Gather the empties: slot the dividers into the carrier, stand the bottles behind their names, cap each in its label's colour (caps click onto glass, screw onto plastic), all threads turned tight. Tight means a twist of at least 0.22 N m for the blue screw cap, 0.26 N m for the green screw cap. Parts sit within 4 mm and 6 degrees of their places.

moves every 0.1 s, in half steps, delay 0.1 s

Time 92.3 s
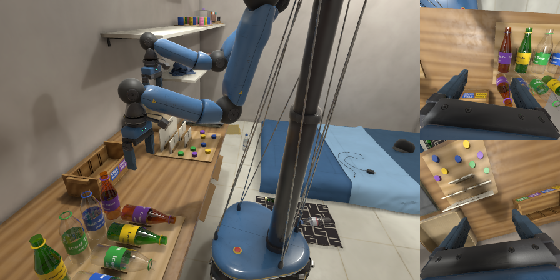C528 R434585519500600500467500406094e509548535 L444608413500600500467500406094e516572440

hold
R500504500 L500504500
R500516500e500516500 L500516500e500516500
R502532499e500534500 L500530500e500534500
R502544499e500544500 L500542500e500542500
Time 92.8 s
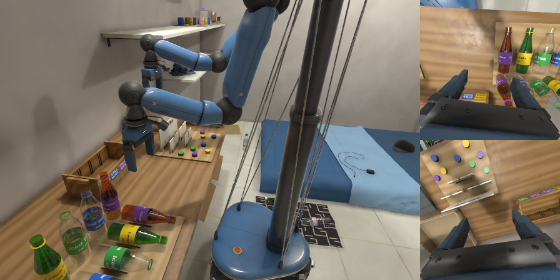C528 R434588519500600500467500406094e509549535 L444611413500600500467500406094e516573440

R500550500e503544501 L500550500e503542501
R500546500e501542502 L500548500e503540501
R500540500e500540500 L500542500e500540500
R500536500e500540500 L501536502e500540500
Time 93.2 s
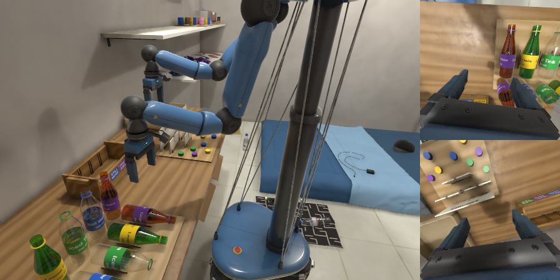C528 R434598519500600500467500406094e509559535 L444622413500600500467500406094e516583440

R500538500e500540500 L501536502e500540500
R500538500e500540500 L500538500e500540500
R500540500e500540500 L500540500e500540500
R500534500e500538500 L500534500e500540500
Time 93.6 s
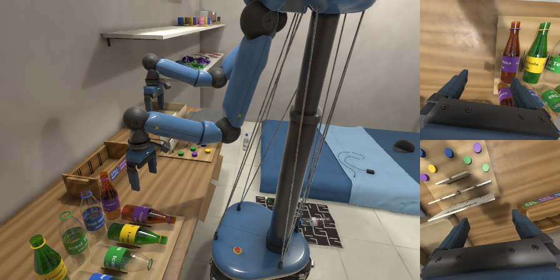C528 R434607519500600500467500406094e509568535 L444630413500600500467500406094e516592440

R500520500e497532499 L502522499e497534499
hold
L500498500
R503500501
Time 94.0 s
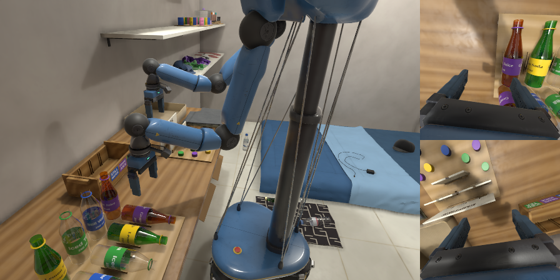C528 R433611519500600500467500406094e509574535 L444634413500600500467500406094e516599440

hold
hold
R503502512501504502500 L501502513501504502460
R505506527499506503500 L501502529504510502460
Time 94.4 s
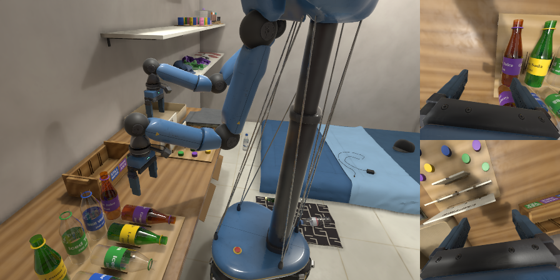C528 R434611520499600500466500406094e509575536 L444634414499600500465500406094e516599440

R513510553499512505500 L503500555507520503460
R519512577500518507500 L505500579508530505500
R527516598500522507500 L506498602510540505500
R531516612500524507500 L509498619515546505500
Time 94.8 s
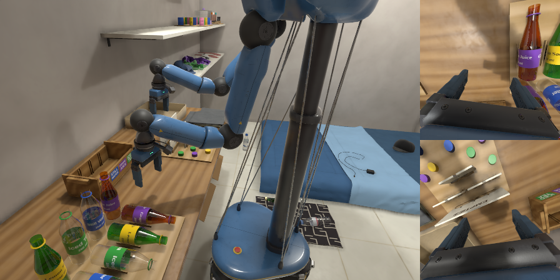C528 R437613532495600500456498410094e514579541 L444635428497600505449503414094e519599443

R534516618500526507500 L510496625515548505500
R538514617501526506500 L511494627515550505460
R540512616500526504500 L513492625516550504466
R542510615500526504500 L514490624516550504500
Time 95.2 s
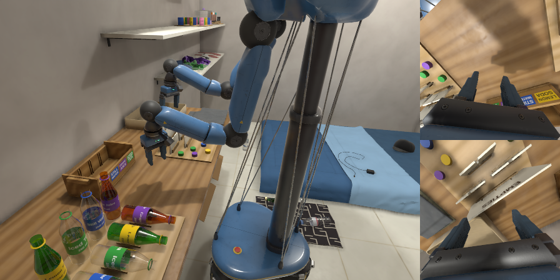C528 R445617559490600501439495421094e524587552 L446633456498599516421508439042e524600447

R544508616501526502500 L514488624516550504500
R547506616501526502500 L516486626516550504500
R550504614501528502500 L517488625518550506500
R552504613500528500500 L517488625519548507500
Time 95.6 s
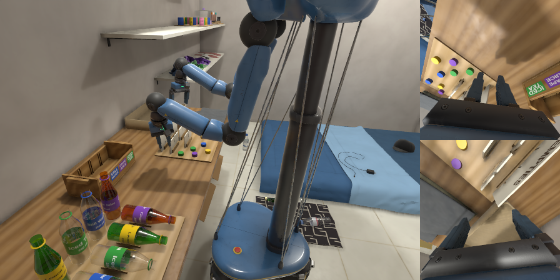C528 R456618588488599503423493437094e533591563 L450631487504596529403510480030e522600451

R553502611500526500500 L516488623519546507500
R553500611500526500500 L512492621517544509500
R555498610502528499500 L504498607513536511500
R557496610502528499500 L499506587511526510500
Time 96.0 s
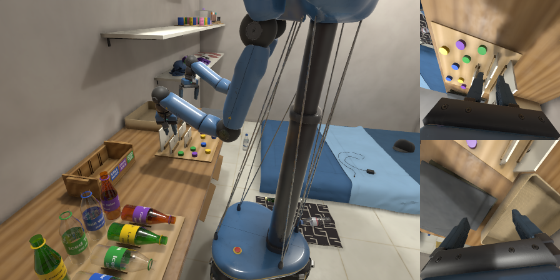C528 R467619610489599505413492452094e537592569 L453629510508593537401505510030e518599456

R559494609499526498500 L498518559506514506500
R562494607499526498500 L499526538504506502500
R564492606499526498500 L501522521
R566490605499526498500 L501512509
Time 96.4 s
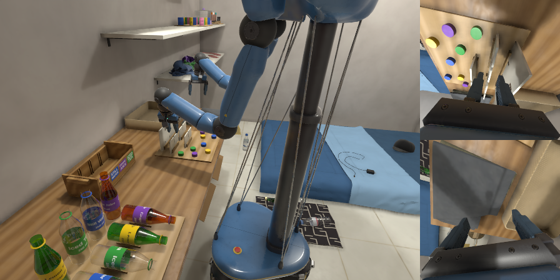C528 R480618635491599506404493471094e539590579 L453634522509591540402501520030e515598460

R567488602498526497500 L499506503
R568486601497526495500
R570484600497526495500 L500500500
R571482595497526495500
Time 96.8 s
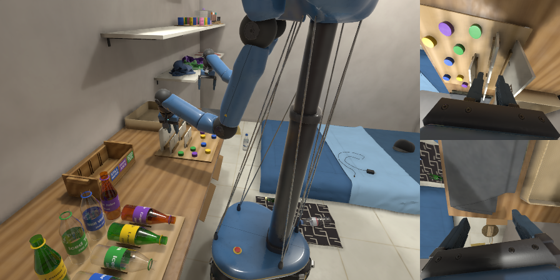C528 R496615658494600505401495491094e541585592 L453635523509591540402500520030e515598460

R566482582494524494500
R555484567494520494500
R537488545497514495500
R523490526498508497500
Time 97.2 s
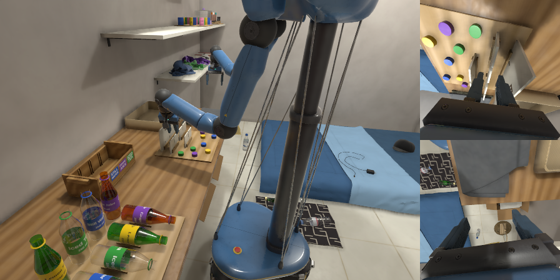C528 R509612675499600501400499509094e544576605 L453635523508591540402500520030e515598460

R512494512
hold
hold
hold
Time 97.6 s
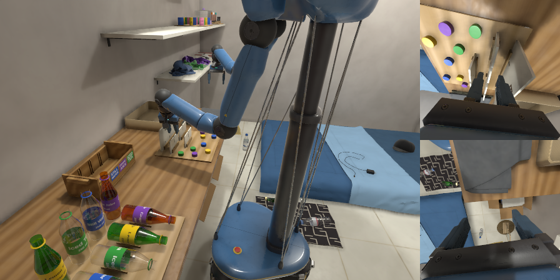C528 R511611677500600500401500511094e544574608 L453635523508591540402500520030e515598460

hold
L500512500
L498526501
L497536499
L499542498
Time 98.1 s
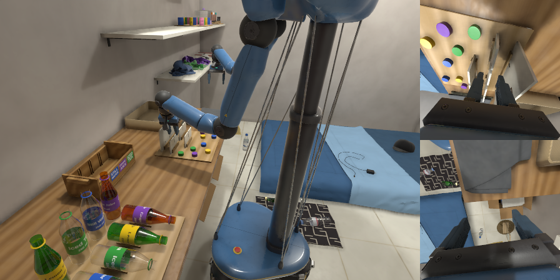C528 R511611677500600500401500511094e544574608 L453638523509591540402501520030e516598460

L501538497
L500526500499498503500
L500514500
L502504499500500500500
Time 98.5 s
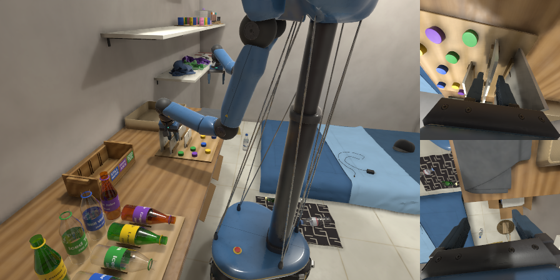C528 R511611677500600500401500511094e544574608 L453646523508592540402500519030e517598459

hold
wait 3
L500498500500500500470
hold
L500500500
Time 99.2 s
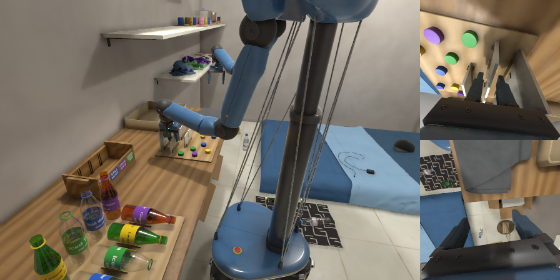C528 R511611677500600500401500511094e544574608 L453646523508591540402500519030e517598459

hold
hold
hold
hold
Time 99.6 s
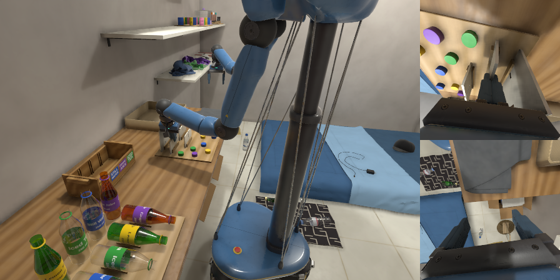C528 R511611677500600500401500511094e544574608 L453646523508591540402500519004e517598459

hold
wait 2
L500492500
L500482500
L500470500
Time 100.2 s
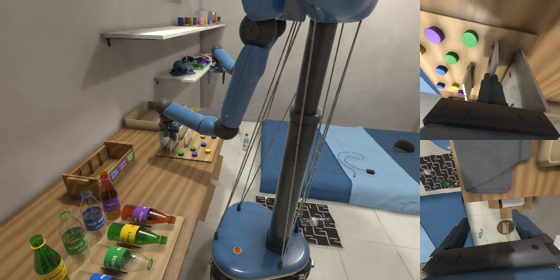C528 R511611677500600500401500511094e544574608 L453645523508591540402500519004e517598459

L500462500
L499456494
L497454483498500501500
L491460459496496500500
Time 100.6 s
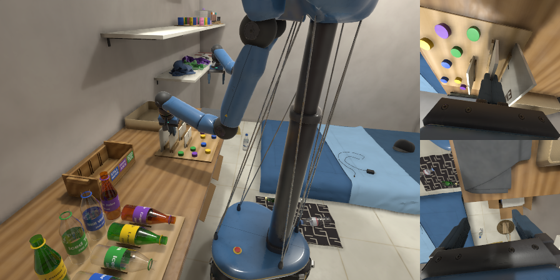C528 R511611677500600500401500511094e544574608 L452636522507592540402500519004e516598460

L484468435493494500500
L477474408488492500500
L469478390487488501500
L455478387488478500500
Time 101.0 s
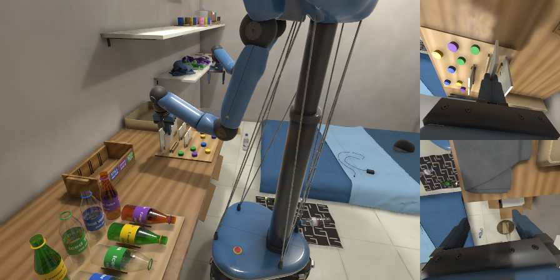C528 R511611677500600500401500511094e544574608 L448629506505594534401500514004e516598457

L444474391488466500500
L425472403489452502500
L411470414492442502500
L402470419497436502500
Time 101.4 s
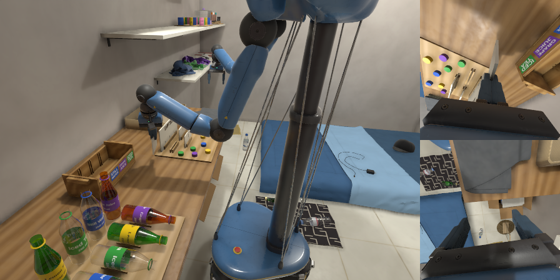C528 R511611677500600500401500511094e544574608 L434624483495596527401500484004e511597453

L398470424498434501500
L395474428499432503500
L395478428500430504500
L393484427500428504500
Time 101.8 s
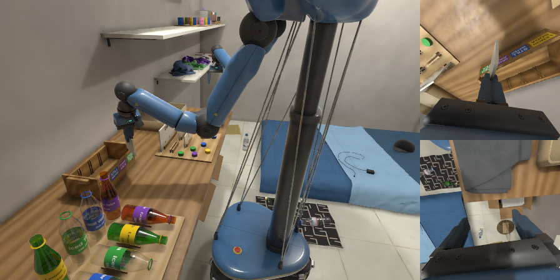C528 R511611677500600500401500511094e544574608 L412618466482596520422499437004e497592450

L393488427501430506500
R500500500 L400494432504434507500
L412500439504440507500
L433512454504456507500
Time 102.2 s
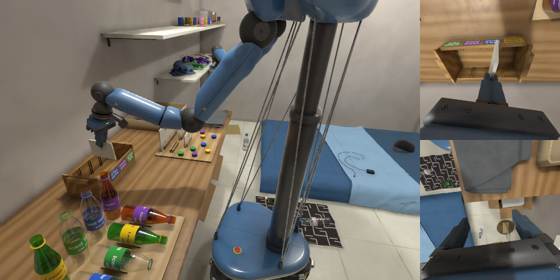C528 R511611677500600500401500511094e544574608 L389616450471595511463499407004e484585447

L456522470503472505500
L477530486500484504500
L491534496
L498526501
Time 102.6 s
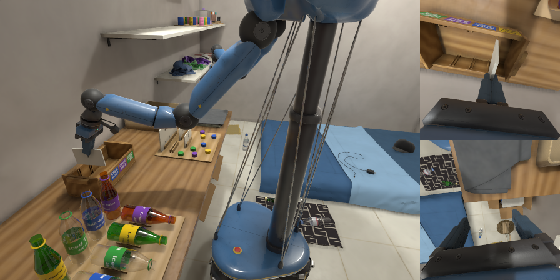C528 R511611677500600500401500511094e544574608 L381621444467594506482500402004e479581445

L501514502
hold
L500502500
L500502500
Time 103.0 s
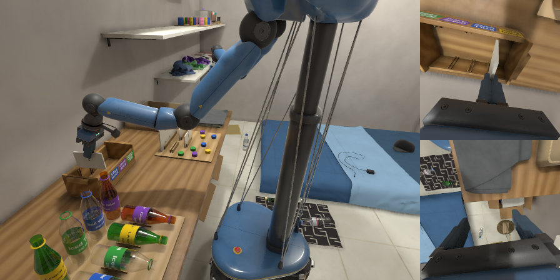C528 R511611677500600500401500511094e544574608 L381624444466594506482499402004e479581445

hold
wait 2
L500504500
L500508500
L500510500
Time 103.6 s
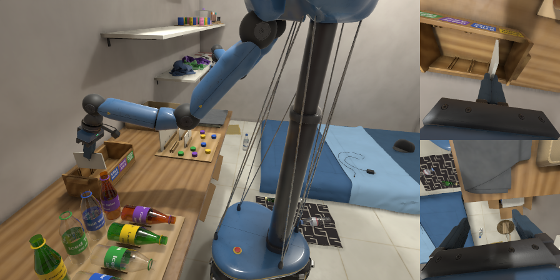C528 R511611677500600500401500511094e544574608 L381625444466594506481499402004e479581445

L500510500
L498508501
L494506501
L491504501
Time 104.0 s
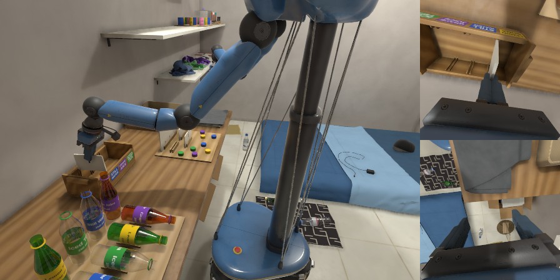C528 R511611677500600500401500511094e544574608 L380628445466594506481499402004e479581445

L496504500502500503500
L500502500503500510500
L502506499502500511500
L502508499502500511500
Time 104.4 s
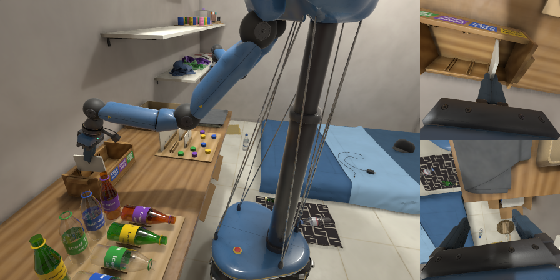C528 R511611677500600500401500511094e544574608 L380628444464593507482500402004e480582445

L502508499
L502510499
L502510499
L504510500
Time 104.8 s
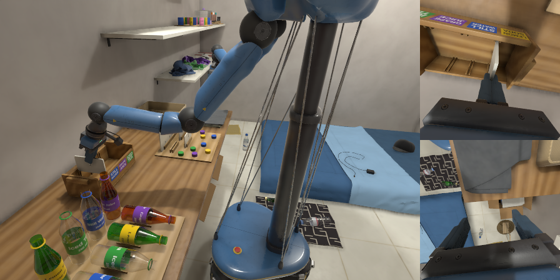C528 R511611677500600500401500511094e544574608 L380630444460591507481500402004e483584445

hold
hold
L500500500
hold
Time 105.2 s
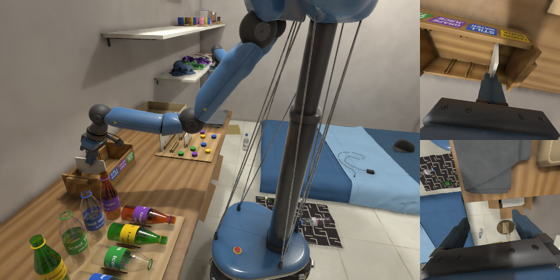C528 R511611677500600500401500511094e544574608 L381632444460591507482500402004e484585445

L500502500
L500510500
L502520499
L502530499
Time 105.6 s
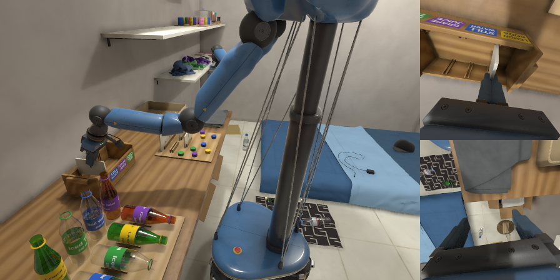C528 R511611677500600500401500511094e544574608 L381634444460591507482500402004e484585445

L500536500
L500538500
L500538500
L502532499
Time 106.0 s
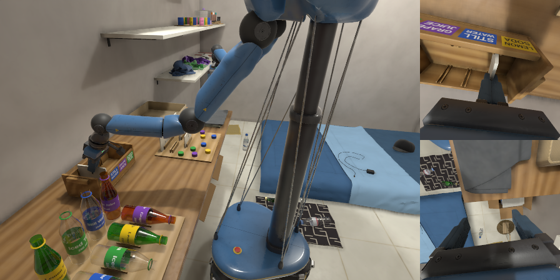C528 R511611677500600500401500511094e544574608 L381642444460591507481500402004e484585445

L502520499
L500510500
L500502500
hold
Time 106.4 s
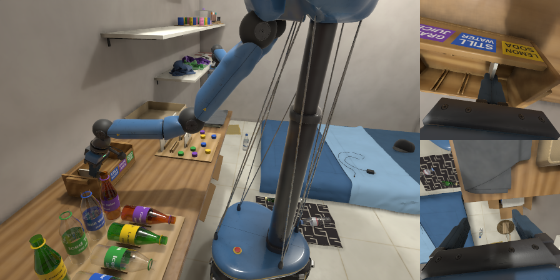C528 R511611677500600500401500511094e544574608 L381646444460591507482500402004e484584445

hold
L500500500500500500526
hold
hold
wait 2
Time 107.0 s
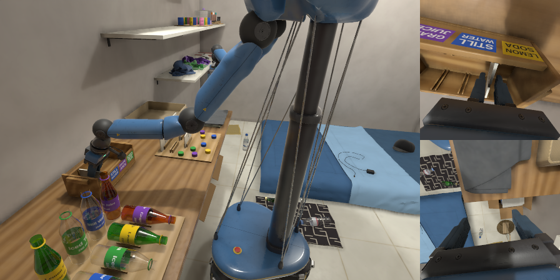C528 R511611677500600500401500511094e544574608 L381646444460591507482500402030e484584445

hold
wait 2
L500490500
L500482500
L502470499
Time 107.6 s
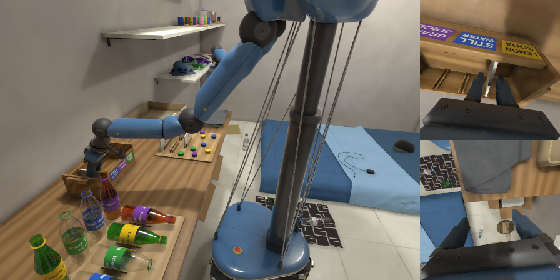C528 R511611677500600500401500511094e544574608 L381644444460591507482500402030e484584445

L503460501
L503454505499502498500
L511456514499506498500
L523462535495514496500
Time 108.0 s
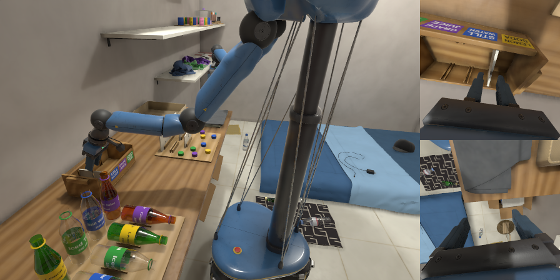C528 R511611677500600500401500511094e544574608 L381636445461592507480499402030e484585445

L540470558493522492500
L554474582492532491500
L568478597491538489500
L573480605491540489500
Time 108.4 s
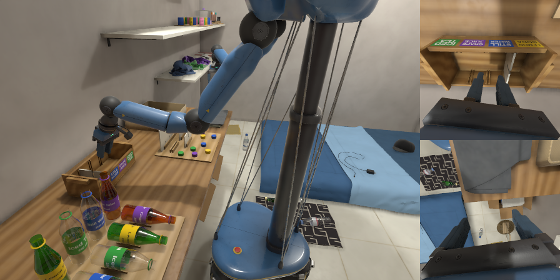C528 R511611677500600500401500511094e544574608 L391629460468594510461496408030e488588449

L575484604493542488500
L577486603494542490500
L577486603497542490500
L577486603497544490500
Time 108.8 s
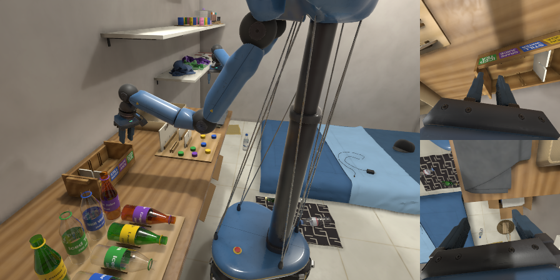C528 R511611677500600500401500511094e544574608 L408625483478597512434495425030e495591457

L578486602497544490500
L580488601497542490500
L580490601498542492500
L580490601499544494500
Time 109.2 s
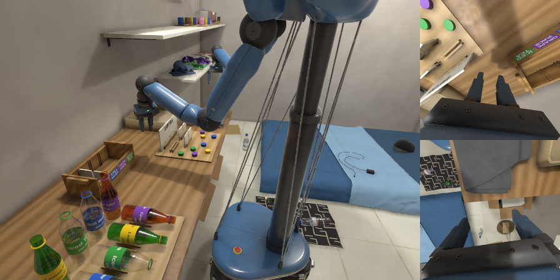C528 R511611677500600500401500511094e544574608 L426622506489598515413498451030e500592464

L580494601499544494500
L582500600501542495500
L583504599501542495500
L580512597502542496500
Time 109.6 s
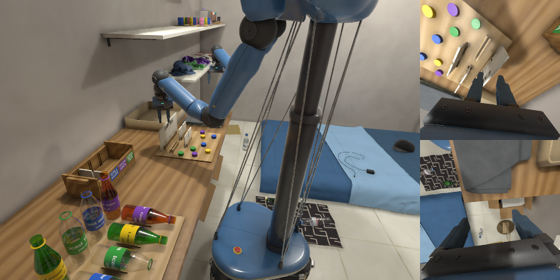C528 R511611677500600500401500511094e544574608 L444622528498599516402501482030e504592472

L573518601505542497500
L554530601507538500500
L534538594507532503500
L518544573507520503500
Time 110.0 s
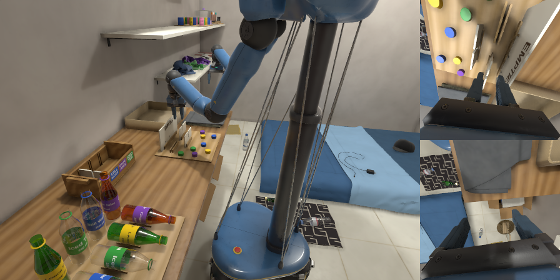C528 R511611677500600500401500511094e544574608 L458627551504598518401502513030e507590480

L508544544504510502500
L502530522
L500516507503500501500
L498506501
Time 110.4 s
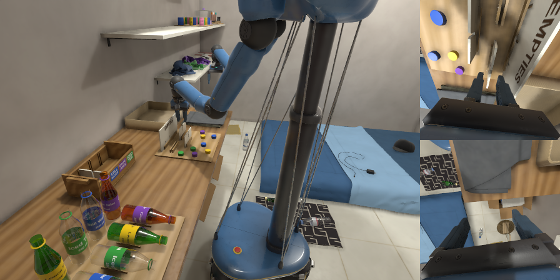C528 R511611677500600500401500511094e544574608 L460635560504598520402500520030e507588485

L500502500
hold
hold
hold
L498512501
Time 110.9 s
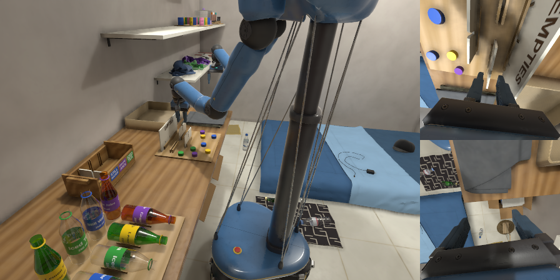C528 R511611677500600500401500511094e544574608 L460636560504598520402500520030e507588485

L498526501
L500536500
L501542502
L501538502
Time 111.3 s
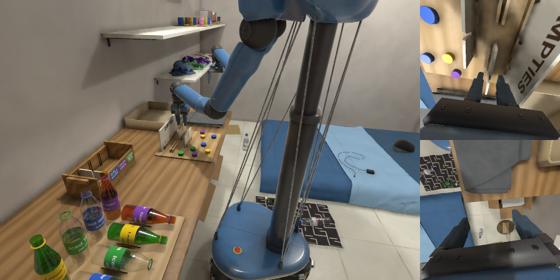C528 R511611677500600500401500511094e544574608 L460642560504598520402500520030e507588485

L500528500
L501514497
hold
hold
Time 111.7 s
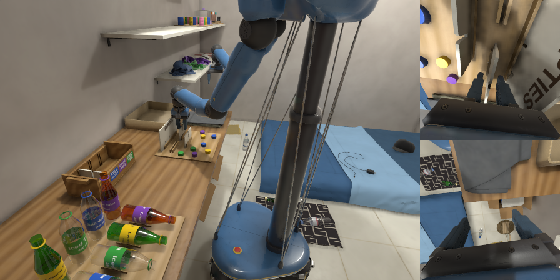C528 R511611677500600500401500511094e544574608 L460647560504598520402500520030e507588485

hold
L500500500500500500470
hold
hold
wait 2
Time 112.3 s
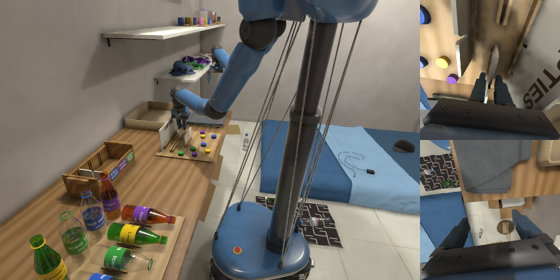C528 R511611677500600500401500511094e544574608 L460647560504598521402500520015e507588485

hold
hold
hold
L500492500
L500482500
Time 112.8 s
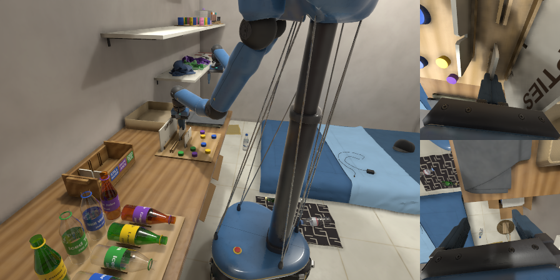C528 R511611677500600500401500511094e544574608 L460647560504598521402500520004e507588485

L500470500
L499456498
L497438490501498497500
L493424481504496495500
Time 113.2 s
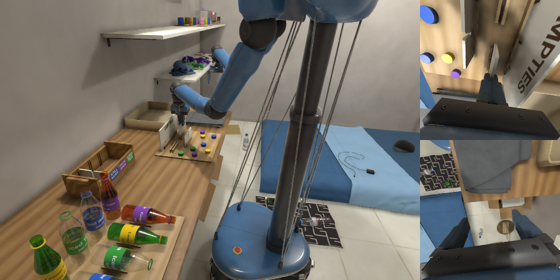C528 R511611677500600500401500511094e544574608 L460639560504598521402500519004e507588485

L483414461509494492500
L473408439512490488500
L459412429512480488500
L446422423510470489500
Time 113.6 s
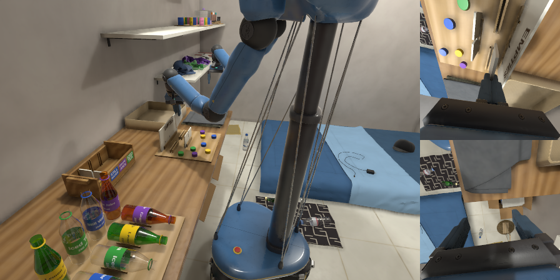C528 R511611677500600500401500511094e544574608 L455620550508595528401505513004e505589480

L432442419504456491500
L417460417499442491500
L409478415496436493500
L406492414491436494500
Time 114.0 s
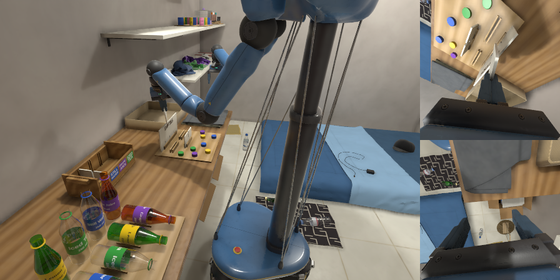C528 R511611677500600500401500511094e544574608 L439608532503594533404512476004e498589474

L407502411489440493500
L408506410487444494500
L410512409487446494500
L409514408486446497500
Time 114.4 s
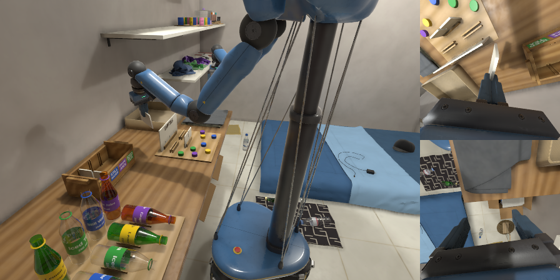C528 R511611677500600500401500511094e544574608 L418609512495597525425513435004e489585469

L411518407486448499500
L414520407486448499500
L417522410488450500500
L423524416489454502500
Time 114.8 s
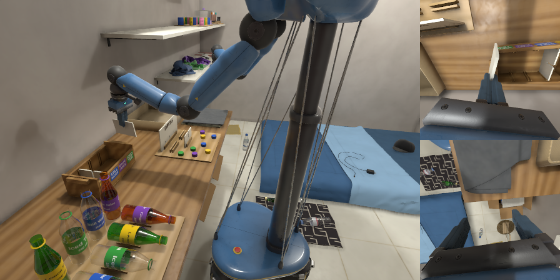C528 R511611677500600500401500511094e544574608 L399613491490599512458506409004e480579464

L441530433490466503500
L460534454493476504500
L479538477495488503500
L494536494498496501500
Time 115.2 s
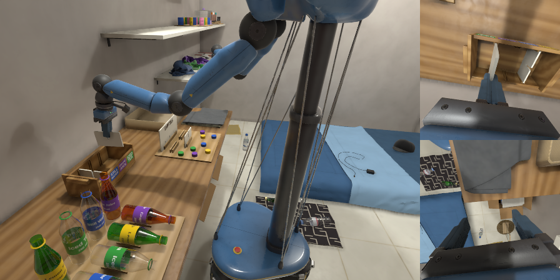C528 R511611677500600500401500511094e544574608 L387620477487599503481501402004e473574460

L500526500
L500514500
L500506500
hold
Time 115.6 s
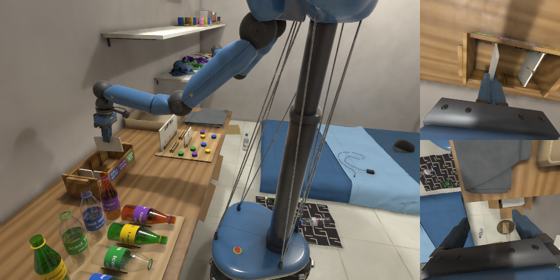C528 R511611677500600500401500511094e544574608 L387625477487599503482500402004e473574460

L503500501
hold
hold
hold
L500502500
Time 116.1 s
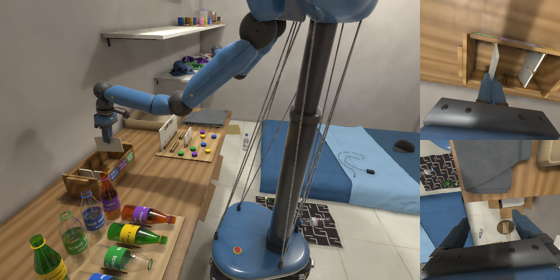C528 R511611677500600500401500511094e544574608 L387626477487599503481500402004e473574460

L500506500
L500510500
L500510500
L500510500
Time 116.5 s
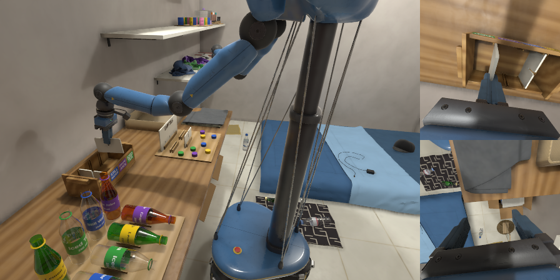C528 R511611677500600500401500511094e544574608 L387627477487599503481500402004e473574460

L498508501
L494504501
L494502501499500503500
L500504500500500507500
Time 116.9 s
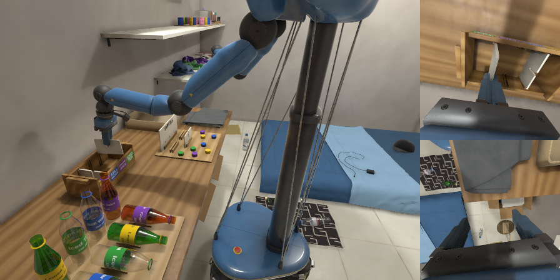C528 R511611677500600500401500511094e544574608 L386629478486599503482500402004e472574460

L504508500502500511500
L503508498503500510500
L503508498501500506500
L503510501
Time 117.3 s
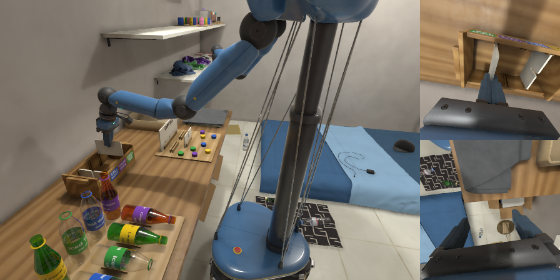C528 R511611677500600500401500511094e544574608 L386630477480598504482500402004e476578460

L503512501
L504510500
hold
hold
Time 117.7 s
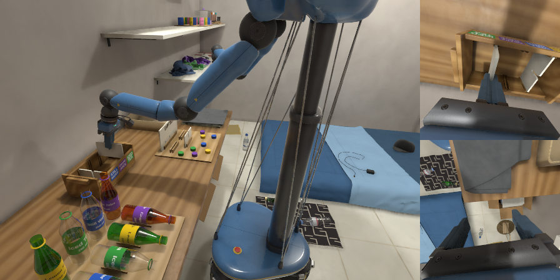C528 R511611677500600500401500511094e544574608 L387633477479598503481499402004e478579459

hold
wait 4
L502508499
L502520499
L502530499
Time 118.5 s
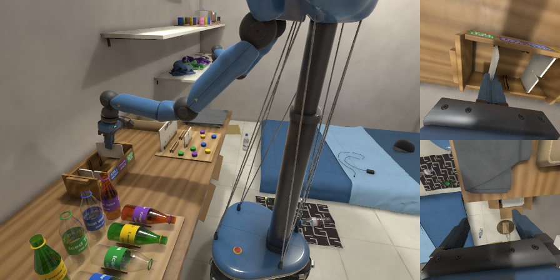C528 R511611677500600500401500511094e544574608 L387635477479598504482500402004e478579459

L503536501
L503540501
L503540501
L502532499
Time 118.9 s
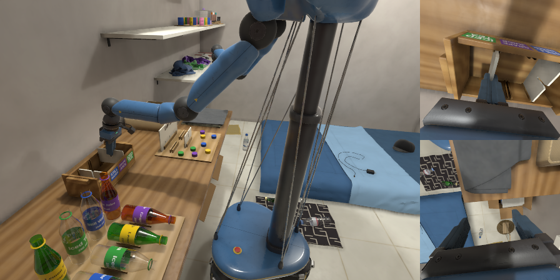C528 R511611677500600500401500511094e544574608 L387642477479598503481499402004e478579459

L503524501
L503512501
hold
hold
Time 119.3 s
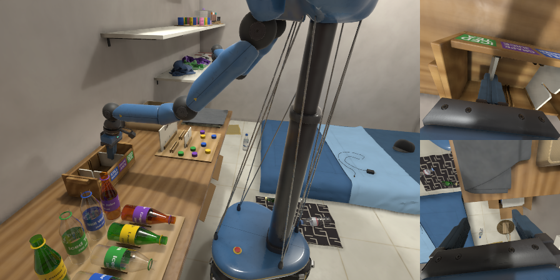C528 R511611677500600500401500511094e544574608 L387647477479598503481500402004e477578460

L503500501500500500526
hold
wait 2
L502500499
hold
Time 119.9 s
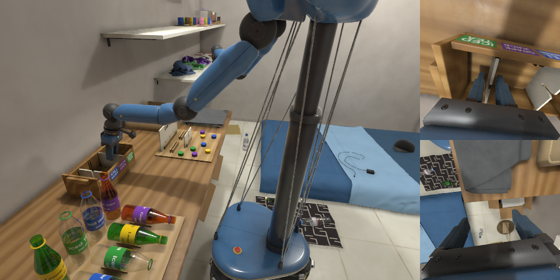C528 R511611677500600500401500511094e544574608 L387647477479598503481500402030e477578460

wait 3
L500498500
L498498501
hold
hold
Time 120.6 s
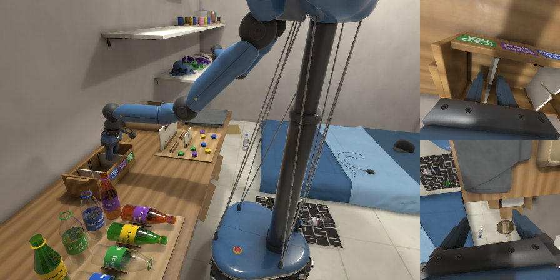C528 R511611677500600500401500511094e544574608 L387647477479598503481500402030e477578460

hold
L501492497
L501482497
L500468500
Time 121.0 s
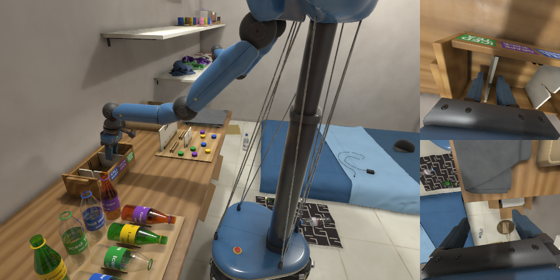C528 R511611677500600500401500511094e544574608 L387646477479598503481500402030e477578460

L501454502
L509448506500504500500
L521448515499512498500
L546454533499524494500
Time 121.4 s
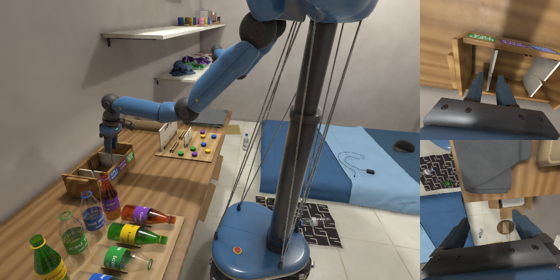C528 R511611677500600500401500511094e544574608 L389634479480598504477499403030e480580460

L568462550498538492500
L589468566497550495500
L602472576497556495500
L608478577497558495500
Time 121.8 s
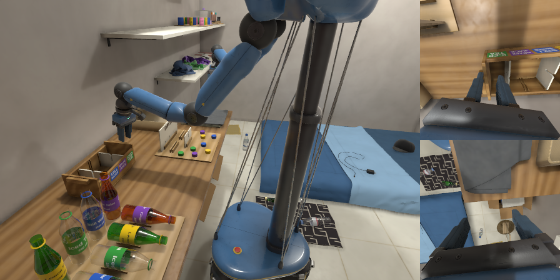C528 R511611677500600500401500511094e544574608 L405627490485599507450499414030e487585462

L610480578499560494500
L610482578500562496500
L609486576502562496500
L611494575503562498500
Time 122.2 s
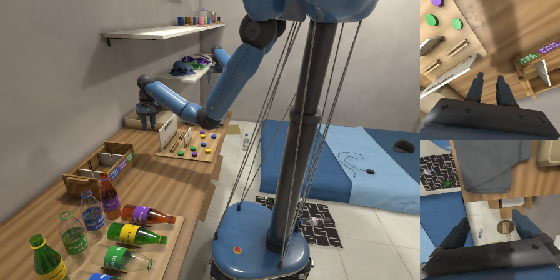C528 R511611677500600500401500511094e544574608 L429622508492599511416499445030e499591466

L614502576504564500500
L613512574506562499500
L608522575506560499500
L597530572507554500500
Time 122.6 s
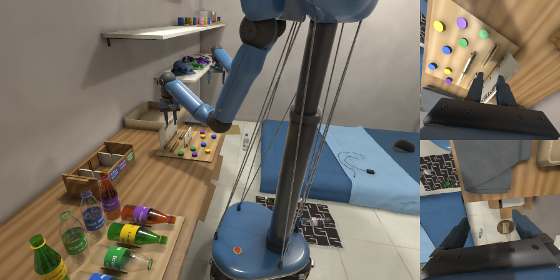C528 R511611677500600500401500511094e544574608 L454624524499599517401501490030e511595467

L582536562507544500500
L554542547504528500500
L528542535503514501500
L510530520
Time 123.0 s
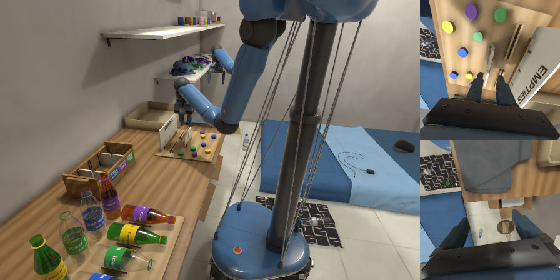C528 R511611677500600500401500511094e544574608 L469632537503598520402500518030e518597468

L502516508
L500508504
hold
L500500500
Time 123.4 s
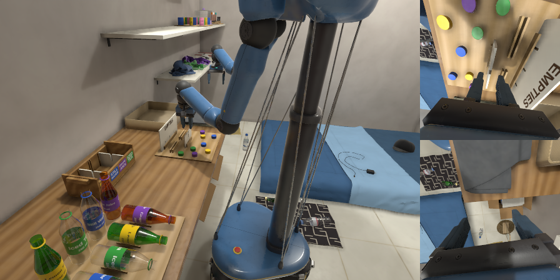C528 R511611677500600500401500511094e544574608 L470636539504598520402500519030e518597468

hold
hold
L500512500
L500526500
L500536500499502498500
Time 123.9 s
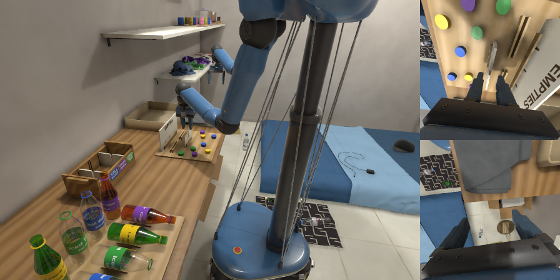C528 R511611677500600500401500511094e544574608 L470638539504598520402500519030e519597468

L500542500
L500538500
L502528499
L502514499
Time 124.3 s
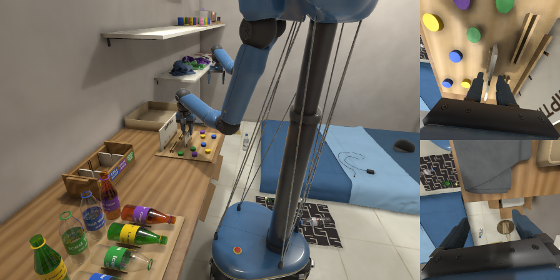C528 R511611677500600500401500511094e544574608 L470646539505598520402500520030e519597467

hold
hold
L500500500500500500470
hold
hold
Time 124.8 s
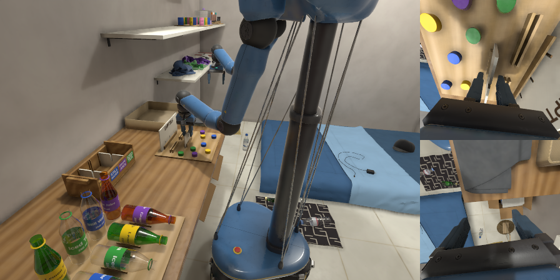C528 R511611677500600500401500511094e544574608 L470647539504598520402500520028e519597467

hold
hold
hold
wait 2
L499490498
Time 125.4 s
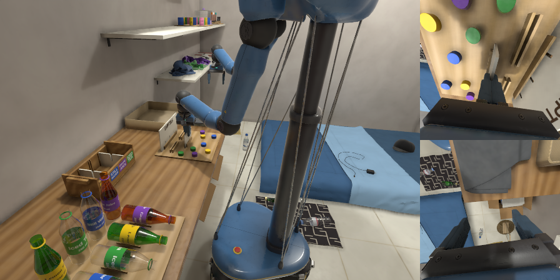C528 R511611677500600500401500511094e544574608 L470647539504598520402500520004e519597467

L500482500
L500468500
L499456498
L493442492503496501500
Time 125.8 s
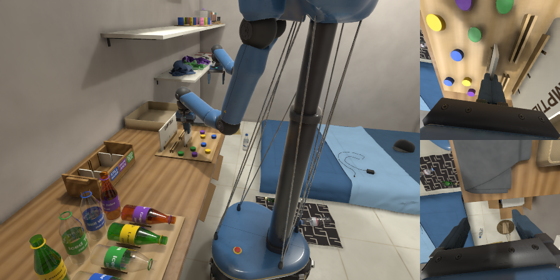C528 R511611677500600500401500511094e544574608 L469641539504598520402500520004e519597468

L482432483504492500500
L460424465509484499500
L441416449512476500500
L432418438513470502500
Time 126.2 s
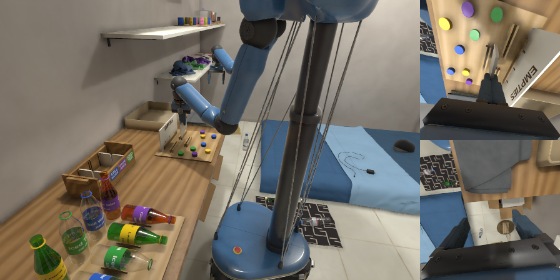C528 R511611677500600500401500511094e544574608 L463626533502597526401499510004e517597467

L425424433513464502500
L414438428509456499500
L408456425505450497500
L403474421502446496500
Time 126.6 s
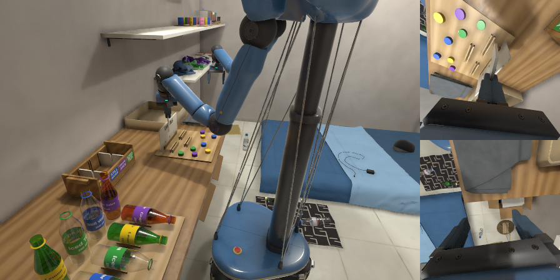C528 R511611677500600500401500511094e544574608 L445611518493594533402500480004e510596464

L401490417498444492500
L400502416494446490500
L402508415491448489500
L403512414491448489500
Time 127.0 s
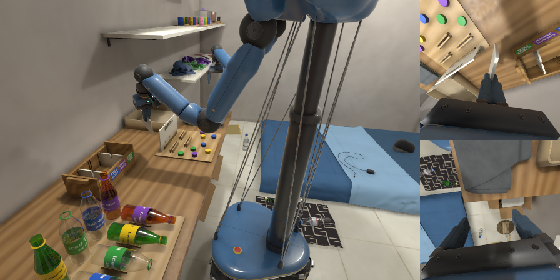C528 R511611677500600500401500511094e544574608 L421609497487596525422506438004e496591461

L405514413491448489500
L406514410489448490500
L407516411489450493500
L411518414490452495500
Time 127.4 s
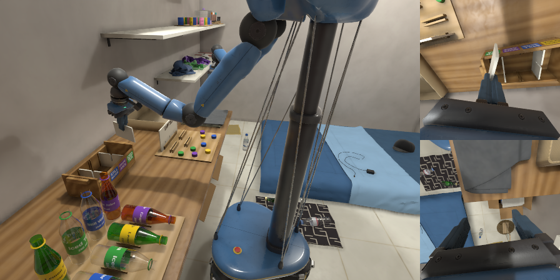C528 R511611677500600500401500511094e544574608 L400612477487598513453506412004e481582457

L415522418489454497500
L433528435490464499500
L457534456494476501500
L477538477497486502500
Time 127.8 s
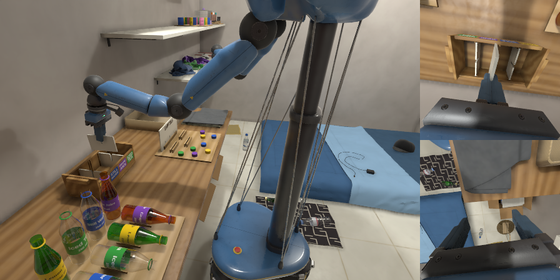C528 R511611677500600500401500511094e544574608 L386618463487599504477501403004e472575454

L491538494
L500528500
L501516502
L501508502
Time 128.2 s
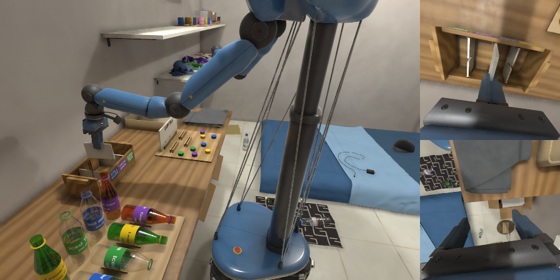C528 R511611677500600500401500511094e544574608 L384625461486599503481500402004e471574453

hold
hold
L500500500
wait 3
L500504500
L500508500
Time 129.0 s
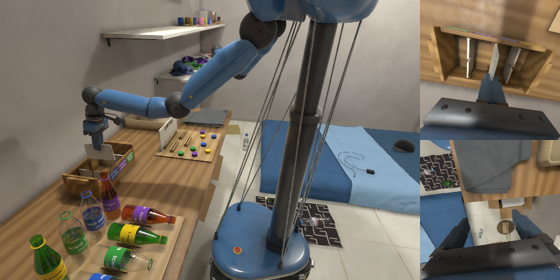C528 R511611677500600500401500511094e544574608 L383625461486599503481500402004e471574453

L502510499
L502510499
L500510500
L494506501
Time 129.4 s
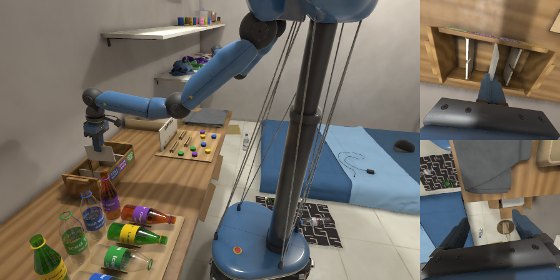C528 R511611677500600500401500511094e544574608 L384628461486599503481500402004e471574453

L492502502
L497504502502500503500
L500506500502500508500
L502506499502500511500
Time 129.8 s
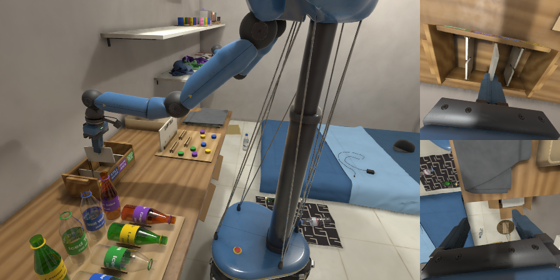C528 R511611677500600500401500511094e544574608 L383629461486599503481500402004e471573453

L502508499502500511500
L502510499
L502512499
L502510499
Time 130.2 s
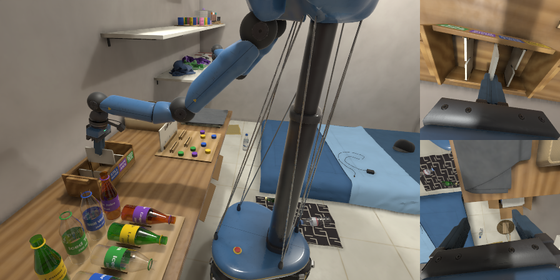C528 R511611677500600500401500511094e544574608 L384631461480598504481500402004e475577452

L502510499
hold
L503500501
hold
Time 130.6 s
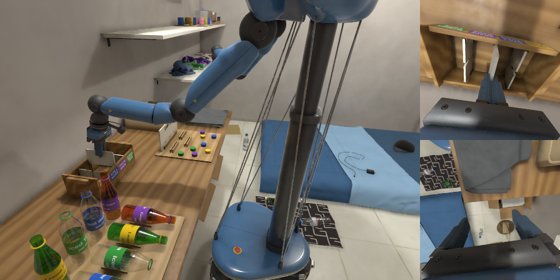C528 R511611677500600500401500511094e544574608 L384633461480598504481500402004e475578452

hold
hold
L500508500
L502520499
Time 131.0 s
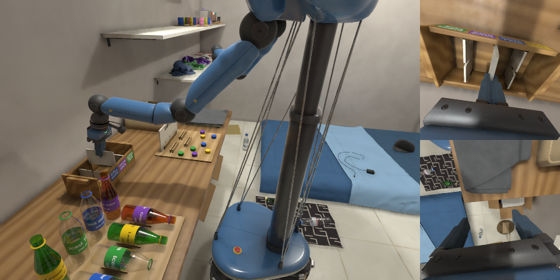C528 R511611677500600500401500511094e544574608 L384633461480598504481500402004e476578452

L502530499
L500536500
L500538500
L500538500
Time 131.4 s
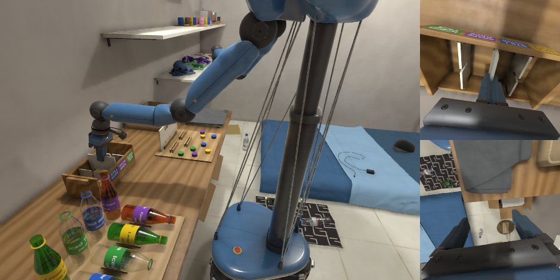C528 R511611677500600500401500511094e544574608 L384641461480598504481500402004e475578452

L500532500
L500522500
L502510499
L502502499
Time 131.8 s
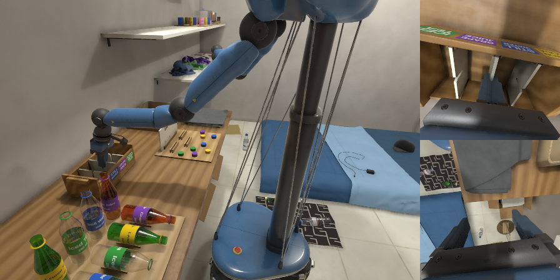C528 R511611677500600500401500511094e544574608 L384647461480598504481500402004e475577452

hold
hold
L500498500500500500526
hold
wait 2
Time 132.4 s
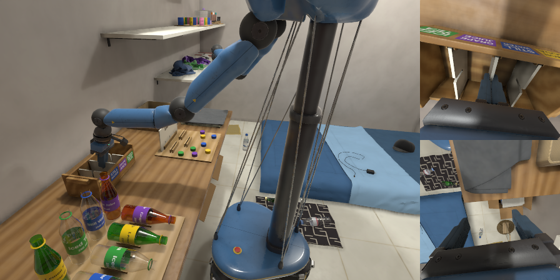C528 R511611677500600500401500511094e544574608 L384647461480598504481500402019e475577452

hold
hold
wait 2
L500492500
L500484500
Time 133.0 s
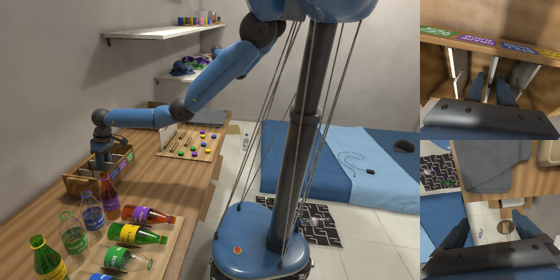C528 R511611677500600500401500511094e544574608 L384647461480598504481500402030e475577452

L502470499
L503458501
L504452507499502498500
L510452517499508498500
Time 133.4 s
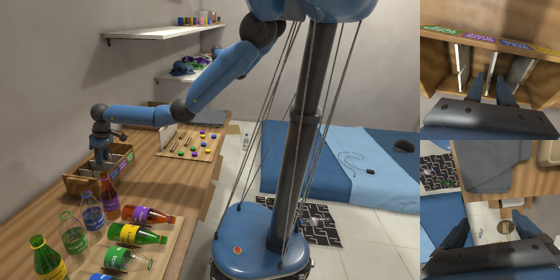C528 R511611677500600500401500511094e544574608 L384640461479598504481500402030e476578452

L521458539496518498500
L536468563492528495500
L549472585491540494500
L561474601491548494500
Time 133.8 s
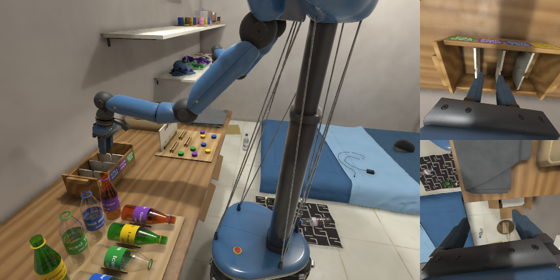C528 R511611677500600500401500511094e544574608 L389631469482598503468498405030e478580456

L565476608494550494500
L568480608494550494500
L567482607494552494500
L567482607494552494500
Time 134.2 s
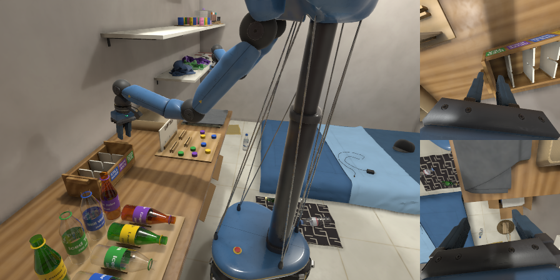C528 R511611677500600500401500511094e544574608 L403626493488599503435494424030e485583465

L569482606495550496500
L570480605495550496500
L569480603496552498500
L569478603498552497500
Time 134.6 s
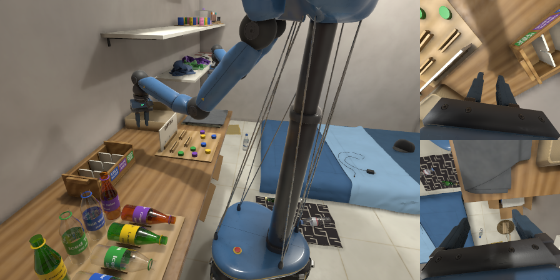C528 R511611677500600500401500511094e544574608 L418622517492600503411494456030e490583475

L574482603498550497500
L573482601499550498500
L565476592498546497500
L557468578497538495500
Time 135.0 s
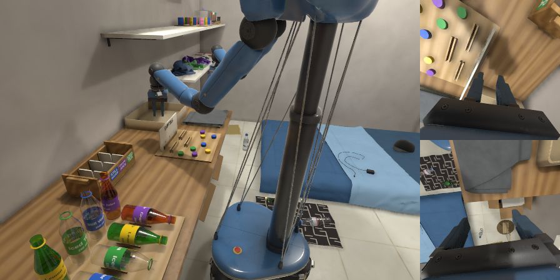C528 R511611677500600500401500511094e544574608 L434617540495600503400495494030e494581486

L542474559496530493500
L527490537496520493500
L514510520498510497500
L506522506
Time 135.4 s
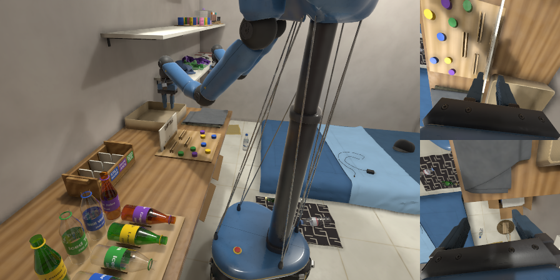C528 R511611678500600500401500511094e544574608 L444613554499600500402499518030e495576495

L503522501
L500514500
L500506500500500500500
L500502500
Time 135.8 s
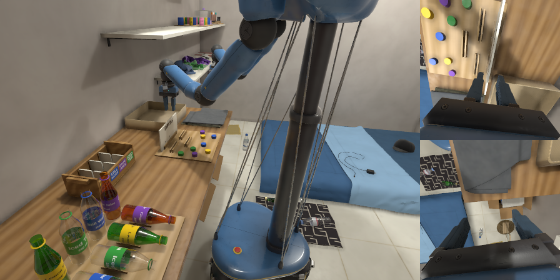C528 R511611677500600500401500511094e544574608 L445617555500600500402500519030e496576495

hold
L500500500
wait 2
L499506491
L497514483
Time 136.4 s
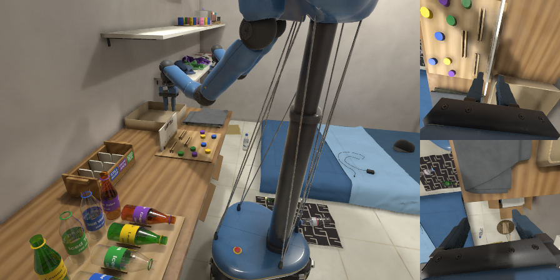C528 R511611677500600500401500511094e544574608 L445617555500600500402500519030e496576495

L494524471
L492534463
L492540463
L496540470
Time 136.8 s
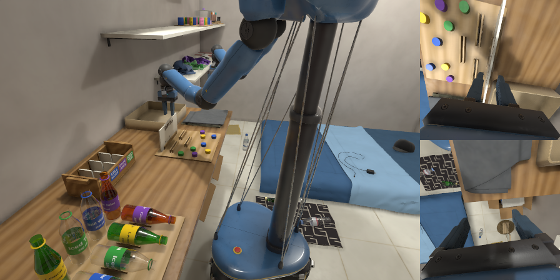C528 R511611677500600500401500511094e544574608 L443623549500600500402500519030e497580491

L498538480
L499538491
L499530498
L500522500
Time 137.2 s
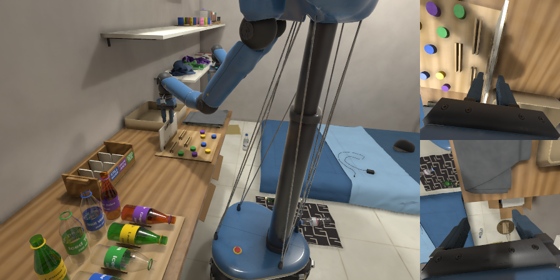C528 R511611677500600500401500511094e544574608 L443632544500600500402500519030e498583487

L500512500
hold
hold
L502498499500500500470
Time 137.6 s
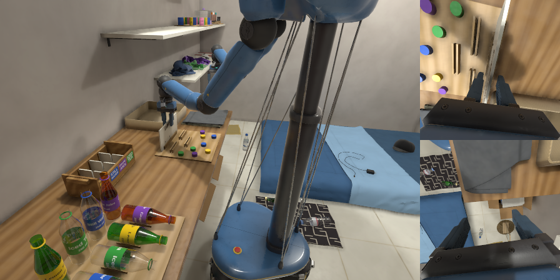C528 R511611677500600500401500511094e544574608 L443635544500600500402500519030e498583487

hold
hold
L500500500
hold
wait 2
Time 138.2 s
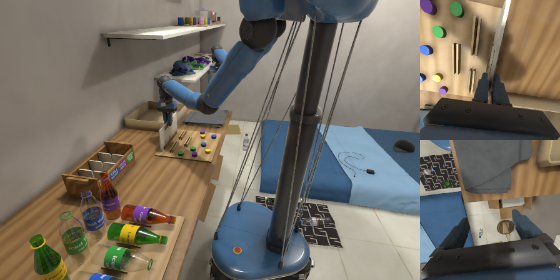C528 R511611677500600500401500511094e544574608 L443635544500600500402500519006e498583487

hold
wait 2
L500492500
L500482500
L500466500
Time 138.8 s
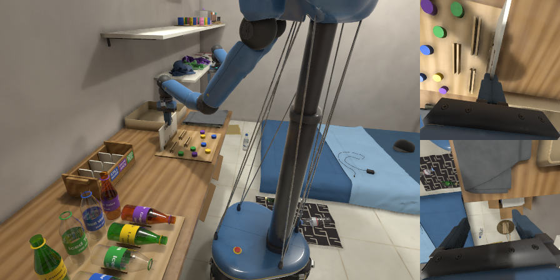C528 R511611677500600500401500511094e544574608 L443634544500600500402500519004e498583487

L499452498500502500500
L491438494503508501500
L479430485504516502500
L455430464502526508500
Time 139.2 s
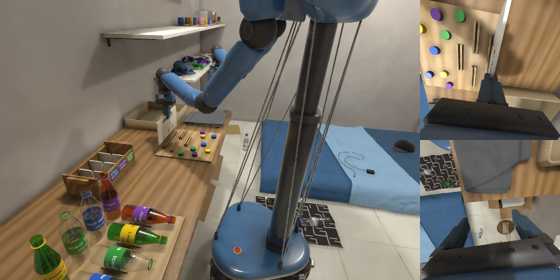C528 R511611677500600500401500511094e544574608 L441622543499600501403499524004e497582487

L430432446502530515500
L414442431500524516500
L409450419496514516500
L411462411496504512500
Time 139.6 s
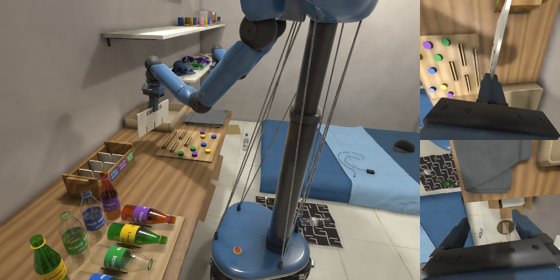C528 R511611677500600500401500511094e544574608 L425608530489599503410489542004e491580484

L417474405497496507500
L423482399498490501500
L427486395499486498500
L434490390498484497500
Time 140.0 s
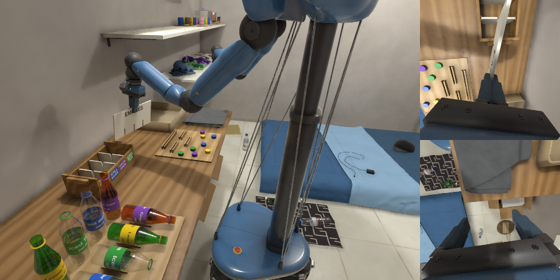C528 R511611677500600500401500511094e544574608 L407603509486599501409487538004e482577477

L437488388499484494500
L441488386498486492500
L445486386498486492500
L453488391499486491500
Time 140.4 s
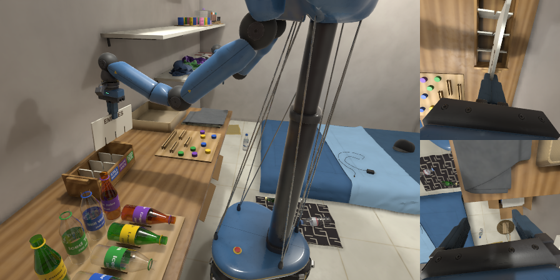C528 R511611677500600500401500511094e544574608 L393601483492600498404493528004e471571466

L460492398498488489500
L471504422498492492500
L482516448498494497500
L492526475499496498500
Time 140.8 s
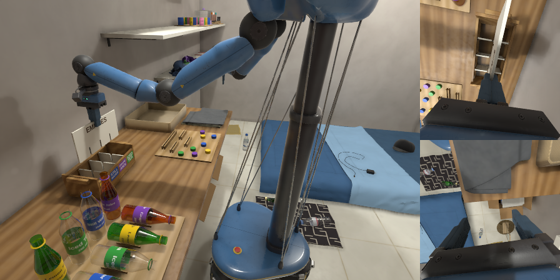C528 R511611677500600500401500511094e544574608 L385601463499600497402499520004e463563457

L498532492
L501526497
L502514499
L500506500
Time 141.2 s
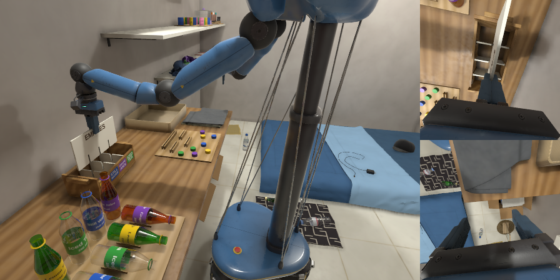C528 R511611677500600500401500511094e544574608 L384607461499600497402500519004e462563455

L500502500
hold
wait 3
L503500501
L500504500
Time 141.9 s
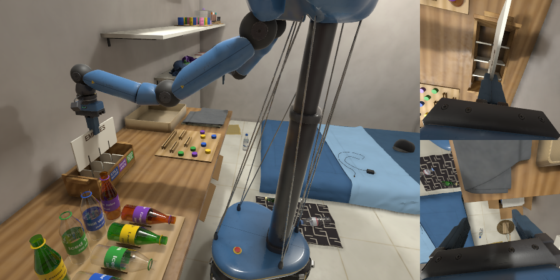C528 R511611677500600500401500511094e544574608 L384608461499600497402500519004e463563455

L500508500
L500508500
L500510500
L500508500
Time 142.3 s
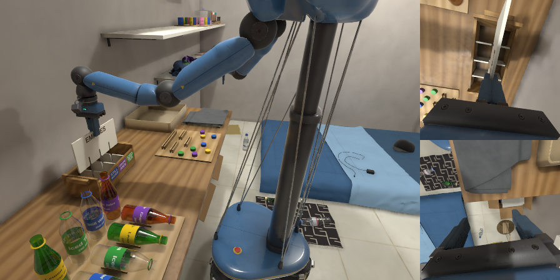C528 R511611677500600500401500511094e544574608 L384610461499600497402500519004e463564455

L503506505
L502504508
L500504504503500501500
L500506500504500500500
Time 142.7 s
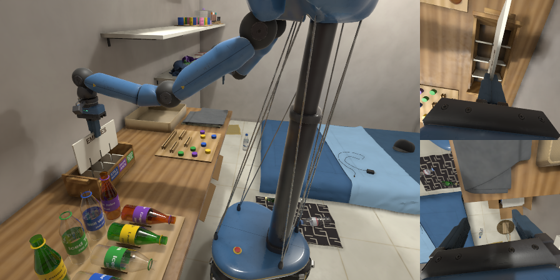C528 R511611677500600500401500511094e544574608 L384611462499600497402500519004e463564455

L500510500506500499500
L500510500
L500512500
L500512500
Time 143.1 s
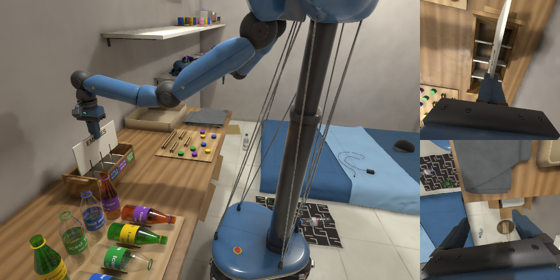C528 R511611677500600500401500511094e544574608 L384613461500600499402500519004e463564454

L501510497
L501508497
L502508499
L500508500
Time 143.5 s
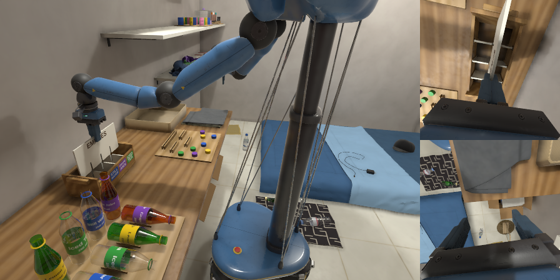C528 R511611677500600500401500511094e544574608 L384616461500600500402500519004e463564454

L500510500
L500510500
L500510500
L500508500
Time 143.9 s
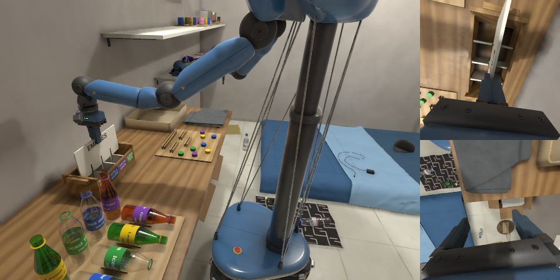C528 R511611677500600500401500511094e544574608 L384618461500600500402500519004e463564454

L502508499
L502510499
L500510500
L500510500
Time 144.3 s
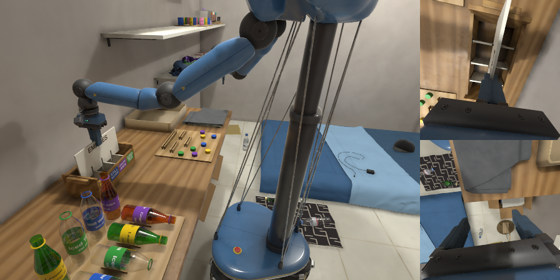C528 R511611677500600500401500511094e544574608 L384621461500600500402500519004e464565454

L500510500
L502510499
L502510499
L500510500
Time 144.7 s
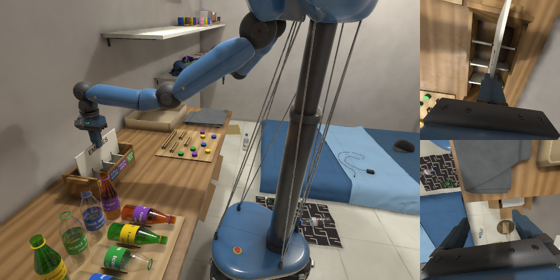C528 R511611677500600500401500511094e544574608 L384623461500600500402500519004e464565454

L500510500
L500508500
L503510501
L500510500
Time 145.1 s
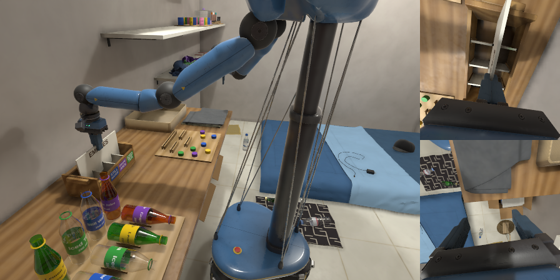C528 R511611677500600500401500511094e544574608 L384626461500600500402500519004e463565454

L500510500
hold
L502502499
hold
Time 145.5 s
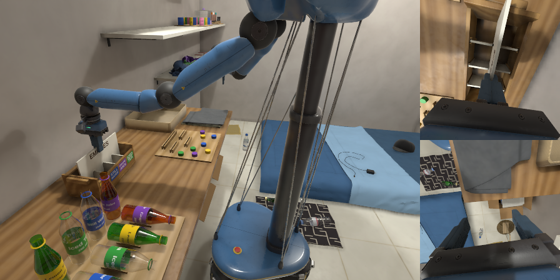C528 R511611677500600500401500511094e544574608 L384628461500600500402500519004e463564454

hold
L500500500
L500512500
L500522500
L500526500
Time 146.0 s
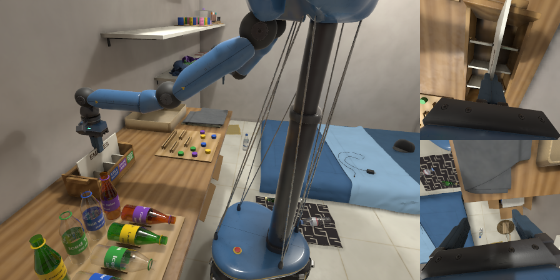C528 R511611677500600500401500511094e544574608 L384629461500600500402500519004e463564454

L500526500
L500516500
hold
hold
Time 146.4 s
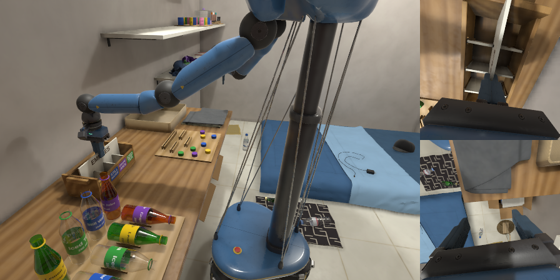C528 R511611677500600500401500511094e544574608 L384635461500600500402500519004e463563454

hold
hold
L502500499500500500526
hold
hold
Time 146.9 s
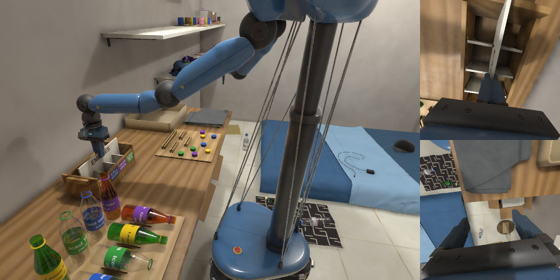C528 R511611677500600500401500511094e544574608 L384635461500600500402500519004e463563454

L500498500
hold
hold
hold
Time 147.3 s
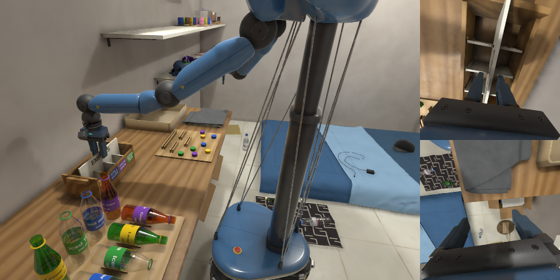C528 R511611677500600500401500511094e544574608 L384634461500600500402500519030e463563454

hold
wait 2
L500492500500500500514
L500482500
L500470500
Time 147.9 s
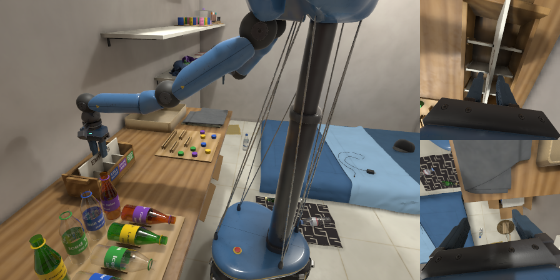C528 R511611677500600500401500511094e544574608 L384633461500600500402500519030e463564454

L502462499
L505458497502498499500
L511460491502496499500
L527470475504492500500
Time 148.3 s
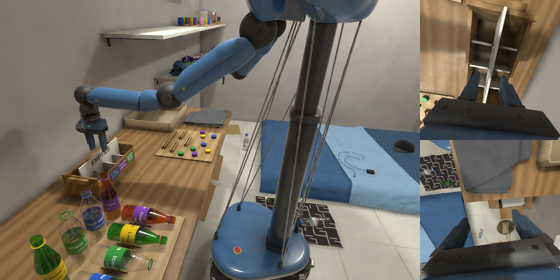C528 R511611677500600500401500511094e544574608 L385624460500600500402500517044e465566453

L543484455508486498500
L566498435511478498500
L582508423512474500500
L588514417513472502500
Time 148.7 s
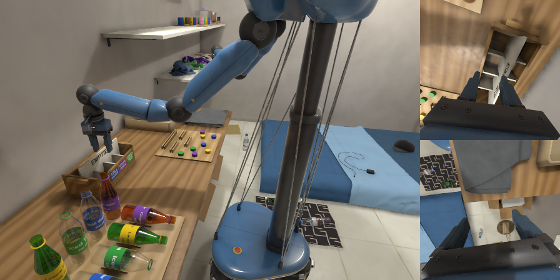C528 R511611677500600500401500511094e544574608 L396622449500600507400499505044e473575448

L589514416513470502500
L590516417513470502500
L589518418511470503500
L588518417511468503500
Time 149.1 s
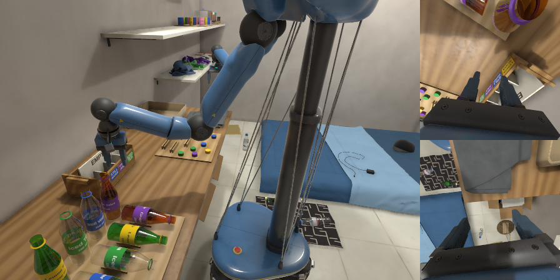C528 R511611677500600500401500511094e544574608 L416625430495599516402498482044e491589439

L586516415512468504500
L580514412512466504500
L577516407509464504500
L573516404509462506500
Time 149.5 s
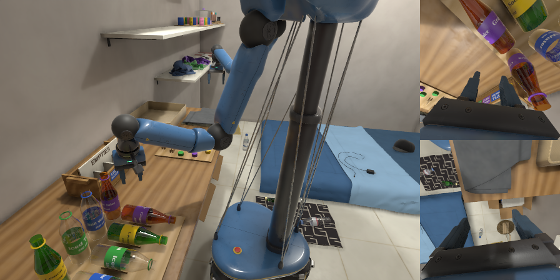C528 R511611677500600500401500511094e544574608 L434629411486596522410497457044e508596434

L569516402510462508500
L567516401510462508500
L567516401510460508500
L568516400509458511500
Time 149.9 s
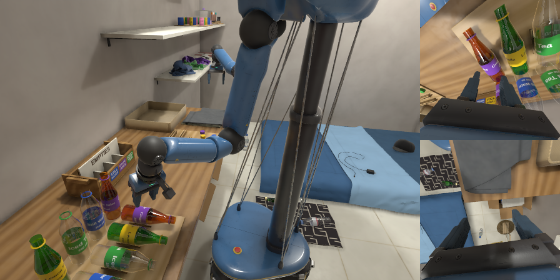C528 R511611677500600500401500511094e544574608 L450632389473593524427496432044e519598431

L568516400509456511500
L568516400509456511500
L567516399508458514500
L562518406508460514500
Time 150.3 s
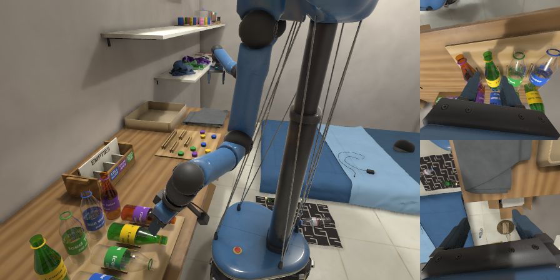C528 R511611677500600500401500511094e544574608 L466636367457588519454497411044e525598427

L551518418509462511500
L530518437506470510500
L510520459504480507500
L493520481502490503500
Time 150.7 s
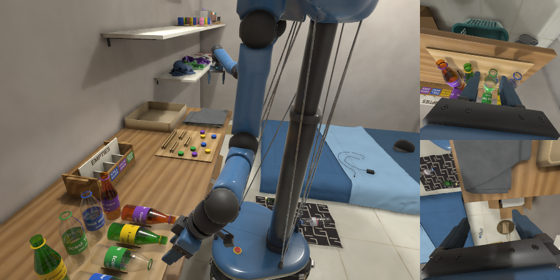C528 R511611677500600500401500511094e544574608 L475640350445582512478500402044e529597421

L481520495
L482516501
L489508502
hold
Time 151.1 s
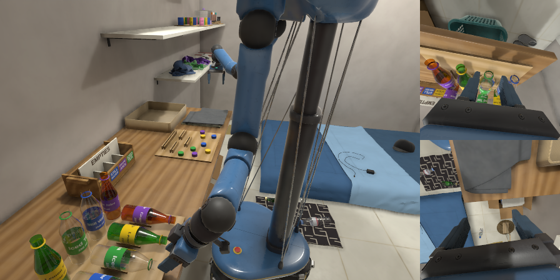C528 R511611677500600500401500511094e544574608 L472644349444582511481500402044e528596419

L498500501
hold
hold
L500500500
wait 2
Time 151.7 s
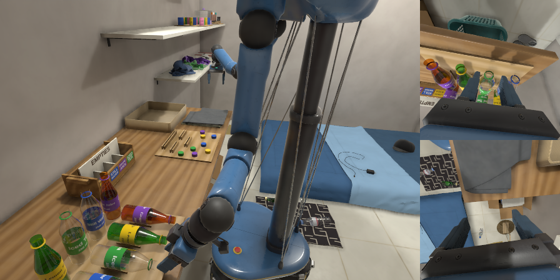C528 R511611677500600500401500511094e544574608 L471644349444582511481500402044e528596419

L500486500
L500466500
L500436500
L500412500
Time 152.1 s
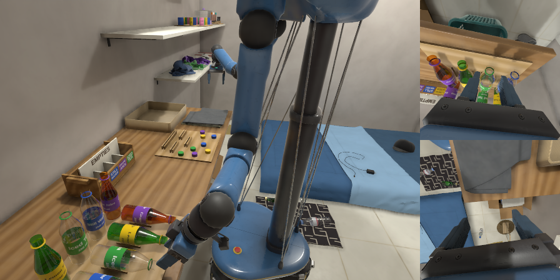C528 R511611677500600500401500511094e544574608 L471639349444582511481500402044e528596419

L500402500
L500406500
L500432500
L500460500
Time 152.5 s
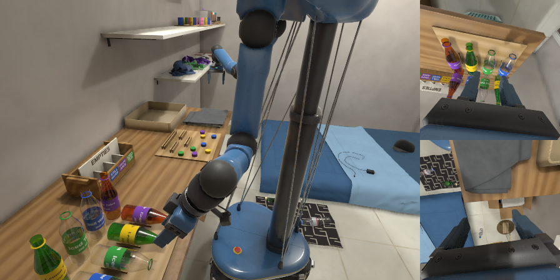C528 R511611677500600500401500511094e544574608 L472617349444582510481500402044e526595416

L499480498
L499492498
L500498500
hold
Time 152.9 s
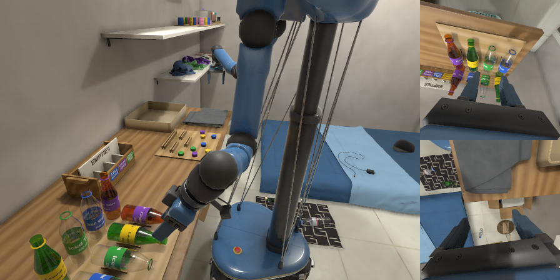C528 R511611677500600500401500511094e544574608 L471615349444582511481500402044e526594415

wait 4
L501500502
hold
hold
hold
L502510499
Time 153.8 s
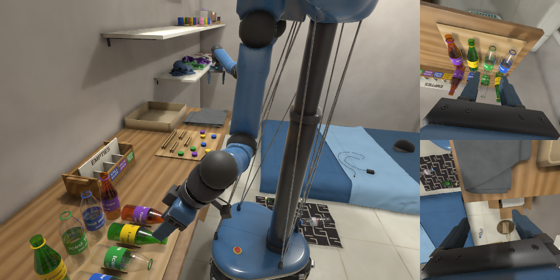C528 R511611677500600500401500511094e544574608 L471615349444582511481500402044e526594415

L503524498
L508546498
L512564497
L515580498500498500500
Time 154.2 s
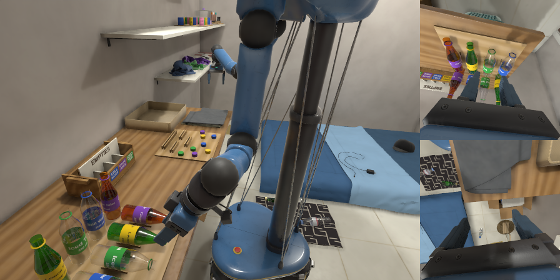C528 R511611677500600500401500511094e544574608 L472620349444582511481500402044e527595416

L515586498
L509574499
L501556502
L492538502
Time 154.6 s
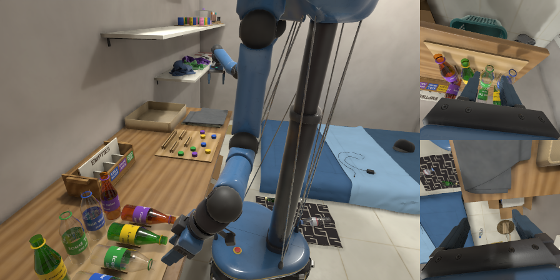C528 R511611677500600500401500511094e544574608 L475638349443582511481500402044e529596419

L485522502
L486512504
L490506503
L496502500
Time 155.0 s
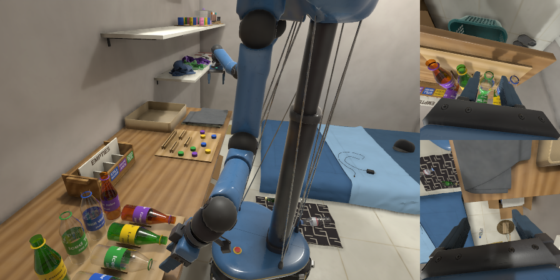C528 R511611677500600500401500511094e544574608 L472644349444582511482500402044e528596420

L497500499
hold
L500500500
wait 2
L500484500
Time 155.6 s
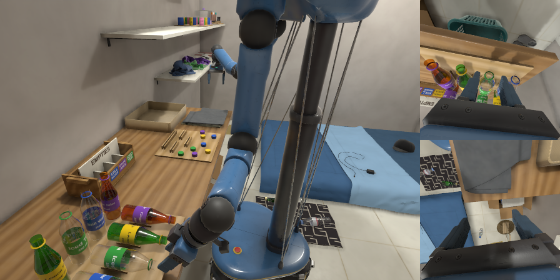C528 R511611677500600500401500511094e544574608 L472645349444582511482500402044e528596420

L500466500
L500438500
L500412500
L500400500
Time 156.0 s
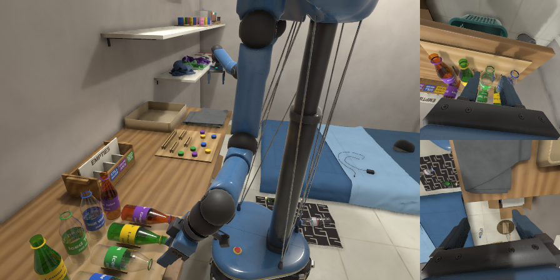C528 R511611677500600500401500511094e544574608 L472637349444582510482500402044e528596420

L500406500
L500432500
L500462500
L499480498
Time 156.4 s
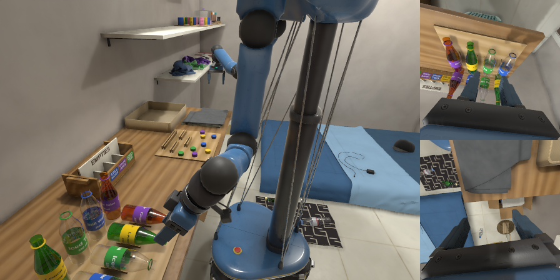C528 R511611677500600500401500511094e544574608 L472618350444582510482500402044e527595416

L499490498
hold
hold
hold
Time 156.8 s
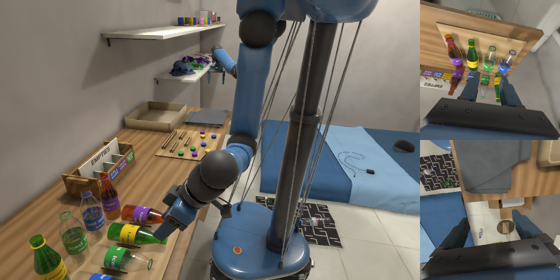C528 R511611677500600500401500511094e544574608 L472615349444582511482500402044e526594415

L503510501
L506524499
L508544498
L510564497
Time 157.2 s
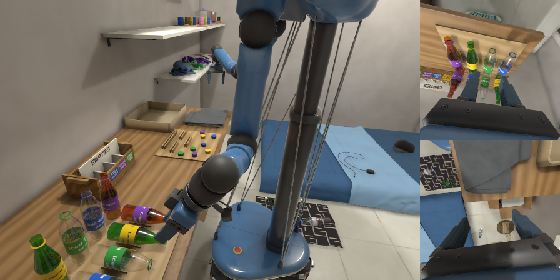C528 R511611677500600500401500511094e544574608 L472618349444582511482500402044e527595416

L514580496
L514588496
L506576499
L500556500
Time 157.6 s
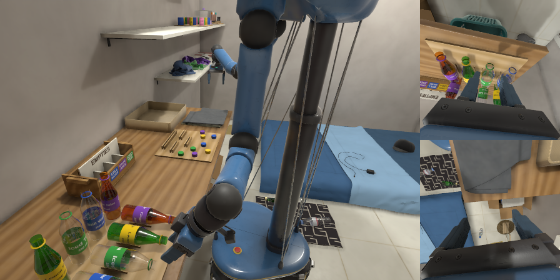C528 R511611677500600500401500511094e544574608 L475636349444582511481501402044e528596419

L492536502
L484522505
L486512504
L491506501
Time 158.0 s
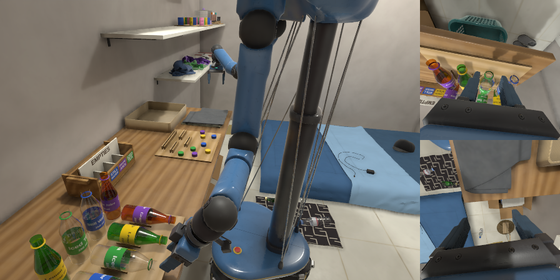C528 R511611677500600500401500511094e544574608 L473644349444582511481500402044e528596420

L496502500
L497500499
hold
L500500500
hold
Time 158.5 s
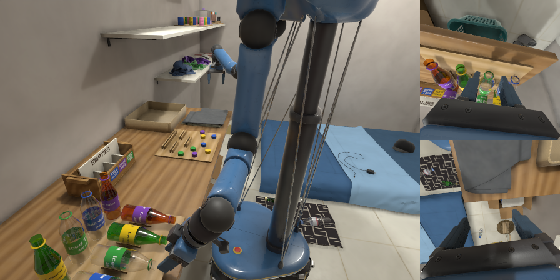C528 R511611677500600500401500511094e544574608 L472645349444582511482500402044e528596420

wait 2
L500484500
L500466500
L500438500
L500412500
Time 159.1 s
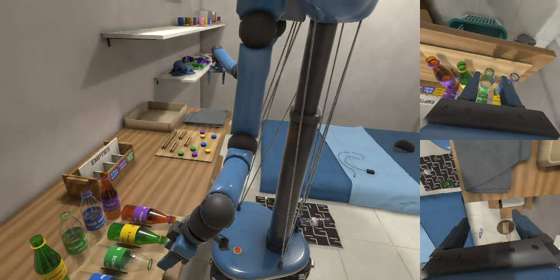C528 R511611677500600500401500511094e544574608 L472641349444582511482500402044e528596420

L500400500
L500404500
L500432500
L500462500
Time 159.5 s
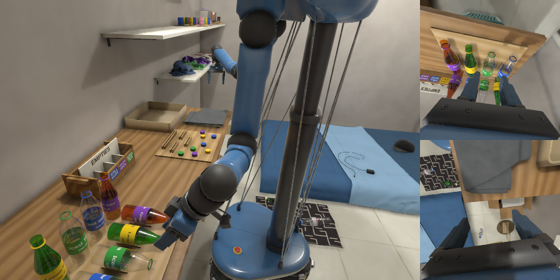C528 R511611677500600500401500511094e544574608 L472618349444582510482500402044e527595416

L499480498
L499490498
hold
hold
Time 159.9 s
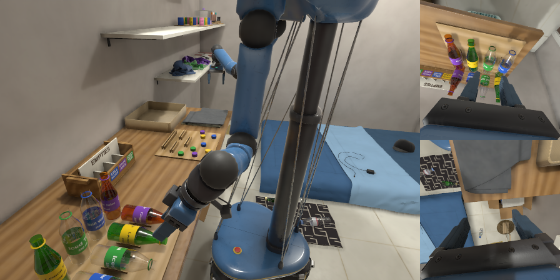C528 R511611677500600500401500511094e544574608 L472615349444582511482500402044e526594415

hold
L503510501
L504524500
L508546498
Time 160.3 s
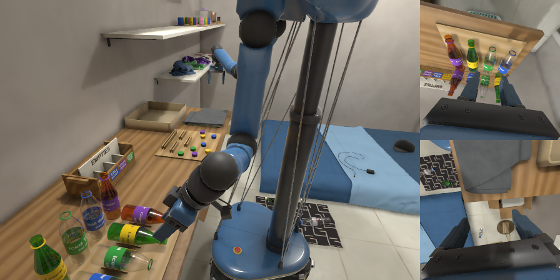C528 R511611677500600500401500511094e544574608 L472616349444582511482500402044e526594415

L511564496
L514580496
L513586499
L507574500
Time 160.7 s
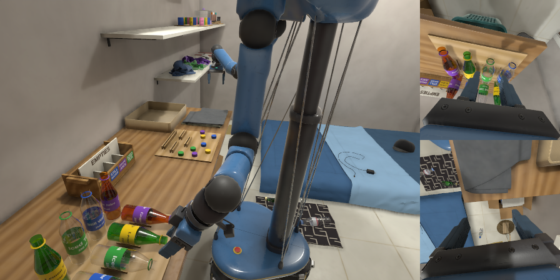C528 R511611677500600500401500511094e544574608 L474632349444582511482501402044e528596418

L500556500
L491538501
L483522503
L485512502
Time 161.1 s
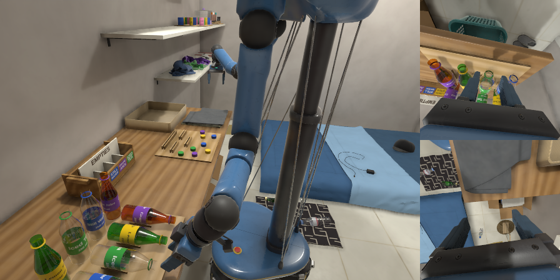C528 R511611677500600500401500511094e544574608 L473643349444582511481500402044e528596419

L491506501
L496502500
hold
L500500500
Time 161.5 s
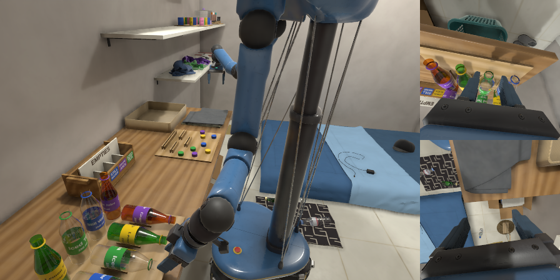C528 R511611677500600500401500511094e544574608 L471645349444582511482500402044e528596419

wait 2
L494508501
L486518504
L477528505
L474534504
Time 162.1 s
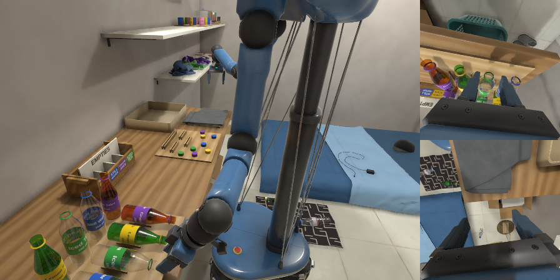C528 R511611677500600500401500511094e544574608 L470647350444582511482500402044e527596419

L475534506
L477532505
L483526503
L488518503
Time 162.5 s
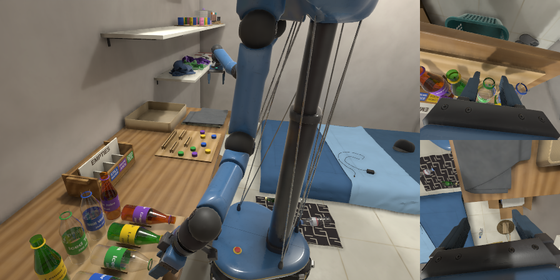C528 R511611677500600500401500511094e544574608 L464654351444582511482500402044e525596418

L492510502
hold
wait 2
L502500499500500500473
hold
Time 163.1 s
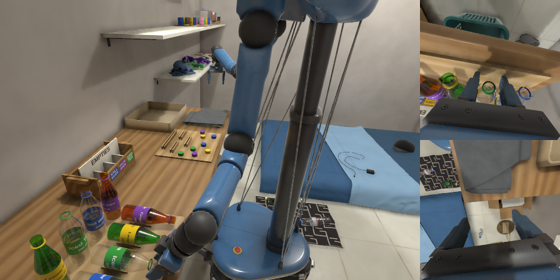C528 R511611677500600500401500511094e544574608 L462657351444582511482500402044e524595418

hold
hold
hold
hold
hold
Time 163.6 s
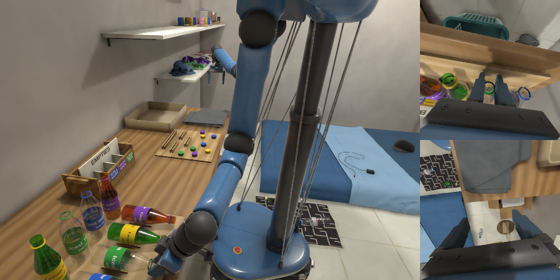C528 R511611677500600500401500511094e544574608 L463657351444582511482500402023e524595418

hold
L500498500500500500492
hold
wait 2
L500492500
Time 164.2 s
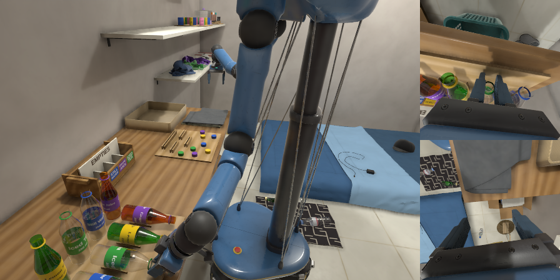C528 R511611677500600500401500511094e544574608 L463657351444582511482500402023e524595418

L500482500
L500468500
L501456502498502501500
L505446504498504501500
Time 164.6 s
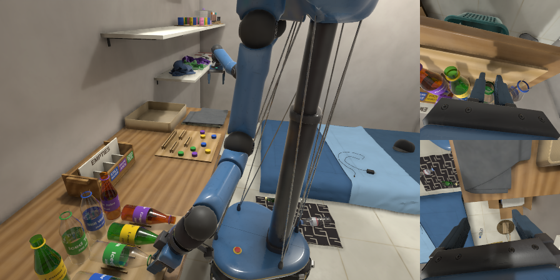C528 R511611677500600500401500511094e544574608 L463652351444582510481500402023e525596419

L508442509497510502500
L516438526487526506500
L520436544478544506500
L507438561472558508500
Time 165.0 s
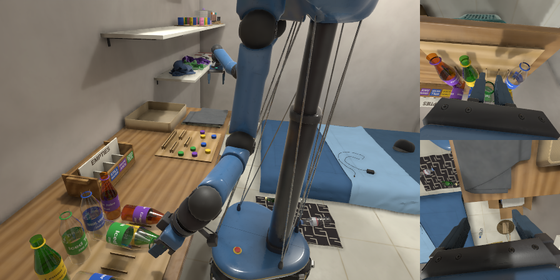C528 R511611677500600500401500511094e544574608 L465638355443582512467491406023e526597422

L487442576467564511500
L463444586464566510500
L444446592464566510500
L431448595465564512500
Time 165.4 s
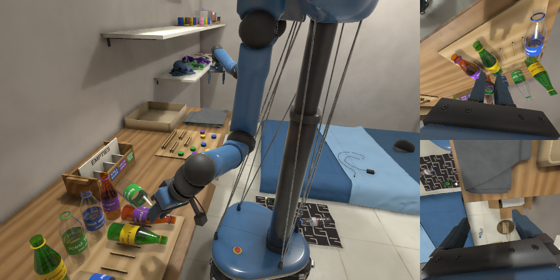C528 R511611677500600500401500511094e544574608 L460625372446582518430467437023e528599430

L424448595463558513500
L423450593464550515500
L420450593467546515500
L420450593467542515500
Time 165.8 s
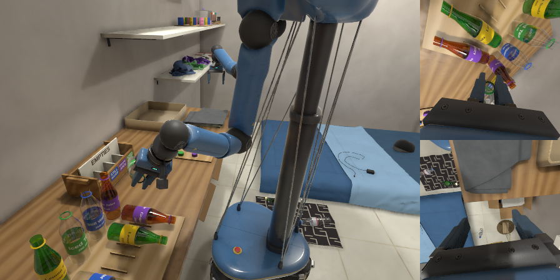C528 R511611677500600500401500511094e544574608 L442612396445582517416447488023e525600436

L420450593466540518500
L420450593466540518500
L420450593465538516500
L422452596465536516500
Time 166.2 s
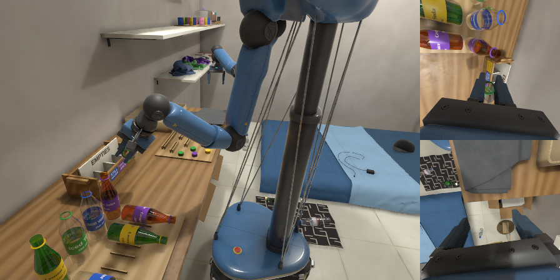C528 R511611677500600500401500511094e544574608 L426603414441580513424440524023e521599439

L425452597466536518500
L425452597466534518500
L425452597464532517500
L425452597463532516500
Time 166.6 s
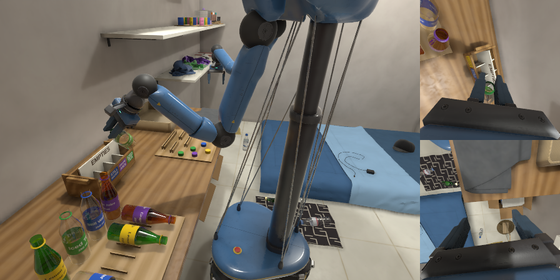C528 R511611677500600500401500511094e544574608 L409592436434575509443442558023e512598442

L428452597464530517500
L429454599462528518500
L430456601459528518500
L431464602455528515500
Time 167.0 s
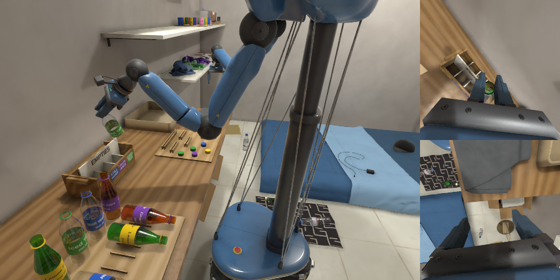C528 R511611677500600500401500511094e544574608 L393582458426568503465459584023e499593450

L431474602454528514500
L438490594456526513500
L448508580458522511500
L468526555469516507500
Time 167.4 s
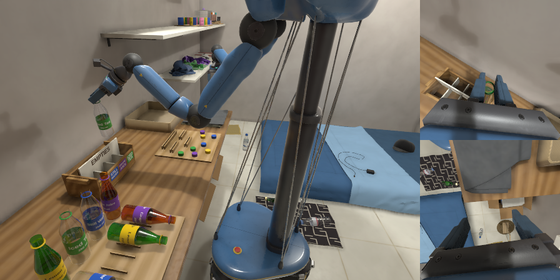C528 R511611677500600500401500511094e544574608 L378578480420560496487489599023e490587461

L484538528483508503500
L494544509
L499544498
L501542497500500500500
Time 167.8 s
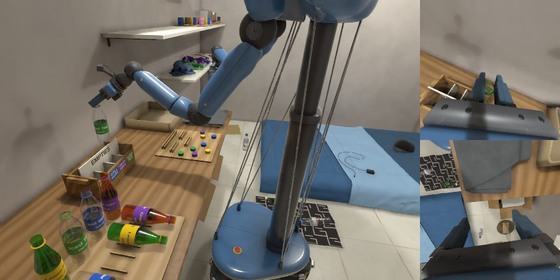C528 R511611677500600500401500511094e544574608 L375586486418557494493500600023e490587465

L501540497
L502530499
L502516499
L500506500
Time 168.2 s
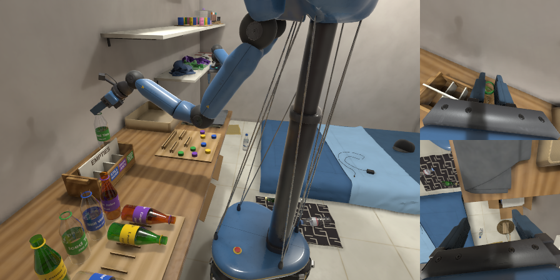C528 R511611677500600500401500511094e544574608 L375594486418557494493500600023e493588464

L500502500
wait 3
L502500499
L505504501
L509506504
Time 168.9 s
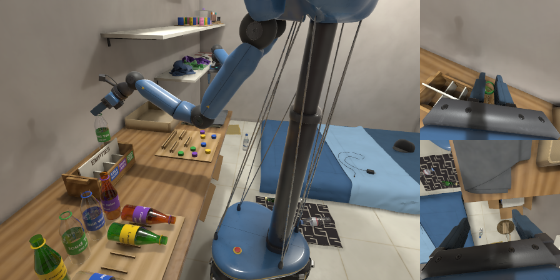C528 R511611677500600500401500511094e544574608 L375594486418558494493500600023e493589464

L509504504
L509504504
L508508502
L504510502
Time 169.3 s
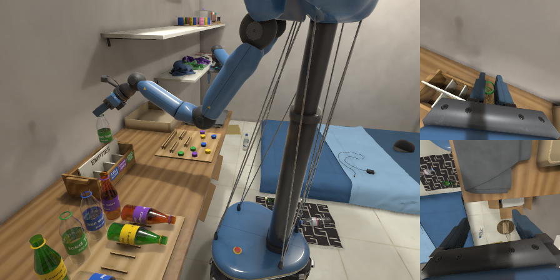C528 R511611677500600500401500511094e544574608 L377596487418557494493500600023e495590464

L500510500
L500510500
L502510499
L502510499
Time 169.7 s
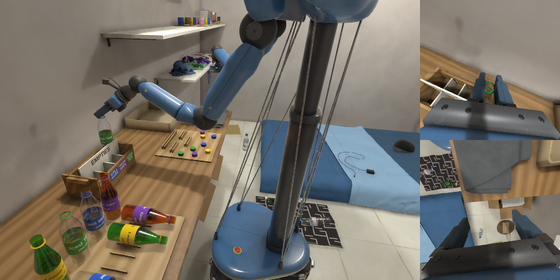C528 R511611677500600500401500511094e544574608 L377598487418558494493500600023e496590463

L500510500
L500510500
L500508500
hold
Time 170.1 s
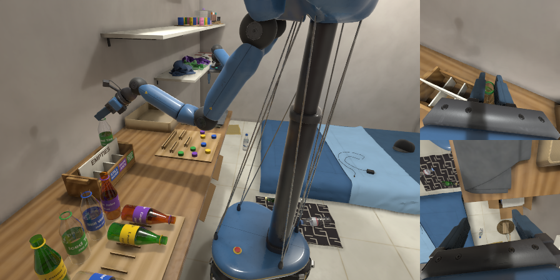C528 R511611677500600500401500511094e544574608 L377600487418557494493500600023e496590463

hold
L502500499
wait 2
L500508500
L500520500
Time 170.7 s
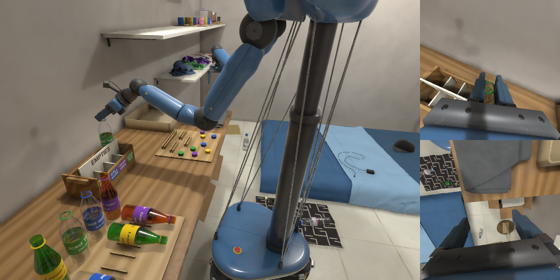C528 R511611677500600500401500511094e544574608 L377601487418557494493500600023e497591463

L499532498
L499538498
L499542498
L500540500
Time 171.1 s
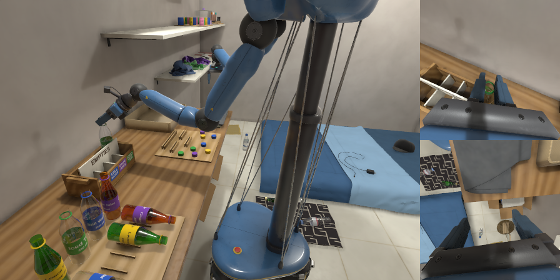C528 R511611677500600500401500511094e544574608 L377608487419558494493500600023e498591462

L500532500
L500524500
hold
L502504499
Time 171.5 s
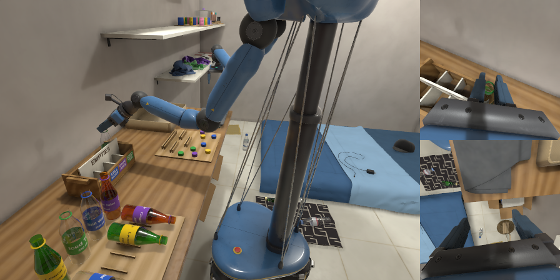C528 R511611677500600500401500511094e544574608 L377615487418557494493500600023e499592462

hold
hold
L500502500500500500521
hold
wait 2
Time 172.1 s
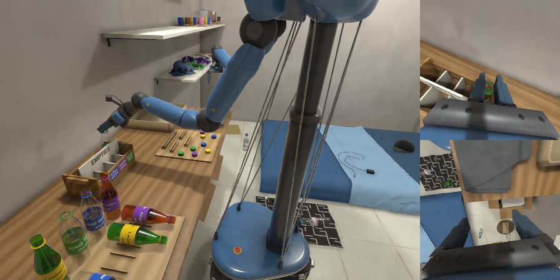C528 R511611677500600500401500511094e544574608 L377615487418557494493500600023e499592462

hold
L499498498
hold
hold
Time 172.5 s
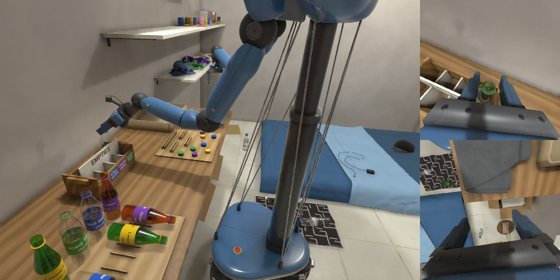C528 R511611677500600500401500511094e544574608 L377616487418557494493500600044e499592462

hold
hold
hold
L500492500
L500482500
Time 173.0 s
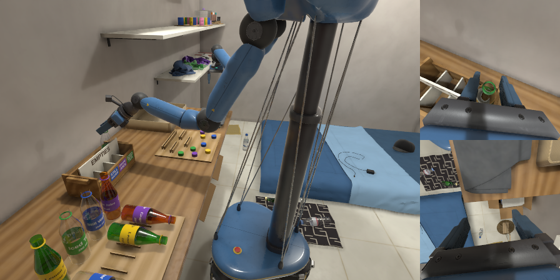C528 R511611677500600500401500511094e544574608 L377616487418557494493500600044e499592462

L500468500
L502458499502500499500
L504450495506496499500
L508450486511490498500
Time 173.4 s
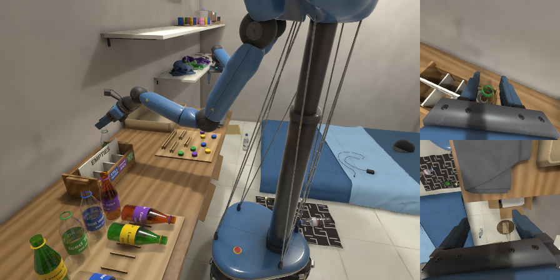C528 R511611677500600500401500511094e544574608 L377607486419558494492498600044e498591462

L516462469527478498500
L527476451545462496500
L539484432559446497500
L546490418570434495500
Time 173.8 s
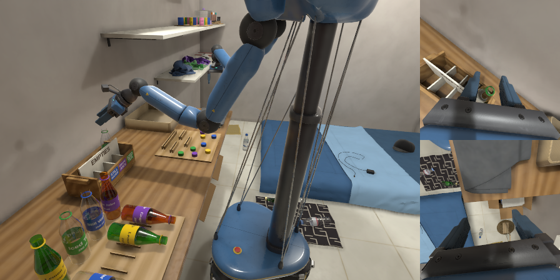C528 R511611677500600500401500511094e544574608 L382600478421561492470474592044e499592460

L551494411575428497500
L553496410573426498500
L556500410571424497500
L556500410571420497500
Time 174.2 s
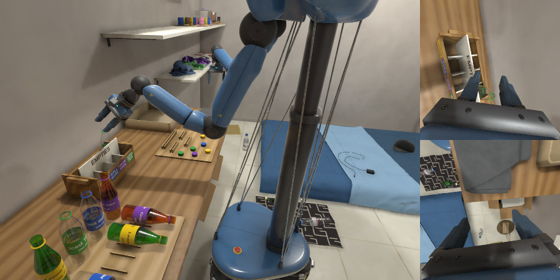C528 R511611677500600500401500511094e544574608 L393599459429569487432436537044e504595454

L556500410570418500500
L556500410567418499500
L556500410566416500500
L557500412562414502500
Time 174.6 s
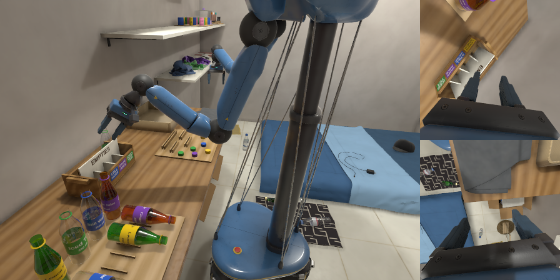C528 R511611677500600500401500511094e544574608 L406599439438577484434438457044e509597448

L558502414560414503500
L553502414559414504500
L550502416556414504500
L544504422550418502500
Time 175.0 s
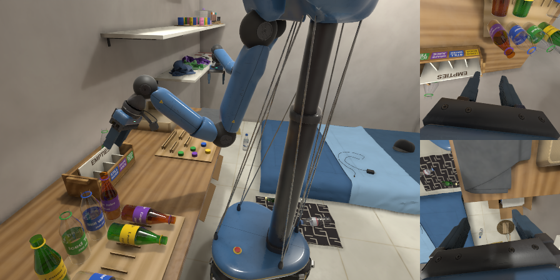C528 R511611677500600500401500511094e544574608 L418599420447583484484471406044e513598443

L529510436539434502500
L512516451527452502500
L493520469515472502500
L481522481507488500500
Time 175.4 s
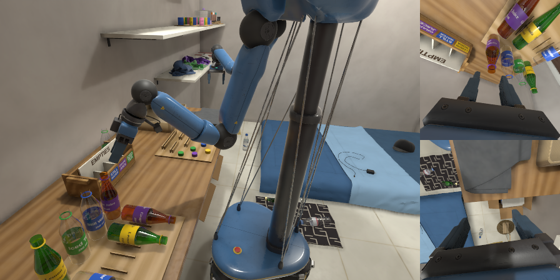C528 R511611677500600500401500511094e544574608 L423602407452586484529498404044e513598439

L482518490502496499500
L488510496
L495504499
hold
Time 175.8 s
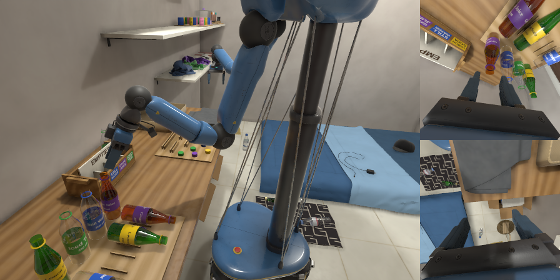C528 R511611677500600500401500511094e544574608 L420606405453587484532500405044e511597438

L500500500
hold
hold
hold
L496508498
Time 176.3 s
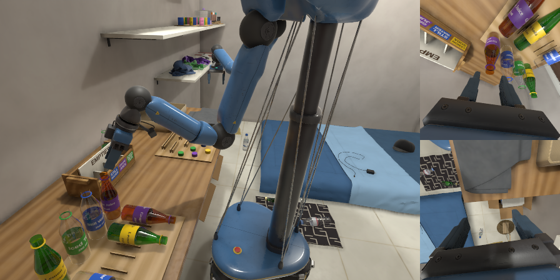C528 R511611677500600500401500511094e544574608 L420606405453587484532500405044e511597438

L491520496
L485530495
L480536494
L477536493
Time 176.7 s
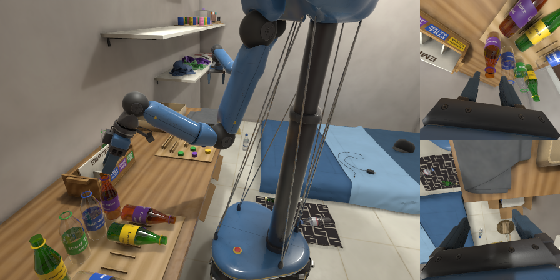C528 R511611677500600500401500511094e544574608 L417611404453587484532500405044e511597438

L480534494
L485526495
L491518496
L496510498
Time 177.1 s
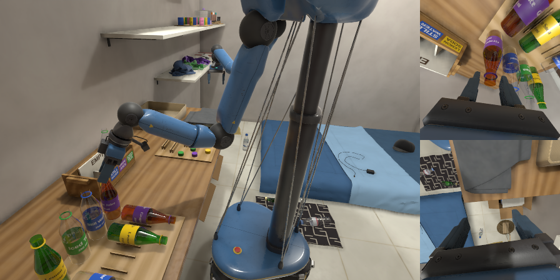C528 R511611677500600500401500511094e544574608 L413618402453587484532500405044e510597438

hold
L500500500
hold
L500500500500500500460
L500498500500500500460
L500498500500500500460
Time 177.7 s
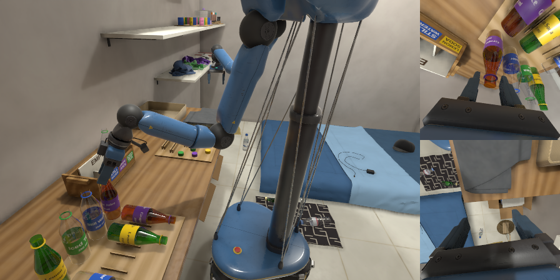C528 R511611677500600500401500511094e544574608 L413619402453587484532500405044e510597438

hold
L500500500500500500466
hold
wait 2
L500492500
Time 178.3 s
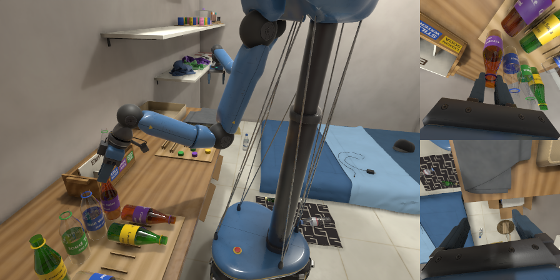C528 R511611677500600500401500511094e544574608 L413619402453587484532500405023e510597438

L500482500
L500466500
L501452502
L499440505
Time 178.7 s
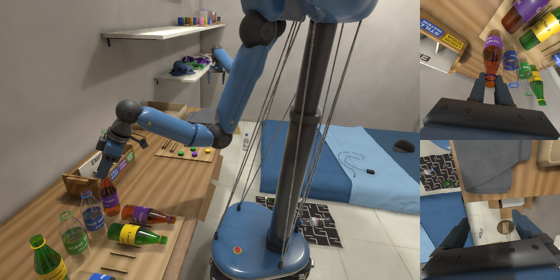C528 R511611677500600500401500511094e544574608 L412614402453587484532500405023e509596437

L494432513500504500500
L481432535499510498500
L468434559496516498500
L458434581495522496500
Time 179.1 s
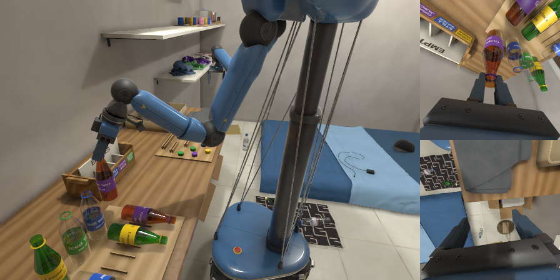C528 R511611677500600500401500511094e544574608 L410599408453587486527499404023e502593436

L451434597497526495500
L444442604498526497500
L440452606500524500500
L437458608503522501500
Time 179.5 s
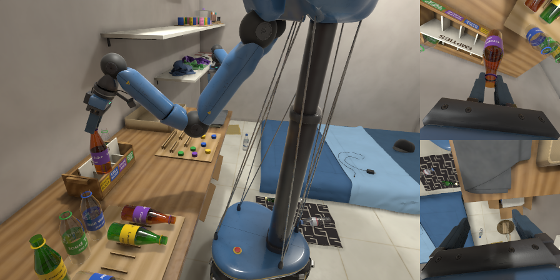C528 R511611677500600500401500511094e544574608 L396585433454588493506496400023e484585443

L435466609504522502500
L434476610503522505500
L435486609503520505500
L443496600504518502500
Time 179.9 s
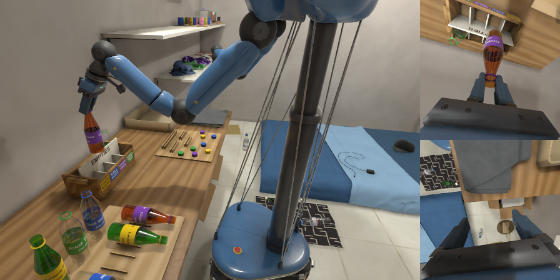C528 R511611677500600500401500511094e544574608 L383580455452588502492498400023e476578449

L454508582504516502500
L468524555504510502500
L482538528504504502500
L494544509501502502500
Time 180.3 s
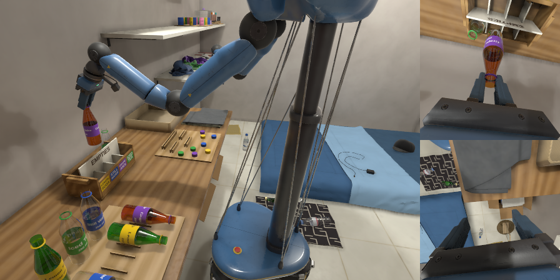C528 R511611678500600500401500511094e544574608 L374583471451587509482500402023e471573456

L500546500
L501544497
L501540497
L502528499
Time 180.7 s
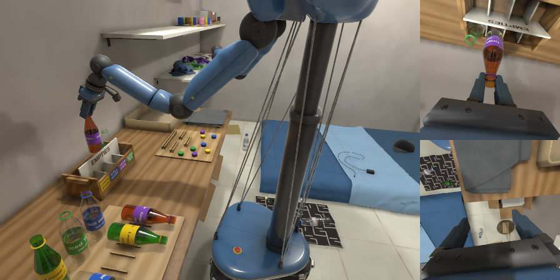C528 R511611677500600500401500511094e544574608 L373594471451587509481500402023e473576456

L502514499
L502504499
L502502499
hold
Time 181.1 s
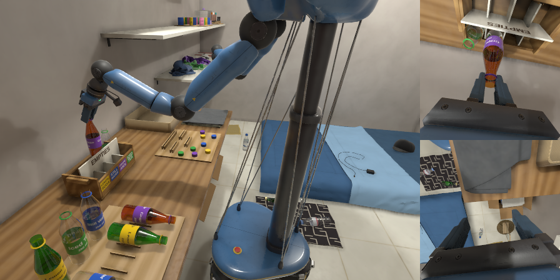C528 R511611677500600500401500511094e544574608 L373597471451587509481500402023e475577456

hold
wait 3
L502496499
hold
hold
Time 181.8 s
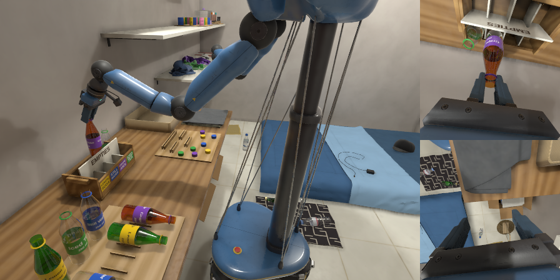C528 R511611677500600500401500511094e544574608 L373597471451587509481500402023e475577456

hold
L504500500
L506502499
L509504499
L511504498
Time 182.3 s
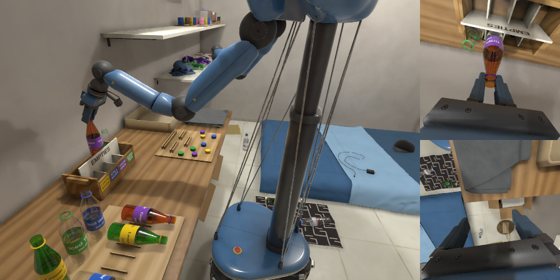C528 R511611677500600500401500511094e544574608 L374598471451587509481500402023e476578456

L511506498
L506508499
L502508499
L502510499
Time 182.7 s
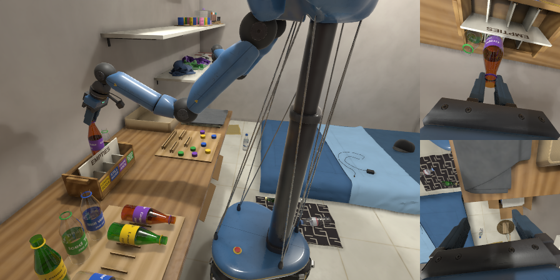C528 R511611677500600500401500511094e544574608 L375599471451587509481500402023e477579456

L502510499
L500510500
L500508500
L502508499
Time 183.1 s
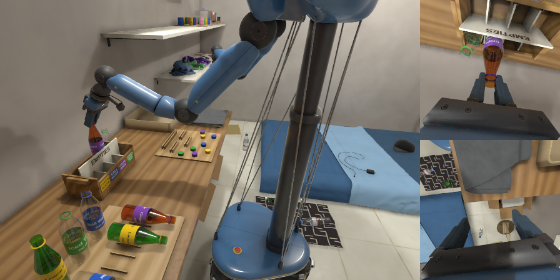C528 R511611677500600500401500511094e544574608 L375602471451587509481500402023e478580455

L502508499
hold
L500500500
hold
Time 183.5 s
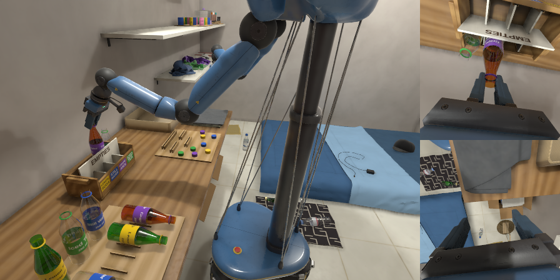C528 R511611677500600500401500511094e544574608 L375604471451587509481500402023e479580455

hold
L503508501
L503518501
L500530500
L500538500
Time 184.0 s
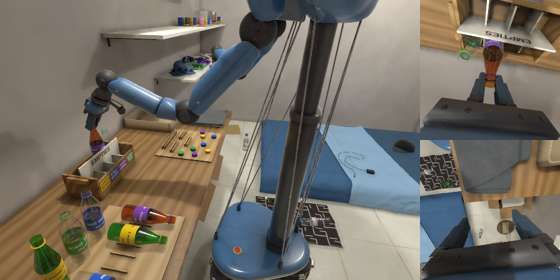C528 R511611677500600500401500511094e544574608 L376606471451587509481500402023e479581455

L500540500
L500538500
L500532500
L502524499
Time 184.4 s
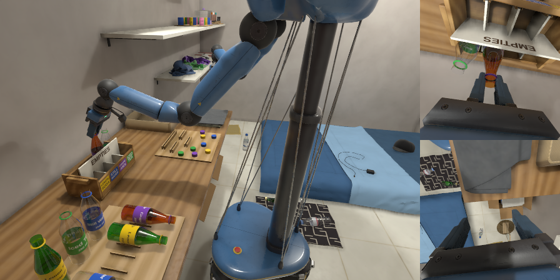C528 R511611677500600500401500511094e544574608 L375615471451587509481500402023e481582455

L502510499
hold
hold
L500498500501500502520
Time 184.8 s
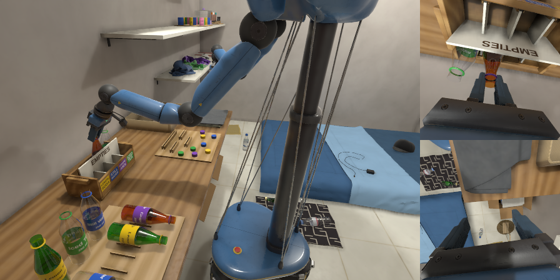C528 R511611677500600500401500511094e544574608 L375619471451587509481500402023e482583455

hold
L502498499500500500500
hold
hold
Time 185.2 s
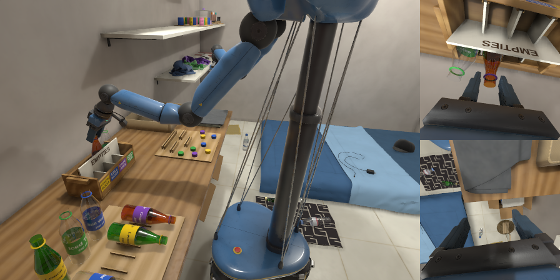C528 R511611677500600500401500511094e544574608 L375618471451586509481500402043e482583455

L500500500
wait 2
L500492500
L500484500
L500470500
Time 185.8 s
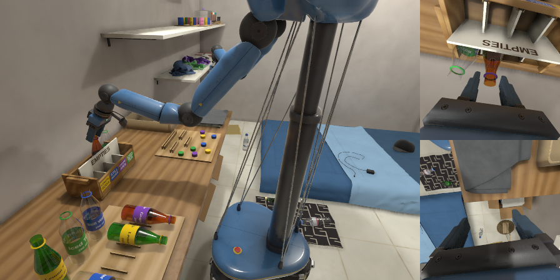C528 R511611677500600500401500511094e544574608 L375617471451586509481500402043e482583455

L502460499
L502458496
L505462490
L515472475502502499500
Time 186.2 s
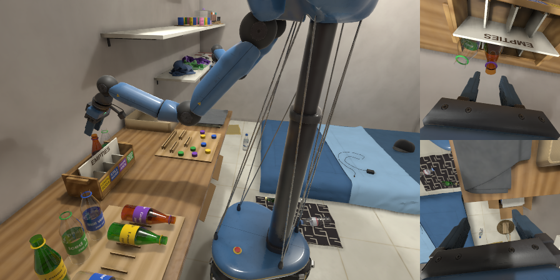C528 R511611677500600500401500511094e544574608 L375609470451586509481500402043e480582455

L525484457502502496500
L540500431502504496500
L552512412505506497500
L559520401505504497500
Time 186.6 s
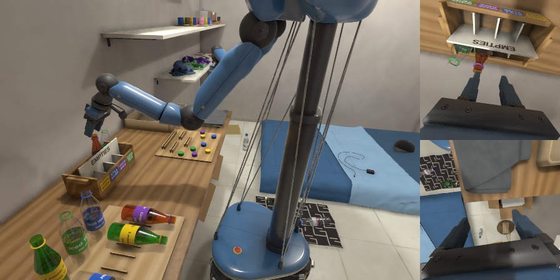C528 R511611677500600500401500511094e544574608 L383607458453587512479502402043e483584450

L562522397502504496500
L563524396502504496500
L564524398503504498500
L564524398
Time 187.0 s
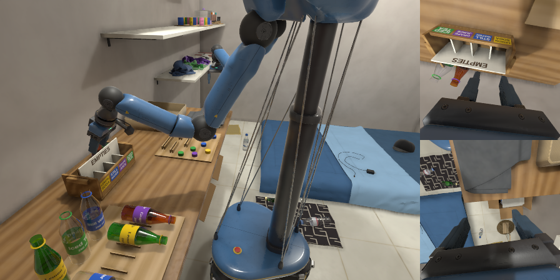C528 R511611677500600500401500511094e544574608 L397612435455588516476506403043e494590441

L564526398502502499500
L566526400502502499500
L568526400502502499500
L568526400503500501500
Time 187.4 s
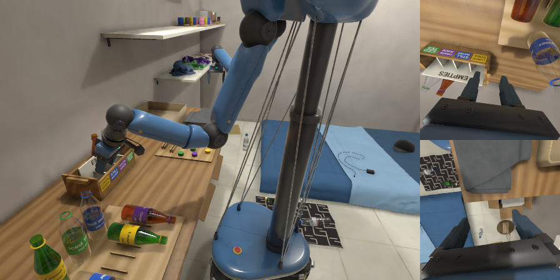C528 R511611677500600500401500511094e544574608 L411618413456588519474507404043e504594434

L568526400
L569524402
L571524401501500502500
L571524401499498503500
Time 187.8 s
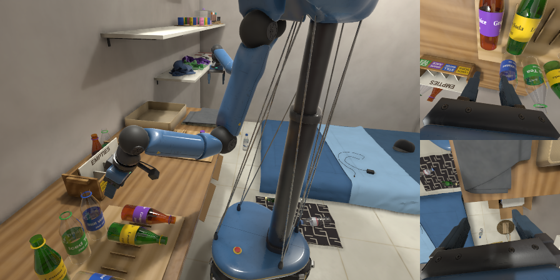C528 R511611677500600500401500511094e544574608 L427623390455587520474509404043e512596428

L571524401499498503500
L569524402499498503500
L571524401498496504500
L574524402498496504500
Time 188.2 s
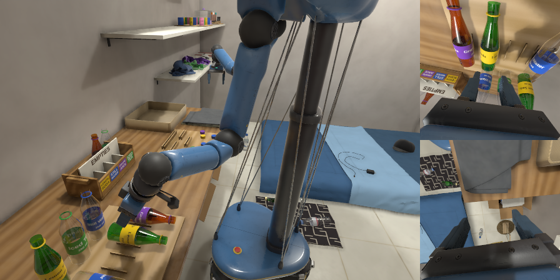C528 R511611677500600500401500511094e544574608 L443629368452585520475508404043e516595421

L573524404498496504500
L573524404496496505500
L573524404494496506500
L568524407494494506500
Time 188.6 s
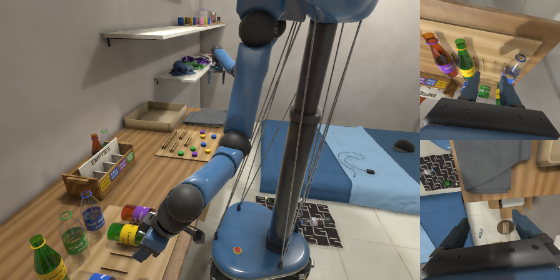C528 R511611677500600500401500511094e544574608 L460634346448584517477505403043e520592412

L560524417496494505500
L539524437495496503500
L516524457495496503500
L495524480
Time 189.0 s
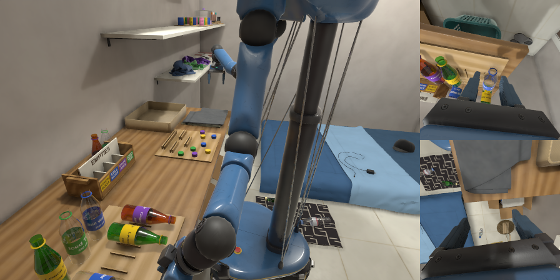C528 R511611677500600500401500511094e544574608 L471641329443582512480501402043e524586400

L484520496
L485512502
L489506502
L494504501
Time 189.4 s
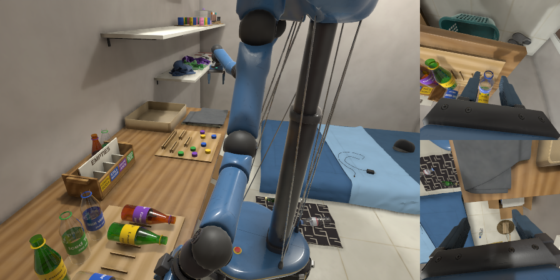C528 R511611677500600500401500511094e544574608 L468644329443582511481500402043e522585399

hold
hold
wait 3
L494508501
L486518504
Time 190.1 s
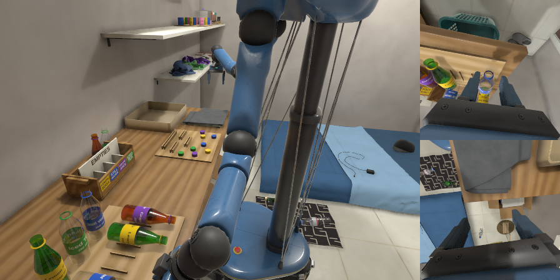C528 R511611677500600500401500511094e544574608 L468644329444582511481500402043e522585399

L480528505
L475536506
L475536506
L477532505
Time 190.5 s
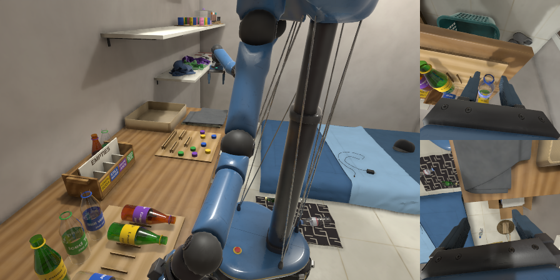C528 R511611677500600500401500511094e544574608 L463650330443582511481500402043e520584397

L483524503
L488518503
L494510501
hold
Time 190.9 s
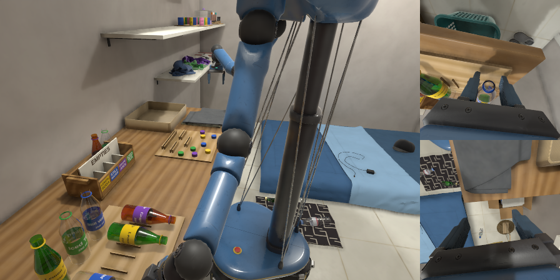C528 R511611677500600500401500511094e544574608 L459656331444582511481500402043e518582395

hold
L500498500500498500474
hold
L500500500
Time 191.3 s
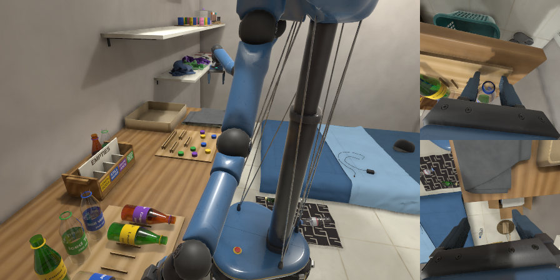C528 R511611677500600500401500511094e544574608 L459657331443582511482500402043e518582396

hold
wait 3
L500500500500500500492
hold
hold
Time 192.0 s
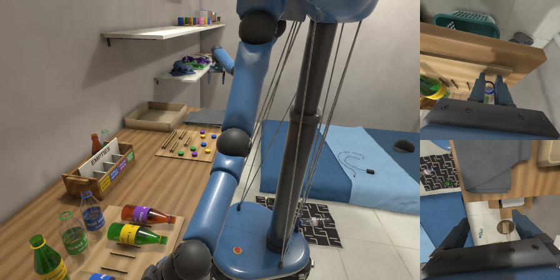C528 R511611677500600500401500511094e544574608 L459657331443582511482500402023e518582396

hold
hold
hold
L499500498
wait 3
L500494500
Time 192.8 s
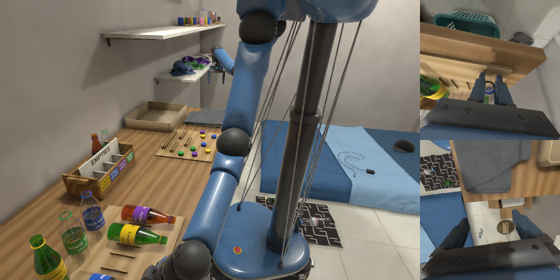C528 R511611677500600500401500511094e544574608 L459657331443582511481500402023e517582395

L500484500
L500468500
L501456502500502500500
L503448505498506501500
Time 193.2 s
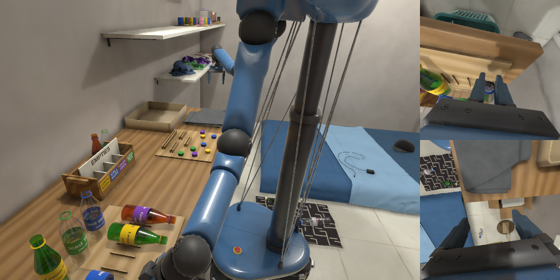C528 R511611677500600500401500511094e544574608 L459652331444582511482500402023e518583397

L505442509492514502500
L512444523481536504500
L512448539471556506500
L502450553465568507500
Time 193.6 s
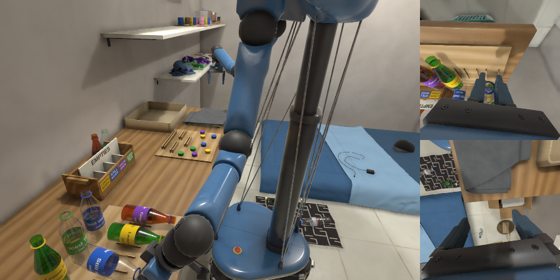C528 R511611677500600500401500511094e544574608 L461639334444582513462489408023e520587401

L485450565460574508500
L461446575459572509500
L440444583460568508500
L429446587462560507500
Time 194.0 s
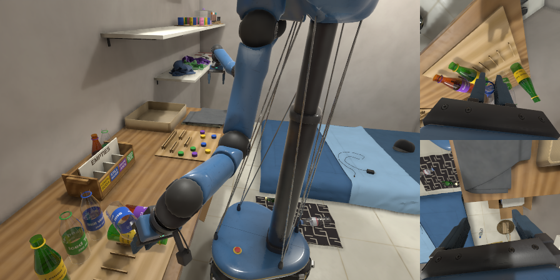C528 R511611677500600500401500511094e544574608 L455627350448584516423463448023e520591410

L423450586465552507500
L422450584465546507500
L422450584463544508500
L422448584463542508500
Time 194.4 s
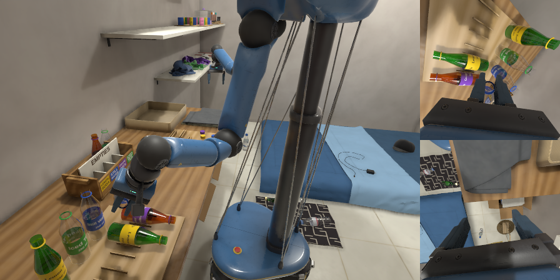C528 R511611677500600500401500511094e544574608 L438616369450586511413450495023e515594419

L422448584465540507500
L424450583465538507500
L425450585465536507500
L426448587465534507500
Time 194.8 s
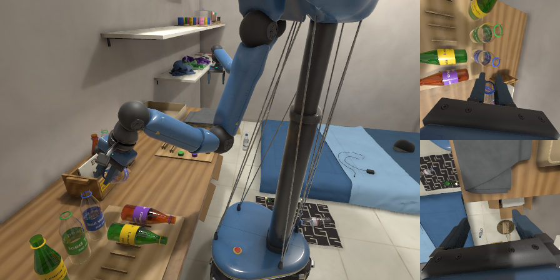C528 R511611677500600500401500511094e544574608 L421605388448585502421451536023e509594426

L426446587463532508500
L426446587464532510500
L427448588466530509500
L428448590465528507500
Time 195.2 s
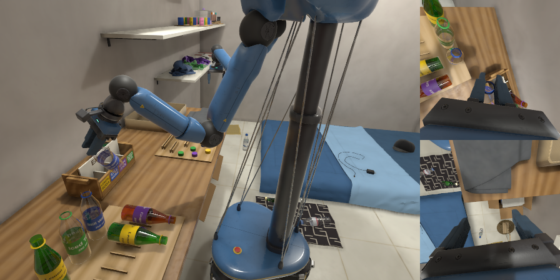C528 R511611677500600500401500511094e544574608 L404593408442581492436461567023e500592433

L428448590465528507500
L429450592465528507500
L429454592463526508500
L427462596465520512500
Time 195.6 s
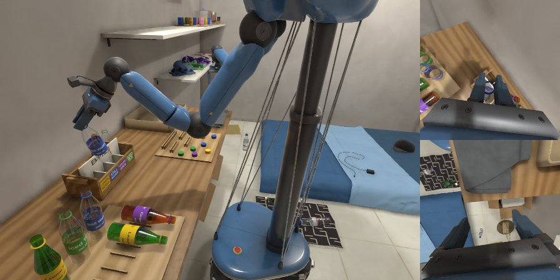C528 R511611677500600500401500511094e544574608 L388582428435574483455480587023e490588442

L427474596469516514500
L433492587474512516500
L446512573480508517500
L465528547487504513500
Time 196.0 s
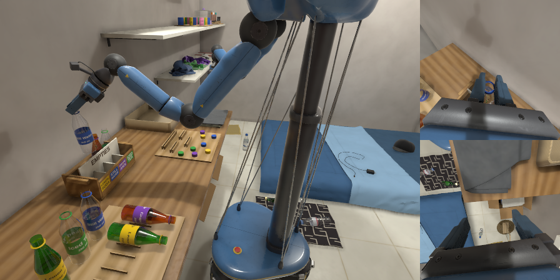C528 R511611678500600500401500511094e544574608 L371578450425561474467499594023e483584455

L485540521495502508500
L494544506
L499542498
L501542497
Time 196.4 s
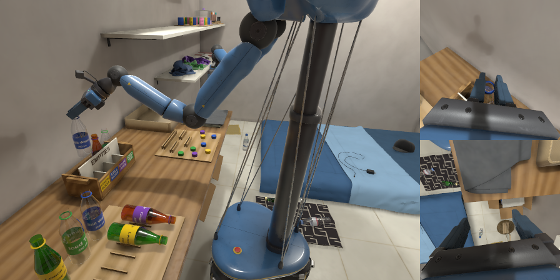C528 R511611677500600500401500511094e544574608 L368586453423558474468500595023e485585457

L502538499
L502528499
L502516499
L502506499
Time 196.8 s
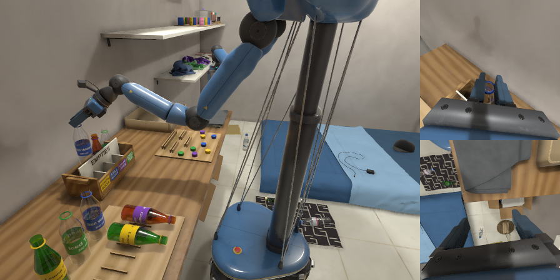C528 R511611677500600500401500511094e544574608 L369594453423558474468500595023e488587456

L500502500
hold
hold
hold
L504500500
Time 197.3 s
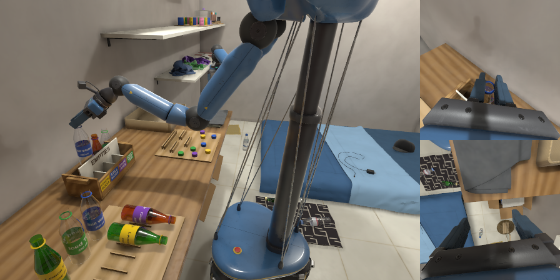C528 R511611677500600500401500511094e544574608 L368594453423558474467500595023e488587456

L506504499
L508506498
L510506497
L511506498
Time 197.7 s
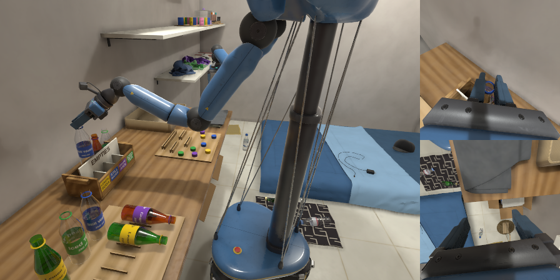C528 R511611677500600500401500511094e544574608 L370595453423558474467499595023e489588456

L506508499
L502510499
L500510500
L500510500
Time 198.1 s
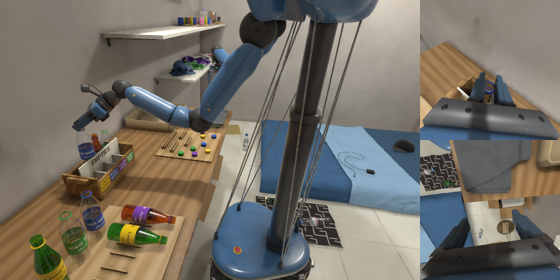C528 R511611677500600500401500511094e544574608 L371597453423558474467500595023e491589455

L500510500
L502510499
L502510499
L500510500
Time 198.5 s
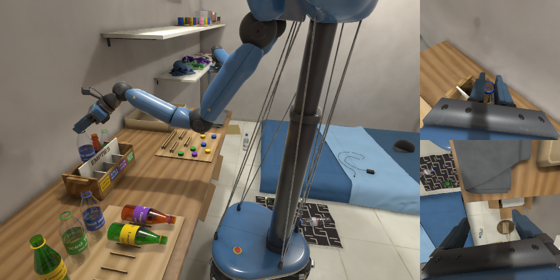C528 R511611677500600500401500511094e544574608 L371600453423558474467499595023e492589455

L500508500
hold
hold
hold
L500508500
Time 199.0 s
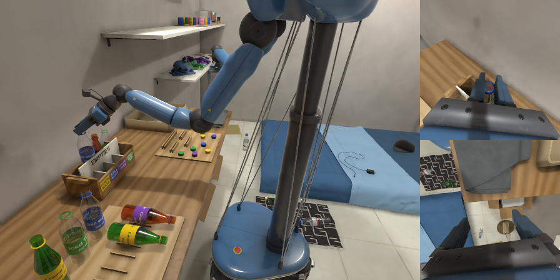C528 R511611677500600500401500511094e544574608 L371601453423558474467499595023e492589455

L500520500
L500530500
L500538500
L500542500
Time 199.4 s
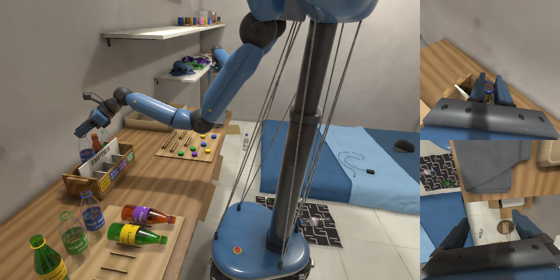C528 R511611677500600500401500511094e544574608 L371605453423558474467500595023e493590455

L500540500
L500532500
L500524500
hold
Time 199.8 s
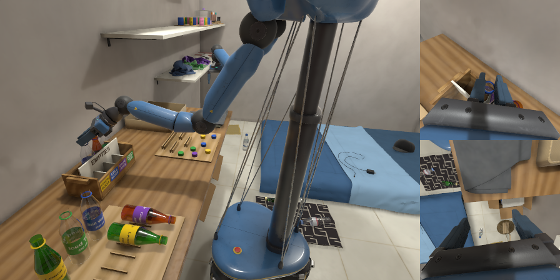C528 R511611677500600500401500511094e544574608 L370614453423558474467499595023e494591455

L500502500
hold
hold
L500502500500500500521
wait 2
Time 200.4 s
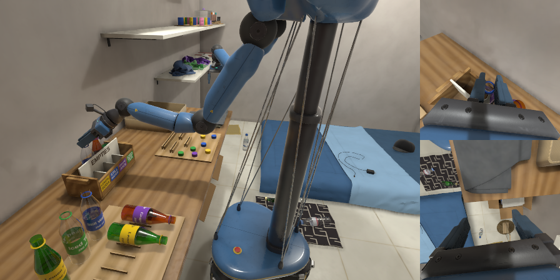C528 R511611677500600500401500511094e544574608 L371615453422557474467500595023e494591455

hold
hold
hold
L502498499
hold
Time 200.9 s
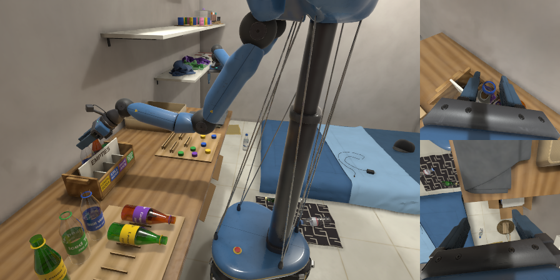C528 R511611677500600500401500511094e544574608 L370616453423557474467500595044e494591455

hold
hold
R500496500 L500494500
R500482500e500484500 L500482500e498482501
R500466500e500466500 L500466500e498464501
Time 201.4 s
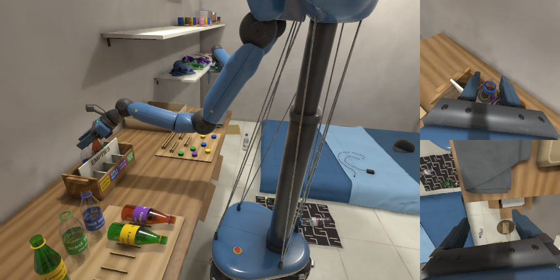C528 R511611677500600500401500511094e544574608 L371615453423557474467500595044e494591455

R502454499e500456500 L500454500e498456501
R502448499e498456501 L502448499e498456501
R502450499e498458501 L502450499e498458501
R500456500e500460500 L500456500e498458501
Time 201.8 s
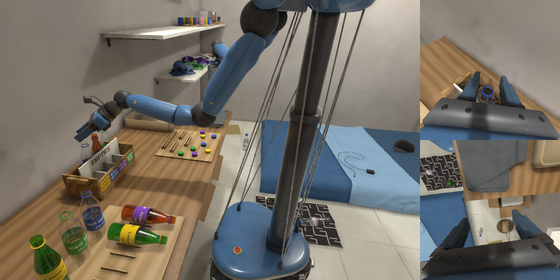C528 R511601677500600500401500511094e544565608 L371606453423557474467500595044e494582455

R500462500e500460500 L500462500e498460501
R500472500e501462497 L500472500e500460500
R500486500e501476497 L500488500e500474500
hold
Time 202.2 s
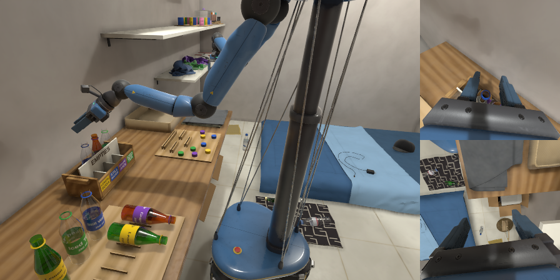C528 R511592677500600500401500511094e544556608 L370597453423558474467500595044e494573455

L502500499
hold
hold
L509502492506496499500
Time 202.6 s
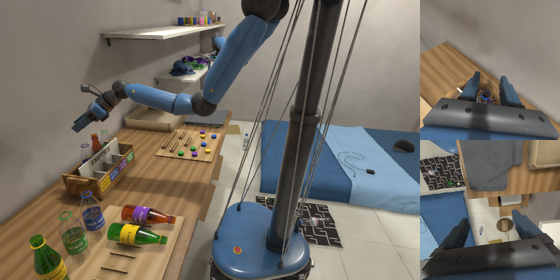C528 R511592677500600500401500511094e544555608 L371597453422557474468500595044e495572455

L521508480514490501500
L540518462527484502500
L558526446540478501500
L575532434549470501500
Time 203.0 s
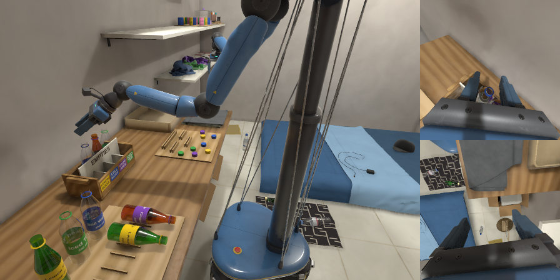C528 R511592678500600500401500511094e544555608 L377600447425561476459485590044e502576451

L585538425554464500500
L591540422557460498500
L591538422557458498500
R500500500 L593538422555458497500
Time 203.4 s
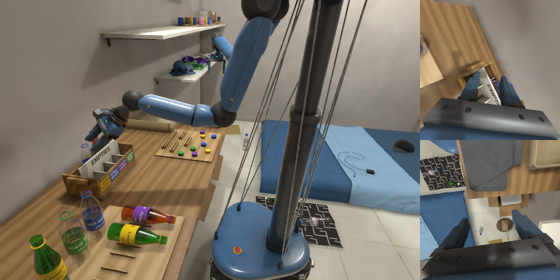C528 R511592677500600500401500511094e544555608 L394608432430569483439455566044e514580447

L593538422553456496500
L594536424553454496500
L595536426551452495500
L595536426550452493500
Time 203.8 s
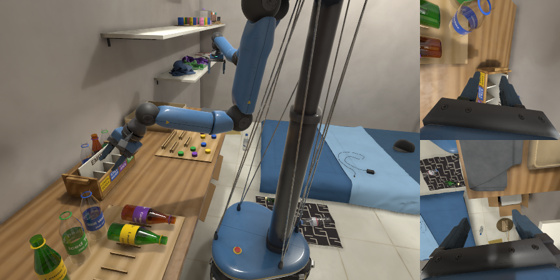C528 R511592677500600500401500511094e544555608 L415616415436576491424438518044e528582445

L595536426550452493500
L596536428548450494500
L596534428547450493500
L599534428547450493500
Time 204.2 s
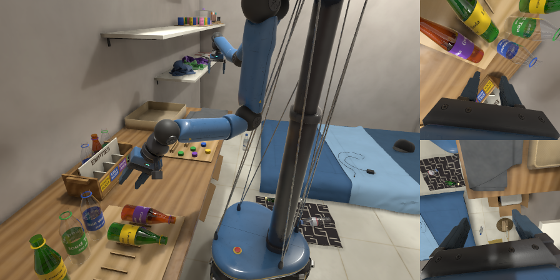C528 R511592677500600500401500511094e544555608 L437624399441581499425444465044e535582447

L599536428545448494500
L598536429545446494500
L597536432545448494500
L590534436541452494500
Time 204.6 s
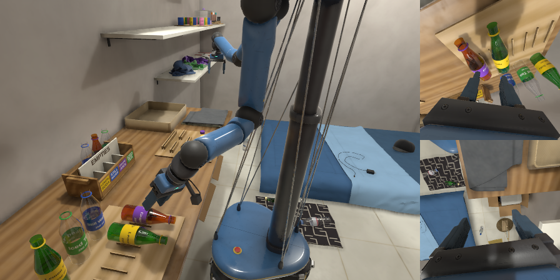C528 R511592677500600500401500511094e544555608 L459631383443582506447468422044e536582447

L577532442535456493500
L551532457529466494500
L525530471520476495500
L501526486510488497500
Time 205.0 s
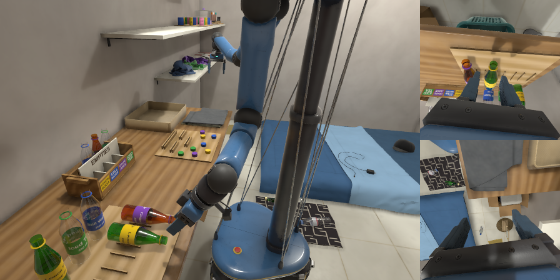C528 R511592677500600500401500511094e544555608 L475639371443581511476495403044e534582441

L484522496503496498500
L482516501
L489508502
L496504500
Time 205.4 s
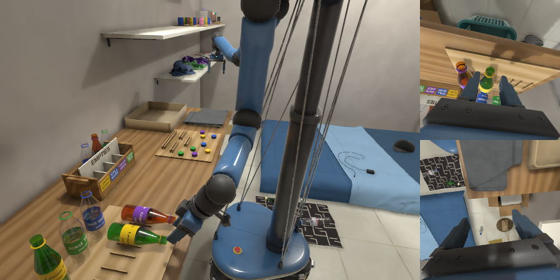C528 R511592677500600500401500511094e544555608 L474644370443582512481501402044e533582437

hold
L500500500
hold
hold
L494508501
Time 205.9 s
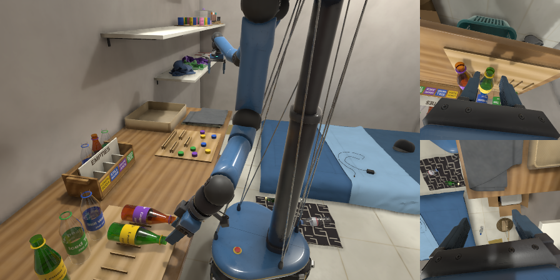C528 R511592677500600500401500511094e544555608 L473644370444582511481501402044e532582437

L485518502
L479528504
L475534506
L475534506
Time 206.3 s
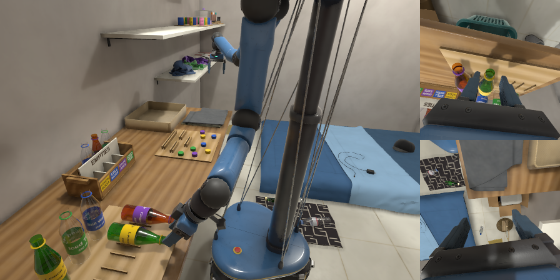C528 R511592677500600500401500511094e544555608 L470648370444582511481501402044e532581436

L479532504
L482526501
L488518503
L494510501
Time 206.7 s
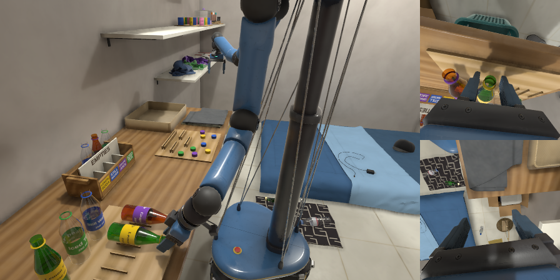C528 R511592677500600500401500511094e544555608 L465656371444582511481501402044e529581433

hold
L500498500
hold
L500500500500500500460
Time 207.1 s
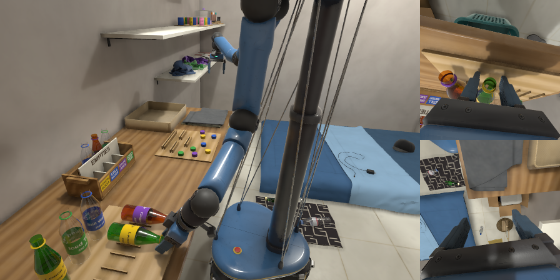C528 R511592677500600500401500511094e544555608 L464657371444582511481501402044e529581433

L500500500500500500460
L500500500498500501460
L500500500500500500460
L500500500500500500473
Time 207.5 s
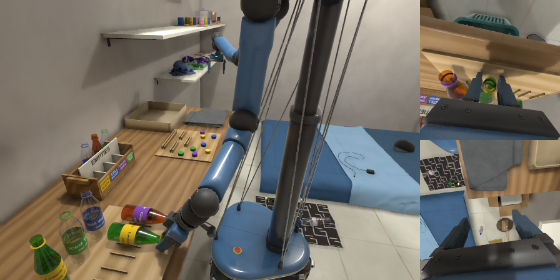C528 R511592677500600500401500511094e544555608 L464657372443582511481500402027e529581433

hold
hold
hold
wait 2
L500492500
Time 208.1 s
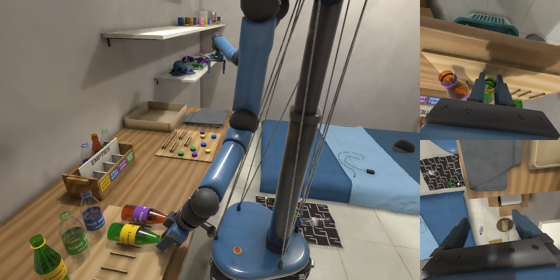C528 R511592677500600500401500511094e544555608 L464657371443582511481500402023e529581433

L500482500
L500466500
L503454501
L505444501498500501500
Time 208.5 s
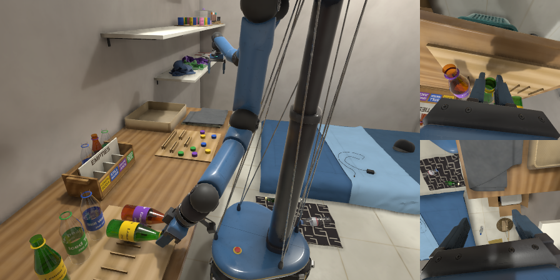C528 R511592677500600500401500511094e544555608 L464652372444582511481500402023e530581434

L508438502494504501500
L512440509485514502500
L510444517474524504500
L486446527465534505500
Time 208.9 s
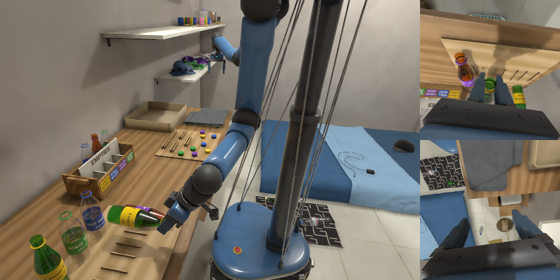C528 R511592677500600500401500511094e544555608 L466639373444583507474491404023e532582440

L459444537461544505500
L432442546456552505500
L413438553455556506500
L406436552453556507500
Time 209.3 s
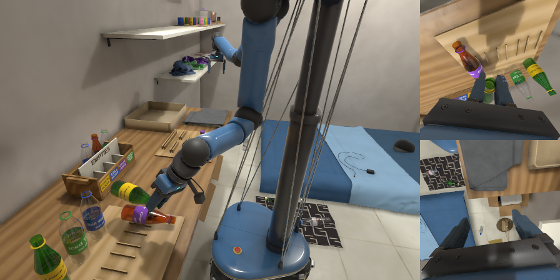C528 R511592677500600500401500511094e544555608 L455626382444583501443462427023e535582446

L403434552451554508500
L403434552451552508500
L403434552451550508500
L404434554451548508500
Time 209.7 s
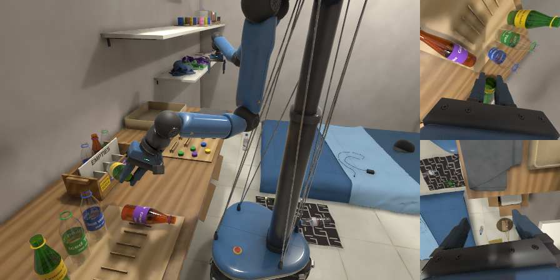C528 R511592677500600500401500511094e544555608 L434612394440579493424440475023e533582445

L405434555451548508500
L406432557450548507500
L406434557449544505500
L406436557447542504500
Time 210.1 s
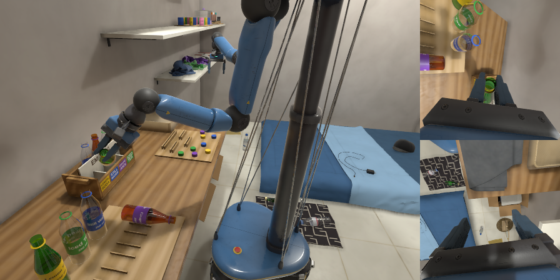C528 R511592677500600500401500511094e544555608 L412597406433573486427438529023e523581442

L407436559447542504500
L406440561447540502500
L404444565444538501500
L403458568445538498500
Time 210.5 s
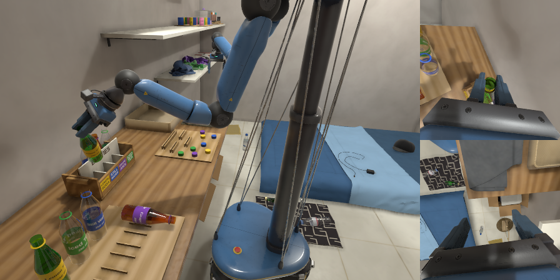C528 R511592677500600500401500511094e544555608 L388582421426563478447464577023e504577444

L404472570449534496500
L416492565457528495500
L433512555468520494500
L458530535481512495500
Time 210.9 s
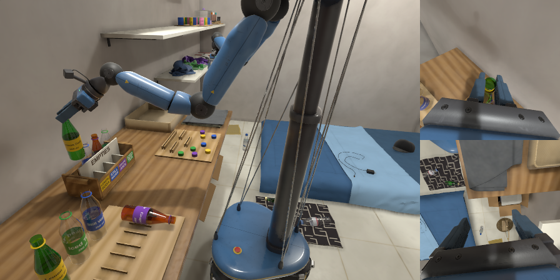C528 R511592677500600500401500511094e544555608 L369580436423558473464496593023e490570449

L480540517492506498500
L496544505
L502542499
L503540498
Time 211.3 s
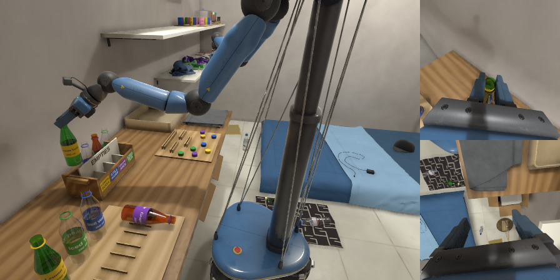C528 R511592677500600500401500511094e544555608 L365588438423558473467500594023e489569450

L503538498
L502526499
L502514499
L502506499
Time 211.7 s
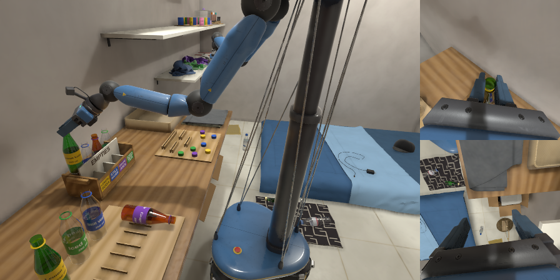C528 R511592677500600500401500511094e544555608 L366596438423558473467500594023e491570450

hold
hold
L501498502
hold
hold
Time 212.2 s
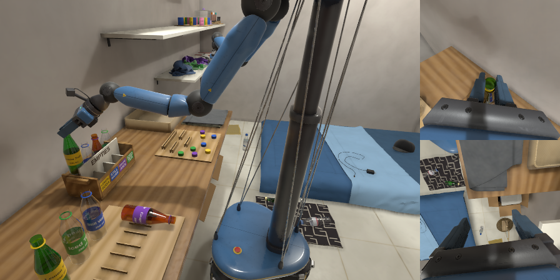C528 R511592677500600500401500511094e544555608 L366596438423558473467500594023e491570450

hold
hold
L502498499
hold
L502498499
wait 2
L503498498
L507502496
L508504493
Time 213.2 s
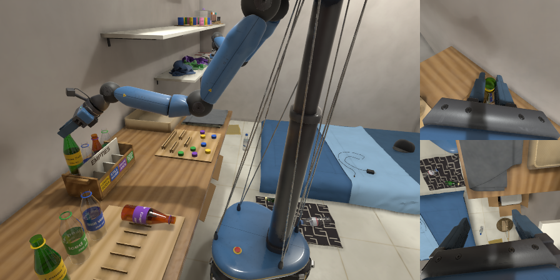C528 R511592677500600500401500511094e544555608 L366596438423558473467500594023e491570450

L508504493
L508504493
L508506493
L504508495
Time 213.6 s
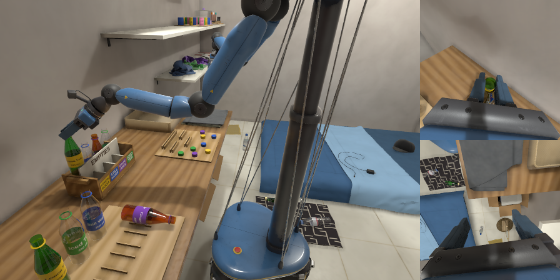C528 R511592677500600500401500511094e544555608 L368598436423558473467500594023e492571449

L502508499
L500508500
L500510500
L502508499
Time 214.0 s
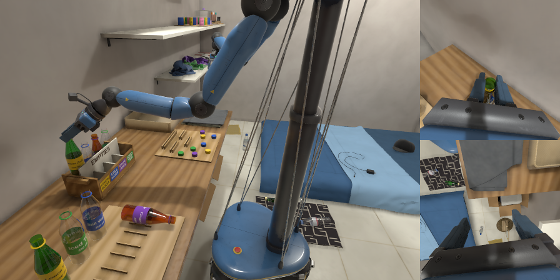C528 R511592677500600500401500511094e544555608 L368600436423558473467500594023e493571449

L503508501
L501510502
L500508500
hold
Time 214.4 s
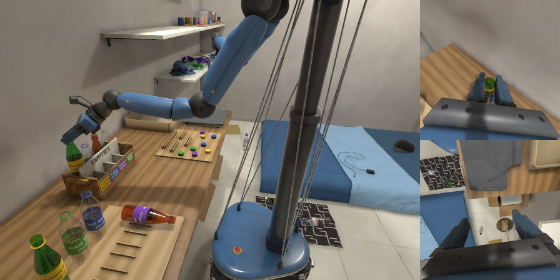C528 R511592677500600500401500511094e544555608 L368603436423558473467500594023e493572449

L502500499
hold
hold
L500508500
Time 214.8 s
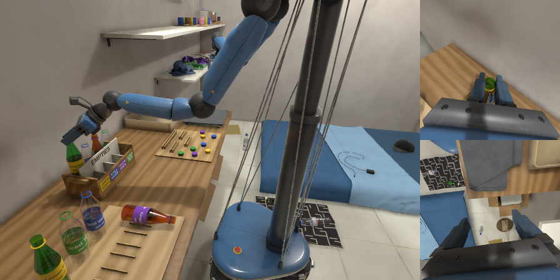C528 R511592677500600500401500511094e544555608 L368603436423558473467500594023e493572449

L501518502
L501530502
L500538500
L500540500500502500500
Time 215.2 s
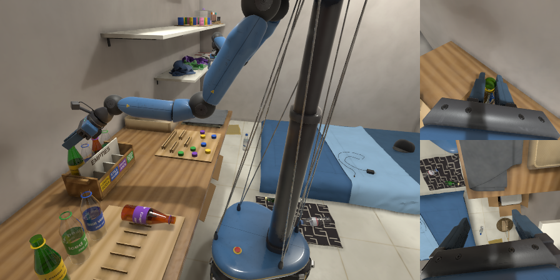C528 R511592677500600500401500511094e544555608 L368609436423558473467500594023e493572449

L501538502
L501532502
L501522502
L501510502
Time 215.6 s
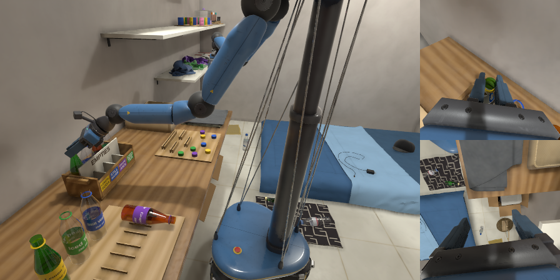C528 R511592677500600500401500511094e544555608 L368617436423558474468500595023e492571449

hold
hold
L502500499500500500520
hold
hold
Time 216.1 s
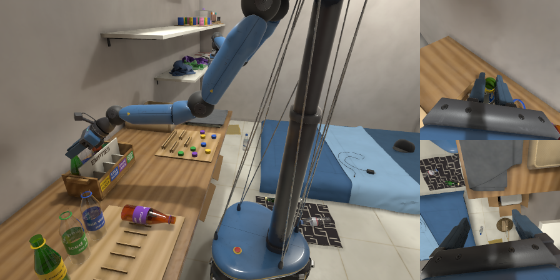C528 R511592677500600500401500511094e544555608 L368618437423558473468500595023e492571449

hold
hold
hold
hold
L500492500
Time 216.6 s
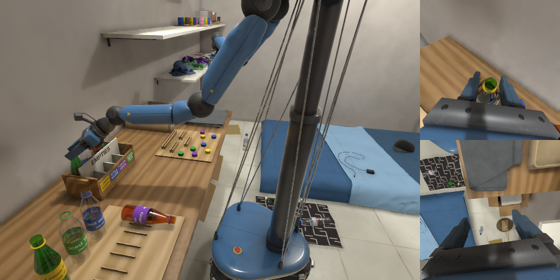C528 R511592677500600500401500511094e544555608 L368618437423558473468500595043e492571449

L500482500
L500468500
L502456499
L505454497503498501500
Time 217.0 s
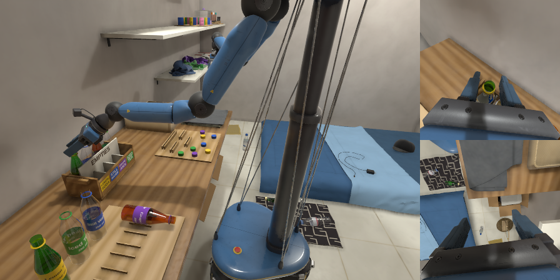C528 R511592677500600500401500511094e544555608 L368611437423558474468500595043e493571449

L514460492510494501500
L534478482524488502500
L555498471538480501500
L577516458552472501500
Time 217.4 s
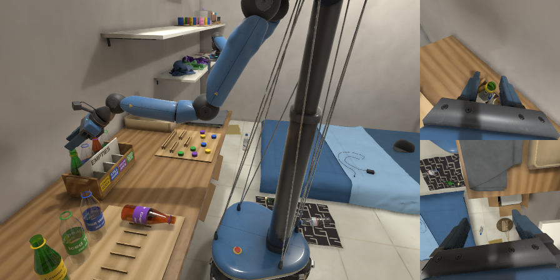C528 R511592677500600500401500511094e544555608 L373606434424561476461487591043e497573448

L597526448562464502500
L610534443567458499500
L613536443568454496500
L612538446564452494500
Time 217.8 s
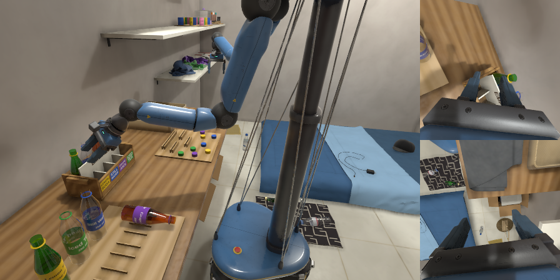C528 R511592677500600500401500511094e544555608 L395612422430570487439449561043e513579444

L612540446563452492500
L615540447563450492500
L616538448560448492500
L614538450558448488500
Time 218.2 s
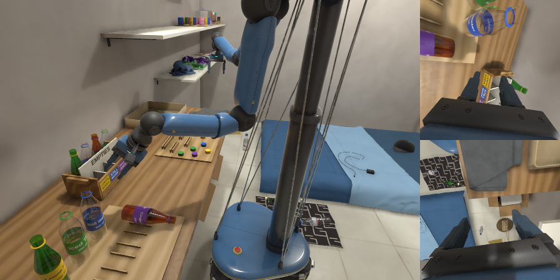C528 R511592677500600500401500511094e544555608 L421621411436577498423436504043e529582445

L614538450557448486500
L616536448557446486500
L617536450556444485500
L616540453555442483500
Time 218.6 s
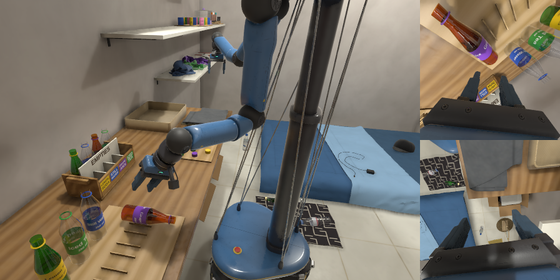C528 R511592677500600500401500511094e544555608 L447628400442581509428454447043e538582449

L616540456553442484500
L611536463547442485500
L601534469538444489500
L573532482525452492500
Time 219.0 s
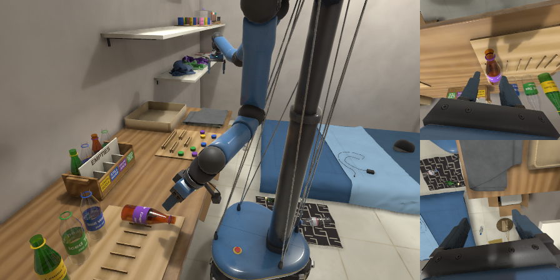C528 R511592677500600500401500511094e544555608 L472636391445582516458489410043e539582453

L544530492516462495500
L512528497507478496500
L488524500501492497500
L485518502
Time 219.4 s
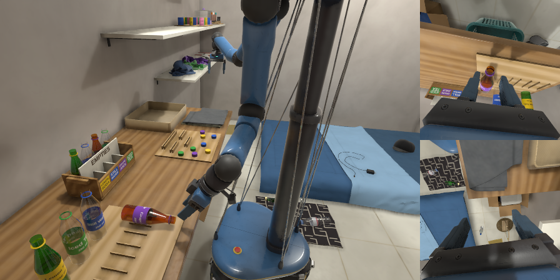C528 R511592678500600500401500511094e544555608 L479642390443582511480500402043e540582457

L489510502
L495504499
L497502499
hold
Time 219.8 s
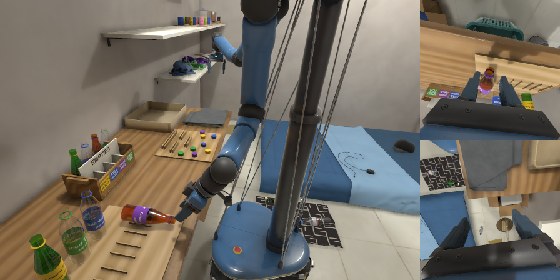C528 R511592677500600500401500511094e544555608 L477644390444582511481499402043e540582457

hold
hold
L494508501
L488518503
L480526502500498500500
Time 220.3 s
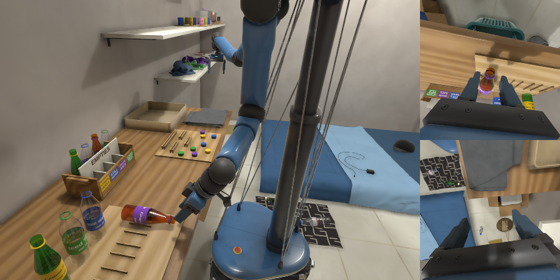C528 R511592677500600500401500511094e544555608 L476646390444582511481499402043e540582456

L475534506
L475536506
L479532504
L483526503
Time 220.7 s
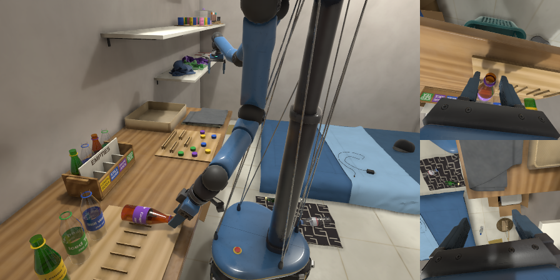C528 R511592677500600500401500511094e544555608 L471653391444582510481500402043e539582454

L488518503
L494510501
hold
hold
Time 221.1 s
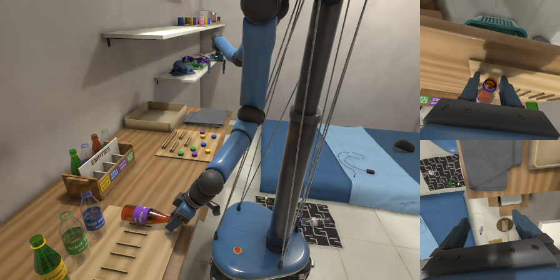C528 R511592677500600500401500511094e544555608 L468657392444582510481499402043e538582452

hold
L500500500502500499460
L500500500502500499460
L500500500500500500460
hold
L500498500500500500467
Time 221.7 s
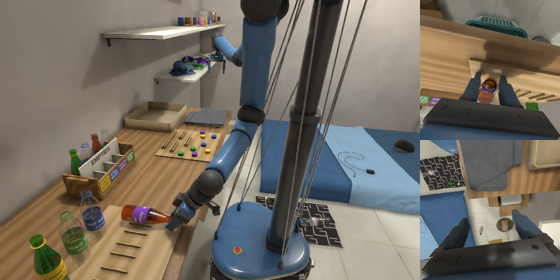C528 R511592677500600500401500511094e544555608 L468657392444582511482500402032e538582451

hold
hold
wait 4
L500492500
L500484500
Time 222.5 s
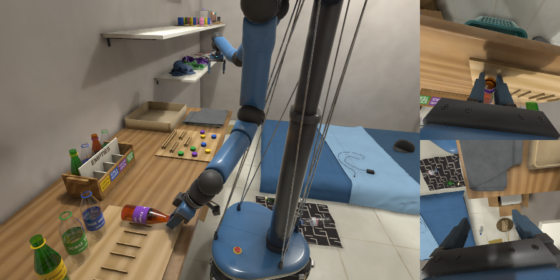C528 R511592677500600500401500511094e544555608 L468657392444582510482500402023e538582451

L500470500
L500456500
L498448501499502503500
L492446502498508501500
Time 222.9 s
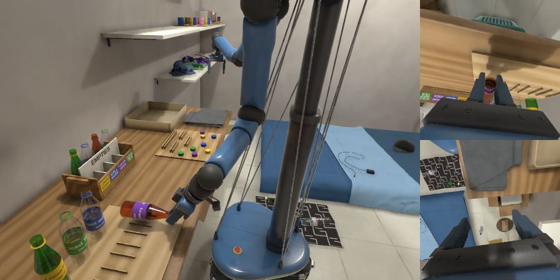C528 R511592677500600500401500511094e544555608 L468651392445583510482500402023e539582453

L473446509495522499500
L453446519489538497500
L433444536478554502500
L421442550465562507500
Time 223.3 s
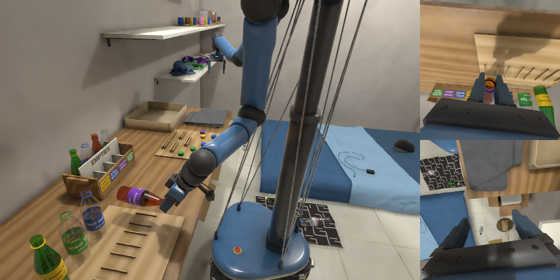C528 R511592677500600500401500511094e544555608 L461637395449585516460493409023e538582449

L421438562456562513500
L424434572449560517500
L426434575448558518500
L426434575449558517500
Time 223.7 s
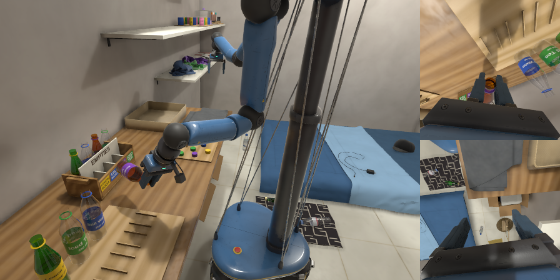C528 R511592677500600500401500511094e544555608 L443624410449586509425461446023e538582449

L425436573448558515500
L425438573446558514500
L425438578446556514500
L425434578446554514500
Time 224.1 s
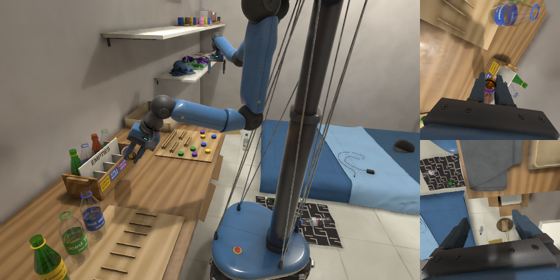C528 R511592677500600500401500511094e544555608 L428611424443582499418443496023e536582448

L428434578442552512500
L431434579441550510500
L432436581440548508500
L434438580440546508500
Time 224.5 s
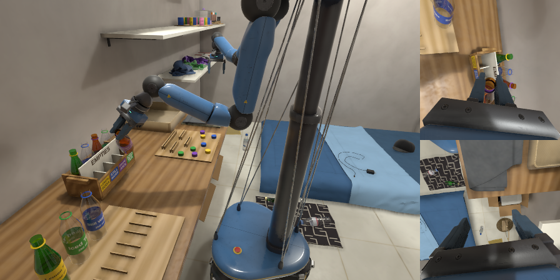C528 R511592677500600500401500511094e544555608 L410595444433573485435452560023e522581449

L437442578440542506500
L443448572444536504500
L454464558453528503500
L468484543465520500500
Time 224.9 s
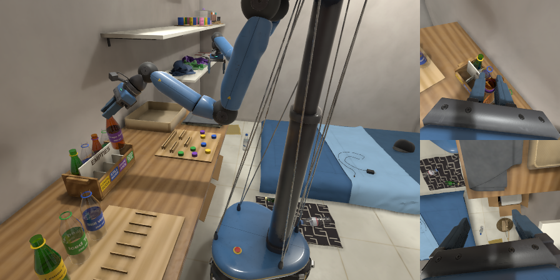C528 R511592677500600500401500511094e544555608 L397584459426563477457482589023e512579454

L482508525479512501500
L493524511491506501500
L499536503
L500540500500500500500
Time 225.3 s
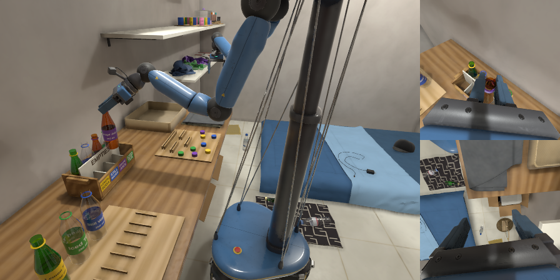C528 R511592677500600500401500511094e544555608 L392585466423557473467500594023e509578457

L502540499
L503536501
L503526501
L502514499
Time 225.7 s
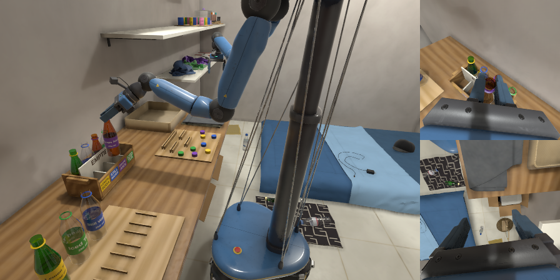C528 R511592677500600500401500511094e544555608 L392594466423557473467500594023e511578456

hold
L500500500
hold
hold
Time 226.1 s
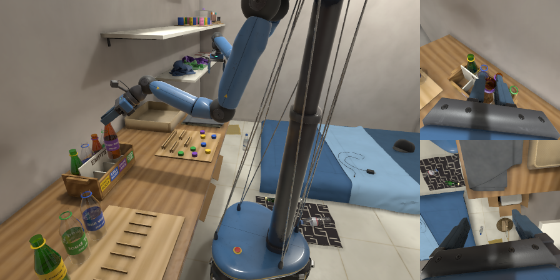C528 R511592677500600500401500511094e544555608 L392596466423557473467500594023e512579456

hold
L500500500
L496502500
L494504501
L494506501
L491506501
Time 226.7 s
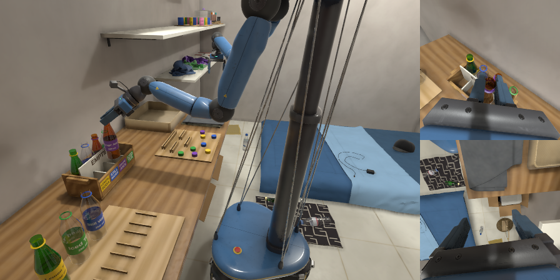C528 R511592677500600500401500511094e544555608 L391597466423557473467500594023e511578456

L494506501
L500508500
L502510499
L502510499
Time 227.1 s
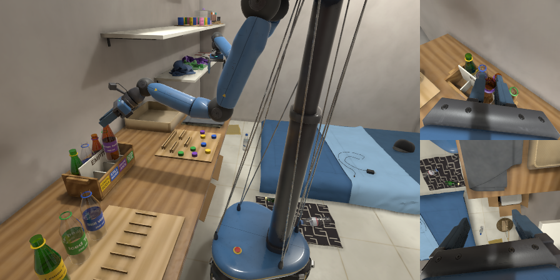C528 R511592677500600500401500511094e544555608 L390599466423558473467500594023e510578457

L502508499
L500508500
L500510500
L500510500
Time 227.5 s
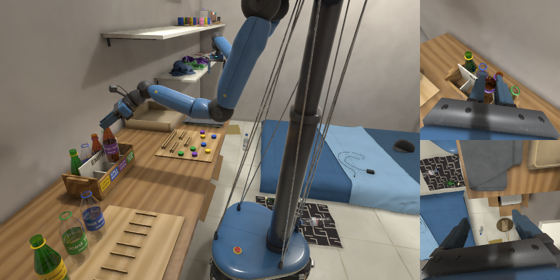C528 R511592677500600500401500511094e544555608 L390601466423558473467500594023e510578456

L503506501
hold
hold
L500508500
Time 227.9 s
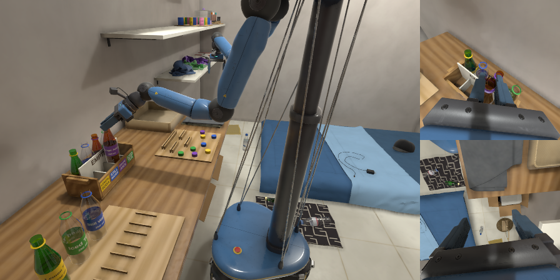C528 R511592677500600500401500511094e544555608 L390603466423557473467500594023e511578456

L502520499
L502530499
L502538499
L502540499
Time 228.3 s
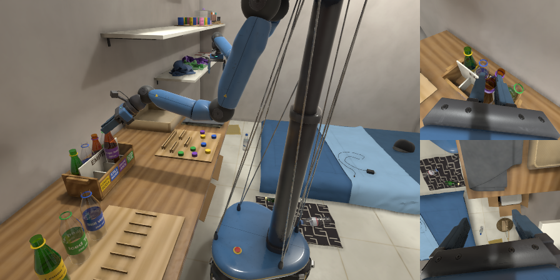C528 R511592677500600500401500511094e544555608 L390609466423557473467500594023e511578456

L503538501
L503532501
L503524501
L502512499
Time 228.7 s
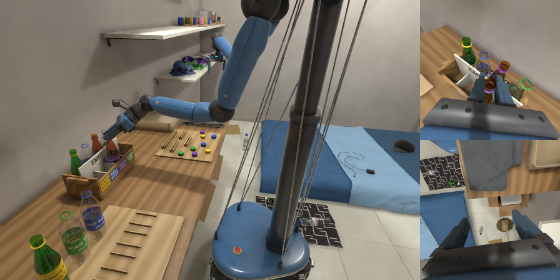C528 R511592677500600500401500511094e544555608 L390616466423557473467500594023e511578456

hold
hold
L502502499500500500520
hold
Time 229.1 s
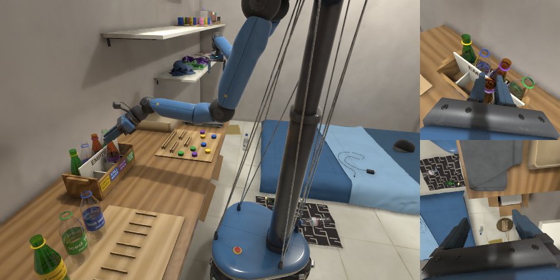C528 R511592677500600500401500511094e544555608 L390617466422557473467500594023e511578456

L500502500
hold
hold
hold
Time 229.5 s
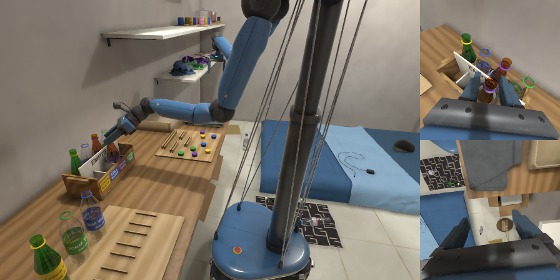C528 R511592677500600500401500511094e544555608 L390618466422557473467500594043e511579456

hold
hold
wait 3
L500492500
L500482500
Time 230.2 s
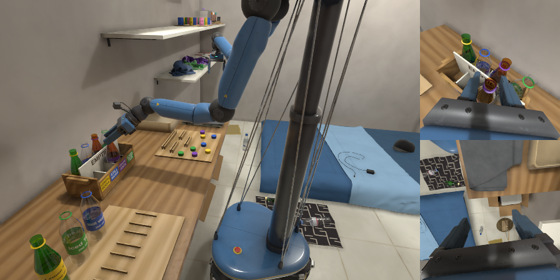C528 R511592677500600500401500511094e544555608 L390618466422557473467500594043e511578456

L502468499
L502458499
L502458496501496497500
L503468493506488494500
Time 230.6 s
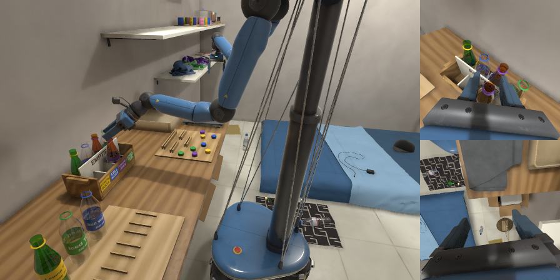C528 R511592677500600500401500511094e544555608 L390611466422557473467500594043e512579456

L502488496522474494500
L504506495538458498500
L510506473555444506500
L516498446565432515500
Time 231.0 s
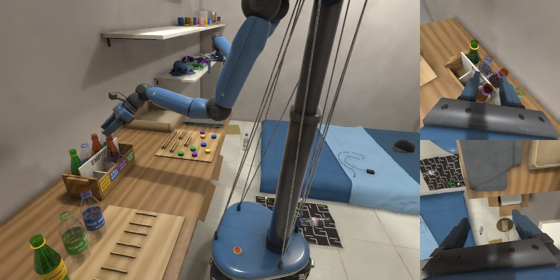C528 R511592677500600500401500511094e544555608 L392608464431566469445481581043e507577457

L524498413565426519500
L531502385561426519500
L533500373551430518500
L532494371542434519500
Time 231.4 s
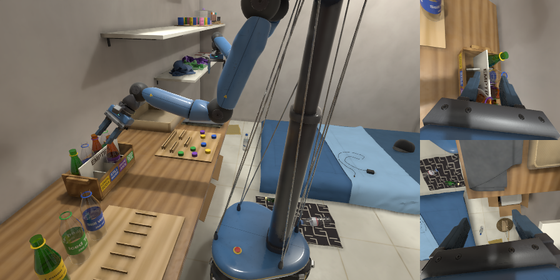C528 R511592677500600500401500511094e544555608 L396608447439572467421447531043e510578452

L533490373534440517500
L534486374528444516500
L538484374526444517500
L542482376525442518500
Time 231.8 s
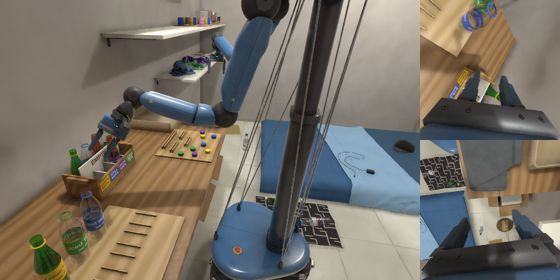C528 R511592677500600500401500511094e544555608 L405606415447575460430435471043e514580445

L547480380527440521500
L549478384533436524500
L539484413545430531500
L522490447555424537500
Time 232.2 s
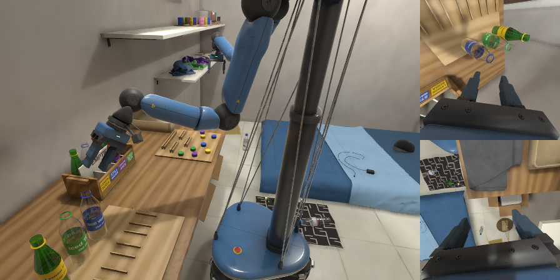C528 R511592677500600500401500511094e544555608 L414602391454576455460437434043e514579441

L506498480561420535500
L497504502562422533500
L503498512556428527500
L513490513547438520500
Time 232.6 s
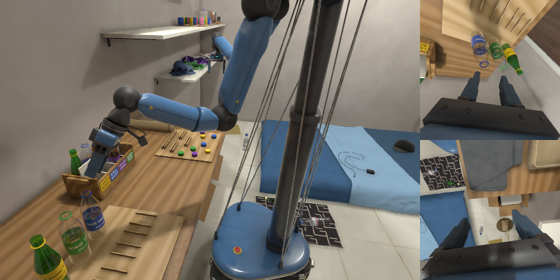C528 R511592677500600500401500511094e544555608 L416601385457583464524472407043e511578437

L501498502531460512500
L488512491518480506500
L485516490507492503500
L489512493
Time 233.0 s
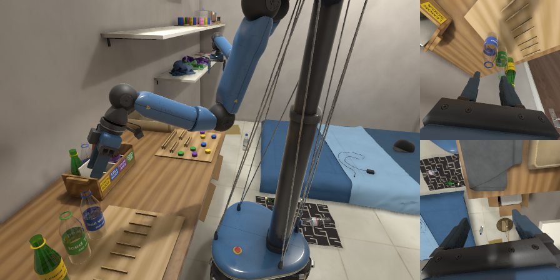C528 R511592677500600500401500511094e544555608 L417602386458587472555500416043e509577435

hold
L499500498
hold
L500500500
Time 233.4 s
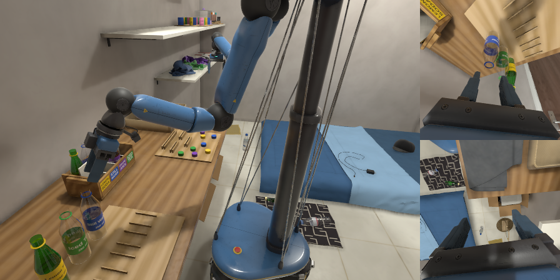C528 R511592677500600500401500511094e544555608 L415603385458586472556500417043e508577434

hold
hold
hold
hold
L495508499
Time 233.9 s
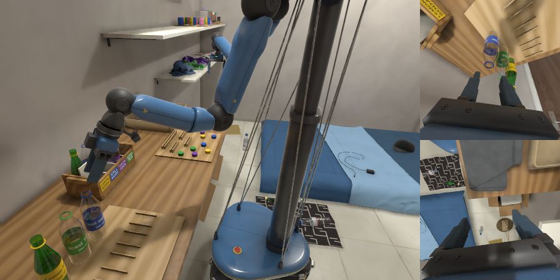C528 R511592677500600500401500511094e544555608 L415604385458586472556500417043e508577434

L489518497
L482528494
L478536490
L479538489
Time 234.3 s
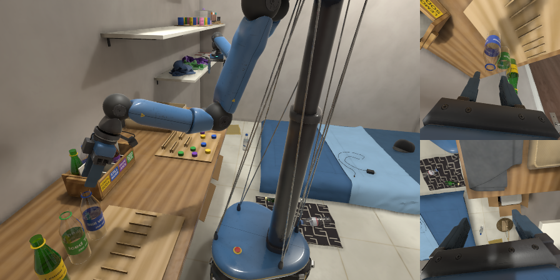C528 R511592677500600500401500511094e544555608 L412609384458586472556500417043e507576434

L482534490
L488526491
L491520494
L495510496
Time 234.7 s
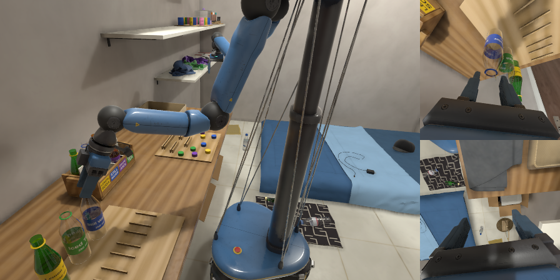C528 R511592677500600500401500511094e544555608 L408616381458586472556500417043e504575432

L499502498500500500500
hold
hold
L500498500500500500474
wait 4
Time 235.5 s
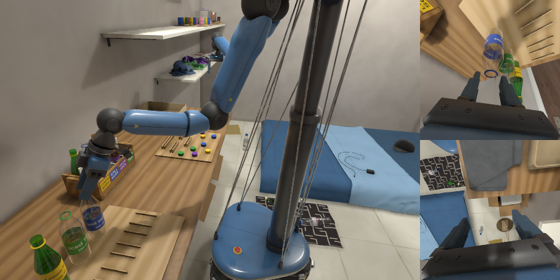C528 R511592677500600500401500511094e544555608 L408616381458587472556500417043e504575432

hold
hold
hold
L500500500500500500492
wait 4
L500502500
hold
hold
L500494500
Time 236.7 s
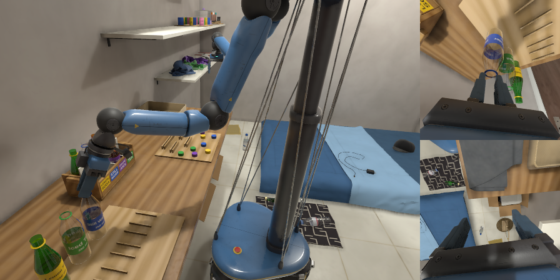C528 R511592677500600500401500511094e544555608 L408616381458586472556500417023e504575432

L500484500
L499468498
L500456500
L499446503
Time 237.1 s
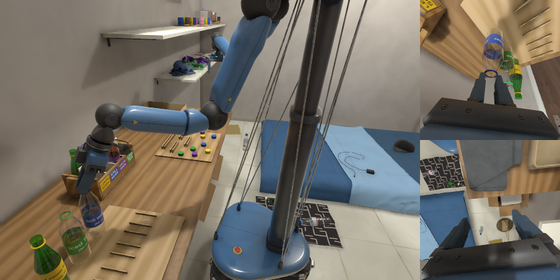C528 R511592677500600500401500511094e544555608 L407612381458586472556500417023e503575432

L497442511502502499500
L492446533502506499500
L485452556502512499500
L479450581501518497500
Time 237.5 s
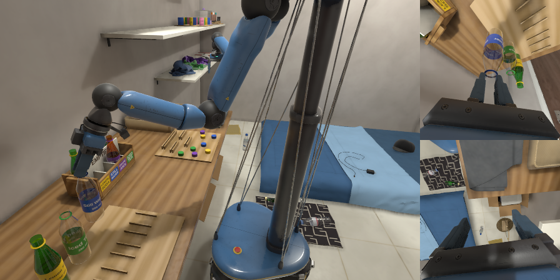C528 R511592677500600500401500511094e544555608 L406600386458587474553500415023e501574432

L472448601498524497500
L470450612496526498500
L470454616497526499500
L470458616500526500500
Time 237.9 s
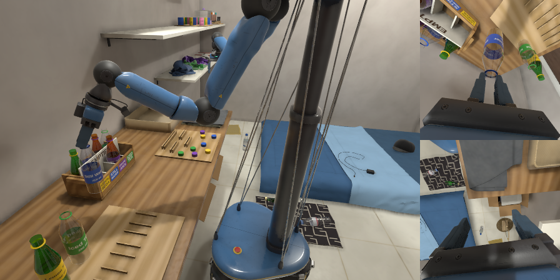C528 R511592677500600500401500511094e544555608 L400588409455587480537498407023e497573437

L471462618502526499500
L471468618503526501500
L472474613504524502500
L478486595504520502500
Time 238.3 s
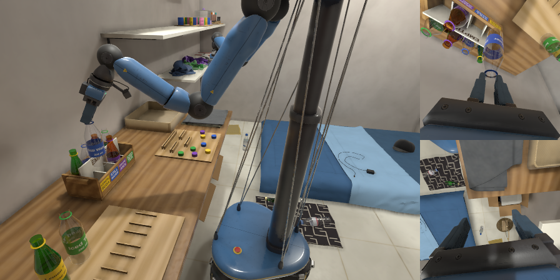C528 R511592677500600500401500511094e544555608 L393581436452587490518499402023e491570444

L483496573502514503500
L490516546501510502500
L495534522
L500542507
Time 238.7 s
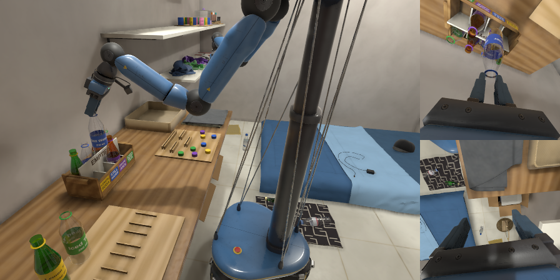C528 R511592678500600500401500511094e544555608 L390582450450587496508500400023e489569449

L500544500
L500542500
L500538500
L500526500
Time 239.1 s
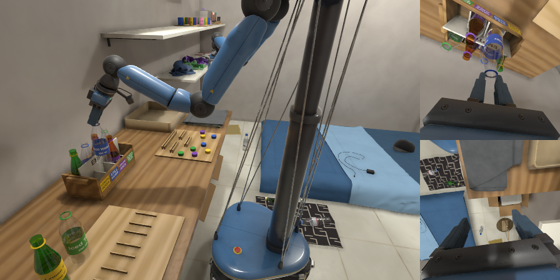C528 R511592677500600500401500511094e544555608 L390592450450587496508500400023e492571450

L502514499
L502506499
hold
hold
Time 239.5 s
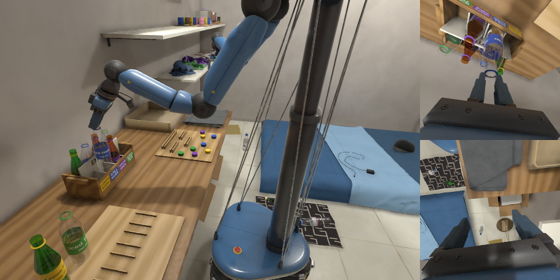C528 R511592677500600500401500511094e544555608 L390595450450587496508500400023e494572450

L500500500
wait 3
L497502499
L494506501
L492506502
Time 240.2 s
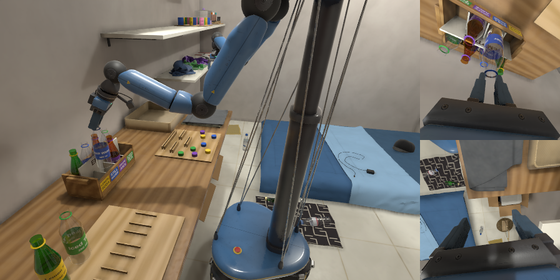C528 R511592677500600500401500511094e544555608 L389595450450587496508500400023e494572450

L491506501
L494506501
L498508501
L500510500
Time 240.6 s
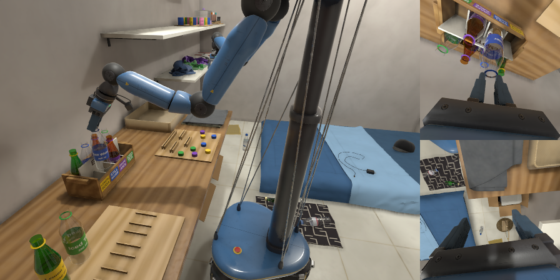C528 R511592677500600500401500511094e544555608 L388597451450587496508500400023e493571450

L502510499
L500510500
L500510500
L502510499
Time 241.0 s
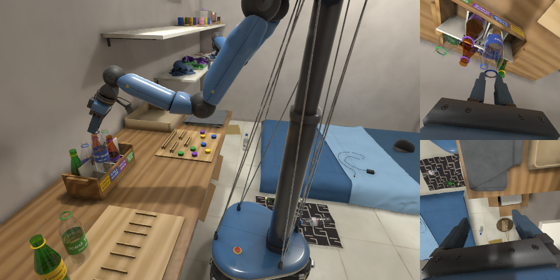C528 R511592677500600500401500511094e544555608 L388600451450587496508500400023e493572450

L502510499
L500508500
hold
hold
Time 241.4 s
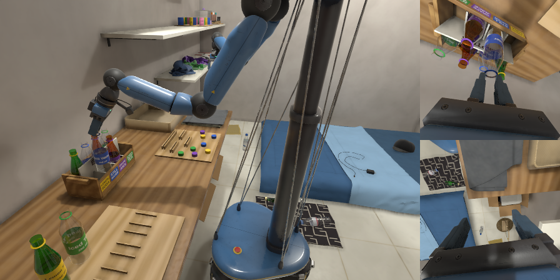C528 R511592677500600500401500511094e544555608 L388602451450587496508500400023e494572450

L500500500
L502510499
L502520499
L502530499
L502538499
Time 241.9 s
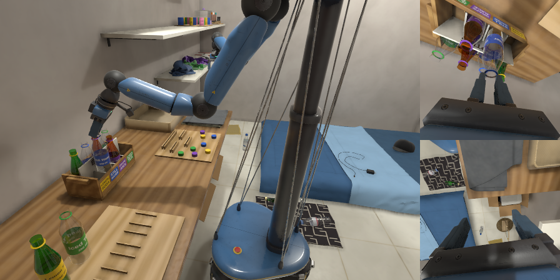C528 R511592677500600500401500511094e544555608 L388604451450587496508500400023e495572450

L502542499
L502540499
L502532499
L500522500
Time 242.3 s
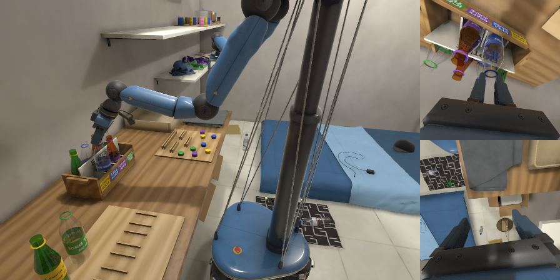C528 R511592677500600500401500511094e544555608 L388613451450587496508500400023e496573449

L501512502
hold
L502500499
hold
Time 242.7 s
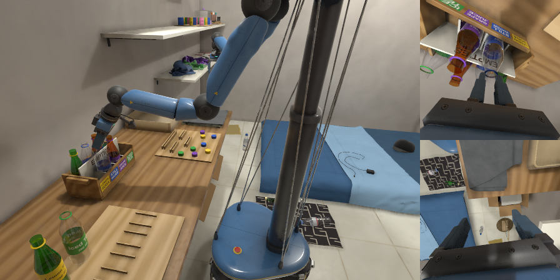C528 R511592677500600500401500511094e544555608 L388616451450587496508500400023e497573450

hold
hold
L500500500500502500521
hold
hold
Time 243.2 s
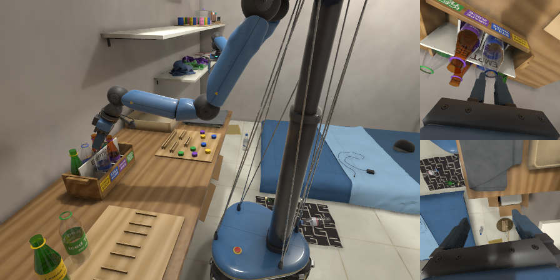C528 R511592677500600500401500511094e544555608 L388616451450586497507500400023e497573449

hold
hold
hold
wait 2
L502494499
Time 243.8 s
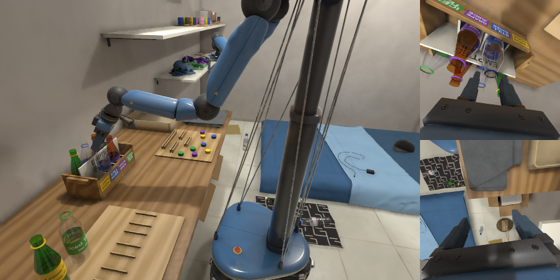C528 R511592677500600500401500511094e544555608 L388616451450587497507500400044e497573449

L500486500
L500476500
L500466500
L500466500
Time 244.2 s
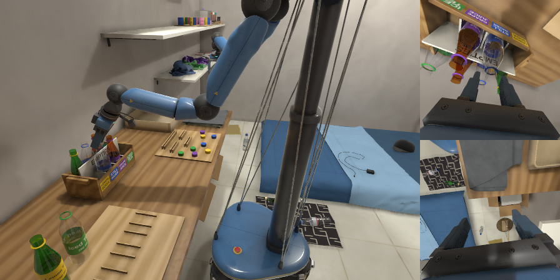C528 R511592677500600500401500511094e544555608 L388613451450587497507500400044e497573449

L500466500
L500464500
L500462500500498500500
L500466500
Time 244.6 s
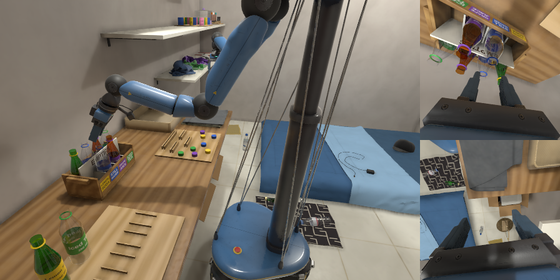C528 R511592677500600500401500511094e544555608 L388606451450587497507500400044e495573449

L500474500500500500500
hold
hold
L502500499
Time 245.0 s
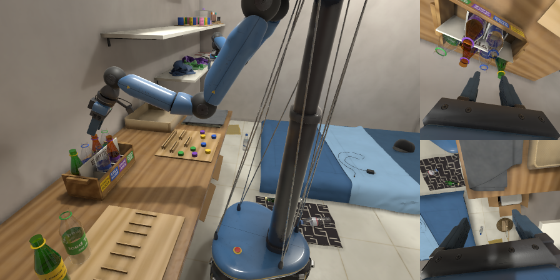C528 R511592677500600500401500511094e544555608 L388600451450586496507500400044e494572450

hold
B500500499
B499501493
B498504480
B497507466
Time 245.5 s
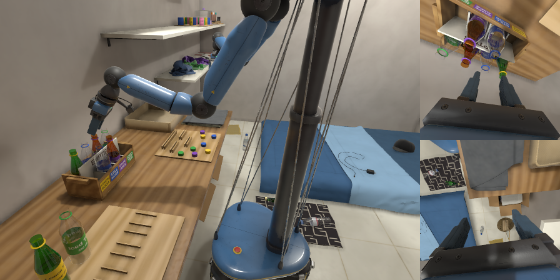C528 R514592678500600500401500512094e545555608 L388600453450587497506500400044e494572450

B496510454
B495512444
B494513436
B494514431
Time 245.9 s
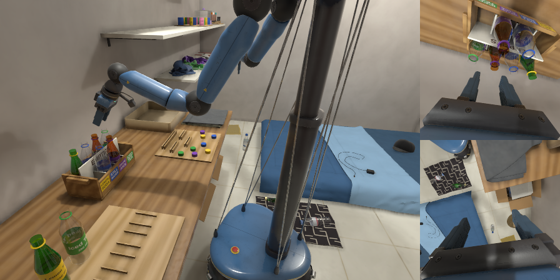C528 R543592680500600500404500527094e561555606 L384600477450587505490500400044e489572457

B494515429
B494515429
B495514432
B495512439
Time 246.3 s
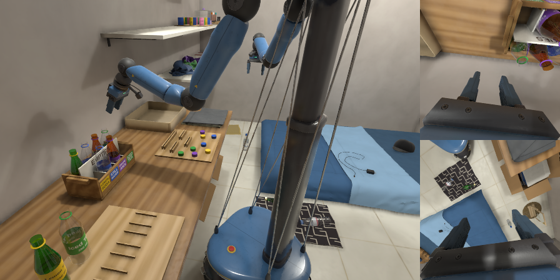C528 R586592675500600500412500548094e587555599 L386600512452587516469500405044e484572469

B496510448
B496508458
B497506470
B498503485
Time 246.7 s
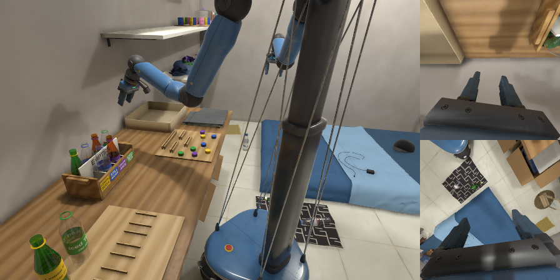C528 R613592666500600500420500561094e605555590 L391600535455587523455500411044e481572479

hold
hold
hold
hold
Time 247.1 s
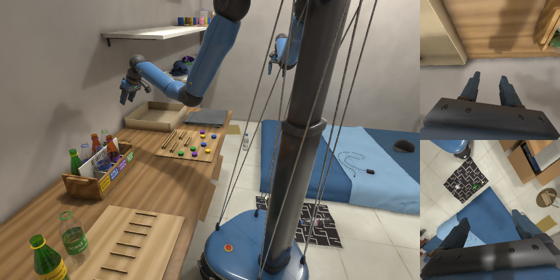C528 R616592665500600500421500562094e607555588 L392600537456587523454500411044e481572480

hold
hold
hold
hold
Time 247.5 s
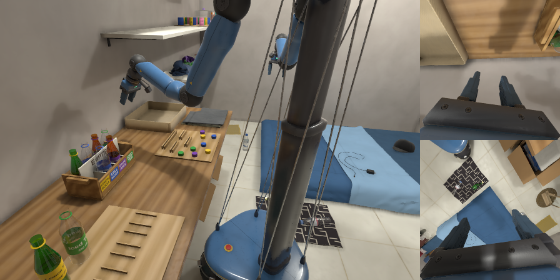C528 R616592665500600500421500562094e607555588 L392600537456587523454500411044e481572480

hold
L502500487500498500500
L503500470499494498500
L504500441500488496500
L505500415500482496500
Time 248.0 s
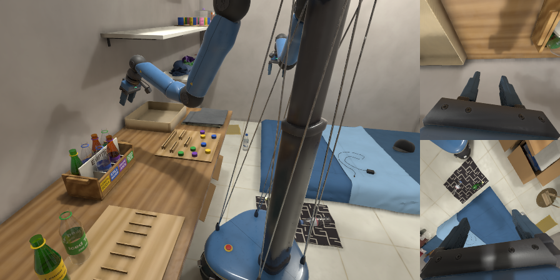C528 R616592665500600500421500562094e607555588 L392600534456587522455500410044e482573479

L508500393499476494500
L511500379499474494500
L512500373499472494500
L511500372499470494500
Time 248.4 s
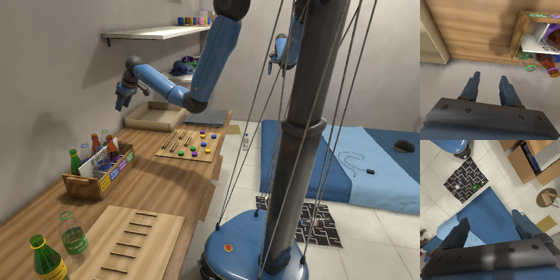C528 R616592665500600500421500562094e607555588 L394600512456589514471501404044e487576471

L511500372498470497500
L514500372498470497500
L516498371498470497500
L516498371496470498500
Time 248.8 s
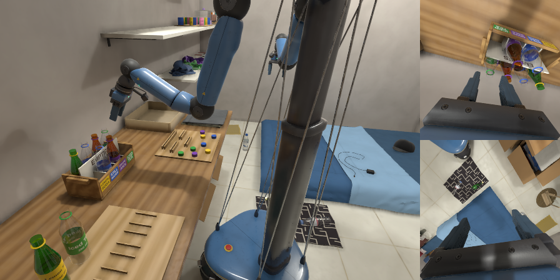C528 R616592665500600500421500562094e607555588 L397600483457590504494502400044e493579462

L516498371496468498500
L517498370496468498500
L517496370497468499500
L517496370496468500500
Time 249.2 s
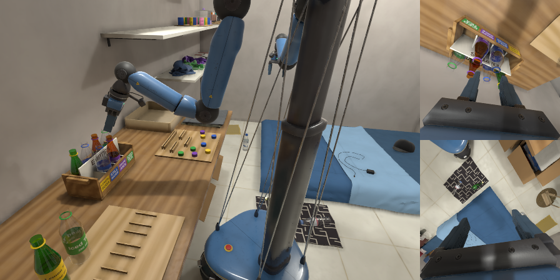C528 R616592665500600500421500562094e607555588 L401600455459591493517500401044e497580457

L520496371496468500500
L520496371497468502500
L520496371498468504500
L520496371497468502500
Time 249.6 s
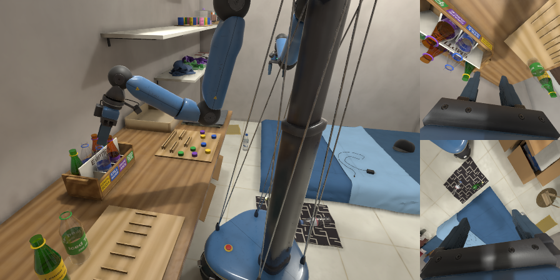C528 R616592665500600500421500562094e607555588 L405599426462591482541499409044e498580453

L521496373495470503500
L520496371494470506500
L520498371496470505500
L519498374497472507500
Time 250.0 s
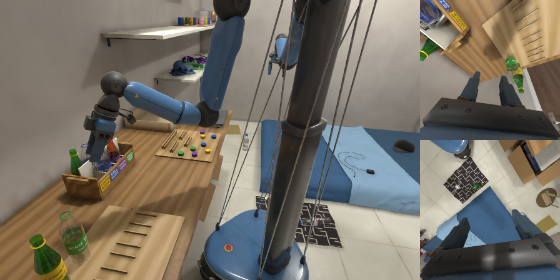C528 R616592665500600500421500562094e607555588 L410598398465589471561498421044e496580447

L511504383497476507500
L503512400496480505500
L493518430497488502500
L485522460498496501500
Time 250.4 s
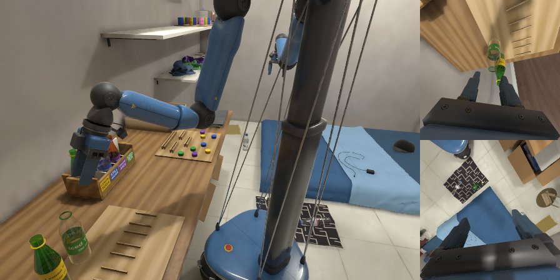C528 R616592665500600500421500562094e607555588 L413600372467587463575500433044e492577439

L487516478
L492508491
L495502496
hold
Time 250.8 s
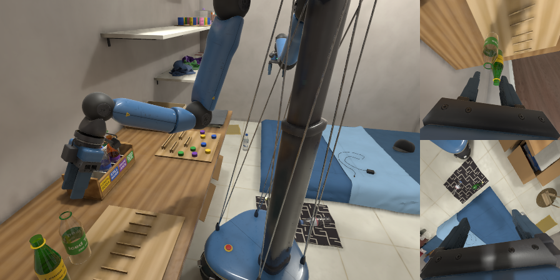C528 R616592665500600500421500562094e607555588 L411603366468587462576500435044e490576436

L499500498
hold
hold
hold
L493508497
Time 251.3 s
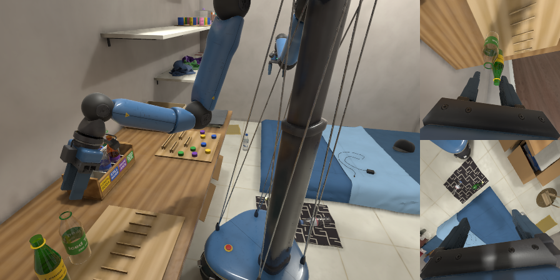C528 R616592665500600500421500562094e607555588 L411604366467587462576500435044e490576436

L487518494
L481528488
L478536483
L481538484
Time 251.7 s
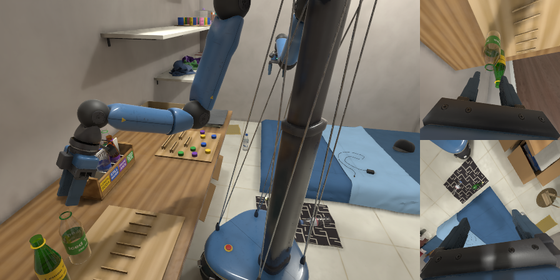C528 R616592665500600500421500562094e607555588 L407608364468587462576500435044e488575435

L485534483
L490528487
L492520491
L497510495
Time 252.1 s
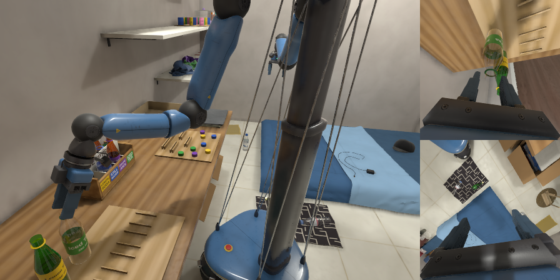C528 R616592665500600500421500562094e607555588 L404616361468587462576500435044e486574433

hold
hold
hold
L500500500500502500474
hold
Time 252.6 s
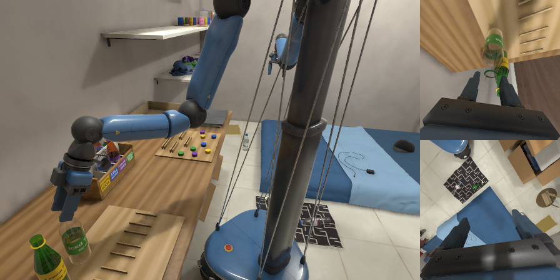C528 R616592665500600500421500562094e607555588 L404617360467587462576500435044e485574432

hold
hold
hold
hold
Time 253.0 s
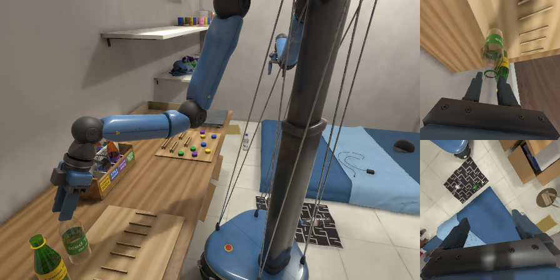C528 R616592665500600500421500562094e607555588 L404617360467587462575500434027e485574432

hold
hold
L500500500500500500492
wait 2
L500492500
L500482500
L500468500
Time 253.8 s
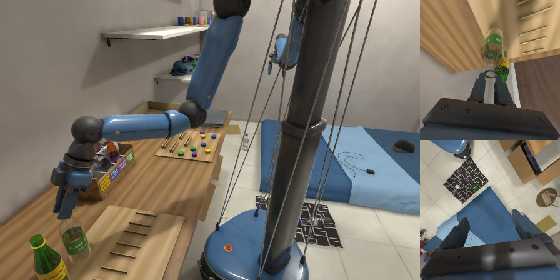C528 R616592665500600500421500562094e607555588 L404616360467587462575500434023e485574432

L500458500
L500452500
L500458500
L499484498504502500500
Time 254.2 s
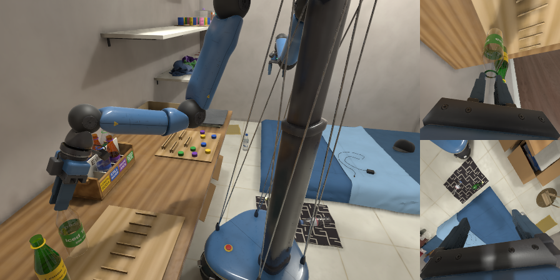C528 R616592665500600500421500562094e607555588 L404607360467587462575500434023e484573431

L499506498506504499500
L502500508501508497500
L503480524493512497500
L498458550493516497500
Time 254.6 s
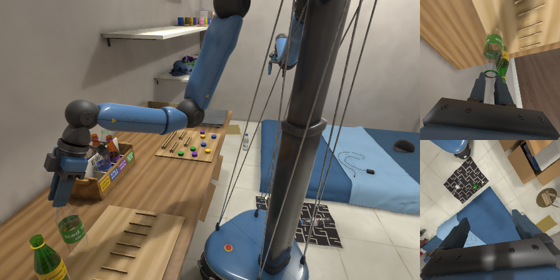C528 R616592665500600500421500562094e607555588 L404606361467588465573500431023e484573431

L492444575495518499500
L489436593495520499500
L488432603496522500500
L485434607498522501500
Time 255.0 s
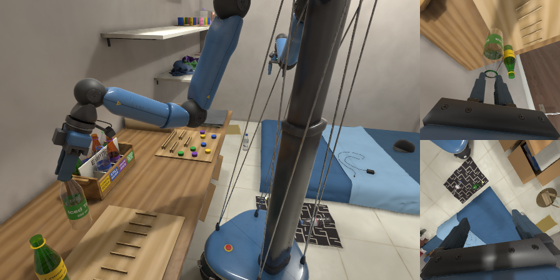C528 R616592665500600500421500562094e607555588 L403594376463586465563496422023e486575437

L485436610499524503500
L486438612498526504500
L485438614498528504500
L483440615499530505500
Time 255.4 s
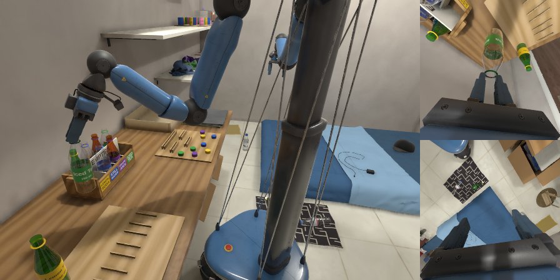C528 R616592665500600500421500562094e607555588 L399579401455585471548495412023e485576444

L483444618499530505500
L485448621499530505500
L487452622500532507500
L491458625501534506500
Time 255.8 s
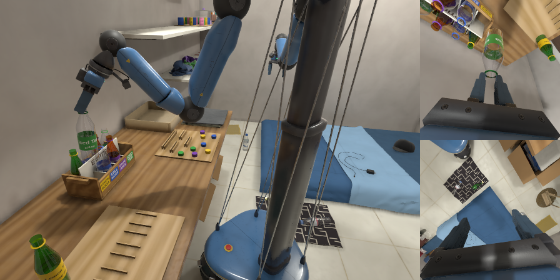C528 R616592665500600500421500562094e607555588 L396567427447582480527494404023e482576450

L494466630504534502500
L498480632504534500500
L501492633505536497500
L504508631508534493500
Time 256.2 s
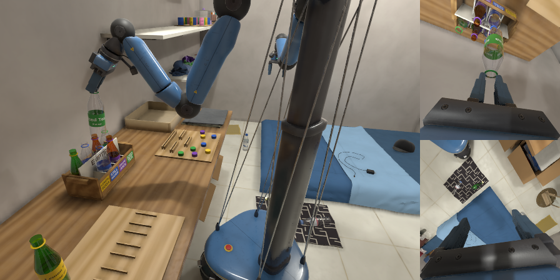C528 R616592665500600500421500562094e607555588 L395560455442581496502496400023e479575457

L506524622510530489500
L507532596516524492500
L509530565521514496500
L506514522517502501500
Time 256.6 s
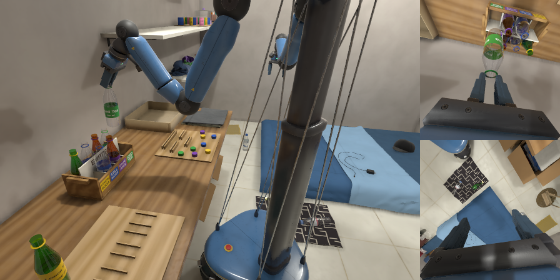C528 R616592665500600500421500562094e607555588 L396564481447584515480504402023e479575463

L501496490508494505500
L498488485492492498500
L496490493478494490500
L496500500480498491500
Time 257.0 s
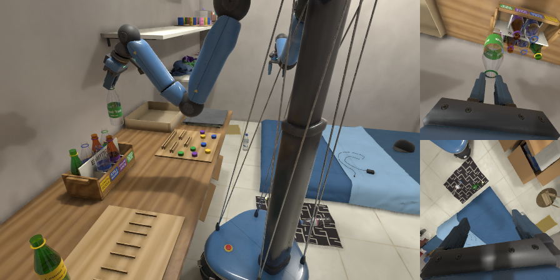C528 R616592664500600500421500562094e607555588 L397564483447583517481509402023e481575463

L498512501491500494500
L500512500
hold
L501500497
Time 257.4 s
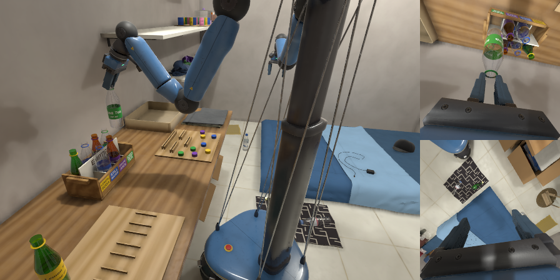C528 R616592665500600500421500562094e607555588 L396566483451587509482501402023e478574465

L501500497498500501500
hold
hold
hold
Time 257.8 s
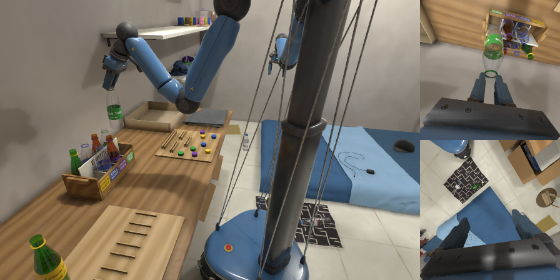C528 R616592665500600500421500562094e607555588 L396566483451587509482500402023e478574465

hold
L500510500
L498524501
L498536501
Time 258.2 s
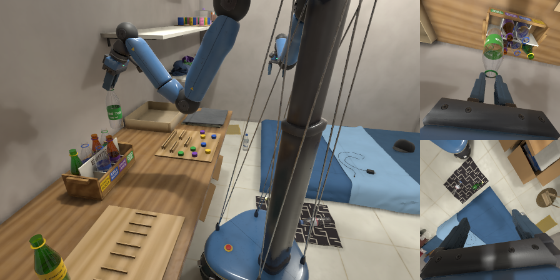C528 R616592665500600500421500562094e607555588 L396567483451587509482500402023e479574465

L500546500
L500550500
L502550499
L502550499
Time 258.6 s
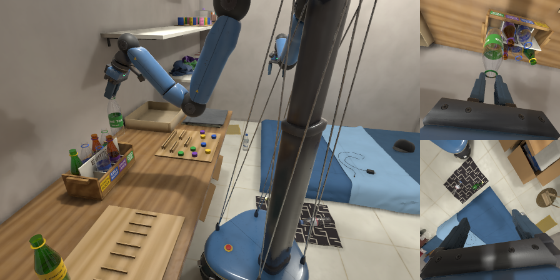C528 R616592665500600500421500562094e607555588 L396577483451587509482500402023e485577464

L500548500
L500550500
L502548499
L502538499
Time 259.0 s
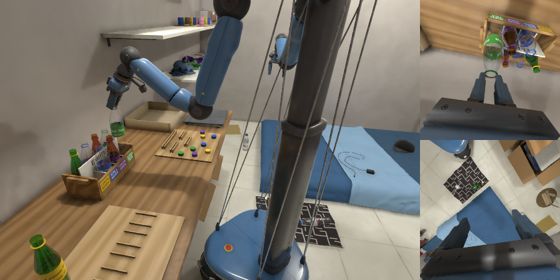C528 R616592665500600500421500562094e607555588 L396588483451587509482500402023e491579462

L500524500502498499500
L500514500
L500506500500500500500
hold
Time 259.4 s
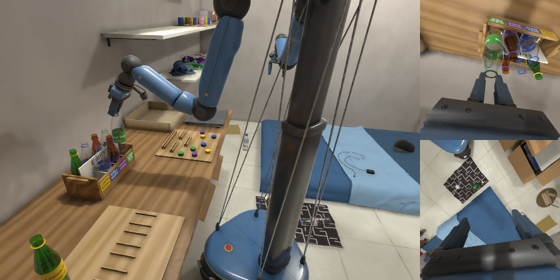C528 R616592665500600500421500562094e607555588 L396595483451587509483500401023e494580462

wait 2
L498500501
L495504503
L494506506
L494506506
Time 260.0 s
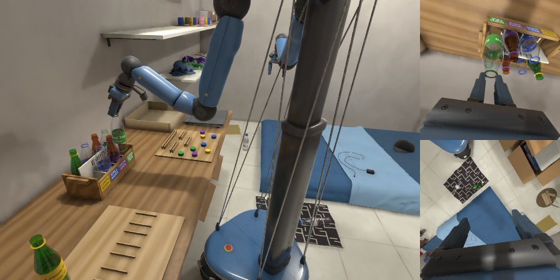C528 R616592665500600500421500562094e607555588 L395595483451587509483500401023e494580462

L494506506
L495506503
L498508501
L500510500
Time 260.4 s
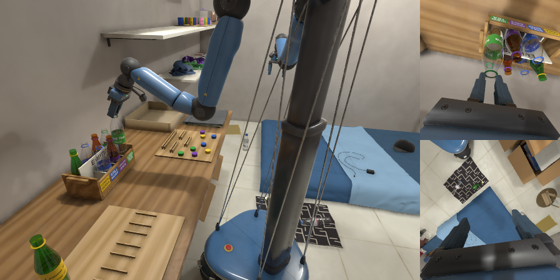C528 R616592665500600500421500562094e607555588 L394597485451587509483500401023e494579462

L502512499
L501510497
L499510498
L500510500
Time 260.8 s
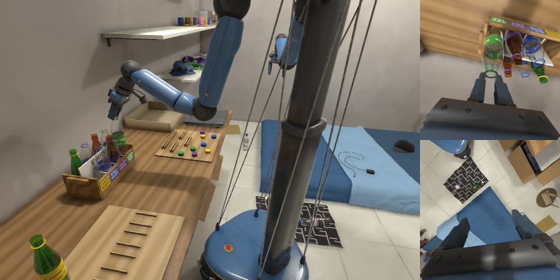C528 R616592665500600500421500562094e607555588 L394599485451587509483500401023e495580462

L502510499
L502508499
hold
hold
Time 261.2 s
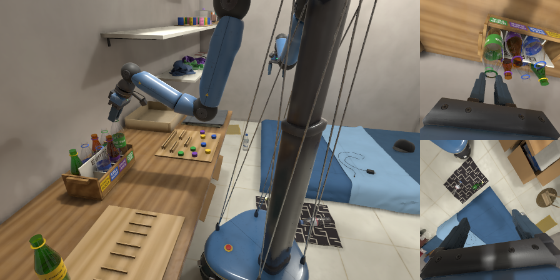C528 R616592665500600500421500562094e607555588 L394602485451587509483500401023e495580462

L500508500
L500520500
L502532499
L502538499
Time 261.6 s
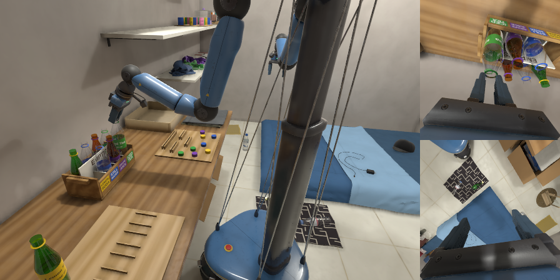C528 R616592665500600500421500562094e607555588 L394604485451587509483500401023e496580461

L501540497
L501540497
L502534499
L502524499
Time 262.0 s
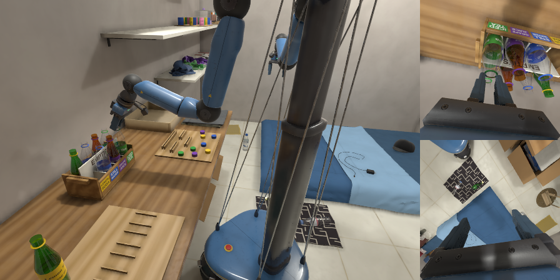C528 R616592665500600500421500562094e607555588 L394613484451587509483500401023e499581461

L500512500
hold
L500498500
hold
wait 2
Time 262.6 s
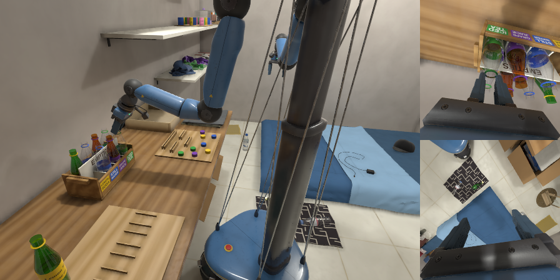C528 R616592665500600500421500562094e607555588 L395616484451587509483500401023e500581460

L500498500500500500521
hold
hold
hold
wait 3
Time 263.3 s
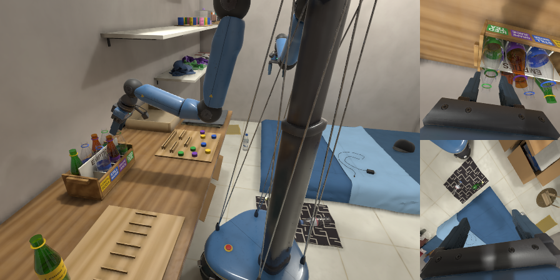C528 R616592665500600500421500562094e607555588 L395616484451587509483500401044e500581460

hold
hold
hold
L500494500
L500484500
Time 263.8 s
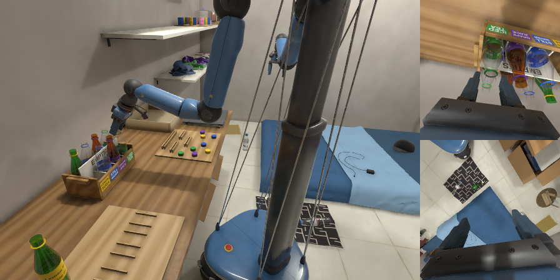C528 R616592665500600500421500562094e607555588 L394616484451587509483500401044e500581460

L500470500
L501458497
L501454495
L502456487500496500500
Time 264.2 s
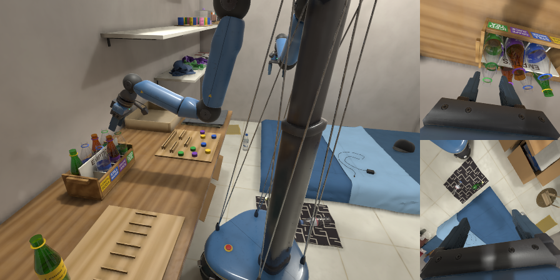C528 R616592665500600500421500562094e607555588 L395610484451587509483500401044e498581461

L503464463499492498500
L504474437501486497500
L504484406501478497500
L507490384500474496500
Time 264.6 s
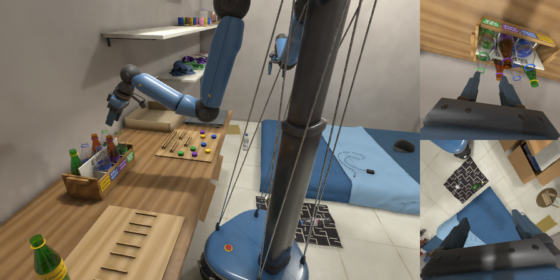C528 R616592665500600500421500562094e607555588 L395602476451587506489500401044e497580460

L511494374500472496500
L510496370500470496500
L510500370498468497500
L512500369498468497500
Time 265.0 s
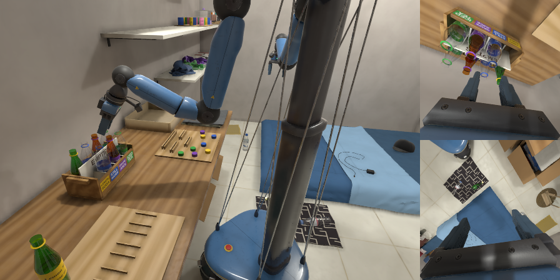C528 R616592665500600500421500562094e607555588 L397600449454589496510501401044e497580455

L513500371498470497500
L513500371497470499500
L515498370497470499500
L515498370498472501500
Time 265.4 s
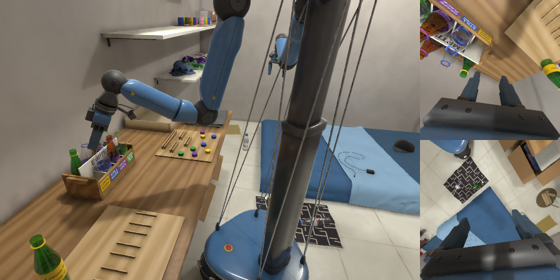C528 R616592665500600500421500562094e607555588 L400600420457589485533500406044e495580450

L515498370497472502500
L516498371497470502500
L516498371497472502500
L516498371497474502500
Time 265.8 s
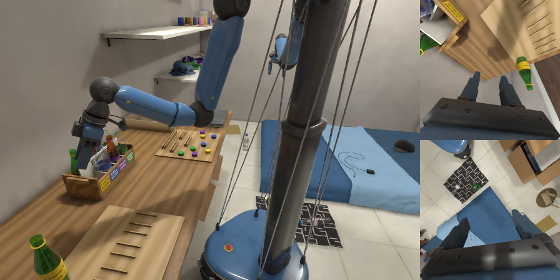C528 R616592665500600500421500562094e607555588 L404600391461589475553500415044e491578443

L516500371497474502500
L514502372498474504500
L507506384498478504500
L502512398498482504500
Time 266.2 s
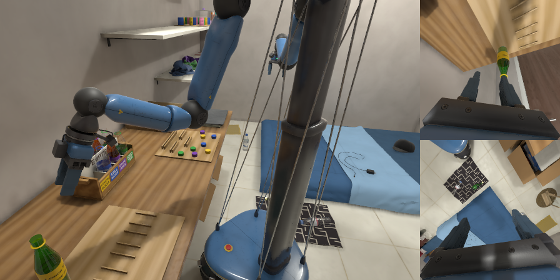C528 R616592665500600500421500562094e607555588 L407600363465588466569500428044e486574431

L492520428498488504500
L483524456
L485518479
L490510492
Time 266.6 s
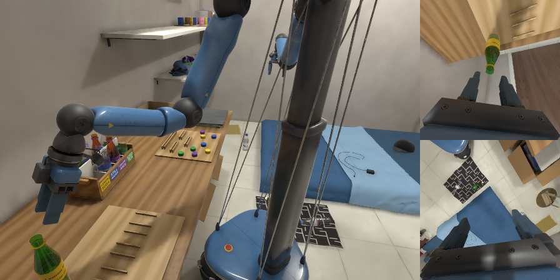C528 R616592665500600500421500562094e607555588 L406604346467587463575501434044e481569423

L493504497
hold
hold
hold
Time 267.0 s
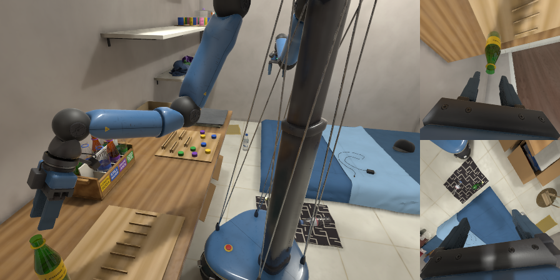C528 R616592665500600500421500562094e607555588 L405606344467586462575500434044e480568422

hold
L498510497
L493520492
L490530487
L488538484
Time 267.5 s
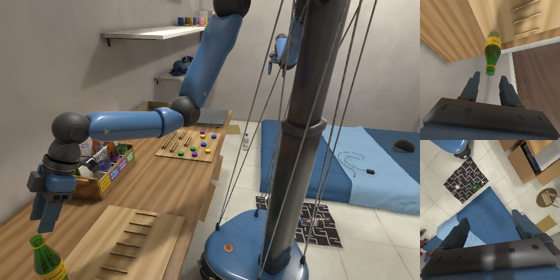C528 R616592665500600500421500562094e607555588 L404608344467586462575500434044e480567421

L487538482
L486532485
L488526488
L492518491
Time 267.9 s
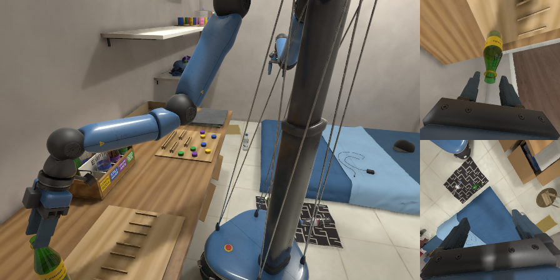C528 R616592665500600500421500562094e607555588 L401616340467586462575500434044e477565418

L498510497
hold
hold
hold
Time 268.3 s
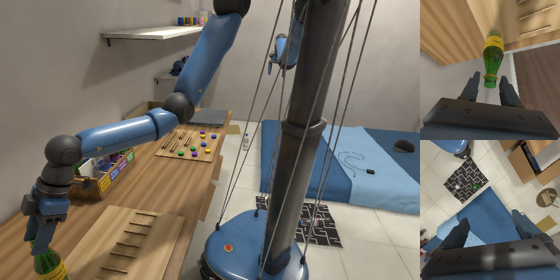C528 R616592665500600500421500562094e607555588 L400619339467586462575500434044e476563417

L500500500500500500460
L499500498500500500460
L499498498500500500460
L500498500500500500460
L501500502500500500473
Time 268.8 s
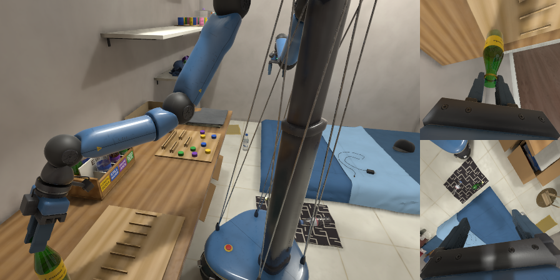C528 R616592665500600500421500562094e607555588 L400619339467586462575500434024e476563417

hold
L500500500
hold
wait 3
L500494500
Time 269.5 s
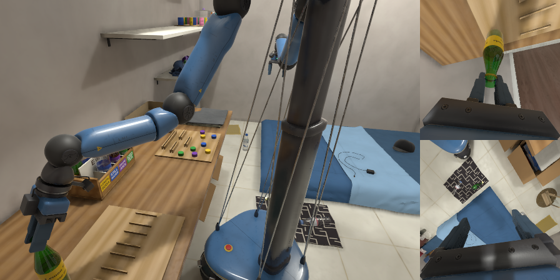C528 R616592665500600500421500562094e607555588 L400619339466586462575500434024e476563417

L500484500
L499468498
L500456500
L501446502
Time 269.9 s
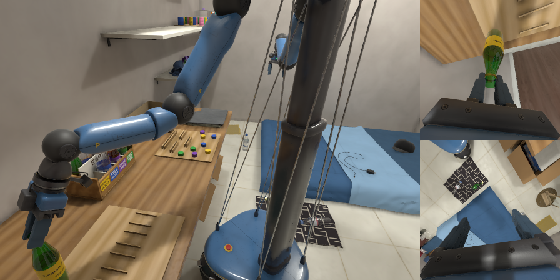C528 R616592665500600500421500562094e607555588 L400613339467586462575500434024e476563417

L501444509500502500500
L496450528501506497500
L491456550501510497500
L485460579502516499500
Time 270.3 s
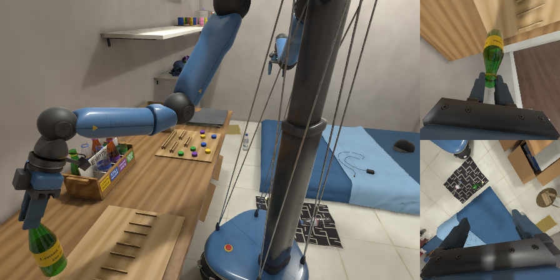C528 R616592665500600500421500562094e607555588 L399603343467587464573500432024e476564418

L483464604502522499500
L482466616501526497500
L482466621501528497500
L482468621502528499500
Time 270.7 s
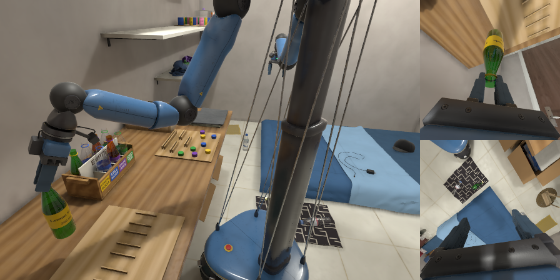C528 R616592665500600500421500562094e607555588 L395595366462588471560499420024e478569427

L483472623503528501500
L484472624503530501500
L484470624500530500500
L486470623500530500500
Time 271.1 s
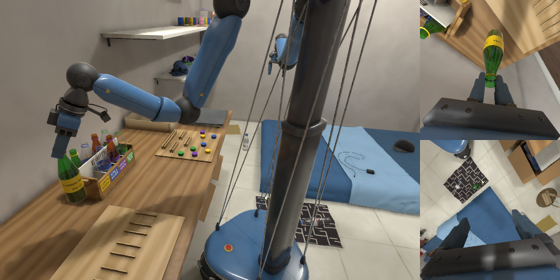C528 R616592665500600500421500562094e607555588 L391587397456588481539500408024e480573439

L486472623501530502500
L487476622500530504500
L490480616499528503500
L492490596499524503500
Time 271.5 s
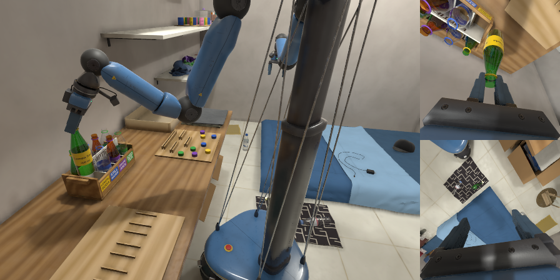C528 R616592665500600500421500562094e607555588 L389582421452587490520500402024e481575445

L492502572499518503500
L495520545501512502500
L498532520
L500540507
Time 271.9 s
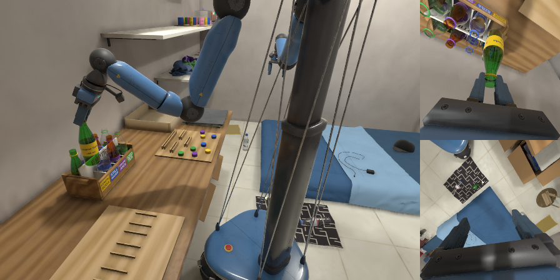C528 R616592665500600500421500562094e607555588 L387586435450587496508500400024e484576450

L500542500
L502540499
L502536499
L502524499
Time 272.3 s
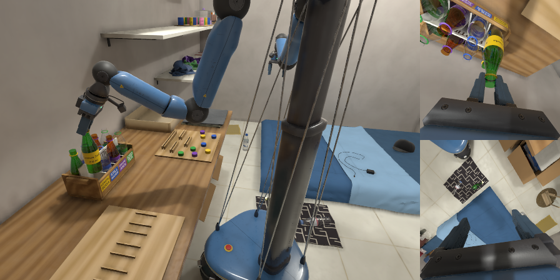C528 R616592665500600500421500562094e607555588 L387594435450587496508500400024e487578451

L500514500
L500506500500502500500
hold
hold
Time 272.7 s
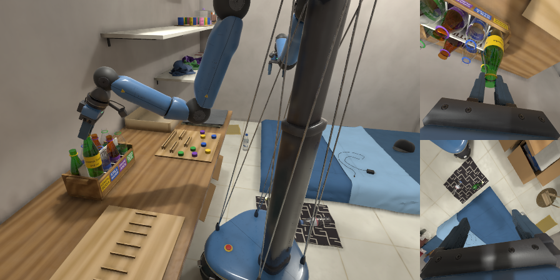C528 R616592665500600500421500562094e607555588 L387597435450587496507500400024e489578451

hold
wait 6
L496502498
L492504495
L492504495
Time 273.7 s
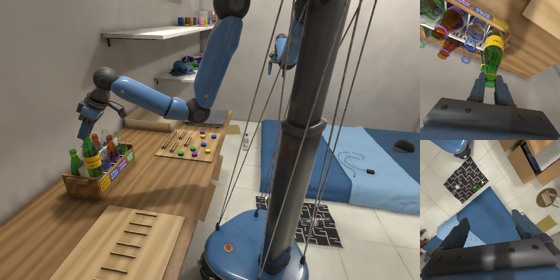C528 R616592665500600500421500562094e607555588 L387598435450587496507500400024e488578451

L492504495
L493506497
L497508499
L500508500
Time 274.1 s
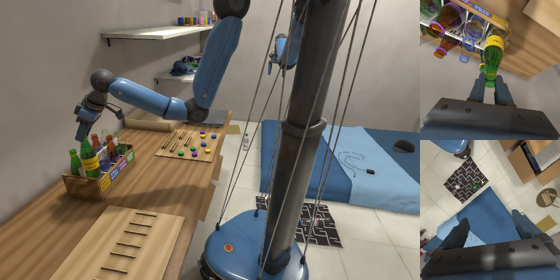C528 R616592665500600500421500562094e607555588 L385599434450587496507500400024e487578451

L502508499
L502510499
L503510501
L501510502
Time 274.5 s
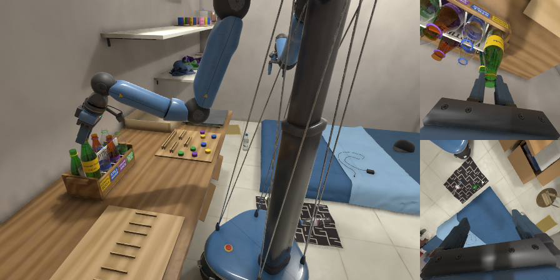C528 R616592665500600500421500562094e607555588 L385602434450587496507500400024e488578451

L500510500
L500506500
L502502499
hold
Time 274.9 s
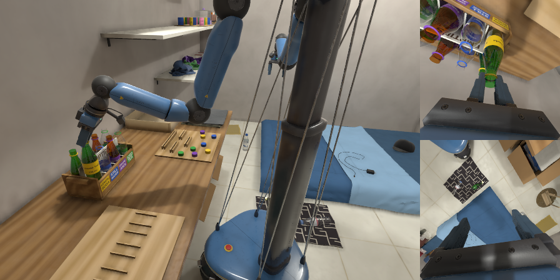C528 R616592665500600500421500562094e607555588 L385604434450587496507500400024e489578451

hold
L500508500
L500520500
L501530502
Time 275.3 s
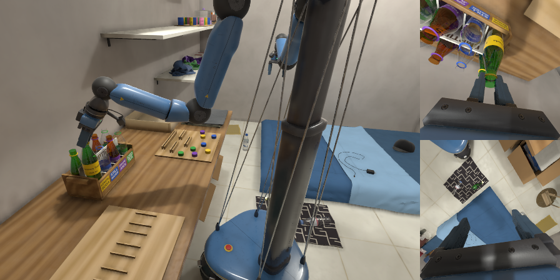C528 R616592665500600500421500562094e607555588 L385605434450587496507500400024e489578451

L503536501
L503540501
L503540501
L503532501
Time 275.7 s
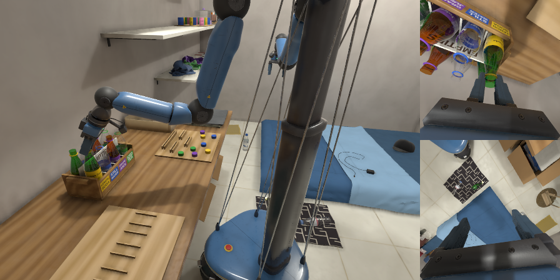C528 R616592665500600500421500562094e607555588 L385614434450587496507500400024e491579452

L503522501
L503510501
L500502500
hold
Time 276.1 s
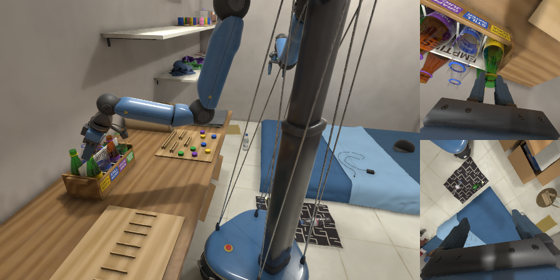C528 R616592665500600500421500562094e607555588 L385619434450587496507500400024e492579452

hold
L502498499500498500520
hold
hold
hold
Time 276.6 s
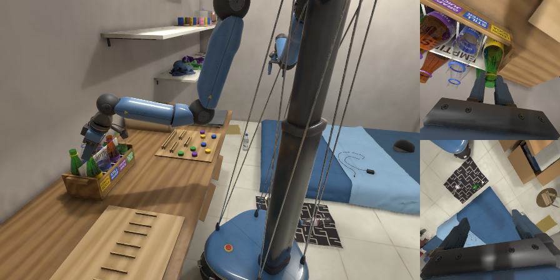C528 R616592665500600500421500562094e607555588 L385619434450587496508500400024e492579452

hold
hold
hold
hold
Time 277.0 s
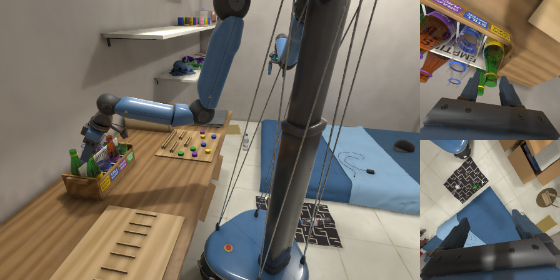C528 R616592665500600500421500562094e607555588 L386618434450587496508500400044e492579452

L500500500
hold
L500492500
L500482500
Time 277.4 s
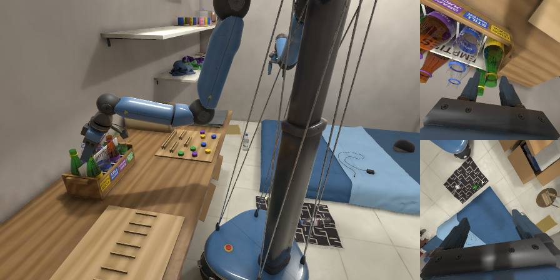C528 R616592665500600500421500562094e607555588 L385618434450587496508500400044e492579452

L500470500
L500460500
L503456501
L509458506
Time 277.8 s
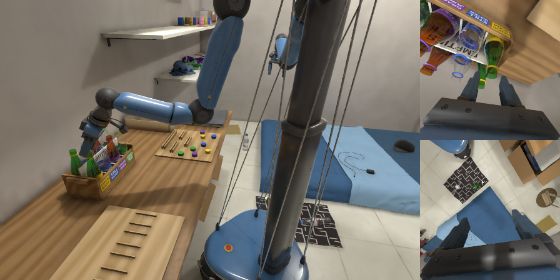C528 R616592665500600500421500562094e607555588 L386612434450587496508500400044e491579452

L522470522500502496500
L540488535499502491500
L558506554499502487500
L575520569500504484500
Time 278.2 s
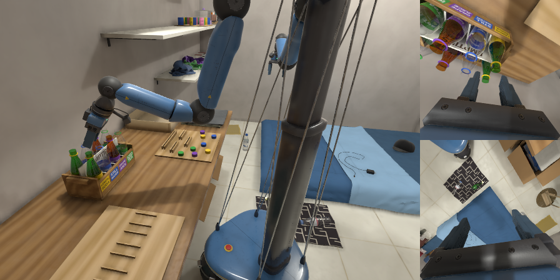C528 R616592665500600500421500562094e607555588 L391606439453588496507499400044e493579453

L584532578499504482500
L590538583499506482500
L590540583499506482500
L588542580500506481500
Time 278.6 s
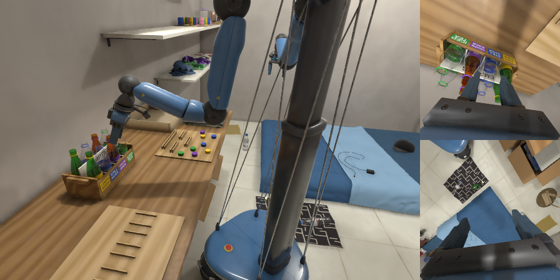C528 R616592665500600500421500562094e607555588 L409612456465593496504497400044e506582457

L591544581500508481500
L591544581500510481500
L591542581500510481500
L591542581501510483500
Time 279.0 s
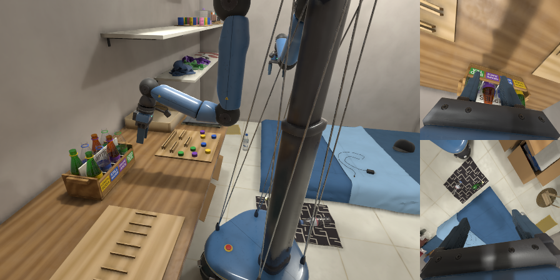C528 R616592665500600500421500562094e607555588 L429622474478597497498496400044e517582456

L591542581501512483500
L593544580501512483500
L589546577502512485500
L584546573502512485500
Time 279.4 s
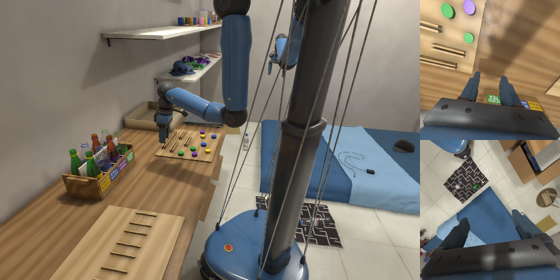C528 R616592665500600500421500562094e607555588 L449631492490599498489496401044e523582452

L565546561503510486500
L544546546504506491500
L519544531503504493500
L500540516
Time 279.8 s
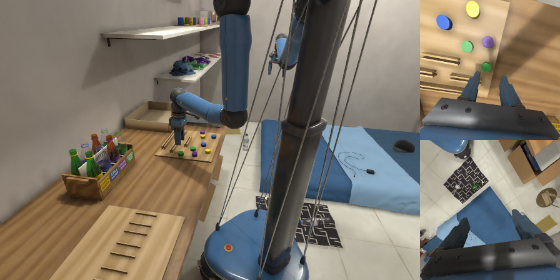C528 R616592665500600500421500562094e607555588 L464641505498600499482499402044e522582450

L494526506
L496514500
L497506499
hold
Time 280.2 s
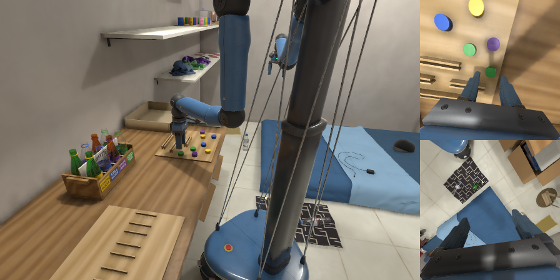C528 R616592665500600500421500562094e607555588 L464647507500600500481500402044e521582452

L500500500
hold
hold
L499514498
L499528498
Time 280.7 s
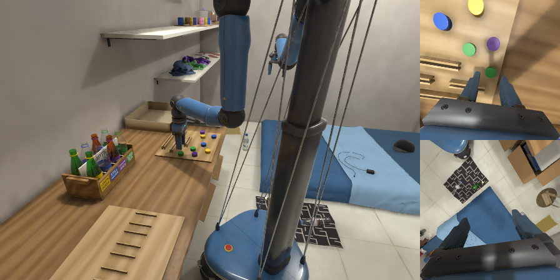C528 R616592665500600500421500562094e607555588 L463648507500600500481500402044e521582452

L499536498
L499540498
L499536498
L500528500
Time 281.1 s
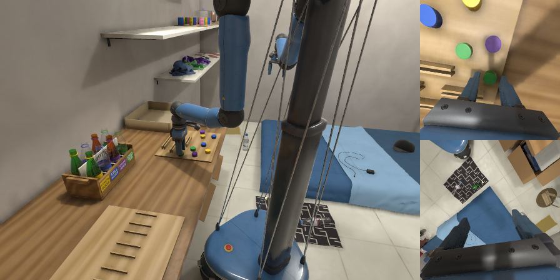C528 R616592665500600500421500562094e607555588 L463657507500600500481500402044e520582452

L500514500
L502504499
hold
hold
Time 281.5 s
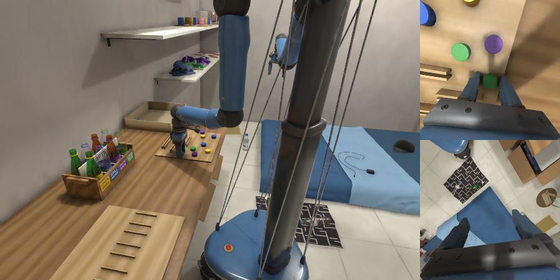C528 R616592665500600500421500562094e607555588 L463660507500600500481500402044e519582453

L500498500500500500460
L500500500500500500460
L500500500500500500460
L500500500500500500460
L500498500500500500471
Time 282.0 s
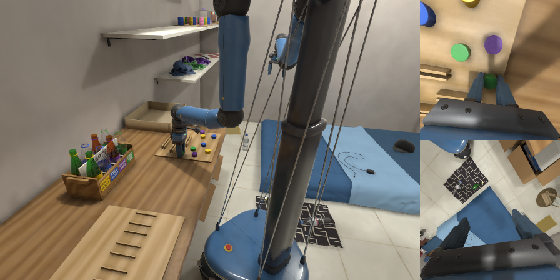C528 R616592665500600500421500562094e607555588 L463660507500600500481500402029e519582453

hold
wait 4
L500494500
L500484500
L500470500
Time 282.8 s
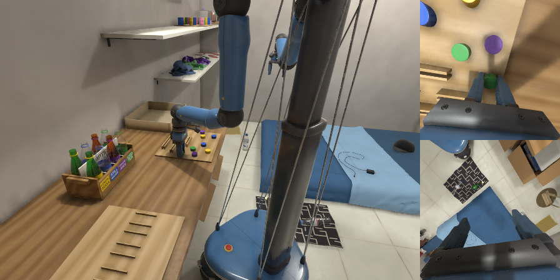C528 R616592665500600500421500562094e607555588 L463659507500600500481500402028e520582453

L497460499500498500500
L490450499500490500500
L479442496500478500500
L452440494499454498500
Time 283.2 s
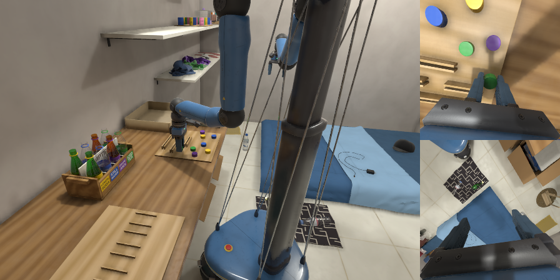C528 R616592665500600500421500562094e607555588 L462650507500600500484500401028e520582452

L425444492497430499500
L405446490497414499500
L392444488498404501500
L391446486498402501500
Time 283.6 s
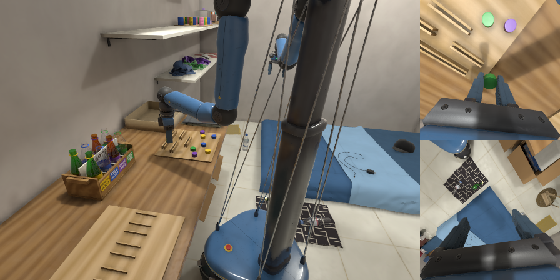C528 R616592665500600500421500562094e607555588 L447637505501600499533499406028e512582459

L393446485498402501500
L396448483498404501500
L399450484498406501500
L399450484501408502500
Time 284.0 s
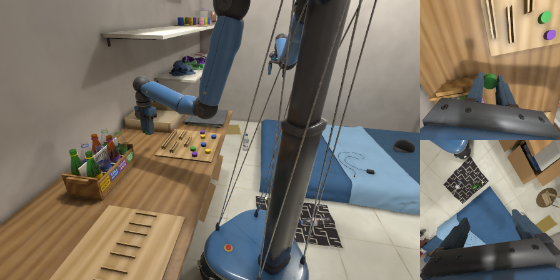C528 R616592665500600500421500562094e607555588 L423625502501600499589498454028e493579467

L400450481501408502500
L402450477498408501500
L403452475498406501500
L407456470499406503500
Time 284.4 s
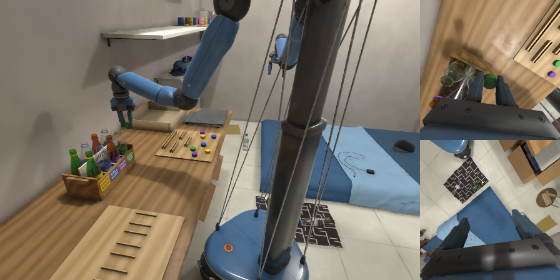C528 R616592665500600500421500562094e607555588 L401614497502600500597499524028e474571471

L416464469499410503500
L434476472499426503500
L455490476499444503500
L481510484499464503500
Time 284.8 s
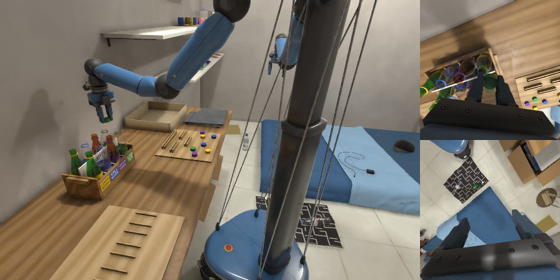C528 R616592665500600500421500562094e607555588 L382607491501600500562500579028e458561471

L497524488500482500500
L505522492500494500500
L505512497
L503506498
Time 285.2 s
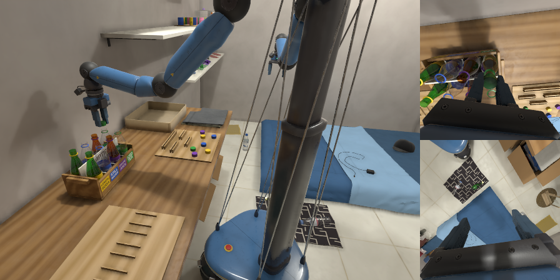C528 R616592665500600500421500562094e607555588 L380610488500600500547500589028e457560470

hold
hold
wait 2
L502502499
L502508499
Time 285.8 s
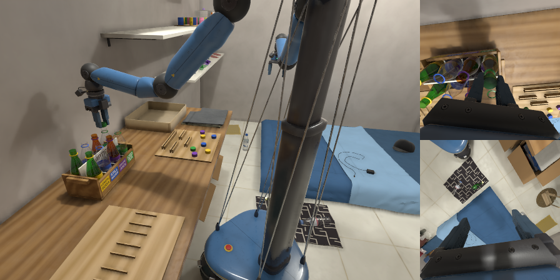C528 R616592665500600500421500562094e607555588 L380611487500600500547500588028e458561470

L502510499
L502508499
L502506499
L500506500
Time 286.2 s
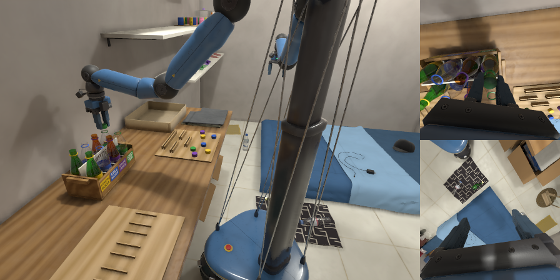C528 R616592665500600500421500562094e607555588 L381613487500600500547500588028e458561470

L500506500
L500506500
L500506500
L500506500
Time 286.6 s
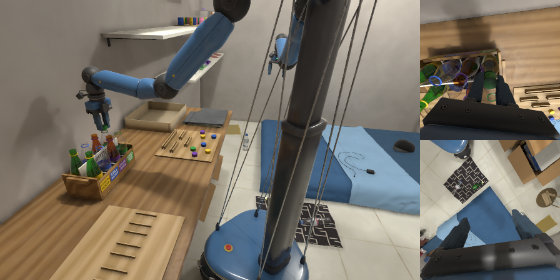C528 R616592665500600500421500562094e607555588 L381615487500600500547500588028e458561470

L500504500
hold
hold
L502508499
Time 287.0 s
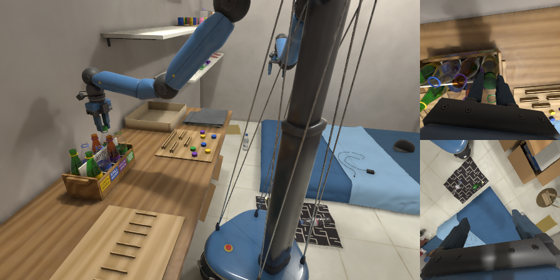C528 R616592665500600500421500562094e607555588 L380616487500600500547500588028e458561470

L502518499500508500500
L502518499500546500500
L502518499500586500500
L500518500499604498500
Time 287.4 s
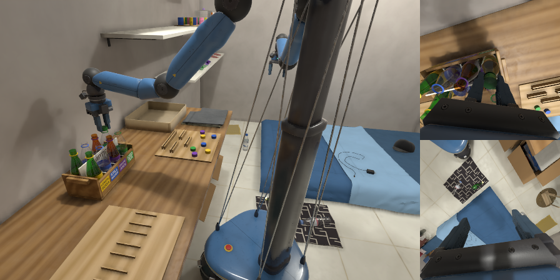C528 R617592665500600500421500562094e607555588 L381616487499600500567500574028e458561470

L499518498499608498500
L499518498500610500500
L502518499500610500500
L499518498500608500500
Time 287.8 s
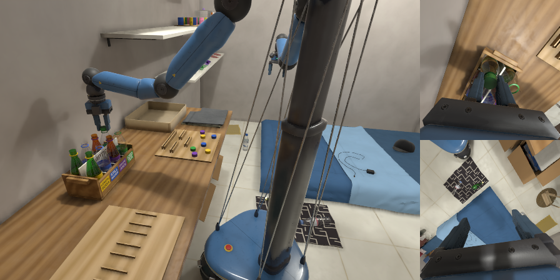C528 R616592665500600500421500562094e607555588 L381616487500600500600500502028e458561470

L499516498500608500500
L499516498500610500500
L497516499500610500500
L497516499500608500500
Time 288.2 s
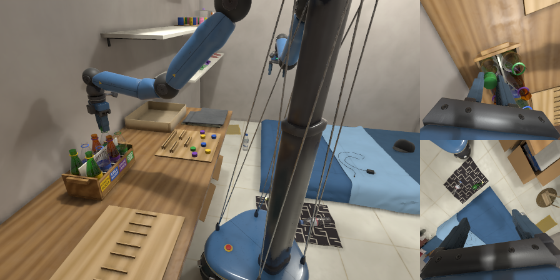C528 R616592665500600500421500562094e607555588 L381616487500600500569500427028e458561470

L500516500500608500500
L498516501500610500500
L498516501500610500500
L498516501502610499500
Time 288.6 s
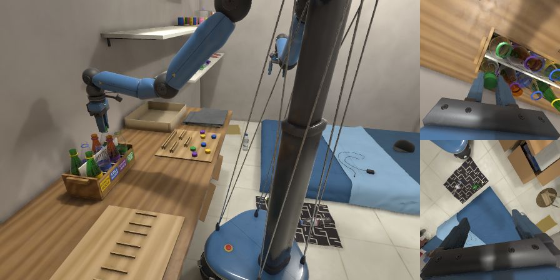C528 R616592665500600500421500562094e607555588 L381616487500600499493499400028e458561470

L500516500502610499500
L500516500503608501500
L498516501502608499500
L499514503500610500500
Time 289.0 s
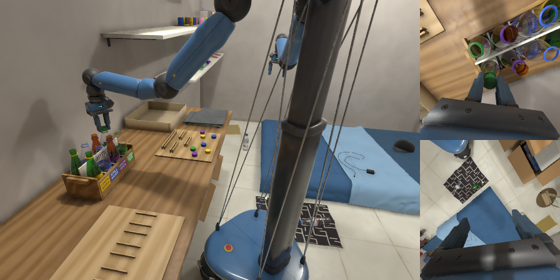C528 R616592665500600500421500562094e607555588 L381616487500600500422500438028e458561470

L501514502500610500500
L501514502502610499500
L501514502502610499500
L501514502502608499500
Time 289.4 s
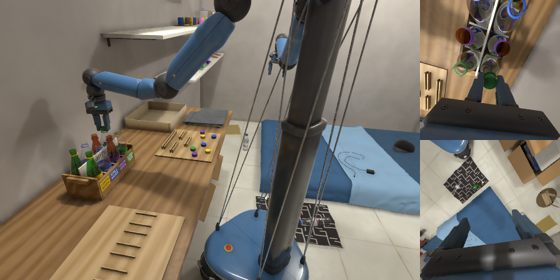C528 R616592665500600500421500562094e607555588 L380616487499600499401500516028e458561470

L501514502501608497500
L503514501501610497500
L503514501502610499500
L503514501501610497500
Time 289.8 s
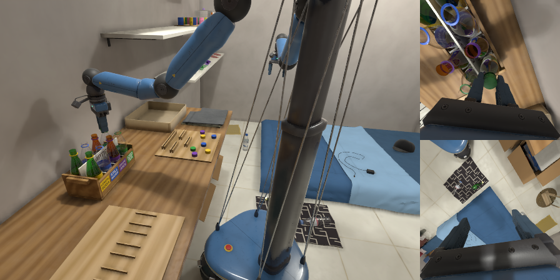C528 R616592665500600500421500562094e607555588 L380616487499600500445500584028e458561470

L503514501499602498500
L503514501501562497500
L503514498501522497500
hold
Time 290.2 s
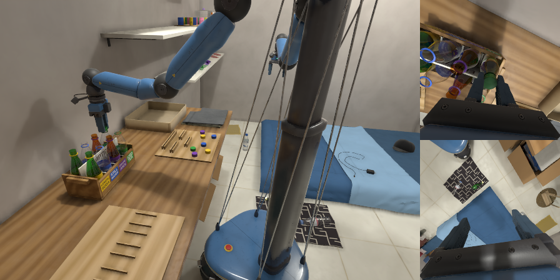C528 R616592665500600500421500562094e607555588 L380616487499600500501500600028e458561470

hold
L497502499500500500500
hold
hold
hold
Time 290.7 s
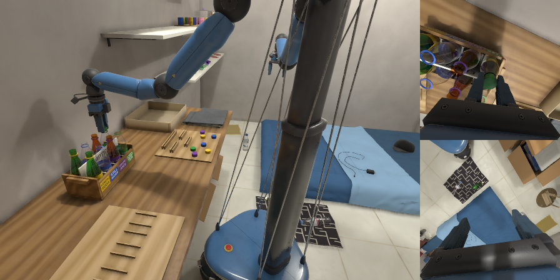C528 R616592665500600500421500562094e607555588 L380616487499600500501500600028e458561470

hold
L500500500
hold
hold
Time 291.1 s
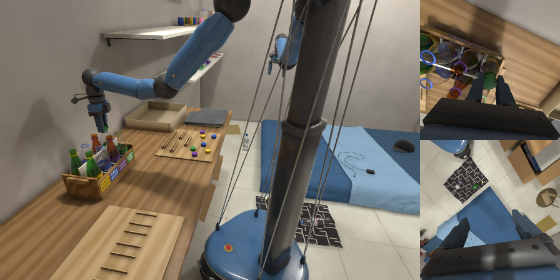C528 R616592665500600500421500562094e607555588 L380616487499600500501500600028e458561470

hold
L500500500500500500511
hold
hold
hold
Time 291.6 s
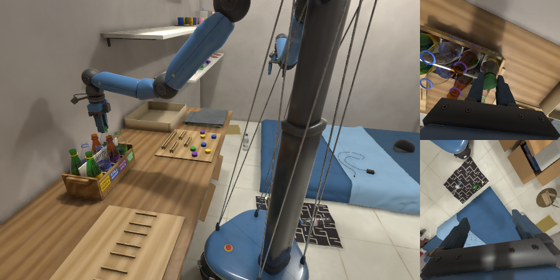C528 R616592665500600500421500562094e607555588 L380616487500600500501500600031e458561470

hold
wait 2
L503500498
L506502499499492498500
L504502500499458498500
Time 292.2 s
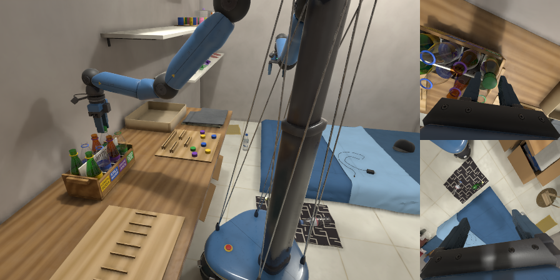C528 R616592665500600500421500562094e607555588 L380616487499600500501500600039e458561469

L501500502500420500500
L500500500500404500500
L500500500500402500500
L500500500500400500500
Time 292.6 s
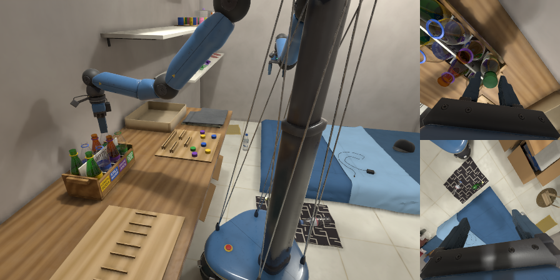C528 R616592665500600500421500562094e607555588 L381617487500600500452500588039e458561470

L500500500500400500500
L502500499500402500500
L500500500500402500500
L500500500500400500500
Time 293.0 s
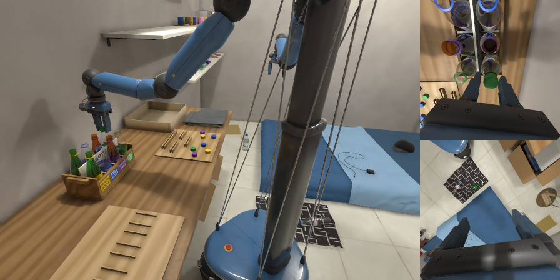C528 R616592665500600500421500562094e607555588 L381617487500600500405500530039e458561470

L500498500500400500500
L502500499500400500500
L502500499500400500500
L500500500500400500500
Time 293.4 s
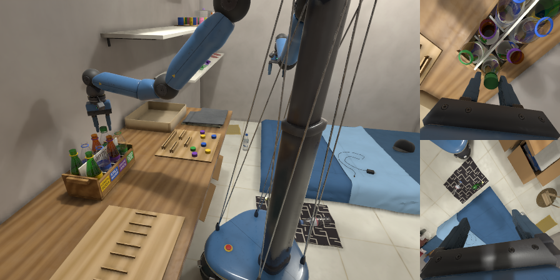C528 R616592665500600500421500562094e607555588 L381617487500600500411500455039e459561469

L500498500500402500500
L500498500500402500500
L499500498500400500500
L499500498500400500500
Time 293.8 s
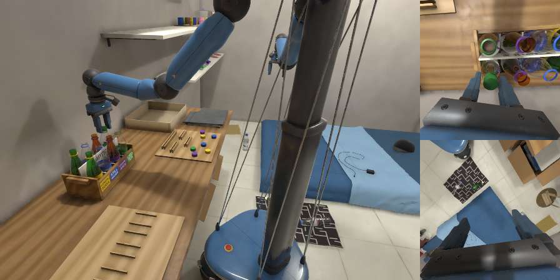C528 R616592665500600500421500562094e607555588 L381617487500600500467500406039e459561470

L500498500500400500500
L500500500500402500500
L500500500500402500500
L502500499500400500500
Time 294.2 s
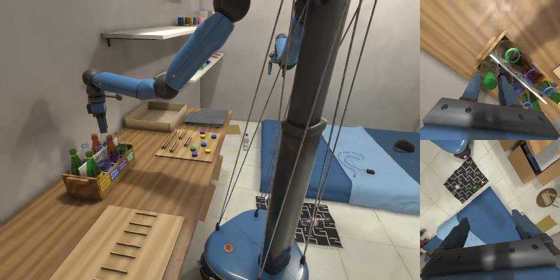C528 R616592665500600500421500562094e607555588 L380617487500600500542500409039e458561470

L502500499500400500500
L500500500500400500500
L500498500500408500500
L500498500500444500500
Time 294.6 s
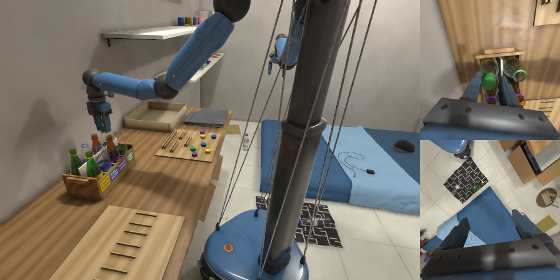C528 R616592665500600500421500562094e607555588 L381617487500600500593500464039e458561470

L500500500500480500500
hold
hold
L500500500500502500461
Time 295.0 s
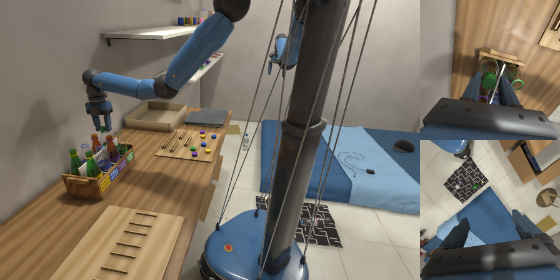C528 R616592665500600500421500562094e607555588 L380617487500600500599500489039e458561470

hold
hold
hold
hold
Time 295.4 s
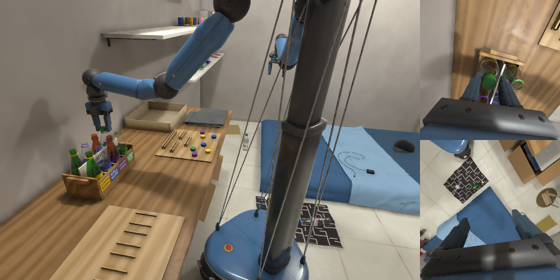C528 R616592665500600500421500562094e607555588 L380617487500600500599500488039e458561470

hold
hold
L493498500495500499500
L487500501490500499500
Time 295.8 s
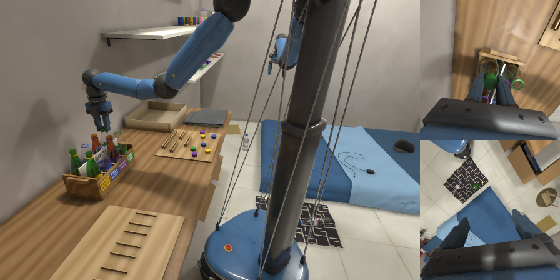C528 R616592665500600500421500562094e607555588 L380617487500600500599500488028e458561470

L489512502493500500500
L495526499497506499500
L495528496500542500500
L495528496501580497500
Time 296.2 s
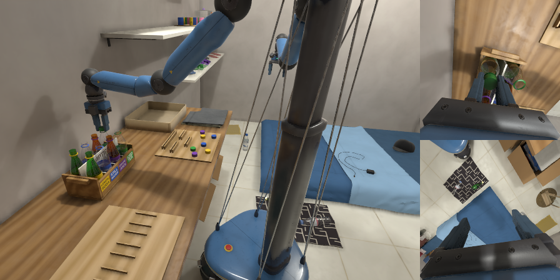C528 R617592665500600500421500562094e607555588 L379617488502600495599497486028e455557471

L496528498500598496500
L496528498500600496500
L496528498500600496500
L496528498501600495500
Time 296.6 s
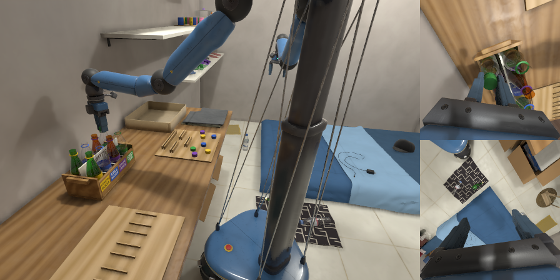C528 R617592665500600500421500562094e607555588 L379617488501600495561495421028e455557471

L496528498501600495500
L496528498501602495500
L497528499501602495500
L497528499500600496500
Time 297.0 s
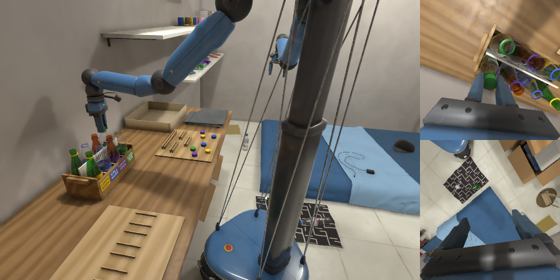C528 R617592665500600500421500562094e607555588 L379617488501600495498495400028e455557471

L497528499500600496500
L497528499500602493500
L497528499499602494500
L499528498500600496500
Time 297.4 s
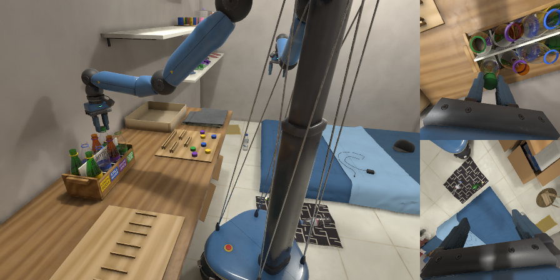C528 R617592665500600500421500562094e607555588 L379617488501600496429498429028e455557471

L499528498499600494500
L498526497499600494500
L498526497499600494500
L498526497500602496500
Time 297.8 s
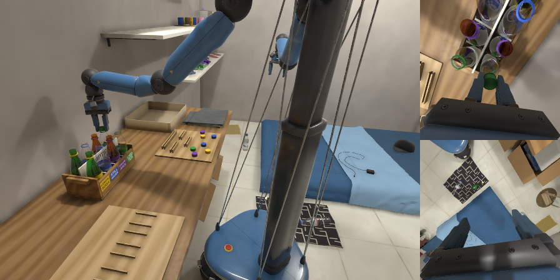C528 R617592665500600500421500562094e607555588 L379617488501600496400501498028e455557471

L499526498500602496500
L501526497500600496500
L499526498500602496500
L499526498499602494500
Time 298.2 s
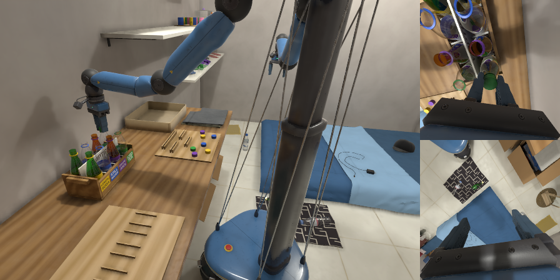C528 R617592665500600500421500562094e607555588 L379617488501600496426503567028e455558471

L497524502499604494500
L497524502501596495500
L498524501501560495500
L497524499499524498500
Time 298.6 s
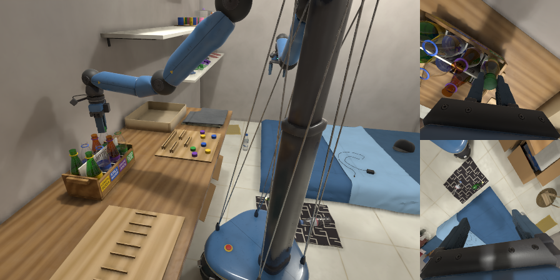C528 R617592665500600500421500562094e607555588 L379618487501600495491505599028e455558471

hold
hold
hold
L500510500500500500500
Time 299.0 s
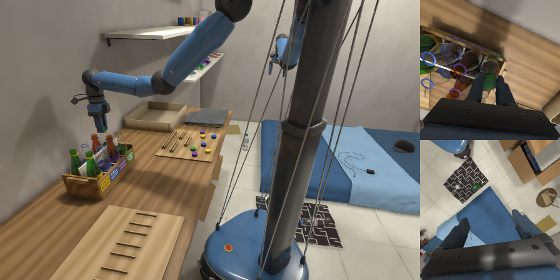C528 R617592665500600500421500562094e607555588 L379618487501600495500505600028e455558471

L502498499500498500500
L503494498503498501500
L507492496507500503500
L509494495507500503500
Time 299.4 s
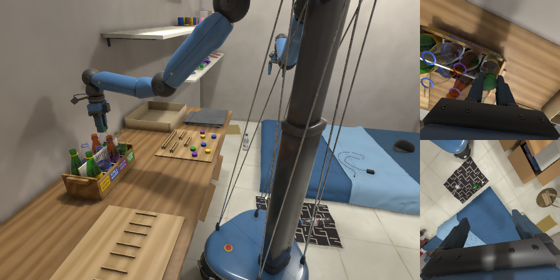C528 R615592665500600500421500562094e607555588 L379617487501600496500504600028e457559471

L508498498504500502500
L504504500
L500508500
hold
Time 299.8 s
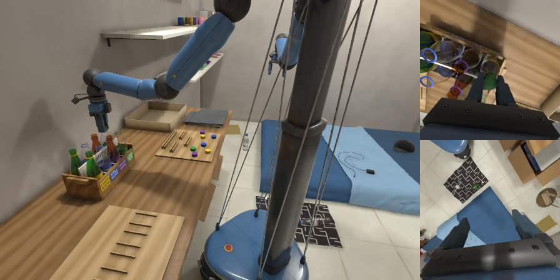C528 R616592665500600500421500562094e607555588 L380617487499600499500501600028e459561470

L497504499
hold
L502502499
hold
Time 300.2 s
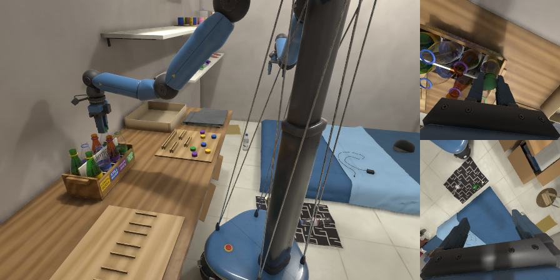C528 R616592665500600500421500562094e607555588 L380618487499600499500501600028e459561470

hold
L500502500500500500516
hold
hold
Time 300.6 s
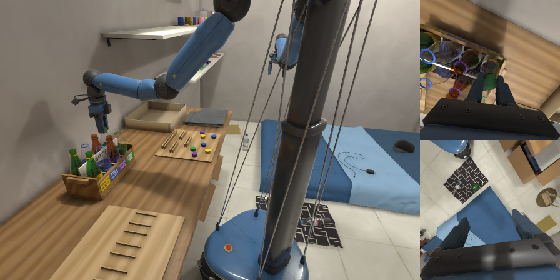C528 R616592665500600500421500562094e607555588 L380618487499600499500501600028e459561470

hold
hold
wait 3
L500492500
L500484500
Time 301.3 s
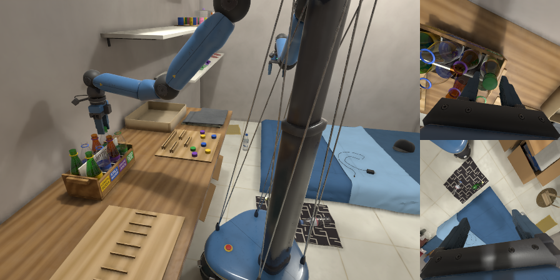C528 R616592665500600500421500562094e607555588 L380618487499600499500501600044e459561470

L500472500
L502462499
L509460504500496500500
L519466512499490498500
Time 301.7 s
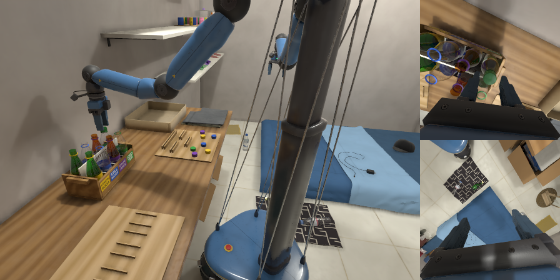C528 R616592665500600500421500562094e607555588 L380612487498600499500501600044e459561470

L540480527499482498500
L562494540497474499500
L583508553496464498500
L597518560496456498500
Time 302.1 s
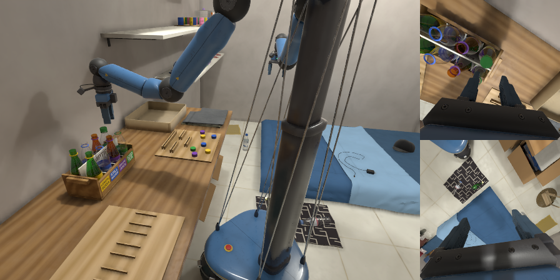C528 R616592665500600500421500562094e607555588 L389607492499600497486502599044e464565472

L603526562497456499500
L606530562498456501500
L606532560498456501500
L605532558497458499500
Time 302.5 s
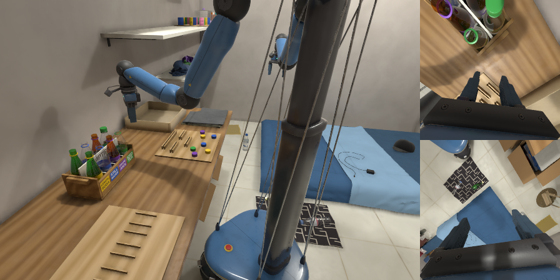C528 R616592665500600500421500562094e607555588 L411612507500600495454504589044e480573474

L606534555499458498500
L608534554500458500500
L608530554500460500500
L608530554500460500500
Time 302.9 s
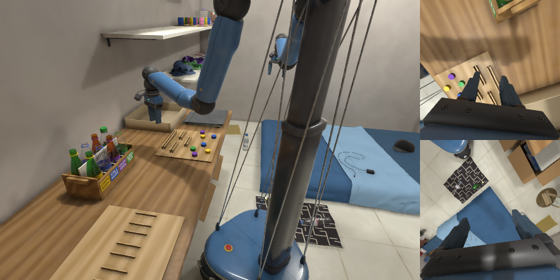C528 R616592665500600500421500562094e607555588 L438621521501600494425505566044e498579473

L609530556501460502500
L609528553501462502500
L609530553501462502500
L609530553503462501500
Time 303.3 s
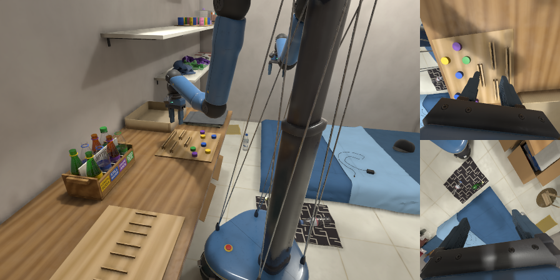C528 R616592665500600500421500562094e607555588 L460626531501600494411504545044e505581471

L611530552503462501500
L610532550503462501500
L610534550505462501500
L607534550505462501500
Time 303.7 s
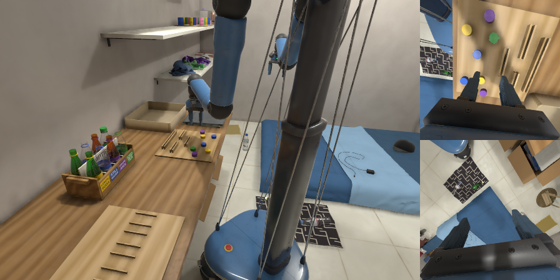C528 R616592665500600500421500562094e607555588 L487634544500600496401501513044e512581470

L592538547505468501500
L570540542504476500500
L540540532503486498500
L516536523503494498500
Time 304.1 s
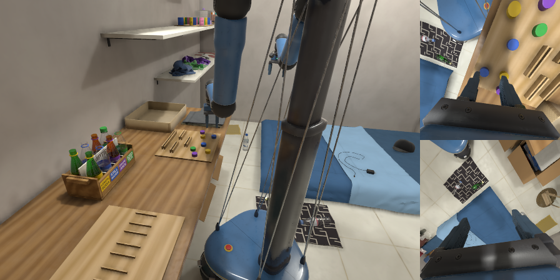C528 R616592665500600500421500562094e607555588 L505642552499600499400499493044e514581474

L503526512
L499514505
L499506503
L501502502
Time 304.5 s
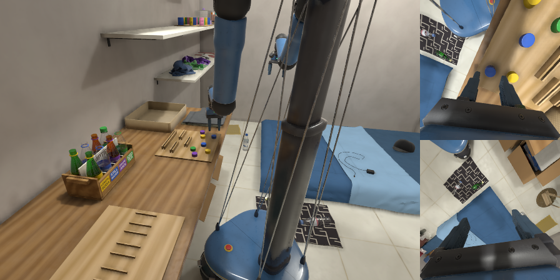C528 R616592665500600500421500562094e607555588 L507648556500600500401500490044e514580477

hold
hold
hold
L499512498
L498526497
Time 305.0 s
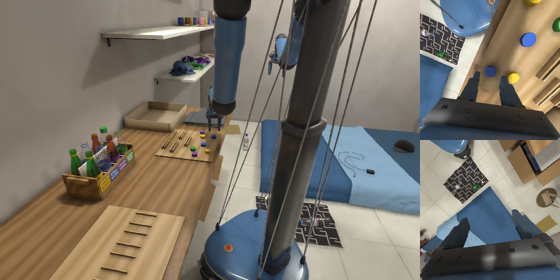C528 R616592665500600500421500562094e607555588 L507648556500600500401500490044e514580477

L500538496
L501542497
L500536500
L500528500
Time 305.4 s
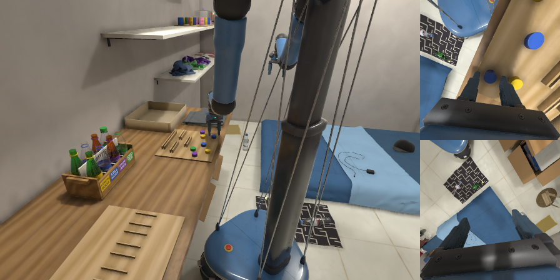C528 R616592665500600500421500562094e607555588 L507656555500600500401500490044e514580478

L500514500
hold
hold
L500500500501500502460
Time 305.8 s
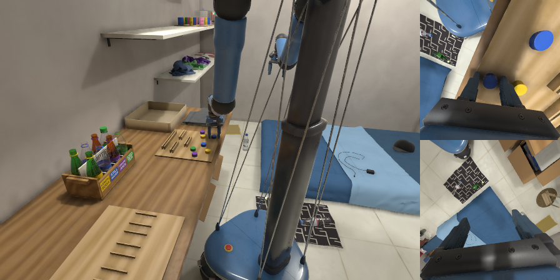C528 R616592665500600500421500562094e607555588 L507660556500600500400500490044e514580479

L500500500500500500460
L500500500500500500460
L500498500500500500464
hold
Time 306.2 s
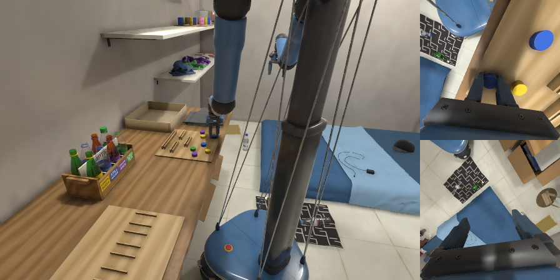C528 R616592665500600500421500562094e607555588 L507660556500600500401500490029e514580479

hold
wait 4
L500492500
L500482500
L499470498
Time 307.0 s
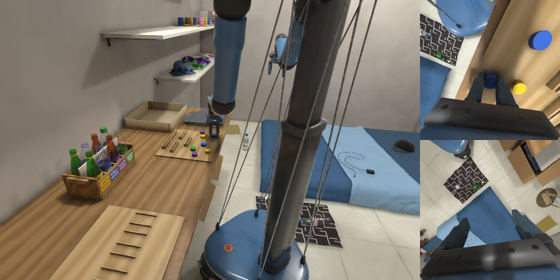C528 R616592665500600500421500562094e607555588 L507658556500600500400500490028e514580478

L499460498500498500500
L493456492498490501500
L478454483497478499500
L452454466497454499500
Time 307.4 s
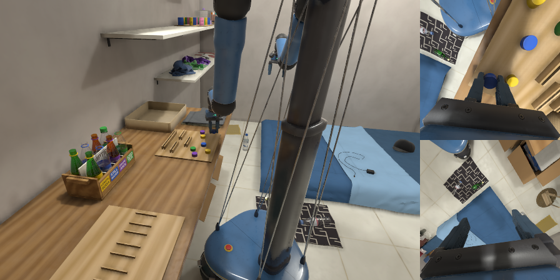C528 R616592665500600500421500562094e607555588 L505649554500600500401500484028e514580476

L430458449496430500500
L412462436496412500500
L403462428495402503500
L399462426493398504500
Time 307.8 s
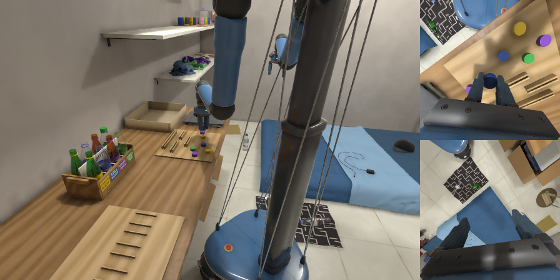C528 R616592665500600500421500562094e607555588 L489640543501600498425500433028e512581469

L399464426494398506500
L399466426496398505500
L400466423497400507500
L399466421495400508500
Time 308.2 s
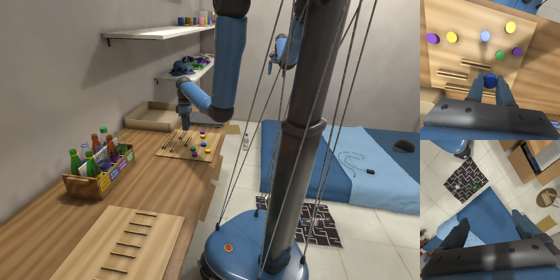C528 R616592665500600500421500562094e607555588 L464631524501600496504496400028e511582463

L399468421497398507500
L401466422498400508500
L403466421499400510500
L400464420501402509500
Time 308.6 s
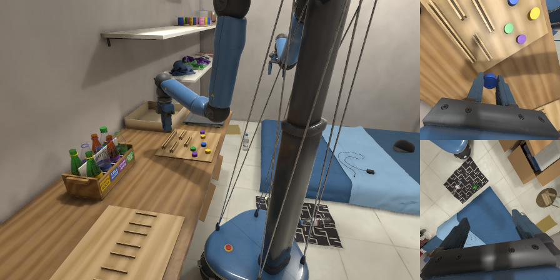C528 R616592665500600500421500562094e607555588 L445624508500600495566496425028e507582463

L400464420501402509500
L404464418501402509500
L405464417502404508500
L408466418504406507500
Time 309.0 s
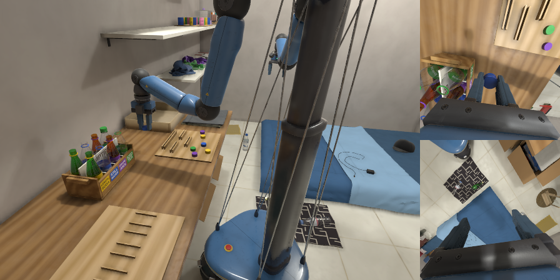C528 R616592665500600500421500562094e607555588 L423616490498600496600502490028e498580464

L411468418504408507500
L415472418503410505500
L419476416504412502500
L422478417504412500500
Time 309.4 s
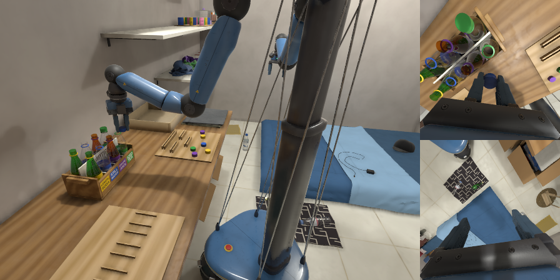C528 R616592665500600500421500562094e607555588 L404610472497600498582504557028e484576462

L428480420503414498500
L442488427503426498500
L459498440503442498500
L481512460502462499500
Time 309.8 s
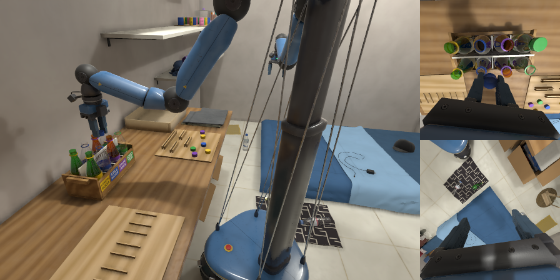C528 R616592665500600500421500562094e607555588 L390607455499600500535500594028e469569457

L498522478500480500500
L508520490
L506512499
L503506501500500500500
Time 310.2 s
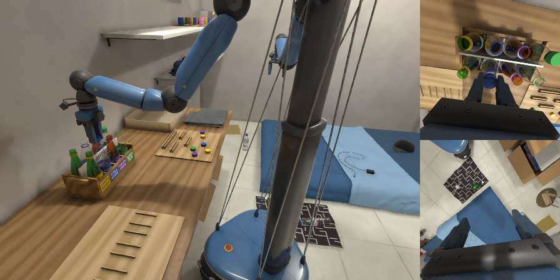C528 R616592665500600500421500562094e607555588 L389611451500600500521500598028e467569454

L502504499
hold
hold
hold
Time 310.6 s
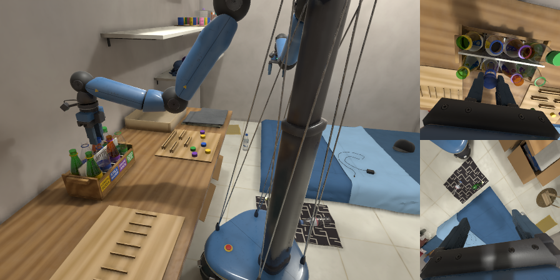C528 R616592665500600500421500562094e607555588 L390611450500600501521500598028e468569454

L501500502
L501504502
L503508501
L503508501
L501506502
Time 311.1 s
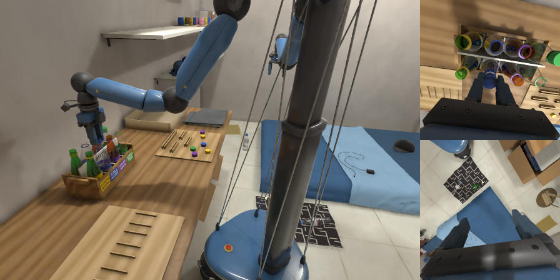C528 R616592665500600500421500562094e607555588 L390612451500600500521500598028e468569454

L500506500
L502506499
L502506499
L500506500
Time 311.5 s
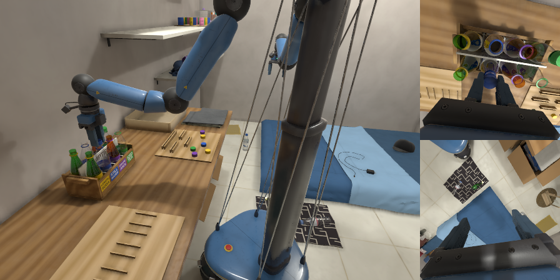C528 R616592665500600500421500562094e607555588 L390614451500600501521500598028e469569454

L500506500
L500504500
hold
hold
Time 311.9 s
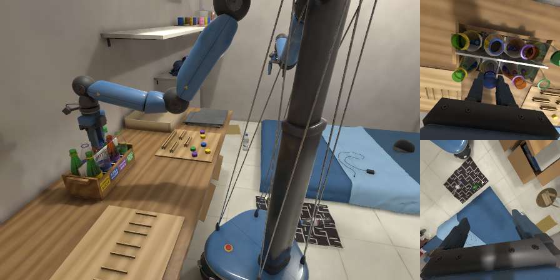C528 R616592665500600500421500562094e607555588 L390615451500600501521500598028e469570454

L500510500
L500518500500508500500
L500516500500546500500
L500516500500586500500
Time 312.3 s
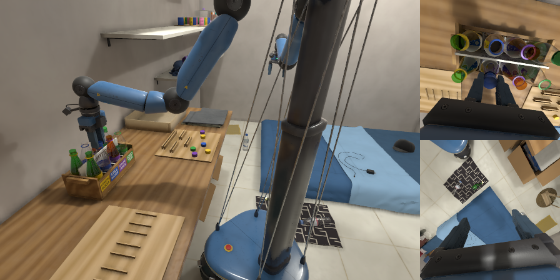C528 R616592665500600500421500562094e607555588 L390616451500600500523500597028e469569454

L500516500499604498500
L500516500499608498500
L500516500500610500500
L500516500500610500500
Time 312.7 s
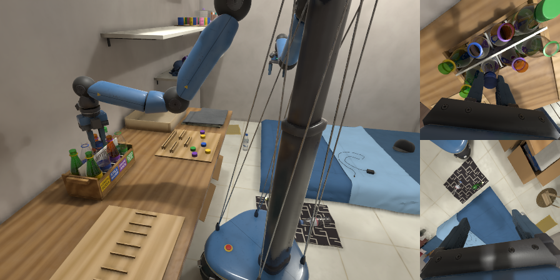C528 R616592665500600500421500562094e607555588 L390616451500600500582500557028e469569454

L499516498500610500500
L499516498500608500500
L499516498500608500500
L500514500500610500500
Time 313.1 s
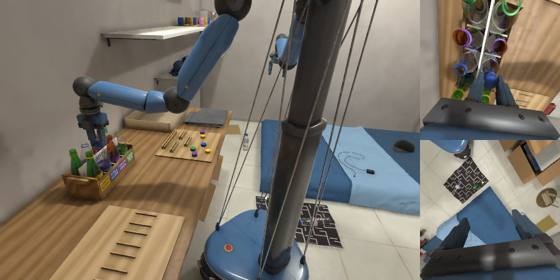C528 R616592665500600500421500562094e607555588 L390616451500600500597500477028e469569454

L500514500500610500500
L500514500500608500500
L500514500500608500500
L499514498500610500500
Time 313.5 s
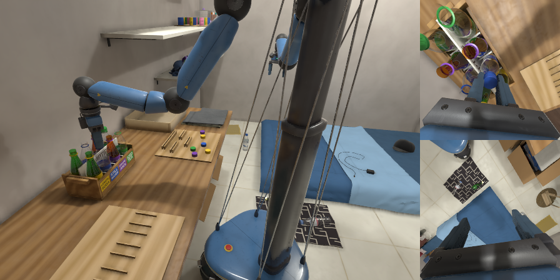C528 R616592665500600500421500562094e607555588 L390616451500600500549500413028e469569454

L500514500500610500500
L498514501500608500500
L498514501500610500500
L500514500500610500500
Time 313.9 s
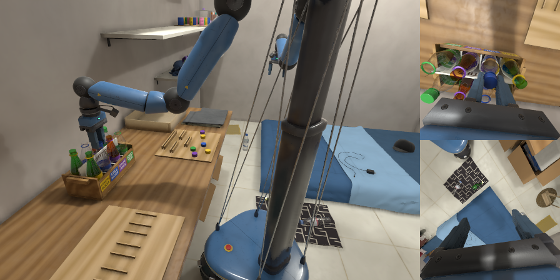C528 R616592665500600500421500562094e607555588 L390616451500600500469500405028e469569454

L500514500500610500500
L500512500502608499500
L500512500502608499500
L500512500500610500500
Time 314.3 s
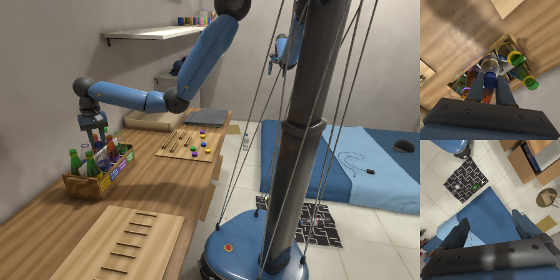C528 R616592665500600500421500562094e607555588 L390616451500600500409500459028e469569454

L500512500500610500500
L500512500500608500500
L500512500500608500500
L500512500500610500500
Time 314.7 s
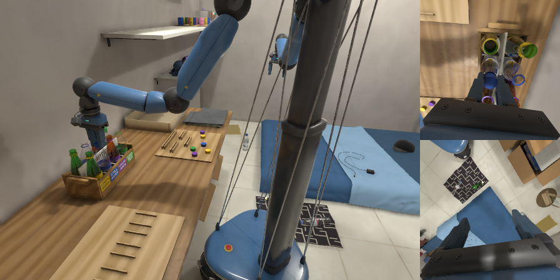C528 R616592665500600500421500562094e607555588 L390616451500600500408500539028e469569454

L500512500502610499500
L500512500502602499500
L500512500500562500500
L501510502500522500500
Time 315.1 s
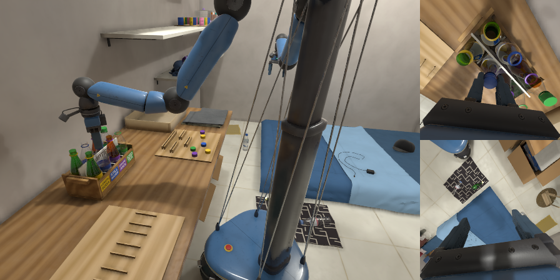C528 R616592665500600500421500562094e607555588 L390616451500600500465500594028e469569454

hold
hold
L497502499500500500500
hold
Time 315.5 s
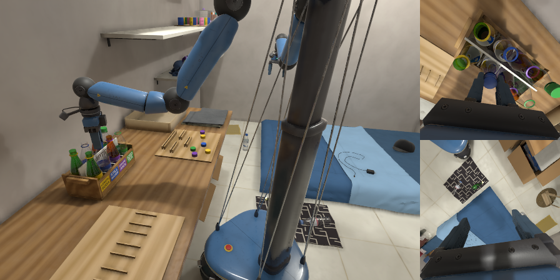C528 R616592665500600500421500562094e607555588 L390616451500600500474500597028e469569454

hold
hold
L500500500
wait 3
L500500500500500500510
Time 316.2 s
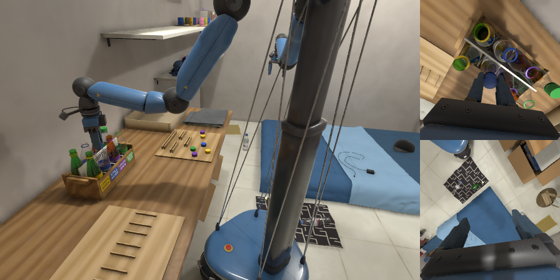C528 R616592665500600500421500562094e607555588 L390616451500600500474500597028e469569454

hold
hold
hold
hold
L502500499
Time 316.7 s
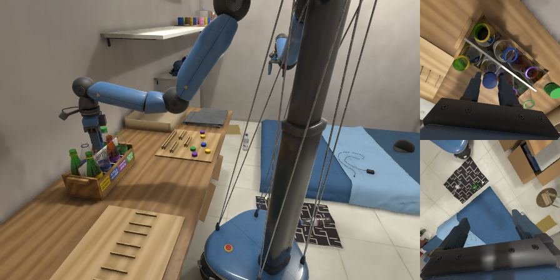C528 R616592665500600500421500562094e607555588 L390616451500600500474500597038e469569454

L504502500
L503502501502474499500
L500500500502432499500
L499500498500408500500
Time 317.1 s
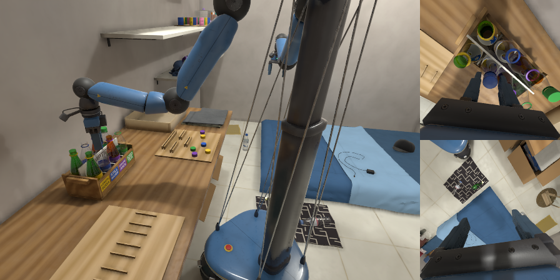C528 R616592665500600500421500562094e607555588 L390617451500600501459499591038e469570454

L500500500500402500500
L500500500500402500500
L500500500499402498500
L502500499499400498500
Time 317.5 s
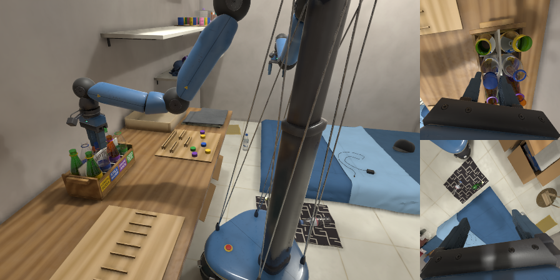C528 R616592665500600500421500562094e607555588 L390617451500600500408500539038e469570454

L500498500500400500500
L500500500500400500500
L500500500500400500500
L500500500500400500500
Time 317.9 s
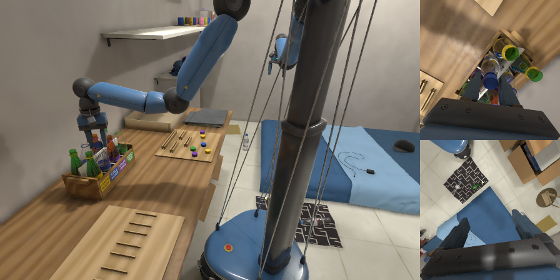C528 R616592665500600500421500562094e607555588 L390617451500600500407500463038e469570454

L500500500500402500500
L500500500500402500500
L502498499500400500500
L502498499500400500500
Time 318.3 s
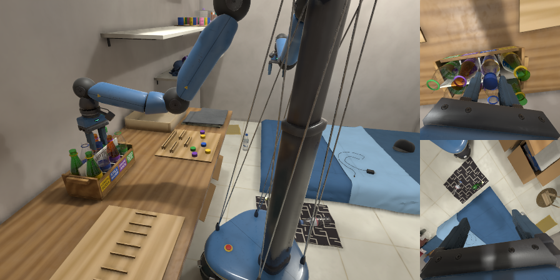C528 R616592665500600500421500562094e607555588 L390617451500600500458500409038e469570454

L500500500500402500500
L500500500500402500500
L499500498500400500500
L499500498500400500500
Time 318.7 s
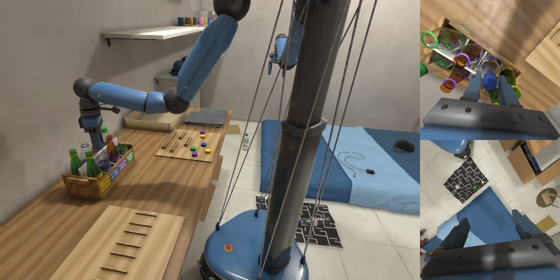C528 R616592665500600500421500562094e607555588 L390617451500600500542500409038e469570455

L500500500500400500500
L500498500500400500500
L500498500500400500500
L502500499500400500500
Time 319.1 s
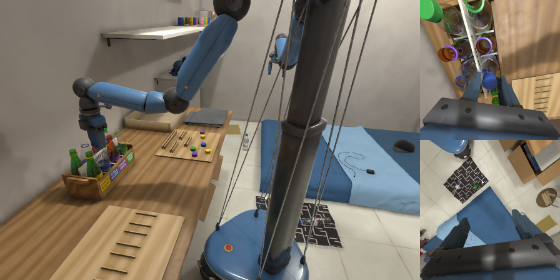C528 R616592665500600500421500562094e607555588 L390617451500600500589500455038e469570455

L502500499500402500500
L500500500500428500500
L500500500501468502500
hold
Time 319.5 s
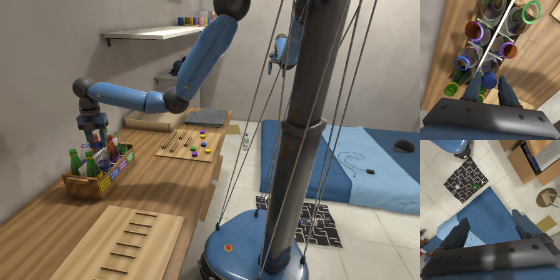C528 R616592665500600500421500562094e607555588 L390617451500600500599500515038e469569454

hold
L500498500500502500461
hold
hold
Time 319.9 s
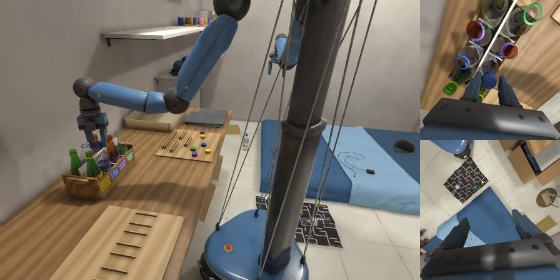C528 R616592665500600500421500562094e607555588 L390617451500600500599500515036e469570454

L500500500
hold
L505500497504500500500
L512498493510500501500
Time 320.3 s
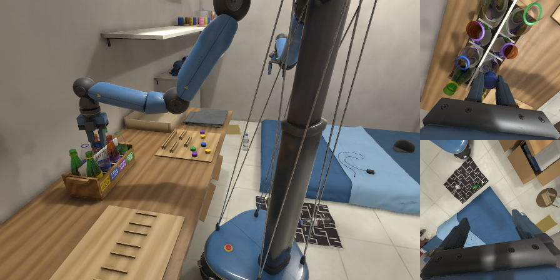C528 R616592665500600500421500562094e607555588 L390617451500600500599500515028e469570454

L513508494508500502500
L506526499
L503530501500526500500
L503532501501566502500
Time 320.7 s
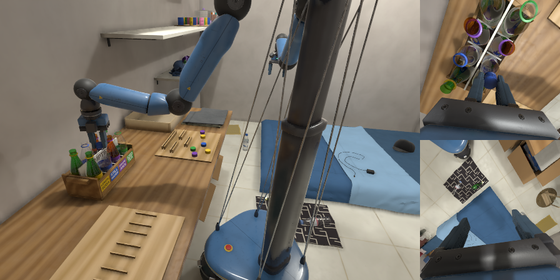C528 R617592665500600500421500562094e607555588 L392617450498600505599501512028e471571453

L500532500501592502500
L500532500498600501500
L500532500499602503500
L502532499499600503500
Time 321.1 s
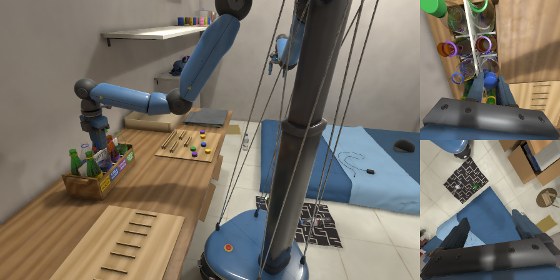C528 R617593665500600500421500562094e607555588 L392617450498600504584504446028e471571453

L503530501499600503500
L503530501499602503500
L502530499499602503500
L502530499499600503500
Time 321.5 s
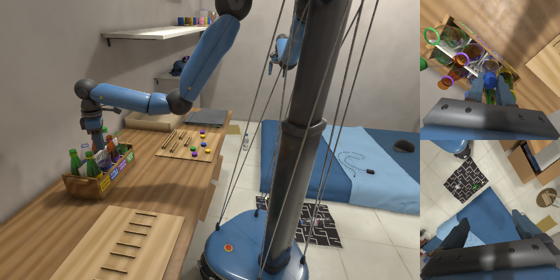C528 R617593665500600500421500562094e607555588 L392617450498600505523505403028e471571453

L501530502499600503500
L501530502499600503500
L502530499499600503500
L502530499499602503500
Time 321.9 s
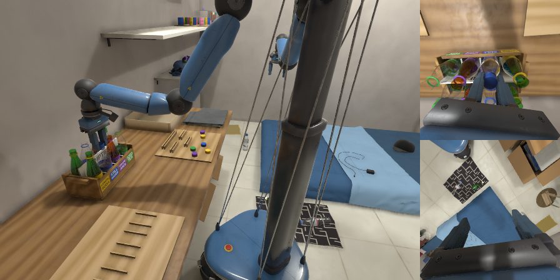C528 R617592665500600500421500562094e607555588 L392617450498600504450503414028e471571453

L502530499499602503500
L503530501499600503500
L503530501499600503500
L502528499499602503500
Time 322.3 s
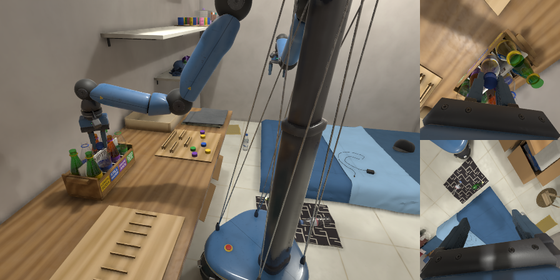C528 R617592665500600500421500562094e607555588 L392617450497600505404499473028e471571453

L502528499501602502500
L500528500499600503500
L503528501499602503500
L503528501499604503500
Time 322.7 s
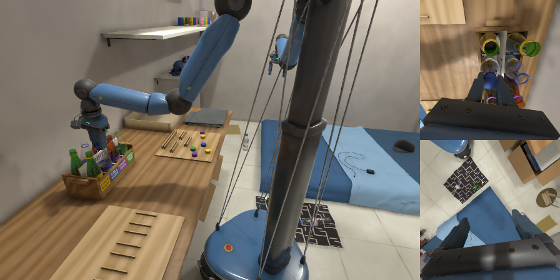C528 R617592665500600500421500562094e607555588 L392617450498600505412496547028e471571453

L503528498500602504500
L503528498500602504500
L503528498499578503500
L503528498500536500500
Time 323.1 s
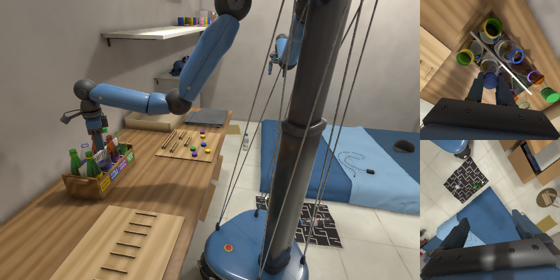C528 R617592665500600500421500562094e607555588 L391617450498600505466495594028e471570453

hold
hold
L502512499
L500500500500500500500
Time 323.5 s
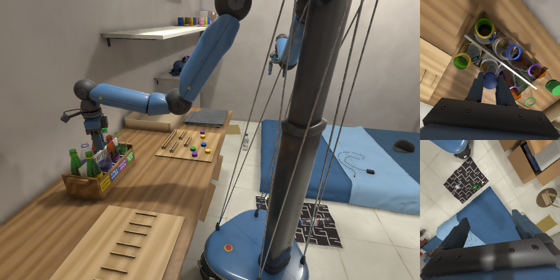C528 R616592665500600500421500562094e607555588 L392617450498600505474495596028e471571453

L498494501497498499500
L497492502496498500500
L498494501496500500500
L501500502
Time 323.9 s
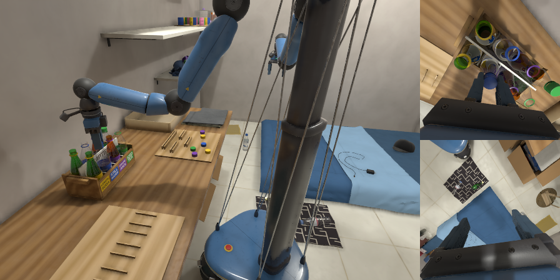C528 R616592665500600500421500562094e607555588 L391616450498600503473497596028e471571454

L501504502
L500506500
L499506498
L499506498
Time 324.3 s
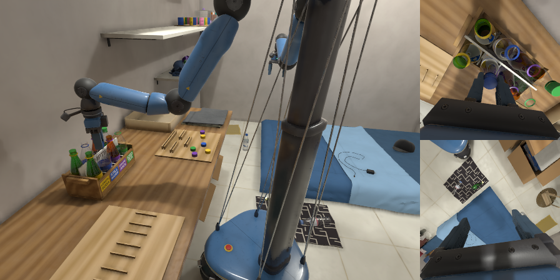C528 R616592665500600500421500562094e607555588 L391617451499600502473497596028e471571454

hold
hold
L500500500
hold
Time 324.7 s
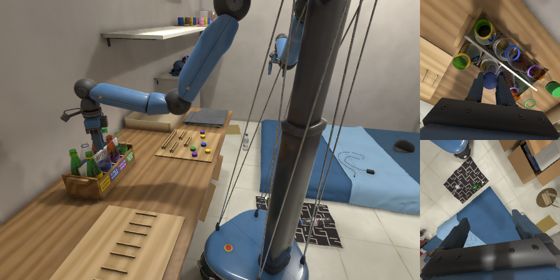C528 R616592665500600500421500562094e607555588 L391617451498600502473497596028e471570454

hold
hold
L500500500500500500516
hold
hold
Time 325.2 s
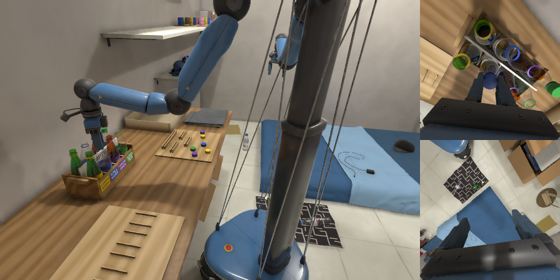C528 R616592665500600500421500562094e607555588 L391617451499600502473497596028e471570454

hold
hold
hold
hold
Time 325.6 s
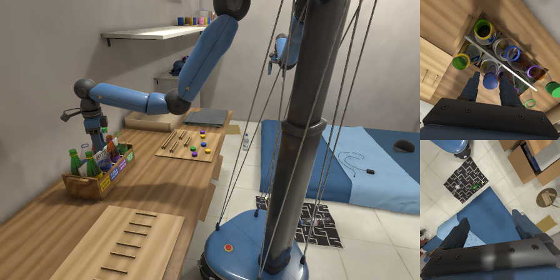C528 R616592665500600500421500562094e607555588 L391617451499600502473497596044e471570454

hold
hold
L500494500
L500486500
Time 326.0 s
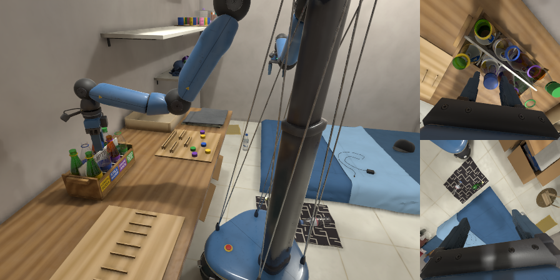C528 R616592665500600500421500562094e607555588 L391617451499600502473497596044e471570454

L500474500
L503464501
L508460505498496501500
L517464513499488503500
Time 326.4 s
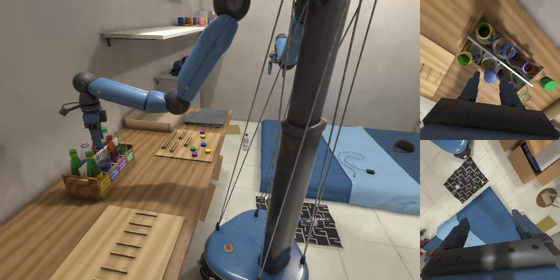C528 R616592665500600500421500562094e607555588 L391611451498600502473498596044e470570454

L534478529500476504500
L552494543500464504500
L572510557500454504500
L585520568502446503500
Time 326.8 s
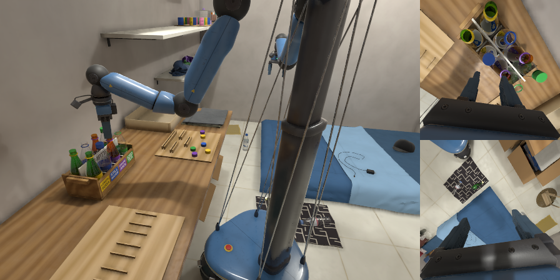C528 R616592665500600500421500562094e607555588 L400607459494600501452496588044e477574456

L592528571503442501500
L595534571502442496500
L595540571501442495500
L593542568500444496500
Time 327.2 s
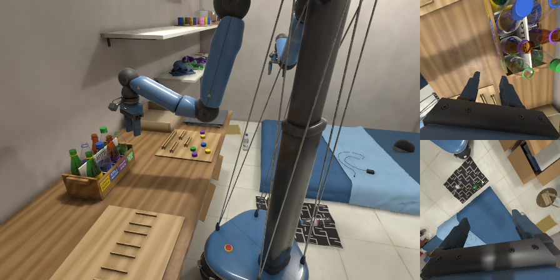C528 R616592665500600500421500562094e607555588 L421614475494600499419496559044e497580460

L593540568501446497500
L595540569502446496500
L595540569502448496500
L595540569502448496500
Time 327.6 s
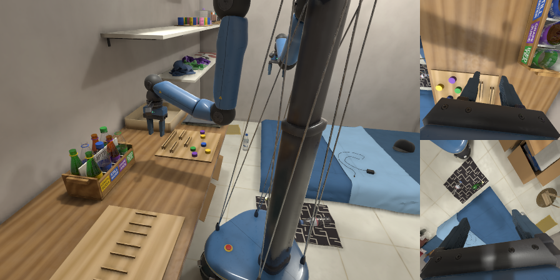C528 R616592665500600500421500562094e607555588 L442623490497600497402497521044e512582458

L597542568503448498500
L596544566503450498500
L594544567503452498500
L590546565503454498500
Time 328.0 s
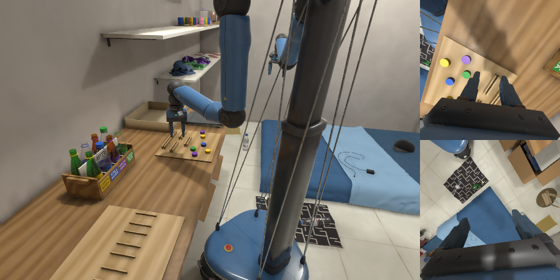C528 R616592665500600500421500562094e607555588 L463632505498600498402498482044e521582452

L575548558505460497500
L555548549505470497500
L528546535503482498500
L508540521
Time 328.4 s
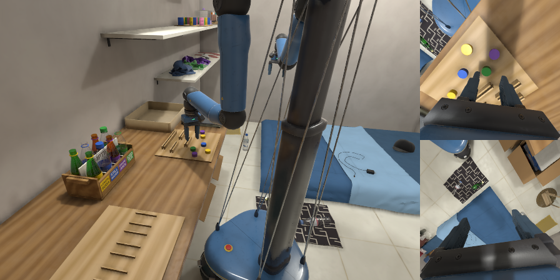C528 R616592665500600500421500562094e607555588 L478642516500600499410499456044e521582448

L498526513
L497514507
L499506503
hold
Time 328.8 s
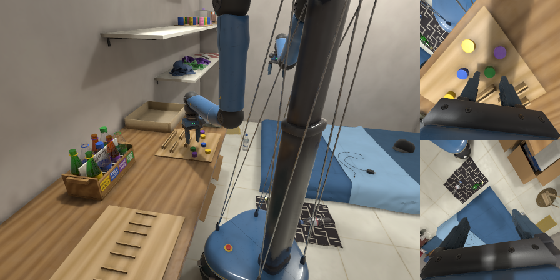C528 R616592665500600500421500562094e607555588 L478648519500600500411500455044e519582450

L500502500
hold
hold
hold
L500510500
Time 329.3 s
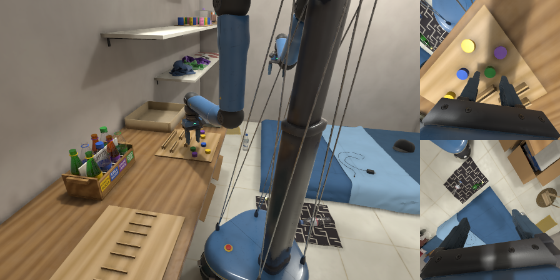C528 R616592665500600500421500562094e607555588 L478648519500600500411500455044e519582450

L500524500
L500536500
L500542500
L500538500
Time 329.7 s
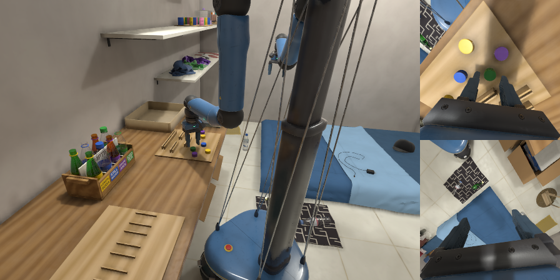C528 R616592665500600500421500562094e607555588 L478653519500600500411500455044e519582451

L500528500
L499514498
hold
hold
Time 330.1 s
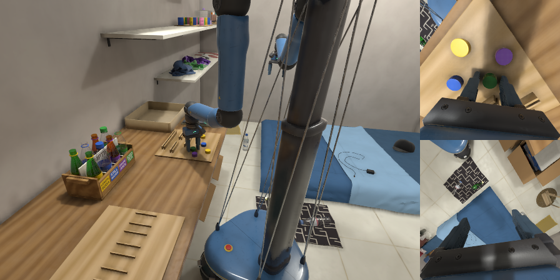C528 R616592665500600500421500562094e607555588 L478660519500600500411500455044e518582452

hold
L500500500500498500460
L500500500500498500460
L500498500500500500460
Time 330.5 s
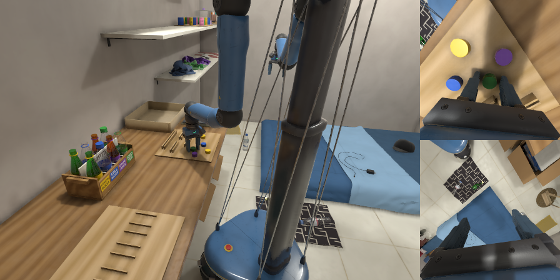C528 R616592665500600500421500562094e607555588 L478660519500600500411500455044e518582452

hold
L500500500500500500462
hold
hold
hold
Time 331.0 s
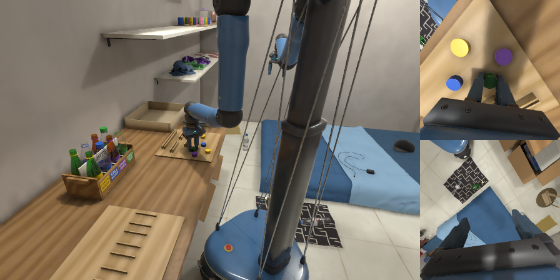C528 R616592665500600500421500562094e607555588 L478659519500600500411500455028e518582452

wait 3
L500492500
L500482500
L500470500
L499458498500498500500
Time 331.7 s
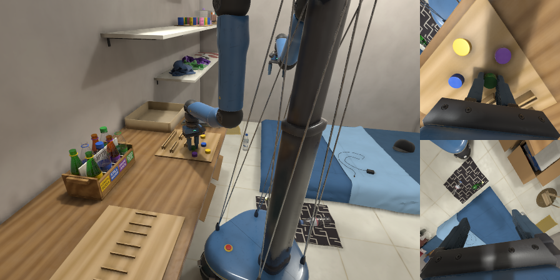C528 R616592665500600500421500562094e607555588 L478657519500600500411500455028e519582452

L490446495498484501500
L476440491498466501500
L454444486498438501500
L434450479498414501500
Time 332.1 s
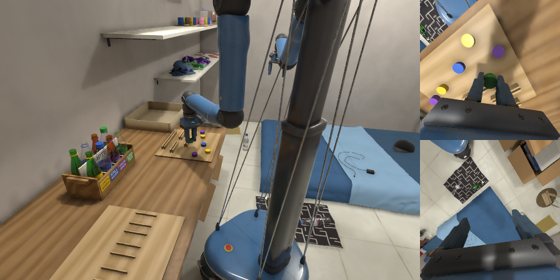C528 R616592665500600500421500562094e607555588 L474645517499600500421499438028e519582451

L422454475498402501500
L417454471499396503500
L415454472499392503500
L415456472499392503500
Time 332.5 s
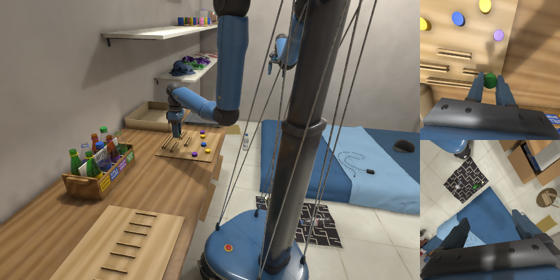C528 R616592665500600500421500562094e607555588 L457634511499600499487499401028e516582456

L416458469499392503500
L415458467500392504500
L415458467502394503500
L415456467502392503500
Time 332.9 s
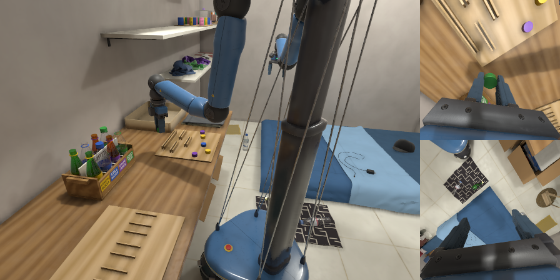C528 R616592665500600500421500562094e607555588 L437624505498600499565500424028e506582463

L415456467502392503500
L415456467503392505500
L417458466505394504500
L417460464505394504500
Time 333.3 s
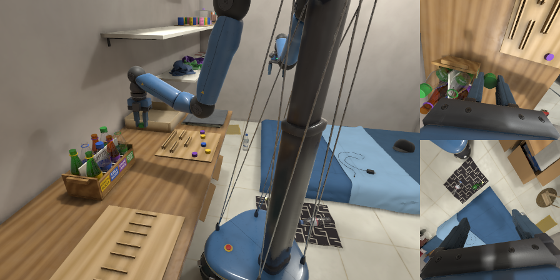C528 R616592665500600500421500562094e607555588 L418615497497600499600503498028e493579467

L419464463505394504500
L425470461505396501500
L441478464502412496500
L458490469500430493500
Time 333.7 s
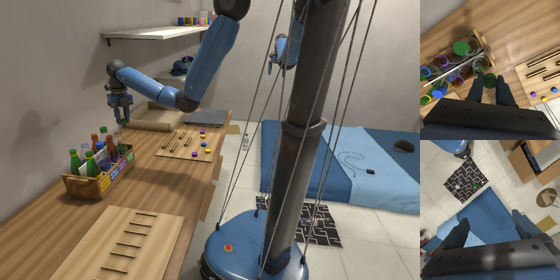C528 R616592665500600500421500562094e607555588 L401607489496600500571502570028e478574468

L481508476501454495500
L500520484501476497500
L508520490499490498500
L507512496500498500500
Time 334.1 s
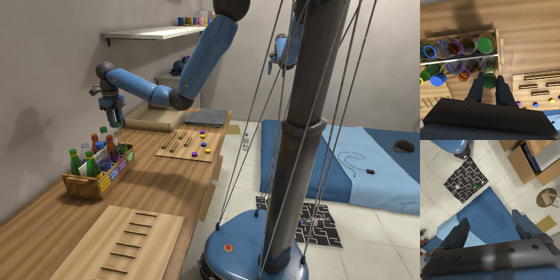C528 R616592665500600500421500562094e607555588 L397610484500600500547500588028e473571466

L503506498
L502504499
L500502500
hold
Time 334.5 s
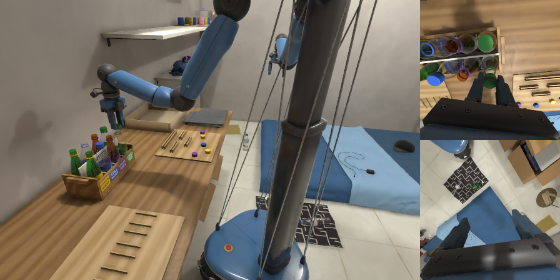C528 R616592665500600500421500562094e607555588 L398611483500600500547500588028e474572466

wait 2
L498500501
L494502501
L490502503
L492502502
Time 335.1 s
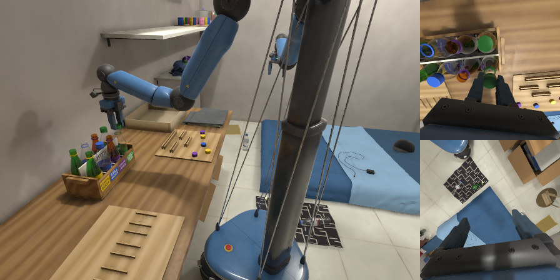C528 R616592665500600500421500562094e607555588 L398611484500600500547500588028e473571466

L497502502
L500504500
hold
L502504499
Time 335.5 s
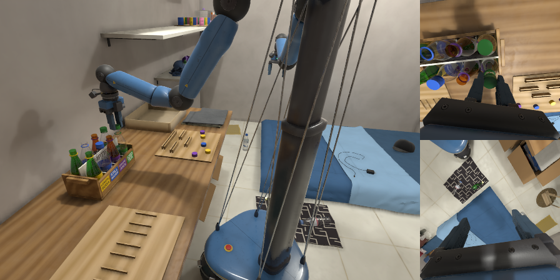C528 R616592665500600500421500562094e607555588 L396612484500600500547500588028e472571467

L502506499
L500506500
L500506500
L500506500
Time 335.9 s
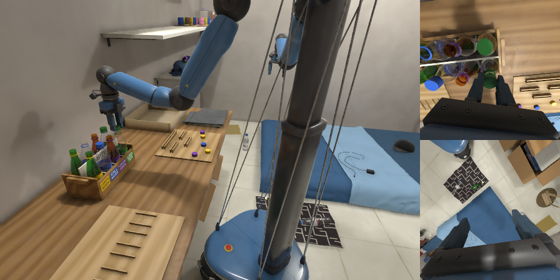C528 R616592665500600500421500562094e607555588 L397613484500600500547500588028e473571466

L500506500
L500504500
L500504500
hold
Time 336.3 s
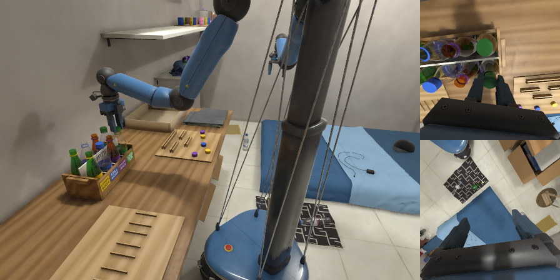C528 R616592665500600500421500562094e607555588 L397615484500600500547500588028e473571466

hold
L502510499
L502518499500508500500
L502518499500546500500
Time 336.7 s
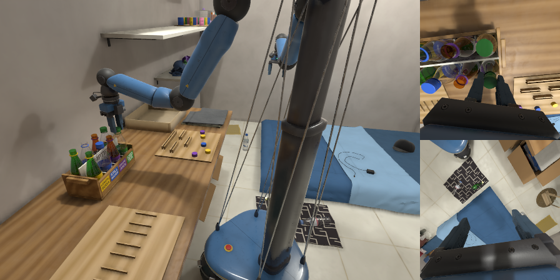C528 R616592665500600500421500562094e607555588 L396615484500600500547500588028e473571466

L501518497500586500500
L499518498499604498500
L499518498499608498500
L499518498499610498500
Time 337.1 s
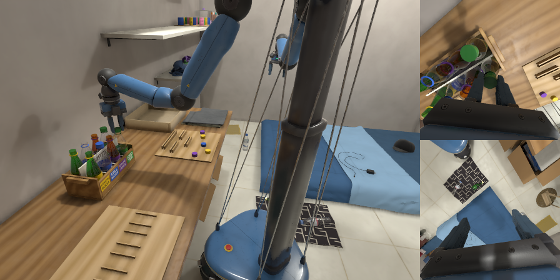C528 R617592665500600500421500562094e607555588 L397616484499600500586500551028e473571466

L501518497499610498500
L501516497500608500500
L501516497500608500500
L499516498499610498500
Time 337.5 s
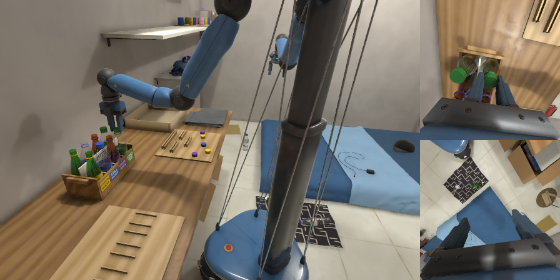C528 R616592665500600500421500562094e607555588 L397616484500600500596501472028e473571466

L499516498499610498500
L499516498500610500500
L501516497500608500500
L501516497498608501500
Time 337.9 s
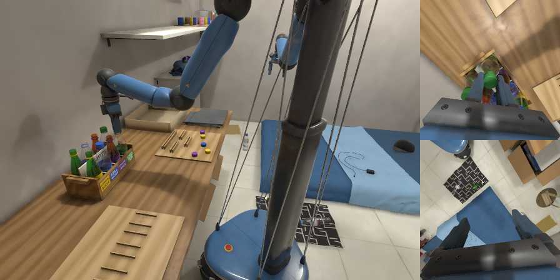C528 R616592665500600500421500562094e607555588 L397616484500600501543500410028e473571466

L499516498498610501500
L499516498500610500500
L499516498500608500500
L499514498498608501500
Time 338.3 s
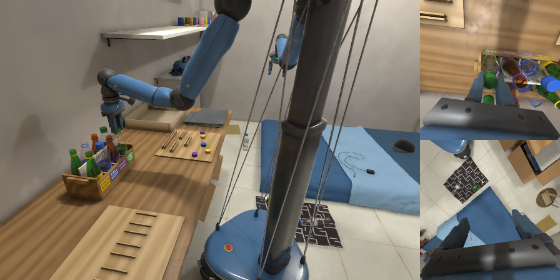C528 R616592665500600500421500562094e607555588 L397616484500600501463500407028e473571466

L499514498498610501500
L499514498500610500500
L499514498500610500500
L499514498500608500500
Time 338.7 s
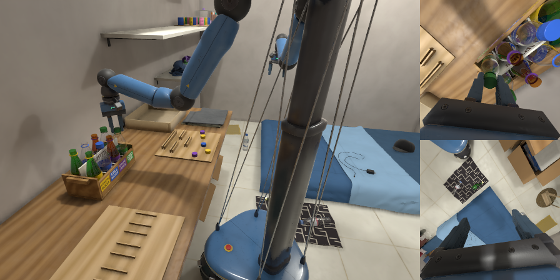C528 R616592665500600500421500562094e607555588 L397616484500600500406500465028e473571466

L500514500500608500500
L500514500500608500500
L500514500500610500500
L500514500500610500500
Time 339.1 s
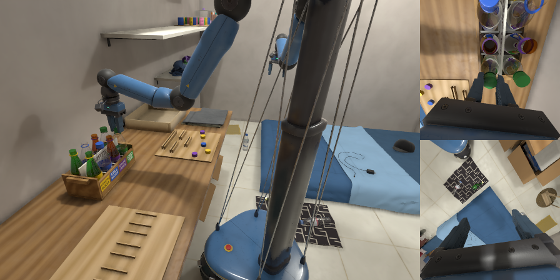C528 R616592665500600500421500562094e607555588 L397616484500600500411500545028e473571466

L500514500500610500500
L500514500500608500500
L499512498500600500500
L499512498500564500500
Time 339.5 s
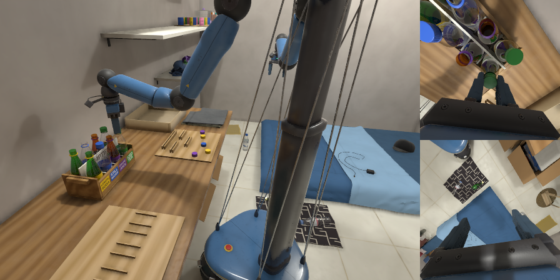C528 R616592665500600500421500562094e607555588 L397616484500600500482500598028e473571466

hold
L502512499
hold
L497502499
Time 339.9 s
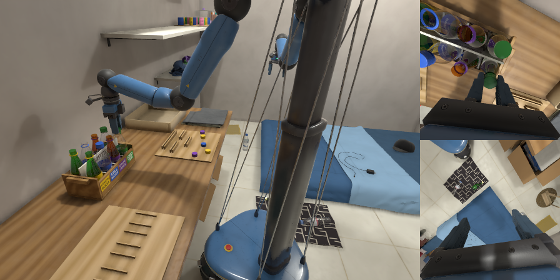C528 R616592665500600500421500562094e607555588 L397616484500600500501500600028e473571466

hold
hold
hold
hold
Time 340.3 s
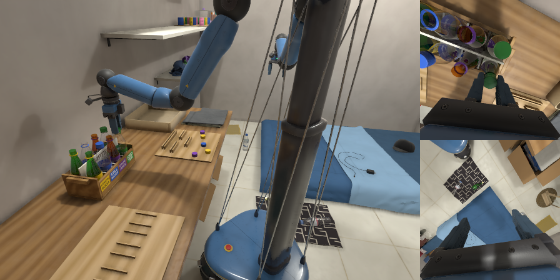C528 R616592665500600500421500562094e607555588 L396616484500600500501500600028e473571466

L500500500
hold
hold
hold
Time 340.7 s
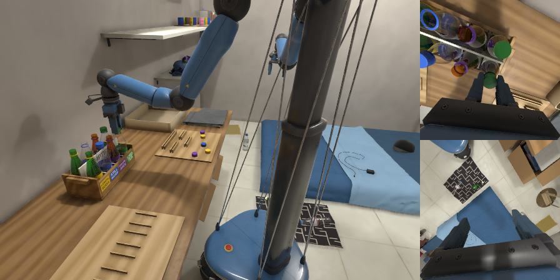C528 R616592665500600500421500562094e607555588 L396616484500600500501500600028e473571466

hold
L500500500500500500511
hold
hold
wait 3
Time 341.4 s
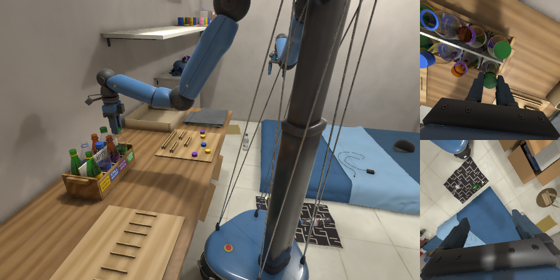C528 R616592665500600500421500562094e607555588 L396616484500600500501500600031e473571466

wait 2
L502500499
L502502499
L502502499500482500500
L502502499500442500500
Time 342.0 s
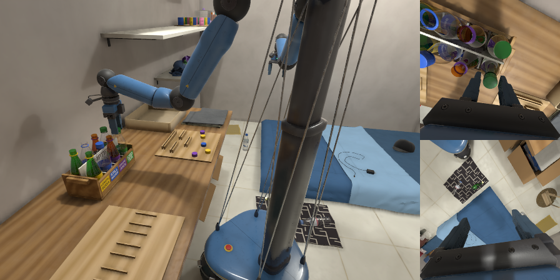C528 R616592665500600500421500562094e607555588 L396616484500600500499500600039e473571466

L502500499500412500500
L500500500500402500500
L500500500500400500500
L500500500500400500500
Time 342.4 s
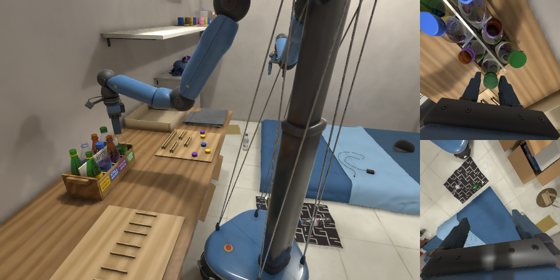C528 R616592665500600500421500562094e607555588 L397617484500600500438500578039e473571466

L500500500500400500500
L500500500500400500500
L500498500500400500500
L500498500500402500500
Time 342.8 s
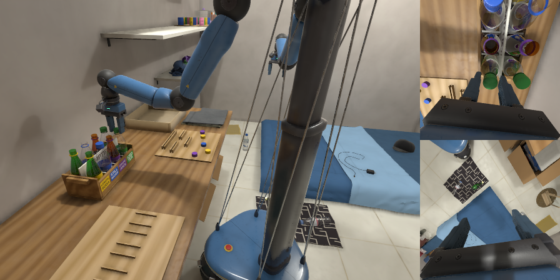C528 R616592665500600500421500562094e607555588 L397617484500600500402500522039e474571466

L500500500500400500500
L500500500500400500500
L501500497500402500500
L501500497500400500500
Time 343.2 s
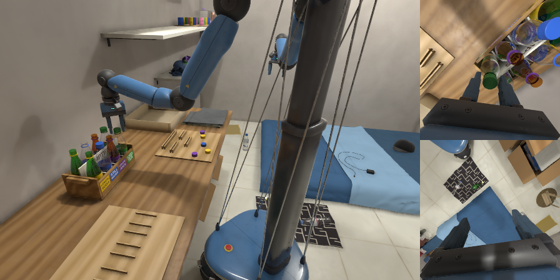C528 R616592665500600500421500562094e607555588 L397617484500600500414500448039e474571466

L500500500500400500500
L500498500500400500500
L500498500500402500500
L500500500500402500500
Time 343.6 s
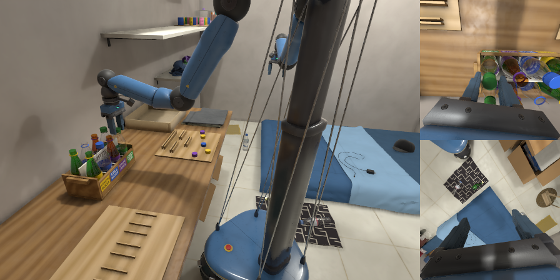C528 R616592665500600500421500562094e607555588 L397617484500600500475500403039e473571466

L500500500500400500500
L500500500500400500500
L500500500500400500500
L500498500500400500500
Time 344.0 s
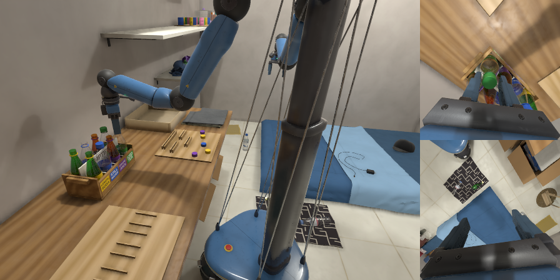C528 R616592665500600500421500562094e607555588 L397617484500600499549499413039e473571466

L500498500500402500500
L500500500501402502500
L502500499501420502500
L502500499500460500500
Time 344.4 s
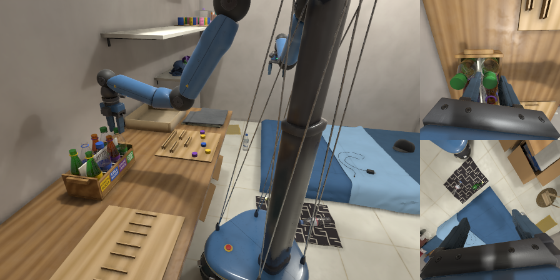C528 R616592665500600500421500562094e607555588 L397617484500600500598500478039e474571466

hold
hold
L500498500500500500460
hold
hold
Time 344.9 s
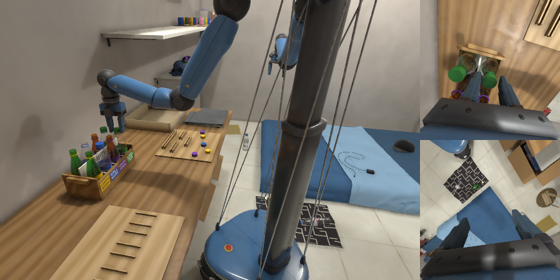C528 R616592665500600500421500562094e607555588 L397617484500600500599500488039e473571466

hold
hold
hold
hold
L506500494505500501500
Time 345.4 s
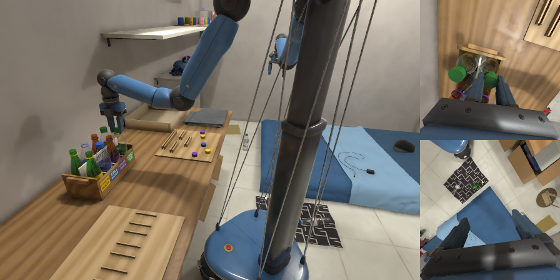C528 R616592665500600500421500562094e607555588 L397616484500600500599500488028e473571466

L514500489511500503500
L513514490
L506528499503504498500
L505532501501538497500
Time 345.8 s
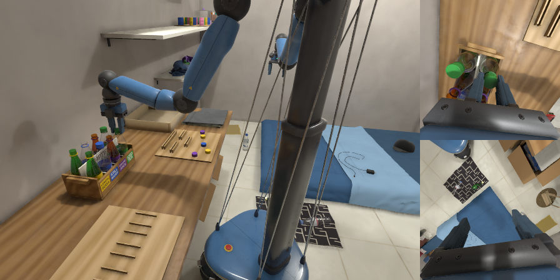C528 R616592665500600500421500562094e607555588 L398616483497600505599503487028e476573464

L504532500500578500500
L503532501498598501500
L502532499497600499500
L502532499500600500500
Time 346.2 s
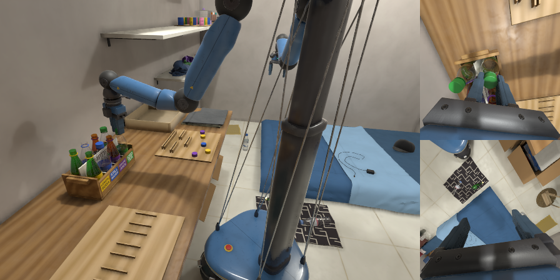C528 R617592665500600500421500562094e607555588 L398617483497600504576505435028e476573464

L503532498500602500500
L504532500498602501500
L504530500498600501500
L504530500498600501500
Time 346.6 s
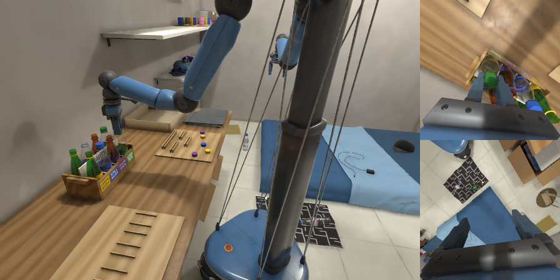C528 R617592665500600500421500562094e607555588 L398617483497600505510505401028e476573464

L503530501498602501500
L503530501498602501500
L504530500498600501500
L504530500500600500500
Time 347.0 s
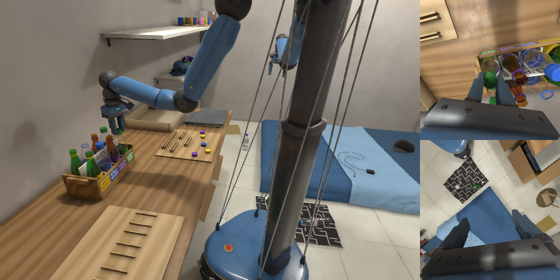C528 R617592665500600500421500562094e607555588 L398617483497600504431501428028e476573465

L504530500500602500500
L503530501498602501500
L503530501498600501500
L504530500500600500500
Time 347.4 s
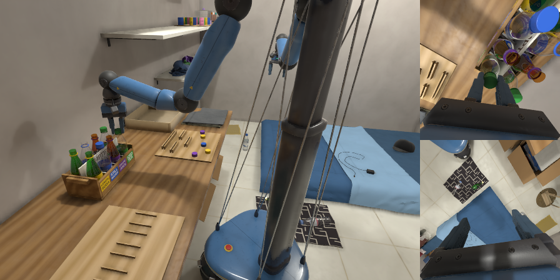C528 R617592665500600500421500562094e607555588 L398617483497600504401498486028e476573465

L504530500500602500500
L504530500500602500500
L504528500500602500500
L504528500498602501500
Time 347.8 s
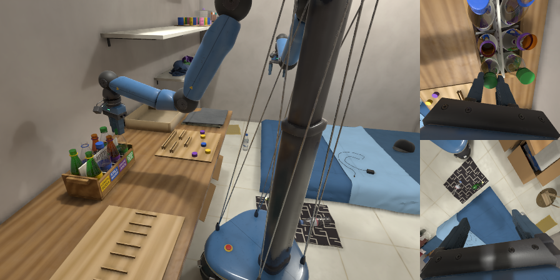C528 R617592665500600500421500562094e607555588 L398617483497600505419495558028e476573464

L503528498499604503500
L503528498499604503500
L505528497499598503500
L505528497498566501500
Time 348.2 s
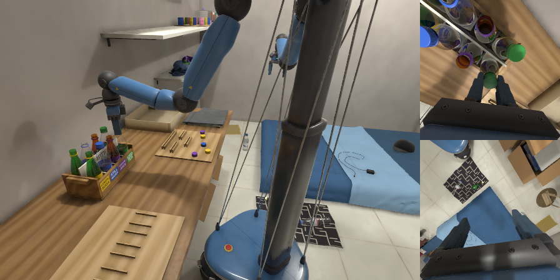C528 R616592665500600500421500562094e607555588 L398617483498600506481494598029e476573464

hold
hold
hold
L503512498499502498500
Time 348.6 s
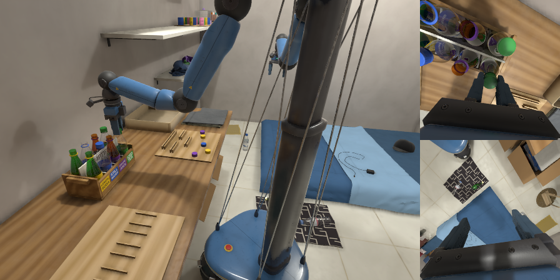C528 R616592665500600500421500562094e607555588 L398617483498600505500495600028e476573465

L500500500500498500500
L498494501497498499500
L497492502
L499494503498500501500
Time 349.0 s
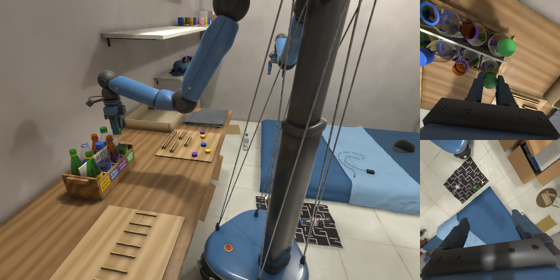C528 R615592665500600500421500562094e607555588 L397617483498600504499496600028e476573465

L501500502498500501500
L500504500
L497506499
L499506498
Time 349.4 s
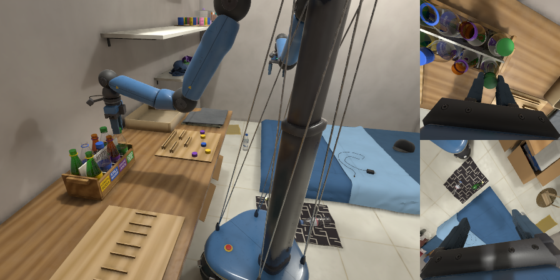C528 R616592665500600500421500562094e607555588 L398617484498600503499497600028e476573465

L500504500
hold
L502502499
hold
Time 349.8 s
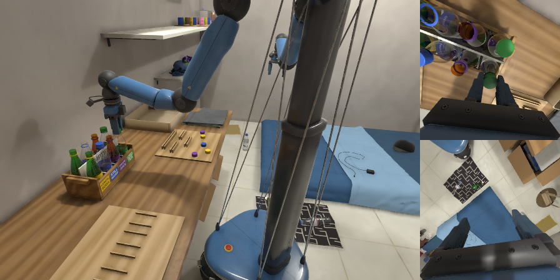C528 R616592665500600500421500562094e607555588 L397617484498600503499497600028e475573465

hold
L500502500500500500515
hold
hold
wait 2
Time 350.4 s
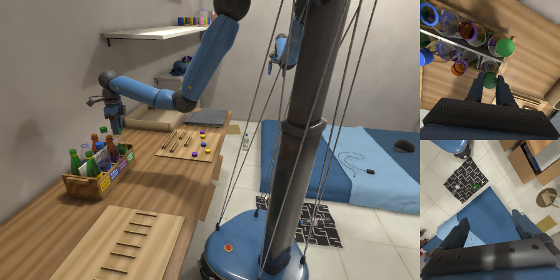C528 R616592665500600500421500562094e607555588 L397617484498600503499497600032e476573465

hold
hold
hold
hold
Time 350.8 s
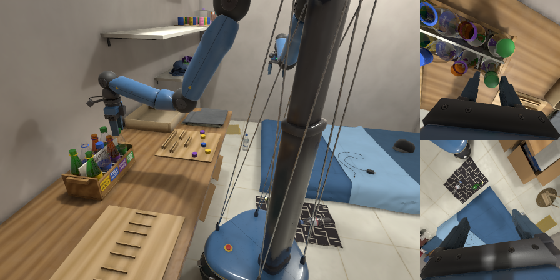C528 R616592665500600500421500562094e607555588 L397617484498600503499497600043e476573465

hold
hold
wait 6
L496500500496500498500
L492500502492500495500
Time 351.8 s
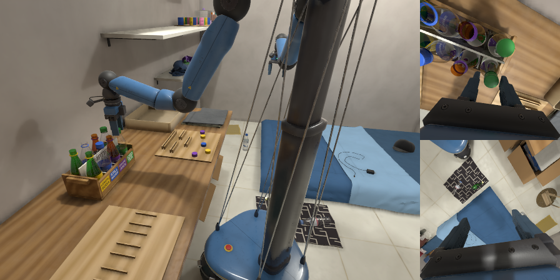C528 R616592665500600500421500562094e607555588 L397617484498600503499497600043e476573465

hold
L498500501
hold
hold
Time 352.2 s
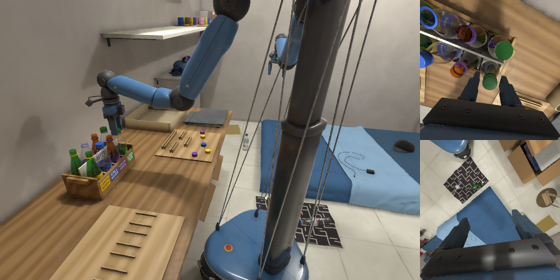C528 R616592665500600500421500562094e607555588 L396617484500600500499500600043e473571466

L500498500500500500460
L500500500500500500460
L500500500500500500460
L500500500500500500460
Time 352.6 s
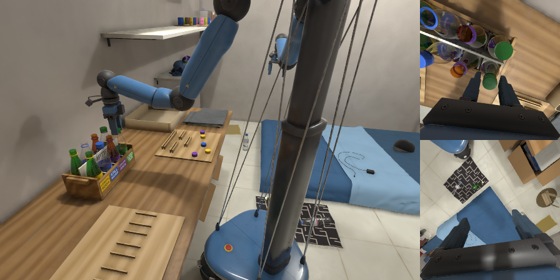C528 R616592665500600500421500562094e607555588 L396617484500600500499500600029e473571466

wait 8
L500500500
hold
hold
hold
L501496497
L503494498
L505494497
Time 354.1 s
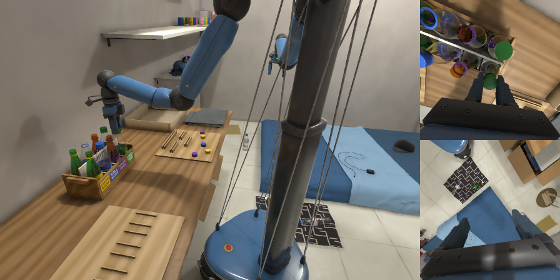C528 R616592665500600500421500562094e607555588 L396617484500600500499500600028e473571466

L505496497
L505500497
L503504498
L502506499
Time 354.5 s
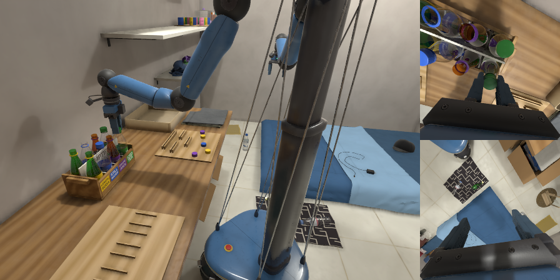C528 R616592665500600500421500562094e607555588 L397616484500600500499500600028e474572466

L502506499
L502504499
hold
hold
L502502499499500498515
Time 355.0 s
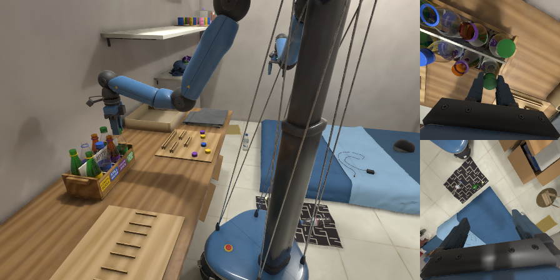C528 R616592665500600500421500562094e607555588 L397617483499600500499500600028e475572466

hold
hold
hold
hold
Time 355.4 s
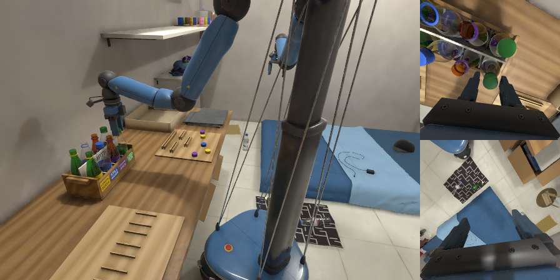C528 R616592665500600500421500562094e607555588 L398618483500600500499500600043e475572466

hold
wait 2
L500492500
L500482500
L500470500
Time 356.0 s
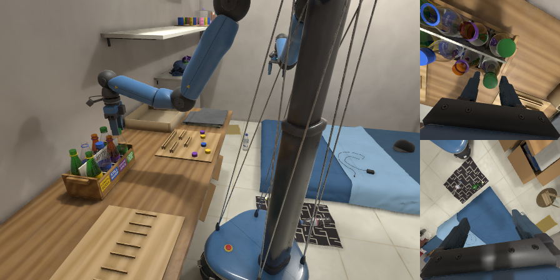C528 R616592665500600500421500562094e607555588 L398616483500600500499500600043e474572466

L501462502
L508462509501502502500
L517468520501504506500
L533484536500508507500
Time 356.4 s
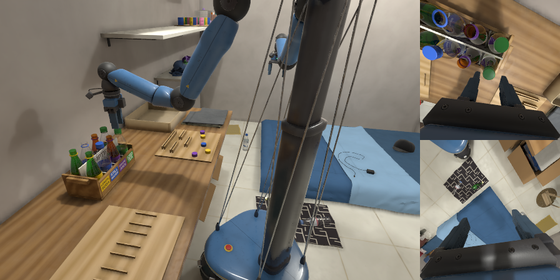C528 R616592665500600500421500562094e607555588 L399608486498600500501500600043e475572467

L551502553500514507500
L572514569498520504500
L587522578497522499500
L594530581497524495500
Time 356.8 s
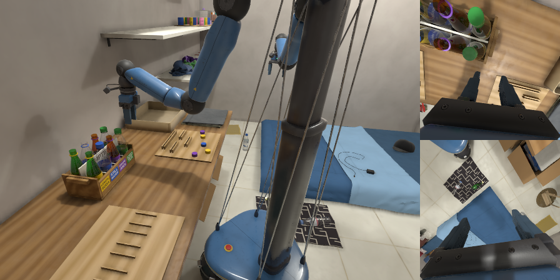C528 R616592665500600500421500562094e607555588 L412610498494600499512502599043e483576469

L593534580497526495500
L594538579499528494500
L593538577500528496500
L595538576500528496500
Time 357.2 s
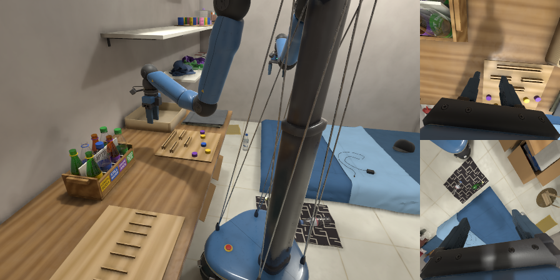C528 R616592665500600500421500562094e607555588 L433618516498600497533503594043e495579471

L595538576500528496500
L595538576501528497500
L597538575501530497500
L598538574502530496500
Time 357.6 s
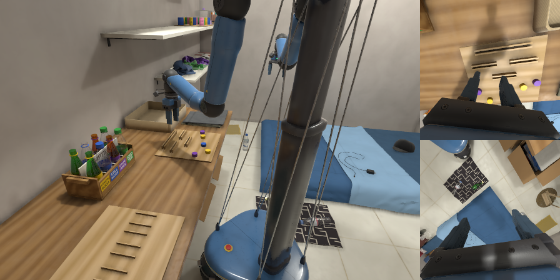C528 R616592665500600500421500562094e607555588 L454626533499600497553503585043e503580472

L598538574502528496500
L599540571503526498500
L597542568503526498500
L585544556503524498500
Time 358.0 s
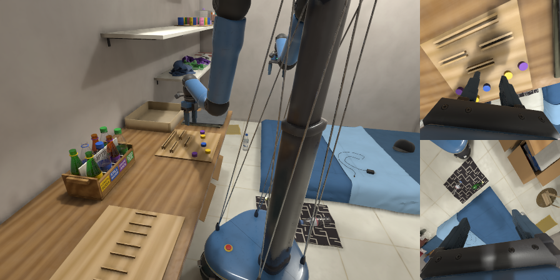C528 R616592665500600500421500562094e607555588 L476635549499600498570502572043e507580476

L569544540503518498500
L545542520503510498500
L523540503
L510530497502502499500
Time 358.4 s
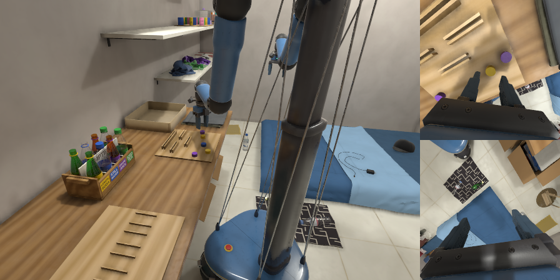C528 R616592665500600500421500562094e607555588 L490645556500600499578500563043e510579479

L503516498
L502506499
hold
L500500500
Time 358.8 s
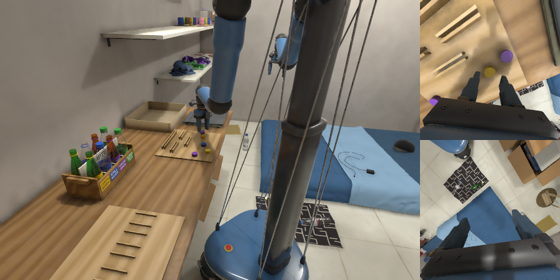C528 R616592665500600500421500562094e607555588 L490648555500600500578500563043e510579479

hold
L499500498
hold
hold
hold
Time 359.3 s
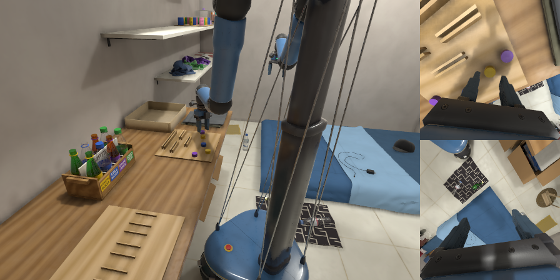C528 R616592665500600500421500562094e607555588 L490648555500600500578500563043e510579478

L498512501
L498526501
L498536501
L499542498
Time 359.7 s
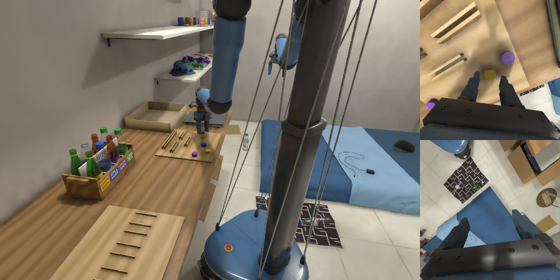C528 R616592665500600500421500562094e607555588 L490652556500600500578500563043e510579479

L499536498
L500526500
L500514500501500502500
hold
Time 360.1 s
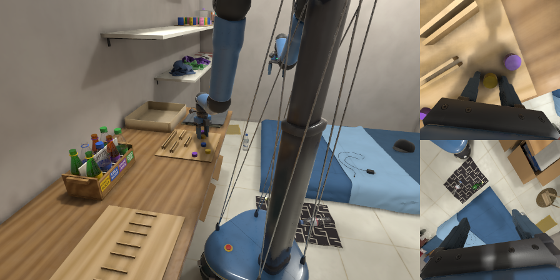C528 R616592665500600500421500562094e607555588 L490660555500600500578500563043e509579481

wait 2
L500498500500500500460
L500498500500500500460
L500500500500500500460
L500500500
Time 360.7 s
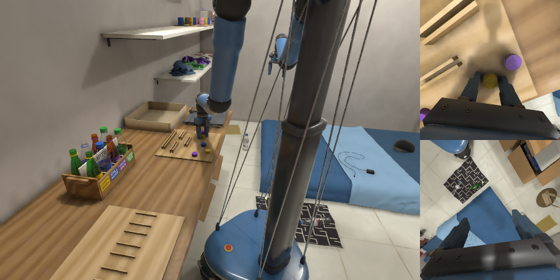C528 R616592665500600500421500562094e607555588 L490660555500600500578500563043e509579481

hold
L500500500500500500471
hold
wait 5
L500492500
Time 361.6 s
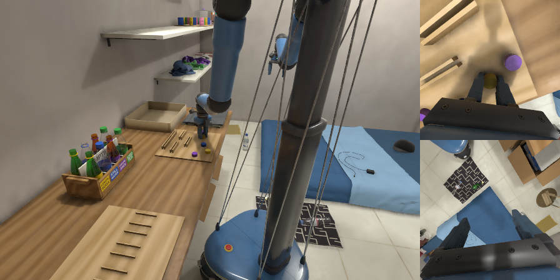C528 R616592665500600500421500562094e607555588 L490660555500600500578500563028e509579481

L500482500
L500470500
L499462498
L493456492500498500500
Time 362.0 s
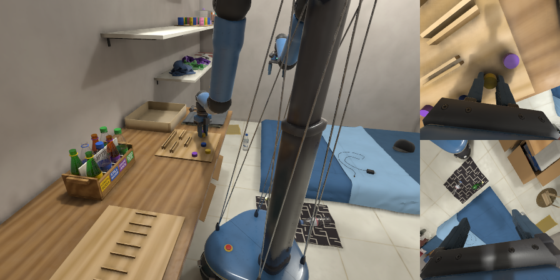C528 R616592665500600500421500562094e607555588 L490656556500600500578500563028e510579480

L483454484499494498500
L463454466499488498500
L442454446497484499500
L425458431497478499500
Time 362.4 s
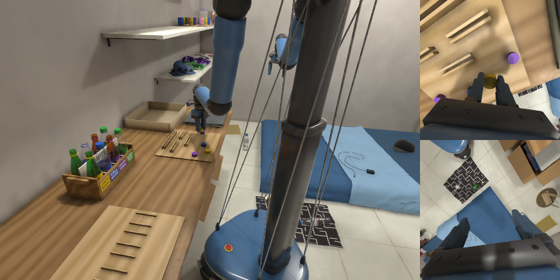C528 R616592665500600500421500562094e607555588 L486646552500600500575500566028e510580476

L416460422497474499500
L411460418497474499500
L410460417497472502500
L411460418497472502500
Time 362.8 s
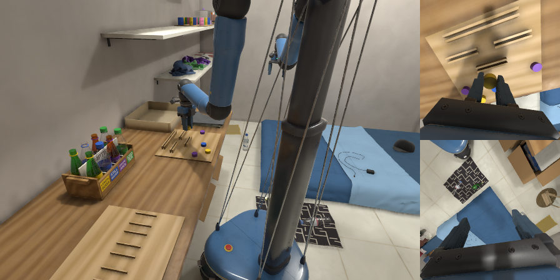C528 R616592665500600500421500562094e607555588 L468636535502600499561499579028e509581468

L413462417498472501500
L413462415499472503500
L413464415499470503500
L412462413500470504500
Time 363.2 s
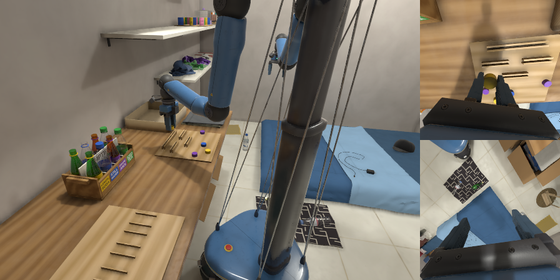C528 R616592665500600500421500562094e607555588 L446626514501600499540500592028e505581464

L412462413500472504500
L413462415500472504500
L413462415500472504500
L412464413502472503500
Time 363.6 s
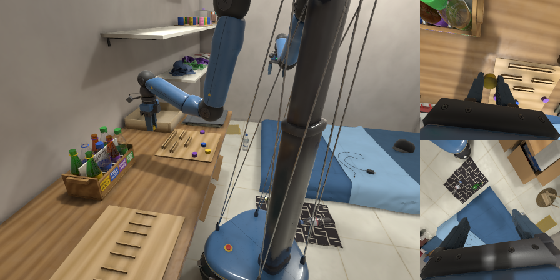C528 R616592665500600500421500562094e607555588 L429619497499600500522500598028e500581464

L412466413502470503500
L412466413502470503500
L409470412501470502500
L408476413502470499500
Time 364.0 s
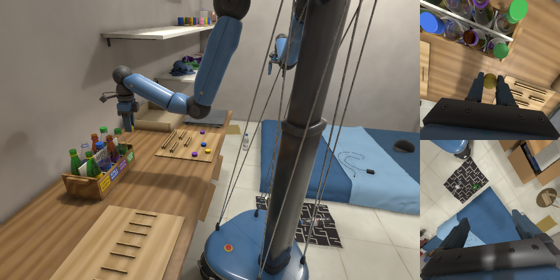C528 R616592665500600500421500562094e607555588 L410611478496600502499498600028e487577462

L406482414501470497500
L406486414498468497500
L405490417498466497500
L408492418498466497500
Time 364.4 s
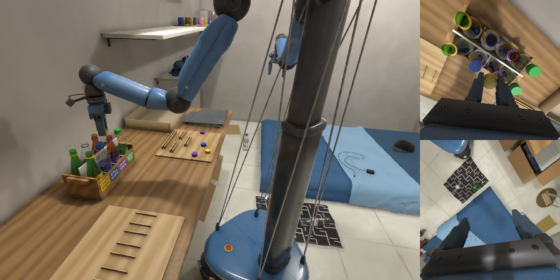C528 R616592665500600500421500562094e607555588 L390607459499600502476497597028e468569457

L415492421496468498500
L433498435496474500500
L456506454497480502500
L478518476499488503500
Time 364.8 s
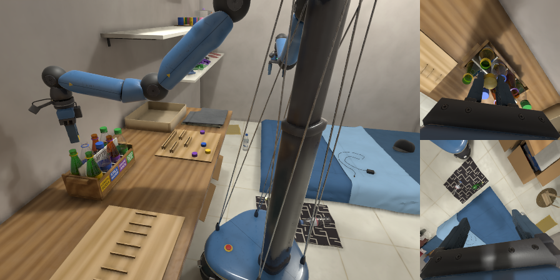C528 R616592665500600500421500562094e607555588 L372606442501600501454500589028e451555450

L496524493499494503500
L503520501
L504512502500500500500
L503506501
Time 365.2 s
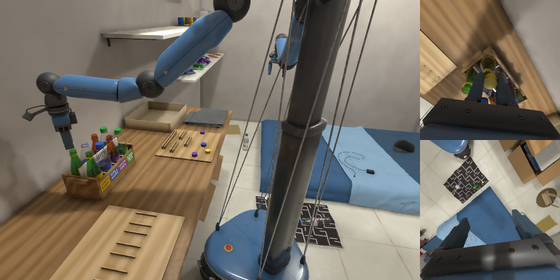C528 R616592665500600500421500562094e607555588 L369610439500600500448500585028e449553448

hold
L500502500
hold
hold
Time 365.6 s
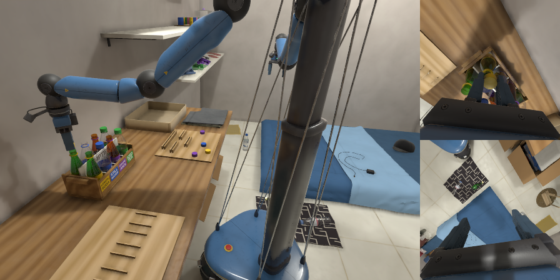C528 R616592665500600500421500562094e607555588 L370611439500600500448500586028e449553448

hold
L503498498
L507500496
L508502493
L504502495
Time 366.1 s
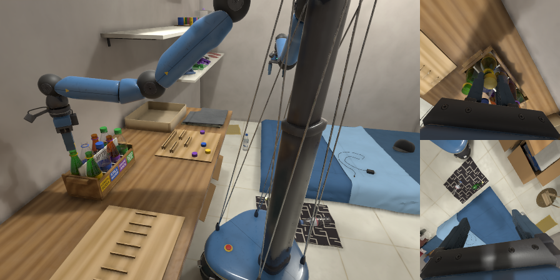C528 R616592665500600500421500562094e607555588 L370612439500600500448500586028e450554448

L502504499
hold
L500502500
L500504500
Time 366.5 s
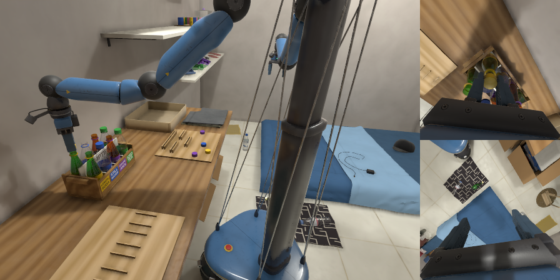C528 R616592665500600500421500562094e607555588 L371612438500600500448500586028e450554448

L500506500
L500506500
L500506500
L500506500
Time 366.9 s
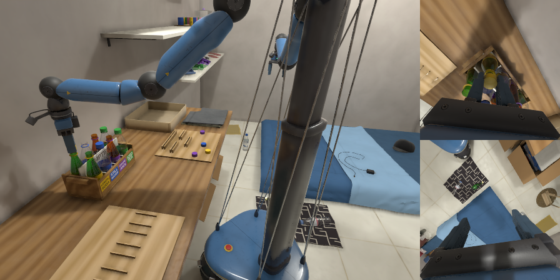C528 R616592665500600500421500562094e607555588 L371614438500600500448500586028e450554448

L500508500
L500510500
L499502498
hold
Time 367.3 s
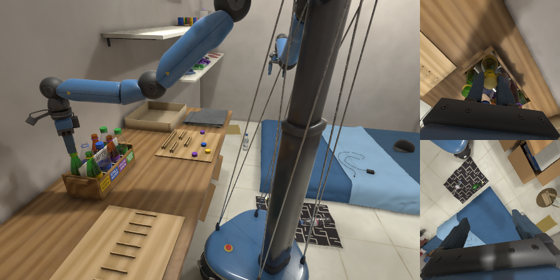C528 R616592665500600500421500562094e607555588 L371614438500600500448500586028e450554448

hold
L500498500
hold
hold
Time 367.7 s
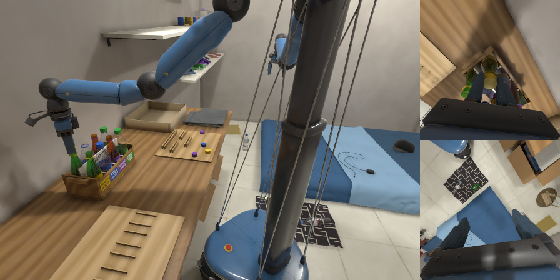C528 R616592665500600500421500562094e607555588 L371614438500600500448500586028e450554448

L503490501
L500484500
L500488500
L500494500
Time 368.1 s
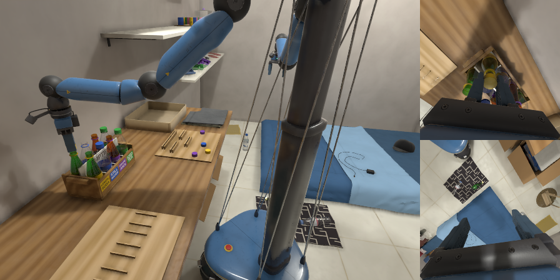C528 R616592665500600500421500562094e607555588 L371612438500600500448500586028e450554448

hold
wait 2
L499502498
L499506498
L501508497
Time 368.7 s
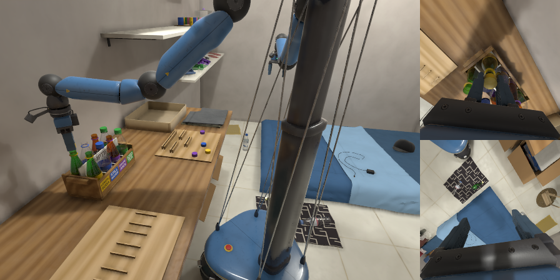C528 R616592665500600500421500562094e607555588 L371612438500600500448500586028e450554448

L501508497
L500506500
L500504500
L500506500
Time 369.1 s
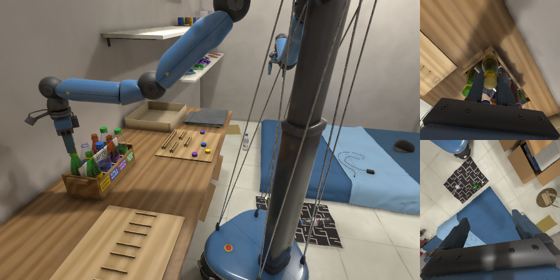C528 R616592665500600500421500562094e607555588 L371613438500600500448500586028e450554448

L500506500
L500506500
L500506500
hold
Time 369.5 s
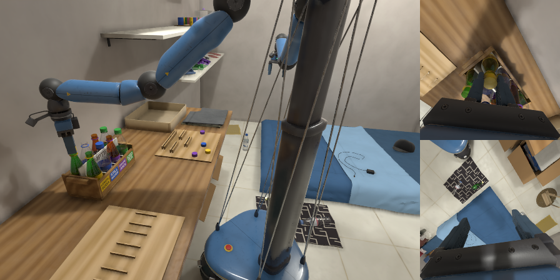C528 R616592665500600500421500562094e607555588 L371615438500600500448500586028e450554448

hold
hold
L502506499
L502514499
L500518500
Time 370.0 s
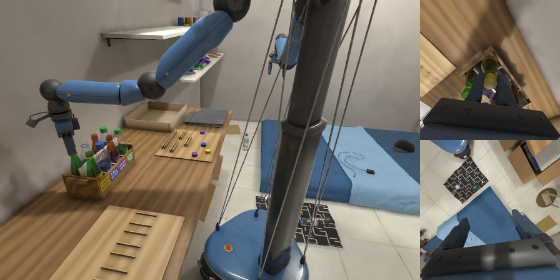C528 R616592665500600500421500562094e607555588 L371616438500600500448500586028e450554448

L500518500
L502526499
L502532499
hold
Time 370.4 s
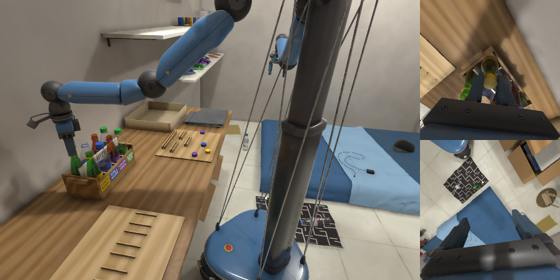C528 R617592665500600500421500562094e607555588 L371617438499600500448500586028e450553448

L500532500
hold
hold
L502512499
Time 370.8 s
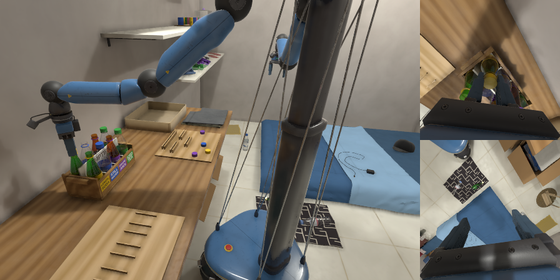C528 R617593665500600500421500562094e607555588 L371617438499600500448500586028e449553448

L502498499
L497492499
L497490502
L499490503
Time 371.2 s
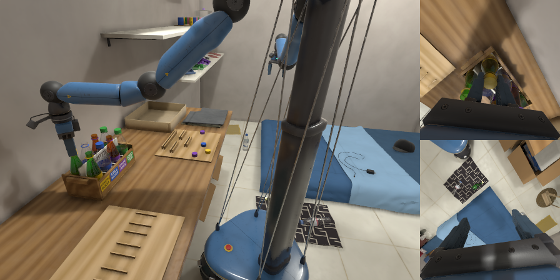C528 R615592665500600500421500562094e607555588 L370617438500600500448500586028e450554448

L499494503
L498498501
L498504501
L500506500
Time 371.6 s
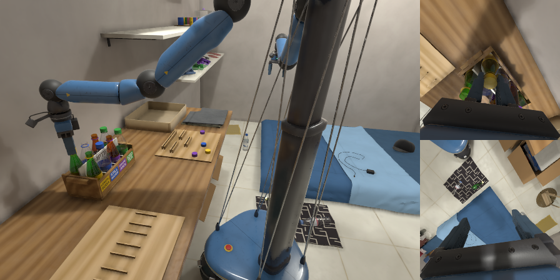C528 R616592665500600500421500562094e607555588 L370616438500600500448500586028e449553448

L500506500
hold
hold
L500500500500500500515
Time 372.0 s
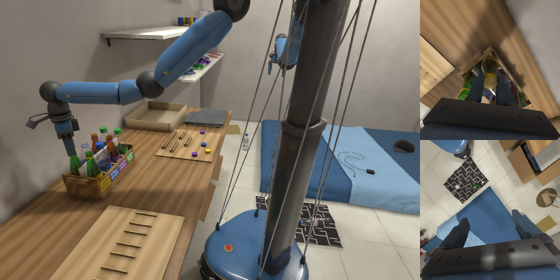C528 R616592665500600500421500562094e607555588 L370617438500600500448500586028e449553448

hold
hold
hold
hold
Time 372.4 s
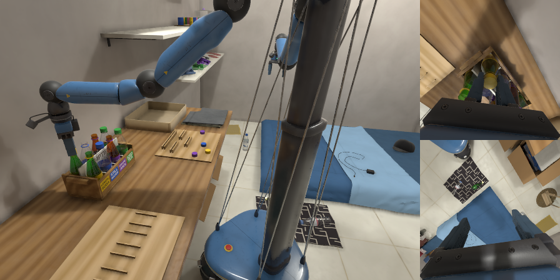C528 R616592665500600500421500562094e607555588 L370617438500600500448500586028e449553448

hold
hold
hold
L502492499
L502482499
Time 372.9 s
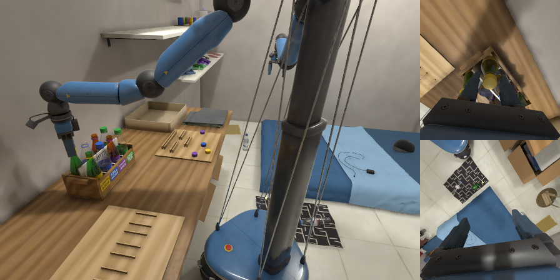C528 R616592665500600500421500562094e607555588 L370617438500600500448500586043e449553448

L500472500
L501462502
L506460513499504498500
L512466532499508498500
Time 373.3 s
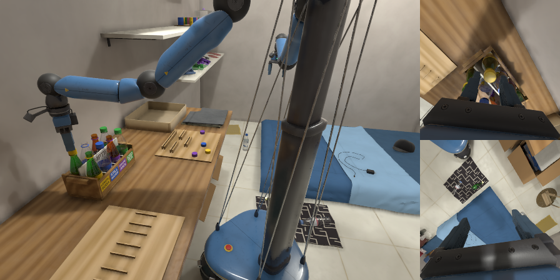C528 R616592665500600500421500562094e607555588 L370610439500600500449500586043e450553448

L523476561496512498500
L531488586494518494500
L541494606494524494500
L547496616493526497500
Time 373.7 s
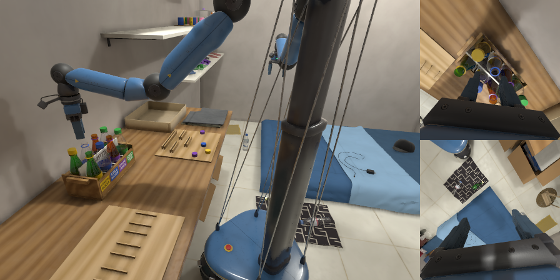C528 R616592665500600500421500562094e607555588 L376605454503600497459504591043e453557455

L551500619495526499500
L554502617496528498500
L558506612499528498500
L565510611499528498500
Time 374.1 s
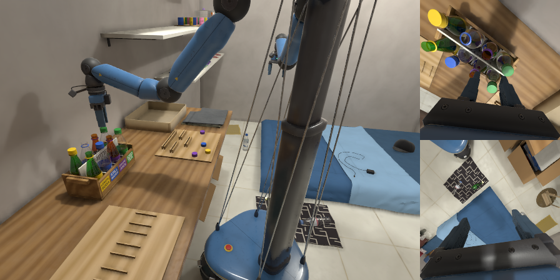C528 R616592665500600500421500562094e607555588 L388605481502600492480509598043e461564467

L569516606500528500500
L574522603502530499500
L581526599501530497500
L586530593501528497500
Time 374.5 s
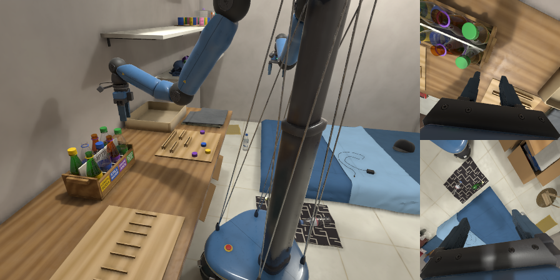C528 R616592665500600500421500562094e607555588 L404609505501600491502509600043e472569476

L589534586502528496500
L593536584502530496500
L594536581502530496500
L595536580502528496500
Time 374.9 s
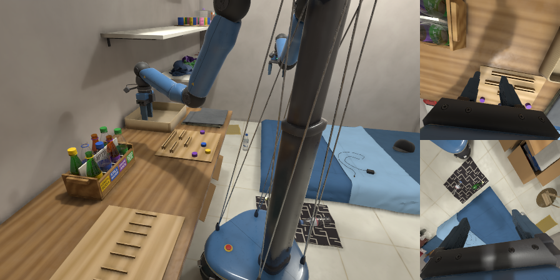C528 R616592665500600500421500562094e607555588 L424617524501600491525508596043e484573480

L597534579502528496500
L597534579502530496500
L598534576504530495500
L599534575505528497500
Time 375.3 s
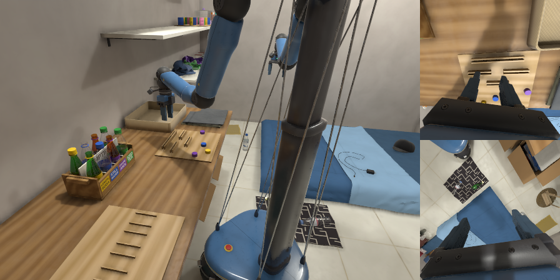C528 R616592665500600500421500562094e607555588 L446625542501600492546506588043e493575484

L601536574506528499500
L603536573506530499500
L602536572506528499500
L600536568507528500500
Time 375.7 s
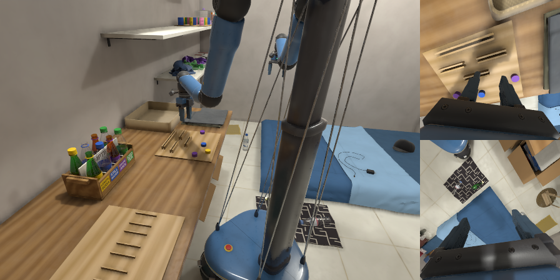C528 R616592665500600500421500562094e607555588 L472634561501600496567503574043e502575490

L589540558507524500500
L574542544507520500500
L549542524504512500500
L525536506
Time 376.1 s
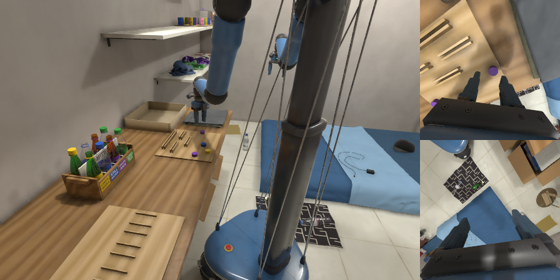C528 R616592665500600500421500562094e607555588 L487643570500600499577501563043e506574493

L508524498502502499500
L502514496
L501508497
hold
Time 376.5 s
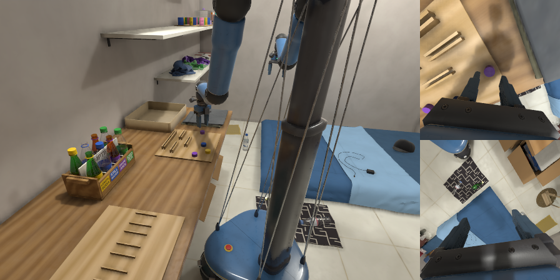C528 R616592665500600500421500562094e607555588 L489648570500600500578500562043e507574494

hold
hold
L499500498
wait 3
L498512501
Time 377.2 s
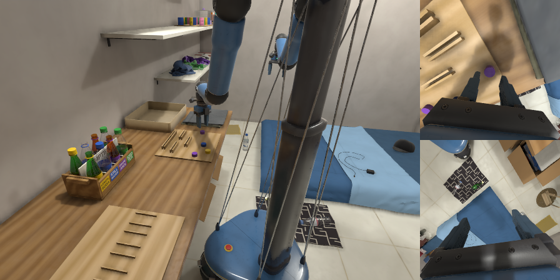C528 R616592665500600500421500562094e607555588 L489648570500600500578500562043e507574493

L498526501
L497536499
L497542499
L497538499
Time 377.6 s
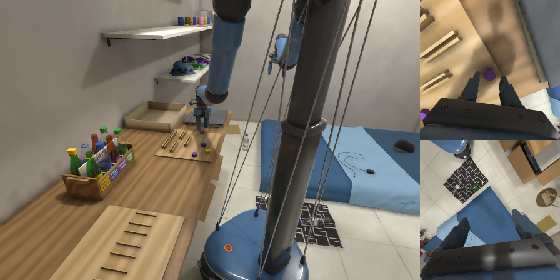C528 R616592665500600500421500562094e607555588 L489653570500600500578500562043e507573495

L500526500
L500512500
hold
hold
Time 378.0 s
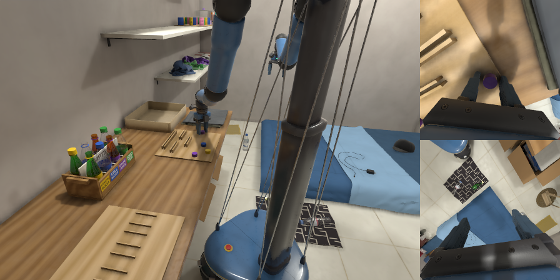C528 R616592665500600500421500562094e607555588 L489659570500600500578500562043e506572497

L502500499500498500460
L502500499500498500460
L500500500500500500460
L500500500500502500460
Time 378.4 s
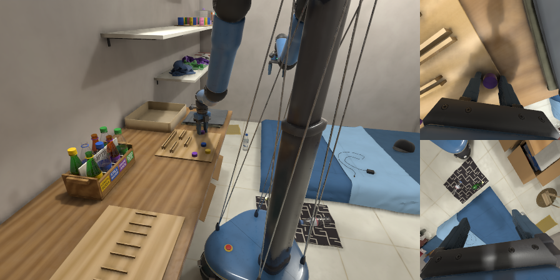C528 R616592665500600500421500562094e607555588 L489659570500600500578500563032e506572497

hold
hold
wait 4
L500492500
L500484500
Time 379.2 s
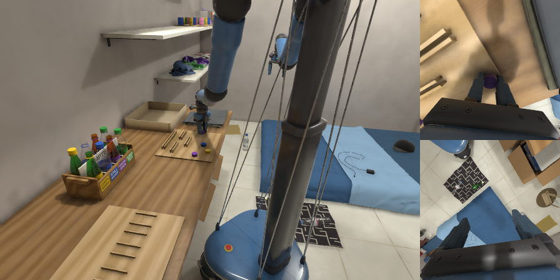C528 R616592665500600500421500562094e607555588 L489660570500600500578500562028e506572497

L499472498
L499460498500498500500
L494454494
L483454487500496500500
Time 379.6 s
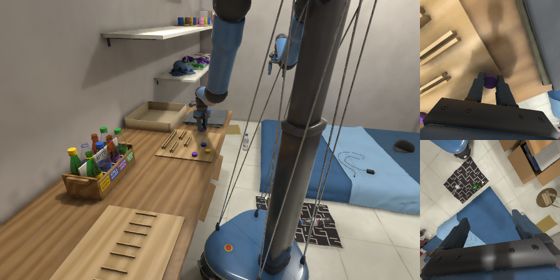C528 R616592665500600500421500562094e607555588 L489653570500600500578500563028e506573495

L460454473497488499500
L438456456493482497500
L421458443493478497500
L410460435493474497500
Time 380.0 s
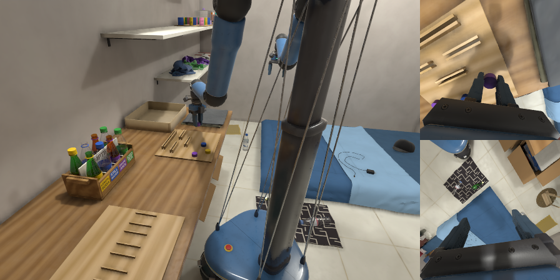C528 R616592665500600500421500562094e607555588 L480643564501600498572500569028e505575489

L406462430495472499500
L405462429496472500500
L405462429496474500500
L405462429495474499500
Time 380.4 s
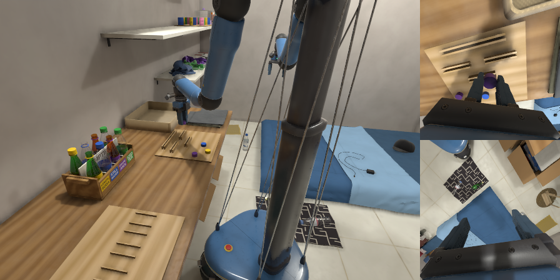C528 R616592665500600500421500562094e607555588 L460634549504600496556501583028e499577483

L405462429496472500500
L407464428497472502500
L408464425497472502500
L408462425498472501500
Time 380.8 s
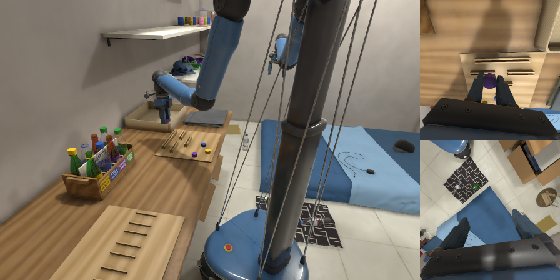C528 R616592665500600500421500562094e607555588 L439626533505600494538503593028e492576480

L409462427498474501500
L410462424498474501500
L411462423499474503500
L410462424500474504500
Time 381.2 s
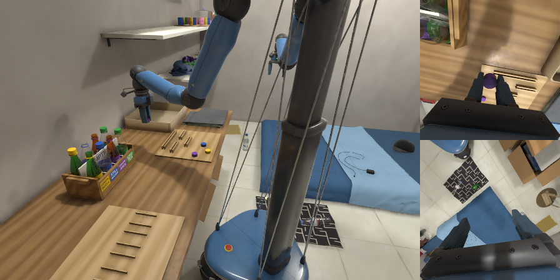C528 R616592665500600500421500562094e607555588 L416616513506600495515504599028e479572476

L411464423500474504500
L414466419499474503500
L416472415500474504500
L417476412501474506500
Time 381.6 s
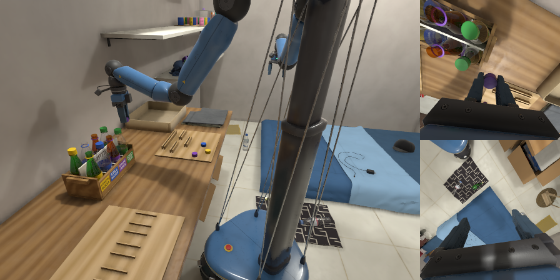C528 R616592665500600500421500562094e607555588 L399610498505600496497504600028e469568473

L419482413503476505500
L427488418503478505500
L442498432501482506500
L460506449500486504500
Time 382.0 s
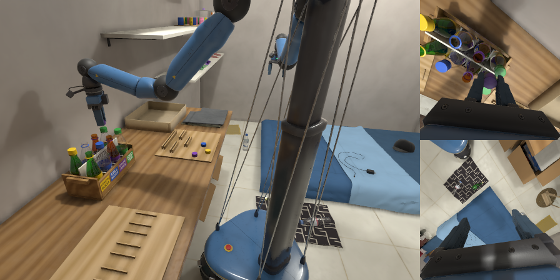C528 R616592665500600500421500562094e607555588 L379606477502600499476501597028e456559465

L483516473502490503500
L501524490
L506522499
L505512501
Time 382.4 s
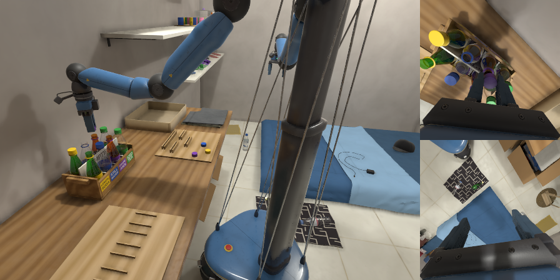C528 R616592665500600500421500562094e607555588 L376609471500600500471500596028e455559463

L504506502
hold
hold
hold
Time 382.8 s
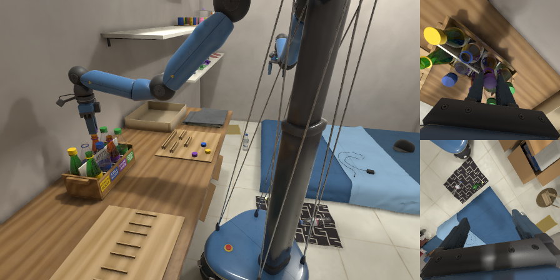C528 R616592665500600500421500562094e607555588 L377611472500600500471500596028e456560463

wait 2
L502500499
L500502496
L500504493
L500504496
L501504497
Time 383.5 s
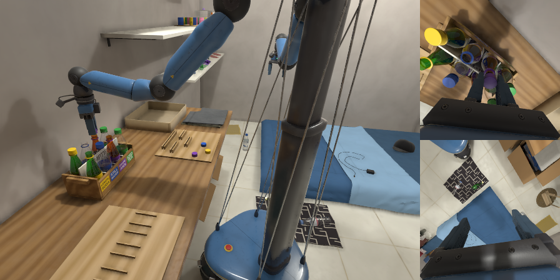C528 R616592665500600500421500562094e607555588 L377612471500600500471500596028e456560463

L500502500
L500502500
L500504500
L500506500
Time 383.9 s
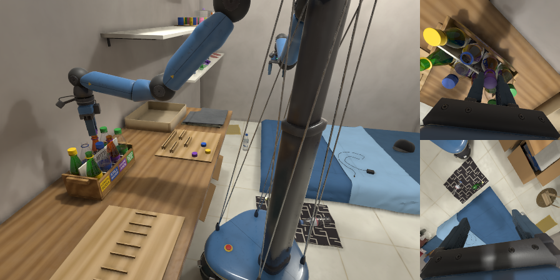C528 R616592665500600500421500562094e607555588 L377612471500600500471500596028e456560462

L500506500
L500506500
L502506499
L502506499
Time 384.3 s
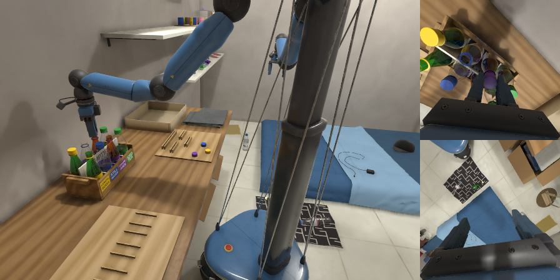C528 R616592665500600500421500562094e607555588 L377614471500600500471500596028e456560462

L500504500
L500504500
hold
hold
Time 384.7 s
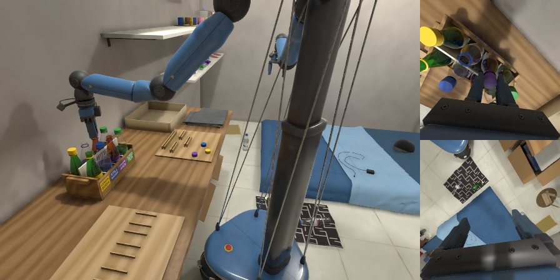C528 R616592665500600500421500562094e607555588 L377615471500600500471500596028e456560462

hold
L500508500
L500514500
L500516500
L502520499
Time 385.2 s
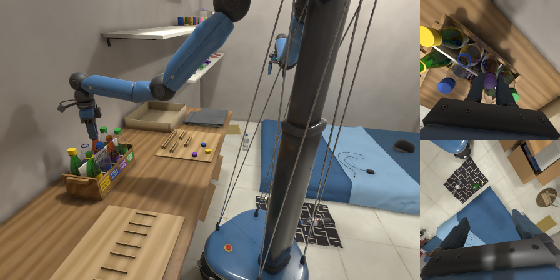C528 R616592665500600500421500562094e607555588 L377616471500600500471500596028e456560462

L502526499
L500532500499500498500
L500532500
L502532499
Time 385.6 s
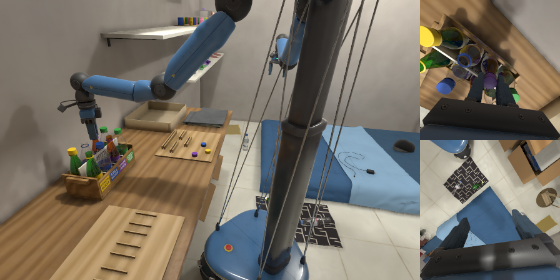C528 R617592665500600500421500562094e607555588 L377617471499600500471500596028e456560463

hold
hold
L502514499
L502498499
L497492499
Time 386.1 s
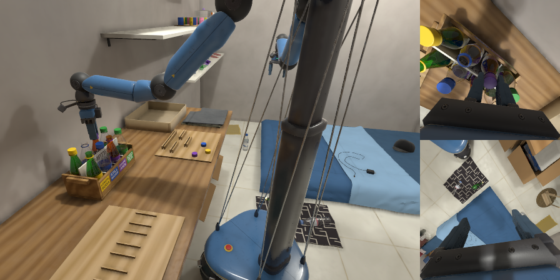C528 R617592665500600500421500562094e607555588 L377617471499600500471500596028e456560463

L497490499
hold
hold
L503500501
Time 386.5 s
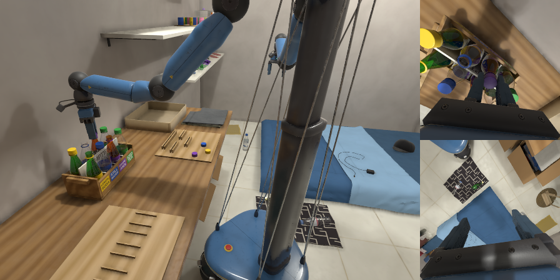C528 R616592665500600500421500562094e607555588 L376616471500600500471500596028e456560463

L500504500
L497506499
L497504499
hold
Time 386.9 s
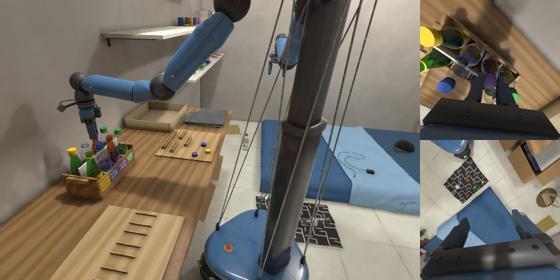C528 R616592665500600500421500562094e607555588 L376617471500600500471500596028e456560463

hold
hold
hold
L500500500500500500515
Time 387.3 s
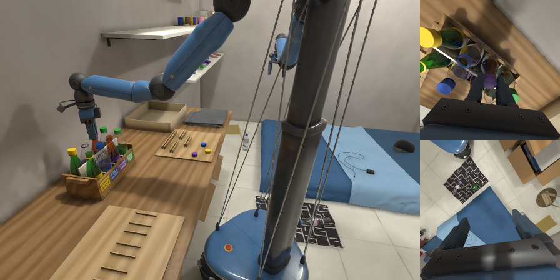C528 R616592665500600500421500562094e607555588 L376617471500600500471500596028e456560463

hold
hold
hold
hold
hold
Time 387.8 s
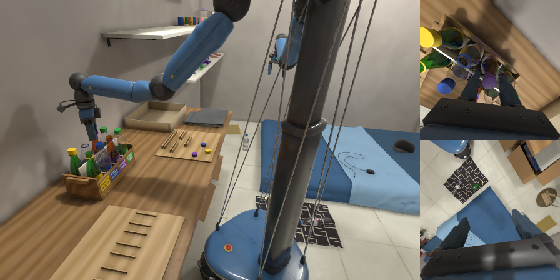C528 R616592665500600500421500562094e607555588 L376617471500600500471500596043e456560463

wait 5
L500500500500500500460
L500500500500500500460
L500500500500500500460
hold
L499498498500500500467
hold
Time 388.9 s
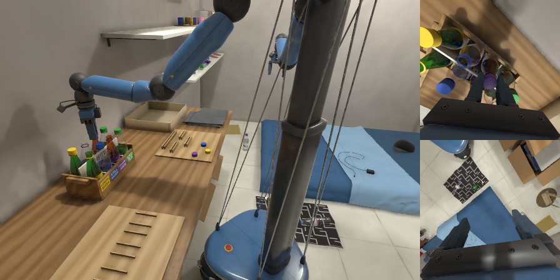C528 R616592665500600500421500562094e607555588 L376617471500600500471500596029e456560463

L500498500
hold
hold
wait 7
L500494500
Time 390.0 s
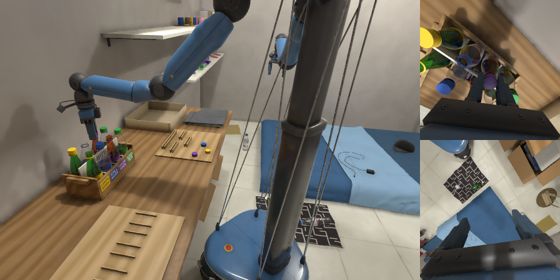C528 R616592665500600500421500562094e607555588 L376617471500600500471500596028e456560463

L502492499
L503492501
L504494500
L504494502
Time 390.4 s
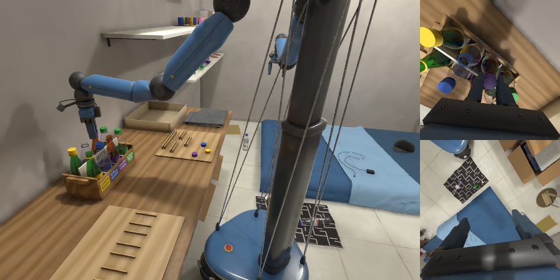C528 R616592665500600500421500562094e607555588 L377616471500600500471500596028e456560463

L504498502
L503502501
L502504499
L502504499
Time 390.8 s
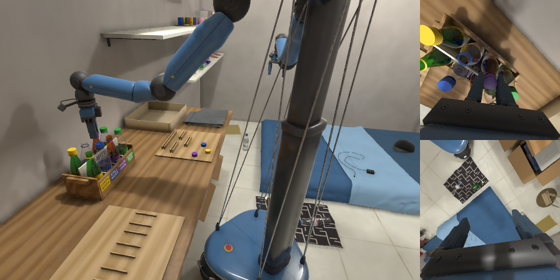C528 R616592665500600500421500562094e607555588 L377616471500600500471500596028e457560463

hold
L500500500
hold
hold
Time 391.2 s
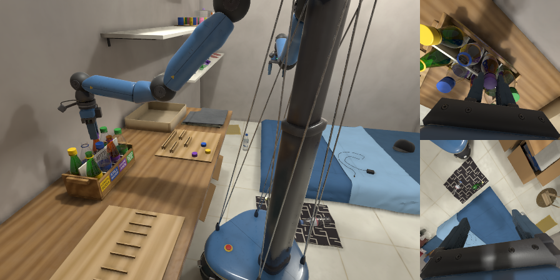C528 R616592665500600500421500562094e607555588 L377617471500600500471500596028e457561463

hold
L500500500500500500515
hold
L502498499
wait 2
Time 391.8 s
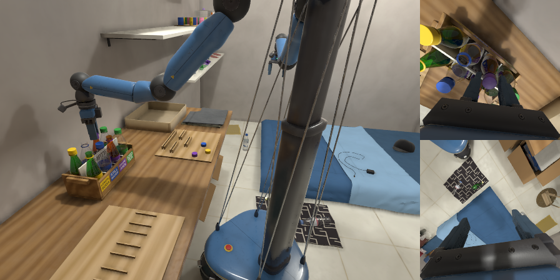C528 R616592665500600500421500562094e607555588 L377617471500600500471500596043e457561463

hold
L500500500
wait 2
L500492500
L500482500
L500468500
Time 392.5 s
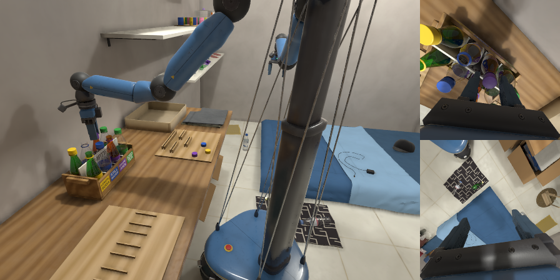C528 R616592665500600500421500562094e607555588 L377616471500600500471500596043e457560463

L503460501
L513458506501502502500
L529464513501506502500
L556480527501514502500
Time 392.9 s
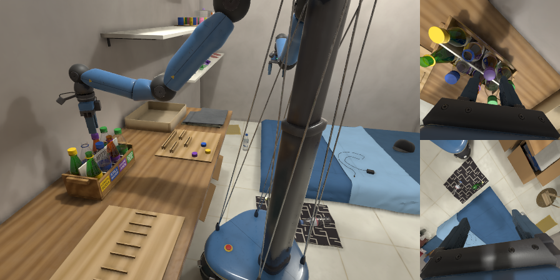C528 R616592665500600500421500562094e607555588 L378608472499600500471500596043e458561463

L580494540502520503500
L600508549503522505500
L611518552502524503500
L616530549501526502500
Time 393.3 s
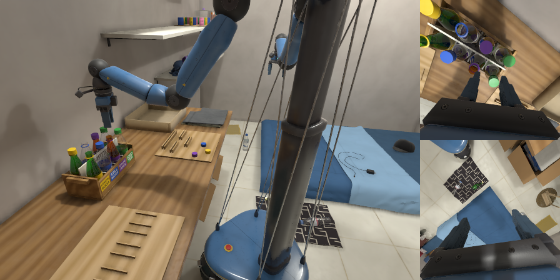C528 R616592665500600500421500562094e607555588 L395606480496600502484498599043e472571465

L616540545498524501500
L614546538496524498500
L613548537496524498500
L613550537496524498500
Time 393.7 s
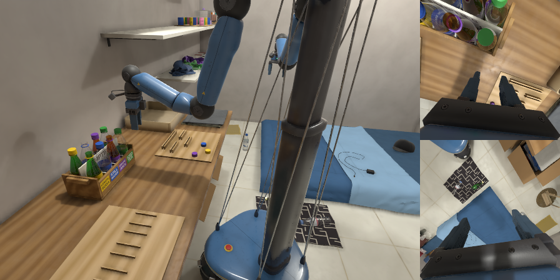C528 R616592665500600500421500562094e607555588 L421614490496600501503499600043e495580464

L617550535498526497500
L616548533498526497500
L615548531498526497500
L615550531500528496500
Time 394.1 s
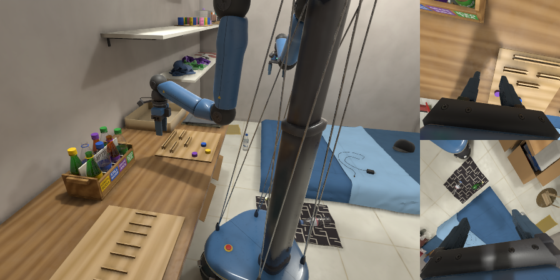C528 R616592665500600500421500562094e607555588 L446625498497600499523502597043e515582457

L614552529501530497500
L605554523502528496500
L593558519502524496500
L565556510502514496500
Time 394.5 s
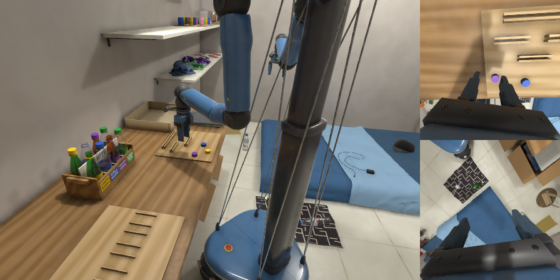C528 R616592665500600500421500562094e607555588 L471636504498600499544502590043e526581446

L535550500502506499500
L517534497502502499500
L506518499
L502508499
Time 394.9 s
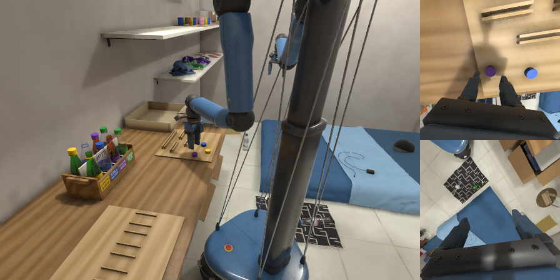C528 R616592665500600500421500562094e607555588 L481647505499600500550501587043e527580440

hold
hold
hold
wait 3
L499500503
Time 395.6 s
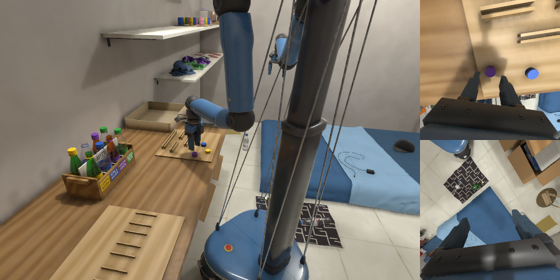C528 R616592665500600500421500562094e607555588 L481648505500600500550500587043e527580440

hold
L500500500
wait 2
L500512500
L498526501
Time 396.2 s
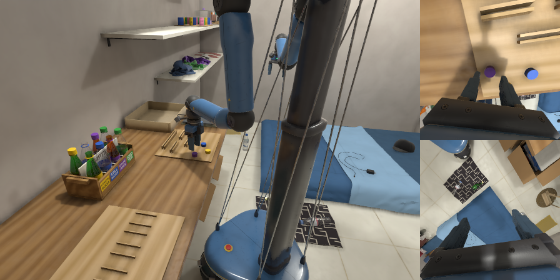C528 R616592665500600500421500562094e607555588 L481648505500600500550500587043e527580440

L498538501
L500542500
L500538500
L500528500
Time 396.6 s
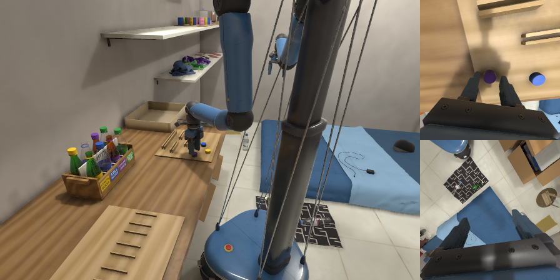C528 R616592665500600500421500562094e607555588 L481656505500600500550500587043e526580441

L500514500
hold
hold
L501498497500502500460
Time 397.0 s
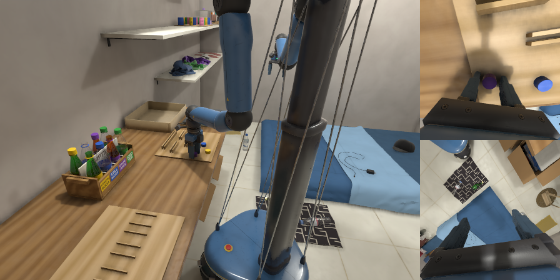C528 R616592665500600500421500562094e607555588 L481660505500600500550500587043e526581442

L501500497500502500460
L500500500500500500460
hold
L500498500500500500462
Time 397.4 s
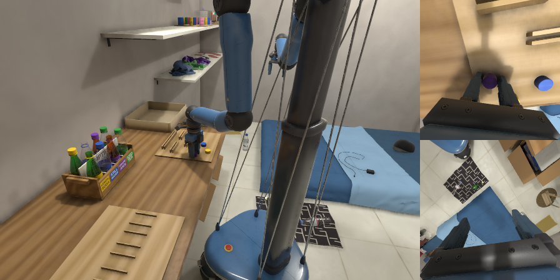C528 R616592665500600500421500562094e607555588 L481660505500600500550500586031e526581442

hold
L500500500
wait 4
L500492500
L500482500
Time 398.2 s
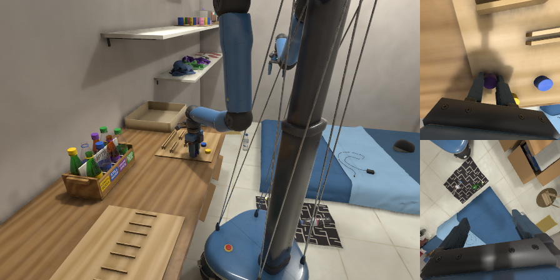C528 R616592665500600500421500562094e607555588 L481660505500600500550500586028e526581442

L500470500
L499460498
L490450495499496498500
L478444490497492499500
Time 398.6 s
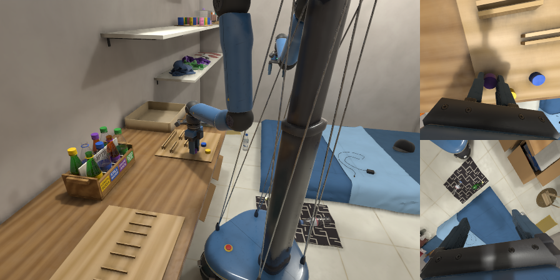C528 R616592665500600500421500562094e607555588 L481653505500600500550500586028e527580441

L451444481497484502500
L425446468497476502500
L406448461497472502500
L395448458497470502500
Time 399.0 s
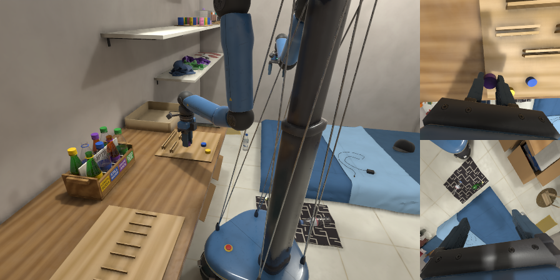C528 R616592665500600500421500562094e607555588 L470641501500600499540501592028e527581445

L391448456497470502500
L390450454497470502500
L392452453498470504500
L392450453498470504500
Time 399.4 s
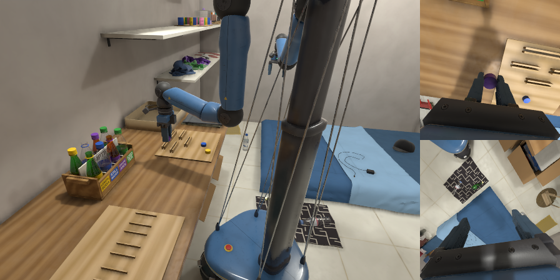C528 R616592665500600500421500562094e607555588 L447629491499600497518503598028e517582456

L393450450499472503500
L393450450502474503500
L393450450502476503500
L394450452502476503500
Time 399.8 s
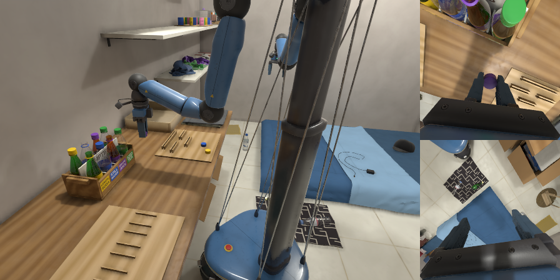C528 R616592665500600500421500562094e607555588 L423618480498600497496502600028e499581461

L396456455503476501500
L402462458503478501500
L420472469502482499500
L443486479501486497500
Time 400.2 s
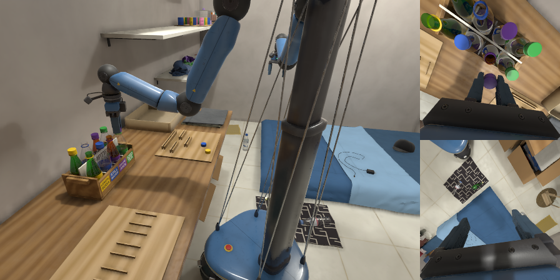C528 R616592665500600500421500562094e607555588 L398608469498600499476500597028e473572461

L473506490501492497500
L496522498501496497500
L505520501500498500500
L505512501
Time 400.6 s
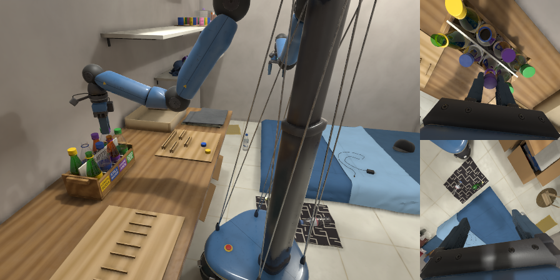C528 R616592665500600500421500562094e607555588 L393610467501600500471500596028e470570461

L503506501
L503504501
hold
hold
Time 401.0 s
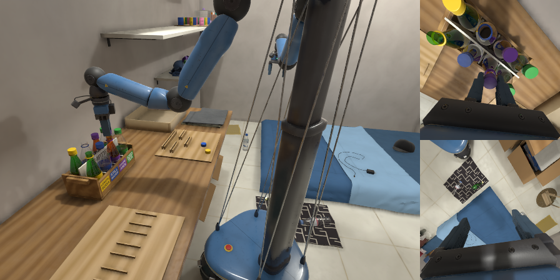C528 R616592665500600500421500562094e607555588 L394611468500600500471500596028e471571461

hold
L500502500
L500506500
L502508499
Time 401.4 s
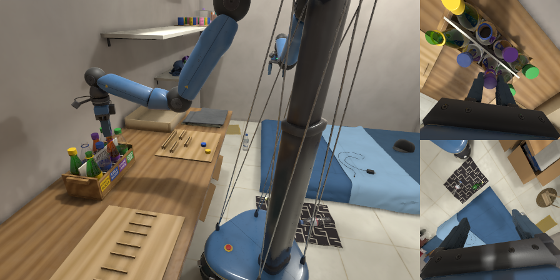C528 R616592665500600500421500562094e607555588 L393612468500600500471500596028e471571461

L502508499
L500506500
L500506500
L500506500
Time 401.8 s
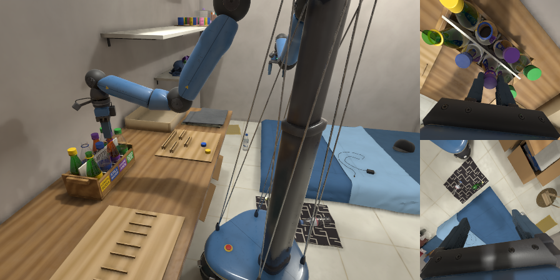C528 R616592665500600500421500562094e607555588 L394614468500600500471500596028e472571461

L500506500
L500504500
L500504500
L500504500
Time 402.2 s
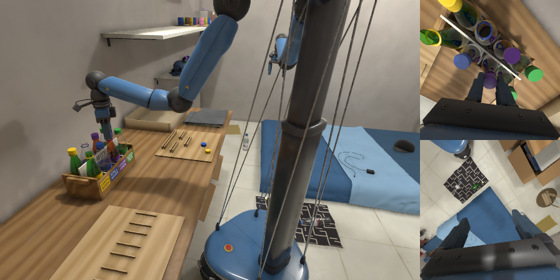C528 R616592665500600500421500562094e607555588 L393615468500600500471500596028e472571461

hold
L502500499
hold
hold
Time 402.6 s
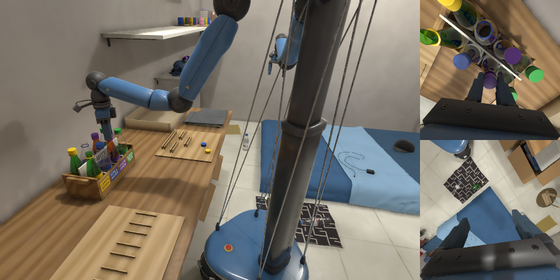C528 R616592665500600500421500562094e607555588 L394615468500600500471500596028e472571461

hold
L500506500
L500514500
L500516500
L502520499
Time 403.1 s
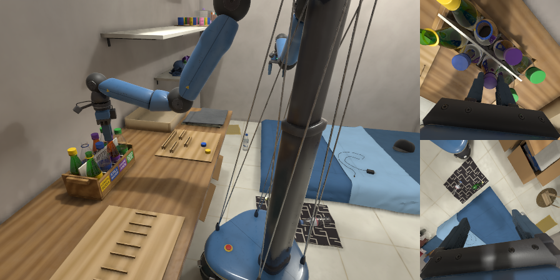C528 R616592665500600500421500562094e607555588 L394617468500600500471500596028e472571461

L502526499
L502530499
L500532500
hold
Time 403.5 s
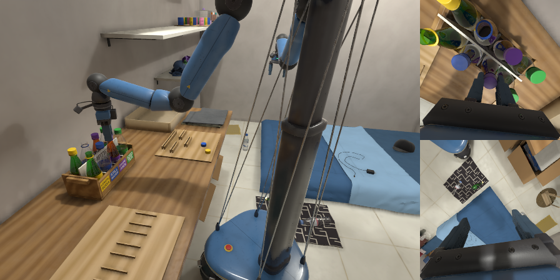C528 R617592665500600500421500562094e607555588 L394617468499600500471500596028e472571461

L502532499
hold
L502528499
L502514499
L502498499
L501492497
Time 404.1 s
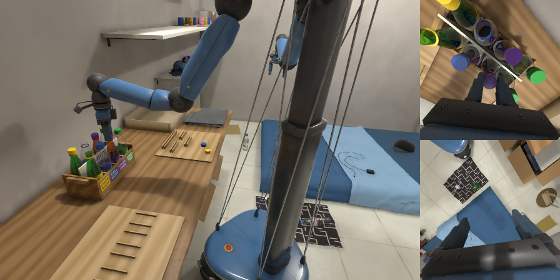C528 R616592665500600500421500562094e607555588 L394617468499600500471500596028e472571461

L499490498
L501490497
L502494496
L502500496
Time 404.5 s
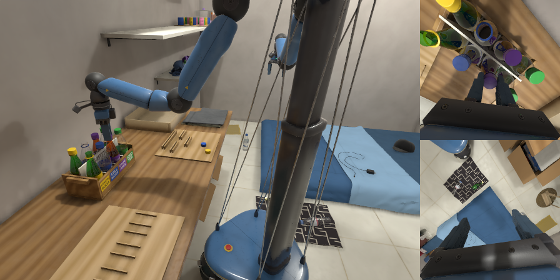C528 R615592665500600500421500562094e607555588 L393616467500600500471500596028e472571460

L500506500
L498506501
L497504499
hold
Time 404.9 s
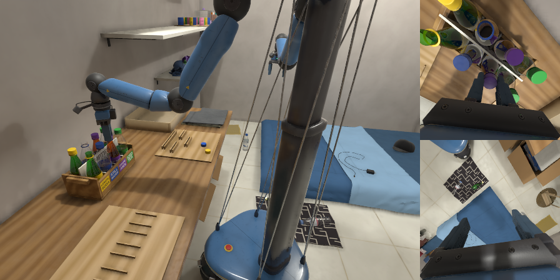C528 R616592665500600500421500562094e607555588 L394617467500600500471500596028e472571460

L502500499
hold
hold
L500500500500500500515
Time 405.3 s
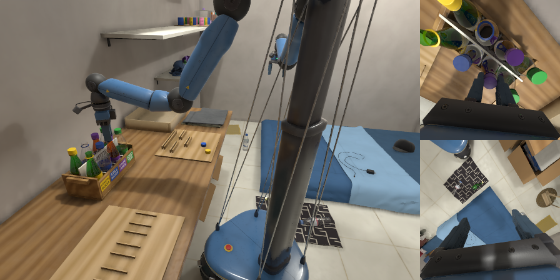C528 R616592665500600500421500562094e607555588 L394617467500600500471500596028e472571460

hold
hold
hold
hold
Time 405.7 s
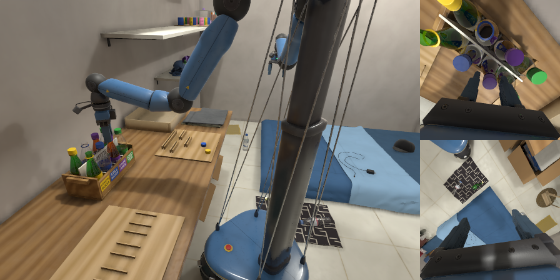C528 R616592665500600500421500562094e607555588 L394617467500600500471500596043e472571460

hold
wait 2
L500492500
L500484500
L500472500
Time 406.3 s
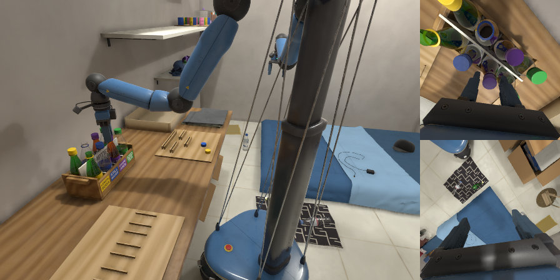C528 R616592665500600500421500562094e607555588 L394616467500600500471500596043e472571460

L503462501
L509460506502494503500
L519468516501486506500
L541484533501476509500
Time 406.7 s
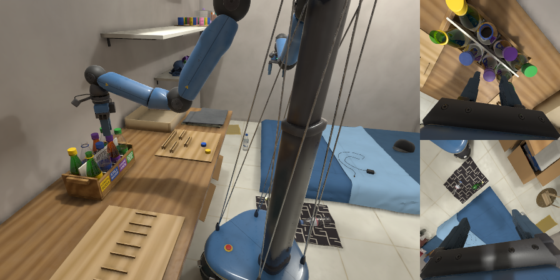C528 R616592665500600500421500562094e607555588 L394609468499600500469499595043e472571460

L565498550503464512500
L587510562504454507500
L599520567504450502500
L601530567502450499500
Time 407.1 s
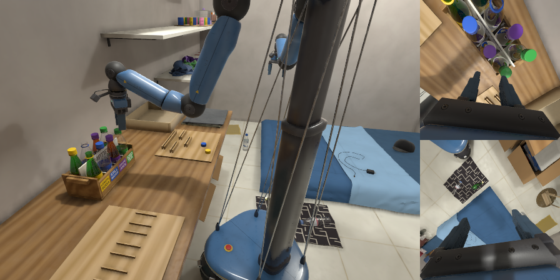C528 R616592665500600500421500562094e607555588 L408607478491600501445495584043e486577463

L602536564502450496500
L601540563501450495500
L603542562501452495500
L603540562502452496500
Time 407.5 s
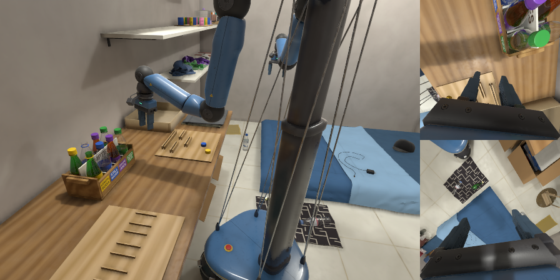C528 R616592665500600500421500562094e607555588 L431615493493600499418495556043e504581462

L606540562502452496500
L606540562501454495500
L604542561501454495500
L604544561502454496500
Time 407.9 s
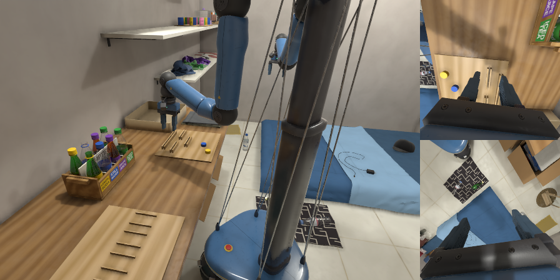C528 R616592665500600500421500562094e607555588 L457625508496600497402497519043e517582456

L606544560505456497500
L605544558505456497500
L601544558504458495500
L586548553504464495500
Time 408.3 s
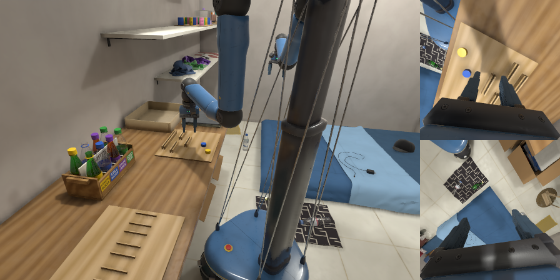C528 R616592665500600500421500562094e607555588 L480634521498600498401498484043e518582452

L566550547503472498500
L537546534502482499500
L513542522
L501528513
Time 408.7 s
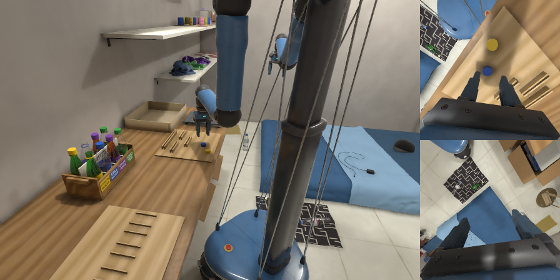C528 R616592665500600500421500562094e607555588 L492643529499600499406499467043e517582454

L499514505502500499500
L499508503
hold
hold
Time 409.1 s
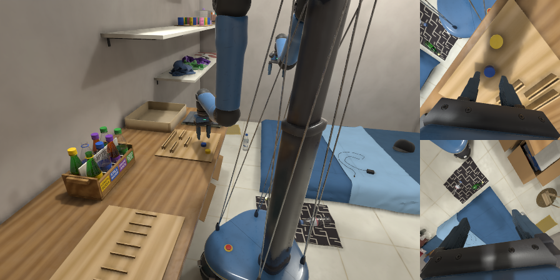C528 R616592665500600500421500562094e607555588 L492648531500600500406500466043e516582455

hold
hold
L500512500
L502526499
L501536497
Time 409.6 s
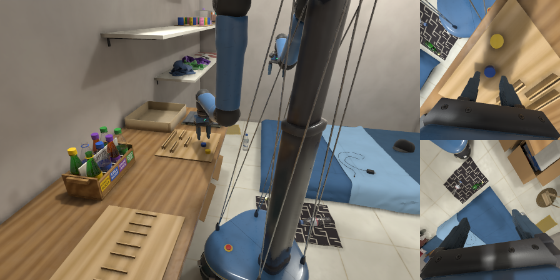C528 R616592665500600500421500562094e607555588 L492649531500600500406500466043e516582455

L502542499
L500538500
L500528500
L500514500
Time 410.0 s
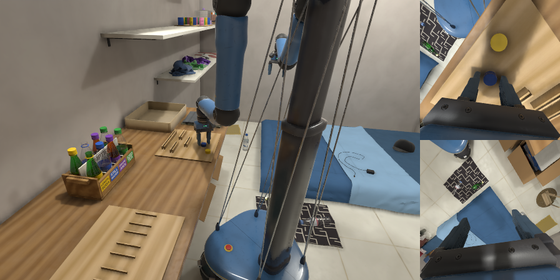C528 R616592665500600500421500562094e607555588 L492658531500600500406500466043e516582457

hold
hold
L499498498500500500460
L499500498500500500460
L500500500500500500460
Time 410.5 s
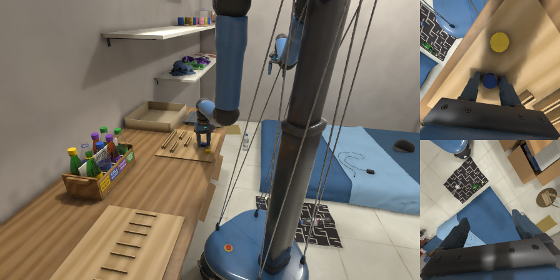C528 R616592665500600500421500562094e607555588 L492660531500600500406500466043e515582457

L502500499500500500460
hold
hold
hold
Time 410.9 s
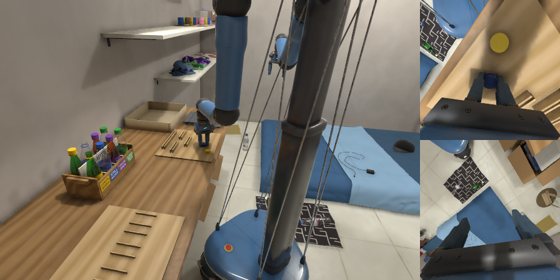C528 R616592665500600500421500562094e607555588 L492660531500600500406500466028e516582457

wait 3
L500492500
L500482500
L500470500
L497458499500498500500
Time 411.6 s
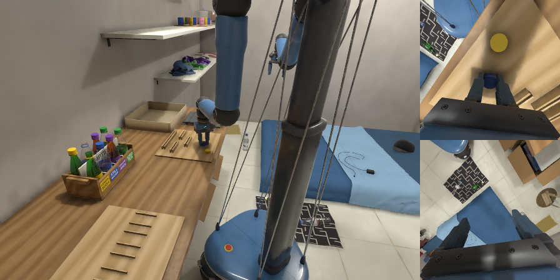C528 R616592665500600500421500562094e607555588 L492657531500600500406500466028e516582456

L490450495499490498500
L476446487499476498500
L447446471498446501500
L421446459498420504500
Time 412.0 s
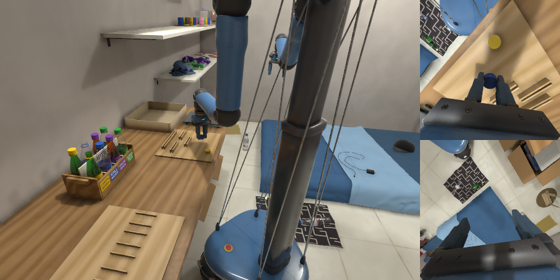C528 R616592665500600500421500562094e607555588 L488645529500600500412500453028e516582455

L404448450498406504500
L394448445498400504500
L391448444497398507500
L391450444497396507500
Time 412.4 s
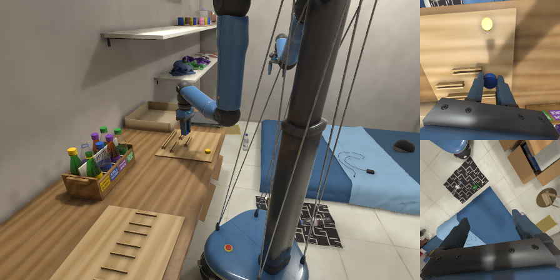C528 R616592665500600500421500562094e607555588 L466634518499600499466498406028e517582455

L390450442500396507500
L391452440502396508500
L393452439502398508500
L393450439504400507500
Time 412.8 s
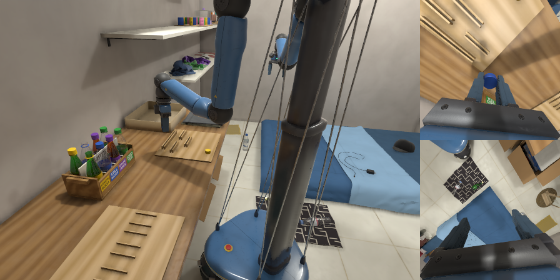C528 R616592665500600500421500562094e607555588 L443623505496600498543500410028e510582461

L392452437504400507500
L393456436504400507500
L395460435506402506500
L396464437505404504500
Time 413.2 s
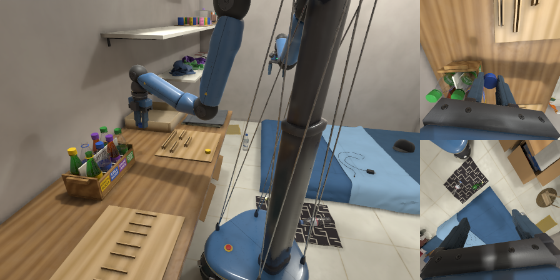C528 R616592665500600500421500562094e607555588 L419613491494600498594505465028e496580465

L399470437505408501500
L402476435505410501500
L404484434504410500500
L407488435503410498500
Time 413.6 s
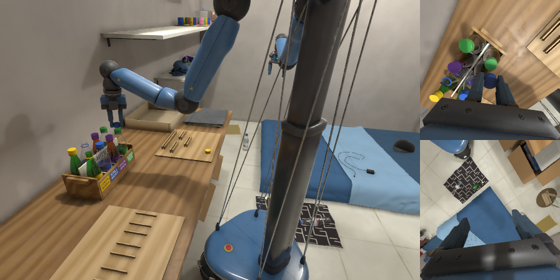C528 R616592665500600500421500562094e607555588 L395606474496600498590505543028e473571463

L407492435502412496500
L412496436502414496500
L426500444503422498500
L446508453503436501500
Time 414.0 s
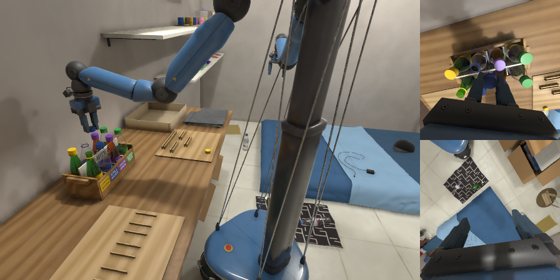C528 R616592665500600500421500562094e607555588 L378605462500600499551501586028e458562460

L471518468501458502500
L493526481501478502500
L504522491
L506514499
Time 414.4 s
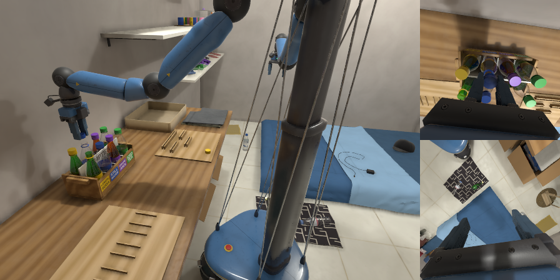C528 R616592665500600500421500562094e607555588 L373610455500600500525500597028e453557456

L503508501
L503504501
hold
L500500500
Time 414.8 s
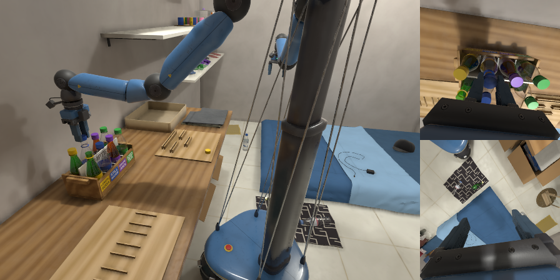C528 R616592665500600500421500562094e607555588 L373611455500600500525500597028e453558456

hold
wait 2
L502500499
L504502495
L506504494
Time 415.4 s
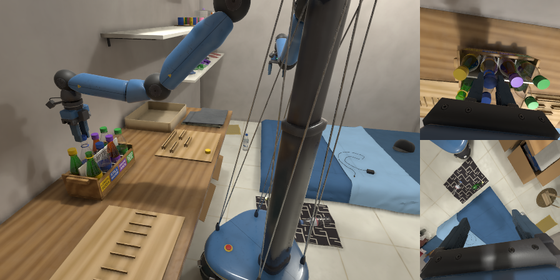C528 R616592665500600500421500562094e607555588 L373611455500600500525500597028e453558456

L503504498
L500502500
L500502500
L500504500
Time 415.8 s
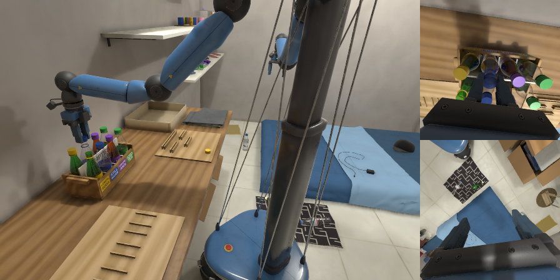C528 R616592665500600500421500562094e607555588 L374612455500600500525500597028e454558456

L500506500
L500506500
L500504500
L500506500
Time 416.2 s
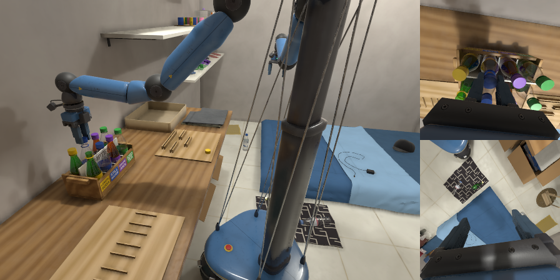C528 R616592665500600500421500562094e607555588 L374613455500600500525500597028e454558456

L500506500
L502506499
L502506499
hold
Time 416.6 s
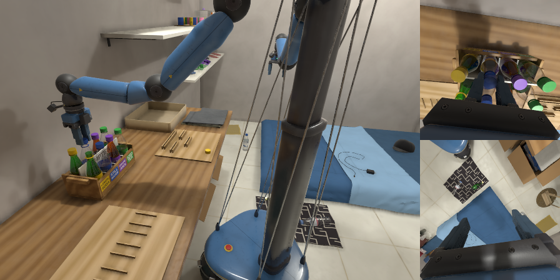C528 R616592665500600500421500562094e607555588 L374615455500600500525500597028e454558456

hold
hold
L500510500
L500518500500506500500
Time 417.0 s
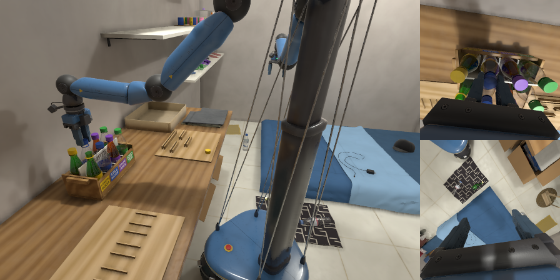C528 R616592665500600500421500562094e607555588 L374616455500600500525500597028e454558456

L500518500500546500500
L500518500500588500500
L499518498499604498500
L499518498499608498500
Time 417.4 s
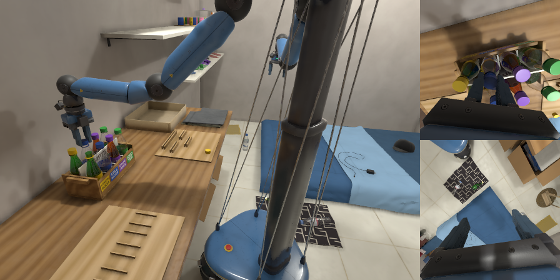C528 R617592665500600500421500562094e607555588 L374616455499600500565500576028e454558456

L500516500500608500500
L500516500500608500500
L499516498500610500500
L499516498500610500500
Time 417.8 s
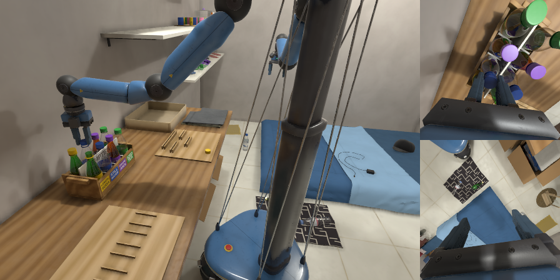C528 R616592665500600500421500562094e607555588 L374616455500600500600500504028e454558456

L499516498500608500500
L499516498500608500500
L497516499500610500500
L497516499500610500500
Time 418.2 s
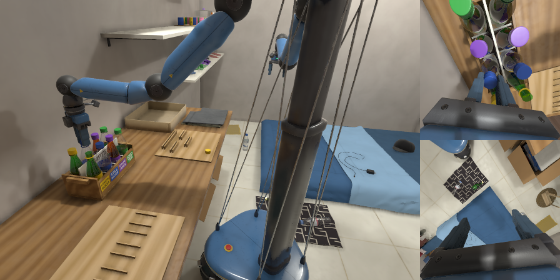C528 R616592665500600500421500562094e607555588 L374616455500600500563500422028e453558456

L500516500500608500500
L500516500500608500500
L498514501500610500500
L498514501500608500500
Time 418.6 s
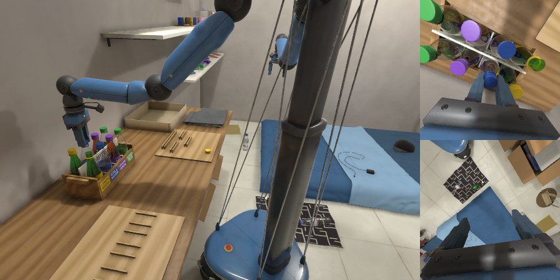C528 R616592665500600500421500562094e607555588 L374616455500600500495500400028e454558456

L498514501500608500500
L500514500502610499500
L500514500502610499500
L500514500500608500500
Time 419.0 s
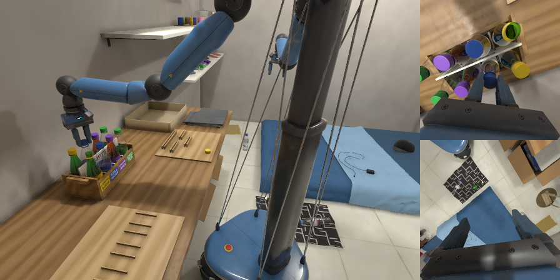C528 R616592665500600500421500562094e607555588 L374616454500600500423500436028e453558456

L500514500500608500500
L498514501502610499500
L498514501502610499500
L501514502500608500500
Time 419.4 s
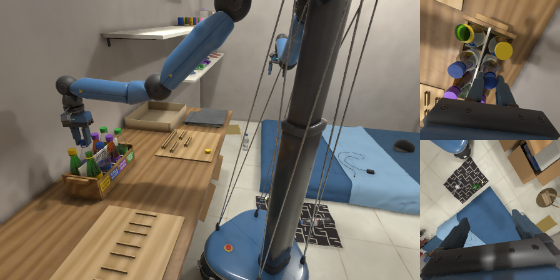C528 R616592665500600500421500562094e607555588 L374616454500600500401500514028e453558456

L501514502500608500500
L501512502500610500500
L500512500502610499500
L500512500502602499500
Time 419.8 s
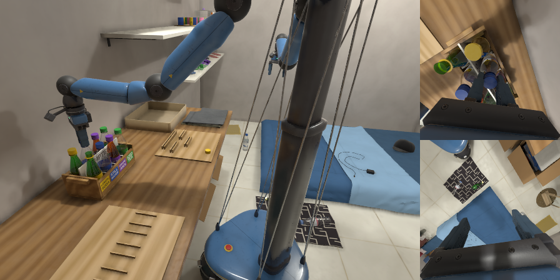C528 R616592665500600500421500562094e607555588 L374616455500600500443500582028e454558456

L501512502500562500500
L501512502500522500500
hold
hold
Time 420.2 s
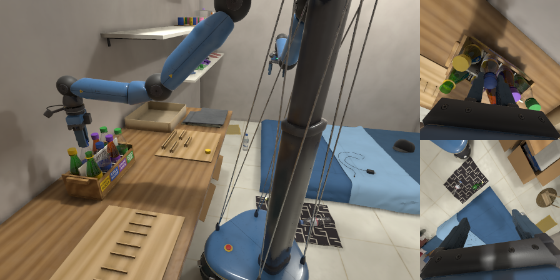C528 R616592665500600500421500562094e607555588 L374616455499600500478500598028e454558456

L497502499
hold
hold
hold
hold
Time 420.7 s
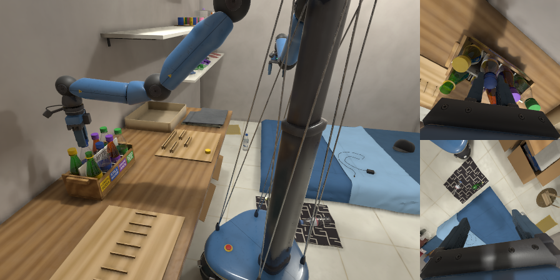C528 R616592665500600500421500562094e607555588 L373616455500600500478500598028e453558456

L500500500
hold
hold
hold
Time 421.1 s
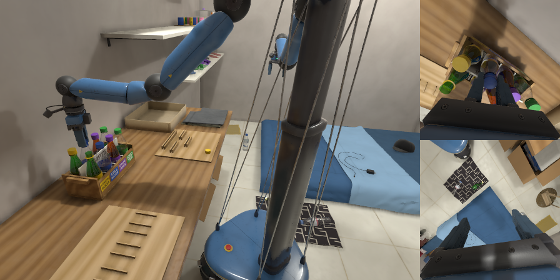C528 R616592665500600500421500562094e607555588 L373616455500600500478500598028e453558456

L500500500500500500510
hold
hold
hold
hold
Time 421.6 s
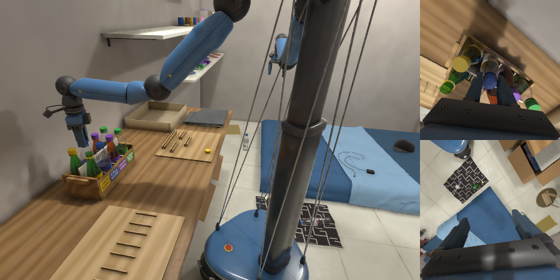C528 R616592665500600500421500562094e607555588 L373616455500600500478500598038e453558456

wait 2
L502500499
L504502500500494500500
L504502500500458500500
L502500499500420500500
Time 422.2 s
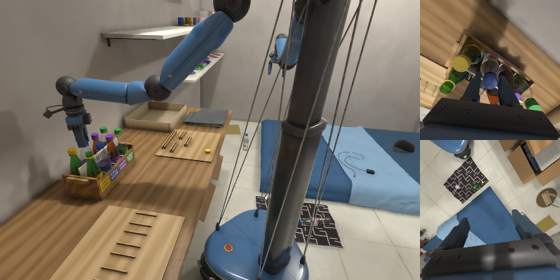C528 R616592665500600500421500562094e607555588 L374617455500600500472500596038e454558456

L500500500500402500500
L500500500500400500500
L500500500500400500500
L500500500500402500500
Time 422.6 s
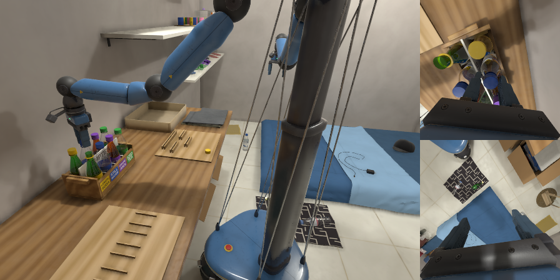C528 R616592665500600500421500562094e607555588 L374617455500600500420500560038e454558456

L500500500500402500500
L500500500500400500500
L500500500502400499500
L500498500502400499500
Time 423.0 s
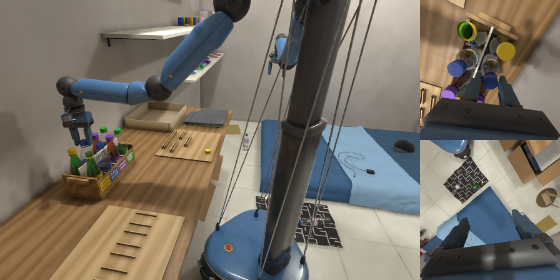C528 R616592665500600500421500562094e607555588 L374617455500600500402500479038e454558456

L500498500500400500500
L500500500500402500500
L502500499500402500500
L502500499500400500500
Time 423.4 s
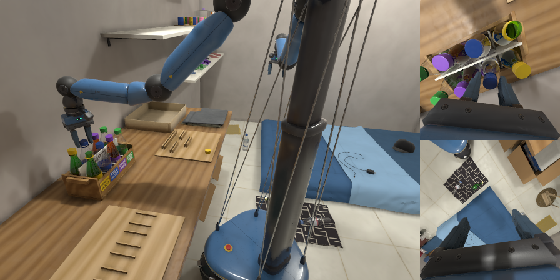C528 R616592665500600500421500562094e607555588 L374617455500600500444500417038e454558456

L500500500500400500500
L500500500500400500500
L500498500502400499500
L500500500502400499500
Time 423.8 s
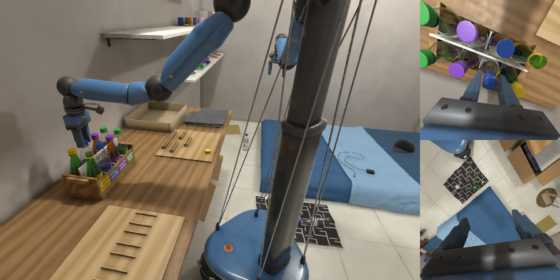C528 R616592665500600500421500562094e607555588 L374617455499600500509500400038e454559456

L499500498500402500500
L500498500500402500500
L500498500500400500500
L502500499500400500500
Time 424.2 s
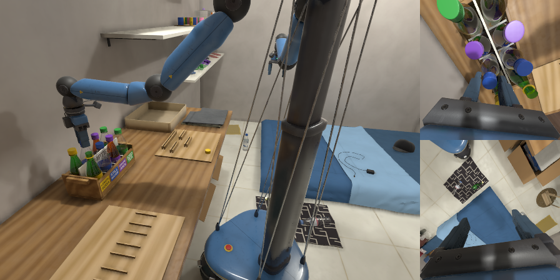C528 R616592665500600500421500562094e607555588 L374617455500600500581500442038e454558456

L500500500500400500500
L500500500500408500500
L500500500500444500500
L502500499500482500500
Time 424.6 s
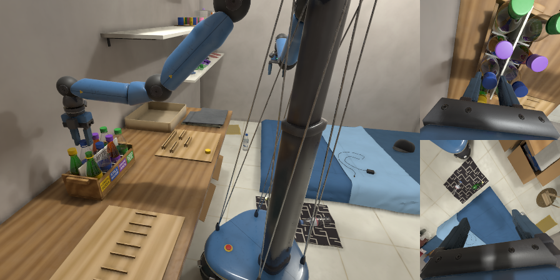C528 R616592665500600500421500562094e607555588 L374617455500600500600500503038e454558456

hold
L500498500500500500500
hold
L500500500500500500461
hold
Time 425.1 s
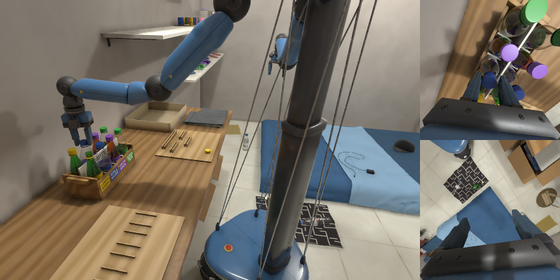C528 R616592665500600500421500562094e607555588 L374617455500600500599500512038e454558456

hold
hold
hold
hold
L499498498
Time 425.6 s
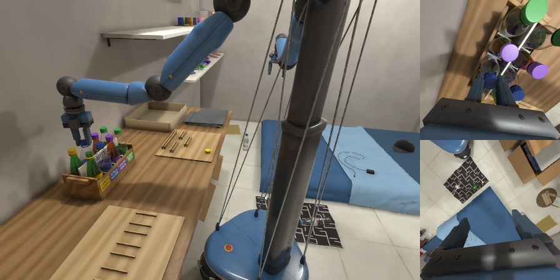C528 R616592665500600500421500562094e607555588 L374617455500600500599500512028e454558456

L493498500495500499500
L488500503490500499500
L491516501492500498500
L495530499498508501500
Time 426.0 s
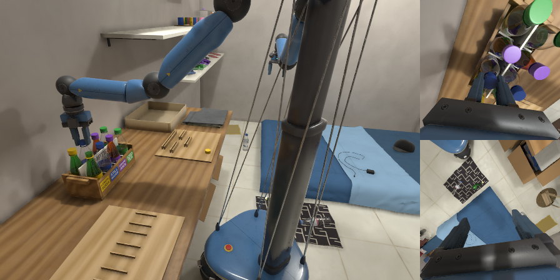C528 R616592665500600500421500562094e607555588 L373617455502600496599499511028e452556457

L496532498498542501500
L496534498499580498500
L496534498500598496500
L496532498501600495500
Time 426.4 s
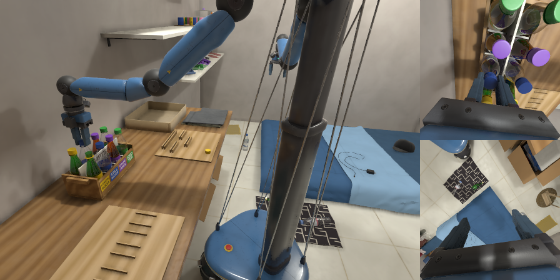C528 R617593665499600500421500562094e607555588 L373617455501600495596498471028e451555457

L497532499501600495500
L497532499500600496500
L497532499500602496500
L497532499500602496500
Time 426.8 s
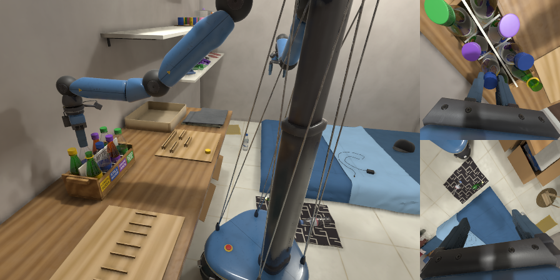C528 R617593665499600500421500562094e607555588 L372617455500600495549496413028e451555457

L499532498501600495500
L499532498500600493500
L499532498499602494500
L499532498499602494500
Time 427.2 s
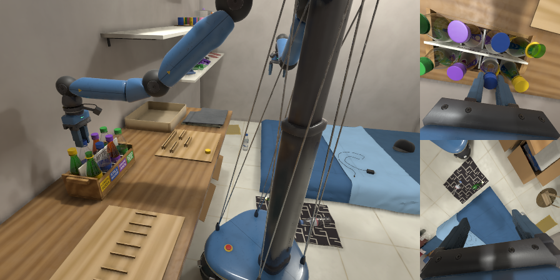C528 R617592665500600500421500562094e607555588 L372617455501600496474496403028e451555457

L499532498499600494500
L499530498499600494500
L499530498500602496500
L498530497500600496500
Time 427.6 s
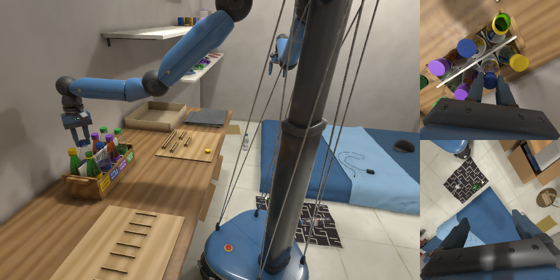C528 R617592665500600500421500562094e607555588 L372617455501600496414499449028e450555457

L498530497498600497500
L498530497498600497500
L499530498498602497500
L499530498500602496500
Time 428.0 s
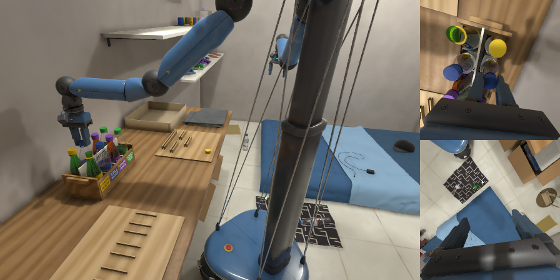C528 R617592665500600500421500562094e607555588 L372617455501600496402502522028e450555457

L499530498500602496500
L497530499500602496500
L498530501499602494500
L499528503500598493500
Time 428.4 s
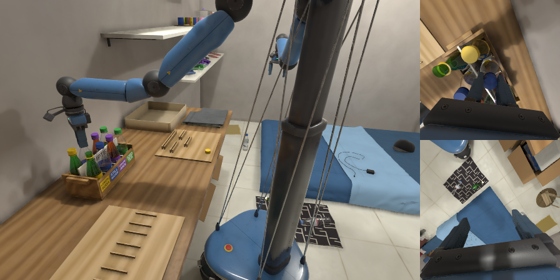C528 R617592665500600500421500562094e607555588 L372617454500600495444504583029e451555457

L498528501500562496500
L500528500501522497500
L498528501501508497500
hold
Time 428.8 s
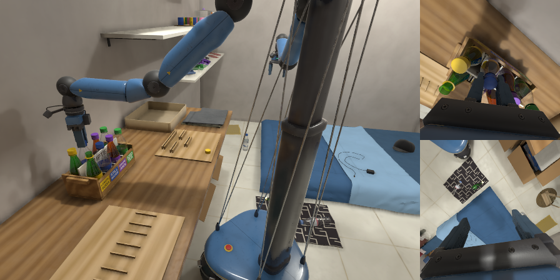C528 R617592665500600500421500562094e607555588 L372617454500600495476505597028e451556457

L499528503
L499526503
L500512500499502498500
L501500497500498500500
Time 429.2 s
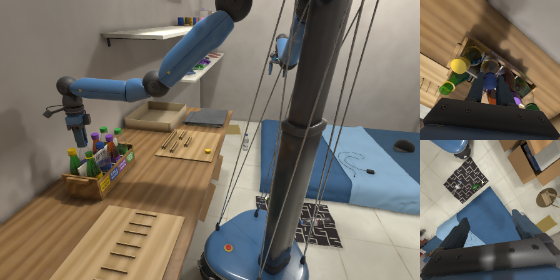C528 R617592665500600500421500562094e607555588 L372617454500600495477505597028e451555457

L505494497504498502500
L510492497505500504500
L511494498505500504500
L508498498504500502500
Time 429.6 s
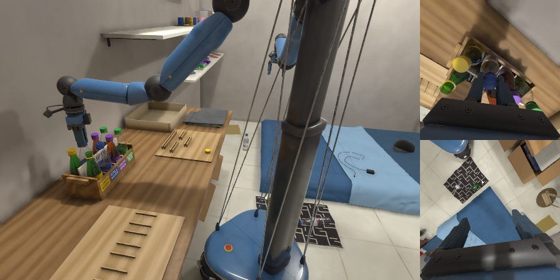C528 R615592665500600500421500562094e607555588 L373617454498600497476502597028e454559456

L506504499
L500508500
hold
L497504499
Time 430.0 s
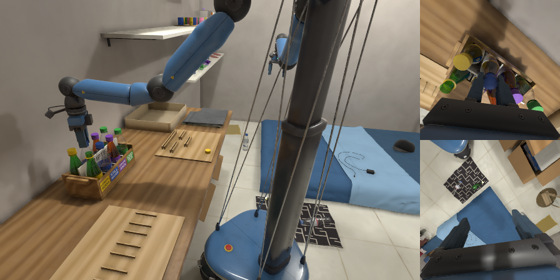C528 R616592665500600500421500562094e607555588 L374617454498600498476501597028e455560456

hold
hold
hold
hold
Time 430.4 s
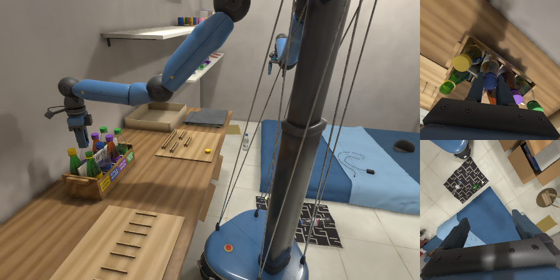C528 R616592665500600500421500562094e607555588 L374617454498600498476501597028e455559456

L500502500
L502504499
hold
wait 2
L500504500500500500515
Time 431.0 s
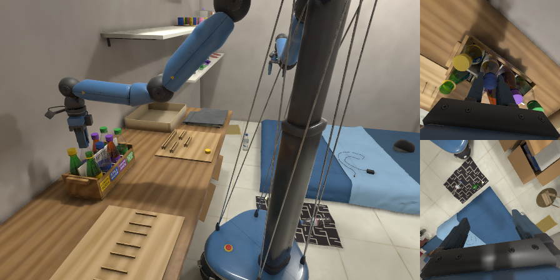C528 R616592665500600500421500562094e607555588 L374618454497600498476501597028e456560456

hold
hold
hold
hold
hold
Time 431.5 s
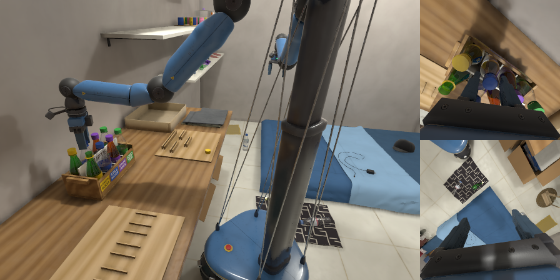C528 R616592665500600500421500562094e607555588 L374618454498600498476501597043e456560456

hold
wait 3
L500498500
hold
L500498500
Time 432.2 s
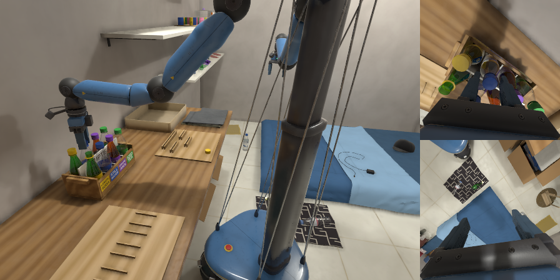C528 R616592665500600500421500562094e607555588 L374618454497600498476501597043e456560456

hold
hold
L500492500
L500482500
L502470499
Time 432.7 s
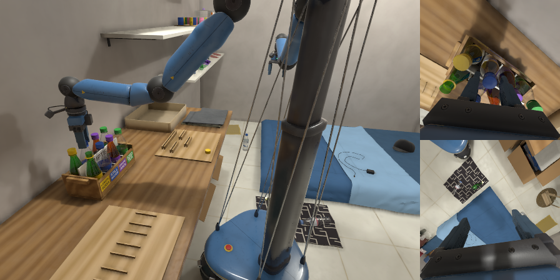C528 R616592665500600500421500562094e607555588 L374616454497600498476501597043e456560456

L503462501
L510460505500502500500
L525462515500504500500
L553476529500508500500
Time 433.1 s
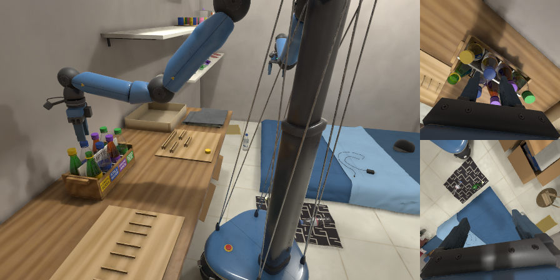C528 R616592665500600500421500562094e607555588 L376608455497600498477501597043e456560456

L580490543501514502500
L600502554501518502500
L611512557499518503500
L615522559499518503500
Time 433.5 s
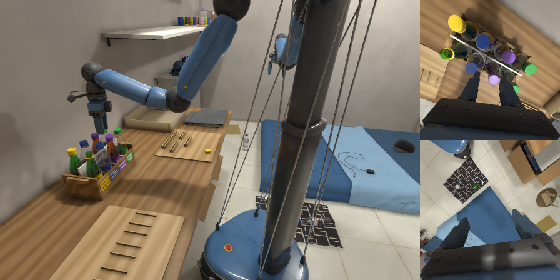C528 R616592665500600500421500562094e607555588 L394606465495600499488500599043e470570459

L612528558498520501500
L612536558496522498500
L612540558496524498500
L611540557496526498500
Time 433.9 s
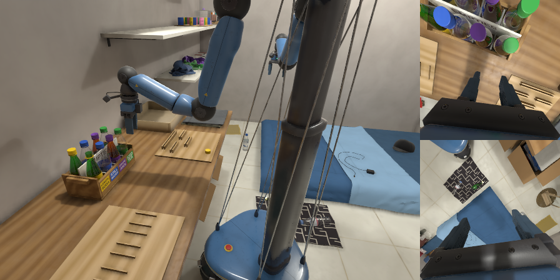C528 R616592665500600500421500562094e607555588 L422614480494600497506503600043e499581461

L610538555497530495500
L611538557497532495500
L613538556497534495500
L615538554499534494500
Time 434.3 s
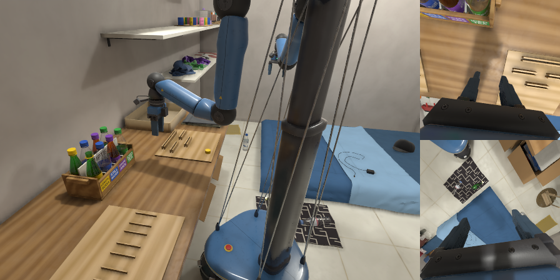C528 R616592665500600500421500562094e607555588 L447622492495600495530506595043e517582456

L614538553501536495500
L613540551501538495500
L614542550501538495500
L616542549504538495500
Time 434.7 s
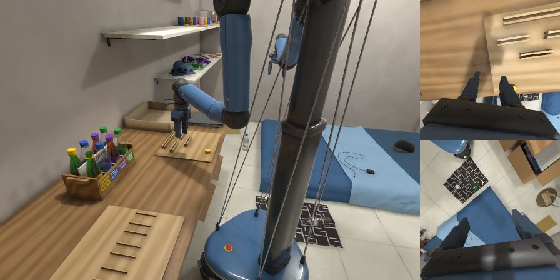C528 R616592665500600500421500562094e607555588 L469630502497600495553506585043e524582448

L614542546506538494500
L600544538504534495500
L583548529504528495500
L558548514504518495500
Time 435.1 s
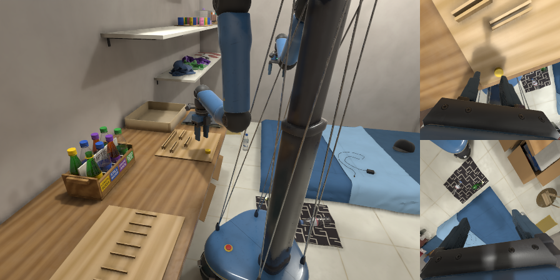C528 R616592665500600500421500562094e607555588 L494641512499600498575502566043e522580438

L532544502503508498500
L514530496
L505516497
L501508497
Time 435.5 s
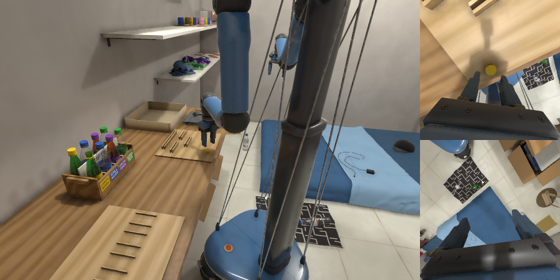C528 R616592665500600500421500562094e607555588 L499647512499600500578501563043e522580436

hold
L500502500
hold
hold
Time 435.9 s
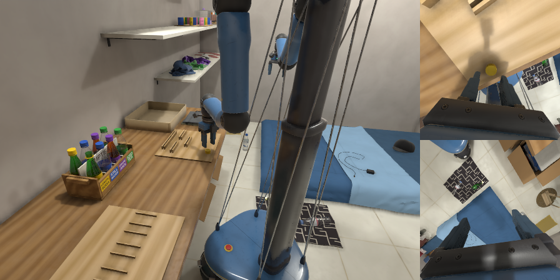C528 R616592665500600500421500562094e607555588 L499648512500600500578500563043e522580436

hold
L498512504
L495524508
L495534508
L497542507500502500500
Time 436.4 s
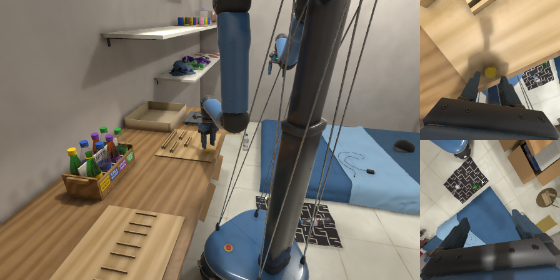C528 R616592665500600500421500562094e607555588 L498651513500600500578500563043e522580437

L498538504
L500528500
L502514499
hold
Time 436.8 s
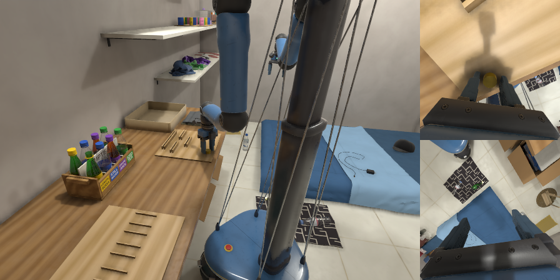C528 R616592665500600500421500562094e607555588 L498659513500600499578500562043e521581440

hold
L500500500500500500460
L500500500500500500460
L500500500500500500460
hold
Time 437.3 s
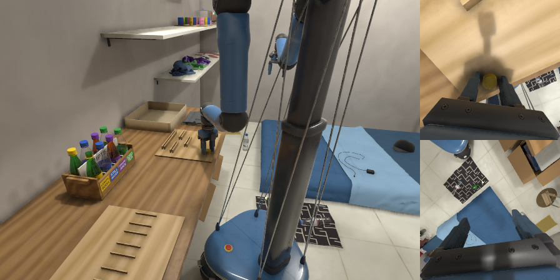C528 R616592665500600500421500562094e607555588 L498660514500600500578500562037e521581440

L500498500500500500470
hold
hold
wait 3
L500494500
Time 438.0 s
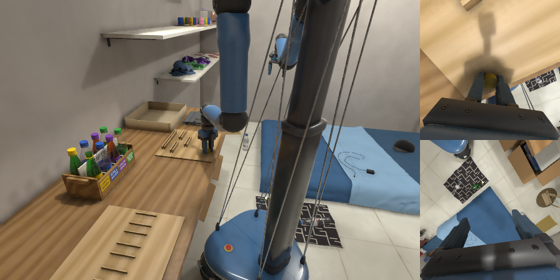C528 R616592665500600500421500562094e607555588 L498659514500600500578500562028e521581440

L500484500
L500472500
L499462498
L491454494499496498500
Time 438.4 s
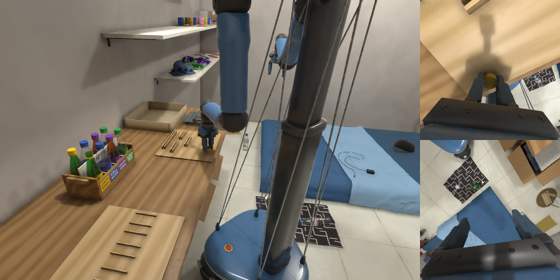C528 R616592665500600500421500562094e607555588 L498655514500600500578500562028e521580439

L481452488497492499500
L458454474496482500500
L435456458496472500500
L416456446495464503500
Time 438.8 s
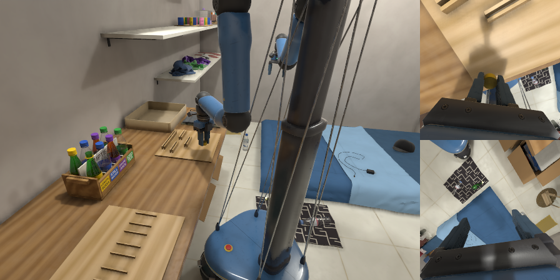C528 R616592665500600500421500562094e607555588 L489643508501600498569501572028e525580438

L403458440493460504500
L397460438493460504500
L396462437495460503500
L397464434496460505500
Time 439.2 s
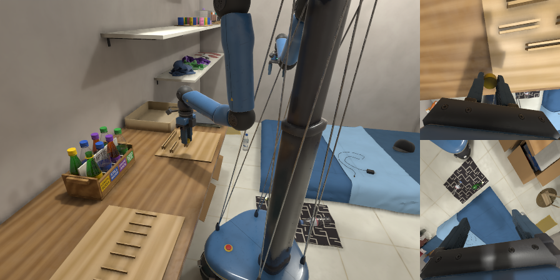C528 R616592665500600500421500562094e607555588 L470635496500600495547504588028e528580444

L399464433496460505500
L399462433496462505500
L399462430499462505500
L398464428499464505500
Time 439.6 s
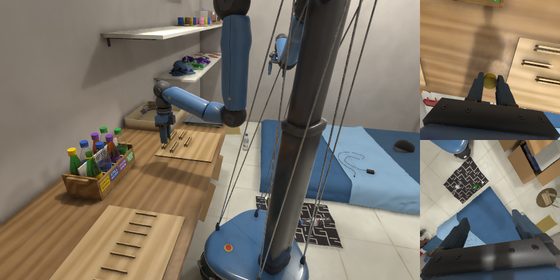C528 R616592665500600500421500562094e607555588 L447627481499600493519507598028e522582454

L399464430500466504500
L401462429500466504500
L401460429501466506500
L403460428503468505500
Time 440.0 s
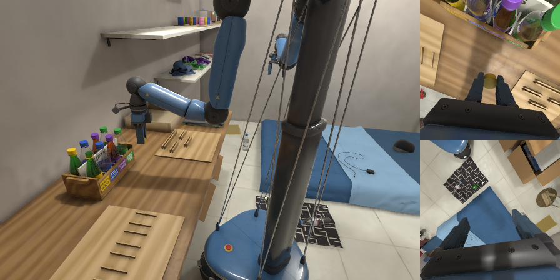C528 R616592665500600500421500562094e607555588 L423617463497600494488505599028e501581458

L404460427505470504500
L404462427504470502500
L406464426503470501500
L410470428504470500500
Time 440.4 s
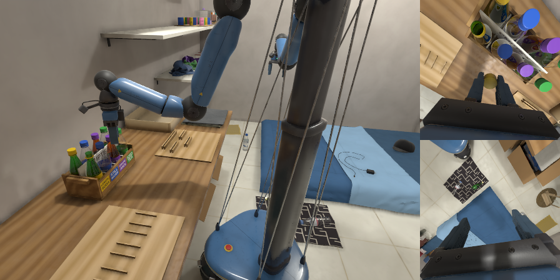C528 R616592665500600500421500562094e607555588 L402609447497600497466502594028e479575454

L415476432503472498500
L432488445502476496500
L451500462502482499500
L478516483500490500500
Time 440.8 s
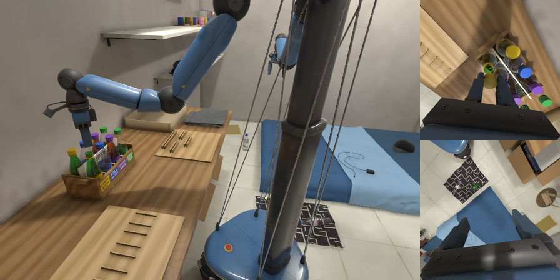C528 R616592665500600500421500562094e607555588 L388606435500600500450500587028e466567449

L498524497500494500500
L504520502
L504512502
L504506502
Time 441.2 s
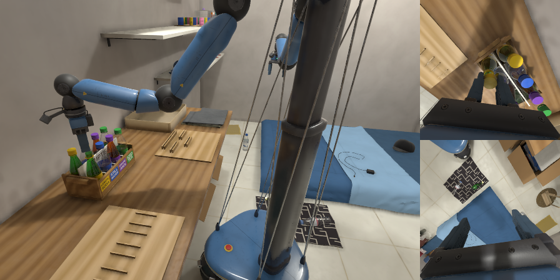C528 R616592665500600500421500562094e607555588 L386610434500600500447500585028e464566448

L501504502
L500502500
hold
hold
L502500499
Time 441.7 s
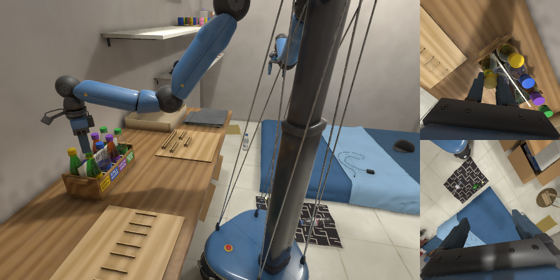C528 R616592665500600500421500562094e607555588 L387611434500600500447500585028e464566448

L506502499
L508504498
L503504498
L499502498
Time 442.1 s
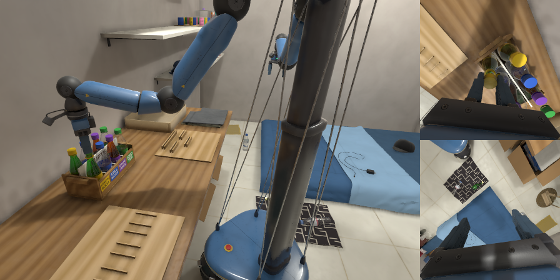C528 R616592665500600500421500562094e607555588 L388612434500600500447500585028e465567448

hold
L500502500
L500506500
L500506500
L500506500
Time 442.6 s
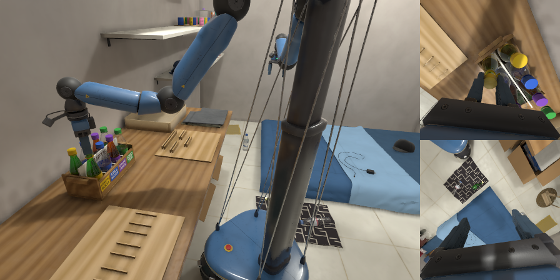C528 R616592665500600500421500562094e607555588 L387613434500600500447500585028e465567448

L500506500
L502506499
L502506499
L500506500
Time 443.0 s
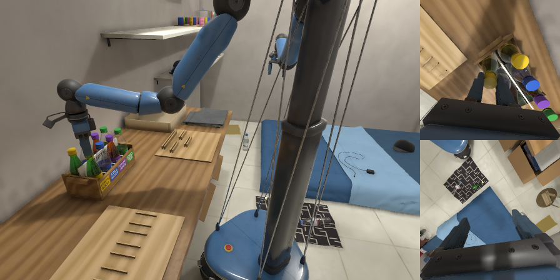C528 R616592665500600500421500562094e607555588 L388614434500600500447500585028e465567448

L500504500
hold
hold
hold
L500506500
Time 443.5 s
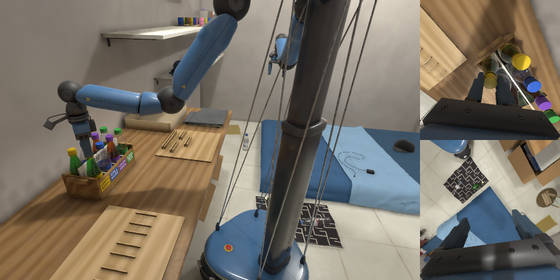C528 R616592665500600500421500562094e607555588 L388615434500600500447500585028e466567448

L500514500
L500516500
L502520499
L500526500
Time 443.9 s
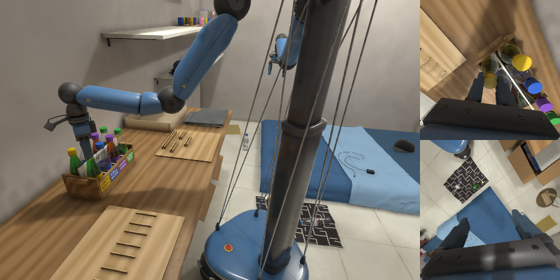C528 R616592665500600500421500562094e607555588 L387616434500600500447500585028e466567448

L500532500
L500532500
hold
hold
L502514499
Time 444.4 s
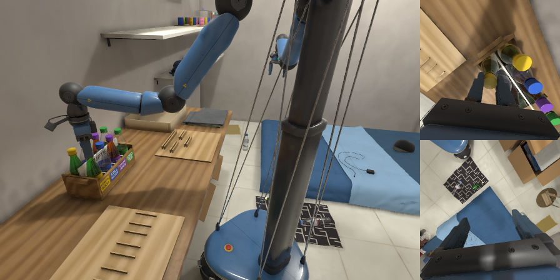C528 R617593665500600500421500562094e607555588 L387617434499600500447500585028e465567448

L502498499
L497492499
L496490500
hold
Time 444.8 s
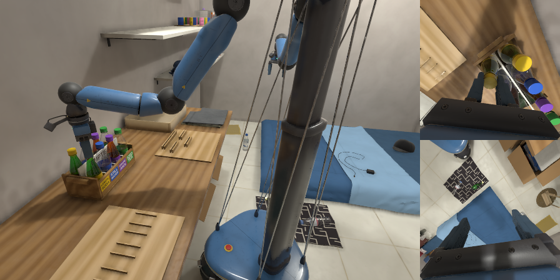C528 R615592665500600500421500562094e607555588 L387617434500600500447500585028e466567448

L501494502
L500500500
L497504499
L497506499
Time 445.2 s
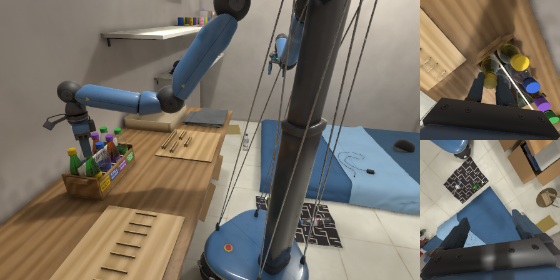C528 R616592665500600500421500562094e607555588 L387616434500600500447500585028e465566448

L500504500
hold
hold
L500500500
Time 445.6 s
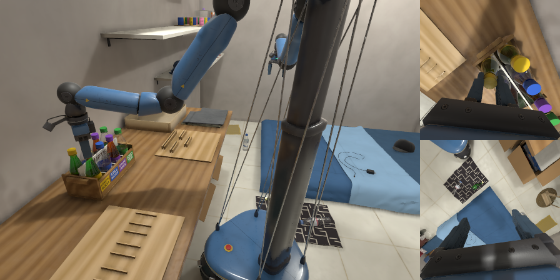C528 R616592665500600500421500562094e607555588 L387617434500600500447500585028e465566448

hold
L500500500500500500516
hold
hold
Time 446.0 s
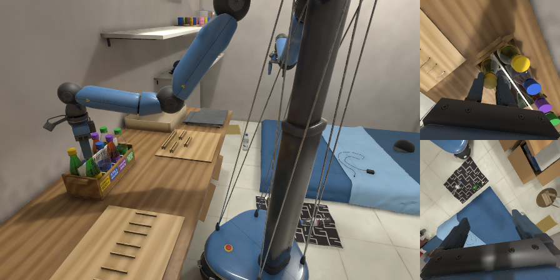C528 R616592665500600500421500562094e607555588 L387617434500600500447500585028e465567448

hold
hold
hold
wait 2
L500492500500500500520
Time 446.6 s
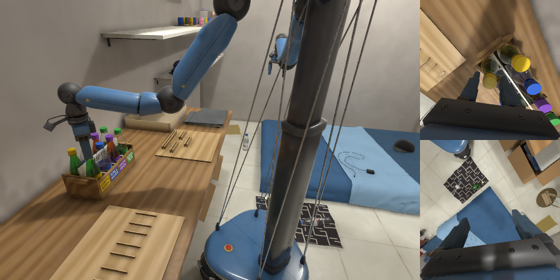C528 R616592665500600500421500562094e607555588 L387617434500600500447500585044e465567448

L500482500
L500468500
L499458498499500503500
L491458496496500516500
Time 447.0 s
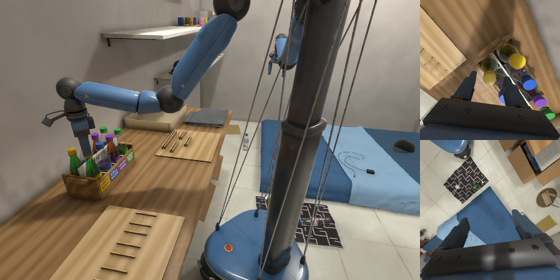C528 R616592665500600500421500562094e607555588 L386611434499600500447500585064e465566448

L481460493493498527500
L467434492493498530500
L458400493495498526500
L452382494495498526500
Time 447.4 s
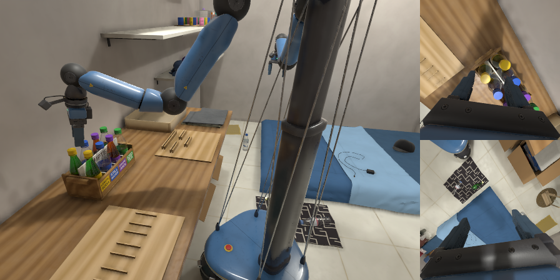C528 R616592665500600500421500562094e607555588 L381598433480598495447493584064e467568448

L454384493494500529500
L462408495496502535500
L473440498496502540500
L487472498496502535500
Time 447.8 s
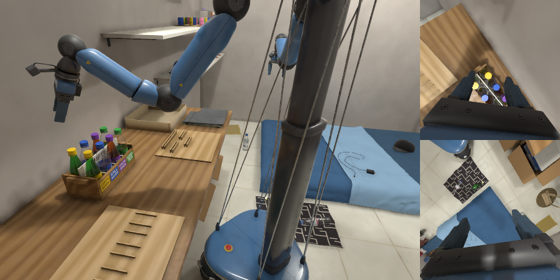C528 R616592665500600500421500562094e607555588 L372576432456590492450483585064e463565448

L496494498496502524500
L499500498497502511500
hold
L498502501
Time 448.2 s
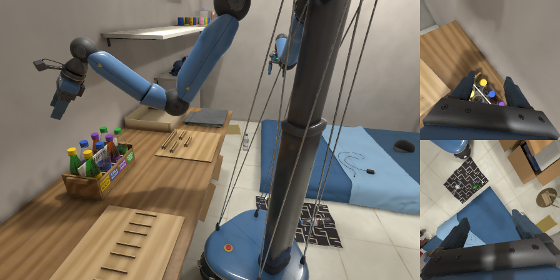C528 R616592665500600500421500562094e607555588 L371573431443582490454478586064e469569449

hold
hold
hold
L499512503503500493480
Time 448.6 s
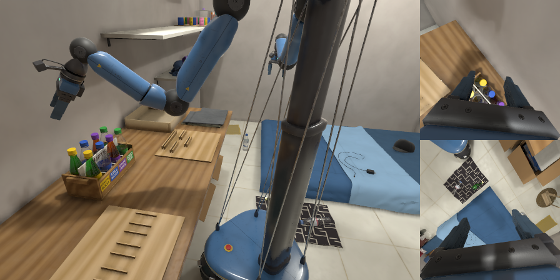C528 R616592665500600500421500562094e607555588 L371574432444582490454479586064e469569449

L499528505504500484500
L495548510506500471500
L493566516506500459500
L497578518508500451500
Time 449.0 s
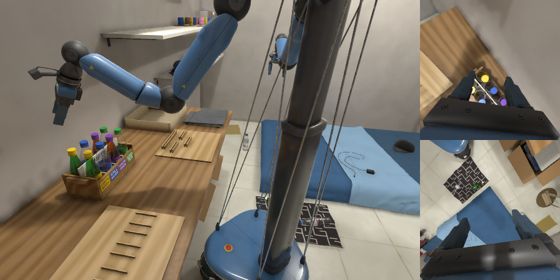C528 R616592665500600500421500562094e607555588 L370582433458591493450484585060e466567448

L500580519509502450500
L502578520508502455500
L506574517505502462500
L506564510503502477500
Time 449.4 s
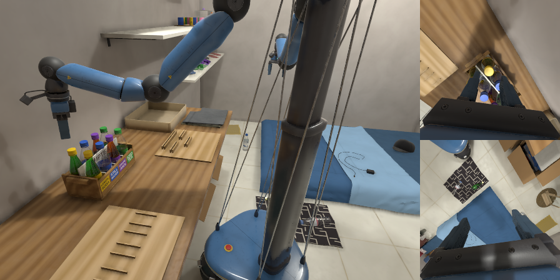C528 R616592665500600500421500562094e607555588 L370600438493600499448497585044e453557448

L502552503502502492500
L501534502
L502516499
L502508499
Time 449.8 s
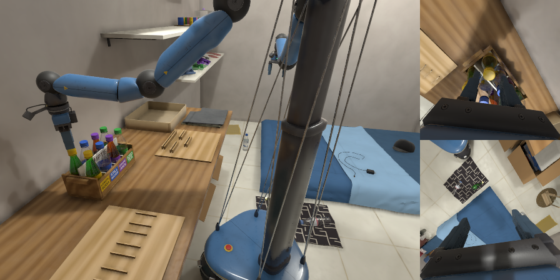C528 R616592665500600500421500562094e607555588 L370610439500600500449500586044e449553448

hold
L500502500
hold
hold
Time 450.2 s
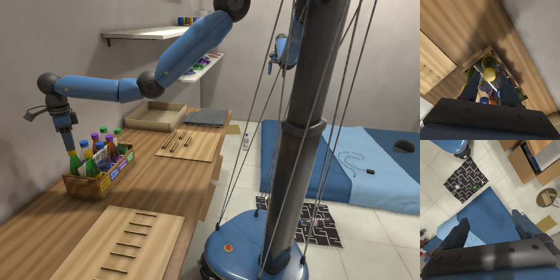C528 R616592665500600500421500562094e607555588 L370611439500600500449500586044e449553448

hold
L499512498
L498524497
L498526497
L499522498
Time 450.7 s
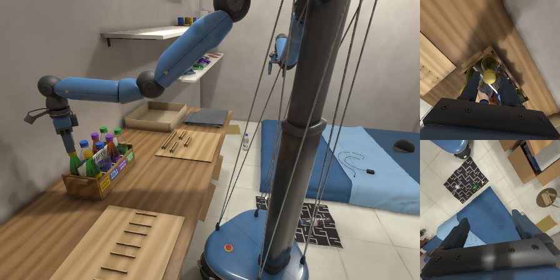C528 R616592665500600500421500562094e607555588 L370613438500600500449500586044e449553448

L502516499
L502508499
hold
L500500500
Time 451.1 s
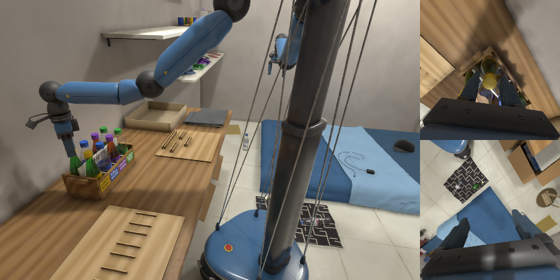C528 R616592665500600500421500562094e607555588 L370617438500600500449500586044e449553448

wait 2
L500500500500500500460
L500498500500500500460
L500498500500500500460
hold
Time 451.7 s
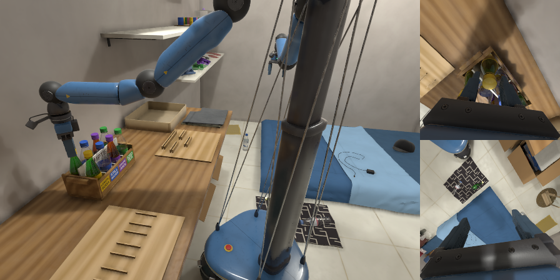C528 R616592665500600500421500562094e607555588 L370617438500600500449500586043e449553448

L500500500500500500464
hold
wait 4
L502498499
L502496499
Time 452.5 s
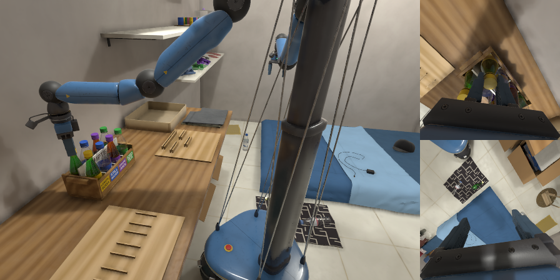C528 R616592665500600500421500562094e607555588 L370617438500600500449500586028e449553448

L501492497
L501492497
L502494496
L502498496
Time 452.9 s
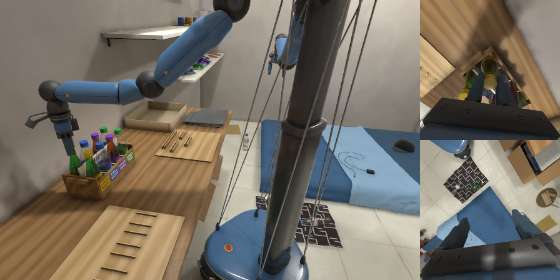C528 R616592665500600500421500562094e607555588 L370616438500600500449500586028e449553448

L502502496
L502504499
hold
L500502500
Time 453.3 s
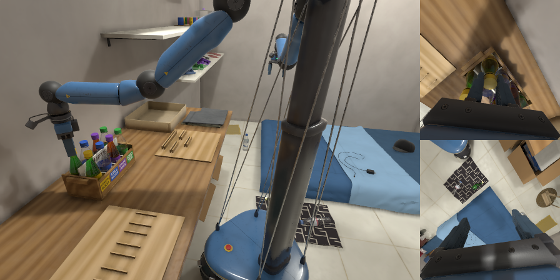C528 R616592665500600500421500562094e607555588 L370617437500600500449500586028e449553448

hold
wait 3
L500500500500500500515
hold
hold
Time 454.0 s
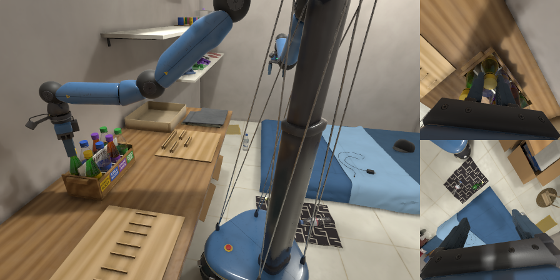C528 R616592665500600500421500562094e607555588 L370617437500600500449500586028e449553448

hold
hold
hold
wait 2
L500494500
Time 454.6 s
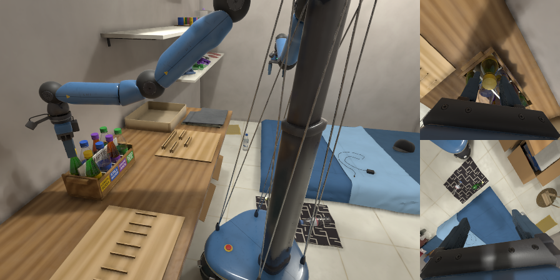C528 R616592665500600500421500562094e607555588 L370617437500600500449500586043e449553448

L500484500
L500474500
L501466502
L502464508
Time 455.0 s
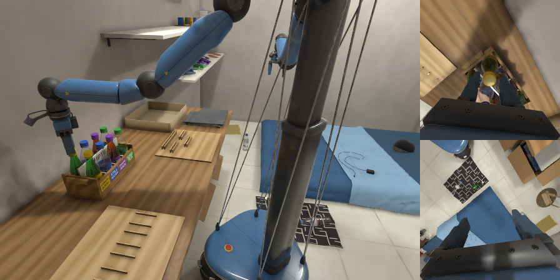C528 R616592665500600500421500562094e607555588 L370613437500600500449500586043e450553448

L505468520500504500500
L510474543499510498500
L514480569499514498500
L518482592500518500500
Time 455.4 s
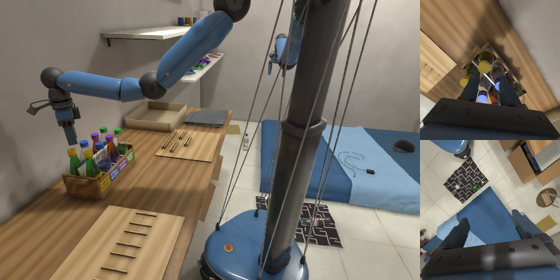C528 R616592665500600500421500562094e607555588 L372606445500600500453500588043e451555450

L521484604500522500500
L520488595500520500500
L518494576502516499500
L512506547502510499500
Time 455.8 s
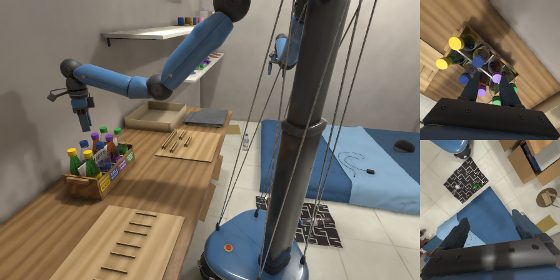C528 R616592665500600500421500562094e607555588 L376603466500600499467500594043e454559460

L506518525500506500500
L502526511
L501526502
L502520499
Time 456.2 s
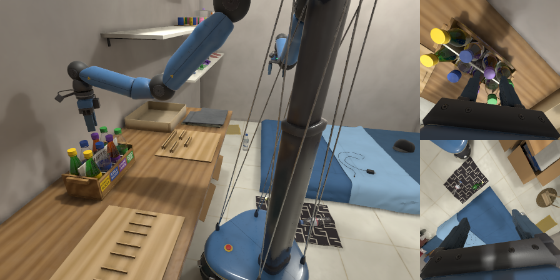C528 R616592665500600500421500562094e607555588 L377608471500600499471501596043e456560463

L500512500
L500506500
hold
hold
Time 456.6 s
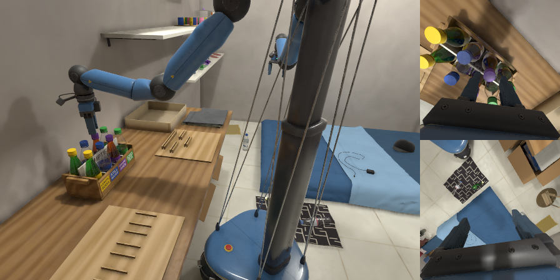C528 R616592665500600500421500562094e607555588 L377610471500600500471500596043e456560463

L500500500
hold
L500500500
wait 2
L500512500
L499526498
L501528497
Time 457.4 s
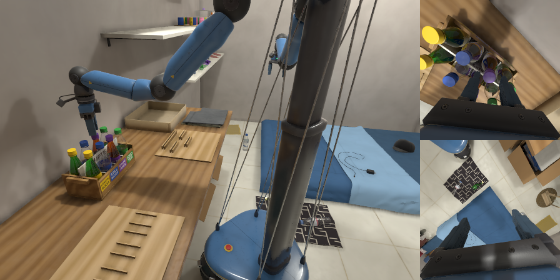C528 R616592665500600500421500562094e607555588 L377612471500600500471500596043e456560463

L500522500
L500516500
L500508500
hold
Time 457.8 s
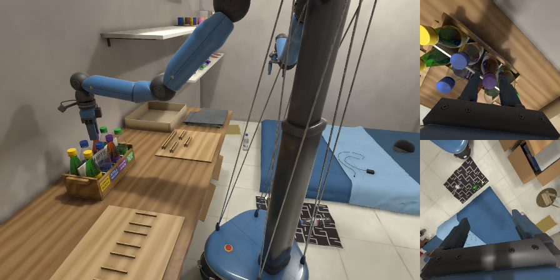C528 R616592665500600500421500562094e607555588 L377617471500600500471500596043e457560463

hold
L502500499500500500460
L502500499500500500460
L500500500500500500460
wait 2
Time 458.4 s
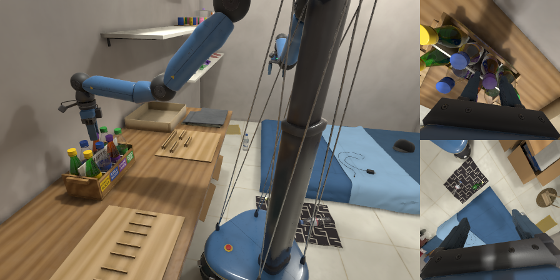C528 R616592665500600500421500562094e607555588 L377617471500600500471500596040e457561463

L500498500500500500468
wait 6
L500496500
L500494500
L499492498
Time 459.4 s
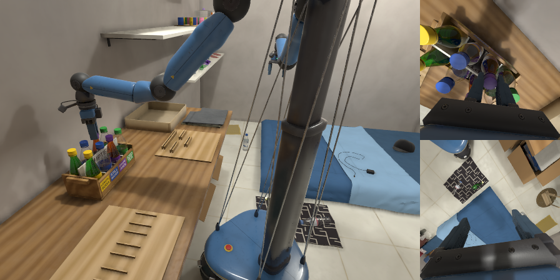C528 R616592665500600500421500562094e607555588 L377617471500600500471500596028e457560463

L500492496
L498496497
hold
L499500498
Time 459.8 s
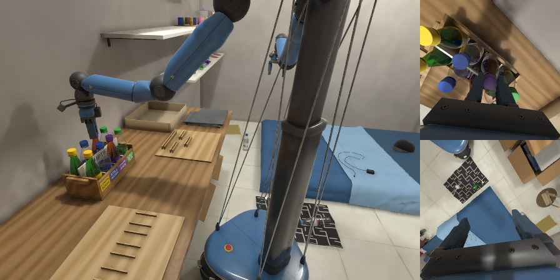C528 R616592665500600500421500562094e607555588 L377616471500600500471500596028e456560463

L499502498
L502504499
L502502499
hold
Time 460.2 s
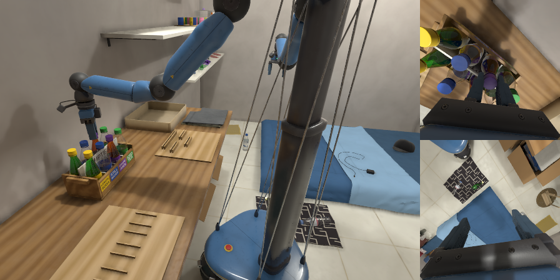C528 R616592665500600500421500562094e607555588 L377617470500600500471500596028e456560462

hold
L500500500500500500515
hold
hold
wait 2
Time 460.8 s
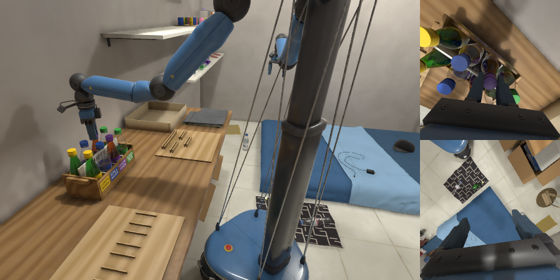C528 R616592665500600500421500562094e607555588 L377617470500600500471500596028e456560462

hold
hold
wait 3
L500492500500500500520
L500482500
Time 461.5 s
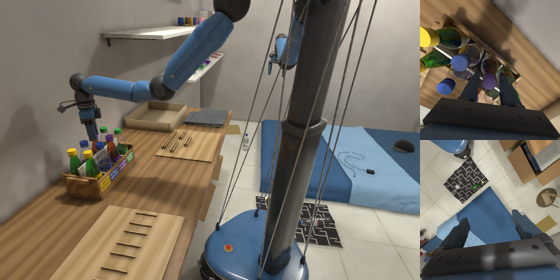C528 R616592665500600500421500562094e607555588 L377617470500600500471500596043e456560463

L500470500
L500462500501500502500
L498470497500498507500
L497482490498494513500
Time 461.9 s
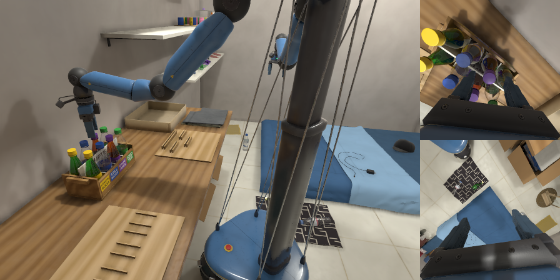C528 R616592665500600500421500562094e607555588 L377611470499600500471500596063e456560462

L496482474498492515500
L495474454497490514500
L497460429497486514500
L497446410498486515500
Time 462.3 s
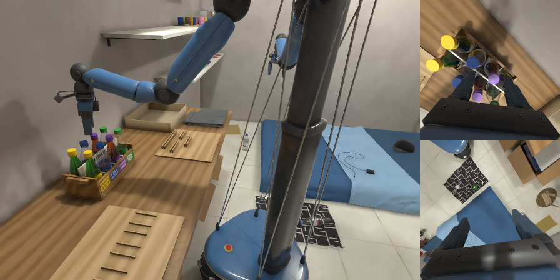C528 R616592665500600500421500562094e607555588 L376606465489599498465498594063e460564460

L497438399496484516500
L499436393496482516500
L499434391497484518500
L502432391495484519500
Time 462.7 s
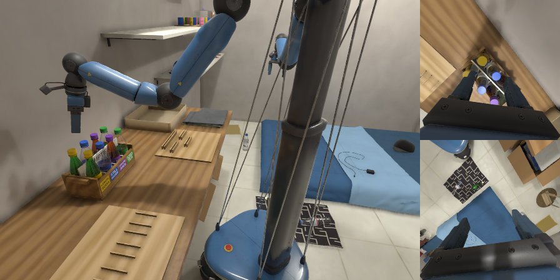C528 R616592665500600500421500562094e607555588 L375593443477597493454495589063e463565453

L503432393496484521500
L502436396497484523500
L503448412498484527500
L502464433497484530500
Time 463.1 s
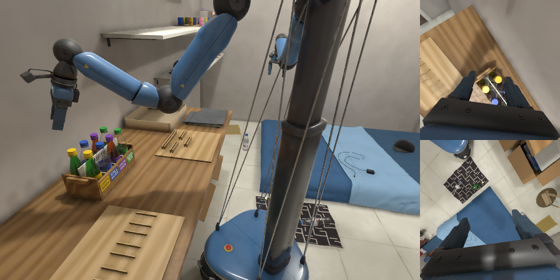C528 R616592665500600500421500562094e607555588 L376578419463592487445489582063e464565443

L502484464498488527500
L501496490498494520500
L500500500499496510500
hold
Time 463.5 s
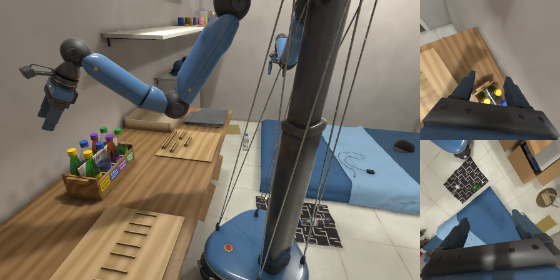C528 R616592665500600500421500562094e607555588 L376573410447583482441478578063e471569441

hold
hold
hold
hold
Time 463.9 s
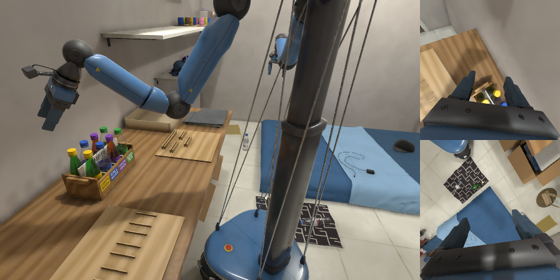C528 R616592665500600500421500562094e607555588 L376573410446582482440478577063e471569442

hold
hold
hold
hold
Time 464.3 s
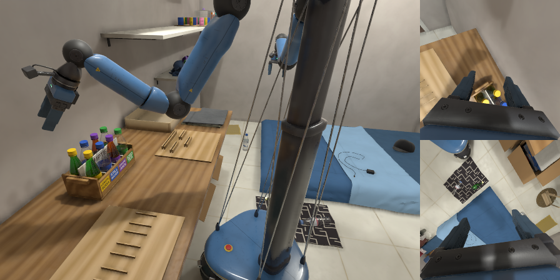C528 R616592665500600500421500562094e607555588 L376573410446582482440478577063e471569442

hold
hold
hold
hold
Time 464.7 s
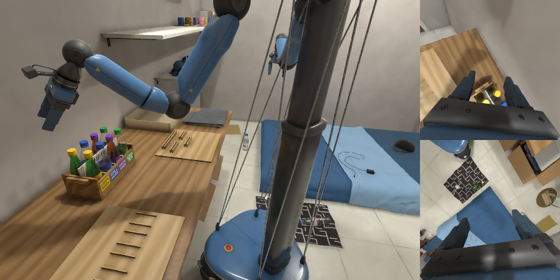C528 R616592665500600500421500562094e607555588 L376573410446582482440478577063e471569442

hold
hold
hold
hold
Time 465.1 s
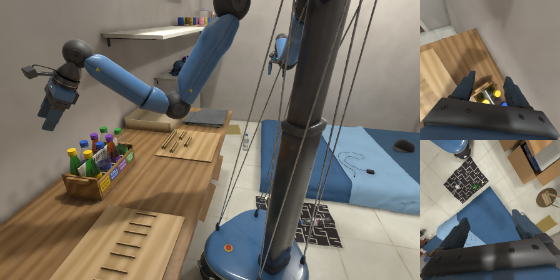C528 R616592665500600500421500562094e607555588 L376573410446582482440478577063e471569442

done
